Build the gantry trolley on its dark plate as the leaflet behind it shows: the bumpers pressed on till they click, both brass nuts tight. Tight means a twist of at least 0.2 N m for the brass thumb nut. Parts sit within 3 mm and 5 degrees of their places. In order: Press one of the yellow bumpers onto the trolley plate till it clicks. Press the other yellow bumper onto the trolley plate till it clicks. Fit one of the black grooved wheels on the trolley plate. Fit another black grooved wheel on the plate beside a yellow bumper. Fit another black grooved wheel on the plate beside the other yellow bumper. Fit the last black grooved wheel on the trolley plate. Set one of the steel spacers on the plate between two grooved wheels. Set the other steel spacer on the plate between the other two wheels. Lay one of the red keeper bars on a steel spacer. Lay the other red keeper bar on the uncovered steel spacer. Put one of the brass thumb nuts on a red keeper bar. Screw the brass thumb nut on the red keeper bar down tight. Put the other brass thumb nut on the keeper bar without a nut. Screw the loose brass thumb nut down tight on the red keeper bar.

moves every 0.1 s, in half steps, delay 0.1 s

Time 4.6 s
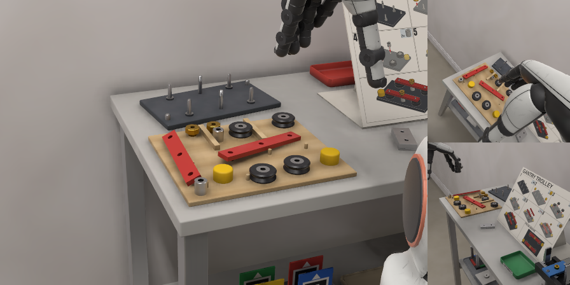C526 R537566454500600501438499578136t521485675i530648677m506649678r482650673l460647646e550478331

hold
B504497500
B514491500
B524486500
B526485500
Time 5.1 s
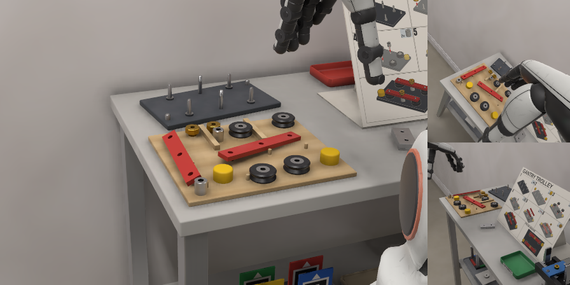C526 R537566460500600501438499578136t521484675i530648677m506649678r482650673l460647646e549478338

B517490500
hold
hold
hold
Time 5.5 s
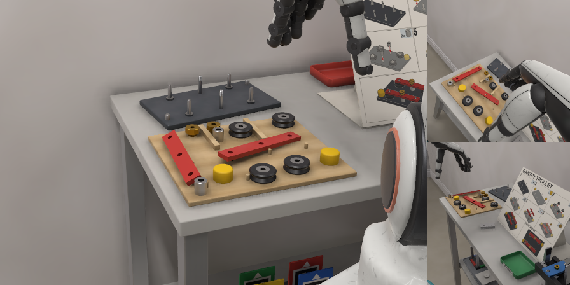C526 R536566466500600501438499578136t521484675i530648677m506649678r482650673l460647646e549478343

hold
hold
hold
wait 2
Ri501500500r500489502l500498501
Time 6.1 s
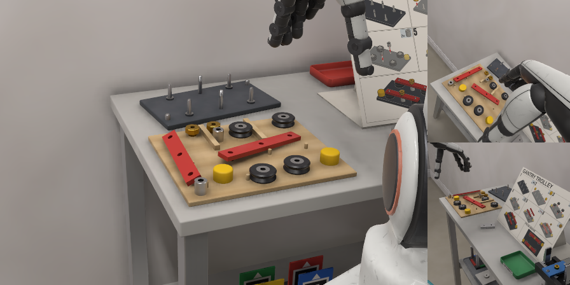C526 R536566465500600501438499578136t521484675i530648677m506649678r482650673l460647646e549478343

Ri502500500m502500500r500447494l502472509
Ri503500500m503500500r502413457l508428497
Rr504429429l510415458
Rr502470434l506447433
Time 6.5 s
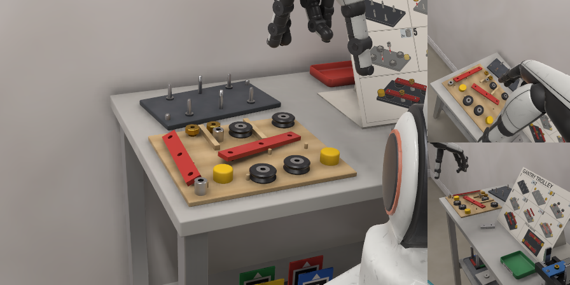C526 R536566465500600501438499578136t521484675i533648677m508649678r484561628l468570638e549478343

Rr501496467l502485452
Rl500501479
Rr500500497
R503508505t500505501i501492501m500494500l501501495
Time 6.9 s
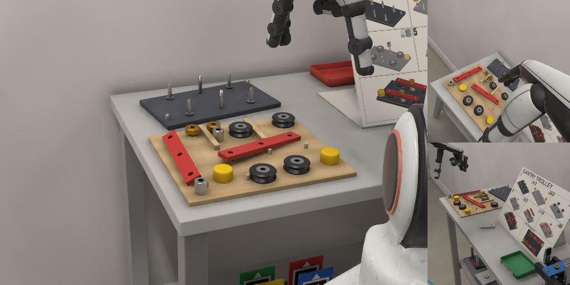C526 R536566465500600501438499578136t521484675i533648677m509649678r485557595l469555587e549478343

R510520514t500511501i501486501m500489500
R514530521t500512501i500487500m500488500
R516532521t500513500i500489500m500488500
R518534522t500512500i500488500m500488500
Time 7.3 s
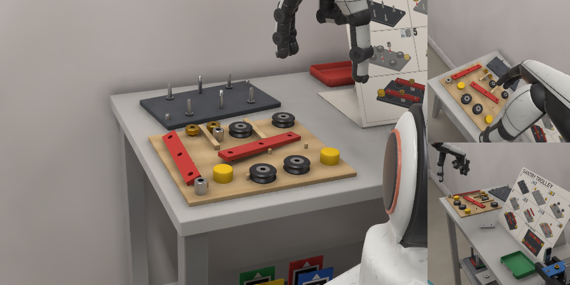C526 R539572469500600500438500578113t522499677i534632678m508635678r485557594l470556585e549477349

R516532521t500512500i500488500m500488500
R514532521t500513500i500488500m501488500
R516532521t500512500i500488500m501488500
R516532521t500510500i500488500m500488500
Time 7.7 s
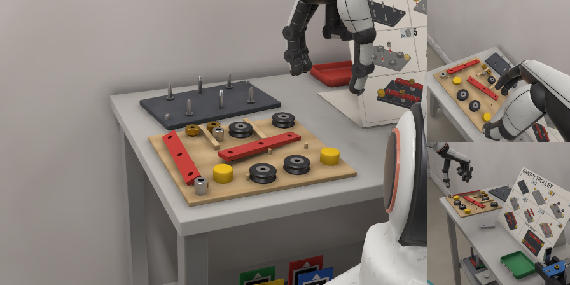C526 R542580474500600500438500578081t522515677i534615678m509619678r485557594l470556585e550475358

R515534519t500510500i500495500m500488500
R513534519t500508500i500496500m500495500
R513534519500500500500t500502500m500496500
R513536517t500502500
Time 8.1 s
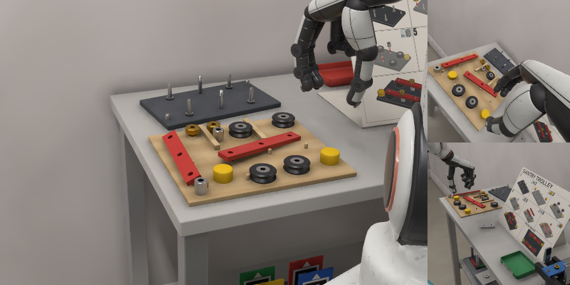C526 R545587479500600500438500578062t522525677i534608678m509609678r485557594l470556585e552475367

R512538514t500504499i500497499m500496499r500500499l500500499
R508538512t500501500i500499500m500499500r501500500l501500500
R506538509t500503500i500498500m500498500
R509540508t500499500i500501500m500501500r500500501l500500501
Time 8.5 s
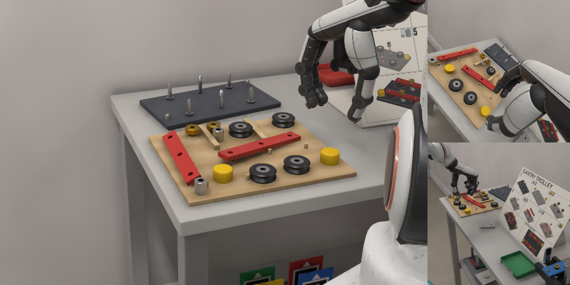C526 R548596482500600500438500578058t522527676i534606678m509606678r486557593l470556584e553476375

R509538508i500501500m500501500
R506538509
R506538509
R505530507
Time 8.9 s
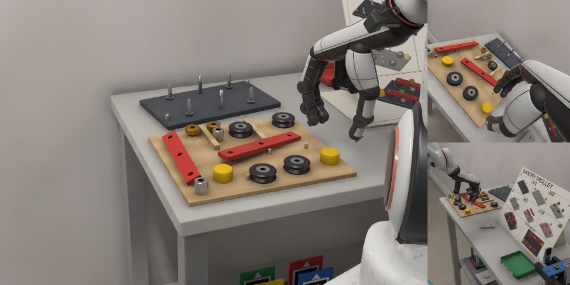C526 R549605484500600500438500578059t522526676i534606678m509606678r486557594l469556585e555477383

R502512502
hold
R500498498
hold
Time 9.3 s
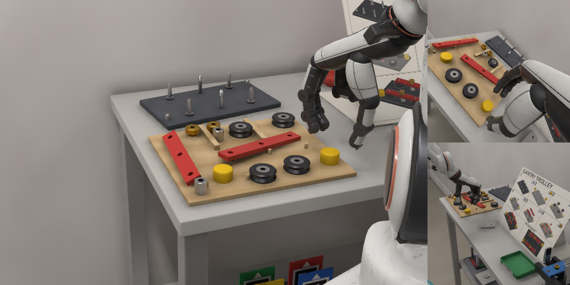C526 R550607484500600500438500578059t522526676i534606678m509606678r486557594l469556585e556477384

R496506497t500505500i500496500m500495500
R491516496
R489526494i500496500m500495500
R491530494t500503500i500496500m500495500
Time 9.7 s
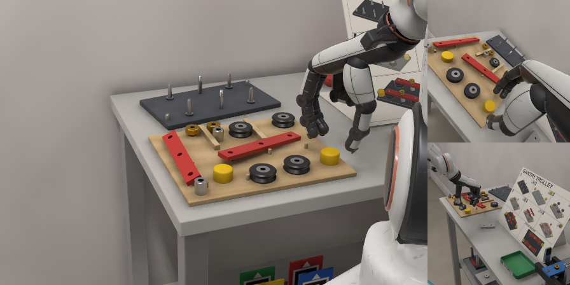C526 R548610484500600500438500578050t522530676i534602678m509601678r486557594l469556585e556478386

R495530495t500503500i500496500m500495500
R498524498i500496500m500495500
R500516500t499503500i500496500m500495500
Rt499503500i500496500m500495500
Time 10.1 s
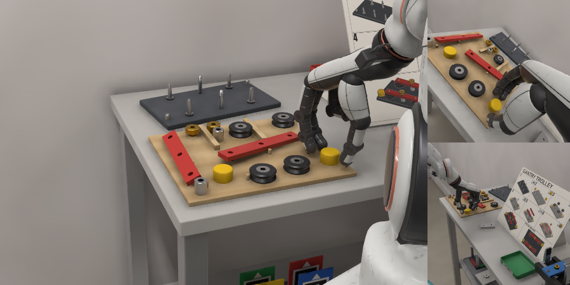C526 R548616484500600500438500578041t522533676i534597678m509595678r486557594l469556585e557479390

Rt500503500i500496500m500495500
Rt500504500i500496500m500495500
Rt500504500i500496500m500495500
Rt500504500i500496500m500495500
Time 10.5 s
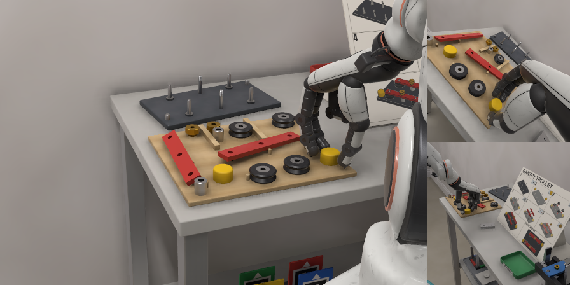C526 R548616484500600500438500578031t521538676i534592678m509588678r486557594l469556585e557479390

Rt500504500i500496500m500495500
Rt500499500i500495500m499500500
Ri500495500m500501500
Ri500495500
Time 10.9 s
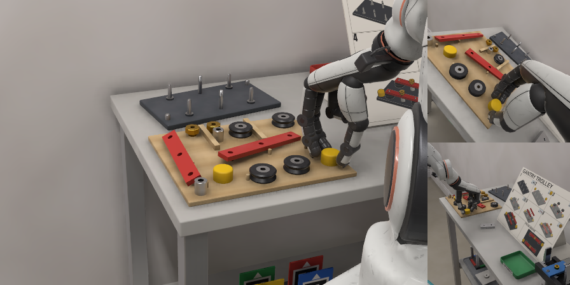C526 R548616484500600500438500578028t521538677i534586678m509587678r486557594l469556585e557479390

Ri500498500
Rt500505499m500497499r500500499l501500499
Rt501508499i499499499r500500496l501500496
Rt501507499m500497499
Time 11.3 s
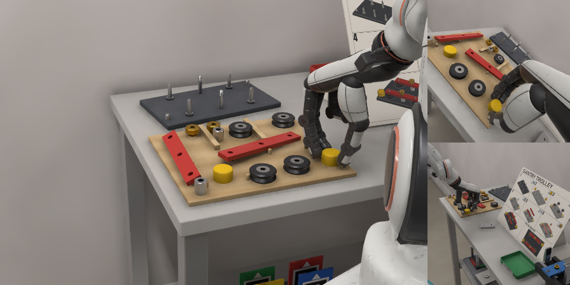C526 R548616484500600500438500578025t521539676i534585678m509586678r486557592l470556584e557479390

Rt501507499i499497499m500497499r500500496l501501496
Rt500507499i500496499r500500496l501501496
Rm500496498r500500496
R500488498t500509498i499494498m500495498r500501496l500501497
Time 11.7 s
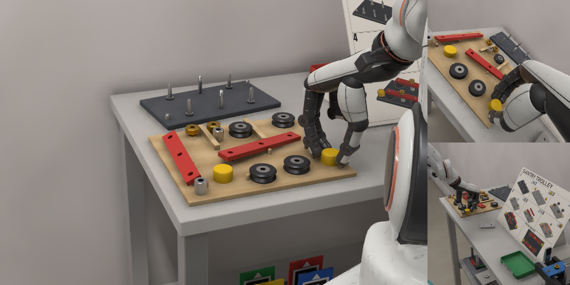C526 R548616484500600500438500578024t521540677i534585678m509586678r486557587l470557578e557479390

R500470498r500501496l500501497
R493448505t501509498i499495499r500501496l500501497
R479430512
R455438524t501510498m499494499r499501497l500501497
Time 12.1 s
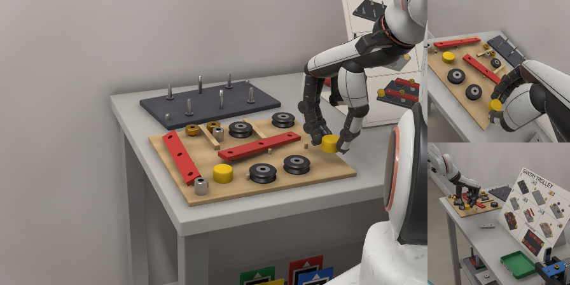C526 R546606485500600501438499578024t521540677i534585678m509586678r486558582l470558575e555477383

R430470538t501511497i499494498m499494498r499502498
R416492547t501512497l500501498
R410500548t501513497m500494497r500502499
R410498548502500500500i499494498r500502499
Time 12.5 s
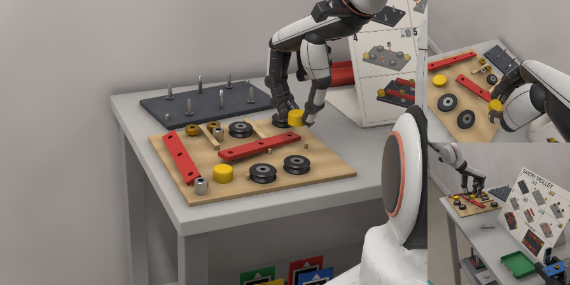C526 R528602495500600499438501578023t521540676i533584678m509585678r486560580l469559572e552478388

R412498549
R409498550
R409498550
R409498550
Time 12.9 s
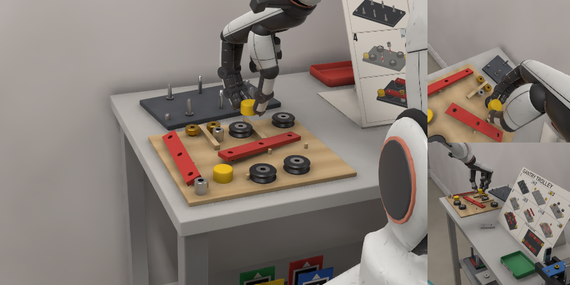C526 R509602506501600499438501578023t521540676i534584678m509585678r486561580l469559572e546481398

R410498548
R410498548
R412498549
R414506547
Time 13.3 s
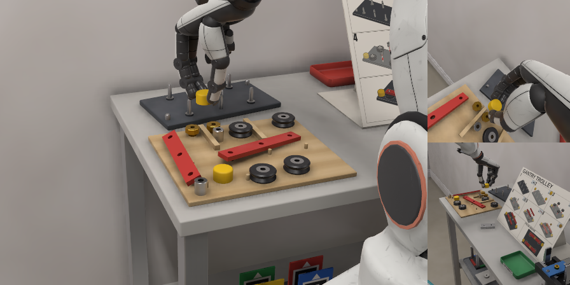C526 R489602517501600499438501578023t521540676i534584678m509585678r486561580l469559572e538487409

R419518544
R437532533
R471544515
R493538503
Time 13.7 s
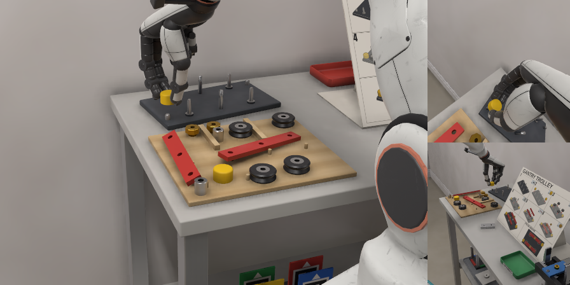C526 R476609525501600499438501578023t521540676i534584678m509585678r486561580l469559572e532495417

R500520498
hold
hold
R502498500
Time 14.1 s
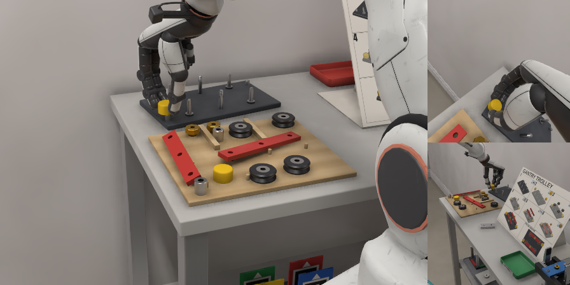C526 R475611525500600500438500578023t521540676i534584678m509585678r486561580l469559572e531495418

Rt502520494i499491497m499491496l501500501
R502500498t503528491i498487495m499487494
R501504496t503529491
R501508496i497486495m500486494
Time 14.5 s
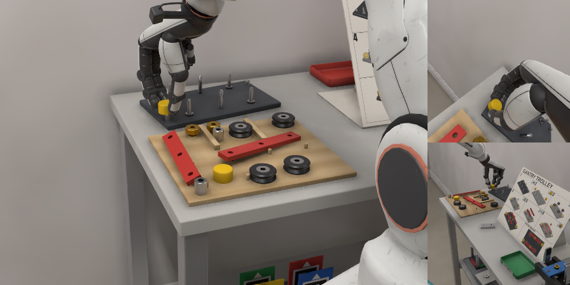C526 R475612525500600500438500578021t521542676i534583677m508584677r486561580l469559573e531495418

R500510498
R502512500
R502518498
R502528498
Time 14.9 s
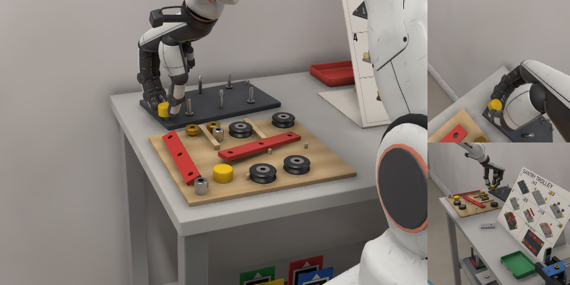C526 R475613525500600500438500578020t521542676i534583677m509584677r486561580l469559573e531496419

R502530498
R503528496
hold
hold
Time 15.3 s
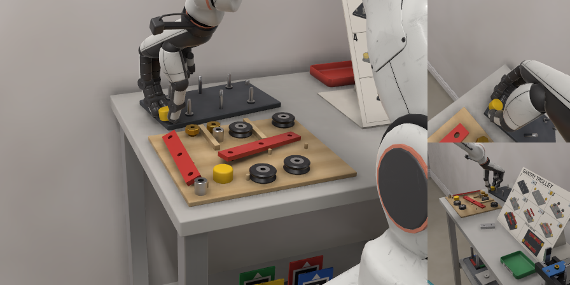C526 R475616525500600500438500578021t522541676i533582677m509584677r486561580l469559573e531497420

hold
R501504496t502529491i498489496
R501498496
R501496496
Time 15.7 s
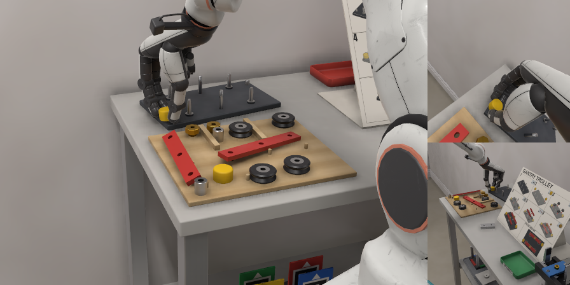C526 R476616525500600500438500578021t522541676i534583677m509584677r486561580l469559573e531497420

R500494498
R500494498
R500494498
hold
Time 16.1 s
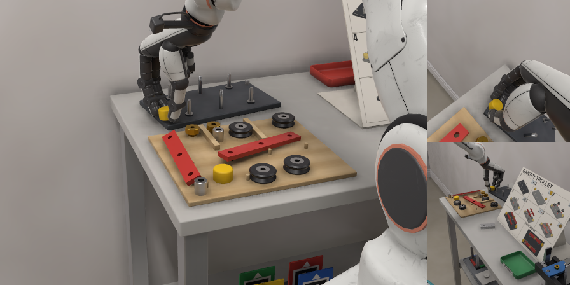C526 R476615525500600500438500578022t522541676i534583677m509585678r486561580l469559573e531496420

hold
R500508498
R500518498
hold
R501514496
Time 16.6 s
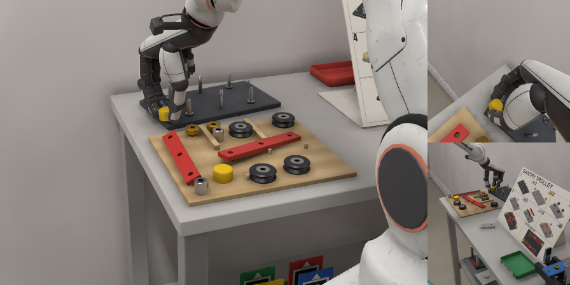C526 R476616525500600500438499578021t522541676i534583677m509584677r486561580l469559573e531497420

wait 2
R501506496
R501500496
R500496498
R500492498
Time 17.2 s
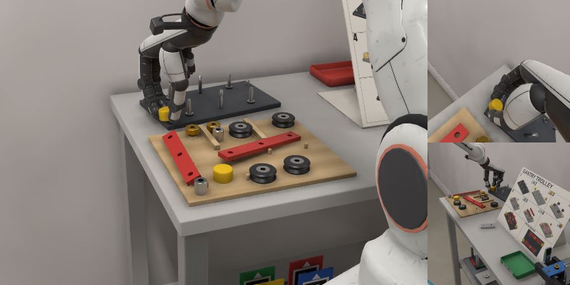C526 R475616525500600500438500578022t522541676i534583677m509584677r486561580l469559573e531497420

hold
hold
hold
R500510498
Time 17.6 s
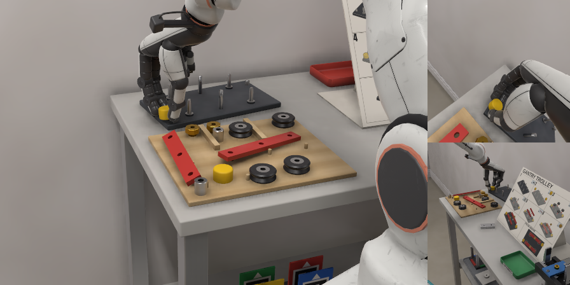C526 R475615525500600500438500578022t522541676i534583677m509585678r486561580l469559573e531496420

R500522498
R500520498
hold
R501518496
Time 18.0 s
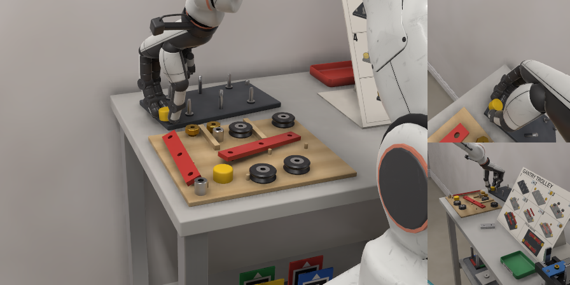C526 R475616525500600500438499579021t522541676i534582677m509584677r486561580l469559573e531497420

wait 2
R501508496
R501500496
R501496496
R500494498
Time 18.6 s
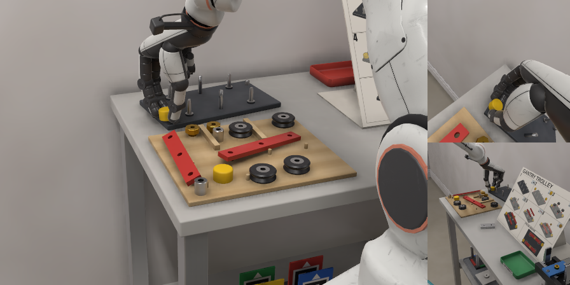C526 R475616525500600500438500578022t522541676i534583677m509584677r486561580l469559573e531497420

R500494498
hold
Ri497487496
hold
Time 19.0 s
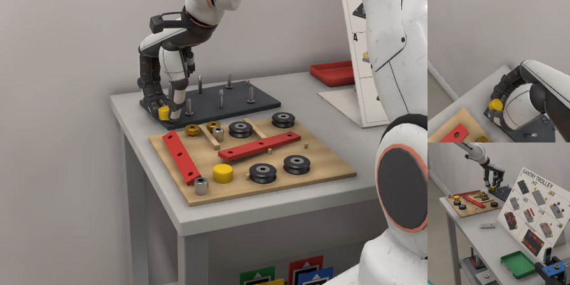C526 R475615525500600500438500578022t522541676i534583677m509585678r486561580l469559573e531497420

Rt502522494i498490497m499489496l500500499
Rt501508499i500497499m500496499l500500499
R500496500t500499500i500500499m500501500l500500501
Rt500499500i500501500l500500501
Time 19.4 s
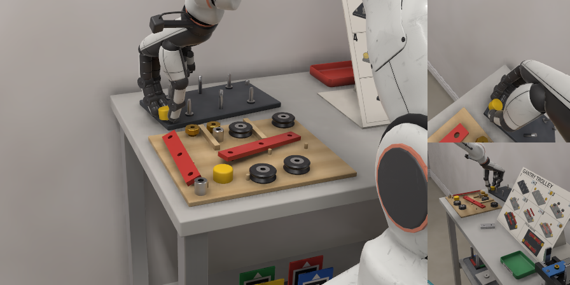C526 R475615525500600500438500578023t522540677i534583678m509585678r486561580l469559572e531496420

Rt500499499i500502499m500502499
Rt500499500i500503500m500502500l501500500
Rt500497500i500507500m500507500r500499502l501499502
Ri500508501m500507500r500500505
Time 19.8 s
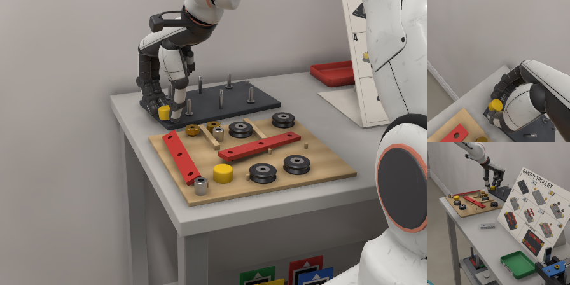C526 R475615525500600500438500578029t521537677i534587677m509588678r486561580l469559573e531497420

Rt500499500r500497508l501496505
Rt500501500r500499504l501497508
Rt500503500r500496506
R502498498t500503500r500497505l501500505
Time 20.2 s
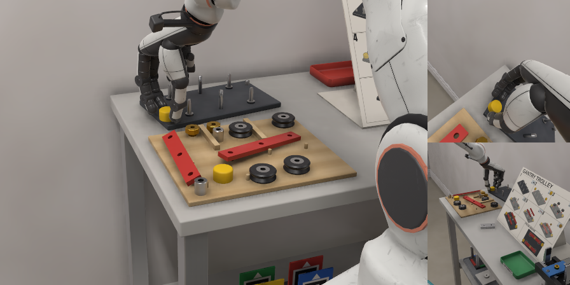C526 R475615525500600500438500578037t521536677i534593678m509594678r486559587l469555580e531497420

hold
R502496498t500503500r500500503l501500502
Rr500501502
Rl500500501
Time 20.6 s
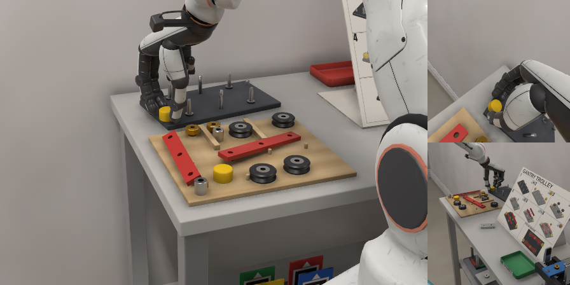C526 R476615525500600500438500578035t521538677i534594678m509594678r486556593l470555584e531496420

hold
R502500498i499494500m500495500
R502500500
R502500500i500494500m500495500
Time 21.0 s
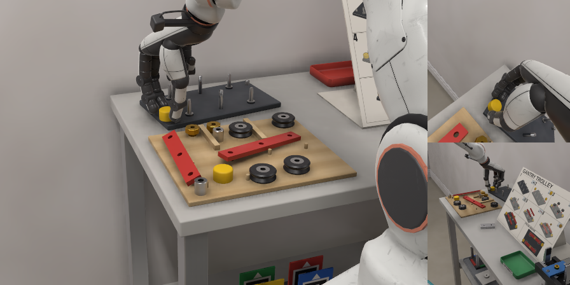C526 R476615525500600500438500578030t521538677i534589678m509590678r486557594l470555585e531496420

Ri500494500m500495500
Ri500494500m500495500
Ri500494500m500495500
Ri500499499m500495500
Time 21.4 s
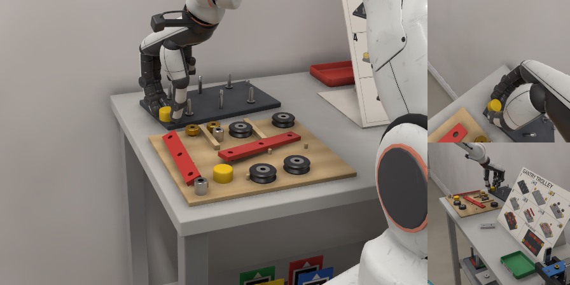C526 R476615525500600500438500578026t521537677i534584679m509585678r486557594l470555585e531497420

Rt500507499i499497499m499499500
Rt501512497i499495498m499498498r500501497l501501497
Rt501513497i499494498r500500496l501501496
Rm500496498r500500496
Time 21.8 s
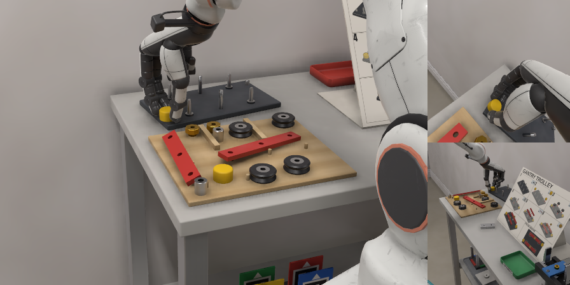C526 R476615525500600500438500578024t521539677i534584678m509585678r486557591l470556582e531497420

R502494498r500500496l501501496
R502486498r500500496
R502478500i499493498r500501496l500501497
R500474500r500501496l500500497
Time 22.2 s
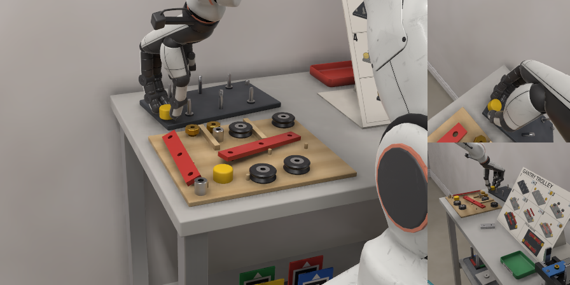C526 R476613525500600500438500578024t521539677i534584678m509585678r486557586l470557578e531496419

R500478498r499501496l500501497
hold
Rr499501497l500501497
hold
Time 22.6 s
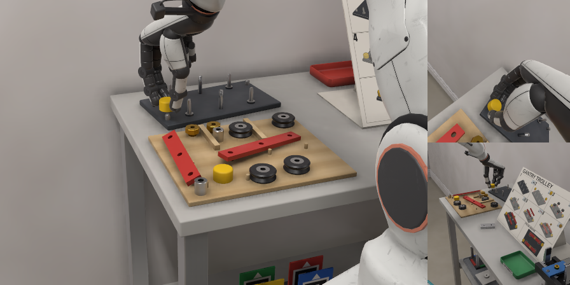C526 R476610525500600500438500578024t521539677i535584678m509585678r486558581l469559574e532495418

hold
R502502498t502516496i498491497m500494497r500502499
R502506498t502522494i497488496m500491496
R500510498t502523494r500502499
R500510498i497487496m499491496
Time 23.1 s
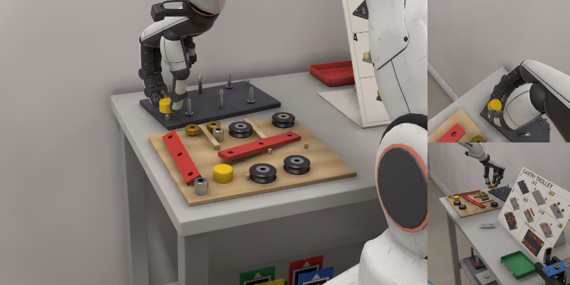C526 R476611525500600500438500578023t521540677i534583678m509584677r486560580l469559573e532495418

R501512496t503522494
R500514498
R500518498
R502518498
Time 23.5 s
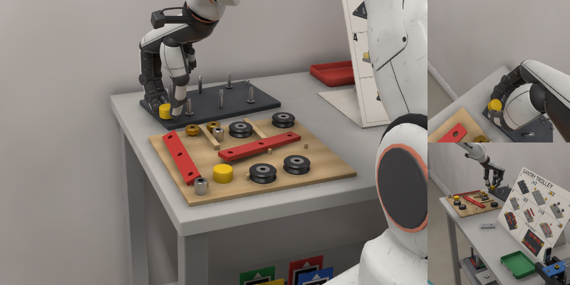C526 R476615525500600500438500578022t521540677i534583679m509584677r486560580l469559573e531497420

R502510498
Rt503525493i497486495m500490496l500501499
Rt503528492i497485495m500489496
Rt503531490i497484494m499488495
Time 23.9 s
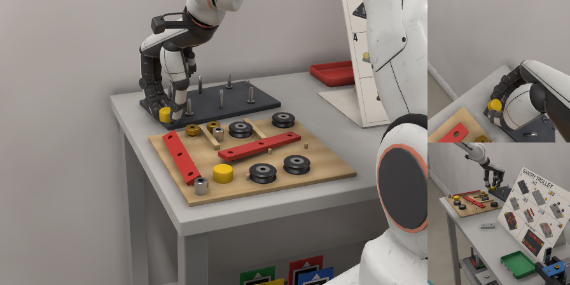C526 R476615525500600500438500578022t521540677i534582678m508583677r486561579l469560572e531497420

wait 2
R502502498m500489495
R502496498
R502494498
R502490498
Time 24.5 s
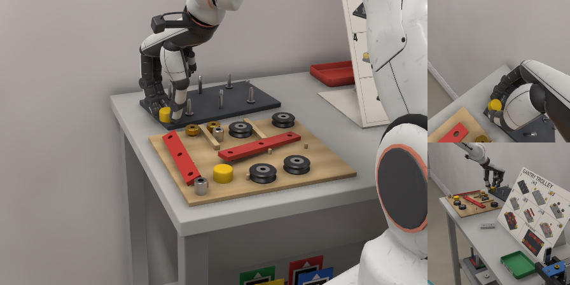C526 R476615525500600500438500578022t521540677i534583678m509584677r486561579l469560572e531497420

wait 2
Rt502523494i497488496m500491496
Rt501508499i499496499m500497499
Rt500499500i500501500m500501500
R500488498
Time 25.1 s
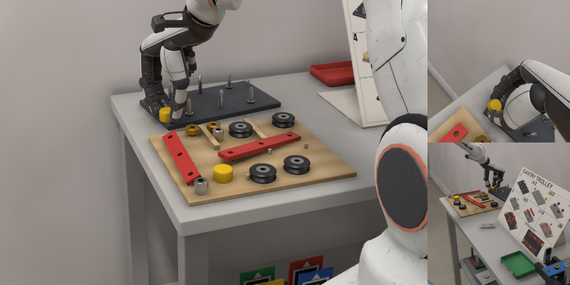C526 R476615525500600500438500578024t521539677i535584679m509585678r486561579l469560572e531496419

R500472498t500499499i500501499m500501499
R503458493t500499499i500502499m500502499
R516450470t500495500i500508500m500508500r500499502l500499502
R531452443t500491500i499514500m500513501r500495505l502496504
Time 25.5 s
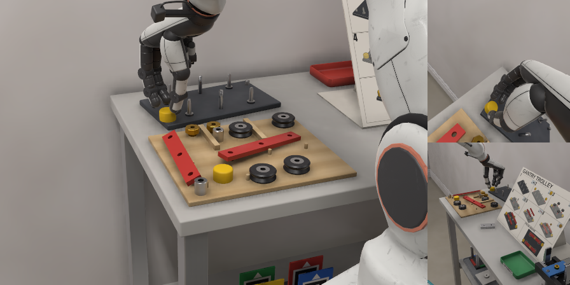C526 R477608524500600500438499578028t521538676i535586678m509587677r486561579l468560572e533492415

R543468421t500487500i499517500m500516501r500498509l501498506
R550490408i499514500m500513500r500499505l501497505
R551502402t500496500r500500503l501499507
R553502400t500501500m500503500r500500503
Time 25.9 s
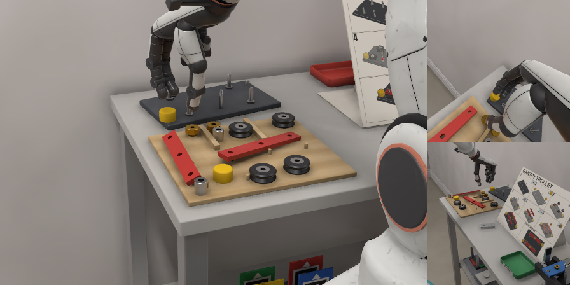C526 R486602506499600501438498579059t521525676i533605678m509605678r486557587l469556579e540482398

R553502402r500500503l500501504
R553502400r500500503l500500502
R553506402r500500503
R552512406r500500503
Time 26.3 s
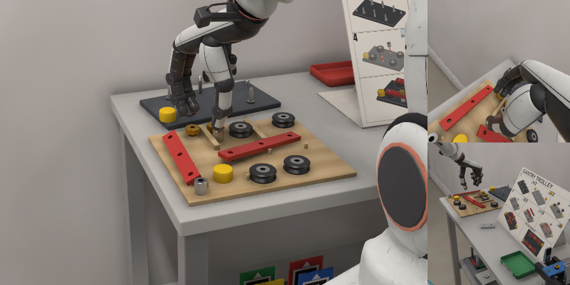C526 R496602485499600502438498579059t521526676i533607678m509607678r486557591l469555584e547476380

R543522421
R531528441
R518522467
R508510489
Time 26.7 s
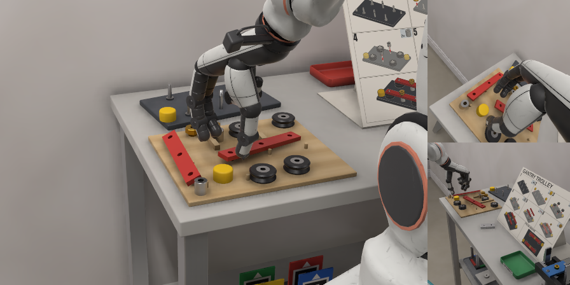C526 R504606470499600501438498579059t521526676i533607678m509607678r486557593l470555584e550475371

hold
hold
hold
hold
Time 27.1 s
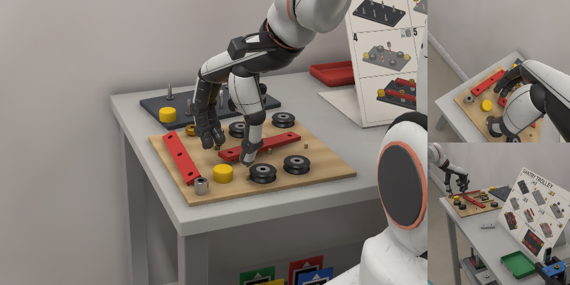C526 R505607469500600500438500578059t521526676i533607678m509607678r486557593l470555584e550475371

hold
R500500500
hold
hold
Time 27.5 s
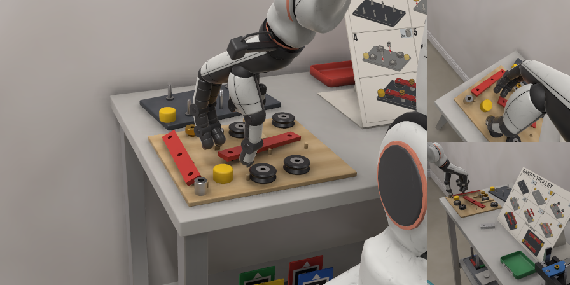C526 R505607469500600500438500578059t521526676i533607678m509607678r486557593l470555584e550475371

R494510497t500502500i500497500m500497500
R487522493t500504500i500495500m500495500
R489528494t500504500i500495500m500495500
R493528497t500504500i500495500m500495500
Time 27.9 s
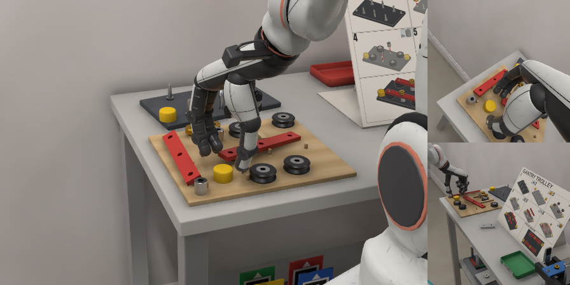C526 R503611469500600500438500578051t521530676i533602678m509602678r486557593l470555584e549476375

R496526497t500503500i500495500m500495500
R500520498t500503500i500495500m500495500
R502510500t500504500i500495500m500495500
Rt500504500i500495500m500495500
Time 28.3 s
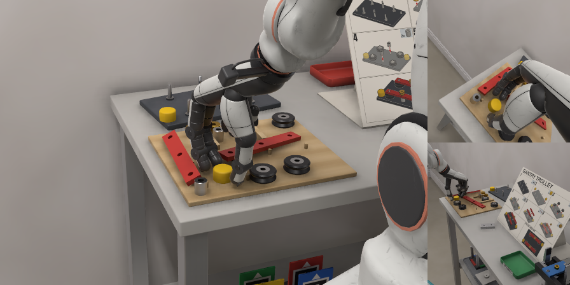C526 R502616469500600500438500578041t521534676i533596678m509596678r486557593l470555584e547476379

Rt500504500i500495500m500495500
R500498498t500504500i500495500m500495500
Rt500504500i500495500m500495500
Rt500504500i500494500m500495500
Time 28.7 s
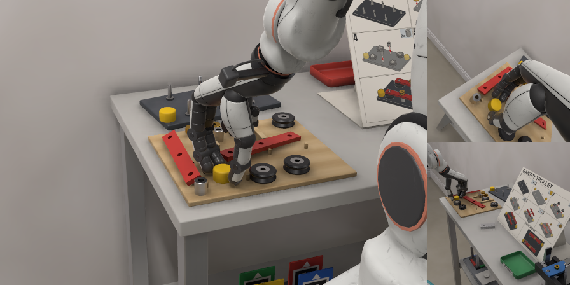C526 R502616468500600500438500578029t522539677i533589678m509589678r486557593l470555584e547476379

Rt500504500i500494500m500495500
Rt500499500i500497500m500499500
Rt500505499i500498499m500498499r500500499
Rt501510497i499497498m500497498r500500496l501501497
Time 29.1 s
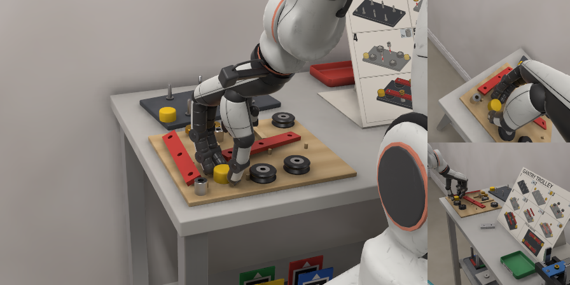C526 R502616468500600500438500578026t521539677i534586678m509586678r486557593l470555584e547476379

Rt501514497i499495498m500495498l501501496
Rr500500496
Ri499493498m499494497r500500496l501501496
Rr500500496
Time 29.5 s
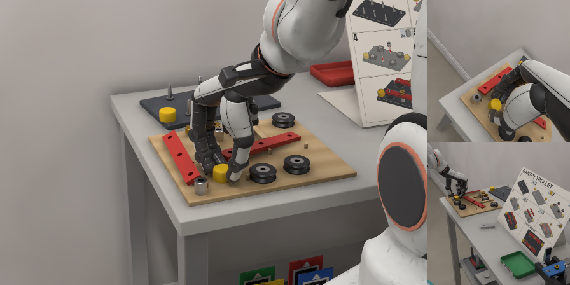C526 R502616468500600500438500578023t522542676i534586678m509586678r486557588l470557580e547476379

Rr500501496l501501497
Rm500495498r500501496l500501497
R500496500
R500480500r499501496l500501497
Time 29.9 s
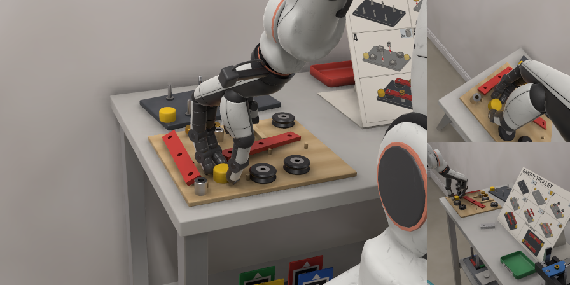C526 R502616468500600500438500578023t522542676i534586678m508586677r487558583l470558575e547476378

R502460502
R504446513500504500500r499502498l500501498
R503440525500510500500
R505450548500514500500
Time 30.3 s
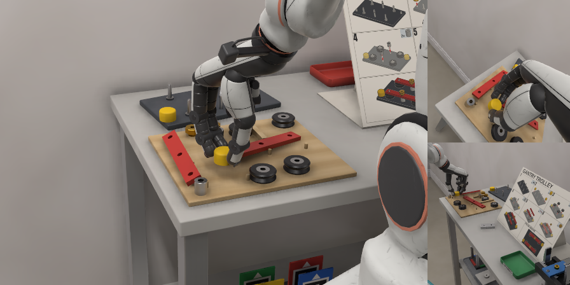C526 R502605471500600501441499581023t522542676i534586678m509586677r486560580l469559573e550475371

R510474575500518500500r500502499l500500499
R513494596498522500500
R513500604500526498500
R514498600502528498500
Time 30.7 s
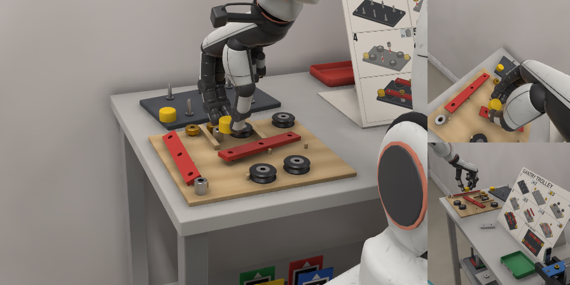C526 R505602490500600499455501589023t522542676i534586678m509586677r486561579l469559572e547477383

R513498594502528500500
R511498592504528499500
R511498592504530499500
R511498592504532499500
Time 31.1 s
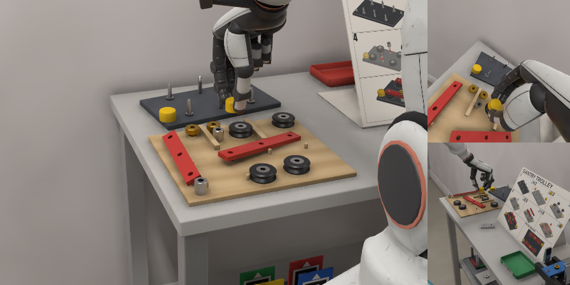C526 R508602511500600499475501597023t522542676i534586678m509586677r486561579l469559572e543481397

R515498594504532499500
R514498598504532499500
R514496600502534498500
R513496602503534496500
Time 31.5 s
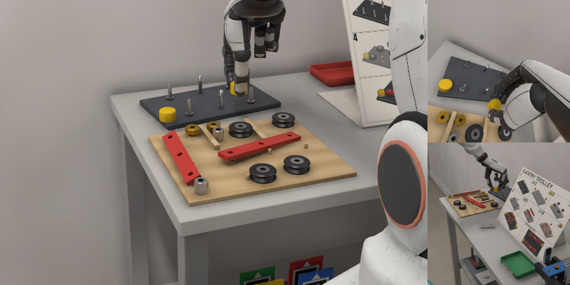C526 R511602533499600498500502600023t522542676i534586678m509586677r486561579l469559572e539489412

R514498600505530497500
R514498600504528499500
R514498600504528499500
R514500600504526499500
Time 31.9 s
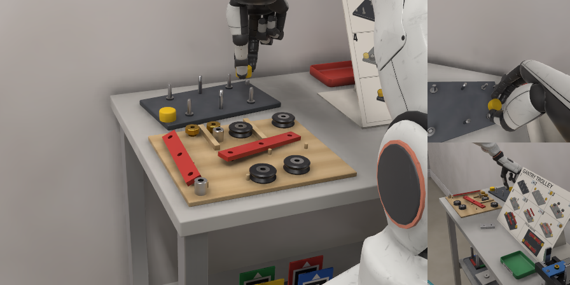C526 R515602555499600498523502597023t522542676i534586678m509586677r486561579l469559572e536503428

R511514592504522499500
R510528579504518499500
R505542548502512498500
R501542516502506498500
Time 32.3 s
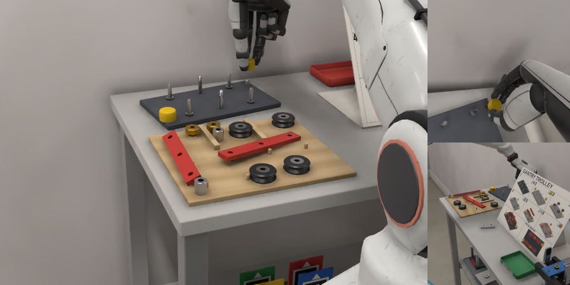C526 R517608572500600498536502593023t522542676i534586678m509586677r486561579l469559572e533521441

R498524502504502499500
R498506498
hold
hold
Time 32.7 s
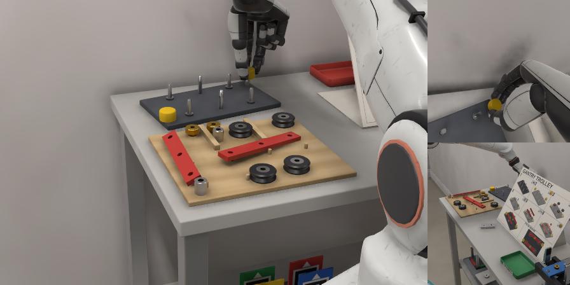C526 R517611573500600500537500593023t522541676i534586678m509586677r486561579l469559572e533522442

Rt500512497m500496499
hold
hold
R499496496
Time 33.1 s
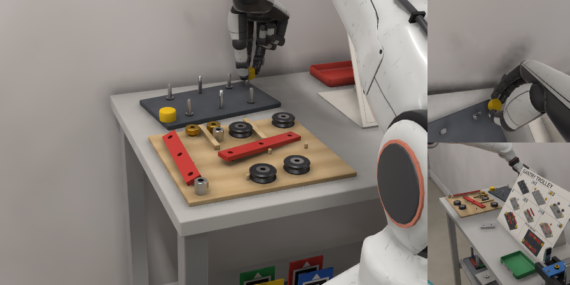C526 R517611573500600500537500593023t521542676i534586678m509586678r486561579l469559572e533522442

hold
hold
hold
R501502496t502515496i499492498m500493498l501500501
R501504494t503524493i498488496m500489496r500500501
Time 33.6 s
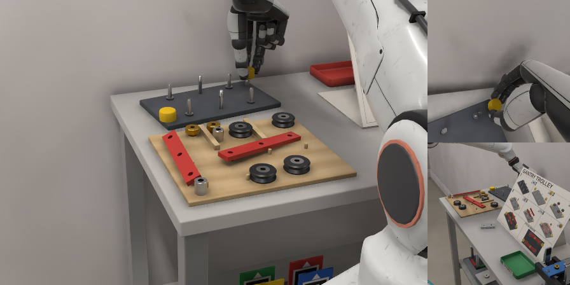C526 R517611572500600500537500593023t521542676i534586678m509586678r486561579l469559572e533522442

R501506494t503528491i497486495m500487494
R501506496t503529491i497484495m499486494r499500500
R500510498
R500514498r500500499l500500499
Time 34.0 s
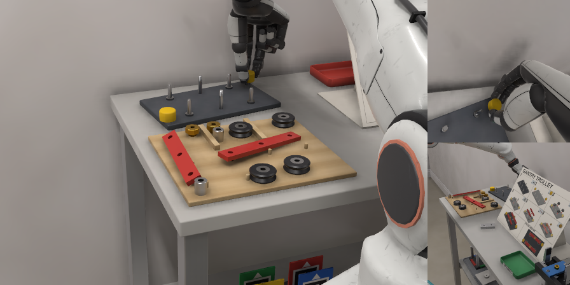C526 R517613572500600500537500593022t521542676i534585678m509586678r485561580l469559573e533522442

R500518498
R500516498
R501514496
R501514496
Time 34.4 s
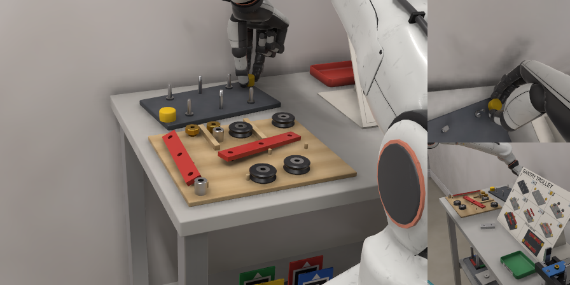C526 R517615572500600501537499593022t521542676i534585678m508585678r486561580l468559572e532523442

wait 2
R501504496
R501498496
R501494496
R501490496
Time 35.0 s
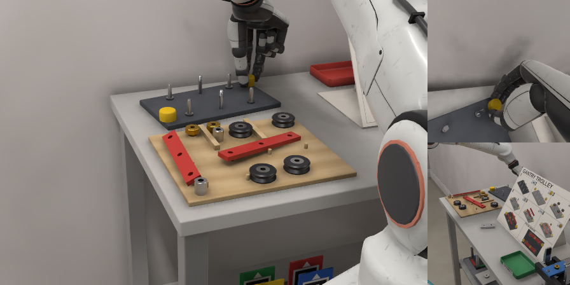C526 R517615572500600500537500593022t521542676i534585678m508586678r486561580l468559572e533523442

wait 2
Rt502515496i498492497m500493497
R500494498t500499500i500499500m500499500
R500492498i500501500m500501500
R501490496t500499500i500501500m500502500
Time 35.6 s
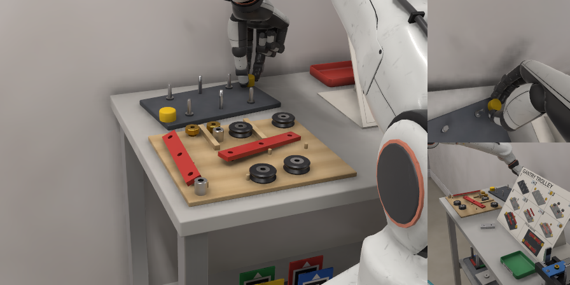C526 R517615572500600500537500593026t521540677i534586679m508587679r486561580l468559572e533522442

R499476496t500499500i500502500
R501460494t500498500i500502500m500502500
R507448475t500493500i500511500m500509500r500497504l501498504
R515448450t500488500i500515500m500514500r500495505
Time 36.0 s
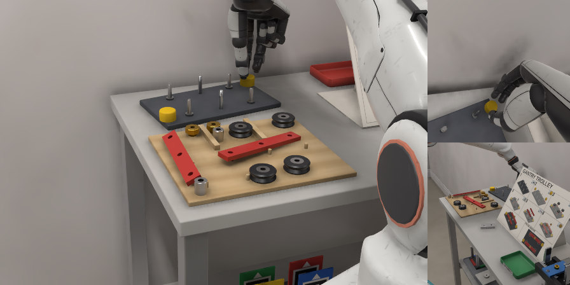C526 R518607570500600500537500593033t521537677i534591679m509591678r486560581l469558573e533517439

R524462427t501485500i500517499m500517499r500498508l501498508
R529486410t501486500i500514499m500515499r500499505
R530500404t500492500r500500504l500499503
R531500402t500497500r500500503l500500502
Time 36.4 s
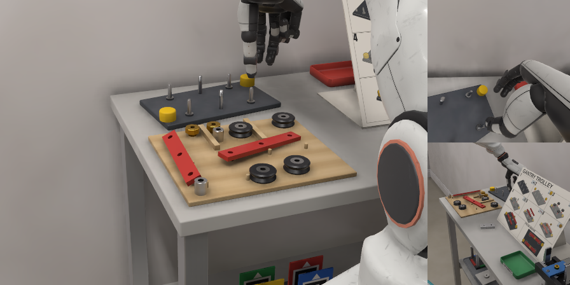C526 R523603552500600502537499593069t521521677i534611678m509611677r486557589l469556581e537499425

R531500402r500500503l501500502
R530500404r500500503l501500502
R530506406r500500503l501500502
R529514410
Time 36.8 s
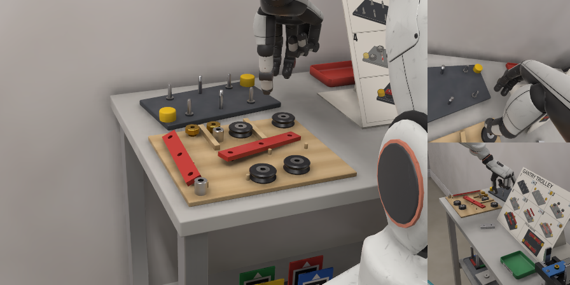C526 R529603531500600502537498593070t521520677i534612678m509612677r486557592l470556583e541487410

R524522425l500499502
R519524444
R510518469
R502506490
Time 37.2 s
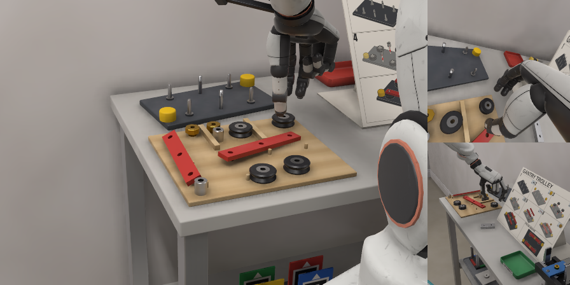C526 R533607519500600501537499593070t521520677i534612678m509612677r486557594l469555585e543484403

R500500498
hold
hold
hold
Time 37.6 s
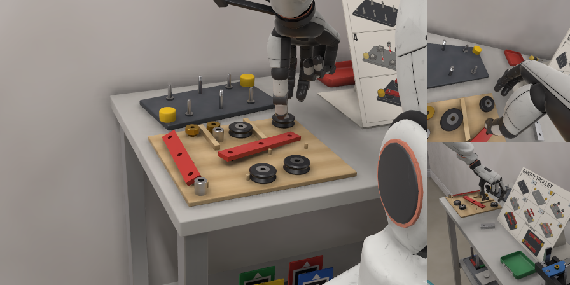C526 R533608519500600500537500593070t521520677i534612678m509612677r486557594l469555585e543484403

R495508505t500505500i500495500m500496500
R492518513
R492526513t500505500i500495500m500496500
R493528507t500504500i500495500m500496500
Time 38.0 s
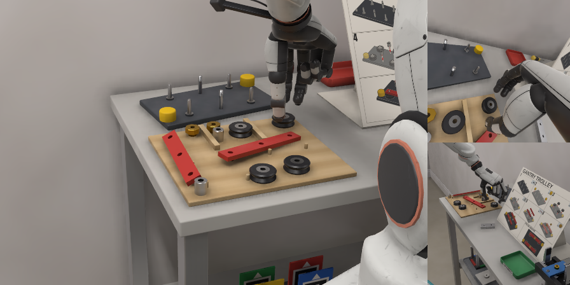C526 R532611521500600500537500593061t521525677i534607678m509608677r486557594l469555585e542486407

R496528501t500504500i500495500m500496501
R500522500t500504500i500496500m500496501
R500510498t500504500i500496500m500495500
Rt500504500i500496500m500494500
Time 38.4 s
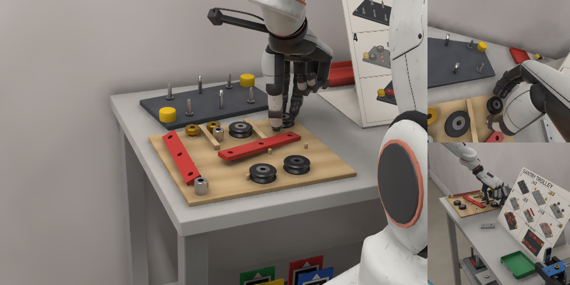C526 R531616522500600500537500593051t522530677i534601678m508602678r486557594l469555585e541488410

Rt500504500i500496500m500495500
Rt500505500i500496500m500495500
Rt500505500i500496500m500495500
Rt499505500i500496500m500495500
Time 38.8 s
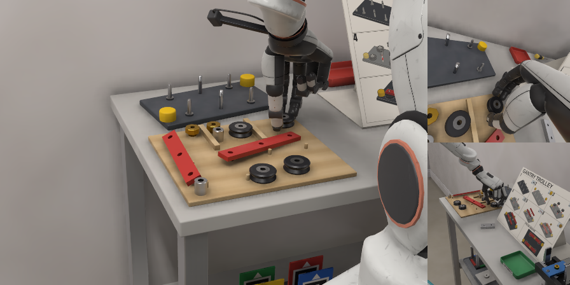C526 R531616521500600500537500593040t522535677i534596678m508596678r486557594l469555585e541488410

Rt499500500i500496500m500499500
Ri500496500
Rt500503499i499500500m500498499
Rt501509499i499499500m500496499r500500499l501501499
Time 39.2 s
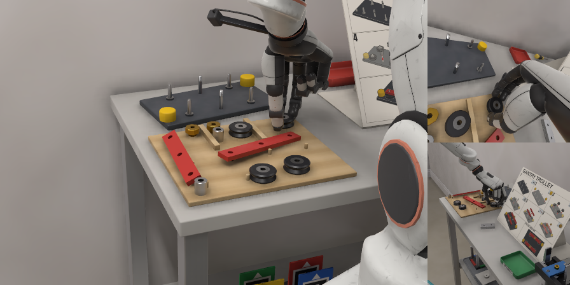C526 R531616521500600500537500593038t521535677i534592678m508595678r486557594l469555585e541488410

Rt501512498i499498499m500494498r500500496l501501496
Ri500496499
Ri500495499m500493498r500500496l501501496
Rt501511498r500500496l501501496
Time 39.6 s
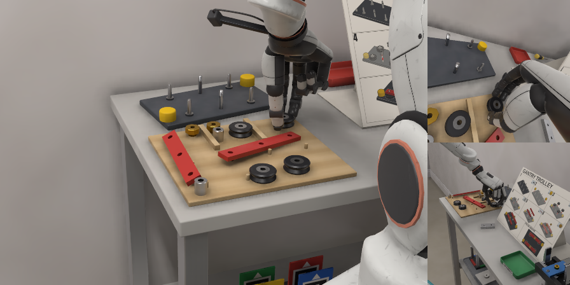C526 R531616521500600500537500593036t521537677i534593678m508594678r486557589l470556581e541488410

Rr500500496
Rr500501496l500501497
R502496498r500501496l500501497
R502480498r499501496l500501497
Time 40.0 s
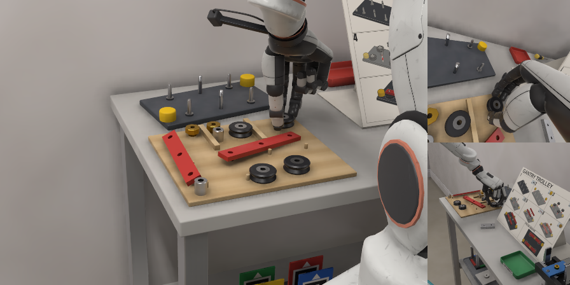C526 R531616521500600500537500593035t522537677i534593678m509594678r486558584l470558576e541488410

R498460500t500512497r499501497l500501497
R489438504t501513497i499495499m500493498r499501497l500501497
R473430511r500502498l500501498
R447448525t501513497i499494498m500492497
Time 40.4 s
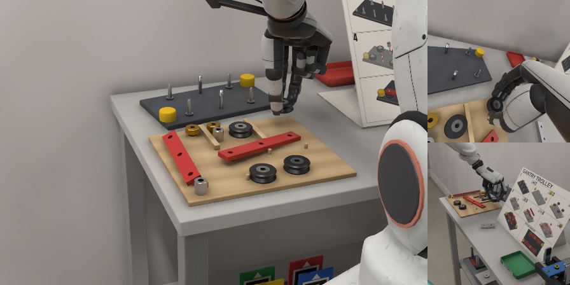C526 R529605523500600501537499593035t522537677i534593678m509595679r486559580l469559573e541485405

R422476536r500502499
R411496542r499502499
R410498544
R411498542
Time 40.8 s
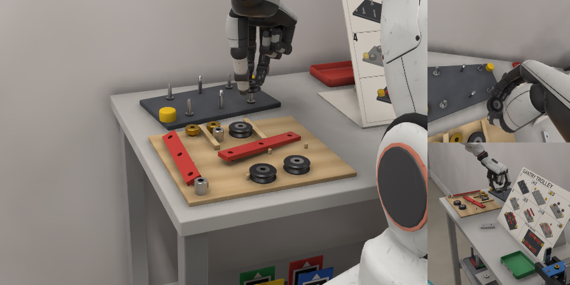C526 R510602532501600499537500593035t522537677i534592678m509594678r485561579l469560572e534491413

R411498542
R411498542
R415498541
R415504539
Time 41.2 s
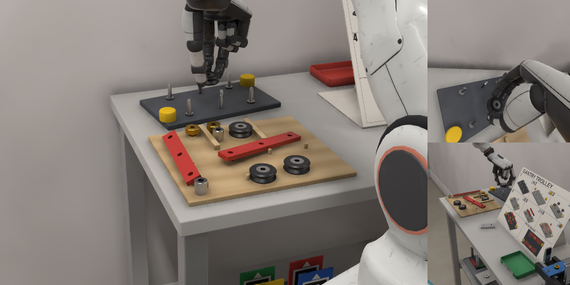C526 R491602542501600499537501593035t522537677i534592678m509594678r485561579l469560572e524501422

R420510538
R435516531
R455516522
R480508510
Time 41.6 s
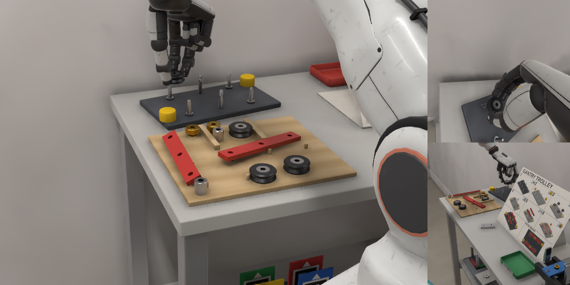C526 R476606549501600499537501593035t522537677i534592678m509594678r485561579l469560572e516513429

R495500503
hold
R502498498
hold
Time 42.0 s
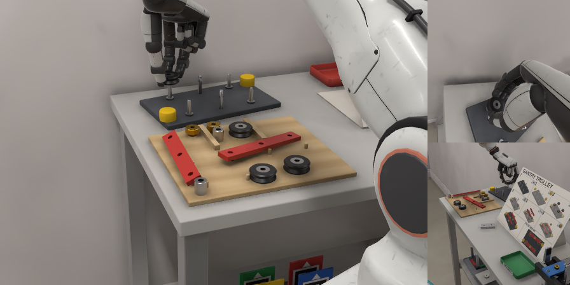C526 R475606550500600500537500593035t522537677i534592678m509594678r485561579l469560572e516514429

hold
hold
R502496500
hold
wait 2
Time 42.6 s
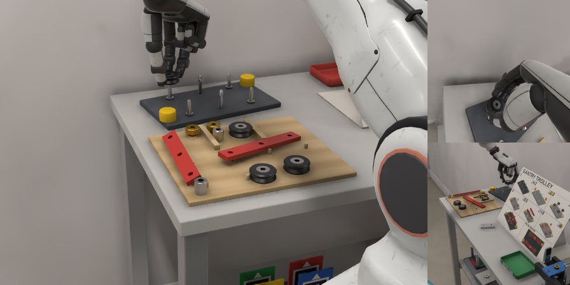C526 R475606550500600500537500593035t522537677i534592678m509594678r485561579l469560572e516514430

R502500498
R502504498
R502506498
R500508498
R500510498
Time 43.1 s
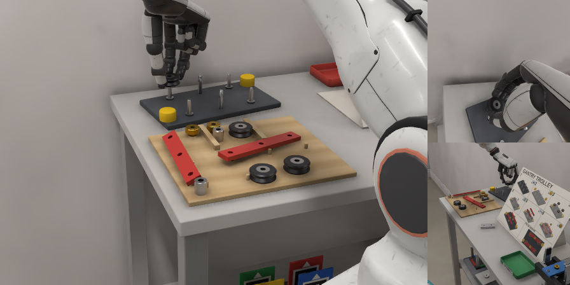C526 R475607550500600500537500593035t522537677i534592678m509594678r485561579l469560572e516514430

R500510498
hold
hold
hold
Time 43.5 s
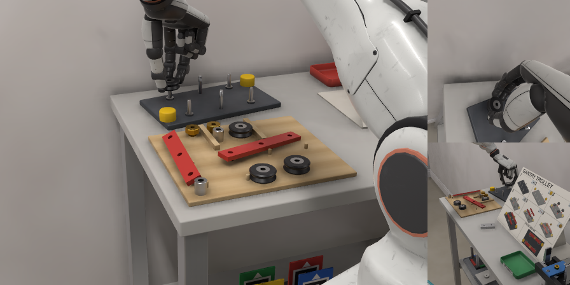C526 R475609550500600500537500593035t522537677i534592678m509594678r485561579l469560572e515515430

R502508498
R502520498
R500526498
R500522498
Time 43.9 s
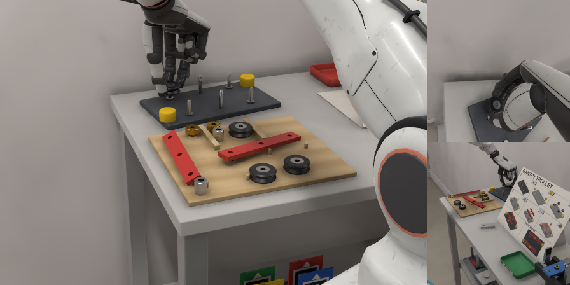C526 R475613550500600500537500593035t522537677i534592678m509594678r485561579l469560572e515516431

R502512498
hold
R500500498
hold
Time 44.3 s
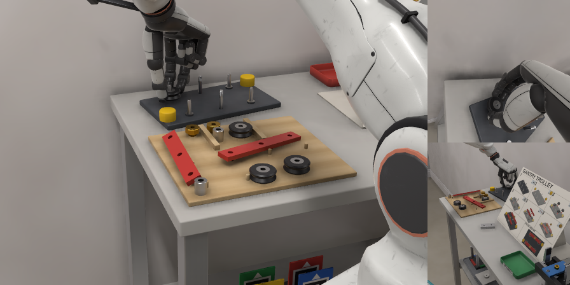C526 R475615550500600500537500593035t521537677i534592678m509594678r485561579l469560572e515516431

Rt500511498i499496499m500495499
Rt500503500i500499500m500498500
R500498498t500499500i500501500m500501500
R502496498t500499500i500501500
R502492498t500498500i500502500m500502500
R502474498t500498500i500502500m500502500
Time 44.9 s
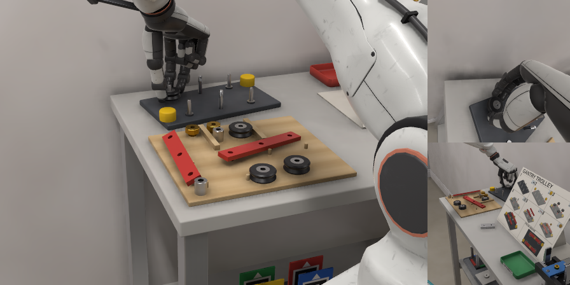C526 R475614550500600500537500593039t521535677i534594678m509596678r485561579l469560572e515516431

R503456494t500495500i500506500m500506500r500499502l500499502
R521444473500492500500t500491499i500511500m500510499
R542448451500484500500t500487499i500515500m500514499r500497508l501497507
R559466434500478500500t500491500m500510500r500498506l502496506
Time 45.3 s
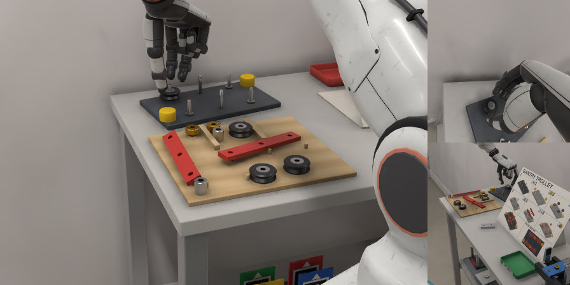C526 R478605546500600500533500595055t521528677i534603678m509604678r486560582l468559574e520505424

R565488423498472500500l501498507
R568498419498468500500r500500503l501500505
R570498418498464502500r500500503
R568498421498464502500r500500503l501500502
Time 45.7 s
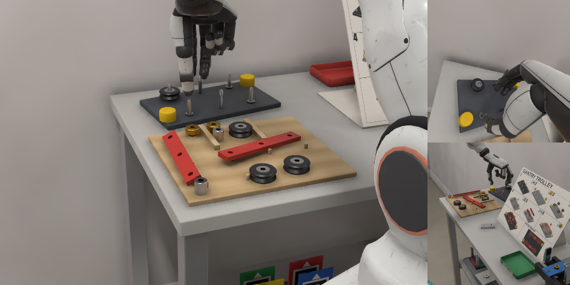C526 R492603530500600501510499599070t521520677i534612678m509612678r486558589l470556583e532489409

R562498428498464500500r500500503
R552500439496470499500r500500503l500500501
R541500453496476501500
R534500460496480501500r500499502
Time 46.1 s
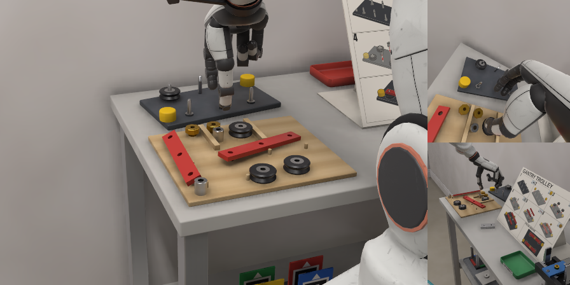C526 R504603515500600501485499599070t521520677i534612678m509612678r486558593l470556584e541482398

R533498464498482500500
R534498462498482500500
R531498463498482502500
R531500463498482502500
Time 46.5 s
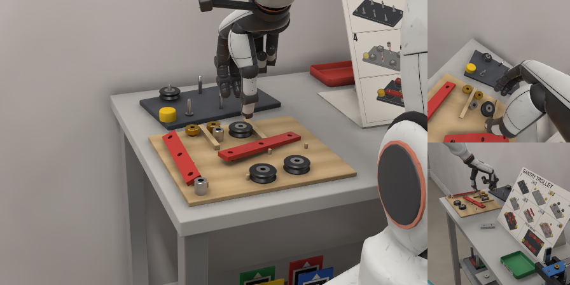C526 R512603506501600501471499596070t521521677i534612678m509612678r486557594l469556585e545479392

R531500463498482500500
R536498458498480500500
R541498453498478502500
R544500449498476502500
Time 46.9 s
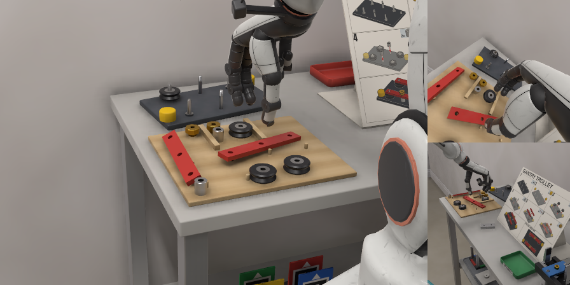C526 R519603498501600501457499590070t521521677i534612678m509612678r486557594l469556585e549477386

R552504439498476500500
R561510426498474500500
R558520431498478502500
R547528446496486501500
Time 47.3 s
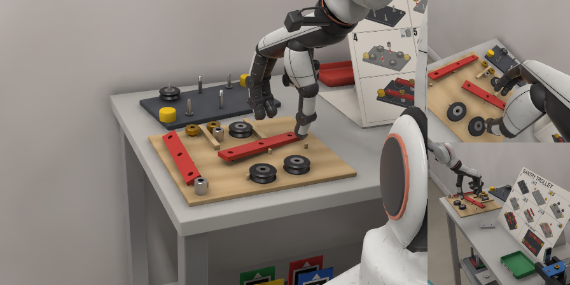C526 R530604483500600502441499581070t521521677i534612678m509612678r486557594l469556585e552476377

R529522467496494499500
R510510488
hold
hold
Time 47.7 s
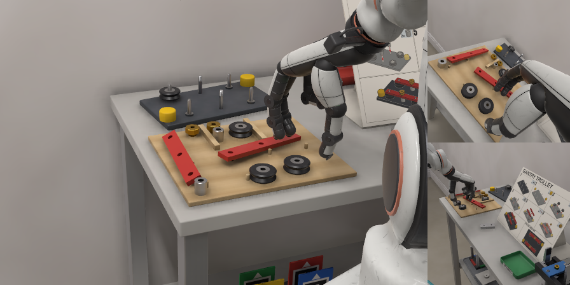C526 R535607478500600501438499579070t521521677i534612678m509612678r486557594l469556585e552476377

hold
hold
hold
R498502498
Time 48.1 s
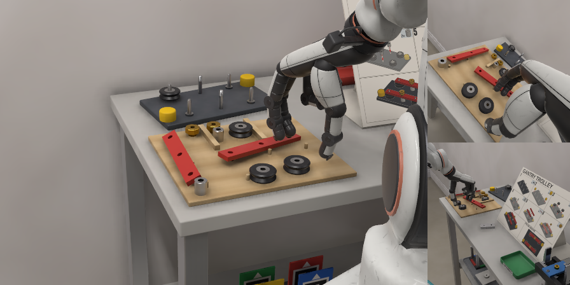C526 R535608478500600500438500579070t521521677i534612678m509612678r486557594l469556585e552476377

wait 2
R500498500
hold
R498502500t500505500i500496500m500495500
R493512497i500495500
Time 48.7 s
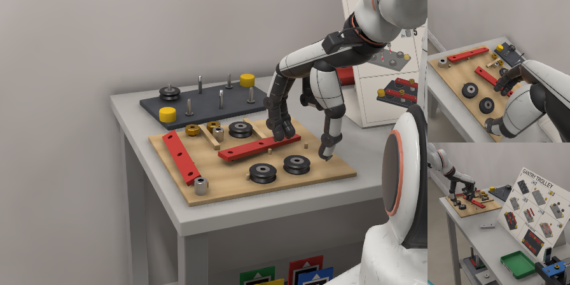C526 R535608478500600500438500579070t521521677i534611678m509612678r486557594l469556585e552476378

R487522493t500505500i500495500m500495500
R489528494t500504500i500495500m500495500
R494528497t500504500i500495500m500495500
R498524498t500504500i500495500m500495500
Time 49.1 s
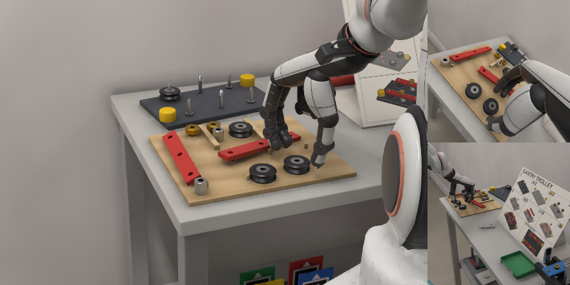C526 R533613477500600500438500579056t521527677i534604678m509604678r486557594l469556585e552477382

R498518498t500505500i500495500m500495500
Rt500505500i500495500m500495500
Rt500505500i500495500m500495500
Rt500505500i500495500m500495500
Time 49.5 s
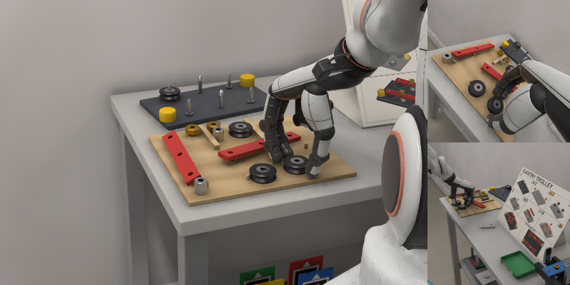C526 R533617477500600500438500579044t521533677i534598678m509598678r486557594l469556585e552477384

Rt500505500i500495500m500495500
Rt500501500i500495500m500499500
Ri500495500
Rt500506499i499499500m500497499r500501499
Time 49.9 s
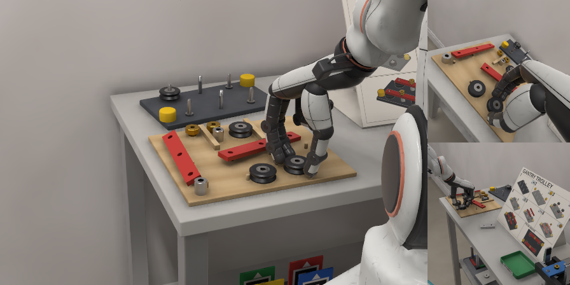C526 R533616477500600500438500579038t522535677i534592678m509595679r486557594l469556585e552477383

Rt501511498i499498499m500495498r500501496l501500497
Rt501509498i499499499m500496499r500500496l501501496
Rt500509498i499497499r500500496
Rt500509498m500495498r500500496l501501496
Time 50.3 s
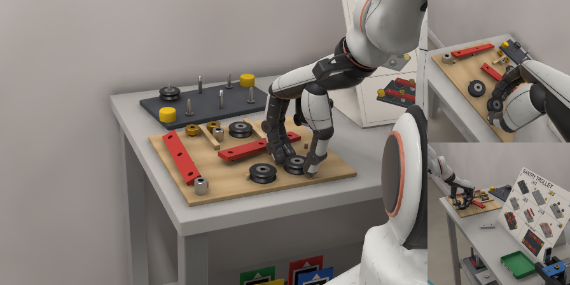C526 R533616477500600500438500579036t522537677i534593678m509595678r486557590l470556581e552477383

Rt500510498i500496499r500500496
Rr500501496l501501497
Rr500501496l500501497
R500492500i499496499r500501496l500501497
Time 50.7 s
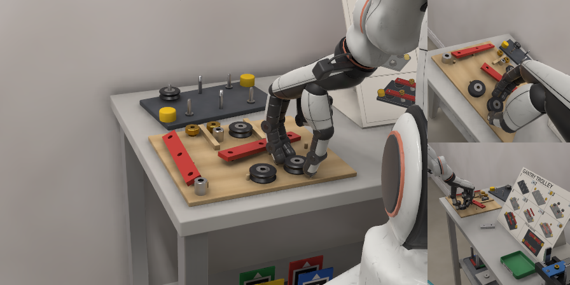C526 R533616477500600500438500579036t521537677i534593678m509595678r486558585l470558577e552477383

R500472500
R495450505r499501497l500501497
R484434519m500494498
R466436538t501512498i499495499r500502498
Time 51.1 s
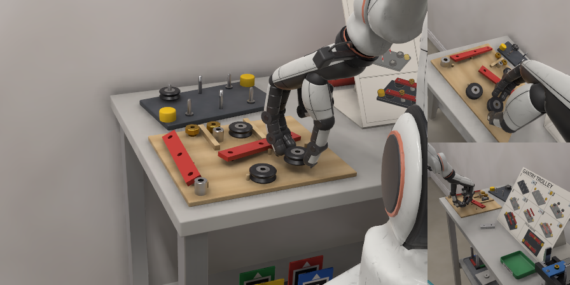C526 R532609478500600501438500579036t521537677i534593678m509595678r486559581l469559573e552476377

R446464561t501513497i499494499m500493498r500502499
R431492575r500502499
R428500580i499494498
R428498578
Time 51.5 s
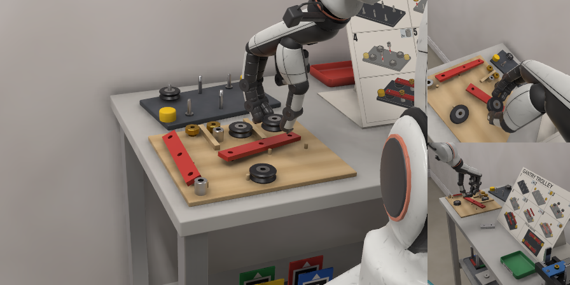C526 R520602492501600499438501579035t521537677i534593678m509595678r486561580l469559573e549478388

R426496578
R426496580
R428498578
R428500578
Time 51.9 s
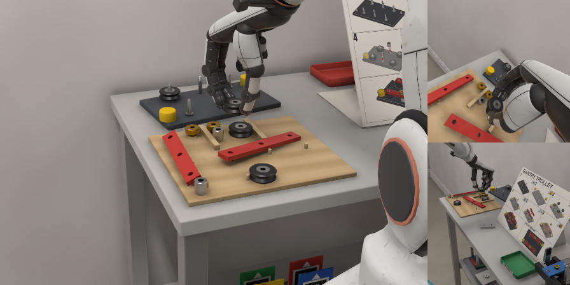C526 R504602510501600498438502578035t521537677i534593678m509594678r486561580l469559572e544484403

R428504578
R436508571
R449514556
R465514536
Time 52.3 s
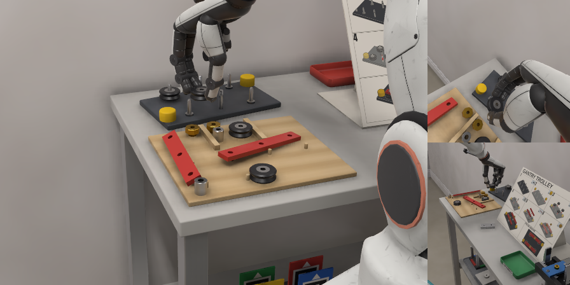C526 R490604526501600498438502578035t521537677i534593678m509594678r486561580l469559572e537493417

R483508515
hold
hold
R502498498
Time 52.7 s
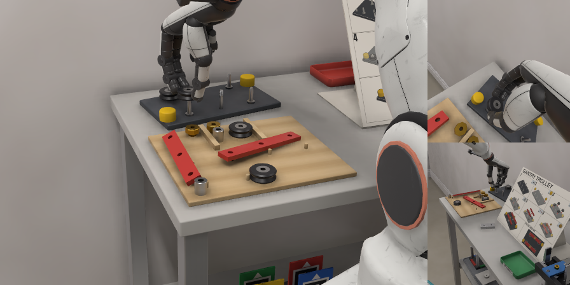C526 R486606529500600500438500578035t521537677i534593678m509594678r486561580l469559572e536494418

hold
hold
hold
R502496498
hold
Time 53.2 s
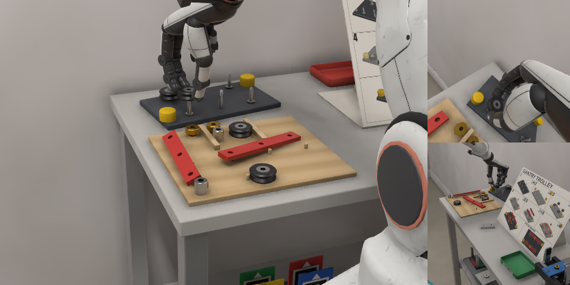C526 R486606530500600500438500579035t521537677i534593678m509594678r486561580l469559572e536494418

hold
hold
R500500498
R500504498
R500506498
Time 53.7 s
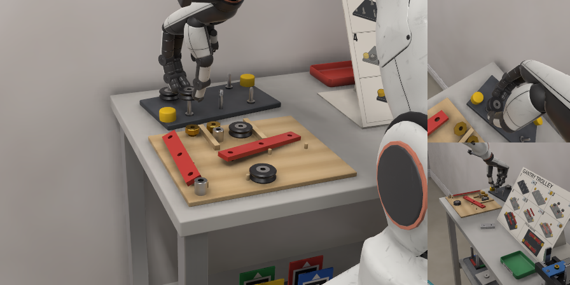C526 R486607530500600500438500578035t521537677i534593678m509594678r486561580l469559572e536494419

R500508498
R500508498
R500508498
R500504498
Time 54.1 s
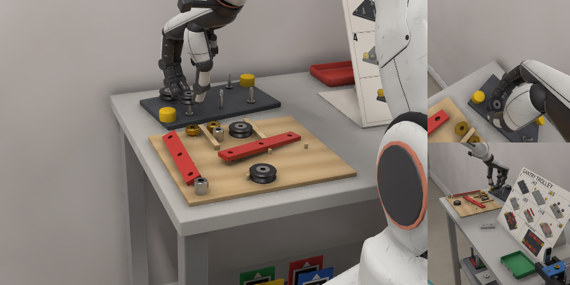C526 R486609530500600500438500578035t521537677i534593678m509594678r486561580l469559572e536495419

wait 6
R500496498
hold
hold
R500498498
R500504498
R500514498
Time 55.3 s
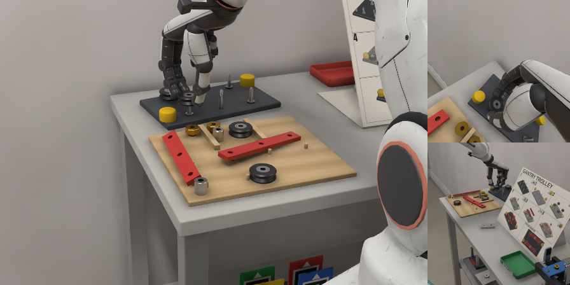C526 R486609530500600500438500579035t521537677i534593678m509594678r486561580l469559572e536495420

R500524498
R500526498
R500518498
R501506496
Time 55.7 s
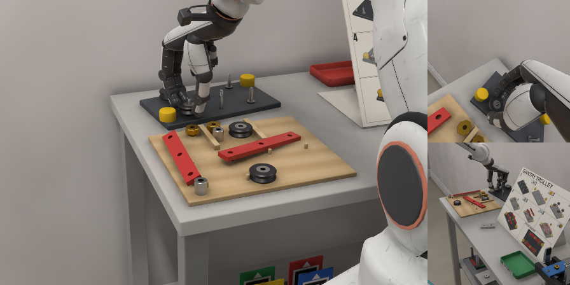C526 R486614530500600500438500579035t521537677i534592678m509594678r486561580l469559572e535497422

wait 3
R500498498t501506499i500497500m500496499
Rt501500500i500500501m500499500
R500496498t500499500i500501500m500501500
R500492498t500499500i500502499m500502500
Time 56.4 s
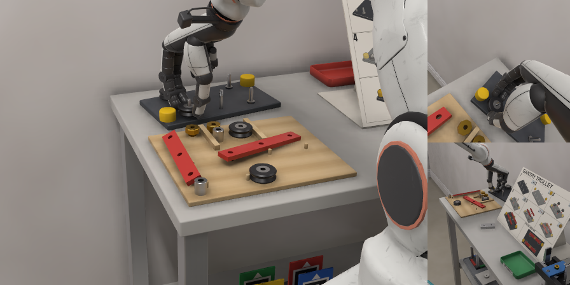C526 R486614530500600500438500579038t521535677i534593678m509595678r486561580l469559572e535497421

R500476498t500498500i500502499m500502500
R503458494t500497500i500503500m500503500
R515446476t500492500i500509501m500508500r500500504l501498503
R529448453t500488500i500514501m500513500r500498505l501496505
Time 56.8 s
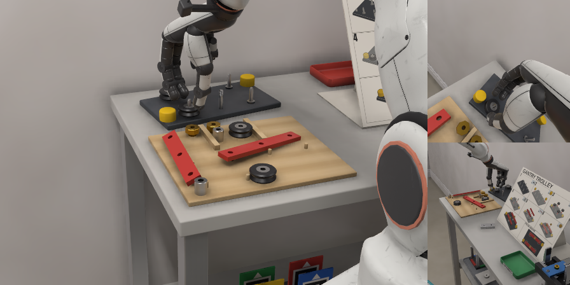C526 R487607527500600500438500579047t521532677i534598678m509600679r486561581l469559573e537493417

R541464432t500489500i500513500m500512500r500497510l500499506
R550488418l500499504
R551500412i500503500r499500505
R551500410m500501499r500500503l500500502
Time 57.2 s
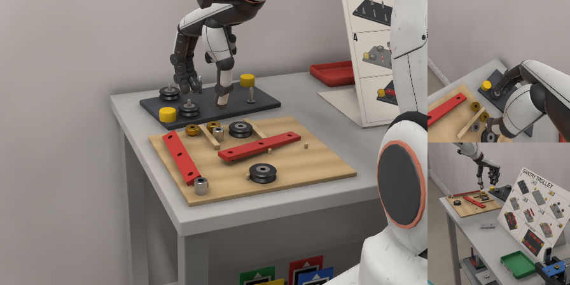C526 R497602511499600501438499579070t521521677i534611678m509612679r486558590l469556580e542483402

R553500410r500500503l501500502
R553502410l501500502
R553502412l501500502
R553502412l500500503
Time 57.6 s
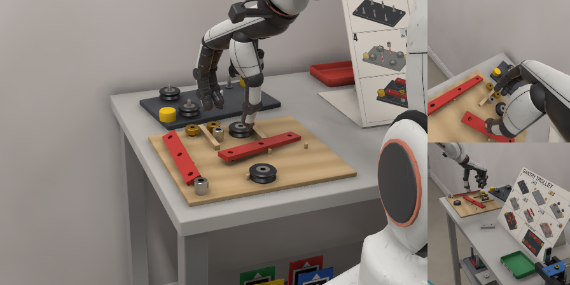C526 R508602492499600502438498579071t521520677i534612678m509612678r486558593l470556582e548478386

R553508410r500499501
R551514414
R541524430
R532528449
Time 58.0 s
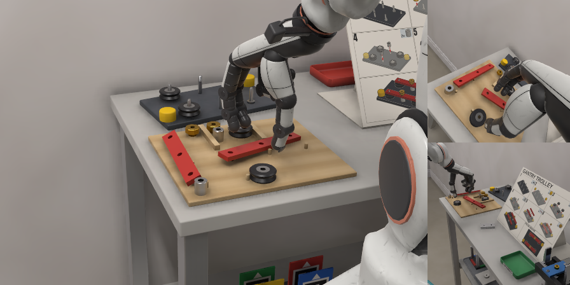C526 R518605474499600502438498579071t521520677i534612678m509613678r486557594l469556584e551475371

R517520473
R506508491
hold
hold
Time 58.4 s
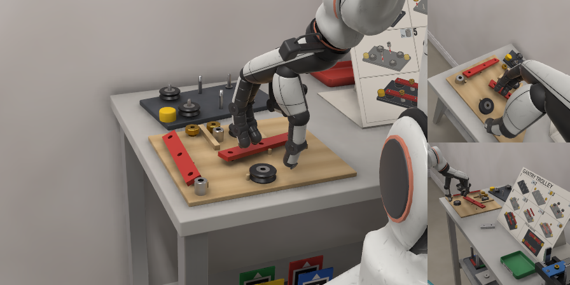C526 R520608470500600501438499579071t521520677i534612678m509613678r486557594l469556584e551475370

hold
hold
hold
R502500500
hold
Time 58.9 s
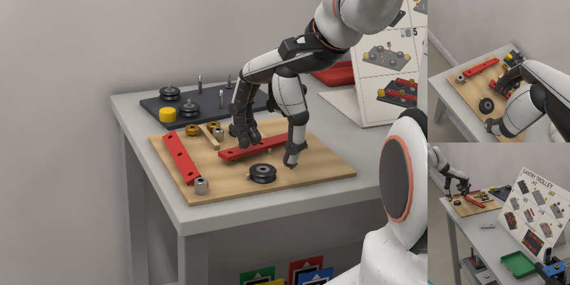C526 R520608470500600500438500579071t521520677i534612678m509613678r486557594l469556584e551475370

R500500500
hold
hold
R494510497t500505500i500494500m500495501
R487520493
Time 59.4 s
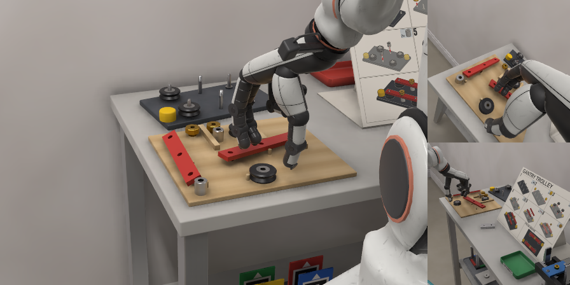C526 R520609470500600500438500579068t521521677i534610678m509611678r486557594l469556584e551475371

R487528492t500505500i500494500m500495500
R493528495t500504500i500494500m500494500
R498526498t500504500i500494500m500494500
R500520500t500504500i500494500m500494500
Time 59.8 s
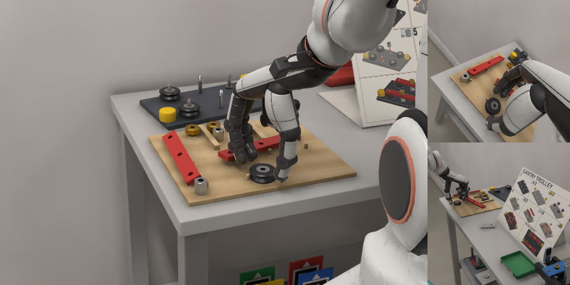C526 R518615469500600500438500579054t521527677i534601678m509603678r486557594l469556584e550476376

R502512500t500505500i500493500m500494500
Rt500505500i500493500m500494500
R500498498t500505500i500493500m500494500
Rt500505500i500493500m500494500
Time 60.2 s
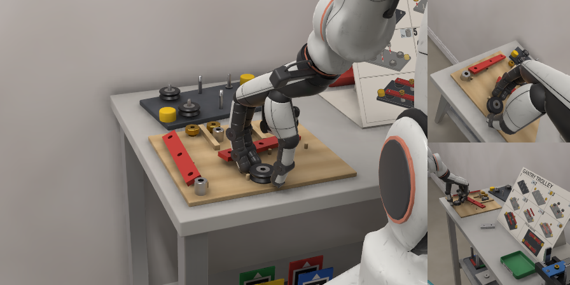C526 R518617469500600500438500579040t521533677i534593679m509596678r486557594l469556584e550476378

Rt500501500i500498500m500494500
Ri499499499m500498499
Rt500507498i499495498m500498498r500500499
Rt501513497i499493498m500497498r500500496l501500496
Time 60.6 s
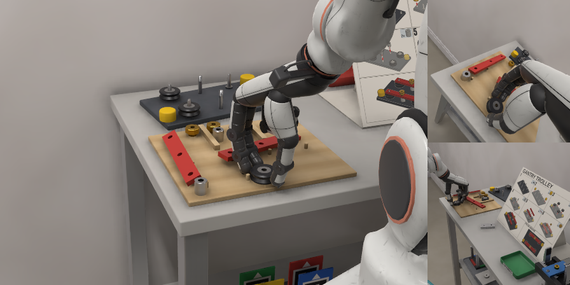C526 R518616469500600500438500579038t521533677i534592678m509592678r486557594l469556584e550476377

Rl501501496
Rt501511498m500496499r500500496l501501496
Ri499493499r500500496l501501497
Rr500500496l501501497
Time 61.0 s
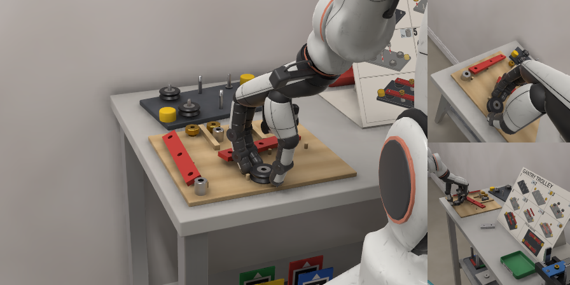C526 R518617469500600500438500579037t521534676i534592678m509593678r486557589l470557579e550476378

Rt501511498m500495498r500501496l500501497
Rr500501496l500501497
Rt501512498i499492498r500501496l500501497
Rr500501496l500501497
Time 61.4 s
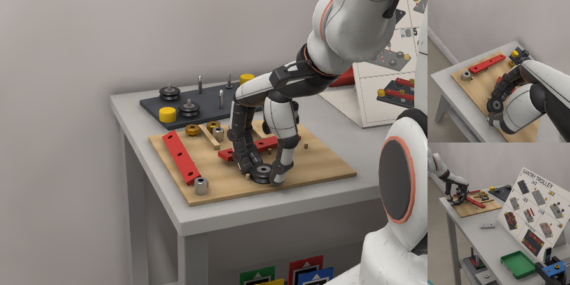C526 R518616469500600500438500579036t521534677i534591679m509593678r486558583l470559575e550476378

R500496500l500501497
R500480500t501513498r499502498
R500460502
R499442514t501514497m500495498r499502499
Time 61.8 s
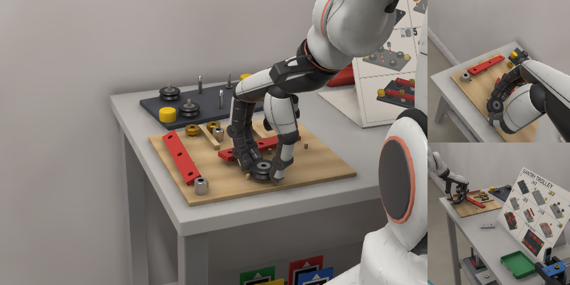C526 R518612469500600500438500579036t521534677i535591679m509593678r486559580l469560572e550475374

R496432534i498492497m500494498r500502499
R492452564
R488482587t502514497
R486498599
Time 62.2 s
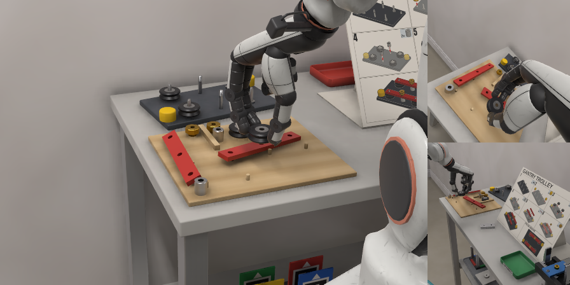C526 R516602482500600500438500579036t521534677i534591678m509592678r486561580l469560572e550476378

R488498599
R488498599502500500500
R487498601
R485498601
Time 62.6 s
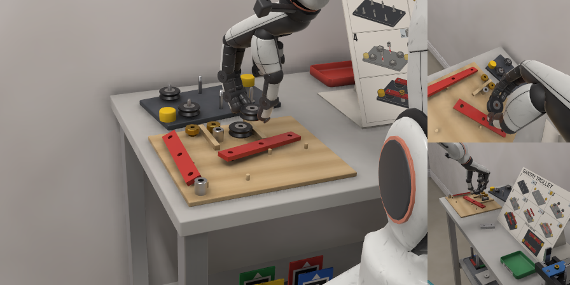C526 R514603505501600498438502578036t521534677i534591678m509592678r486561580l469560572e548481397

R486496599
R486496599
R488498599
R488498599
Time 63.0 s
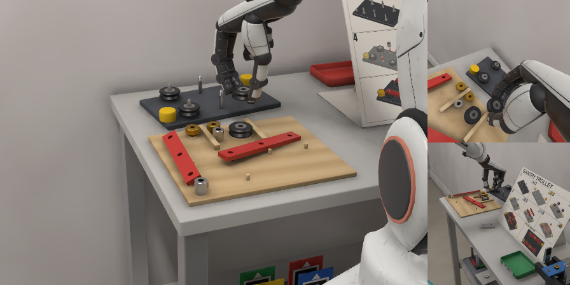C526 R511603527501600498438502578036t521534677i534591678m509592678r486561580l469560572e546490414

R486496599
R486496599
R486498599
R486502597
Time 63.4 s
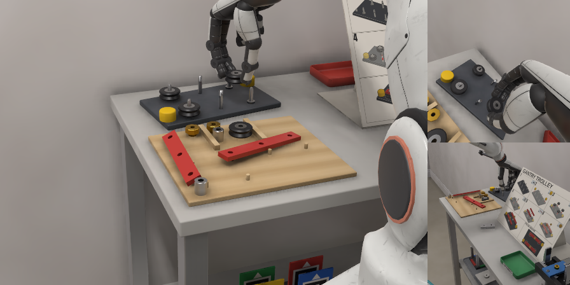C526 R508603549501600498438502578036t521534677i534591678m509592678r486561580l469560572e544503430

R487508593
R490514573
R492514551
R497506528
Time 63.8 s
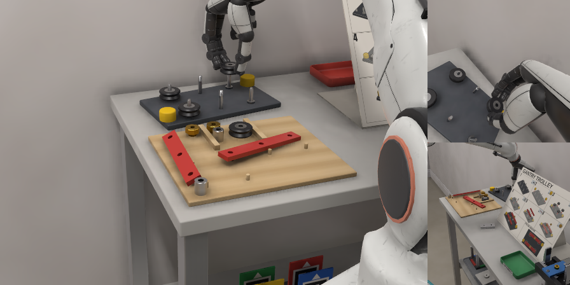C526 R506606565501600498438502578036t521534677i534591678m509592678r486561580l469560572e542521443

R499500508
hold
hold
hold
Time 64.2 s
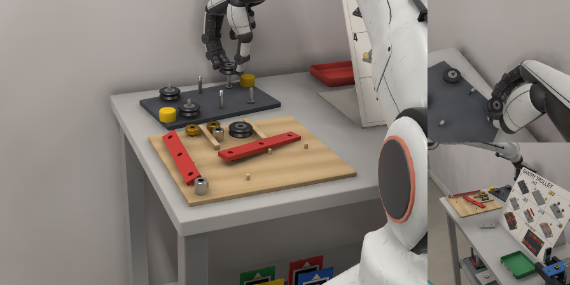C526 R506606567500600500438500578036t521534677i534591678m509592678r486561580l469560572e542522443

hold
R499496496
hold
hold
R500498498
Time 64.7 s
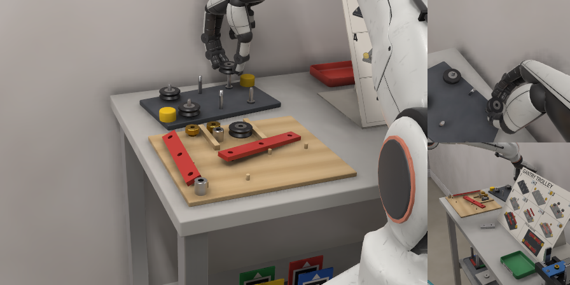C526 R506606567500600500438500578036t521534677i534591678m509592678r486561580l469560572e542521443

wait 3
R501500496
R501504496
R500508498
R500510498
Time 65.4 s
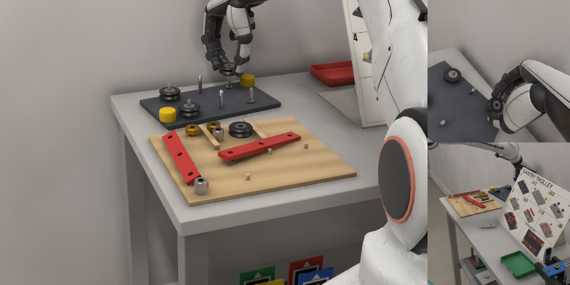C526 R506607567500600500438500578036t521534677i534591678m509592678r486561580l469560572e542522443

R500508498
R501502496
hold
hold
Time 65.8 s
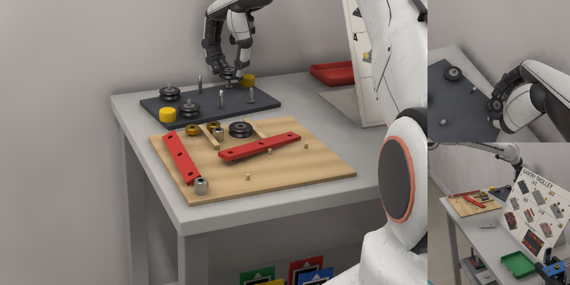C526 R506609566500600500438500578036t521534677i534591678m509592678r486561580l469560572e542522443

hold
R500508498
R500520498
R500526498
R500522498
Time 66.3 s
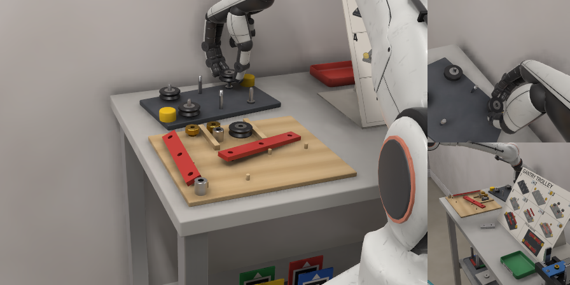C526 R506612567500600500438500578036t521534677i534591678m509592678r486561580l469560572e542523444

R498512498
hold
hold
R501498496
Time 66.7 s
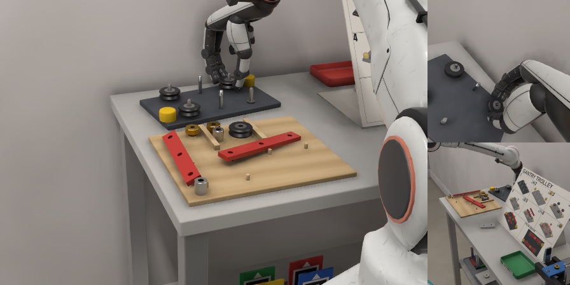C526 R506615567500600500438500578036t521534677i534591678m509592678r486561580l469560572e542524444

hold
Rt501511498i499494499m499496499
Rt500504500i500498500m500499500
R500496498t500499500i500501500m500501500
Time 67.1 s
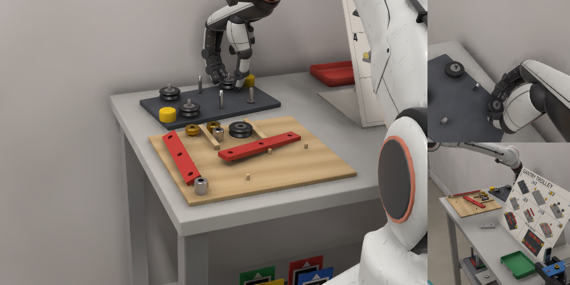C526 R506614566500600500438500578037t521534677i534592679m509593678r486561580l469560572e542524444

R500496498t500499500
R500492498t500498500i500502500m500502500
R500476498t500498500i500502500m500502500
R501458494t500495500i500507500m500507500r500499502l500499502
R503446472t500491500i500513500m500512500r500500505
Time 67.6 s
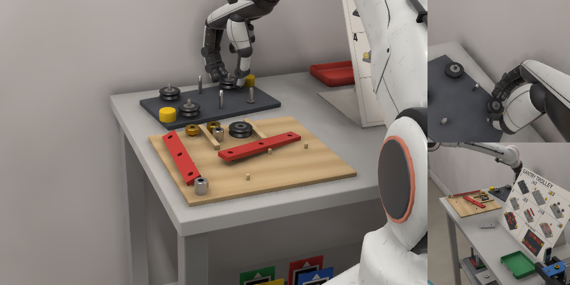C526 R506611567500600500438500578043t521531677i534594678m509596678r486561580l469560572e542522443

R508444449500504500500t500488500i500516500m500515500r500498505l501497507
R510462427500506500500t500493500r500497509l501498504
R510484412500508500500l501498507
R512500405498508500500r500499507l501499506
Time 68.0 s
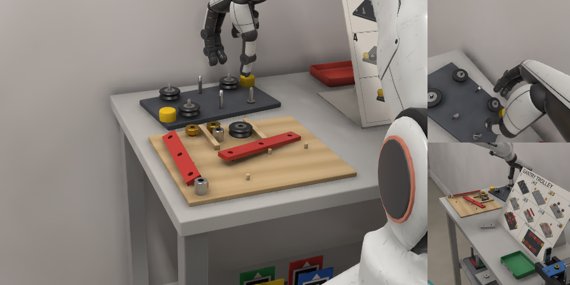C526 R508602554499600501441499581070t521520677i534611678m509611678r486558589l469557578e543504430

R512500401496508497500i499501500r500500503
R513498399496510497500r500500502
R513498397498510500500l500500501
R513504399498508500500
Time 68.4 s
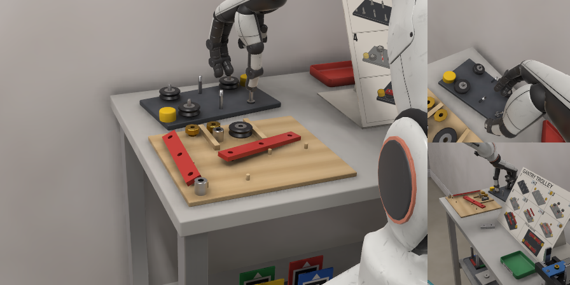C526 R510602533500600501447499585071t521520677i533612678m509612678r486557593l470556584e545489414

R512512403496508499500
R510520416496506499500
R508524436
R507518463
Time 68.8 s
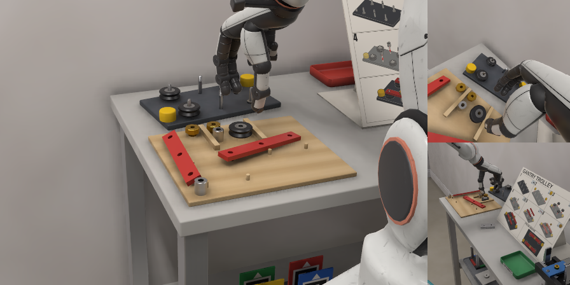C526 R513605514499600502452498588071t521520677i533612678m509612678r486557594l470555584e546483402

R503508486
hold
hold
hold
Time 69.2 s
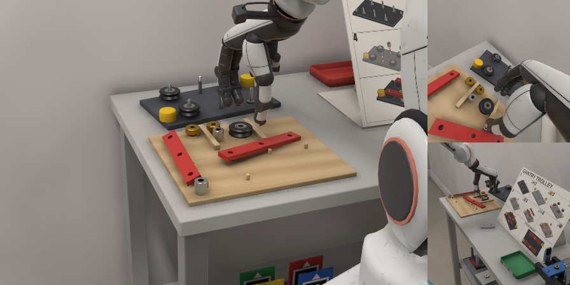C526 R513607511500600500452500588071t521520677i533612678m509612678r486557594l470555584e546483401

hold
R494510497t500505500i500495500m500495500
R489520494t500506500
R489528494i500494500m500495500
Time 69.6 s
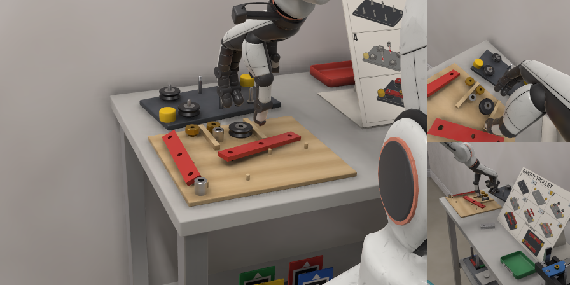C526 R512609511500600500452500588065t521523677i533610678m509609678r486557594l470555584e545483403

R493528497t500505500i500494500m500495500
R496526497500502500500t500505500i500494500m500495500
R500520498t500505500i500494500m500495500
R500510498t500505500i500494500m500495500
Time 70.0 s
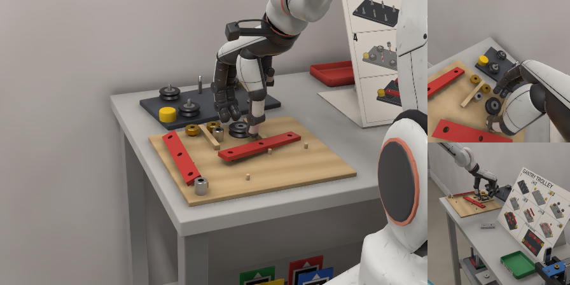C526 R511615510500600500453500588052t521529677i533602678m509602678r486557594l470555584e544485406

Rt500505500i500494500m500495500
R500498498t500506500i500493500m500495500
Rt500506500i500493500m500495500
Rt500502499i500498499m500495500
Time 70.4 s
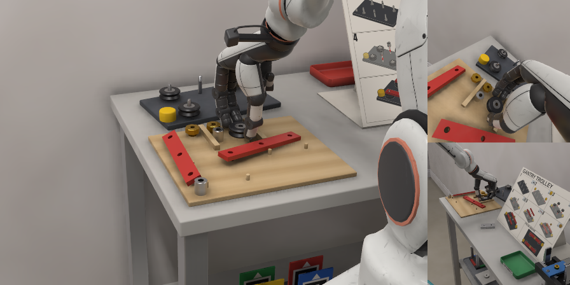C526 R511616510500600500453500588039t521535677i533594679m509596678r486557594l470555584e544485406

Rt500503499i500497499m500499500
Rt501508498i500495499m500498499r500500499l500500499
Rt501513497i499493498m500497498r500500496l501500496
Rt501516497i499492498m500495498l501501496
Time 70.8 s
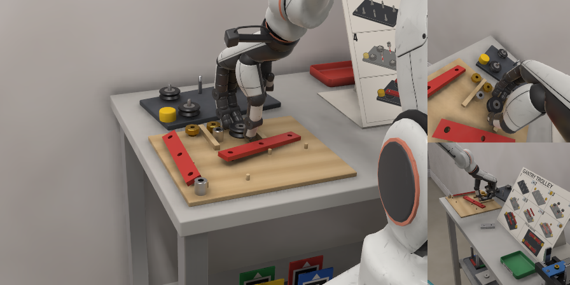C526 R511616510500600500453500588037t521536677i534593678m509595678r486557592l470555583e544485406

Rr500500496l501501496
Rt502514497r500500496l501501496
Rm499494498r500500496
Rr500501496l500501497
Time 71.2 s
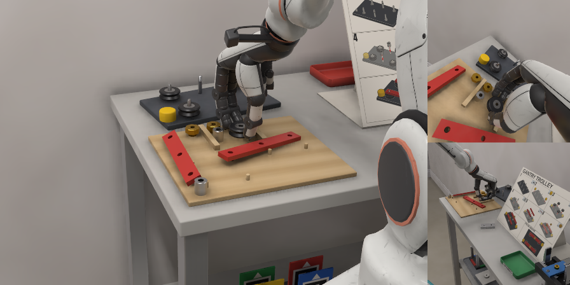C526 R511616510500600500453500588036t521537677i534593678m509595678r486557586l470557578e544485406

Rr499501496l500501497
hold
Rr499501497l500501497
R500494498
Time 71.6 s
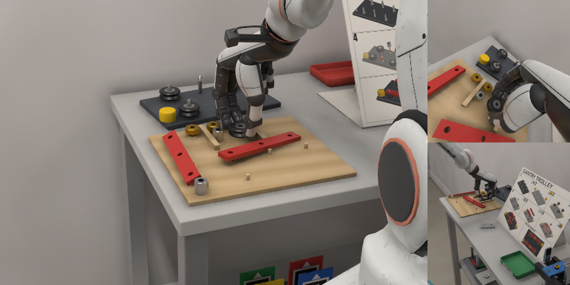C526 R511616510500600500453500588036t521537677i534593678m509595678r486558582l470558574e544485406

R500482498r500502498l500501498
R502464500500498500500
R502444509500494500500r500502498
R504432521500490500500
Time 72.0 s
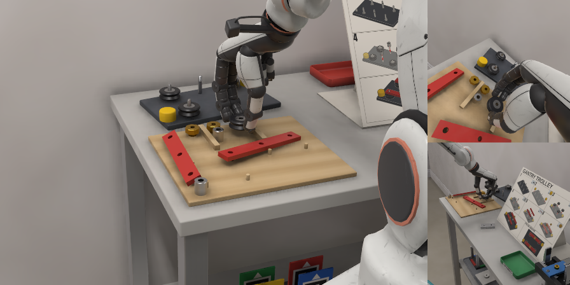C526 R511609511500600500451500587036t521537677i534593678m509595678r486560580l469559572e545484403

R510448547500482500500
R515474574500476500500
R518494589498472500500
R518500591500472502500
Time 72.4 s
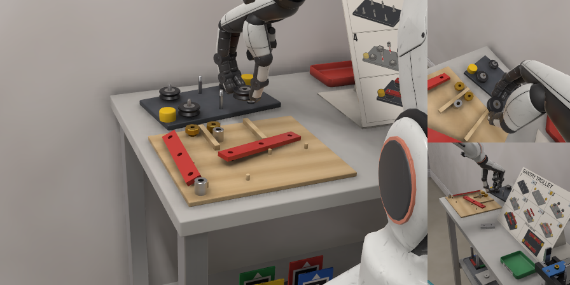C526 R514602526501600500437501577036t521537677i534593678m509595678r486560579l469559572e547489413

R516506586502476502500
R516510580502480502500
R511514563502488502500
R508516544502496500500
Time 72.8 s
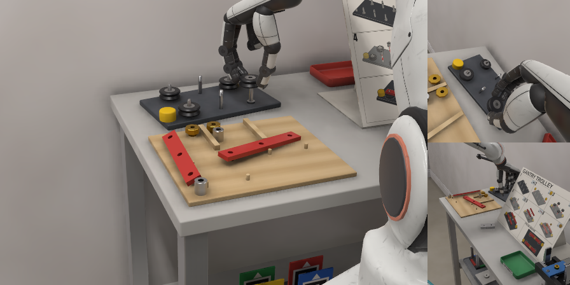C526 R517605543500600499425501567036t521537677i534593678m509595678r486560579l469559572e549502429

R504508521
hold
hold
hold
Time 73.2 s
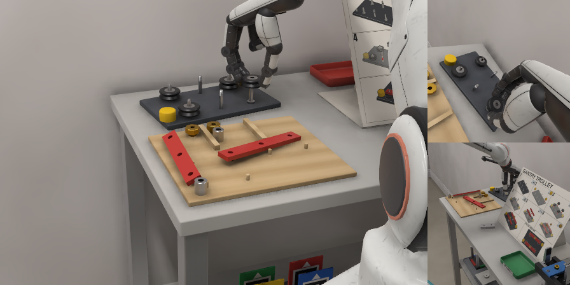C526 R518606546501600499425501566036t521537677i534593678m509595678r486560579l469559572e549505432

R498500500502500500500
R496502499
R498506498
R499508496
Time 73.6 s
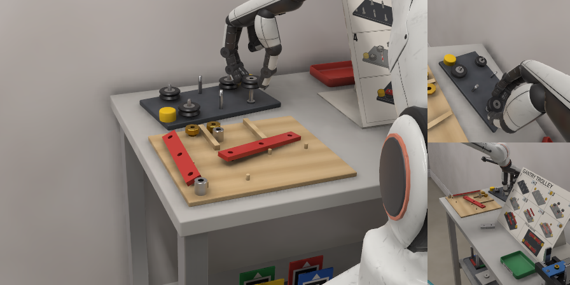C526 R517607546500600500425500566036t521537677i534593678m509595678r486560579l469559572e549505432

R501508496
R500508498
hold
hold
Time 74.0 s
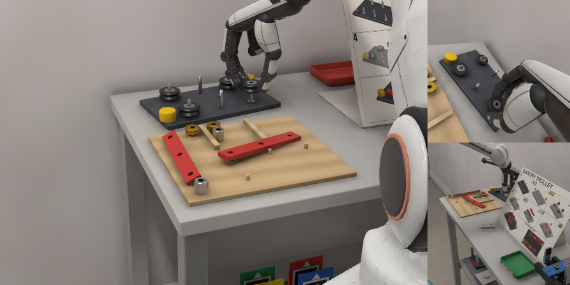C526 R517609546500600500425500566036t521537677i534593678m509594678r486560579l469559572e549505432

hold
hold
R498508498
R500520498
R500526498
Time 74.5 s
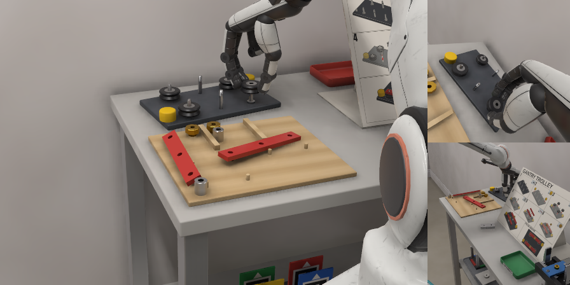C526 R517610546500600500425500566036t521536677i534593678m508594678r486560579l469559572e549506433

R500522498
R499512496
hold
hold
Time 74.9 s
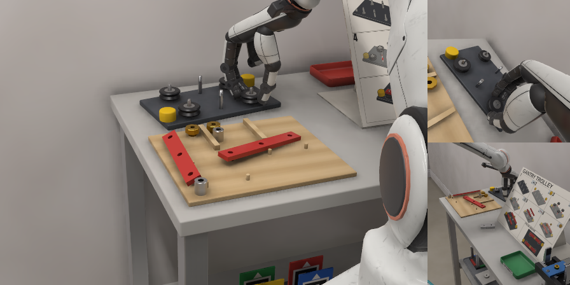C526 R517615546500600500425500567036t521536677i534593678m508594678r486560579l469559572e549507434

hold
R500498498t501507499i499496499m500497499
Rt501500500i500500501m500499500
R500496498t500499500i500501500m500501500
R500492498t500499500i500502500m500502500
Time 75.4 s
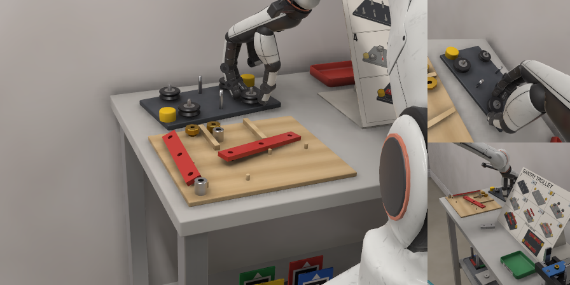C526 R517615546500600500425500566039t521534677i534594679m509595678r486560579l469559572e549507434

R500474498t500498500m500503500
R499456494500498500500t500498500i500503500m500503500
R494444468500492500500t500495500i500508500m500506500r500500504l501498504
R485448438500484500500t500496500r500498505l500498505
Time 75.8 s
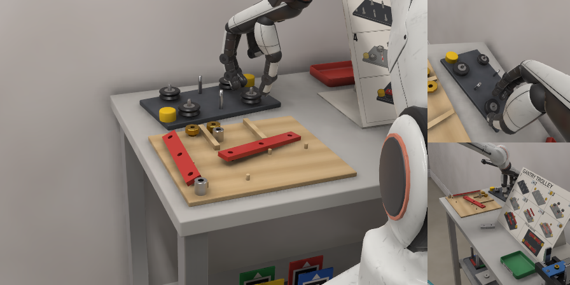C526 R517607544500600500424500565046t521532677i534598679m509599678r486560581l469558573e549503430

R477464414500476500500t500498500r500496506l501497505
R474486400498470500500r500498507l501499506
R475498396498464502500r500499506
R476500400496462501500r500500506l500500504
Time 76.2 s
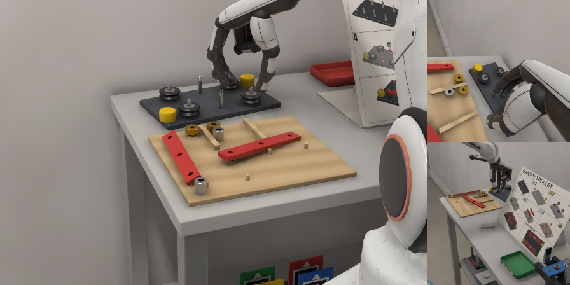C526 R511603524500600502411499546052t521530677i534603679m509602678r486557590l470556581e548493419

R479500407496464501500r500500503
R478500408496462499500i500500499r500500503l500500502
R478498410496462499500l501500502
R478498410496462501500
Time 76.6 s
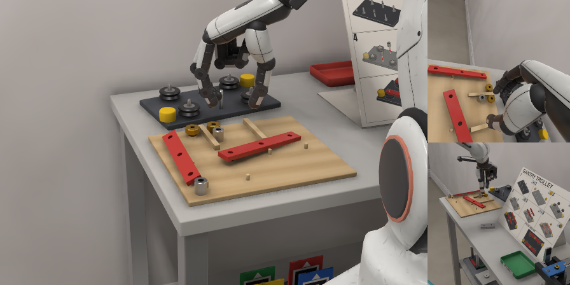C526 R506603504501600502402500520052t521530677i534603678m509602678r486557594l470556584e547488412

R480500411496462501500
R478500408496462501500
R475500404496464499500
R476500402496464499500
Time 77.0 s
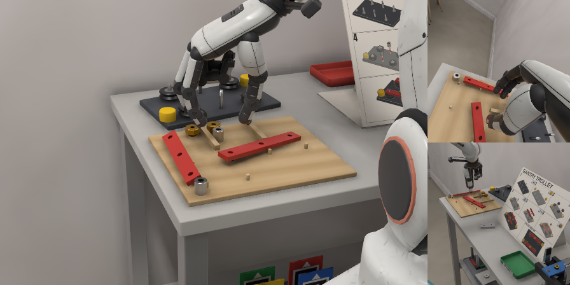C526 R501603485500600502400500492052t521530677i534603678m509602678r486557594l470556584e546484404

R475504396496466499500
R476510398496470499500
R482518413496478501500
R485522438496488501500
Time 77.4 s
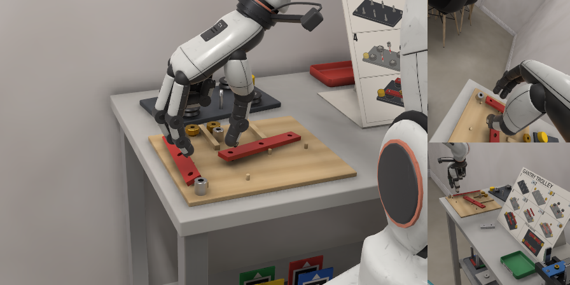C526 R495605464500600502404501471052t521530677i534603678m509602678r486557594l470556584e544481396

R492516464
hold
hold
hold
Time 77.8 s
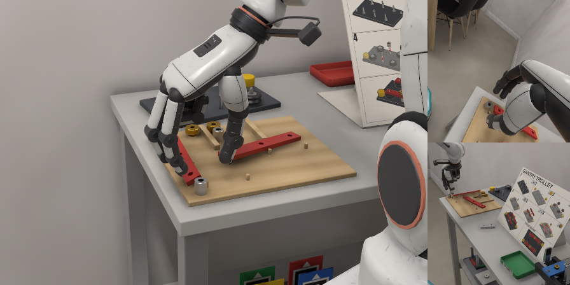C526 R494607459500600501405500469052t521530677i534603678m509603678r486557594l470556584e544480395

hold
hold
hold
R502502500
hold
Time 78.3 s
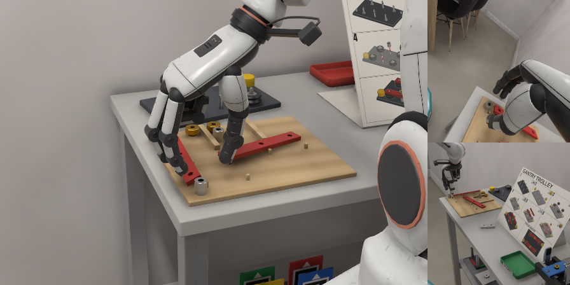C526 R494607460500600500405500469052t521530677i534603678m509603678r486557594l470556584e544481395

hold
R500498498
hold
R501504494t500506500i500496500m500495500
R502514488
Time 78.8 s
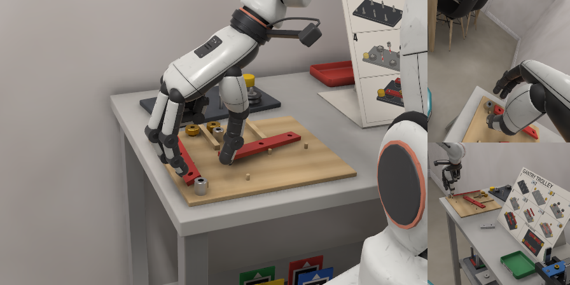C526 R494608459500600500405500469049t521531677i534602678m509601678r486557594l470556584e544481395

R501524486t500505500i500496500m500495500
R500528488t500505500i500496500m500495500
R501528492t500504500i500496500m500495500
R503524496t500505500i500496500m500495500
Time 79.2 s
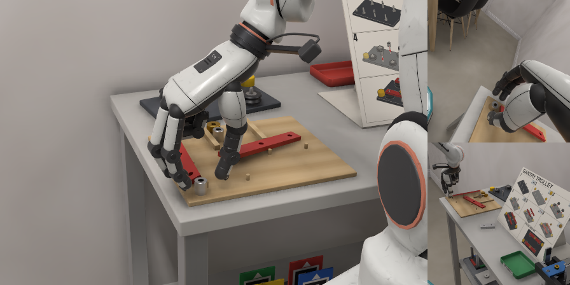C526 R494614457500600500405500469036t521538677i534596678m509594678r486557594l470556584e543481398

R502516498t500505500i500496500m500495500
Rt500505500i500496500m500495500
Rt500505500i500496500m500495500
Rt500505500i500496500m500495500
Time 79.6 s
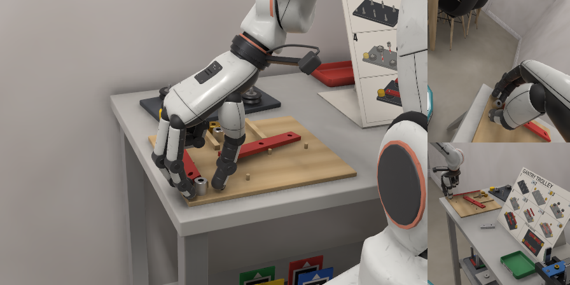C526 R494616457500600500405500469024t521544677i534591678m508588678r486557594l470556584e543482399

Rt500505500i500496500m500495500
Rt500505500i500496500m500495500
Rt500505500i500496500m500495500
Rt500500499i500496500m500500499
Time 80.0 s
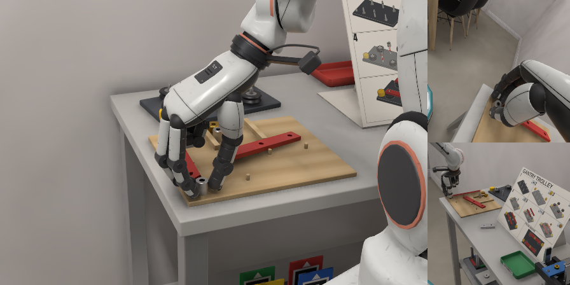C526 R494616457500600500405500469015t522549677i534586678m509583679r486557594l470556584e543482399

Ri500496500
Ri500496500
Ri500496500
Rt500499500i500496500
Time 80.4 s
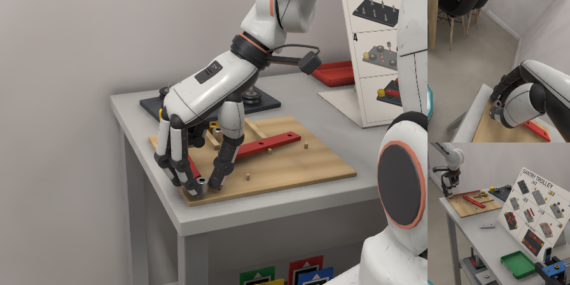C526 R494616457500600500405500469013t522548676i534581678m509584678r486557594l470556584e543482399

Ri500495500m500501500
Ri500495500
Ri500495500
Rt500503500i499499500m500498500r500500499
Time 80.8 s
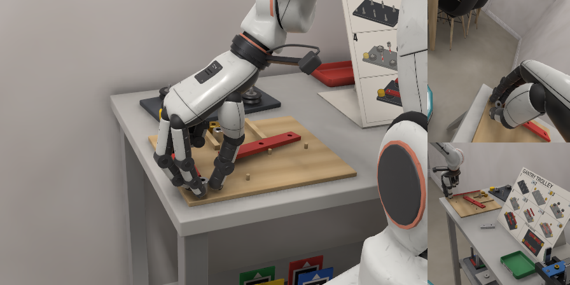C526 R494616457500600500405500469012t522547676i534575678m509585678r486557594l470556584e543482399

Rt500506499i499499499m500497499r500500496l500500497
Rt500506499m500497499
Rt500506499i500498499m500496499r500500496l501500496
R500488498t500507498i499497499r500500496l501501496
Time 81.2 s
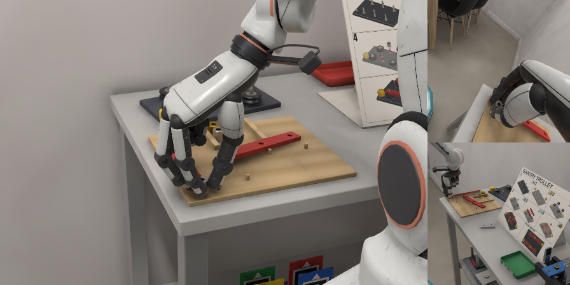C526 R494616457500600500405500469008t522550676i533575677m509584678r486557590l470556581e543482399

R500468500t500507498m500495498r500500496
R500448510500502500500t500508498i499497499m500494498r500501496l501501497
R503432527500508500500r500501496l500501497
R506440554500516500500t500509498m500493498r500501496l500501497
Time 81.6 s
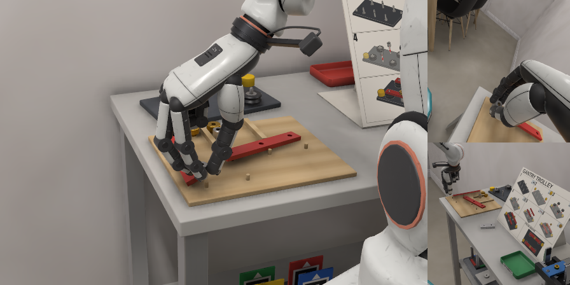C526 R494606460500600501404500471007t522551676i533574677m509584678r486557585l470557577e544480394

R507468583498522500500t500510497i499496499m500493497r499501496l500501497
R508494601498524500500t500511497l500501497
R509502605500526498500t500512497i499495499m499491497r499502498
R509500605502530498500l500501499
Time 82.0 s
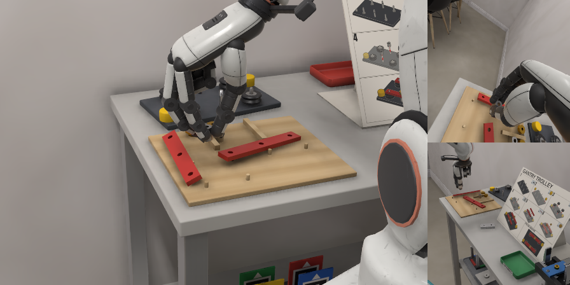C526 R496602480500600499401500489006t522551677i533573678m509583678r486558581l469559573e544484403

R509500603504532501500r500502499
R509500605504532501500
R509500603504532501500
R509500603504530501500
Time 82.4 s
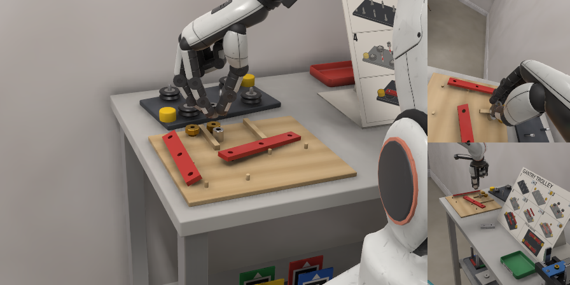C526 R498602503500600498401500513006t522551677i533572678m508583679r486560580l469560573e544490414

R509498603504528501500
R508500601504526499500
R509502601504524499500t500512496i500498499m500491496r499501499
R507506591506518501500
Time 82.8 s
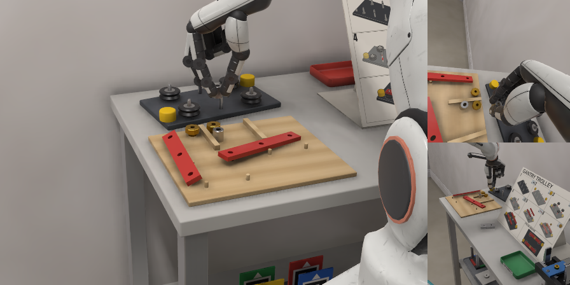C526 R501602526500600498405501532006t522551677i533572678m509583679r486560580l469560573e544500426

R507508572506510501500
R504506543
R501502516504502499500
R500500502
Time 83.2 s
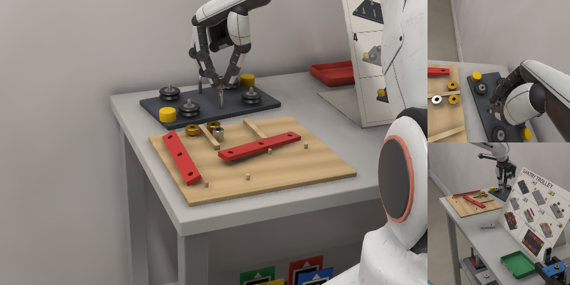C526 R502604537500600499407501536006t522551677i534573678m509583679r485561580l469560572e544506433

hold
hold
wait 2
R498496498
hold
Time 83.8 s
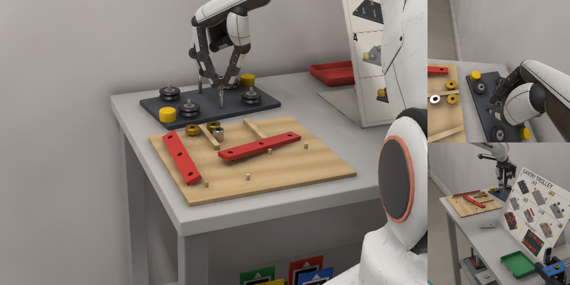C526 R502604537500600500407500537006t522551677i534573678m509583679r485561580l469560572e544506432

hold
hold
R500500498
R502502498i499498499m499490495
R502506498
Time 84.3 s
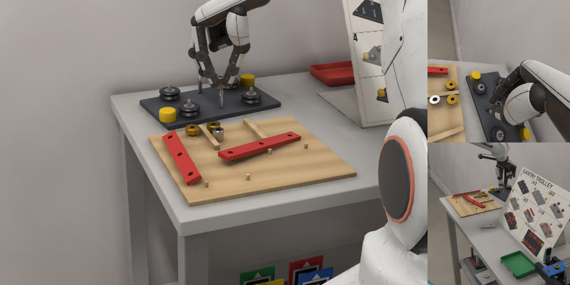C526 R502604537500600500407500536006t522551677i533573677m509583679r485561580l469560572e544506433

R501508496
R499510496
R500508498
R500504498
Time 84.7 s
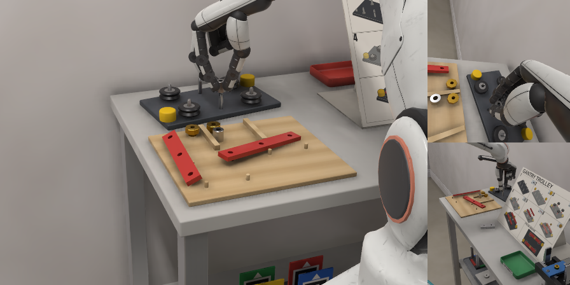C526 R502606537500600500407500537006t522551677i533573677m508583678r485561580l469560572e544507433

hold
hold
R500516498
R500532498
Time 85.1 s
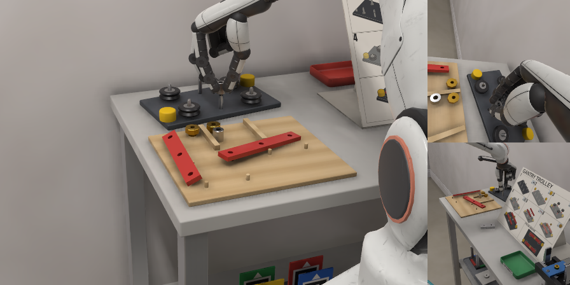C526 R502608537500600500407500537006t522551677i533573677m508583678r485561580l469560572e544507433

R500540498
R500534498
R500520498t498512496i500499500
hold
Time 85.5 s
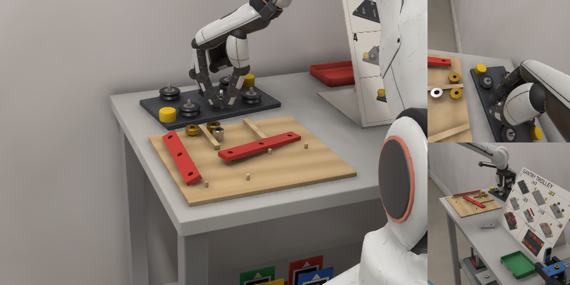C526 R502615537500600500407500537006t522550677i533573677m508582678r485561580l469560572e544510435

hold
Rt499509497m500493497
R500498498t500503499i500499500m500498499
R500496498t500499500i500501500m500501500
R500492498t500499500i500502500m500501500
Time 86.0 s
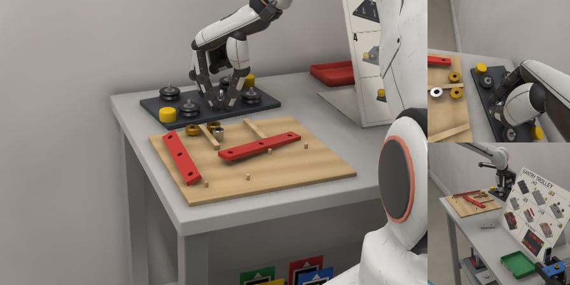C526 R502615537500600500407500537007t522550677i534573678m508583678r485561580l469560572e544509435

R500478498t500498500i500503500m500502500
R501460496t500498500i500503500m500502500
R500444478500492500500t500495500i500507500m500505500r500499502l500499502
R500442455500484500500t500490500i500517500m500510500r501496504l500500504
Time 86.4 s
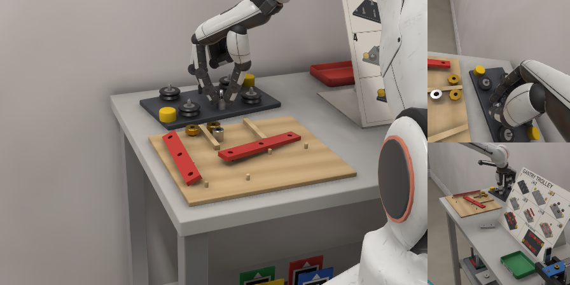C526 R502609536500600500407500536013t522547677i534576678m508586678r485561580l469560573e544506433

R501460431500476500500t499486500i499514500m500514500r500497509l500498505
R501486417498470500500t499490500i500516500r500500506l501497508
R503502409498468502500m501505500r500500504
R502508411496468501500t500499500r500500503l501498504
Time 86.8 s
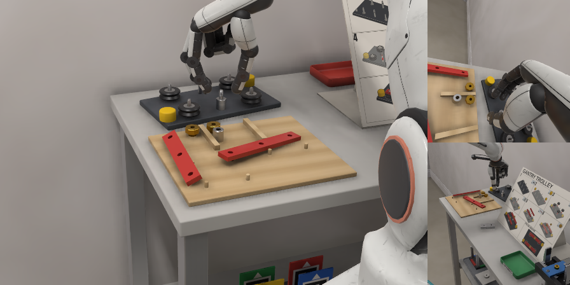C526 R502603521500600502402500517043t521533677i533595678m508600678r486558588l469556581e545497424

R502512423496476499500r500500503l501500502
R501514439496488499500i500501500r500500503l501500502
R501510462496494499500r500500503
hold
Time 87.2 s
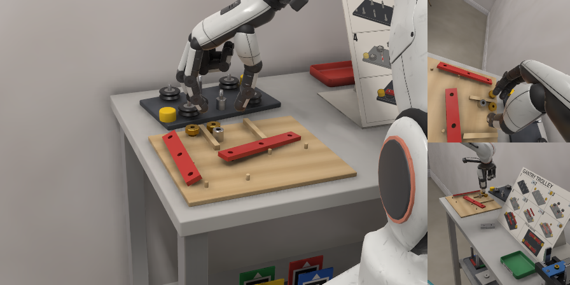C526 R502605507500600501400500503046t521533677i534599678m509600678r486557592l470556584e545493419

hold
Rr500500501
hold
hold
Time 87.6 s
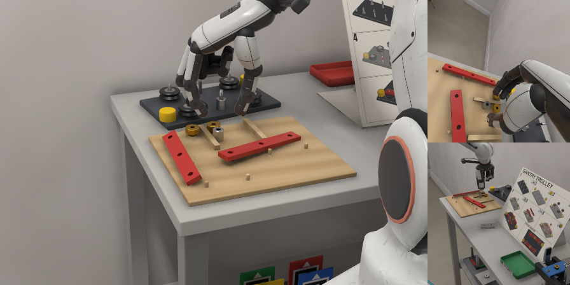C526 R502606506500600500400500502046t521533677i534599678m509600678r486557594l470556584e545494419

hold
R503500496
hold
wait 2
R498508489t500505500i500496500m500495500
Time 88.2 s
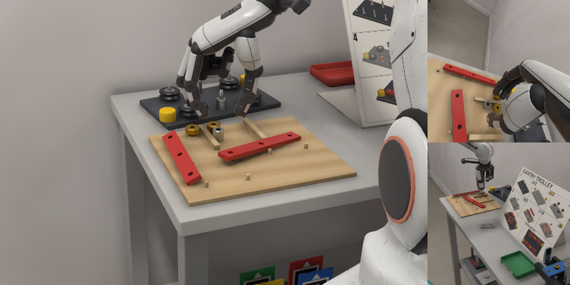C526 R502606506500600500400500502046t521533677i534599678m509600678r486557594l470556584e545494420

R497518483
R497526485t500505500i500496500m500495500
R498528491t500504500i500496500m500495500
R499526494t500504500m500495500
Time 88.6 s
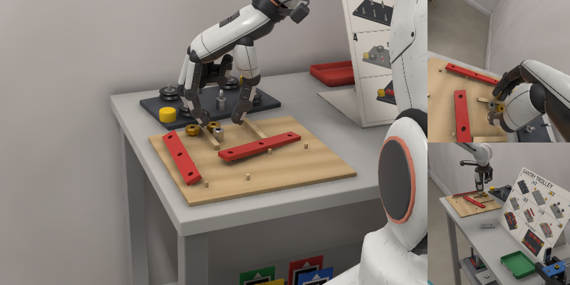C526 R501611504500600500400500502035t521538677i534595678m509594678r486557594l470556584e545494420

R501520496t500504500i500496500m500495500
R500508498t500504500i500496500m500494500
Rt500504500i500496500m500495500
R502502498t500504500i500496500m500494500
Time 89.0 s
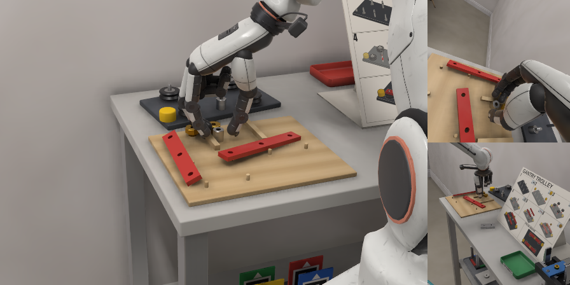C526 R501614503500600500400500502024t522544677i534590678m509588678r486557594l470556584e544495421

Rt500504500i500496500m500495500
Rt500504500i500496500m500495500
Rt500505500i500496500m500494500
Rt499500500i500501500m500499500
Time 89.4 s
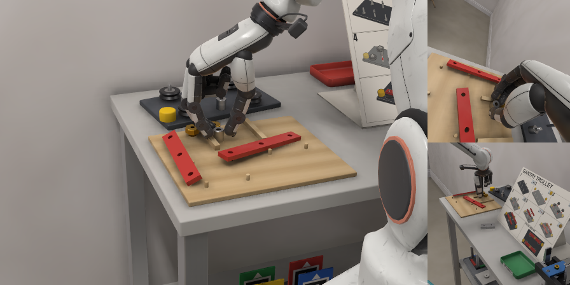C526 R501615503500600500400500502015t522548677i534585678m509582678r486557594l470556584e544495421

Rt500505498i499499499m499498498r500500499l500500499
Rt500510497i499496499m499496498r500500496l500500496
Rt501512496i499494498m499495497l501501496
Rm500495498r500500496l501501496
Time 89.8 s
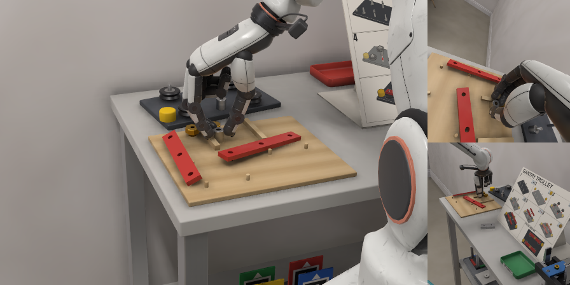C526 R501615503500600500400500502011t522551676i533586678m509581678r486557591l470556582e544495421

Ri499493498m500494498r500500496l501501496
Ri499492498r500500496
Rt500508498r500501496l500501497
Rr500501496l500501497
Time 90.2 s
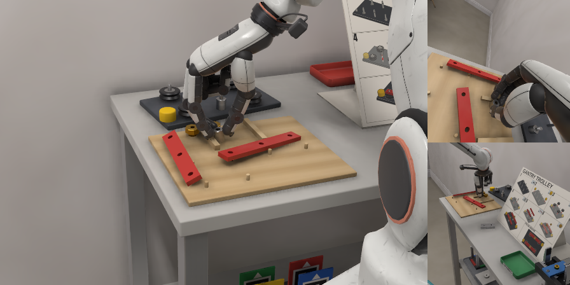C526 R501615503500600500400500502010t522551675i534585678m509580678r486557586l470557577e544495421

hold
R503496496r499501496l500501497
R503480496
R502462500500502500500
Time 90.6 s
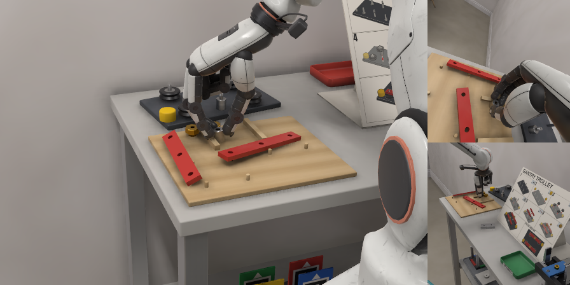C526 R501614503500600500400500502010t523551676i534585678m509580678r486558581l469559573e545494420

R498440512500508500500t499509497i499496498r500502499l500501499
R495432526500514500500
R490450553500522500500
R486476575500530500500
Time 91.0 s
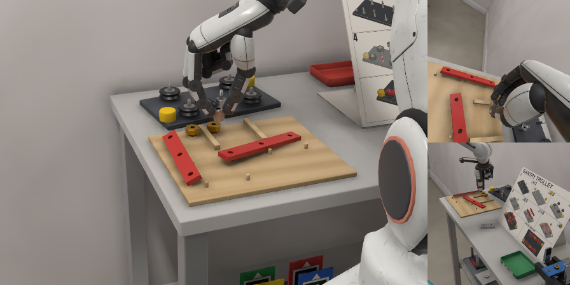C526 R501602508500600500401500510009t522551676i533583677m509580678r486560580l469560572e545493418

R485496581500532500500
R485498581502534500500
R486500577504534501500
R484498576504534501500
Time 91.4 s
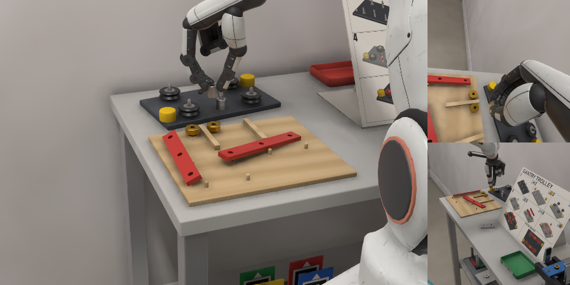C526 R498600526500600498406501535009t522551676i533583677m509580678r486560580l469560572e543499425

R484498576504534501500
R485500583504534499500
R484502586504530499500
R484504585506526501500
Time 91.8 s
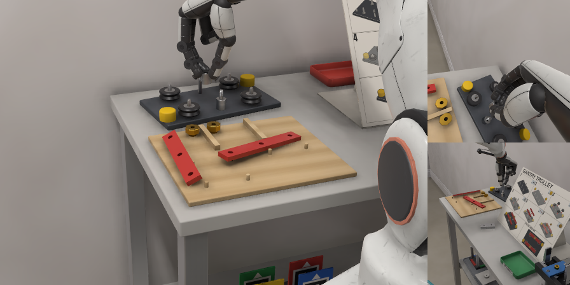C526 R495601543500600498418501557009t522551676i533583677m509580678r486560580l469560572e540508434

R487506569506518501500
R490506551504510499500t498509497i499496499r499501499
R493504527
hold
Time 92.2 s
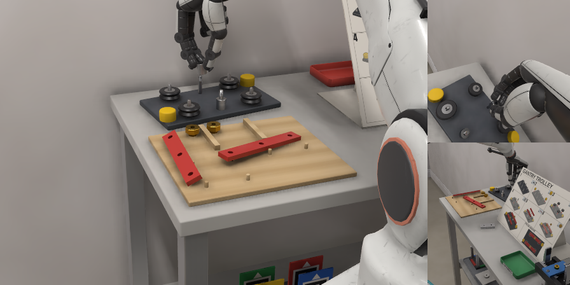C526 R492602557500600498425501566009t522551676i533583677m509580678r485561579l469560572e538518440

R500498500504500501500
hold
R500498498
R498498498
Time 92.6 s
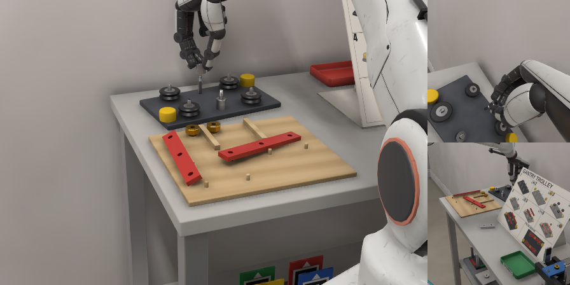C526 R492602558500600500425500566009t522551676i533583677m509580678r485561579l468560572e538517440

R498500500
R498506500
R500508498
R501508496
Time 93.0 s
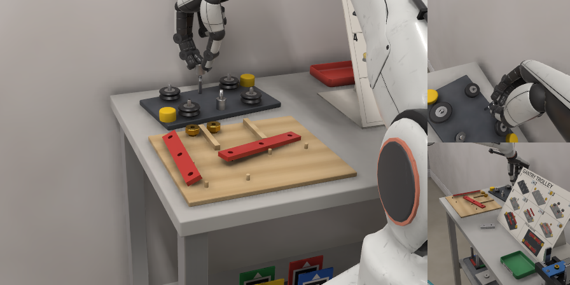C526 R492603558500600500425500566009t522551676i533583677m509580678r485561579l468560572e538518440

R500508498
hold
hold
hold
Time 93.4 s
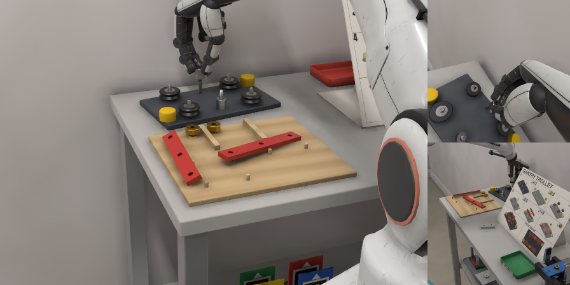C526 R492605558500600500425500566009t522551676i533583677m509580678r485561579l468560572e538518441

hold
hold
R501514496
R501532496t498508498m500494497r500501500
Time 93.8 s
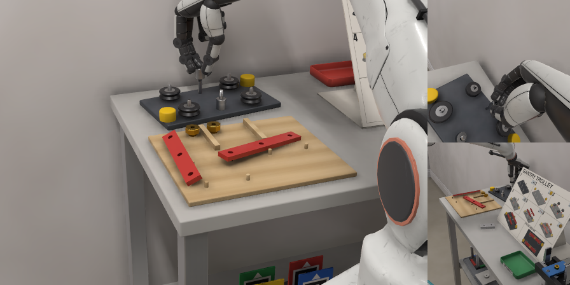C526 R492606558500600500425500566009t522551676i533583677m509580678r485561579l468560572e538519441

R501542496
R501542496
R500524498
hold
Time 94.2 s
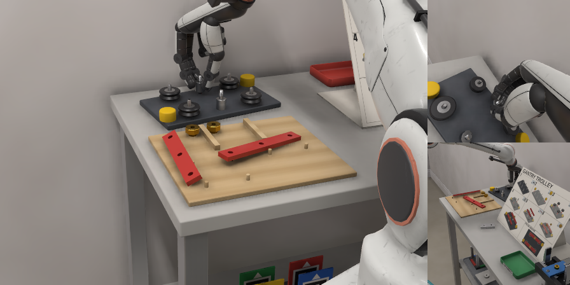C526 R492614558500600500425500566009t520550676i533583677m509579677r485561580l468560572e537521442

hold
hold
R500498498
hold
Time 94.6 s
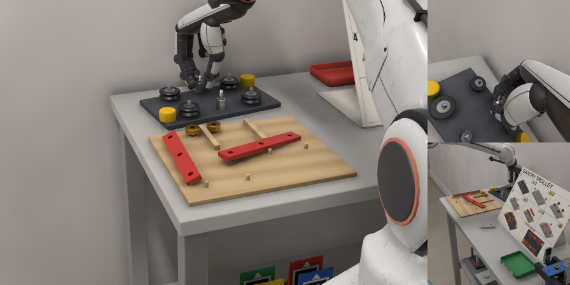C526 R492614558500600500425500566009t520550676i533583677m509579677r485561579l468560572e537521442

Rt500505499i500499500m500498499
Rt500501500i500500501m500499500
R500494498t500499500i500501500m500501500
Rt500498500i500501500m500501500
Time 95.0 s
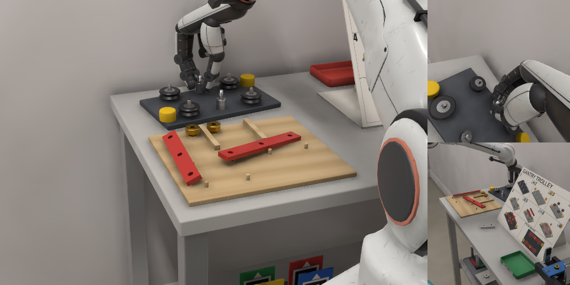C526 R492614558500600500425500566011t521549676i533584678m509580678r485561580l468560572e537521442

R501488496t500498499i500502499m500502499
R501476496t500497500i500503500m500503500
R505464487t500492500i500509500m500513500r500497504l501497503
R509456473t500490501i500511501m500515501r500496505l500498504
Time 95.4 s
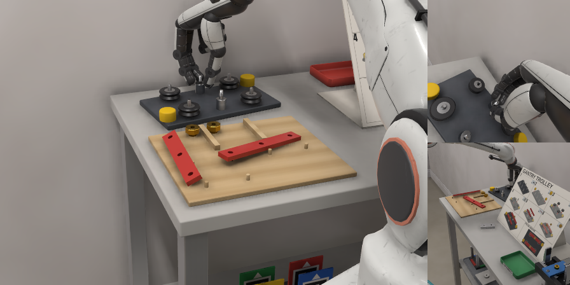C526 R492609557500600500425500566021t521545676i533589677m509586677r486560581l469559573e538518440

R514460460t501492500i500507500m500510500r500497509l501497508
R517468454i500502500m500503500r500499507l501499505
R513484464r500500506
R505494483l501500502
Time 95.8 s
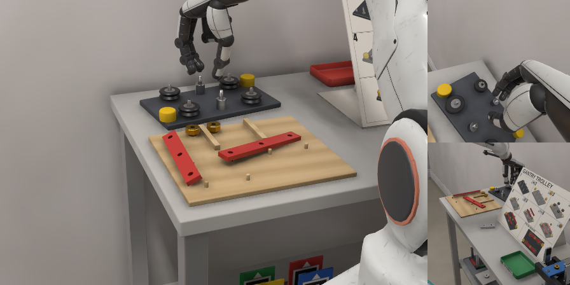C526 R495603549500600501425499566037t521537676i533595678m509596677r486557590l469556580e540507433

R501498494r500500503l501500502
Rr500500503l500500502
Rl500500503
Ri500501500
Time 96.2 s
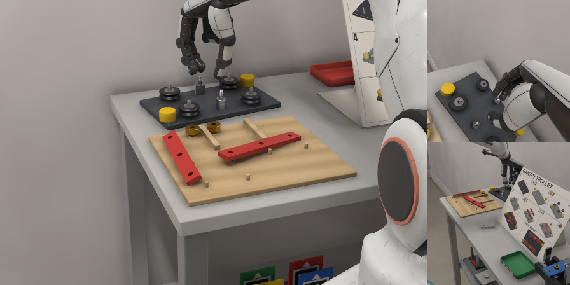C526 R495603549500600500425500566037t521537676i533595678m509596677r486557594l469556584e540507433

hold
Rt500494502i500508503m499495497
Rt500479504i497525504m498477481
Rt500462502i496540501m499467456
Rt500459497i491535497m501475440
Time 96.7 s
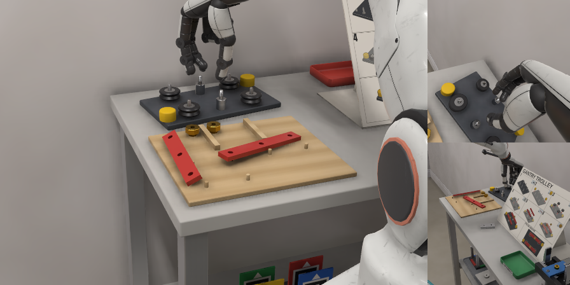C526 R495603549500600500425500566053t521522680i532615682m507578663r486557594l469556584e540507433

Rt500470495i492525495m502491454l501499500
Ri493512496
Rm500501493
hold
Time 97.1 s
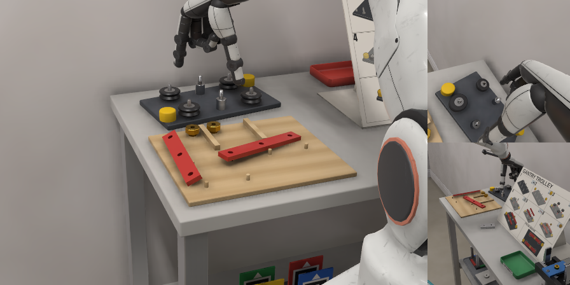C526 R495603549500600500425500566099t521485675i522648676m509561608r486557594l470555584e540507433

Rt500501500i499495501
R507498487t500506502i500487502
R514498470500502500500t500511501i500483501
R518496461t500515501i500487500
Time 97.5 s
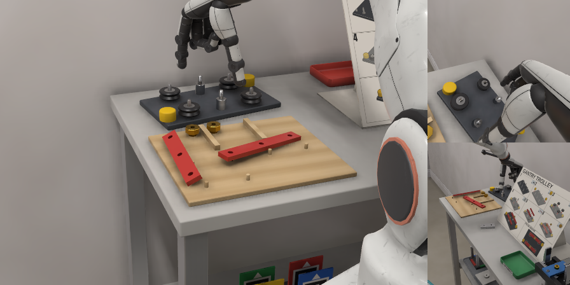C526 R497603546500600500426500567086t521491677i521634678m508562606r486557594l470555584e540505431

R520496459500502500500t500511500i500489500
R520498459500502500500t500510499i500488500
R518498459500502500500t500511500i500487500
R518498461498504500500t500512500i500488495
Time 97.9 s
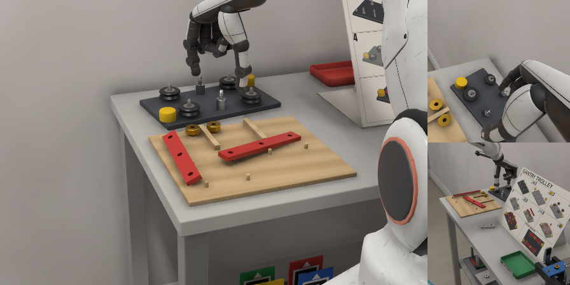C526 R501603537500600501427499568062t521507676i521618678m509562606r486557594l470555584e542498424

R520498459498504500500t500512500i500488486
R520498459t500510499i502488480
R520498459498504500500t500509494i502489485
R520500459t500510486i502490493
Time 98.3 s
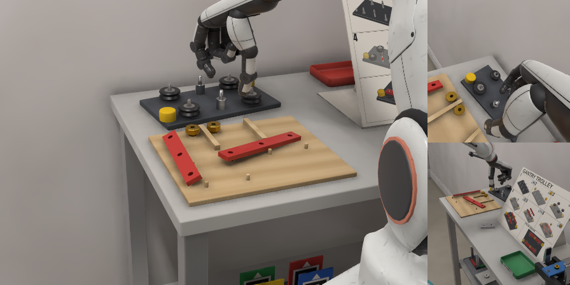C526 R505603529499600500429499570038t522521675i523600658m509562606r486557594l470555584e544492417

R518498459500504498500t501508484i501497499
R518498459500504498500t501506486i501496500
R518498459498504500500t501509491i500497500
R520500461498504500500t500504499i500499499
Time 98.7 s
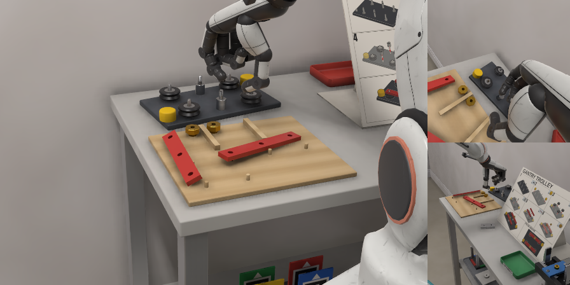C526 R509603520500600501431499573024t523532656i524594657m509562606r486557594l470555584e546487410

R520498459498504500500t500501501i500497499m500500498r500500498l500500499
R520498459t501499499i500499500m500501500r500500499l500500501
R520498459498504500500t501501498r500500501l500500501
R520498461t501502498m500500501r500500501
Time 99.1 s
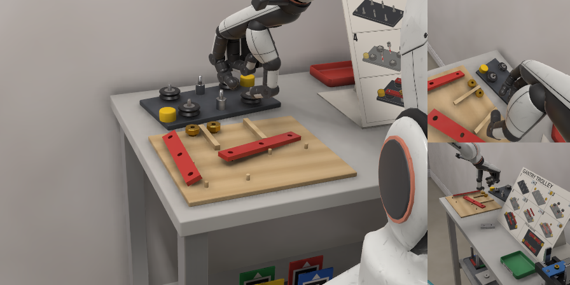C526 R513603511499600500434499575022t524534655i524593656m509562605r486557594l470555585e547483403

R520498461500504500500t500503499
R520498461t500505499i500497499m500500499r500500498l501500498
R520500459498502498500t500504500i500499500m500500501r500500499l501500500
R520502459498504498500t500502499i500498499m500500499l500500499
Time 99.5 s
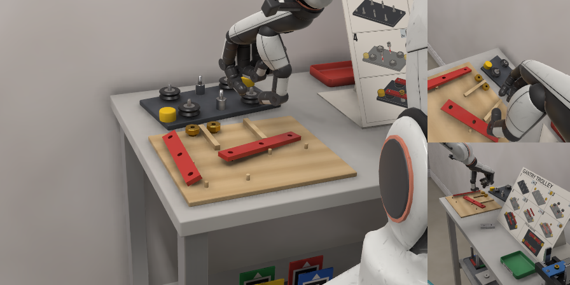C526 R517603503500600501436499576017t524539654i524592656m509562605r486557593l470555584e549480395

R518506461t500499500i500501500m500500501r500500501l500500501
R514516468498502500500t500499500i500499500
R511528474498502500500t501501501i500501501
R507536483
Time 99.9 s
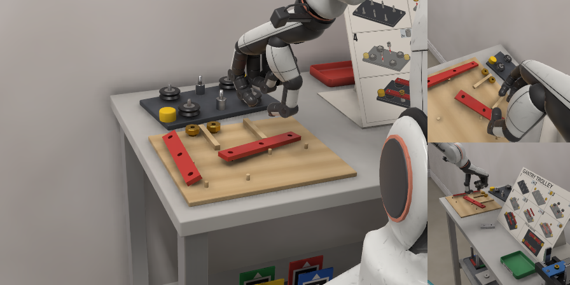C526 R520606496500600500438500578017t524539654i524593656m509561605r486557594l470555585e550479391

R506540491t500501500
R502528498
R500512498
R500500498
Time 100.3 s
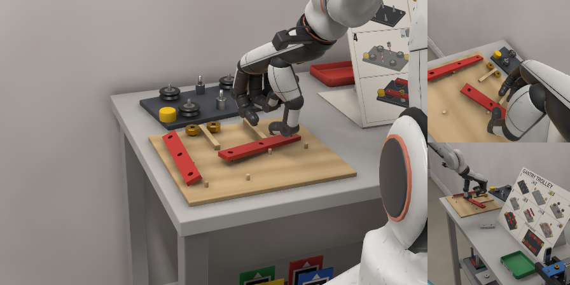C526 R521613495500600500438500578016t524540655i524593657m509562606r486557594l470555585e550480395

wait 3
R500498500
hold
hold
R493506495497502504500
R488514490497502506500
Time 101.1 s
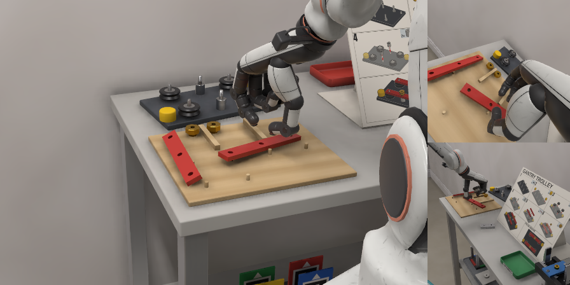C526 R520613495500600500438500578016t524540654i524593657m509562606r486557594l470555585e550480395

R488520488495500505500
R490520490495500507500
R491522492
R495524493
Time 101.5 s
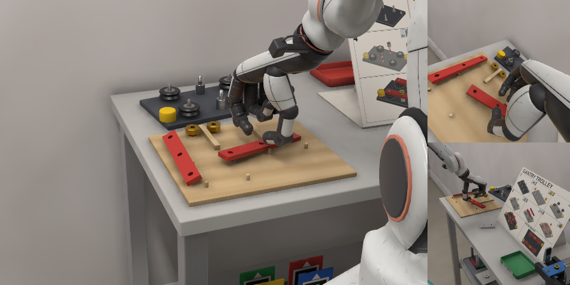C526 R517617493495600496438500579016t524540654i524593657m509562606r486557594l470555585e549482399

R499520496
R500514500
hold
R500502498
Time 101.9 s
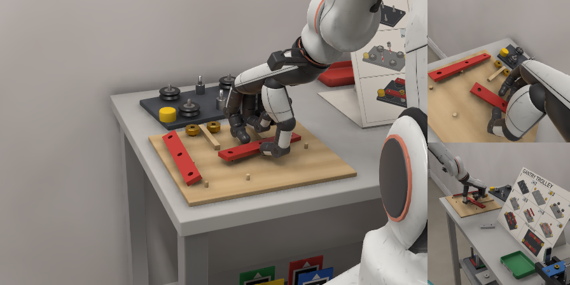C526 R517622492495600496438500579016t524540654i524593657m509562606r486557594l470555585e549483401

hold
hold
Rt500502500i500497500
Rt500505500i500495500
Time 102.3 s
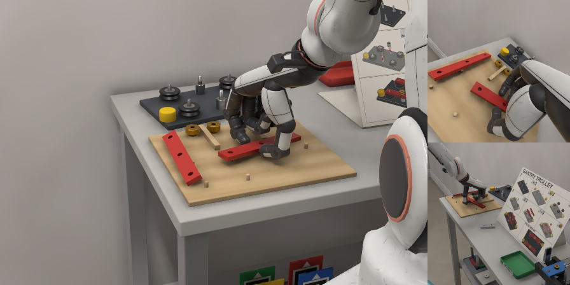C526 R517622492495600496438500579016t524540654i525593657m509562606r486557594l470555585e549483401

Ri500494500
Ri500494500
Rt500497500i500499499
Rt501502498i501495497m500500498r500500498l501501498
Rt501508496i502491495m500499495r500500496l501501496
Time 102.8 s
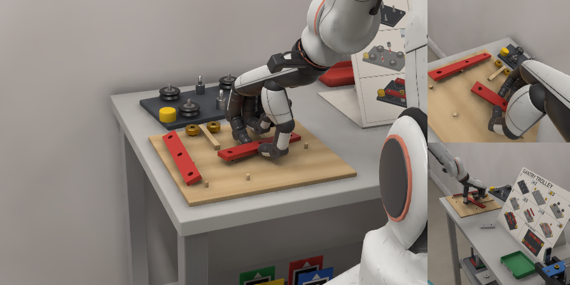C526 R517622492495600496438500579011t524542655i525588657m509561605r486557594l470555585e549483401

Rt501512495i502488494r500500496
Rm500500495r500500496l501501496
Rt501513496i502488495m500500495r500500496l501501496
Rm500500496r500501496
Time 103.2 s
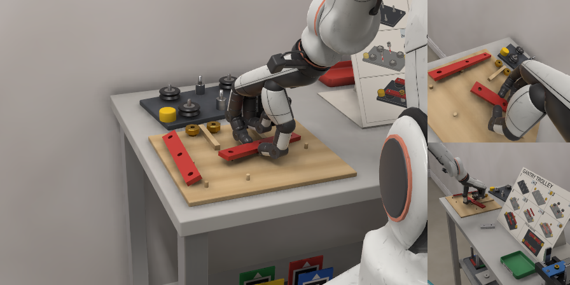C526 R517622492495600496438500579008t524544653i525586655m509561599r486557588l470557580e549483401

Rm500500496r500501496l500501497
Rm500500496r500501496l500501497
Rm500500496r500501496l500501497
R500494500m500501497r499501497l500501497
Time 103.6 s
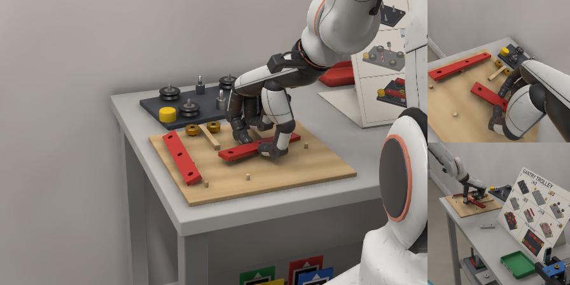C526 R517622492495600496438500579008t524545654i525586656m509561593r486558583l470558575e549483401

R500490500
R500486498m500502498r499502498l500501498
R500482498
R500474498505500495500
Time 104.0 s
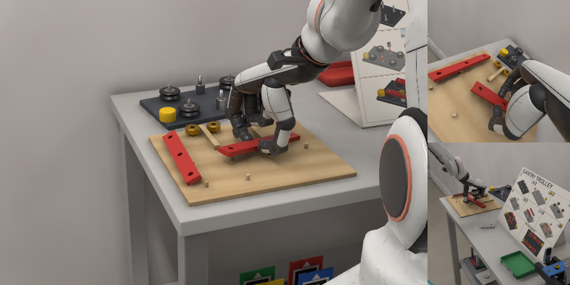C526 R517620492495600496438500579009t524545654i525586656m509563590r486559580l469559572e549482400

R498464500508500489500
R495456503
R491452515
R479462545500502500500
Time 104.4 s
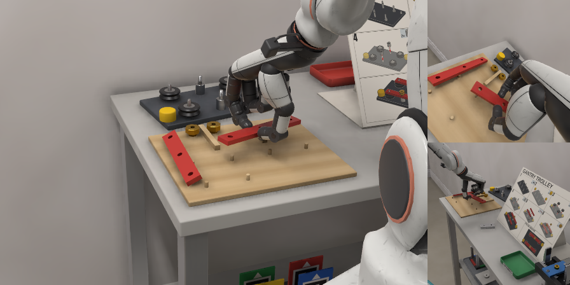C526 R516612493500600500438500579009t524545654i525586656m509563590r485560580l469560572e549479393

R468480571500504498500
R461494586500508498500
R461496590502510500500
R459496588502510500500
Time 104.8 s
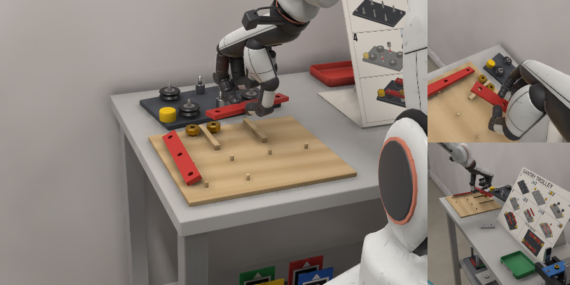C526 R510608509500600499442501581009t524545654i525586656m509563590r485560580l469560572e545484404

R459496586502510500500
R459496590504510501500
R461496590504510501500
R459496588504510501500
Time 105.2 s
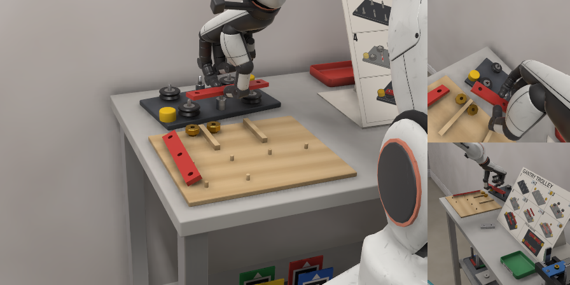C526 R501608529501600498448502585009t524545654i525586656m509563590r485560580l469560572e540493418

R459498586504508501500
R459502586504508501500
R463506580504506501500
R469510565506504503500
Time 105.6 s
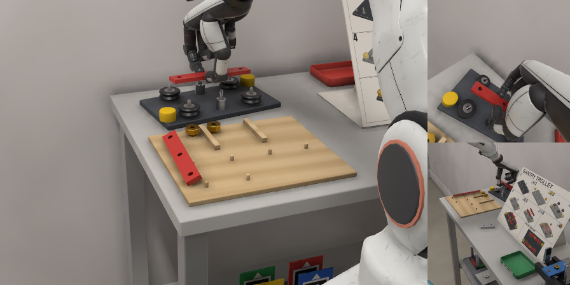C526 R493609548501600498453502588009t524545654i525586656m509563590r485560580l469560572e535506431

R479512547
R490506522504502501500
R497500507
hold
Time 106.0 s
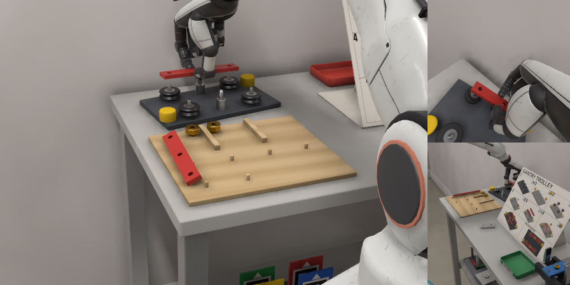C526 R489611557500600499455501589009t524545654i525586656m509563590r485560580l469560572e533513436

hold
R501500496504500499500
R501502496503498496500
R501504496
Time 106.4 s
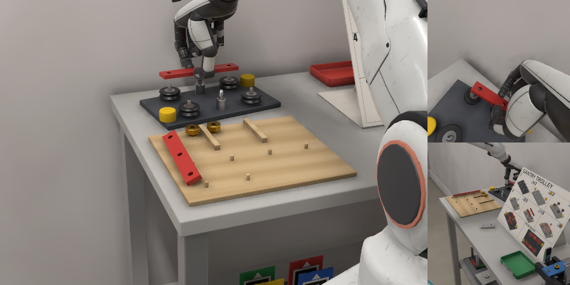C526 R489611557501600501455500589009t524545654i525586656m509563590r485560580l469560572e533512435

R500508498500500498500
R500510498
R500508498
R500506498
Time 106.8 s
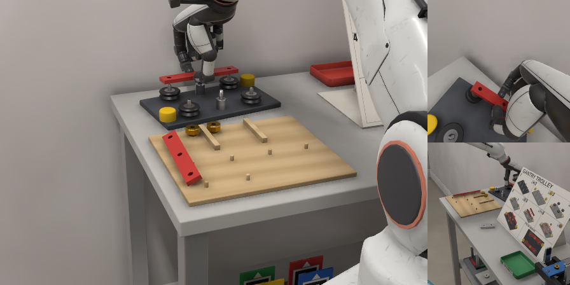C526 R489613557502600501454500589009t524545654i525586656m509563590r485560580l469560572e532513436

R500506498
R500506498
R500506498
R500508498
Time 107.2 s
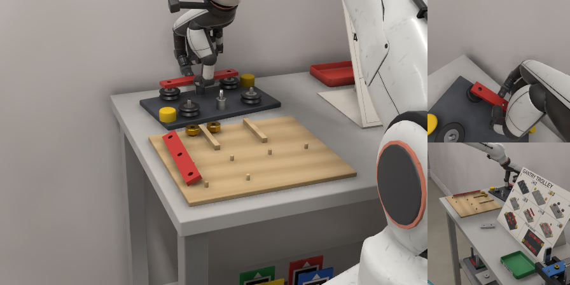C526 R489615557502600501454500589009t524545654i525586656m509563590r485560580l469560572e532514436

R501508496
R501504496
R500500498
hold
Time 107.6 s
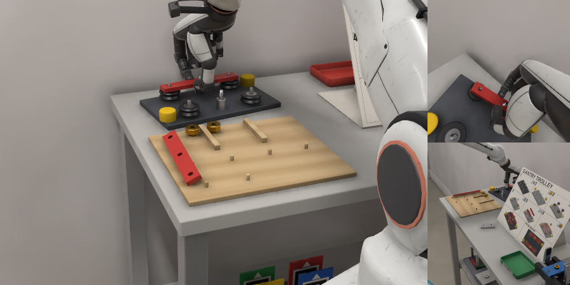C526 R489617557502600501454500589009t524545654i525586656m509563590r485560580l469560572e532514436

hold
Rt501506498i501494498
R500498498t500499500i500499500
R500496498i500501500
R500492498t500499500i500502500
R501476494t500499500
R501460486500498500500t500497500i500502500
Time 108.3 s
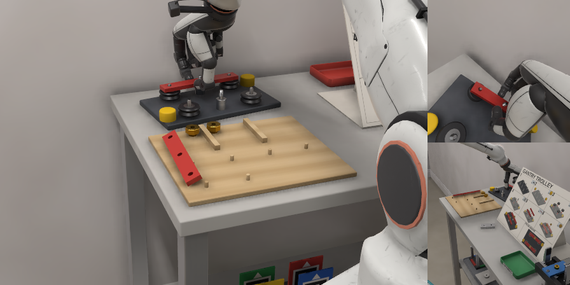C526 R489616557502600501454500589012t524543654i525588657m509563590r485560580l469560572e532513436

R499458459500490500500i499504500m500500501r500500501l500500501
R496470432500480500500m500499507r501497504l500499502
R496484426500470500500m500498510r500498508l501497507
R497494428498464502500i500501500m500499510l501498504
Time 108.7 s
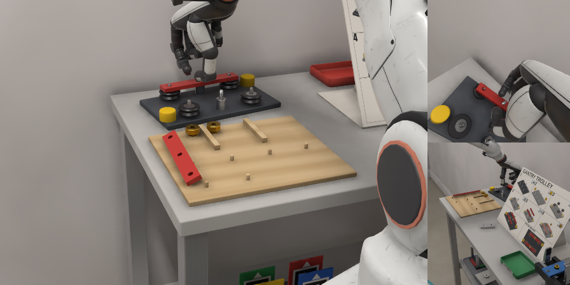C526 R488609547502600502445499584016t524540654i524592657m509562594r486558583l469559574e534503428

R500500437496464501500m500500508r500500504l501498507
R499500441496464501500r500500503l501499506
R498498445496464501500m500500503r500500503
R498498447498464502500r500500503
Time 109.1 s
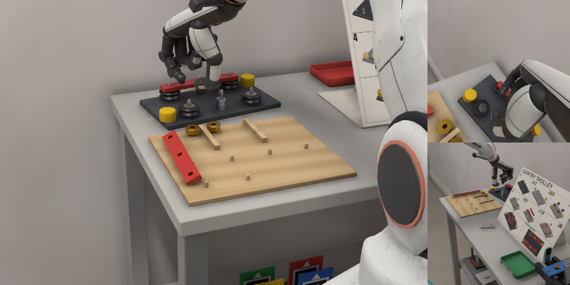C526 R487609533502600502424500566016t524540654i524593657m509562604r486558590l470556583e537498424

R497498449497464504500r500500503l500500501
R499498449496464501500
R499500449496464501500r500500502
R499500449496464501500
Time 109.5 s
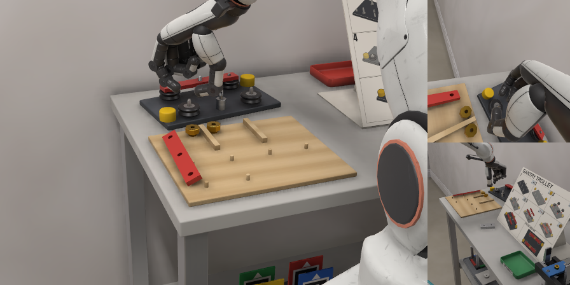C526 R486609522501600503409500542016t524540654i524593657m509561605r486557593l469556584e538496422

R499498451496464501500
R497498451496464501500
R497500449496464499500
R498500445496464499500
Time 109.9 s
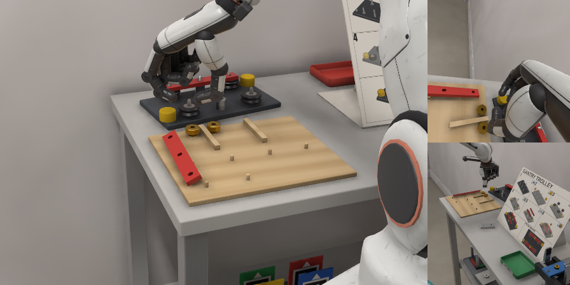C526 R485609512500600502401500516016t524540654i524593657m509561605r486557594l469556584e539496421

R499500443496466501500
R499500441496464501500
R498504436496464499500
R497510430496466499500
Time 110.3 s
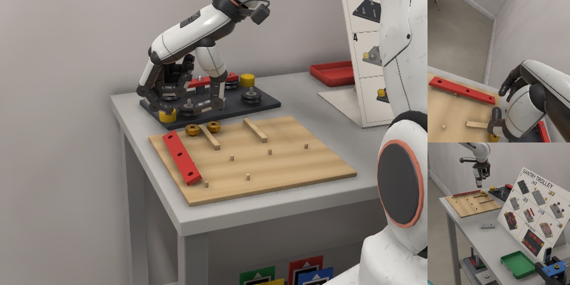C526 R485609499499600502401500489016t524540654i524593657m509561605r486557594l469556584e538494419

R496516432496472499500
R499520443498482500500
R498514465498492500500
R501504486
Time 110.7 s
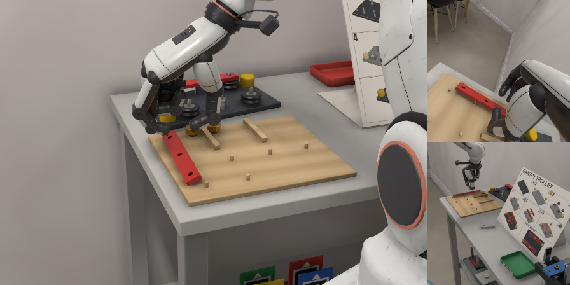C526 R484613486500600501404500472016t524540654i524593657m509561605r486557594l469556584e537492416

hold
hold
hold
hold
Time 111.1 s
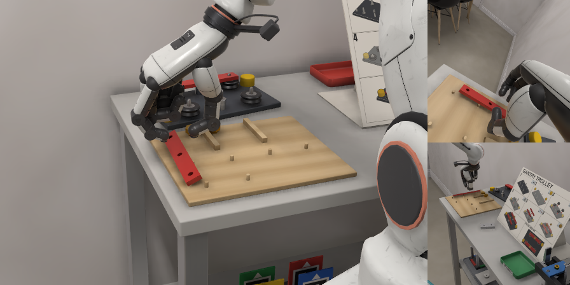C526 R484613486500600501404500472016t524540654i524593657m509561605r486557594l469556584e537492416

R504506491
R505516483
R505522483
R504524489
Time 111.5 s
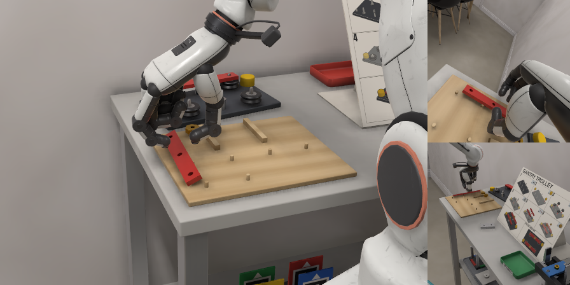C526 R484616483500600501404500472016t524540654i524593657m509561605r486557594l469556584e537492416

R503524494
R501520496
R496510497
R494502497
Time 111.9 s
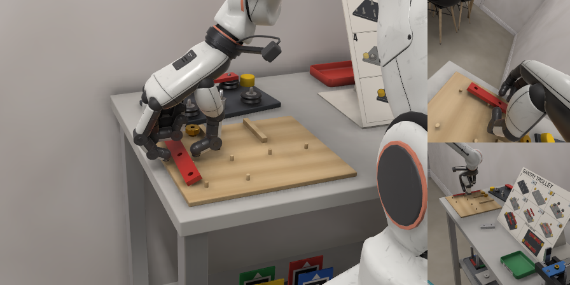C526 R484621482500600500404500472016t524540654i524593657m509561605r486557594l469556584e536494418

R493498497
R493496495
R498494498
R502492498
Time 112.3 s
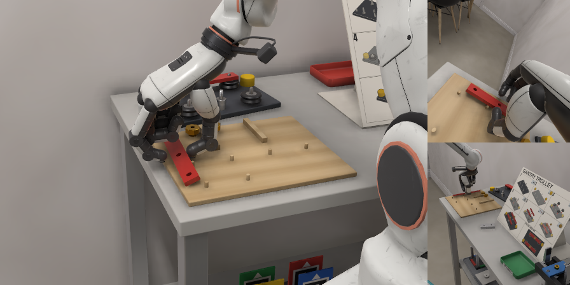C526 R483620482500600500404500472016t524540654i524593657m509561605r486557594l469556584e536494417

R504492499t501501500
hold
hold
hold
R500484500
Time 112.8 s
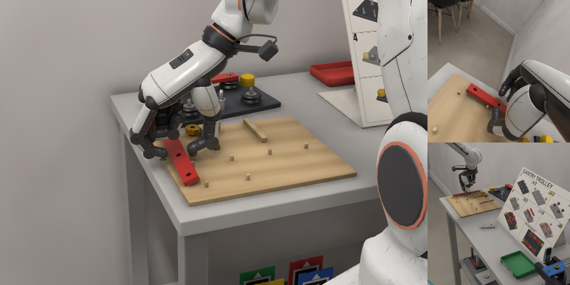C526 R483620482500600500404500472016t525540654i524593657m509561605r486557594l469556584e536493417

R499472504
R498472512
R497480516
R498490512
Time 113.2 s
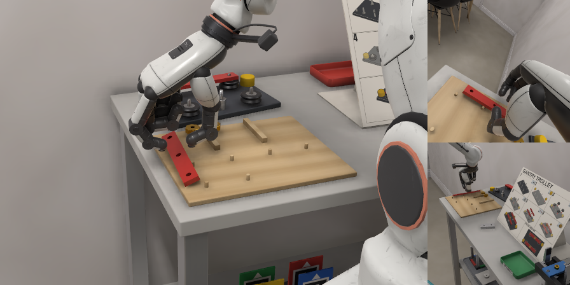C526 R483615484500600501404500472016t525540654i524593657m509561605r486557594l469556584e536493416

hold
hold
hold
R506504491
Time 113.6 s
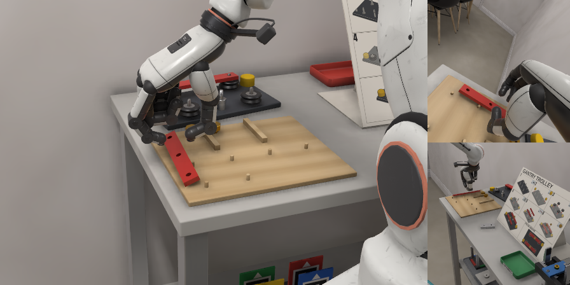C526 R482614485500600500404500472016t525540654i524593657m509561605r486557594l469556584e536493417

R509512483500502500500
R509518483
R506522491
R503522494
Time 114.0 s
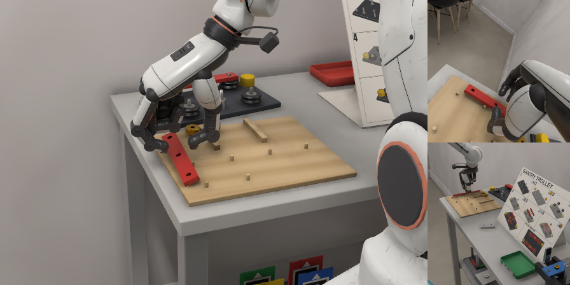C526 R484618483500600500404500473016t525540654i524593657m509561605r486557594l469556584e537493417

R501516496
R498508498
R494502497
R493498495
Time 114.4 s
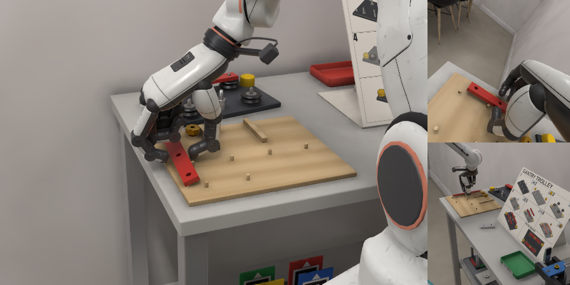C526 R483621482500600500404500473016t525540654i524593657m509561605r486557594l469556584e536494418

R493498495
R496494497
R502492498
R504492499t499500500
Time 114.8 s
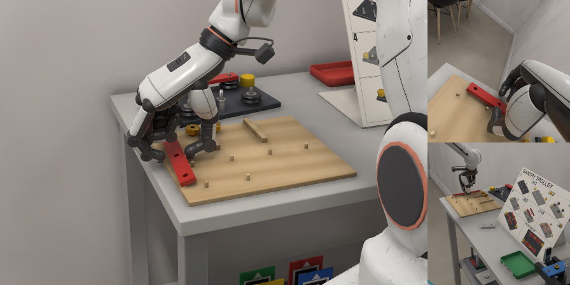C526 R482620482500600500404500473016t525540654i524593657m509561605r486557594l469556584e536493417

hold
hold
hold
R500484500
R500470502
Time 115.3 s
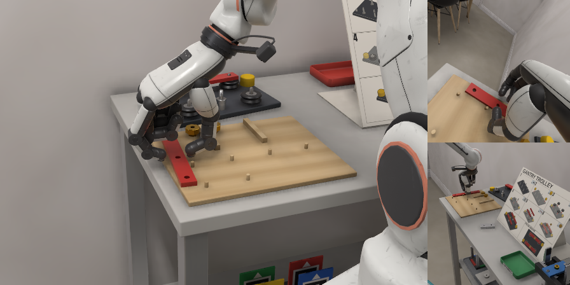C526 R482620482500600500404500473016t524540654i524593657m509561605r486557594l469556584e536493417

R498470510
R497478518
hold
R501496504
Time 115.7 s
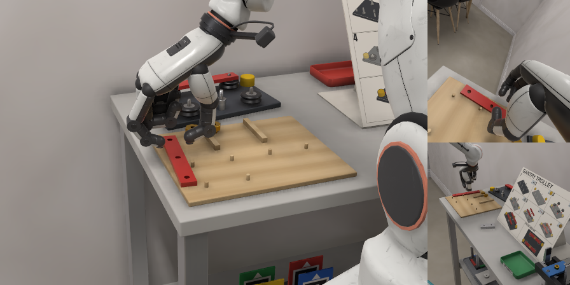C526 R482614485500600501404500472016t524540654i524593657m509561605r486557594l469556584e536493416

hold
hold
R504508491500502500500
R507520483500504500500
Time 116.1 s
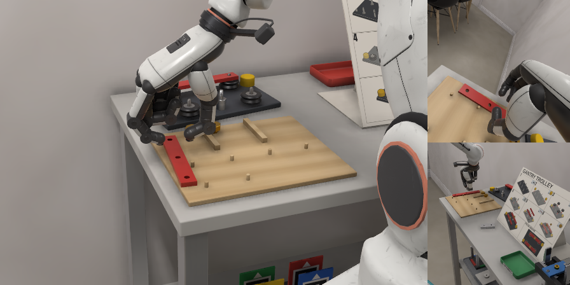C526 R482614485500600500404500473016t524540654i524593657m509561605r486557594l469556584e536493416

R509528483
R506530489500502500500
R503526494
R503520496
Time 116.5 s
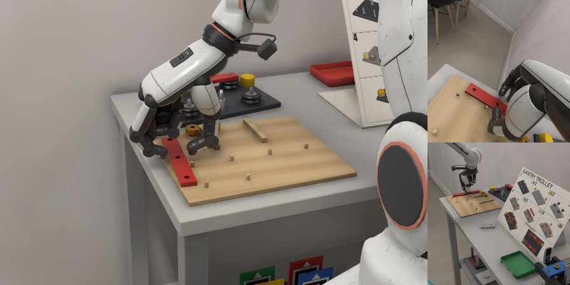C526 R483621482500600500403500475016t524540654i524593657m509561605r486557594l469556584e536494418

hold
hold
hold
R502502498t501502500
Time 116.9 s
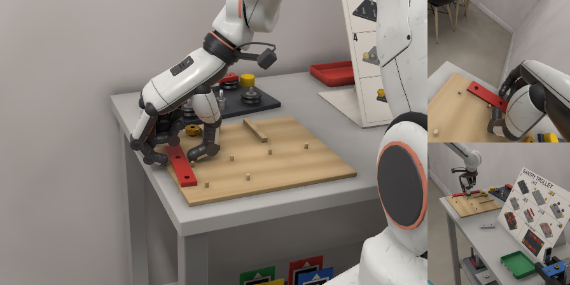C526 R483623482500600500403500475015t524540654i524593656m509561605r486557594l469556584e536494418

R502504498t501505500
hold
Rt500499500
Rt500500499i500497499m500501499r500500499l501500500
Rm500501497r500500497l501500498
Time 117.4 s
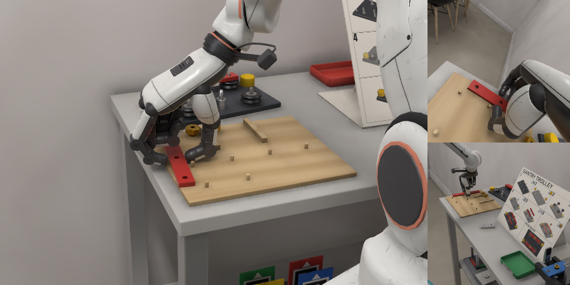C526 R483623482500600500403500475013t525543654i524592655m509562604r486557593l470556584e536494418

R502502498m500500496r500500496l501500497
Rm500500497l500500497
Rt500501500m500500498r500501498
Ri500498500r500501498
Rm500500499
Rl501500499
hold
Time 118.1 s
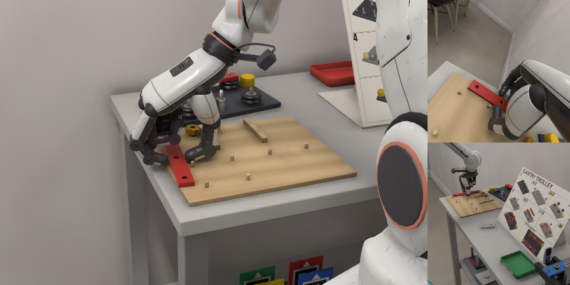C526 R483623482500600500403500475012t525544654i525592655m509562600r486558588l470556580e536494418

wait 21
R502496498m500500499r500500499l500501499
R502492498m500500498r499500498
R504492499t500502500i500497500m500500498l500501498
R506496499t500498501i500500501m500500507r500499507l500499506
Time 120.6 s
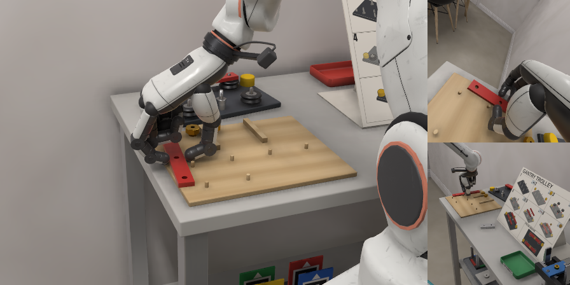C526 R483622482500600500403500475010t525545654i525590655m509562598r486558587l469557579e536494418

R506504501
R504508501i500501501m500499505l501498504
Rm500500502r500500501l501500501
hold
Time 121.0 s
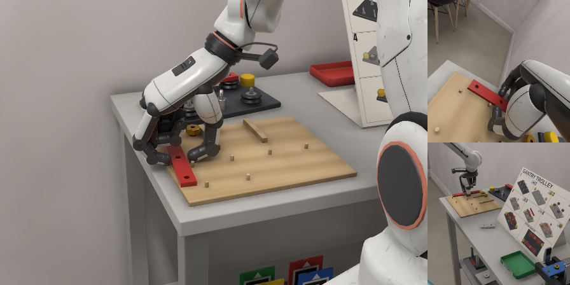C526 R484623482500600500403500475012t525543655i525591656m509561606r486557594l470555585e536494418

hold
Rt500505500i500501501
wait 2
Rt500500499i500499500m500500499
Rt500504497i500494498m500500496r500500497l500500497
Rt501509495i501489496m500499495r500500496l501500496
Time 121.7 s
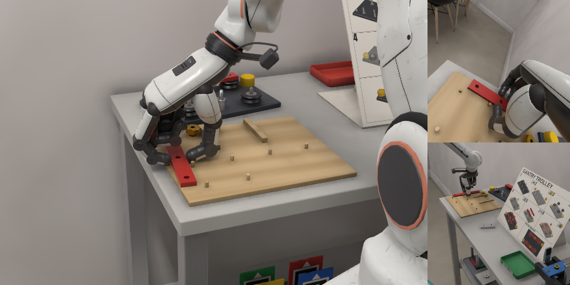C526 R484623482500600500403500475008t525547654i525590655m509562604r486557593l470556584e536494418

Rt501511495i502488495m500500495r500500496
Rt501511496i502489496m500500495r500500496l501501496
Rm500500495r500500496
Rm500500496r500501496l501501497
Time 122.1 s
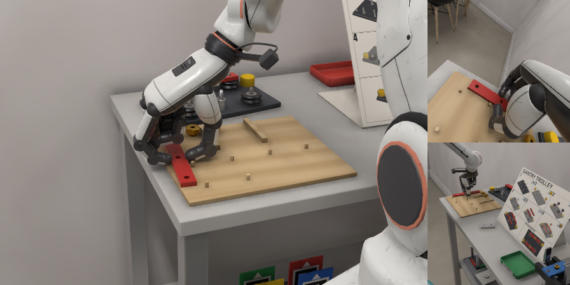C526 R484623482500600500403500475007t525547654i525589655m509561597r486557587l470556579e536494418

Rm500500496r500501496l500501497
Rm500500496r500501496l500501497
R502498498m500500496r499501496l500501497
R502496498
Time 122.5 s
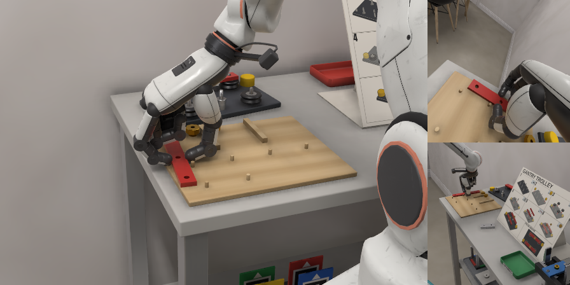C526 R484623482500600500403500475007t525547654i525589655m509561592r486558583l470558575e536494418

R500494498t501512495i502488495m500502498r499501497l500501498
R500490498
R500484498i502488495m500502498r500502498
R502468498500502500500
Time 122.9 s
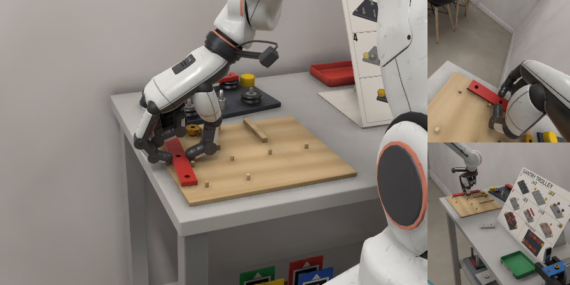C526 R484621482500600500403500475008t525547654i525589656m509564589r486559580l469559573e537493417

R502448498500504500500
R504438509500514500500
R509444528500526500500
R512460543500534500500
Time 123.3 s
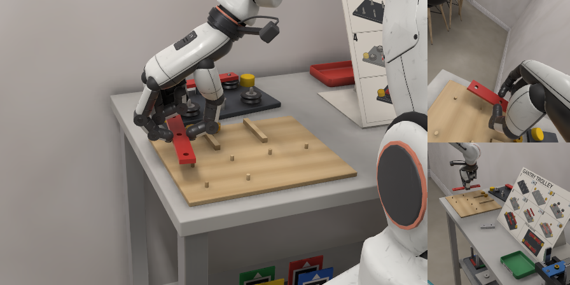C526 R485610485500600500401500486008t525547654i525588656m509564589r486560580l469559573e539489412

R515478550500536500500
R517494550500536500500
R517498548502536500500
R514498545502536500500
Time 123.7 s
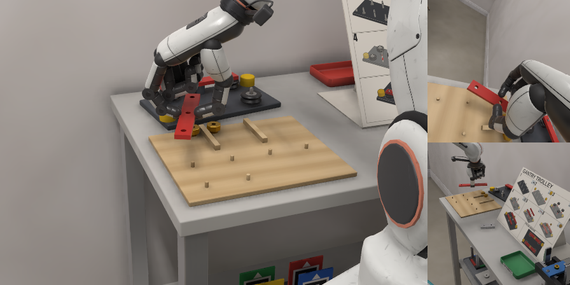C526 R489607496500600499401500514008t525547654i525588656m509564589r486560580l469559573e541489412

R514498543502536498500
R514500543504538499500
R515498541504538499500
R515498541502536498500
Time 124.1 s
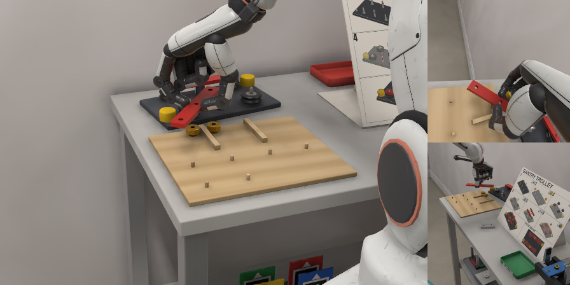C526 R492607506500600499409501541008t525547654i525588656m509564589r486560580l469559573e542489412

R514498543502536500500
R514498543504536501500
R514498543504536499500
R514498545502536498500
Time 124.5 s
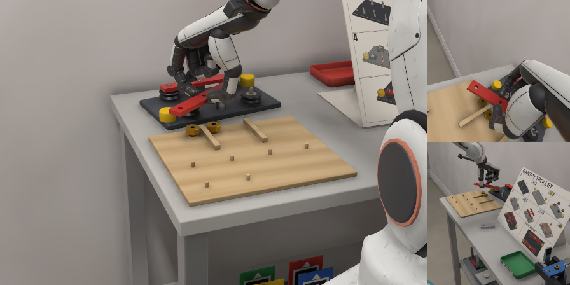C526 R495607516499600499424500565008t525547654i525588656m509564589r486560580l469559573e542489413

R515498550502536498500
R518500556504536499500
R519504561505536497500
R519508561503530496500
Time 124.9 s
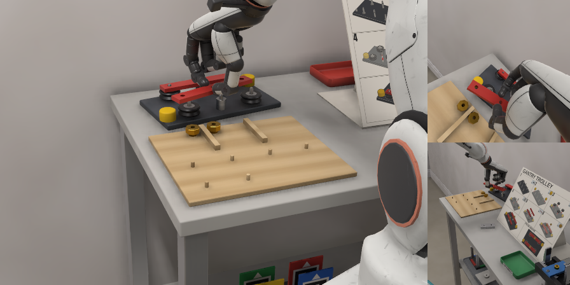C526 R499608529499600499445501583008t525547654i525588656m509564589r486560580l469559573e540492417

R516512556502518498500
R513512539504508499500
R507504518
hold
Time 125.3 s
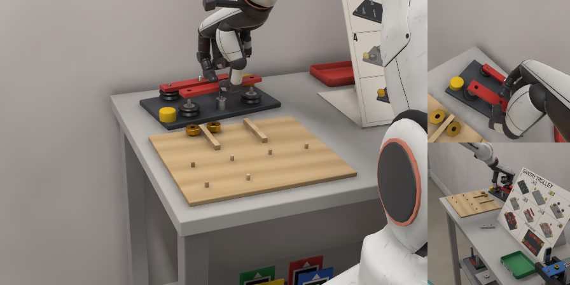C526 R502610538500600499452500588008t525547654i525588656m509564589r486560580l469559573e540496422

hold
hold
R498500498499502504500
R498502500497502506500
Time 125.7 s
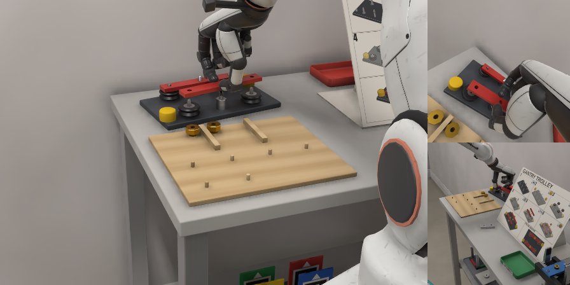C526 R502610537499600500453500588008t525547654i525588656m509564589r486560580l469559573e540496422

R500506500
R500508498500500502500
R501510496
R503510496
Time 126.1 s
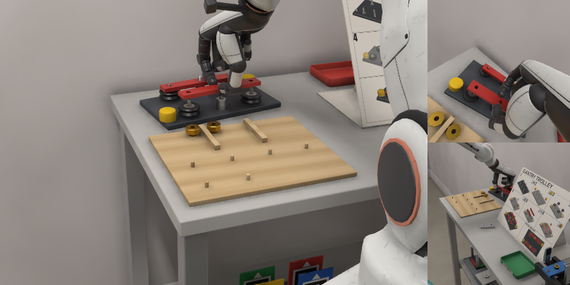C526 R502612537497600499453500588008t524547654i525588656m509564589r486560580l469559573e540497423

R500508498
R500506498
R500506498
R500508498
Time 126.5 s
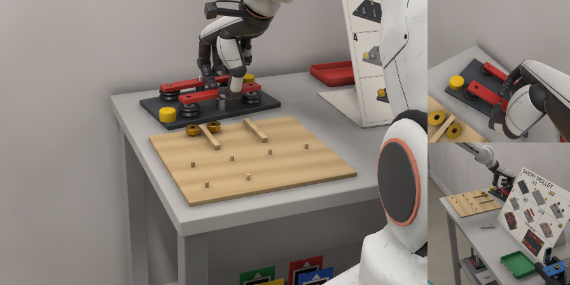C526 R502614537497600499453500588008t524547654i525588656m509564589r486560580l469559573e540498424

R500508498
R500508498
R500504498500500500500
hold
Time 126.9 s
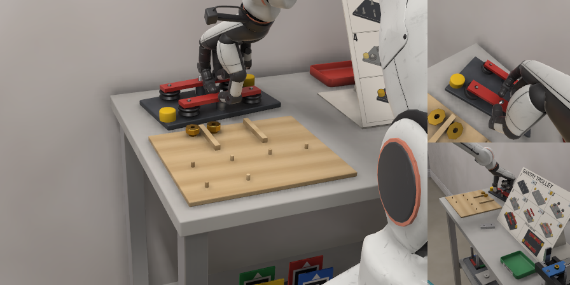C526 R502616537497600499453500588008t524547654i525588656m509564589r486560580l469559573e540499425

hold
Rt501506498i501494498
R500500498t499500500i500499500
R500498498t500499500i500501500
R500494498t500498500i500502500
R503476496t500498500i500503500
R503456496t500497500
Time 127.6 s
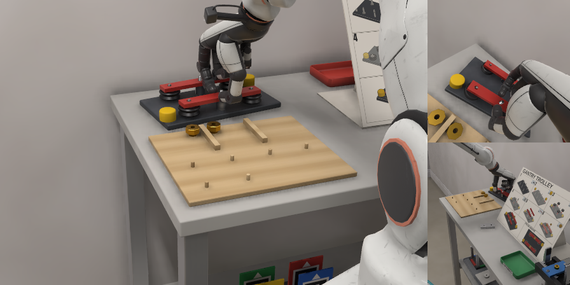C526 R502614537497600498453500588011t524545654i525591656m509564589r486560580l469559573e540498424

R500438498t500491500i499508500m500498506r500500504l500499502
R500438500t499489501i498509500m500497510r500498505l501497508
R500460500t499491500i499507500m500497511r500498510l500499506
R500484498m500500509l500499503
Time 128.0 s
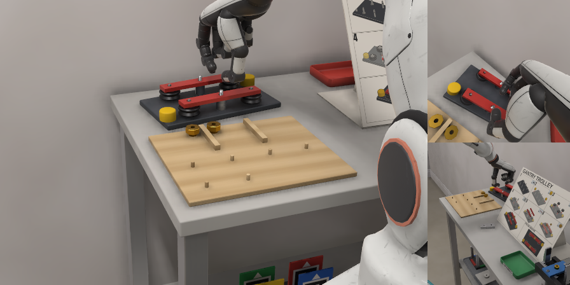C526 R502603537497600499453500588025t524534655i523600656m509561598r486558586l469556579e541494420

Rm499501506r500499506l500500502
R500498498r500500503l501500502
Ri500500501m500501502r500500502l501500502
Rt500497506i500505508m500500507l501499502
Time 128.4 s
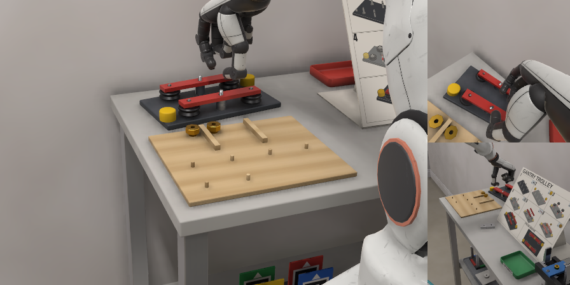C526 R502603537497600498453500588028t523532654i524601656m509562604r486557592l469557581e541494420

Rt500485517i501520519m499503529r500500501
Rt500472521i504536519m498532558l500499502
Rt502462513i506534510m500576561r500500501l500500502
Rt500470503i508523501m502571537
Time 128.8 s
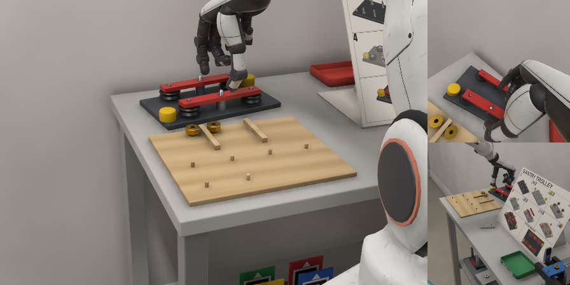C526 R502603537497600498453500588094t524502677i527638678m507597668r486557593l470555584e541494420

Rt498484499i506509499m502550510
Ri504504499m501521500
Rt498497500
Rt499504501i501498501m500499500
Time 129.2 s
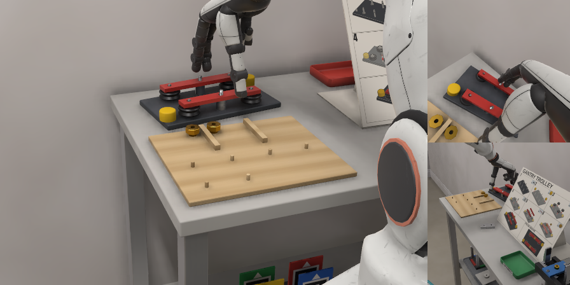C526 R502603537497600498453500588136t522486676i534648677m509649678r486557594l470556584e541494420

R496498487t500510501i500489501m500491500
R491498470500498500500t500515501i500485501m500488500
R487498459500496498500t500512500i500489500m500488500
R485498459500496498500t500510500i500490500m500488500
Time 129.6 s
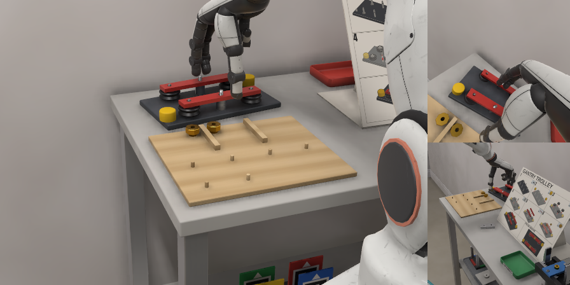C526 R500603532497600499452500588113t521501677i534633678m509636678r486557594l470556584e541492416

R485498461500496498500t500511500i500489500m500488500
R487498461500496498500t500512500i500489500m500488500
R487498461500496500500t500511500i500489500m500488500
R487500461500494500500t500509500i500489500m500488500
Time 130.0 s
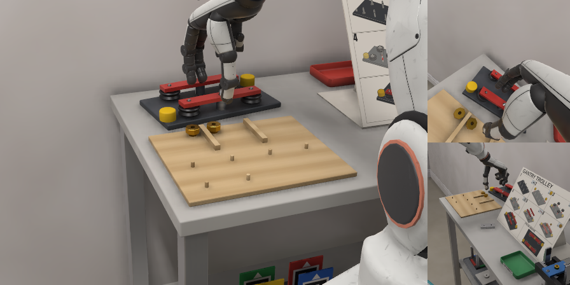C526 R496603524498600500449500586084t521514677i534619678m509620678r486557594l470556584e540488411

R487502459500494498500t500509500i500489500m500488500
R487504459500496498500t500509500i500488500m500488500
R487508461500496500500t500509500i500495500m500495500
R487510463500496500500t500502500i500496500m500496500
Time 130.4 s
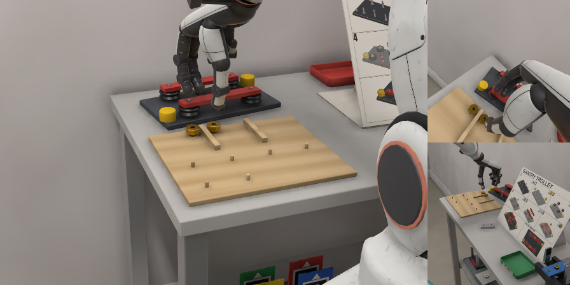C526 R493604516499600500446499584059t521526677i534605678m509606678r486557594l470556584e540486406

R489514463t500503500
R488516465498498500500t500502499i500497499
R492512476t500501500i500499500
R498504489t500501500
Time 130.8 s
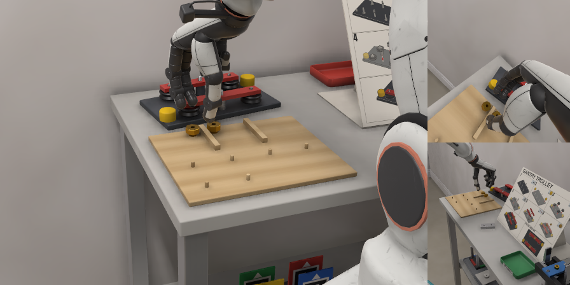C526 R491607509500600500445500583054t522528676i534603678m509604678r486557594l470556584e539484403

R503500496500500500500
hold
Rt500501500i500498500m500499500
R496504497t500505500i500494500m500495500
R489516496
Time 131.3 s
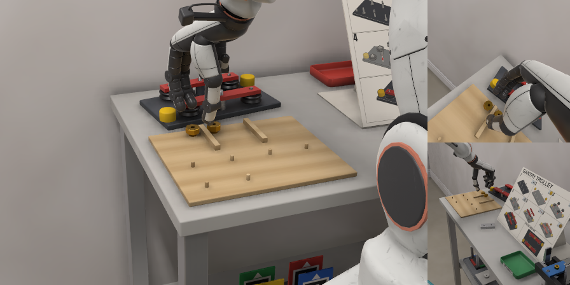C526 R490608509500600500445500583050t522530677i534601678m509602678r486557594l470556584e539485403

R489524496t500505500i500494500m500495500
R493528495t500504500i500494500m500495500
R497526495t500504500i500494500m500495500
R498522498t500505500i500494500m500495500
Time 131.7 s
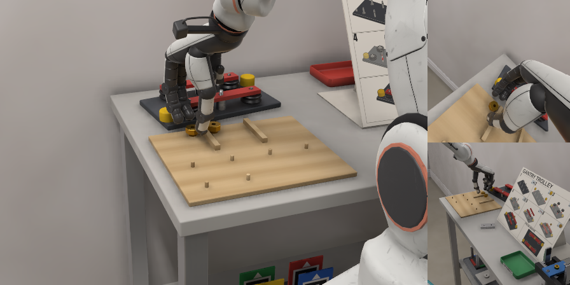C526 R488614508500600500445500583037t522536677i534593678m509595678r486557594l470556584e537486406

R500514498t500505500i500494500m500495500
Rt500505500i500494500m500495500
Rt499505500i500494500m500495500
Rt499505500i500494500m500495500
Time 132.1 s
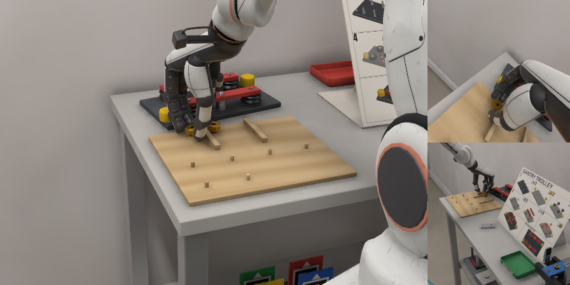C526 R488616508500600500445500583024t522542677i534585678m509589678r486557594l470556584e537487407

Rt500505500i500494500m500495500
Rt500502500i500493500m501500500
Rt500500499i500496499
Rt500506498m500497498r500500499
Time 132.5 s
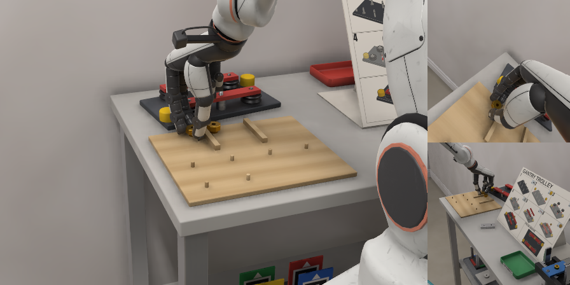C526 R488616508500600500445500583019t521543677i534579679m509588678r486557594l470556584e537487407

Rt501512497i499497498m499494498r500500496l501501497
Rt501510498m499496499l501501496
Rt501510498m500495499r500500496
Ri499495498m500495498r500500496l501501497
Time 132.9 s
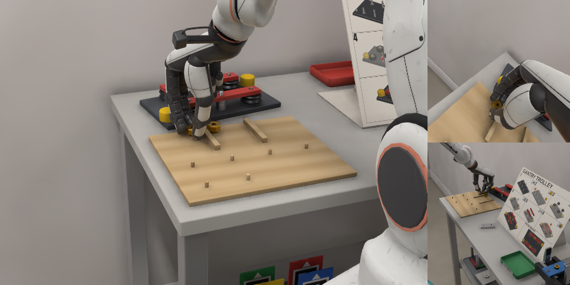C526 R488616508500600500445500583017t521546676i534580678m509587678r486557590l470557581e537487407

Rr500500496l501501497
Rr500501496l500501497
Rt501511497m500495498r500501496l500500497
Rr499501496l500501497
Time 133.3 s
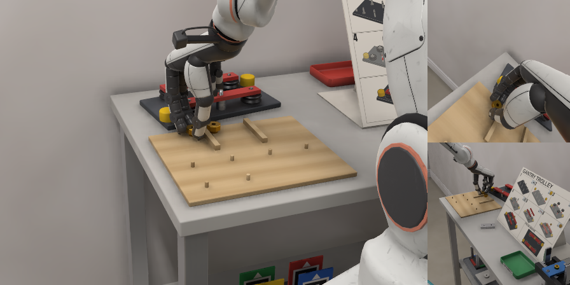C526 R488616508500600500445500583016t521545677i534579678m509586678r486558585l470558577e537487407

Rr499501496l500501497
R500484498t501511497m500494498l500501497
R500464500r500502498l500501498
R503444505500490500500t501512497i498494499r500502498
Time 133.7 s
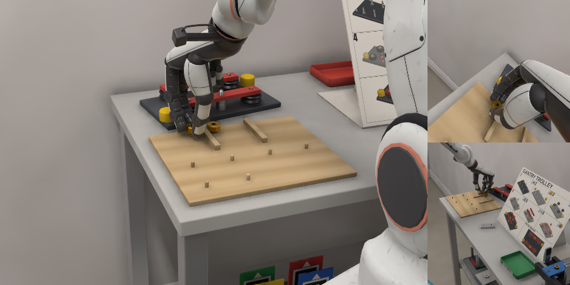C526 R488613508500600500445500583016t521546677i534580678m509587678r486559581l469559573e537486406

R508438512500476500500i498494498
R512452523500468500500t501513497m499493497r499501499
R516472532498466500500
R518486536498464502500
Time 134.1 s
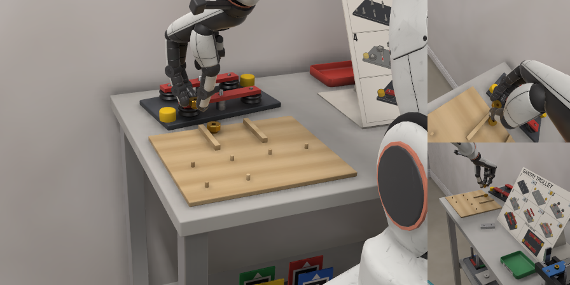C526 R490603513501600500428500570016t521546677i534580678m509586678r485561579l469560572e540486407

R519494538500464502500
R520500536500464502500
R518500536498464502500
R518498536498466502500
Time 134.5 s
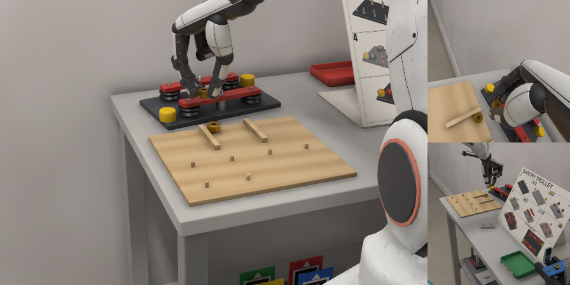C526 R494602521500600500412500547016t521546677i534580678m509586678r485561579l469560572e542493419

R519498538500466502500
R519500540500464502500
R521502543500466500500
R522506547500472500500
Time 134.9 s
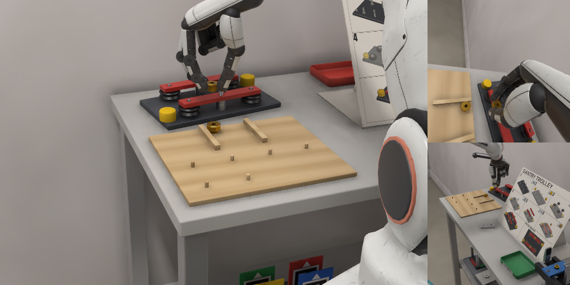C526 R499603530500600500402500521016t521546677i534580678m509586678r485561579l469560572e543505431

R524508547500480500500
R516506532500490502500
hold
R500498498
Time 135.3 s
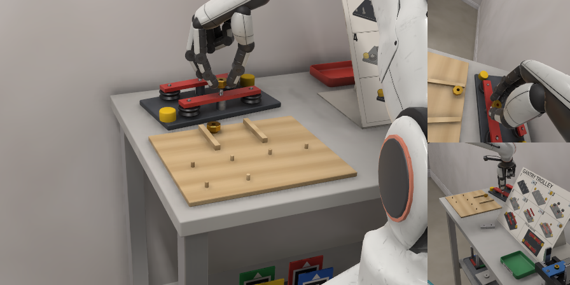C526 R502604537499600500401499511016t521546677i534580678m509586678r485561579l469560572e544514439

hold
R500498498500500498500
R500498498
R500502498
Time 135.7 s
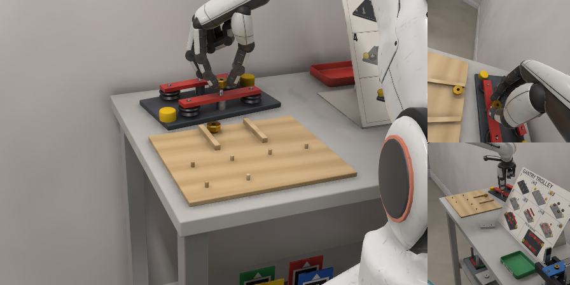C526 R502604537500600500401500511016t521546677i534580678m509586678r485561579l469560572e544514439

R500506498
R500508498
R500508498
R501510496
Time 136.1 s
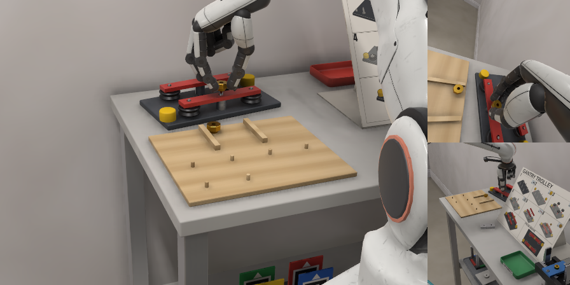C526 R502606537500600500401500511016t521546677i534580678m509586678r485561579l469560572e544515439

R499506496500520500500
R498502498502550500500t500513496
R498502498502564500500
R498502498502568500500
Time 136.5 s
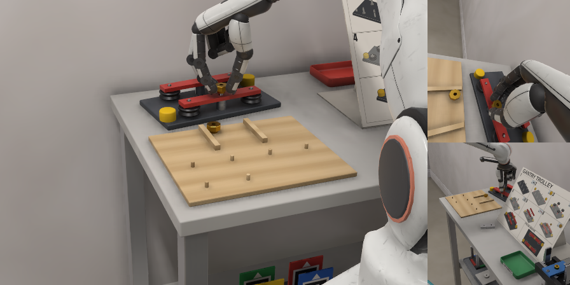C526 R502607537500600499409500540016t521546677i534580678m509586677r485561579l469560572e544506433

R498502498502568498500
R498502498502564498500
R498500498502548498500
R500500498502522498500
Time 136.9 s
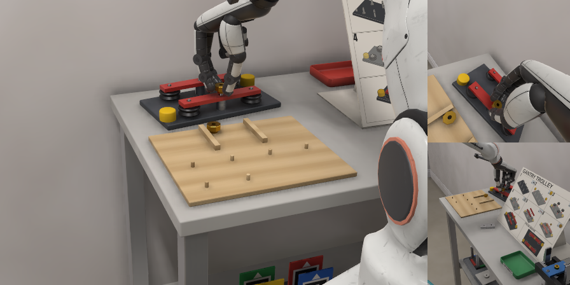C526 R501607537499600499436500577016t520546676i534579678m509586677r485561579l469560572e542498424

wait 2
Rt501510498i499496499m500495499
Rt500503499i500499499m500498499
R500502498t500499500i500501500m500501500
Rt500499500i500501500
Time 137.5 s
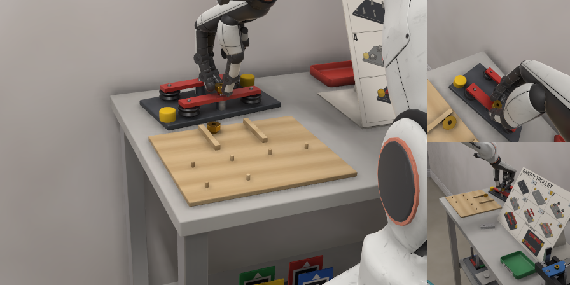C526 R501607537500600500438500578017t520545677i534580678m509587678r485561579l469560572e541497423

Rt500499500i500502500m500502500
Rt500498500i500503500m500503500
Rt500495500i500508500m500506500r500499502l500499502
Rt501496500i500510500r501496504l500500504
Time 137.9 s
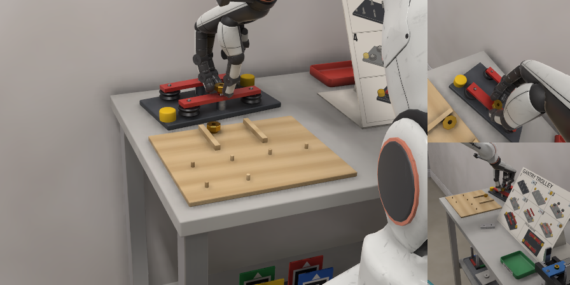C526 R501608537500600500438500578023t520543677i534583678m509590678r485561580l469560572e541497423

Rt501499500m500501500r500498508l500498505
Rr500499506l502497508
R502498498r500500504l501497506
R515500509r500500503l501498504
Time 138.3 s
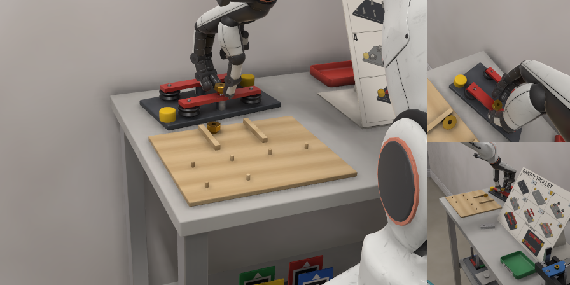C526 R501608537500600500438500578031t521540677i534592678m509592678r486558588l469556580e541497423

R525502521r500500503l500500503
R516502525r500500503l501500502
R495500517r500500503
R461498482r500500503l501500501
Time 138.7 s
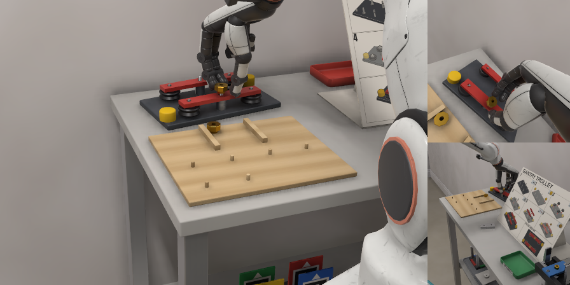C526 R504608542500600500438500578030t521541677i534592678m509592678r486557591l470556584e542500427

R439496448
R460496440
R508498459t503505499
R554498504t501501499
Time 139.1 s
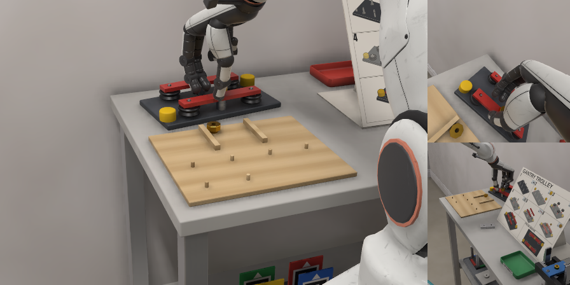C526 R496608533500600500438500578031t521540677i534592678m509592678r486557594l470556585e540495420

R569498545
R543500555
R493500535t500500501
R449498490
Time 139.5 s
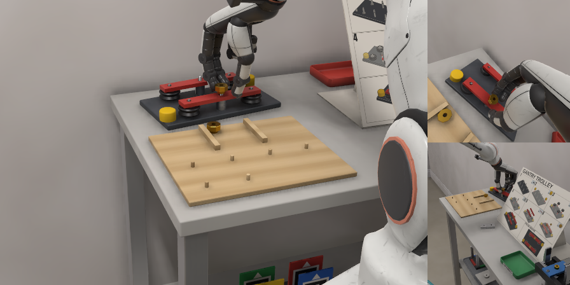C526 R506608541500600500437500578031t521541676i534593678m509592678r486557594l470556585e542500427

R432496451
R460496440
R508498459t503504499
R554498506
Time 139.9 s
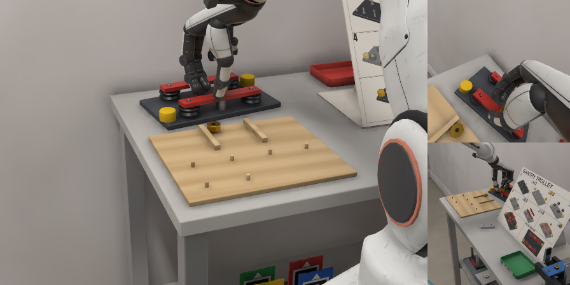C526 R497608533500600500438500578031t521540677i534592678m509592678r486557594l470556585e540495420

R569498545
R541500554t499500500
R493500535
R449498490
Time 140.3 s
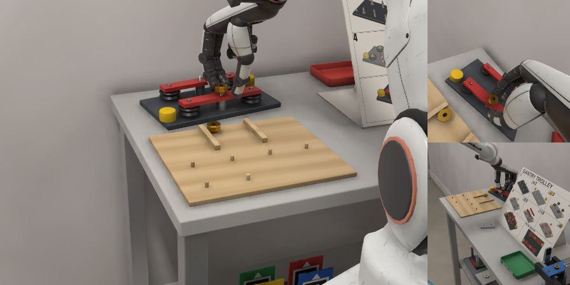C526 R506608541500600500437500578030t521541676i534593678m509592678r486557594l470556585e542500427

R432496451
R460496440t505503500
R509498461
R554498506t501501500
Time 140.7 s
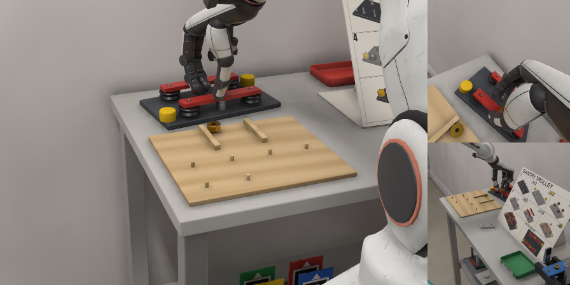C526 R497608533500600500438500578031t521541677i534592678m509592678r486557594l470556585e540495420

R569498545
R541500554
R493500535
R449498490
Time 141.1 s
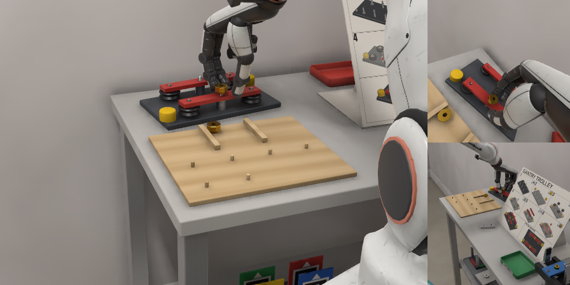C526 R506608541500600500437500578030t522541677i534593678m509592678r486557594l470556585e542500427

R432498451
R460496440
R509498461
R554498506
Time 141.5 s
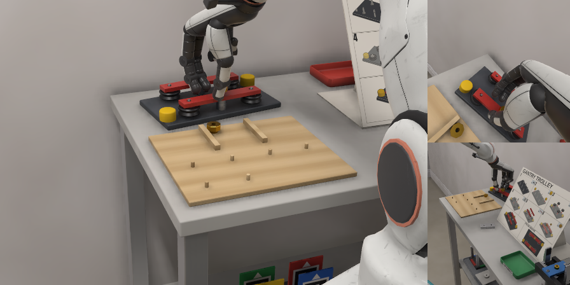C526 R497608533500600500438500578030t521541677i534592678m509592678r486557594l470556585e540495420

R569498545
R539500554
R493500535
R449498490
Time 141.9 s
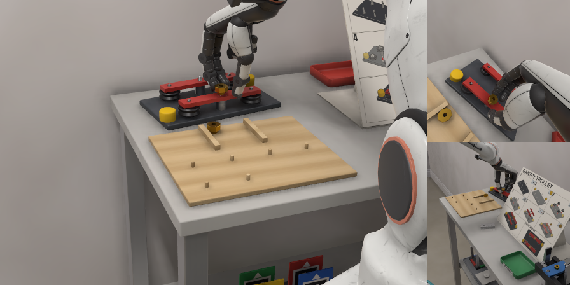C526 R505608541500600500437500578030t522541677i534593678m509592678r486557594l470556585e542500427

R434496451
R460496442
R508498459
R554498506
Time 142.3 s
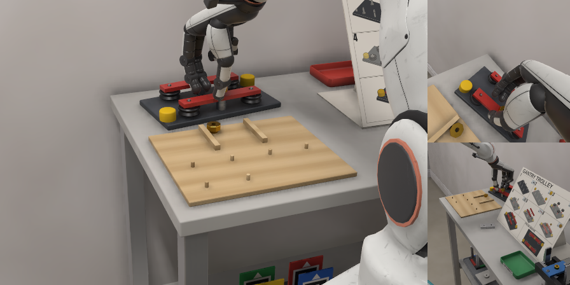C526 R496608533500600500438500578030t521541677i534592678m509592678r486557594l470556585e540495420

R569498545
R540500556
R493500537
R451498491
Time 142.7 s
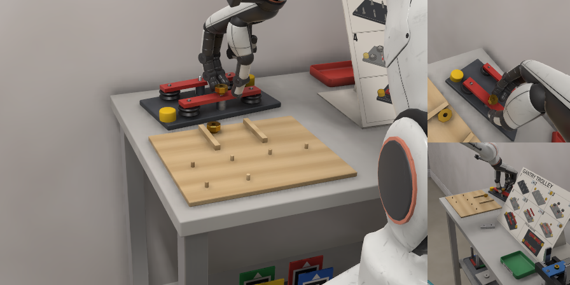C526 R505608541500600500437500578030t522541677i534593678m509592678r486557594l470556585e542500427

R434498451
R460496442
R508498459
R554498504
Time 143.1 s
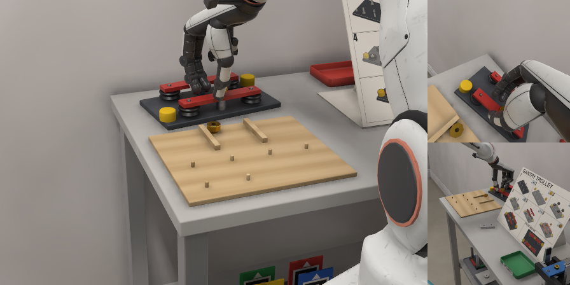C526 R497608533500600500438500578030t521541677i534592678m509592678r486557594l470556585e540495420

R569498545
R541500554
R493500537
R449498490i499498500
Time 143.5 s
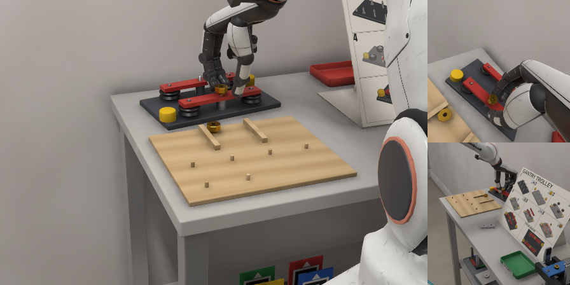C526 R506608541500600500437500578031t522541677i534593678m509592678r486557594l470556585e542500427

R432496451
R460496440
R507498461
R552498506
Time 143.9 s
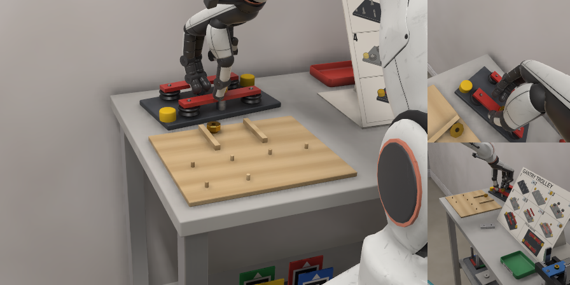C526 R497608533500600500438500578030t521541677i533592678m509592678r486557594l470556585e540495420

R567498545
R541500554
R495500538
R450498493
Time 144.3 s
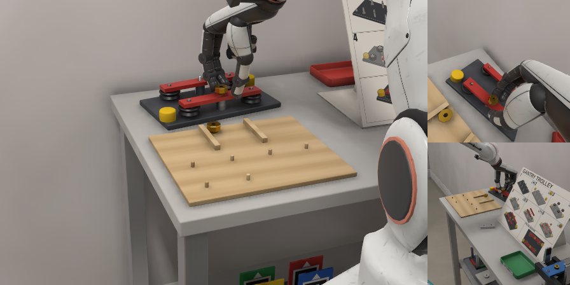C526 R505608541500600500437500578030t522541677i533593678m509592678r486557594l470556585e542500426

R434498453
R460496440
R508498459
R552498506
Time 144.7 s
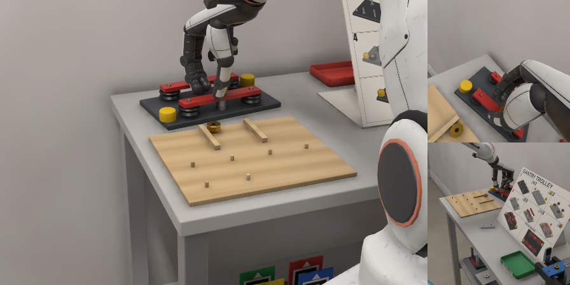C526 R497608533500600500438500578030t521541677i533592678m509592678r486557594l470556585e540495420

R569498545
R545500543
R501500516
R478498496
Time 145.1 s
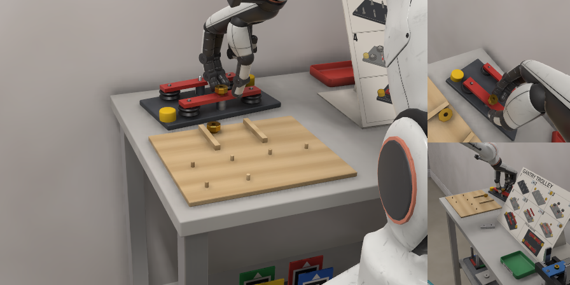C526 R506608539500600500437500578031t522541677i534594679m509592678r486557594l470556585e543498425

R478496486
R490496488
hold
hold
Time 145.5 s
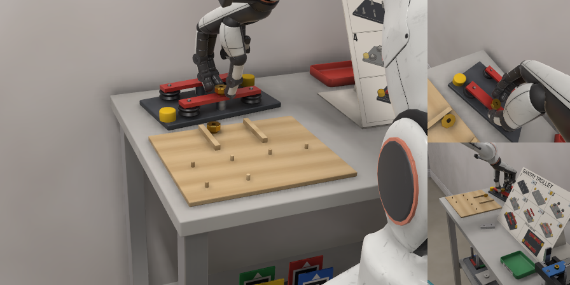C526 R502608538500600500438500578030t522541677i533592678m509592678r486557594l470556585e542497424

R509500508
R517500517
R512498523
R495496517
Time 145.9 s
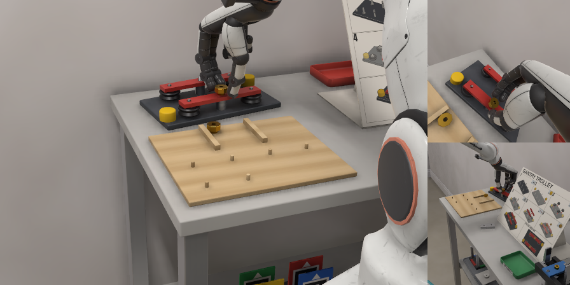C526 R505608540500600500437500578030t522541677i533592678m509592678r486557594l470556585e542500426

R461498482
R439498448
R460498440
R508498459
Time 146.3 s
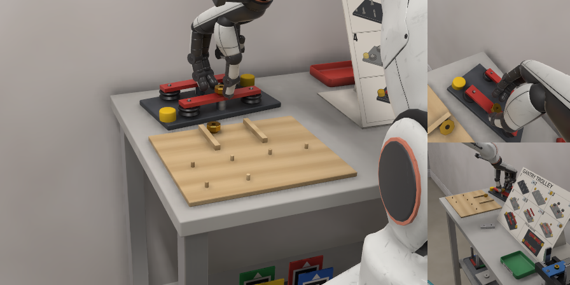C526 R496608535500600500437500578031t521539677i533592678m509592678r486557594l470556585e539496422

R552498504
R569498545
R541500554
R493500535
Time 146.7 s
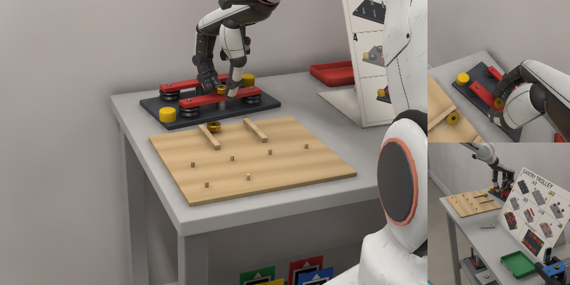C526 R506608539500600500437500578032t522541677i534594679m509593678r486557594l470556585e543499425

R449498490
R434496451
R460496442
R509498461
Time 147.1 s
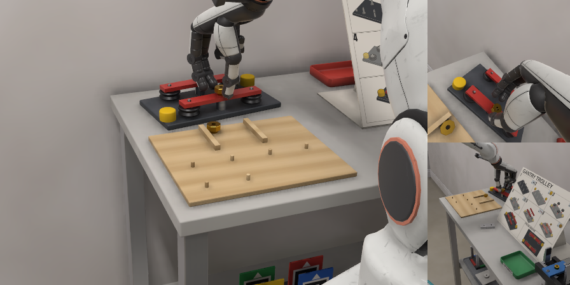C526 R496608535500600500437500578031t521540677i533592678m509592678r486557594l470556585e539496422

R554498504
R569498545
R541500554
R493500535
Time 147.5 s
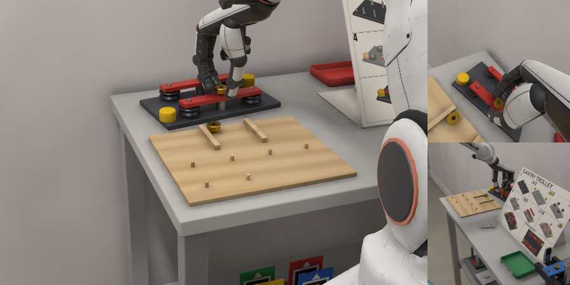C526 R506608539500600500437500578032t522541677i534594679m509593678r486557594l470556585e543499425

R449498490
R434498453
R462496442
R508498459
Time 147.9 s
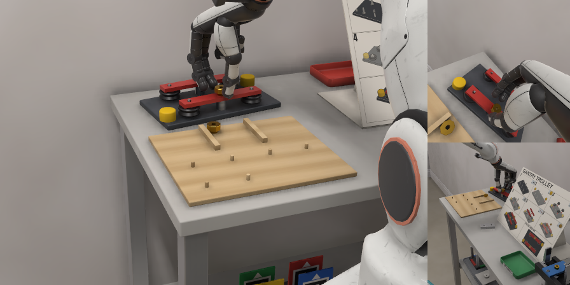C526 R496608536500600500437500578031t521539677i533592678m509592678r486557594l470556585e539496422

R552498506
R569498545
R541500554
R493500535
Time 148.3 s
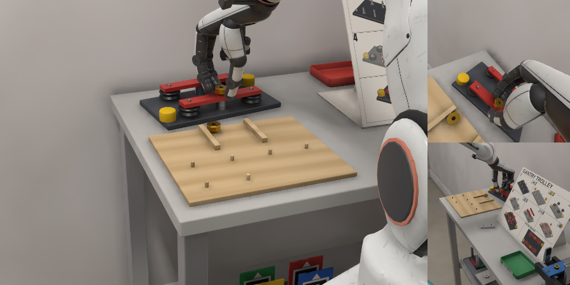C526 R506608539500600500437500578032t522541677i534595679m509593678r486557594l470556585e543499425

R449498490
R434496453
R462496442
R508498459
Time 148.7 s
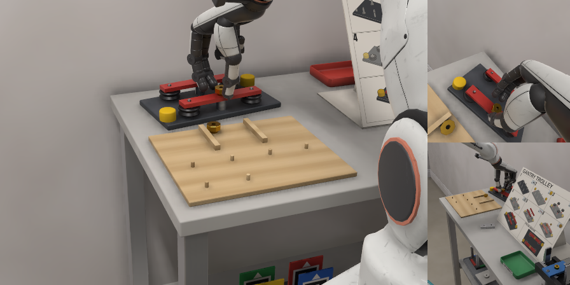C526 R496608536500600500437500578031t521540677i533592678m509592678r486557594l470556585e539496422

R552498506
R569498543
R543500541
R501500516i500497499
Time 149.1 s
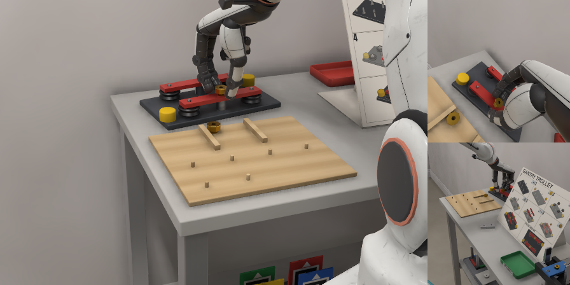C526 R506608538500600500437500578032t522541677i534596679m509593678r486557594l470556585e543498424

R480498496i500496499
R478496486
R488496488
Ri500501500
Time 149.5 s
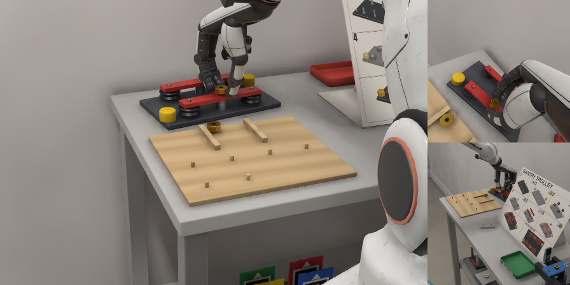C526 R502608538500600500438500578030t522541677i534591678m509592678r486557594l470556585e542497424

hold
hold
R500498498500490500500
R500498500500478500500
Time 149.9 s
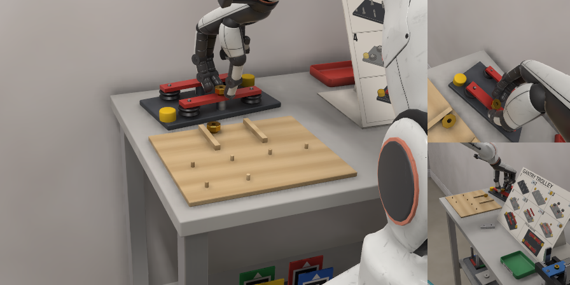C526 R502608538500600500435500576030t522541677i534592678m509592678r486557594l470556585e542498424

R502498500500474500500
R502498500500478502500
R502498500500488502500
hold
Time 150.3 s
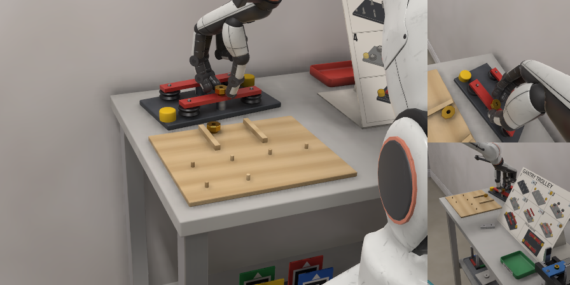C526 R502608538500600500424500565030t522541677i534592678m509592678r486557594l470556585e543501427

hold
R500498498500500500500
Rt500503500i500498500m500498500
Rt500505500i500496500m500495500
Rt500505500i500496500
Rt500502500i500495500m500495500
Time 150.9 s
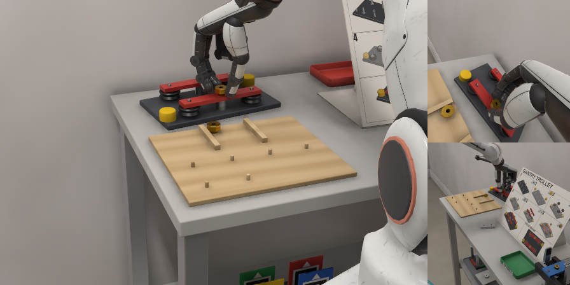C526 R502608538500600500424500565023t522544677i534589678m509588678r486557594l470556585e543501427

Rt500500499i500495500m500495500
R498498498i500495500m500495500
Ri499500500m500495500
Rt500505499i499498499m500499499
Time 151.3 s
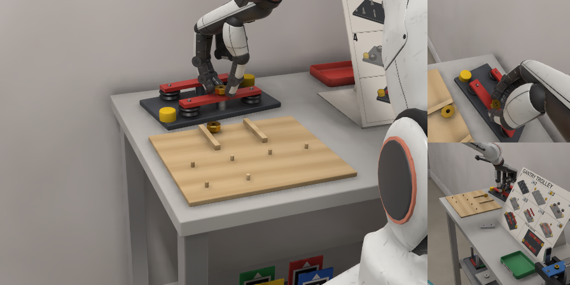C526 R502608538500600500424500565020t522543676i533585678m509583678r486557594l470556585e543501427

Rt501517496i499493498m500495497r500500497l500500497
Rt502522494i499490497m500492496r500500496l501500496
R500498498500502500500t502520494r500500496
R500496498500514500500t502520494i498490497m499491496r500500496l501501496
R498496498500528500500r500500496
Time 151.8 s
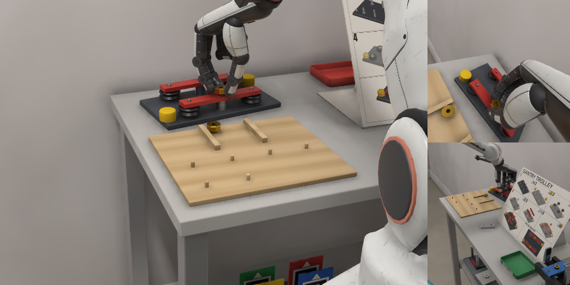C526 R502608538500600500425500566016t521546676i534584678m509583677r486557590l470556581e543500427

R498498498500536498500t503522493m499490495r500501496l501501497
R500498498500536498500t504525492i498489496m500489495r500501496l500501497
R500498498502536498500t506528491i498488496m500487495r500501496l500501497
R500498498502536498500m500487494r500501496l500501497
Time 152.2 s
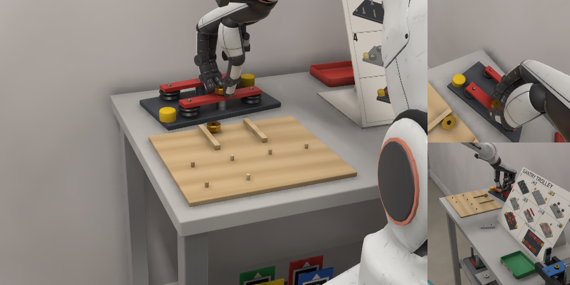C526 R502608538500600499445500583015t519546676i534583678m509583677r486558584l470557576e541496422

R500498498500534498500r499501497l500501497
R498498498500532498500r499501497
R498498498500534498500
R498498498502534498500r500502499l500501499
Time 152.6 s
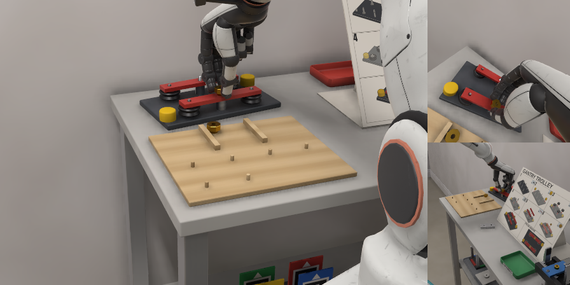C526 R502608538499600499468500595015t519547676i535582678m509583678r486559580l469559573e538495420

R498498498502532498500
R498498498500532498500t509528490r500502499
R500498498500534498500
R500496498500536498500
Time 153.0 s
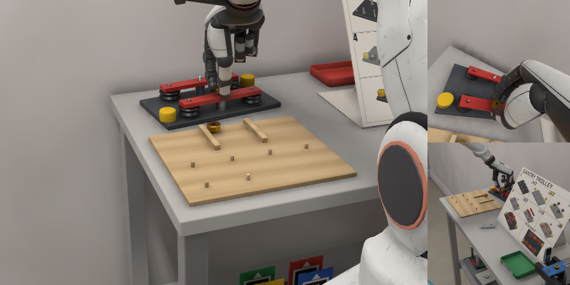C526 R502608538499600500493500600015t517547676i535582678m509584678r486561579l469560572e535494418

R500496498500536498500t512528490i496488495m498485493
R500496500500538498500
R500496500500538498500
R500496500501538496500t516527491m500484493
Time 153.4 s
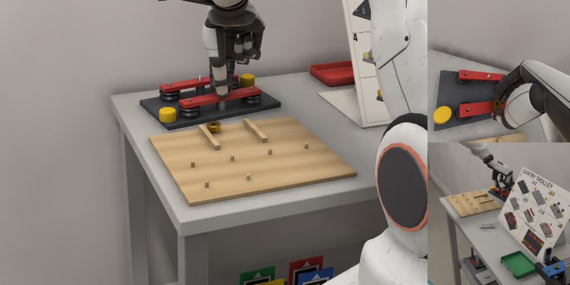C526 R502608538499600500520500598015t514547676i534582677m508585678r486561579l469560572e531495418

R500496500500538498500
R500496500500538498500t517528491
R498496500498534498500
R498496500498528498500t518528490
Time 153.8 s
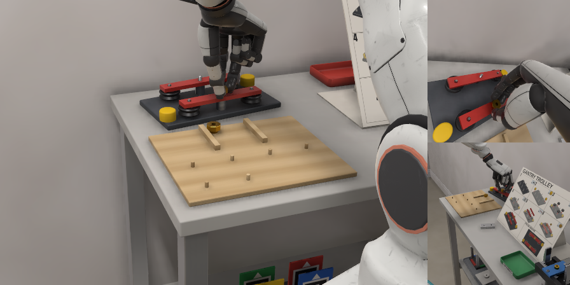C526 R502608538499600500545500589015t515547676i533582677m509584678r486561579l469560572e527498421

R498496500500526498500
R498496500500526500500t519529490
R496496501500524500500
R496496501500524498500t520529490
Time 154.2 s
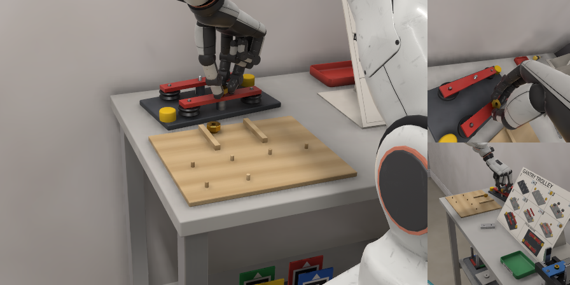C526 R502608538500600500561500579015t515547676i534583677m509583678r486561579l469560572e525501423

R498496502500524498500
R500496500500524500500t509528490
R500496500500520500500
hold
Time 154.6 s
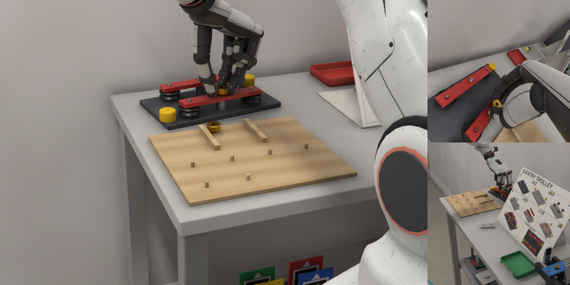C526 R502608538500600500573500568015t524547677i533582677m509584678r486561579l469560572e522505425

Rt509528490m499483492
hold
Rt508526491i498489496m499484492
Rt504513496i499495498m499492496
Rt501500500i500501500m500500501
Rt501499500m500501500
Rt501499500i500502500m500501500
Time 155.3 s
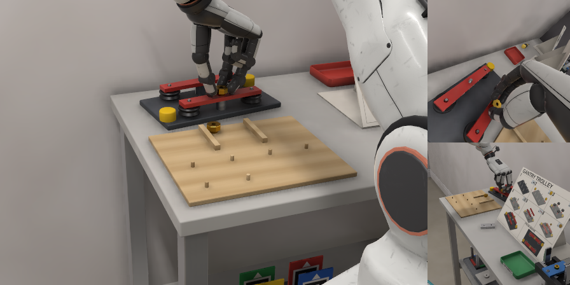C526 R502608538500600500574500567018t523545677i534583677m509586679r486561579l469560572e522505425

R500498498t501499500i500502500m500502499
Rt500498500i500503500m500503500
Rt499494499i500508500m500507499r500499502l500500503
Rt498496500r500497509l501497507
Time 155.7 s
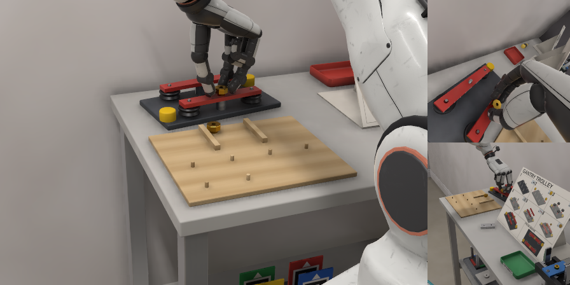C526 R501608538500600500575500566026t524542677i534587677m509590678r486561580l469560573e522505425

Rt498498500i500505501m500503500r500498506l502495506
Rl501498506
Rt499501500m500499500r500498505l500501504
Rr500497505l500501504
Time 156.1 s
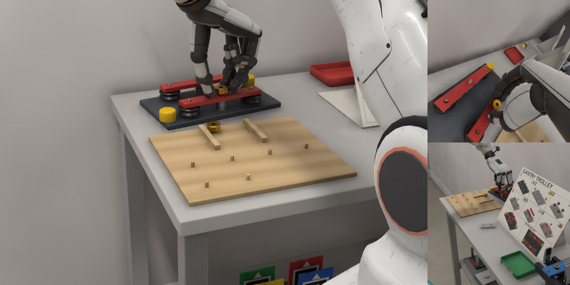C526 R501608538500600500575500566032t522540677i534593678m509593678r486558588l469556581e522505425

Rr500498504
Rr500500503
Ri500501500r500501502l501499501
R501488492500492500500t500494500i500506500m500506500
R501472484500478500500t500489500i500511500m500511500r500501501
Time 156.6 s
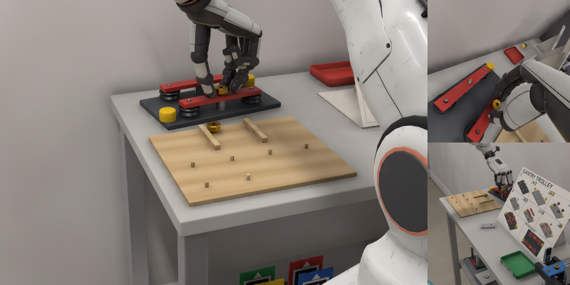C526 R501608538500600500574500567032t522540677i534593678m509593678r486556593l470556584e522504425

R501468474500468500500
R502478468500466502500
R503490464500464502500
R503496464500464500500
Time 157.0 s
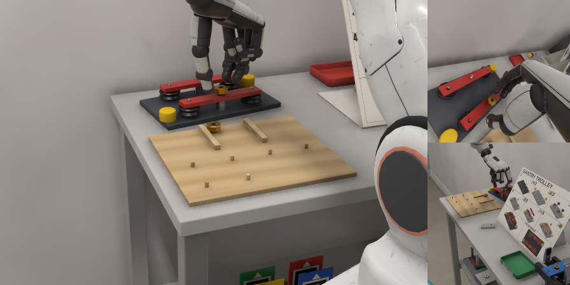C526 R502603532500600500556500583053t521530677i534604678m509604678r486557594l470556584e528494415

R500498465500464500500
R500498467500464502500
R502498466500464502500
R503500464500464502500
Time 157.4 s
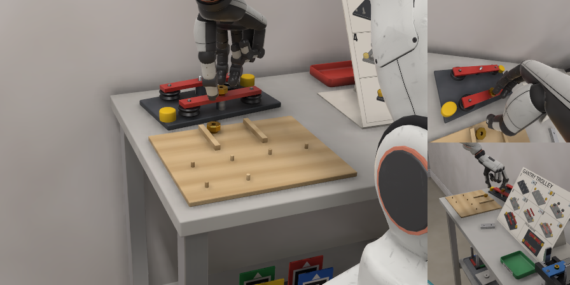C526 R501603525501600500530499595053t521529677i534604678m509604678r486557594l470556584e533488408

R503504464498464502500
R503508462498464502500
R502512458500470502500
R503516452500478502500
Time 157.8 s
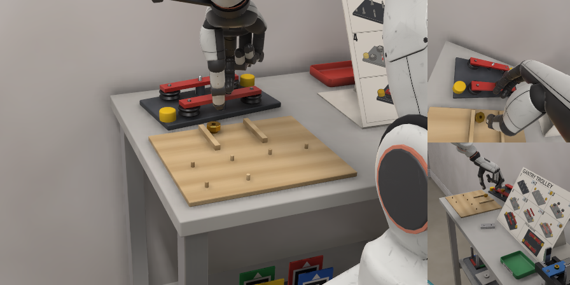C526 R501605517501600500503500600053t521529677i534604678m509604678r486557594l470556584e537484402

R503514462500486502500
R503506484
hold
hold
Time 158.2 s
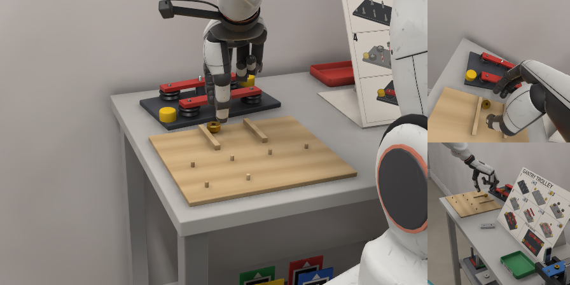C526 R502607511500600501494499600053t521529677i534604678m509604678r486557594l470556584e538483399

R498500500t500502500i500498500
R494508501t500506500i500494500m500495500
R487520504
R487528504t500505500i500494500m500495500
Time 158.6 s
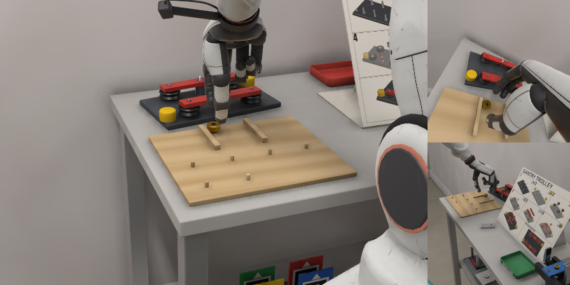C526 R501609512500600500494500600046t522533677i534600678m509601678r486557594l470556584e537484401

R491528502t500504500i500494500m500495500
R498524500t500504500i500494500m500495500
R500520498t500504500i500494500m500495500
R500510498500500500500t500504500i500494500m500495500
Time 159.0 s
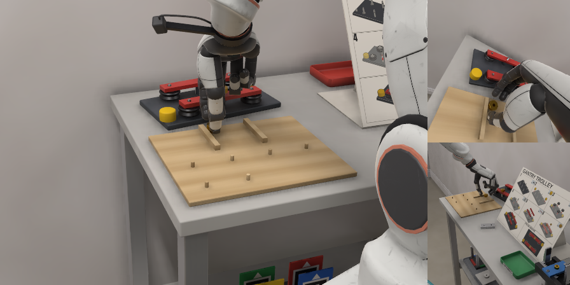C526 R499615512500600500494500600034t522538677i534592678m509594678r486557594l470556584e535486405

R500502498t500504500i500494500m500495500
Rt500504500i500494500m500495500
Rt500505500i500494500m500495500
Rt501505500i500493499m500495500
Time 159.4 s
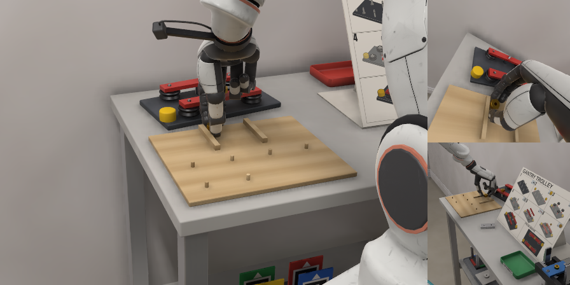C526 R499616512500600500494500600023t521543677i534585679m509588678r486557594l470556584e535486405

Rt501500500i499498499m500495500
Ri499499499m500495500
Rm500495500
Rt501507499i500495499m500499499r500500499
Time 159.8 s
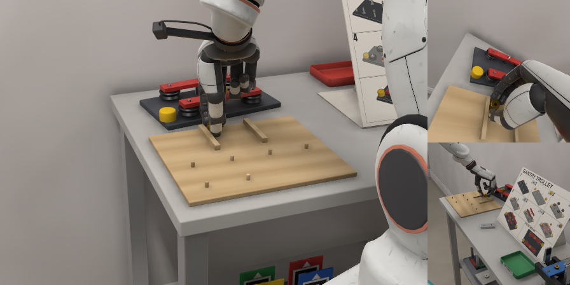C526 R499616512500600500494500600019t521543677i534584678m509583678r486557594l470556584e535486405

Rt501512497i499494498m500499498r500500496l500500497
Rt501512497i499494498m500498498l501500496
Ri499493498r500500496
Rm500496498r500500496l501501496
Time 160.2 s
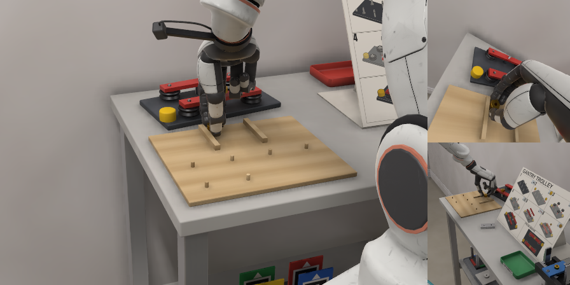C526 R499616512500600500494500600017t520545676i534584678m509583678r486557590l470556581e535486405

Rt502509498r499500496
R500496498t502511498i498492498m500495498r499501496l500501497
R500478498t502512497r500501496l500501497
R500460500500498500500t502513497i498491497r500501496l500501497
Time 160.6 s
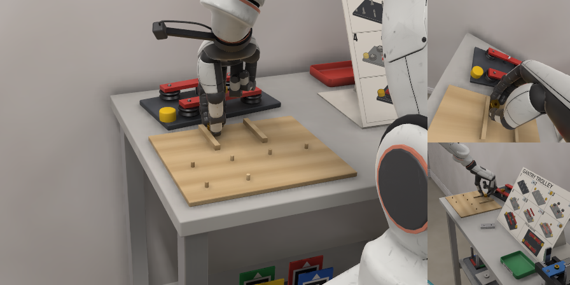C526 R499615512500600500494500600016t520545677i534583679m509583677r486557585l470557577e536486404

R501448506500490500500r500501496l500501497
R500448512500482500500m499495498l500501497
R498456520500478500500r499502498l500501498
R497470528500474502500
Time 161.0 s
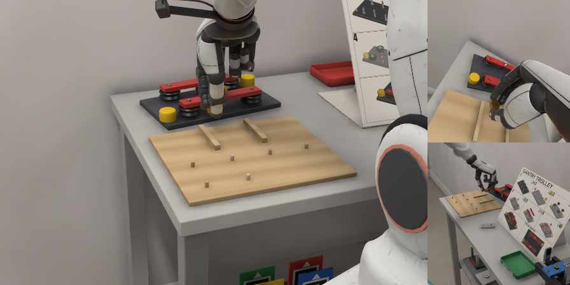C526 R499605514501600500485500599016t520545677i534583678m509582677r486558581l469559573e538484401

R494486533498474502500
R495494536500474502500t503513496r500502499
R495496536500472502500
R497498536500472502500
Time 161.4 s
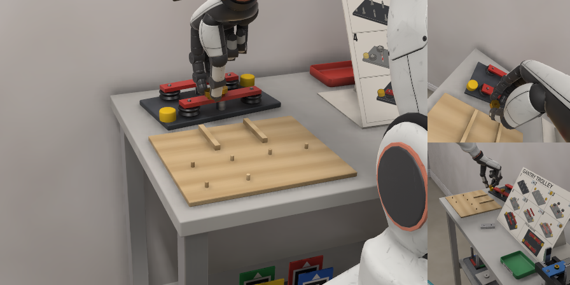C526 R497602522501600499465501594016t520546677i534583679m508582677r486560580l469559572e539487408

R495498538500468502500
R494498542502466502500
R494498542502464502500
R494498542502464502500
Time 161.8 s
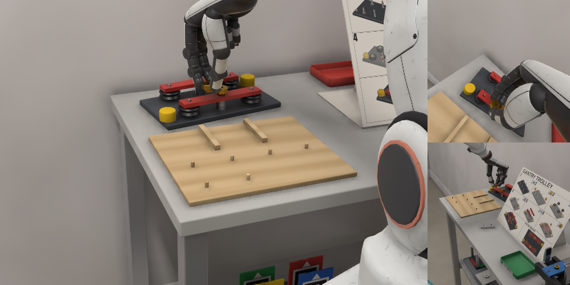C526 R496602531501600499443501582016t520546676i534583679m508582677r486561579l469559572e539493418

R494500542502464502500
R494500544500466502500
R494500546500466502500
R493500548500466502500
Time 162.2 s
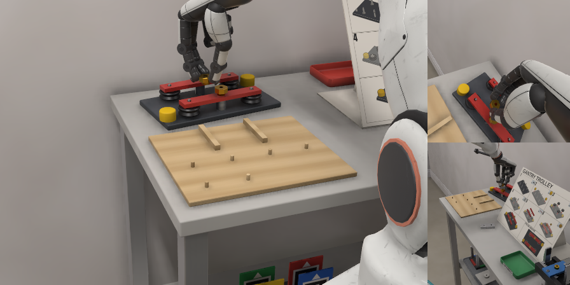C526 R494602541501600500423501564016t520546676i534583679m508582677r486561579l469559572e540504430

R495502548500468502500
R493504548500470502500
R494504546500476502500
R494504544500484502500
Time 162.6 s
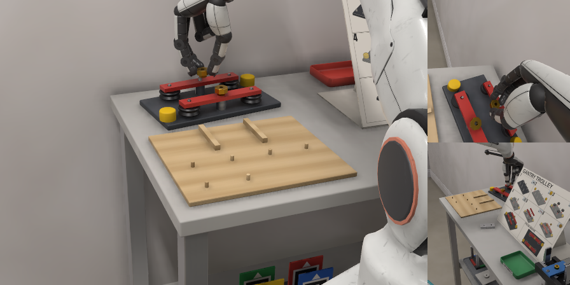C526 R492602552501600500409501542016t520546676i534583679m508582677r486561579l469559572e539523443

R495506538502492502500
R496504522502496500500
R499500506
R500496500t503511497m500497498
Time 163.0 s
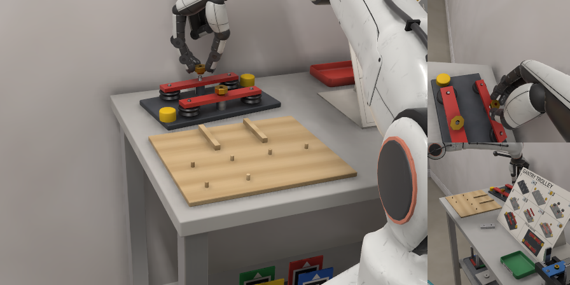C526 R491604558500600500407501536016t520546676i534583679m508582677r486561579l469559572e539536449

Rt503509498i498493498m500498499
hold
hold
R499498496
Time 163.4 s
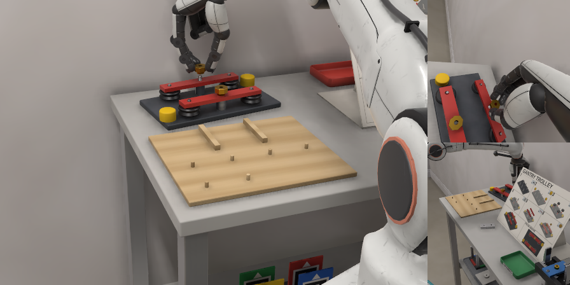C526 R491604559500600500407500537017t521545676i534583679m508582677r486561579l469559572e539536449

R499500496
R499504496
R501508496
R500510498
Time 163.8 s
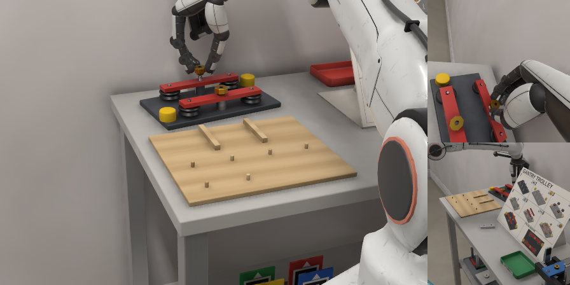C526 R491605558500600500407500537017t521545677i534583679m508582677r486561579l469559572e539535449

R500508498
R501506496500514500500
R501502496500534500500
R501502496500544500500t502512497i498491497m500497499
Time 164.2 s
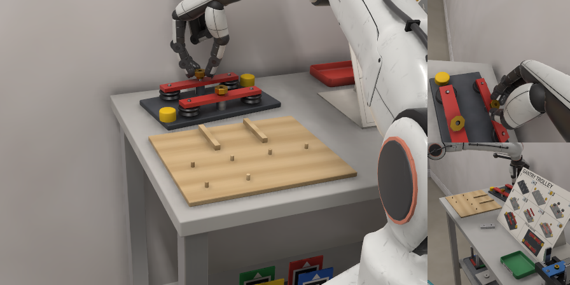C526 R491606558500600500410500544016t521545677i534583679m508582677r486561579l469559572e538529446

R501502496502550500500t502513497
R499502494502556498500t503513497m500496499
R501502494503558496500
R501502494503554496500
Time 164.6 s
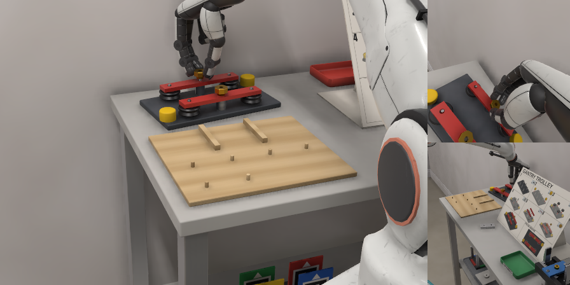C526 R491606558499600499434500575016t519546676i534583679m508583677r486561579l469559572e536515438

R499502494502548498500
R499502496500534498500
hold
hold
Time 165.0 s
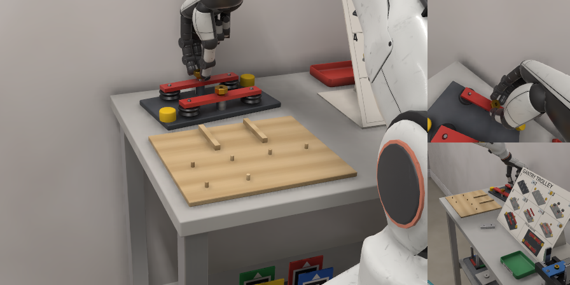C526 R491606558499600500460500592016t519546677i534583679m508583678r486561579l469559572e534511434

R501502496500500498500t504512497
Rt502506499i499496499m500498500
Rt500499500i500501500m500501500
hold
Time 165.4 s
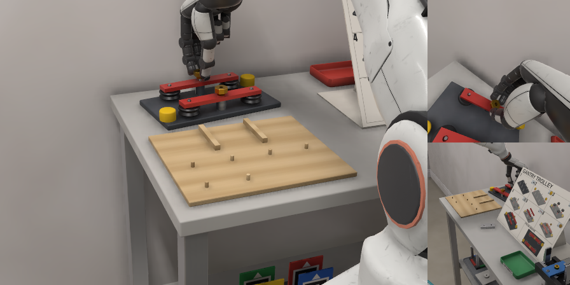C526 R491606558500600500460500592018t519545677i534584679m508583678r486561579l469559572e534510434

Rt500499500i500501500m500502500
Rt500498500i500502500m500502500
Rt500497500i500503500m500503500
Rt501495500i500509499m500508500r500497504l500499502
Rt502498500i499507499m500509500r500497509l501497508
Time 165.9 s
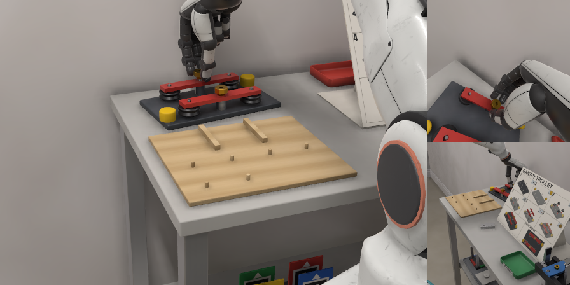C526 R491607558500600500460500592024t519542677i534587679m508587678r486560580l469559572e534511434

Ri499504500m501505500r500497509l501498505
Rm501500500r500499503
R508500501i500499500r500500503l501498504
R519504508m500499500r500500503
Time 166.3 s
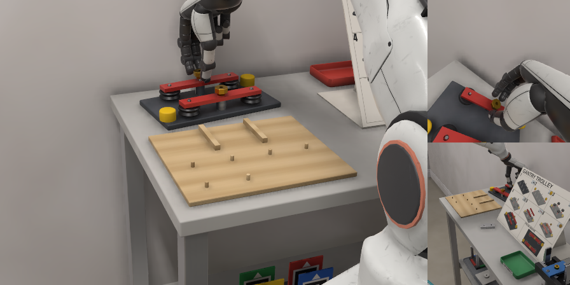C526 R492607558500600500460500592031t521540677i533593678m509593678r486557588l469557578e534511434

R520506514
R508502520r500500503l500500502
R475500505l500501502
R433498477
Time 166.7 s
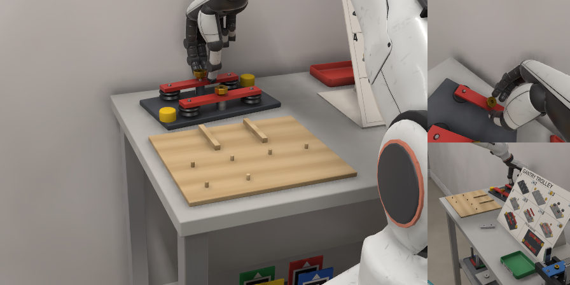C526 R494608562500600499460500592031t521540677i533592678m509592678r486557592l470555583e534514437

R435496453r500500501
R477496451t505506499
R533496476t501502500
R575498514
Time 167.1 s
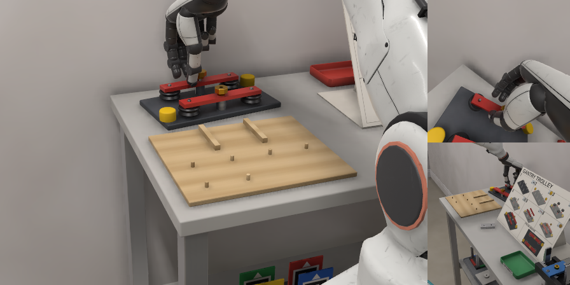C526 R486608554500600500460500592030t522541677i533592678m509592678r486557594l470555584e532508432

R566500539
R524502543m499494498
R470500519i500496499m500499500
R426498482i500499500
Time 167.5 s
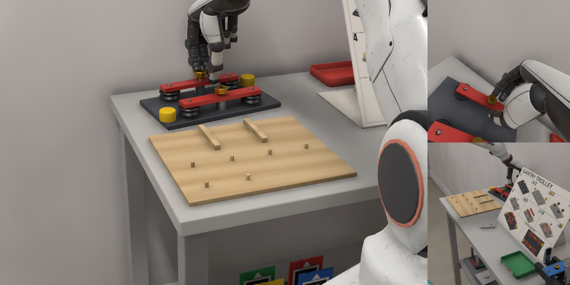C526 R494608561500600499460501592030t521541677i534593678m509592678r486557594l470555584e534514437

R435494457
R475494451
R533496476
R575498514
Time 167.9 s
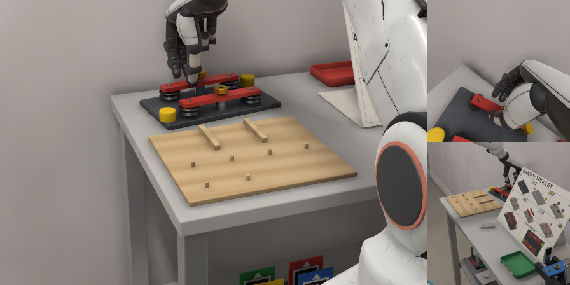C526 R486608554500600500460500592030t521541677i534592678m509592678r486557594l470555584e532508432

R568500539
R525502541m499494498
R470500519m500499500
R426498484
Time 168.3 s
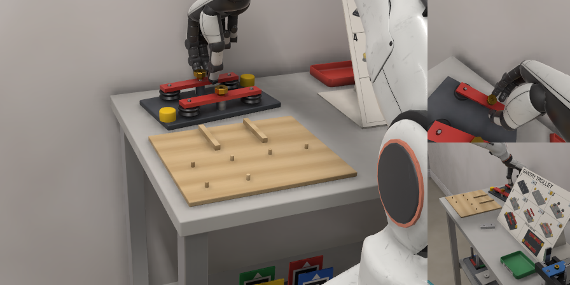C526 R495608561500600499460501592030t521541677i534592678m509592678r486557594l470555584e534514437

R432494459
R474494452t503505499
R533496476
R575498512
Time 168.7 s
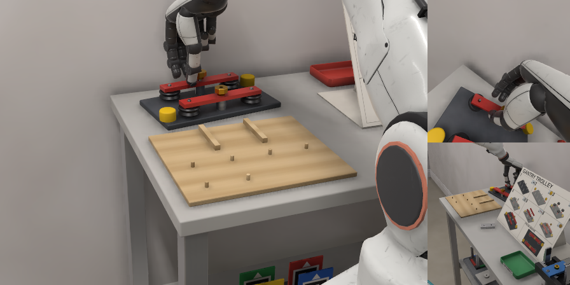C526 R486608554500600500460500592030t521541677i534592678m509592678r486557594l470555584e532508432

R568500539
R526502544t500499500m499494498
R470500519m499499499
R426496482
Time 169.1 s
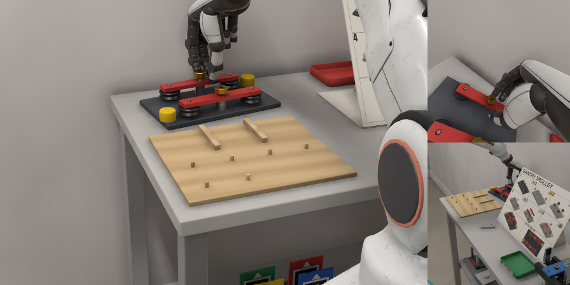C526 R495608561500600499460501592030t521541677i534592678m509592678r486557594l470555584e534514437

R435494457
R476496453t503506499
R535498478t500502500
R575498514
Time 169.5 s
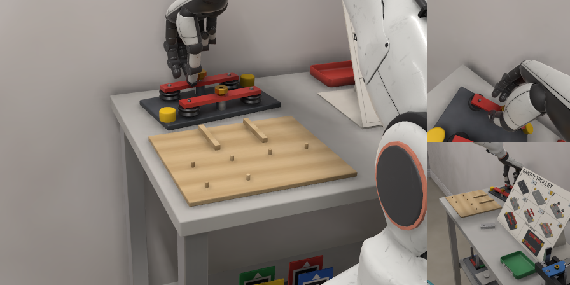C526 R486608554500600500460500592030t522541676i534592678m509592678r486557594l470555584e532508432

R566498539
R525500541m500494499
R470500519m500499500
R426498482
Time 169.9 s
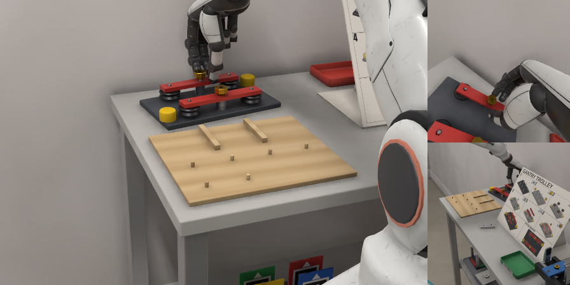C526 R494608561500600499460501592030t521541677i534592678m509592678r486557594l470555584e534514437

R435496457
R476494453t504505499
R535496478
R575498514
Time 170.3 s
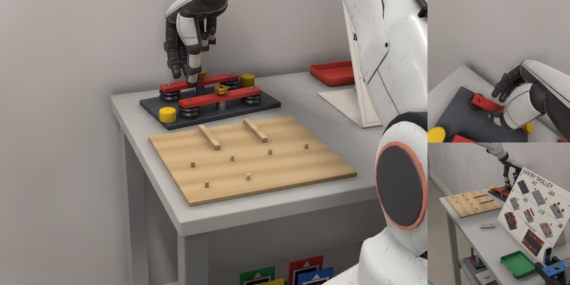C526 R486608554500600500460500592030t522541677i534592678m509592678r486557594l470555584e532508432

R568500539t500499500
R524502543m500494498
R470500519m500499500
R426498482
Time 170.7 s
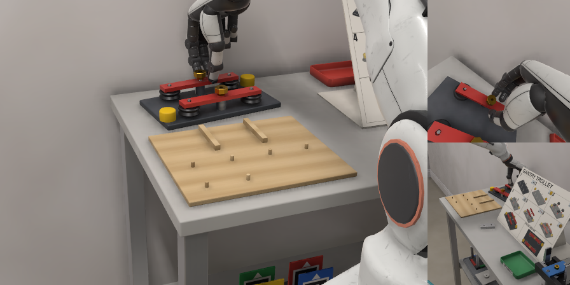C526 R494608561500600499460501592030t522541677i534592678m509592678r486557594l470555584e534514437

R435494457t501502500
R477494451
R535496476
R575498514
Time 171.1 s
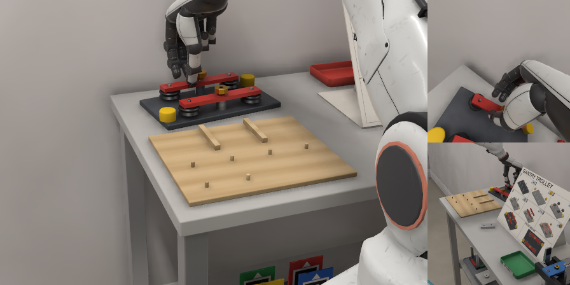C526 R486608554500600500460500592030t521541677i534592678m509592678r486557594l470555584e532508432

R566500539
R524502543m500494498
R472500521m500499499
R426498482
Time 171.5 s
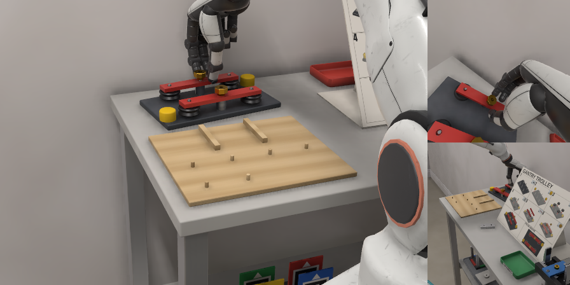C526 R494608561500600499460501592030t521541677i534592678m509592678r486557594l470555584e534514437

R433496457m500501500
R477496451t503506499
R535496476t501501500
R575496514
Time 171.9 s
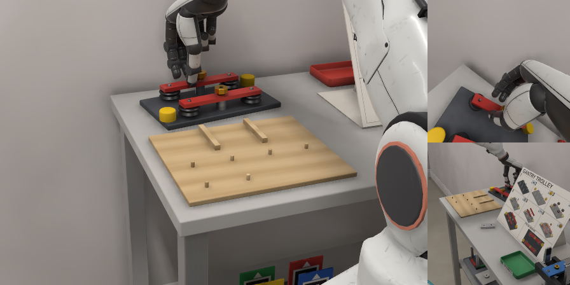C526 R486608553500600500460500592030t521541677i534592678m509592678r486557594l470555584e532508432

R566498539
R526502544m499494499
R470500521i499496499
R426498482i500499500
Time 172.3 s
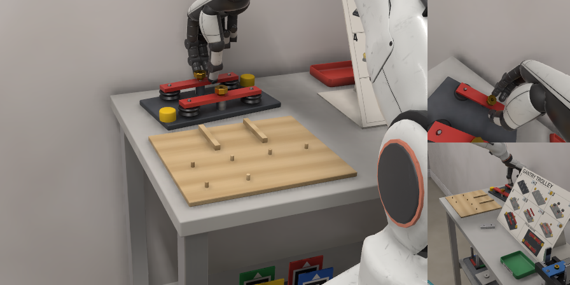C526 R495608561500600499460501592030t522541677i534592678m509592678r486557594l470555584e534514437

R435494457
R478496453t502506499
R535496476t500501500
R575498514
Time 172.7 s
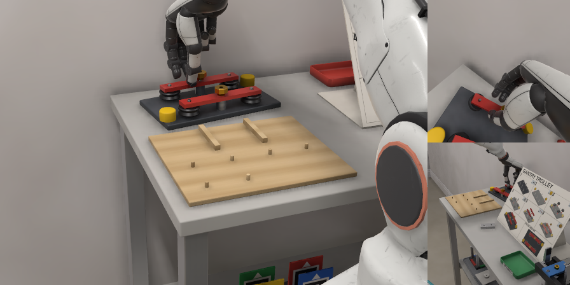C526 R486608554500600500460500592030t522541677i534592678m509592678r486557594l470555584e532508432

R566498531
R524502523m500494498
R489500506m500499499
R477498494i499497499
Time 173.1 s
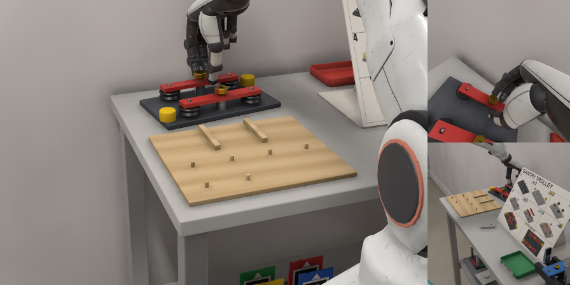C526 R494608559500600499460500591031t521540677i534593679m509592678r486557594l470555584e534511435

R481494492m500501500
R493496497i500500499
R498498498i500501500
hold
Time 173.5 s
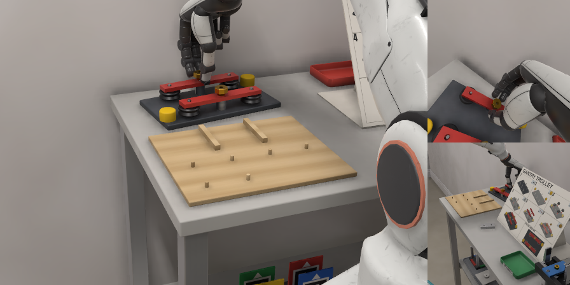C526 R491608558500600500460500592030t521540677i533591677m509592678r486557594l470555584e533511434

hold
hold
R513498507
R524498515
R519498520
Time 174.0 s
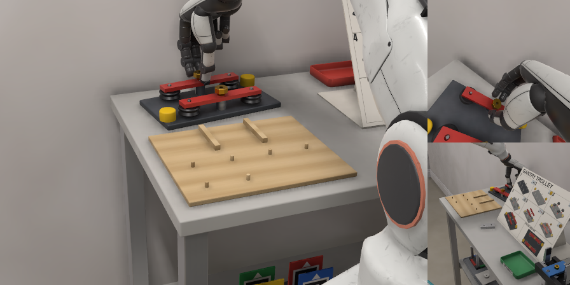C526 R493608559500600500460500592031t521540677i533592678m509592678r486557594l470555584e534512435

R499498516
R457498492
R427498466
R448498452t504504499
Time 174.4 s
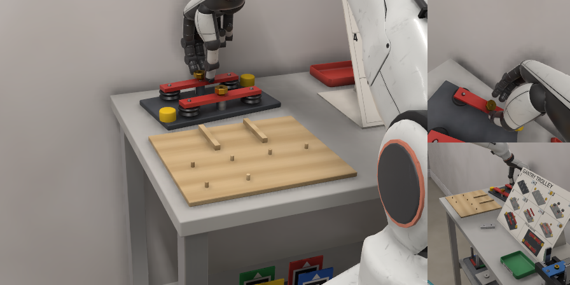C526 R489608560500600499460501591035t518536678i533592678m509592678r486557594l470555584e531513435

R498496457t503504499
R555496490t501501499
R579498525
R553500542t499500500m499495499
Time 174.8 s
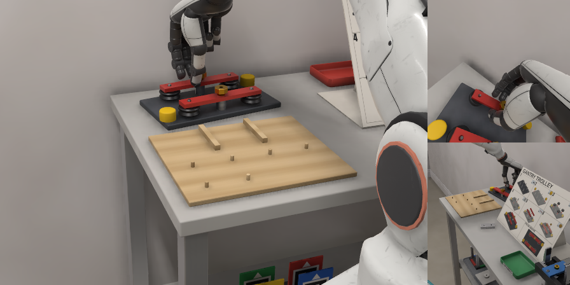C526 R491608555500600501460499591032t522541676i533592678m509597679r486557594l470555584e534509433

R503500537
R450500505i500498500
R422498471
R448496452t505504500
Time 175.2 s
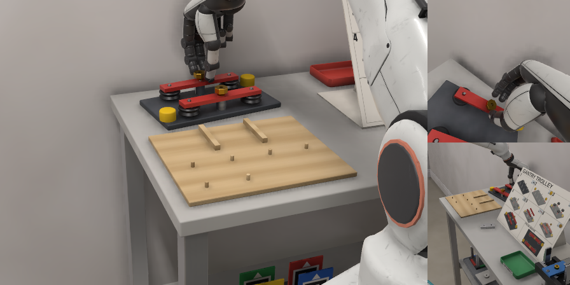C526 R489608560500600499460501591035t517536677i534592678m509592678r486557594l470555584e531513436

R498498457
R554496492
R578498527
R553500542
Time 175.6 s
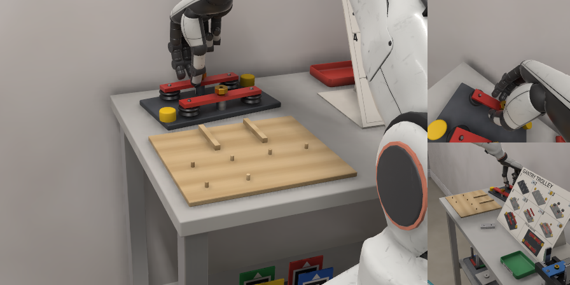C526 R491608555500600501460499591032t522541677i534592678m509597680r486557594l470555584e534509433

R505500538m500497499
R450500505
R422498471m501500500
R446496451m500501500
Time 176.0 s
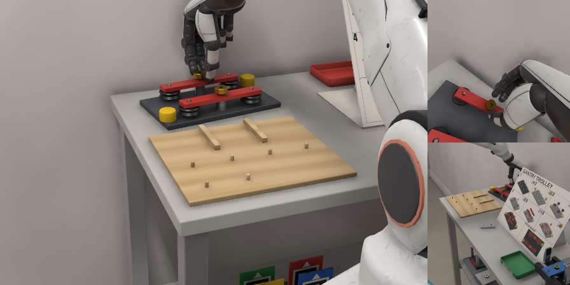C526 R489608560500600499460501591035t518536677i534592678m509592678r486557594l470555584e531513436

R500498457
R555496490
R578498527
R555500545m500495499
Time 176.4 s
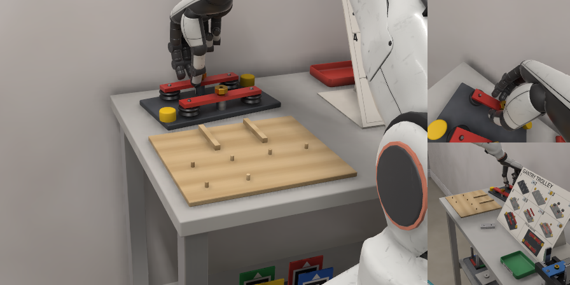C526 R491608555500600501460499591033t522541677i534592678m509597679r486557594l470555584e534509433

R503500537
R450500505m500499500
R422498469
R446496451
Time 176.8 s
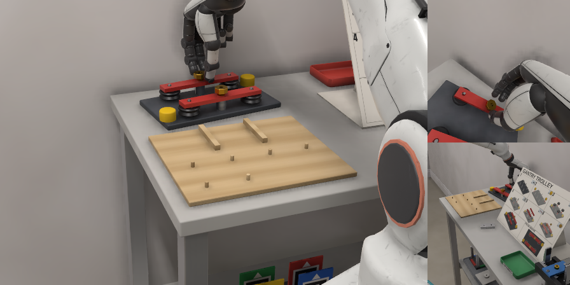C526 R489608560500600499460501591035t518536677i534592678m509592678r486557594l470555584e531513435

R499496459
R554496492
R578498527
R555502543
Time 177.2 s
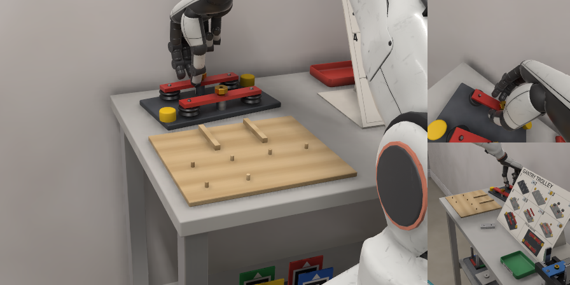C526 R491608555500600501460499591032t522541677i534592678m510597680r486557594l470555584e534509433

R505502538m500497499
R450500505
R422496471
R448496454
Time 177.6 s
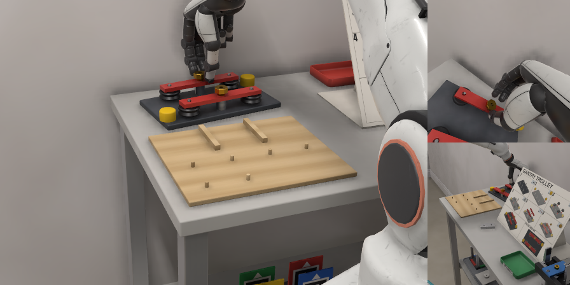C526 R489608560500600499460501591035t518536677i534592678m509592678r486557594l470555584e531513436

R498496457
R554496492
R576498526
R553502542
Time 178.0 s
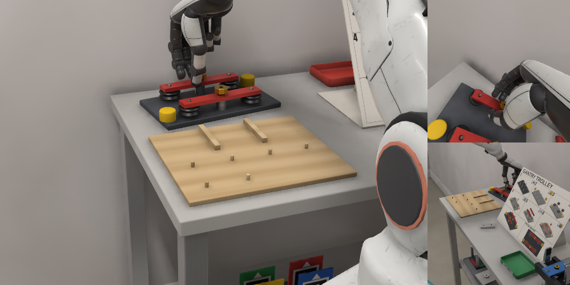C526 R491608555500600501460499591032t522541677i534592678m510597680r486557594l470555584e534509433

R505500538m499497499
R452498505
R422498471
R446496451
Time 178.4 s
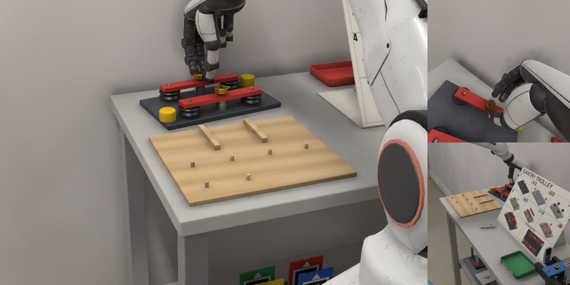C526 R489608560500600499460501591035t518536677i534592678m509592678r486557594l470555584e531513436

R498496457
R554496492
R578498527
R559500546
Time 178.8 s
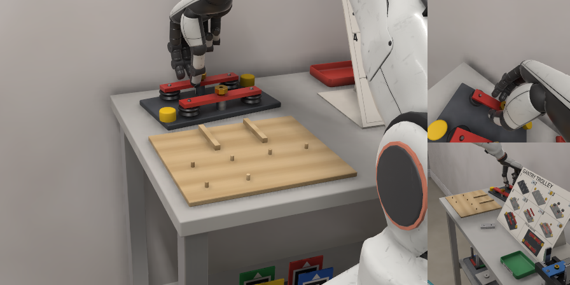C526 R490608555500600501459499591032t522541677i534592678m509597679r486557594l470555584e534509433

R505500538m500497499
R450500505
R422498469
R448496452
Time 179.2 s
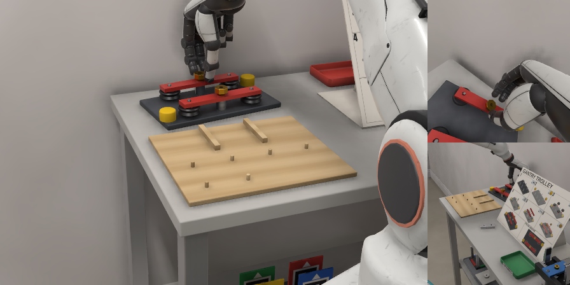C526 R489608560500600499460501591035t517535677i534592678m509592678r486557594l470555584e531513435

R498496459m500501500
R554496492
R578498527
R555500543m499495499
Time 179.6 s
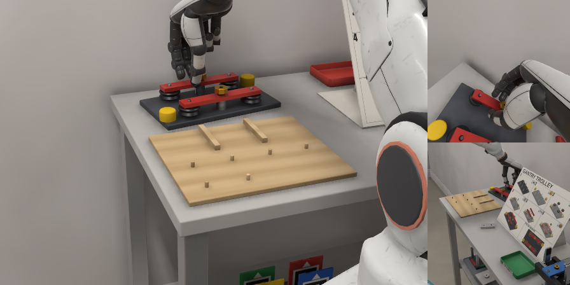C526 R491608555500600501460500591033t522541677i534592678m509597679r486557594l470555584e534509433

R503500537
R450498505
R422498469
R448496452
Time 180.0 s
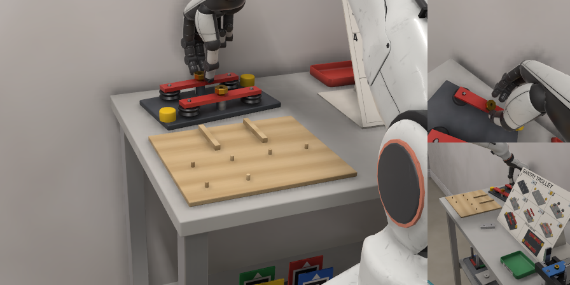C526 R489608560500600499460501591035t517536677i534592678m509592678r486557594l470555584e531513435

R499496459
R554496492
R579498525
R553502530
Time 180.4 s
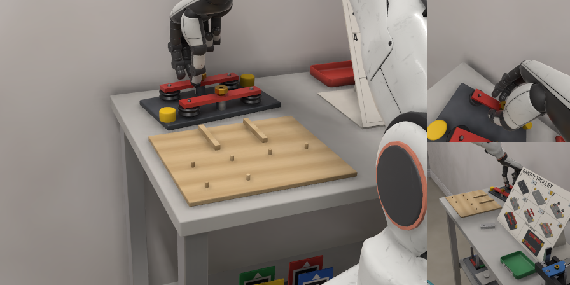C526 R491608555500600501459499591033t522541677i534592678m509597680r486557594l470555584e534509433

R507500518
R480498500i499496499
R477498492i499498499
R487498492
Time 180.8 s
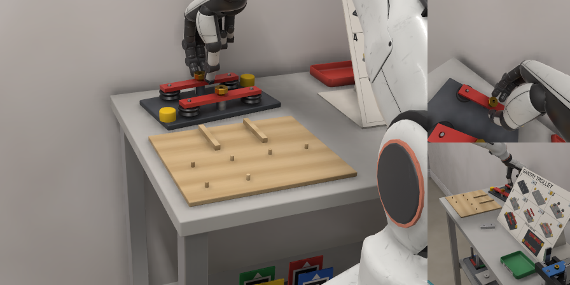C526 R492608558500600499460500591030t522541677i534592678m509592678r486557594l470555584e534511435

hold
Ri501501501
hold
hold
R511498504
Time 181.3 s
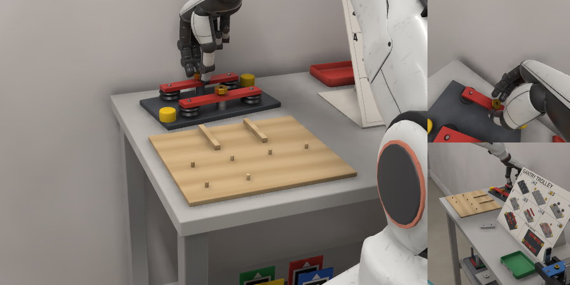C526 R491608558500600500460500592030t522541677i534592679m509592678r486557594l470555584e533511434

R522498512
R519498520
R499498516
R457498492
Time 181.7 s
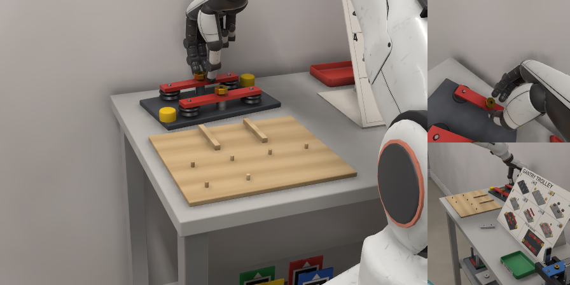C526 R494608561500600499460501592030t522541677i534592679m509592678r486557594l470555584e534514437

R427496466
R448498452
R499496459i500500499
R552496492
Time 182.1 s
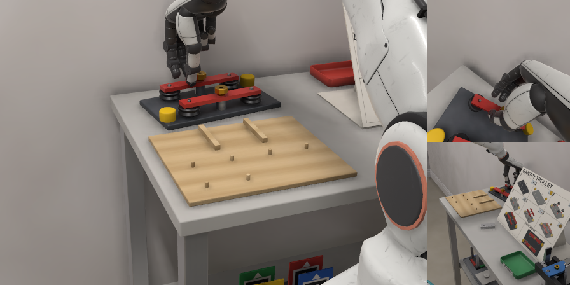C526 R485608554500600500460500592030t522541677i534592678m509592678r486557594l470555584e531509432

R579498525
R555502543
R503500537i499498500m500497499
R450498505
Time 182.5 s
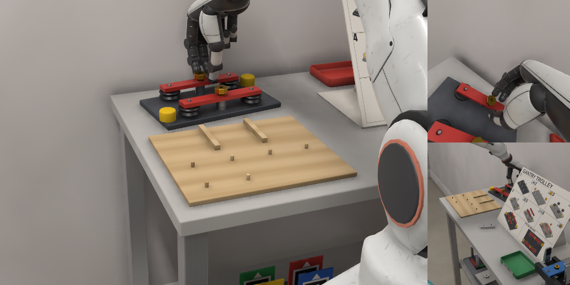C526 R494608561500600499460500591030t522541677i534592678m509592678r486557594l470555584e535513437

R422498469m501500500
R446496451m500501500
R498496459
R554496492
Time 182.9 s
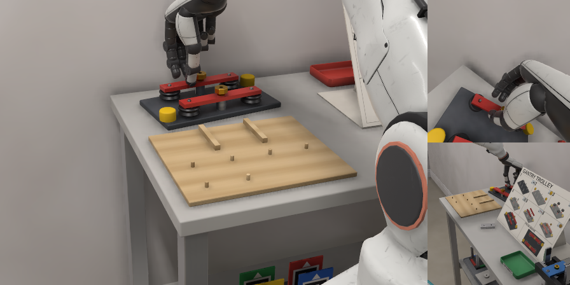C526 R485608554500600500460500592030t522541677i534592678m509592678r486557594l470555584e531509432

R579498525
R555500543m499495499
R505500540
R450500505m500499500
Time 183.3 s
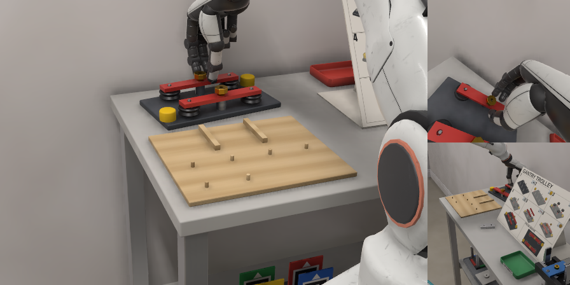C526 R494608561500600499460500591030t522541677i534592678m509592678r486557594l470555584e535513437

R422498469
R446496451
R498496459
R554496492
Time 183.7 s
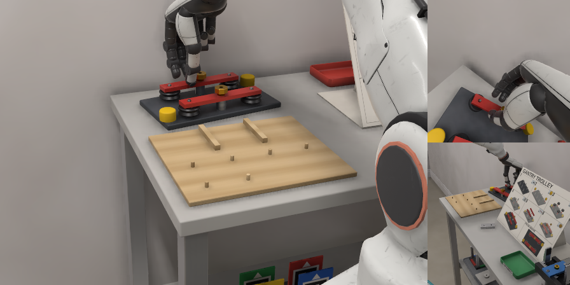C526 R485608554500600500460500592030t522541677i534592678m509592678r486557594l470555584e531509432

R579498525
R555500543
R503500537m500497499
R450500505
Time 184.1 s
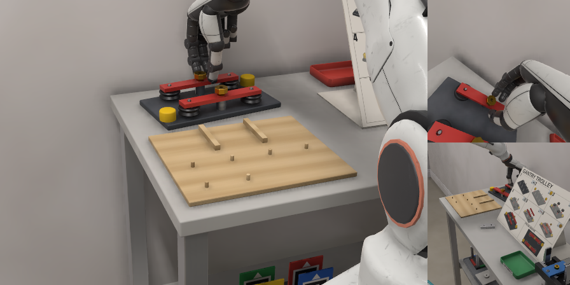C526 R494608561500600499460500591030t522541677i534592678m509592678r486557594l470555584e535513437

R422498471m500500499
R448496452m500501500
R500496457m500501500
R554496492
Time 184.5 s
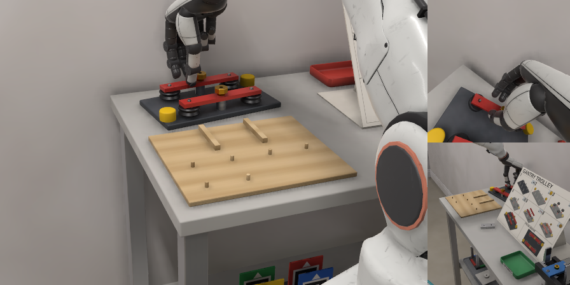C526 R485608554500600500460500592030t522541677i534592678m509592678r486557594l470555584e531509432

R577498525
R551500530m499495499
R505500515m500497500
R482498501i499496499m500499500
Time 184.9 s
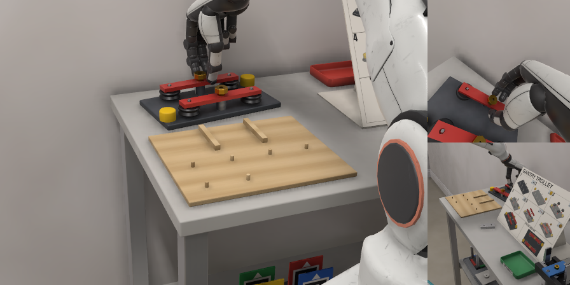C526 R494608559500600499460500591031t522541677i534593678m509592678r486557594l470555584e535511435

R477496492
R485496491
hold
hold
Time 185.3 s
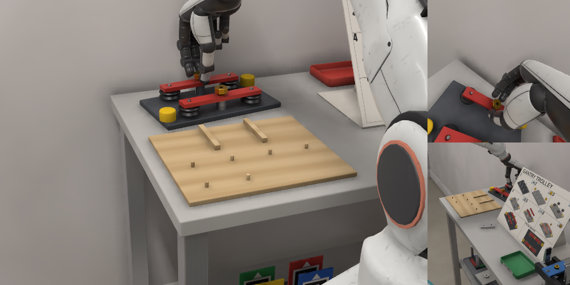C526 R491608558500600500460500592029t522541677i533592678m509592678r486557594l470555584e533511434

R502498498500486500500
R502498498500470500500
R502498500500464502500i500501500
R502498500500464502500
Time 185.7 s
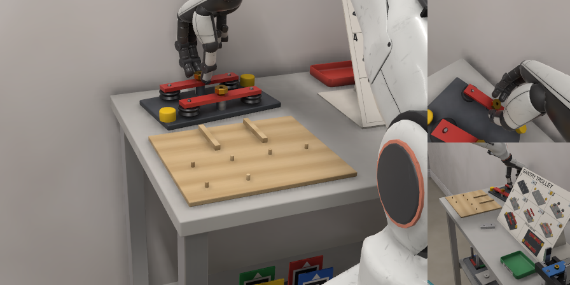C526 R491608558501600500444500583029t522541677i533592678m509592678r486557594l470555584e535513437

R502498498500464502500
R502498498500468502500
R502498500500480502500
hold
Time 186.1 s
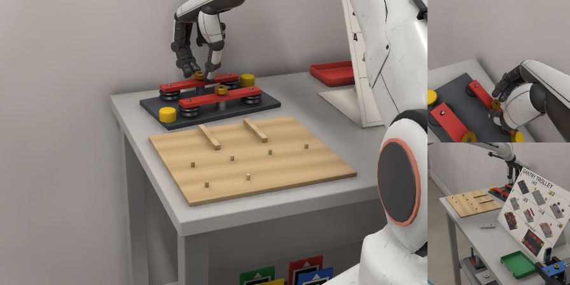C526 R491608558501600500427500568030t522541677i533592678m509592678r486557594l470555584e537518440

hold
hold
hold
Rt500505500i500496500m500495500
hold
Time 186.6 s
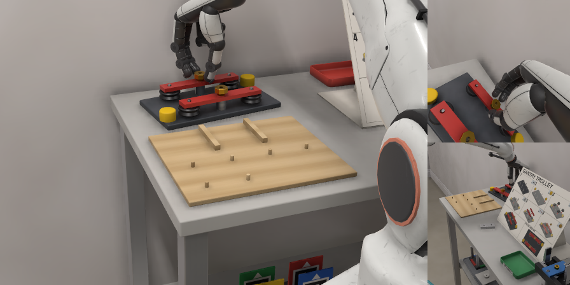C526 R491608558500600500427500568028t522542677i533592678m509591678r486557594l470555584e537518441

Rt499505500i500496500m500495500
Rt499500500i500496500m500495500
Ri500496500m500495500
Ri500495500m500498500
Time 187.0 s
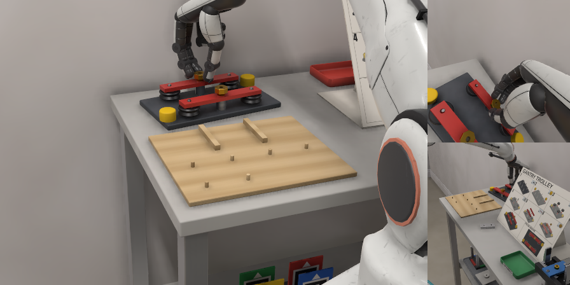C526 R491608558500600500427500568020t521544677i533586678m509584679r486557594l470555584e537518441

R500500498t500507498i500498499m500498498
Rt502519495i499495498m500493497r500501497l500501497
Rt502523493i499493497m499491496r500500496l501501496
Ri499492497r500500496
R498498498500508500500t502523493i498491497m499490496r500500496l501501496
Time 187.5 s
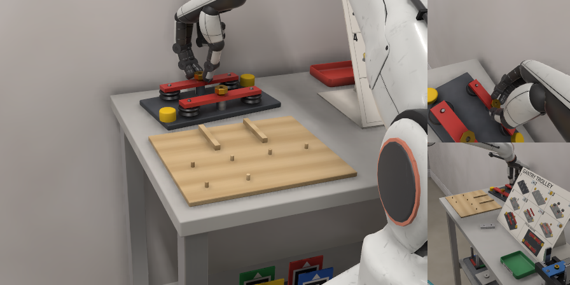C526 R492608558500600500427500568016t521547676i534585677m509583678r486557590l470556581e537518441

R498496498500522500500t503525492i498490497m500489495r500500496
R498498498500532500500t503528490i498488496m500488494r500501496l500501497
R498498498500536500500t504528490r500501496l500501497
R498498498500538498500t506528490m499487494r499501496l500501497
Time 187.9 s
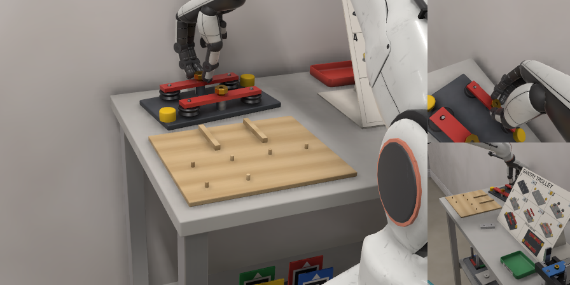C526 R491608558499600499440500580015t519547676i534584677m509584677r486558586l470558577e536514437

R500498498502538498500i497490496r499501496l500501497
R500496498502536498500
R500496498500536498500t509528490r500502498l500501498
R500496498500536498500
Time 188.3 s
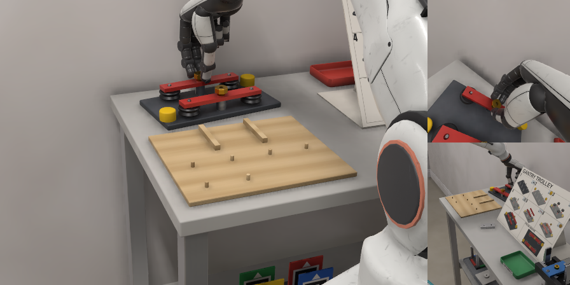C526 R491608558499600499464500593015t517548676i534584677m509585678r486558581l469559574e533510434

R498496498500536498500t511528490i498489496r500502498
R500496498501536496500
R500496500501536496500
R498496500500536498500t513528490m499484493
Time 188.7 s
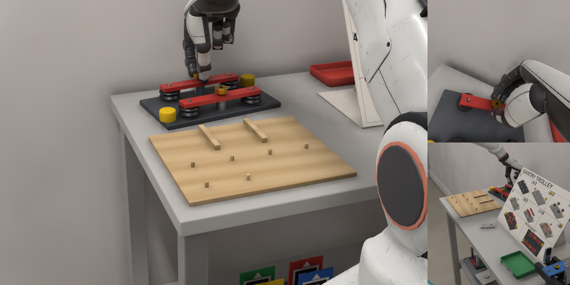C526 R491608558499600499490501599015t516548676i534584677m509585678r486560580l469560572e529510432

R498496500502536498500
R496496499502538498500t514528490
R496496499500538498500t515528490i497489496m499488494
R496496499501536496500
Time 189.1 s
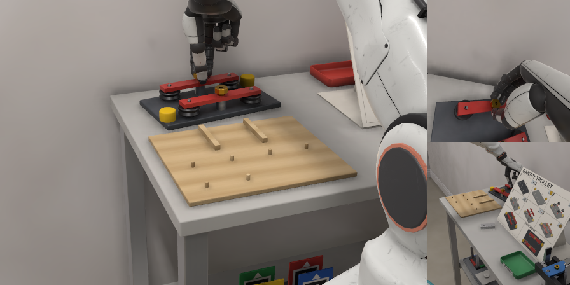C526 R492608558499600500518500598014t515548676i534584677m509582677r486560579l469560572e525512432

R496496501501536496500t517528490
R496494501500538498500
R500494500500536498500
R500496500500534498500
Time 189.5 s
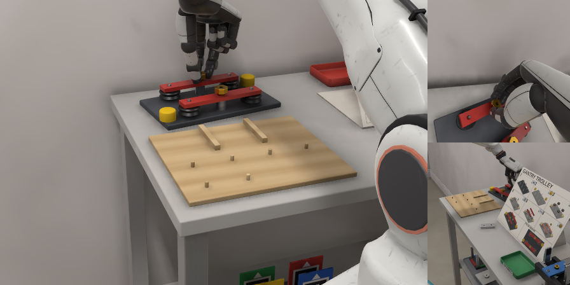C526 R491608558499600500543500590014t520548676i534583677m508584677r486560579l469560572e521517434

R500496500500530498500
R500496500500526500500
R502496500500524500500
R502496500500524500500
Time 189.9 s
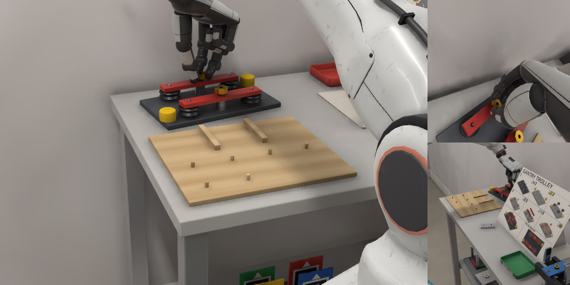C526 R491608558499600500560500580015t519548676i534583677m508585678r486560579l469560572e517523437

R502494500498526500500
R502494500498526498500t515528490m500484494
R502496500500524498500
R502496498500520500500
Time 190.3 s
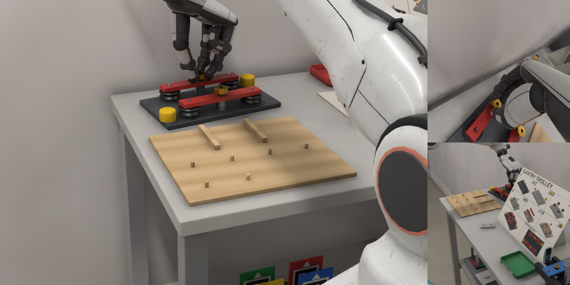C526 R490608558500600500573500568015t519548676i534582677m508586678r486560579l469560572e514531440

R505496497t507527490i497490497m499481491
R505496497500504500500t501525491
hold
hold
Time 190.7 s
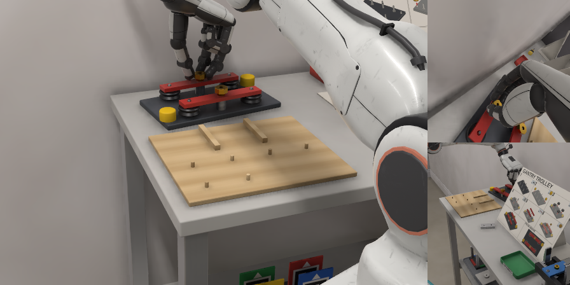C526 R490608559500600500577500564012t528550676i533580677m508586678r486560579l469560572e514534440

R505496495t501513496i499496498m500490496
Rt501500500i501500500m500499500
Rt500499500i500501500m500501500
Rt500499500i500502500m500502500
Rt500499499m500502499
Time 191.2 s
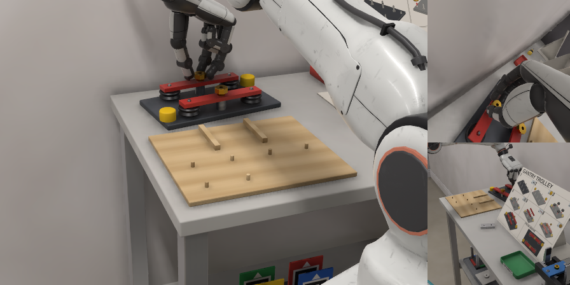C526 R491608558500600500578500563017t529547677i534583677m508587679r486560579l469560572e514534440

Rt500499500i499502500m500503500
Rt497494500i499507500m500505500r500500504l501497503
Rt494493500i500509501m501504500r500498505l500498504
Rt494495500r500496506l501497508
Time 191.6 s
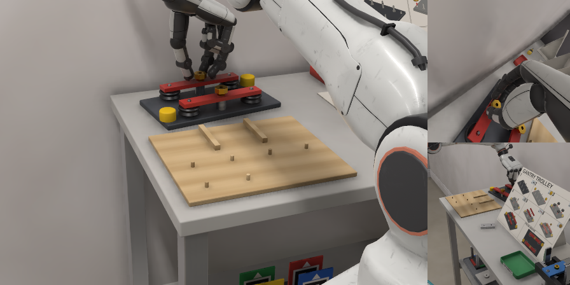C526 R491608558500600500578500563028t526542676i533590677m508592678r486560583l469557575e514534440

Ri501502501r500498508l500499505
Rt498500500
Rr500501505l501500502
Rr500500503l501500502
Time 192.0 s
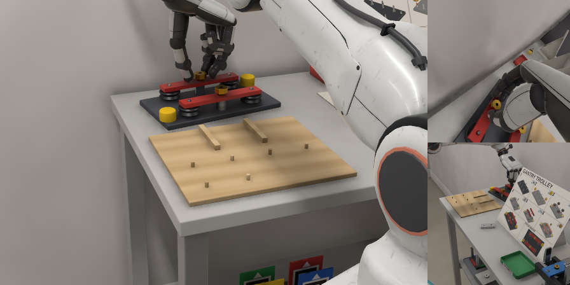C526 R491608558500600500578500563031t522540676i534592678m509593678r486558591l469556581e514534440

Rr500500503l501500502
Rl500500503
hold
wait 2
R503498496
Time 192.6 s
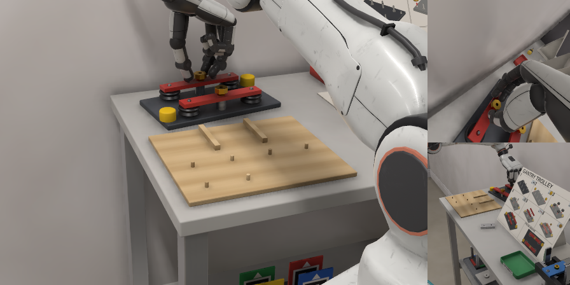C526 R491608558500600500578500563031t522540676i534592678m509593678r486558594l469556584e514534440

hold
hold
hold
R500476498t500497501i500503500m500503500
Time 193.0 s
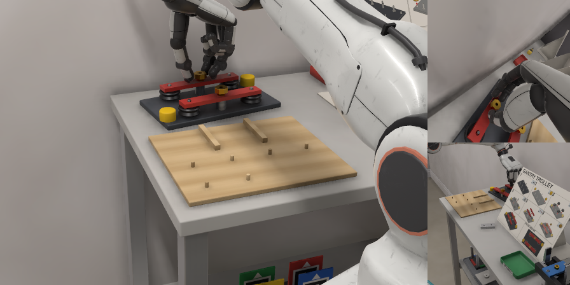C526 R491608558500600500578500563031t522540676i534592678m509593678r486558594l469556584e514534440

R503452496t500492501i500509500m500509500
R510432488500492500500t500487500i500514500m500513500
R521428477500482500500m500511500
R530440471500476500500
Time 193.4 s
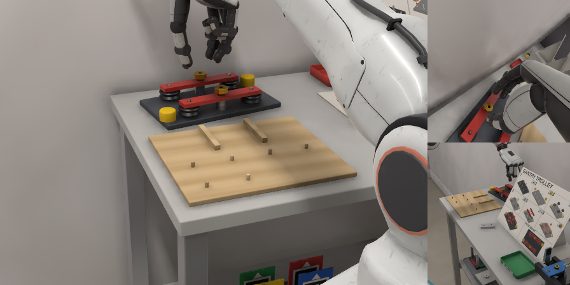C526 R493596556500600500573500568056t522528677i534605678m509606678r486558594l469556584e517522436

R533462465500472500500t500498500
R534480462498468502500
R536484462498466502500
R536484462500466500500
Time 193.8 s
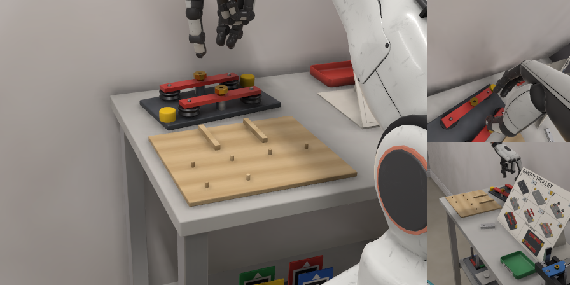C526 R500590548500600500555500584060t521526677i534607678m509608678r486558594l469556584e526503425

R531486463500466500500
R533486465500466502500
R533486465500466502500
R533486465500466502500
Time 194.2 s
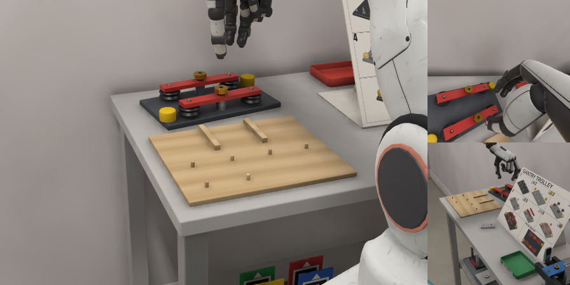C526 R507587541500600500530500595060t522526677i534607678m509608678r486558594l469556584e534492414

R533488467500466502500
R533488465498466502500
R535486464498466502500
R537484464500466502500
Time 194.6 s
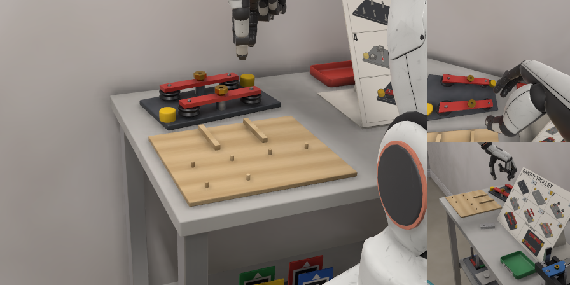C526 R514585533500600500503500600060t522526677i534607678m509608678r486558594l469556584e541485405

R540484461500468502500
R538484458498470502500
R538484458498472502500
R530488469498482502500
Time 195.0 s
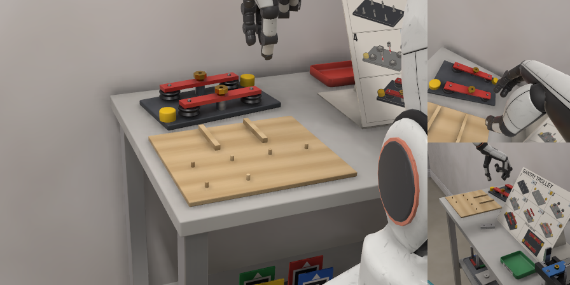C526 R523582525501600501480499598060t522526677i534607678m509608678r486558594l469556584e547481397

R515494486498492502500
hold
hold
R500498498
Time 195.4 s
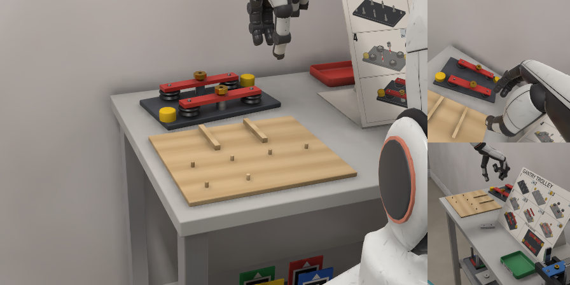C526 R524581523500600500476500597060t522526677i534607678m509608678r486558594l469556584e548481396

hold
hold
hold
hold
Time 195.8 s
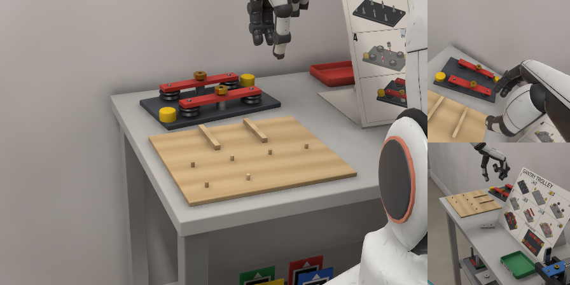C526 R524581523500600500476500597060t522526677i534607678m509608678r486558594l469556584e548481396

hold
hold
hold
hold
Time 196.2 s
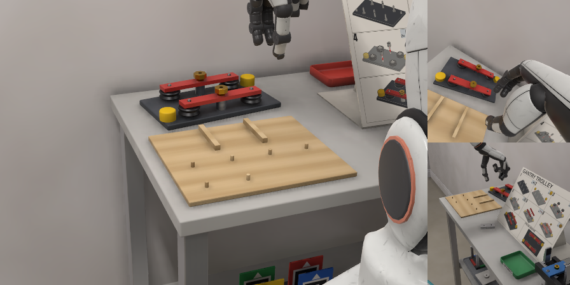C526 R524581523500600500476500597060t522526677i534607678m509608678r486558594l469556584e548481396

done
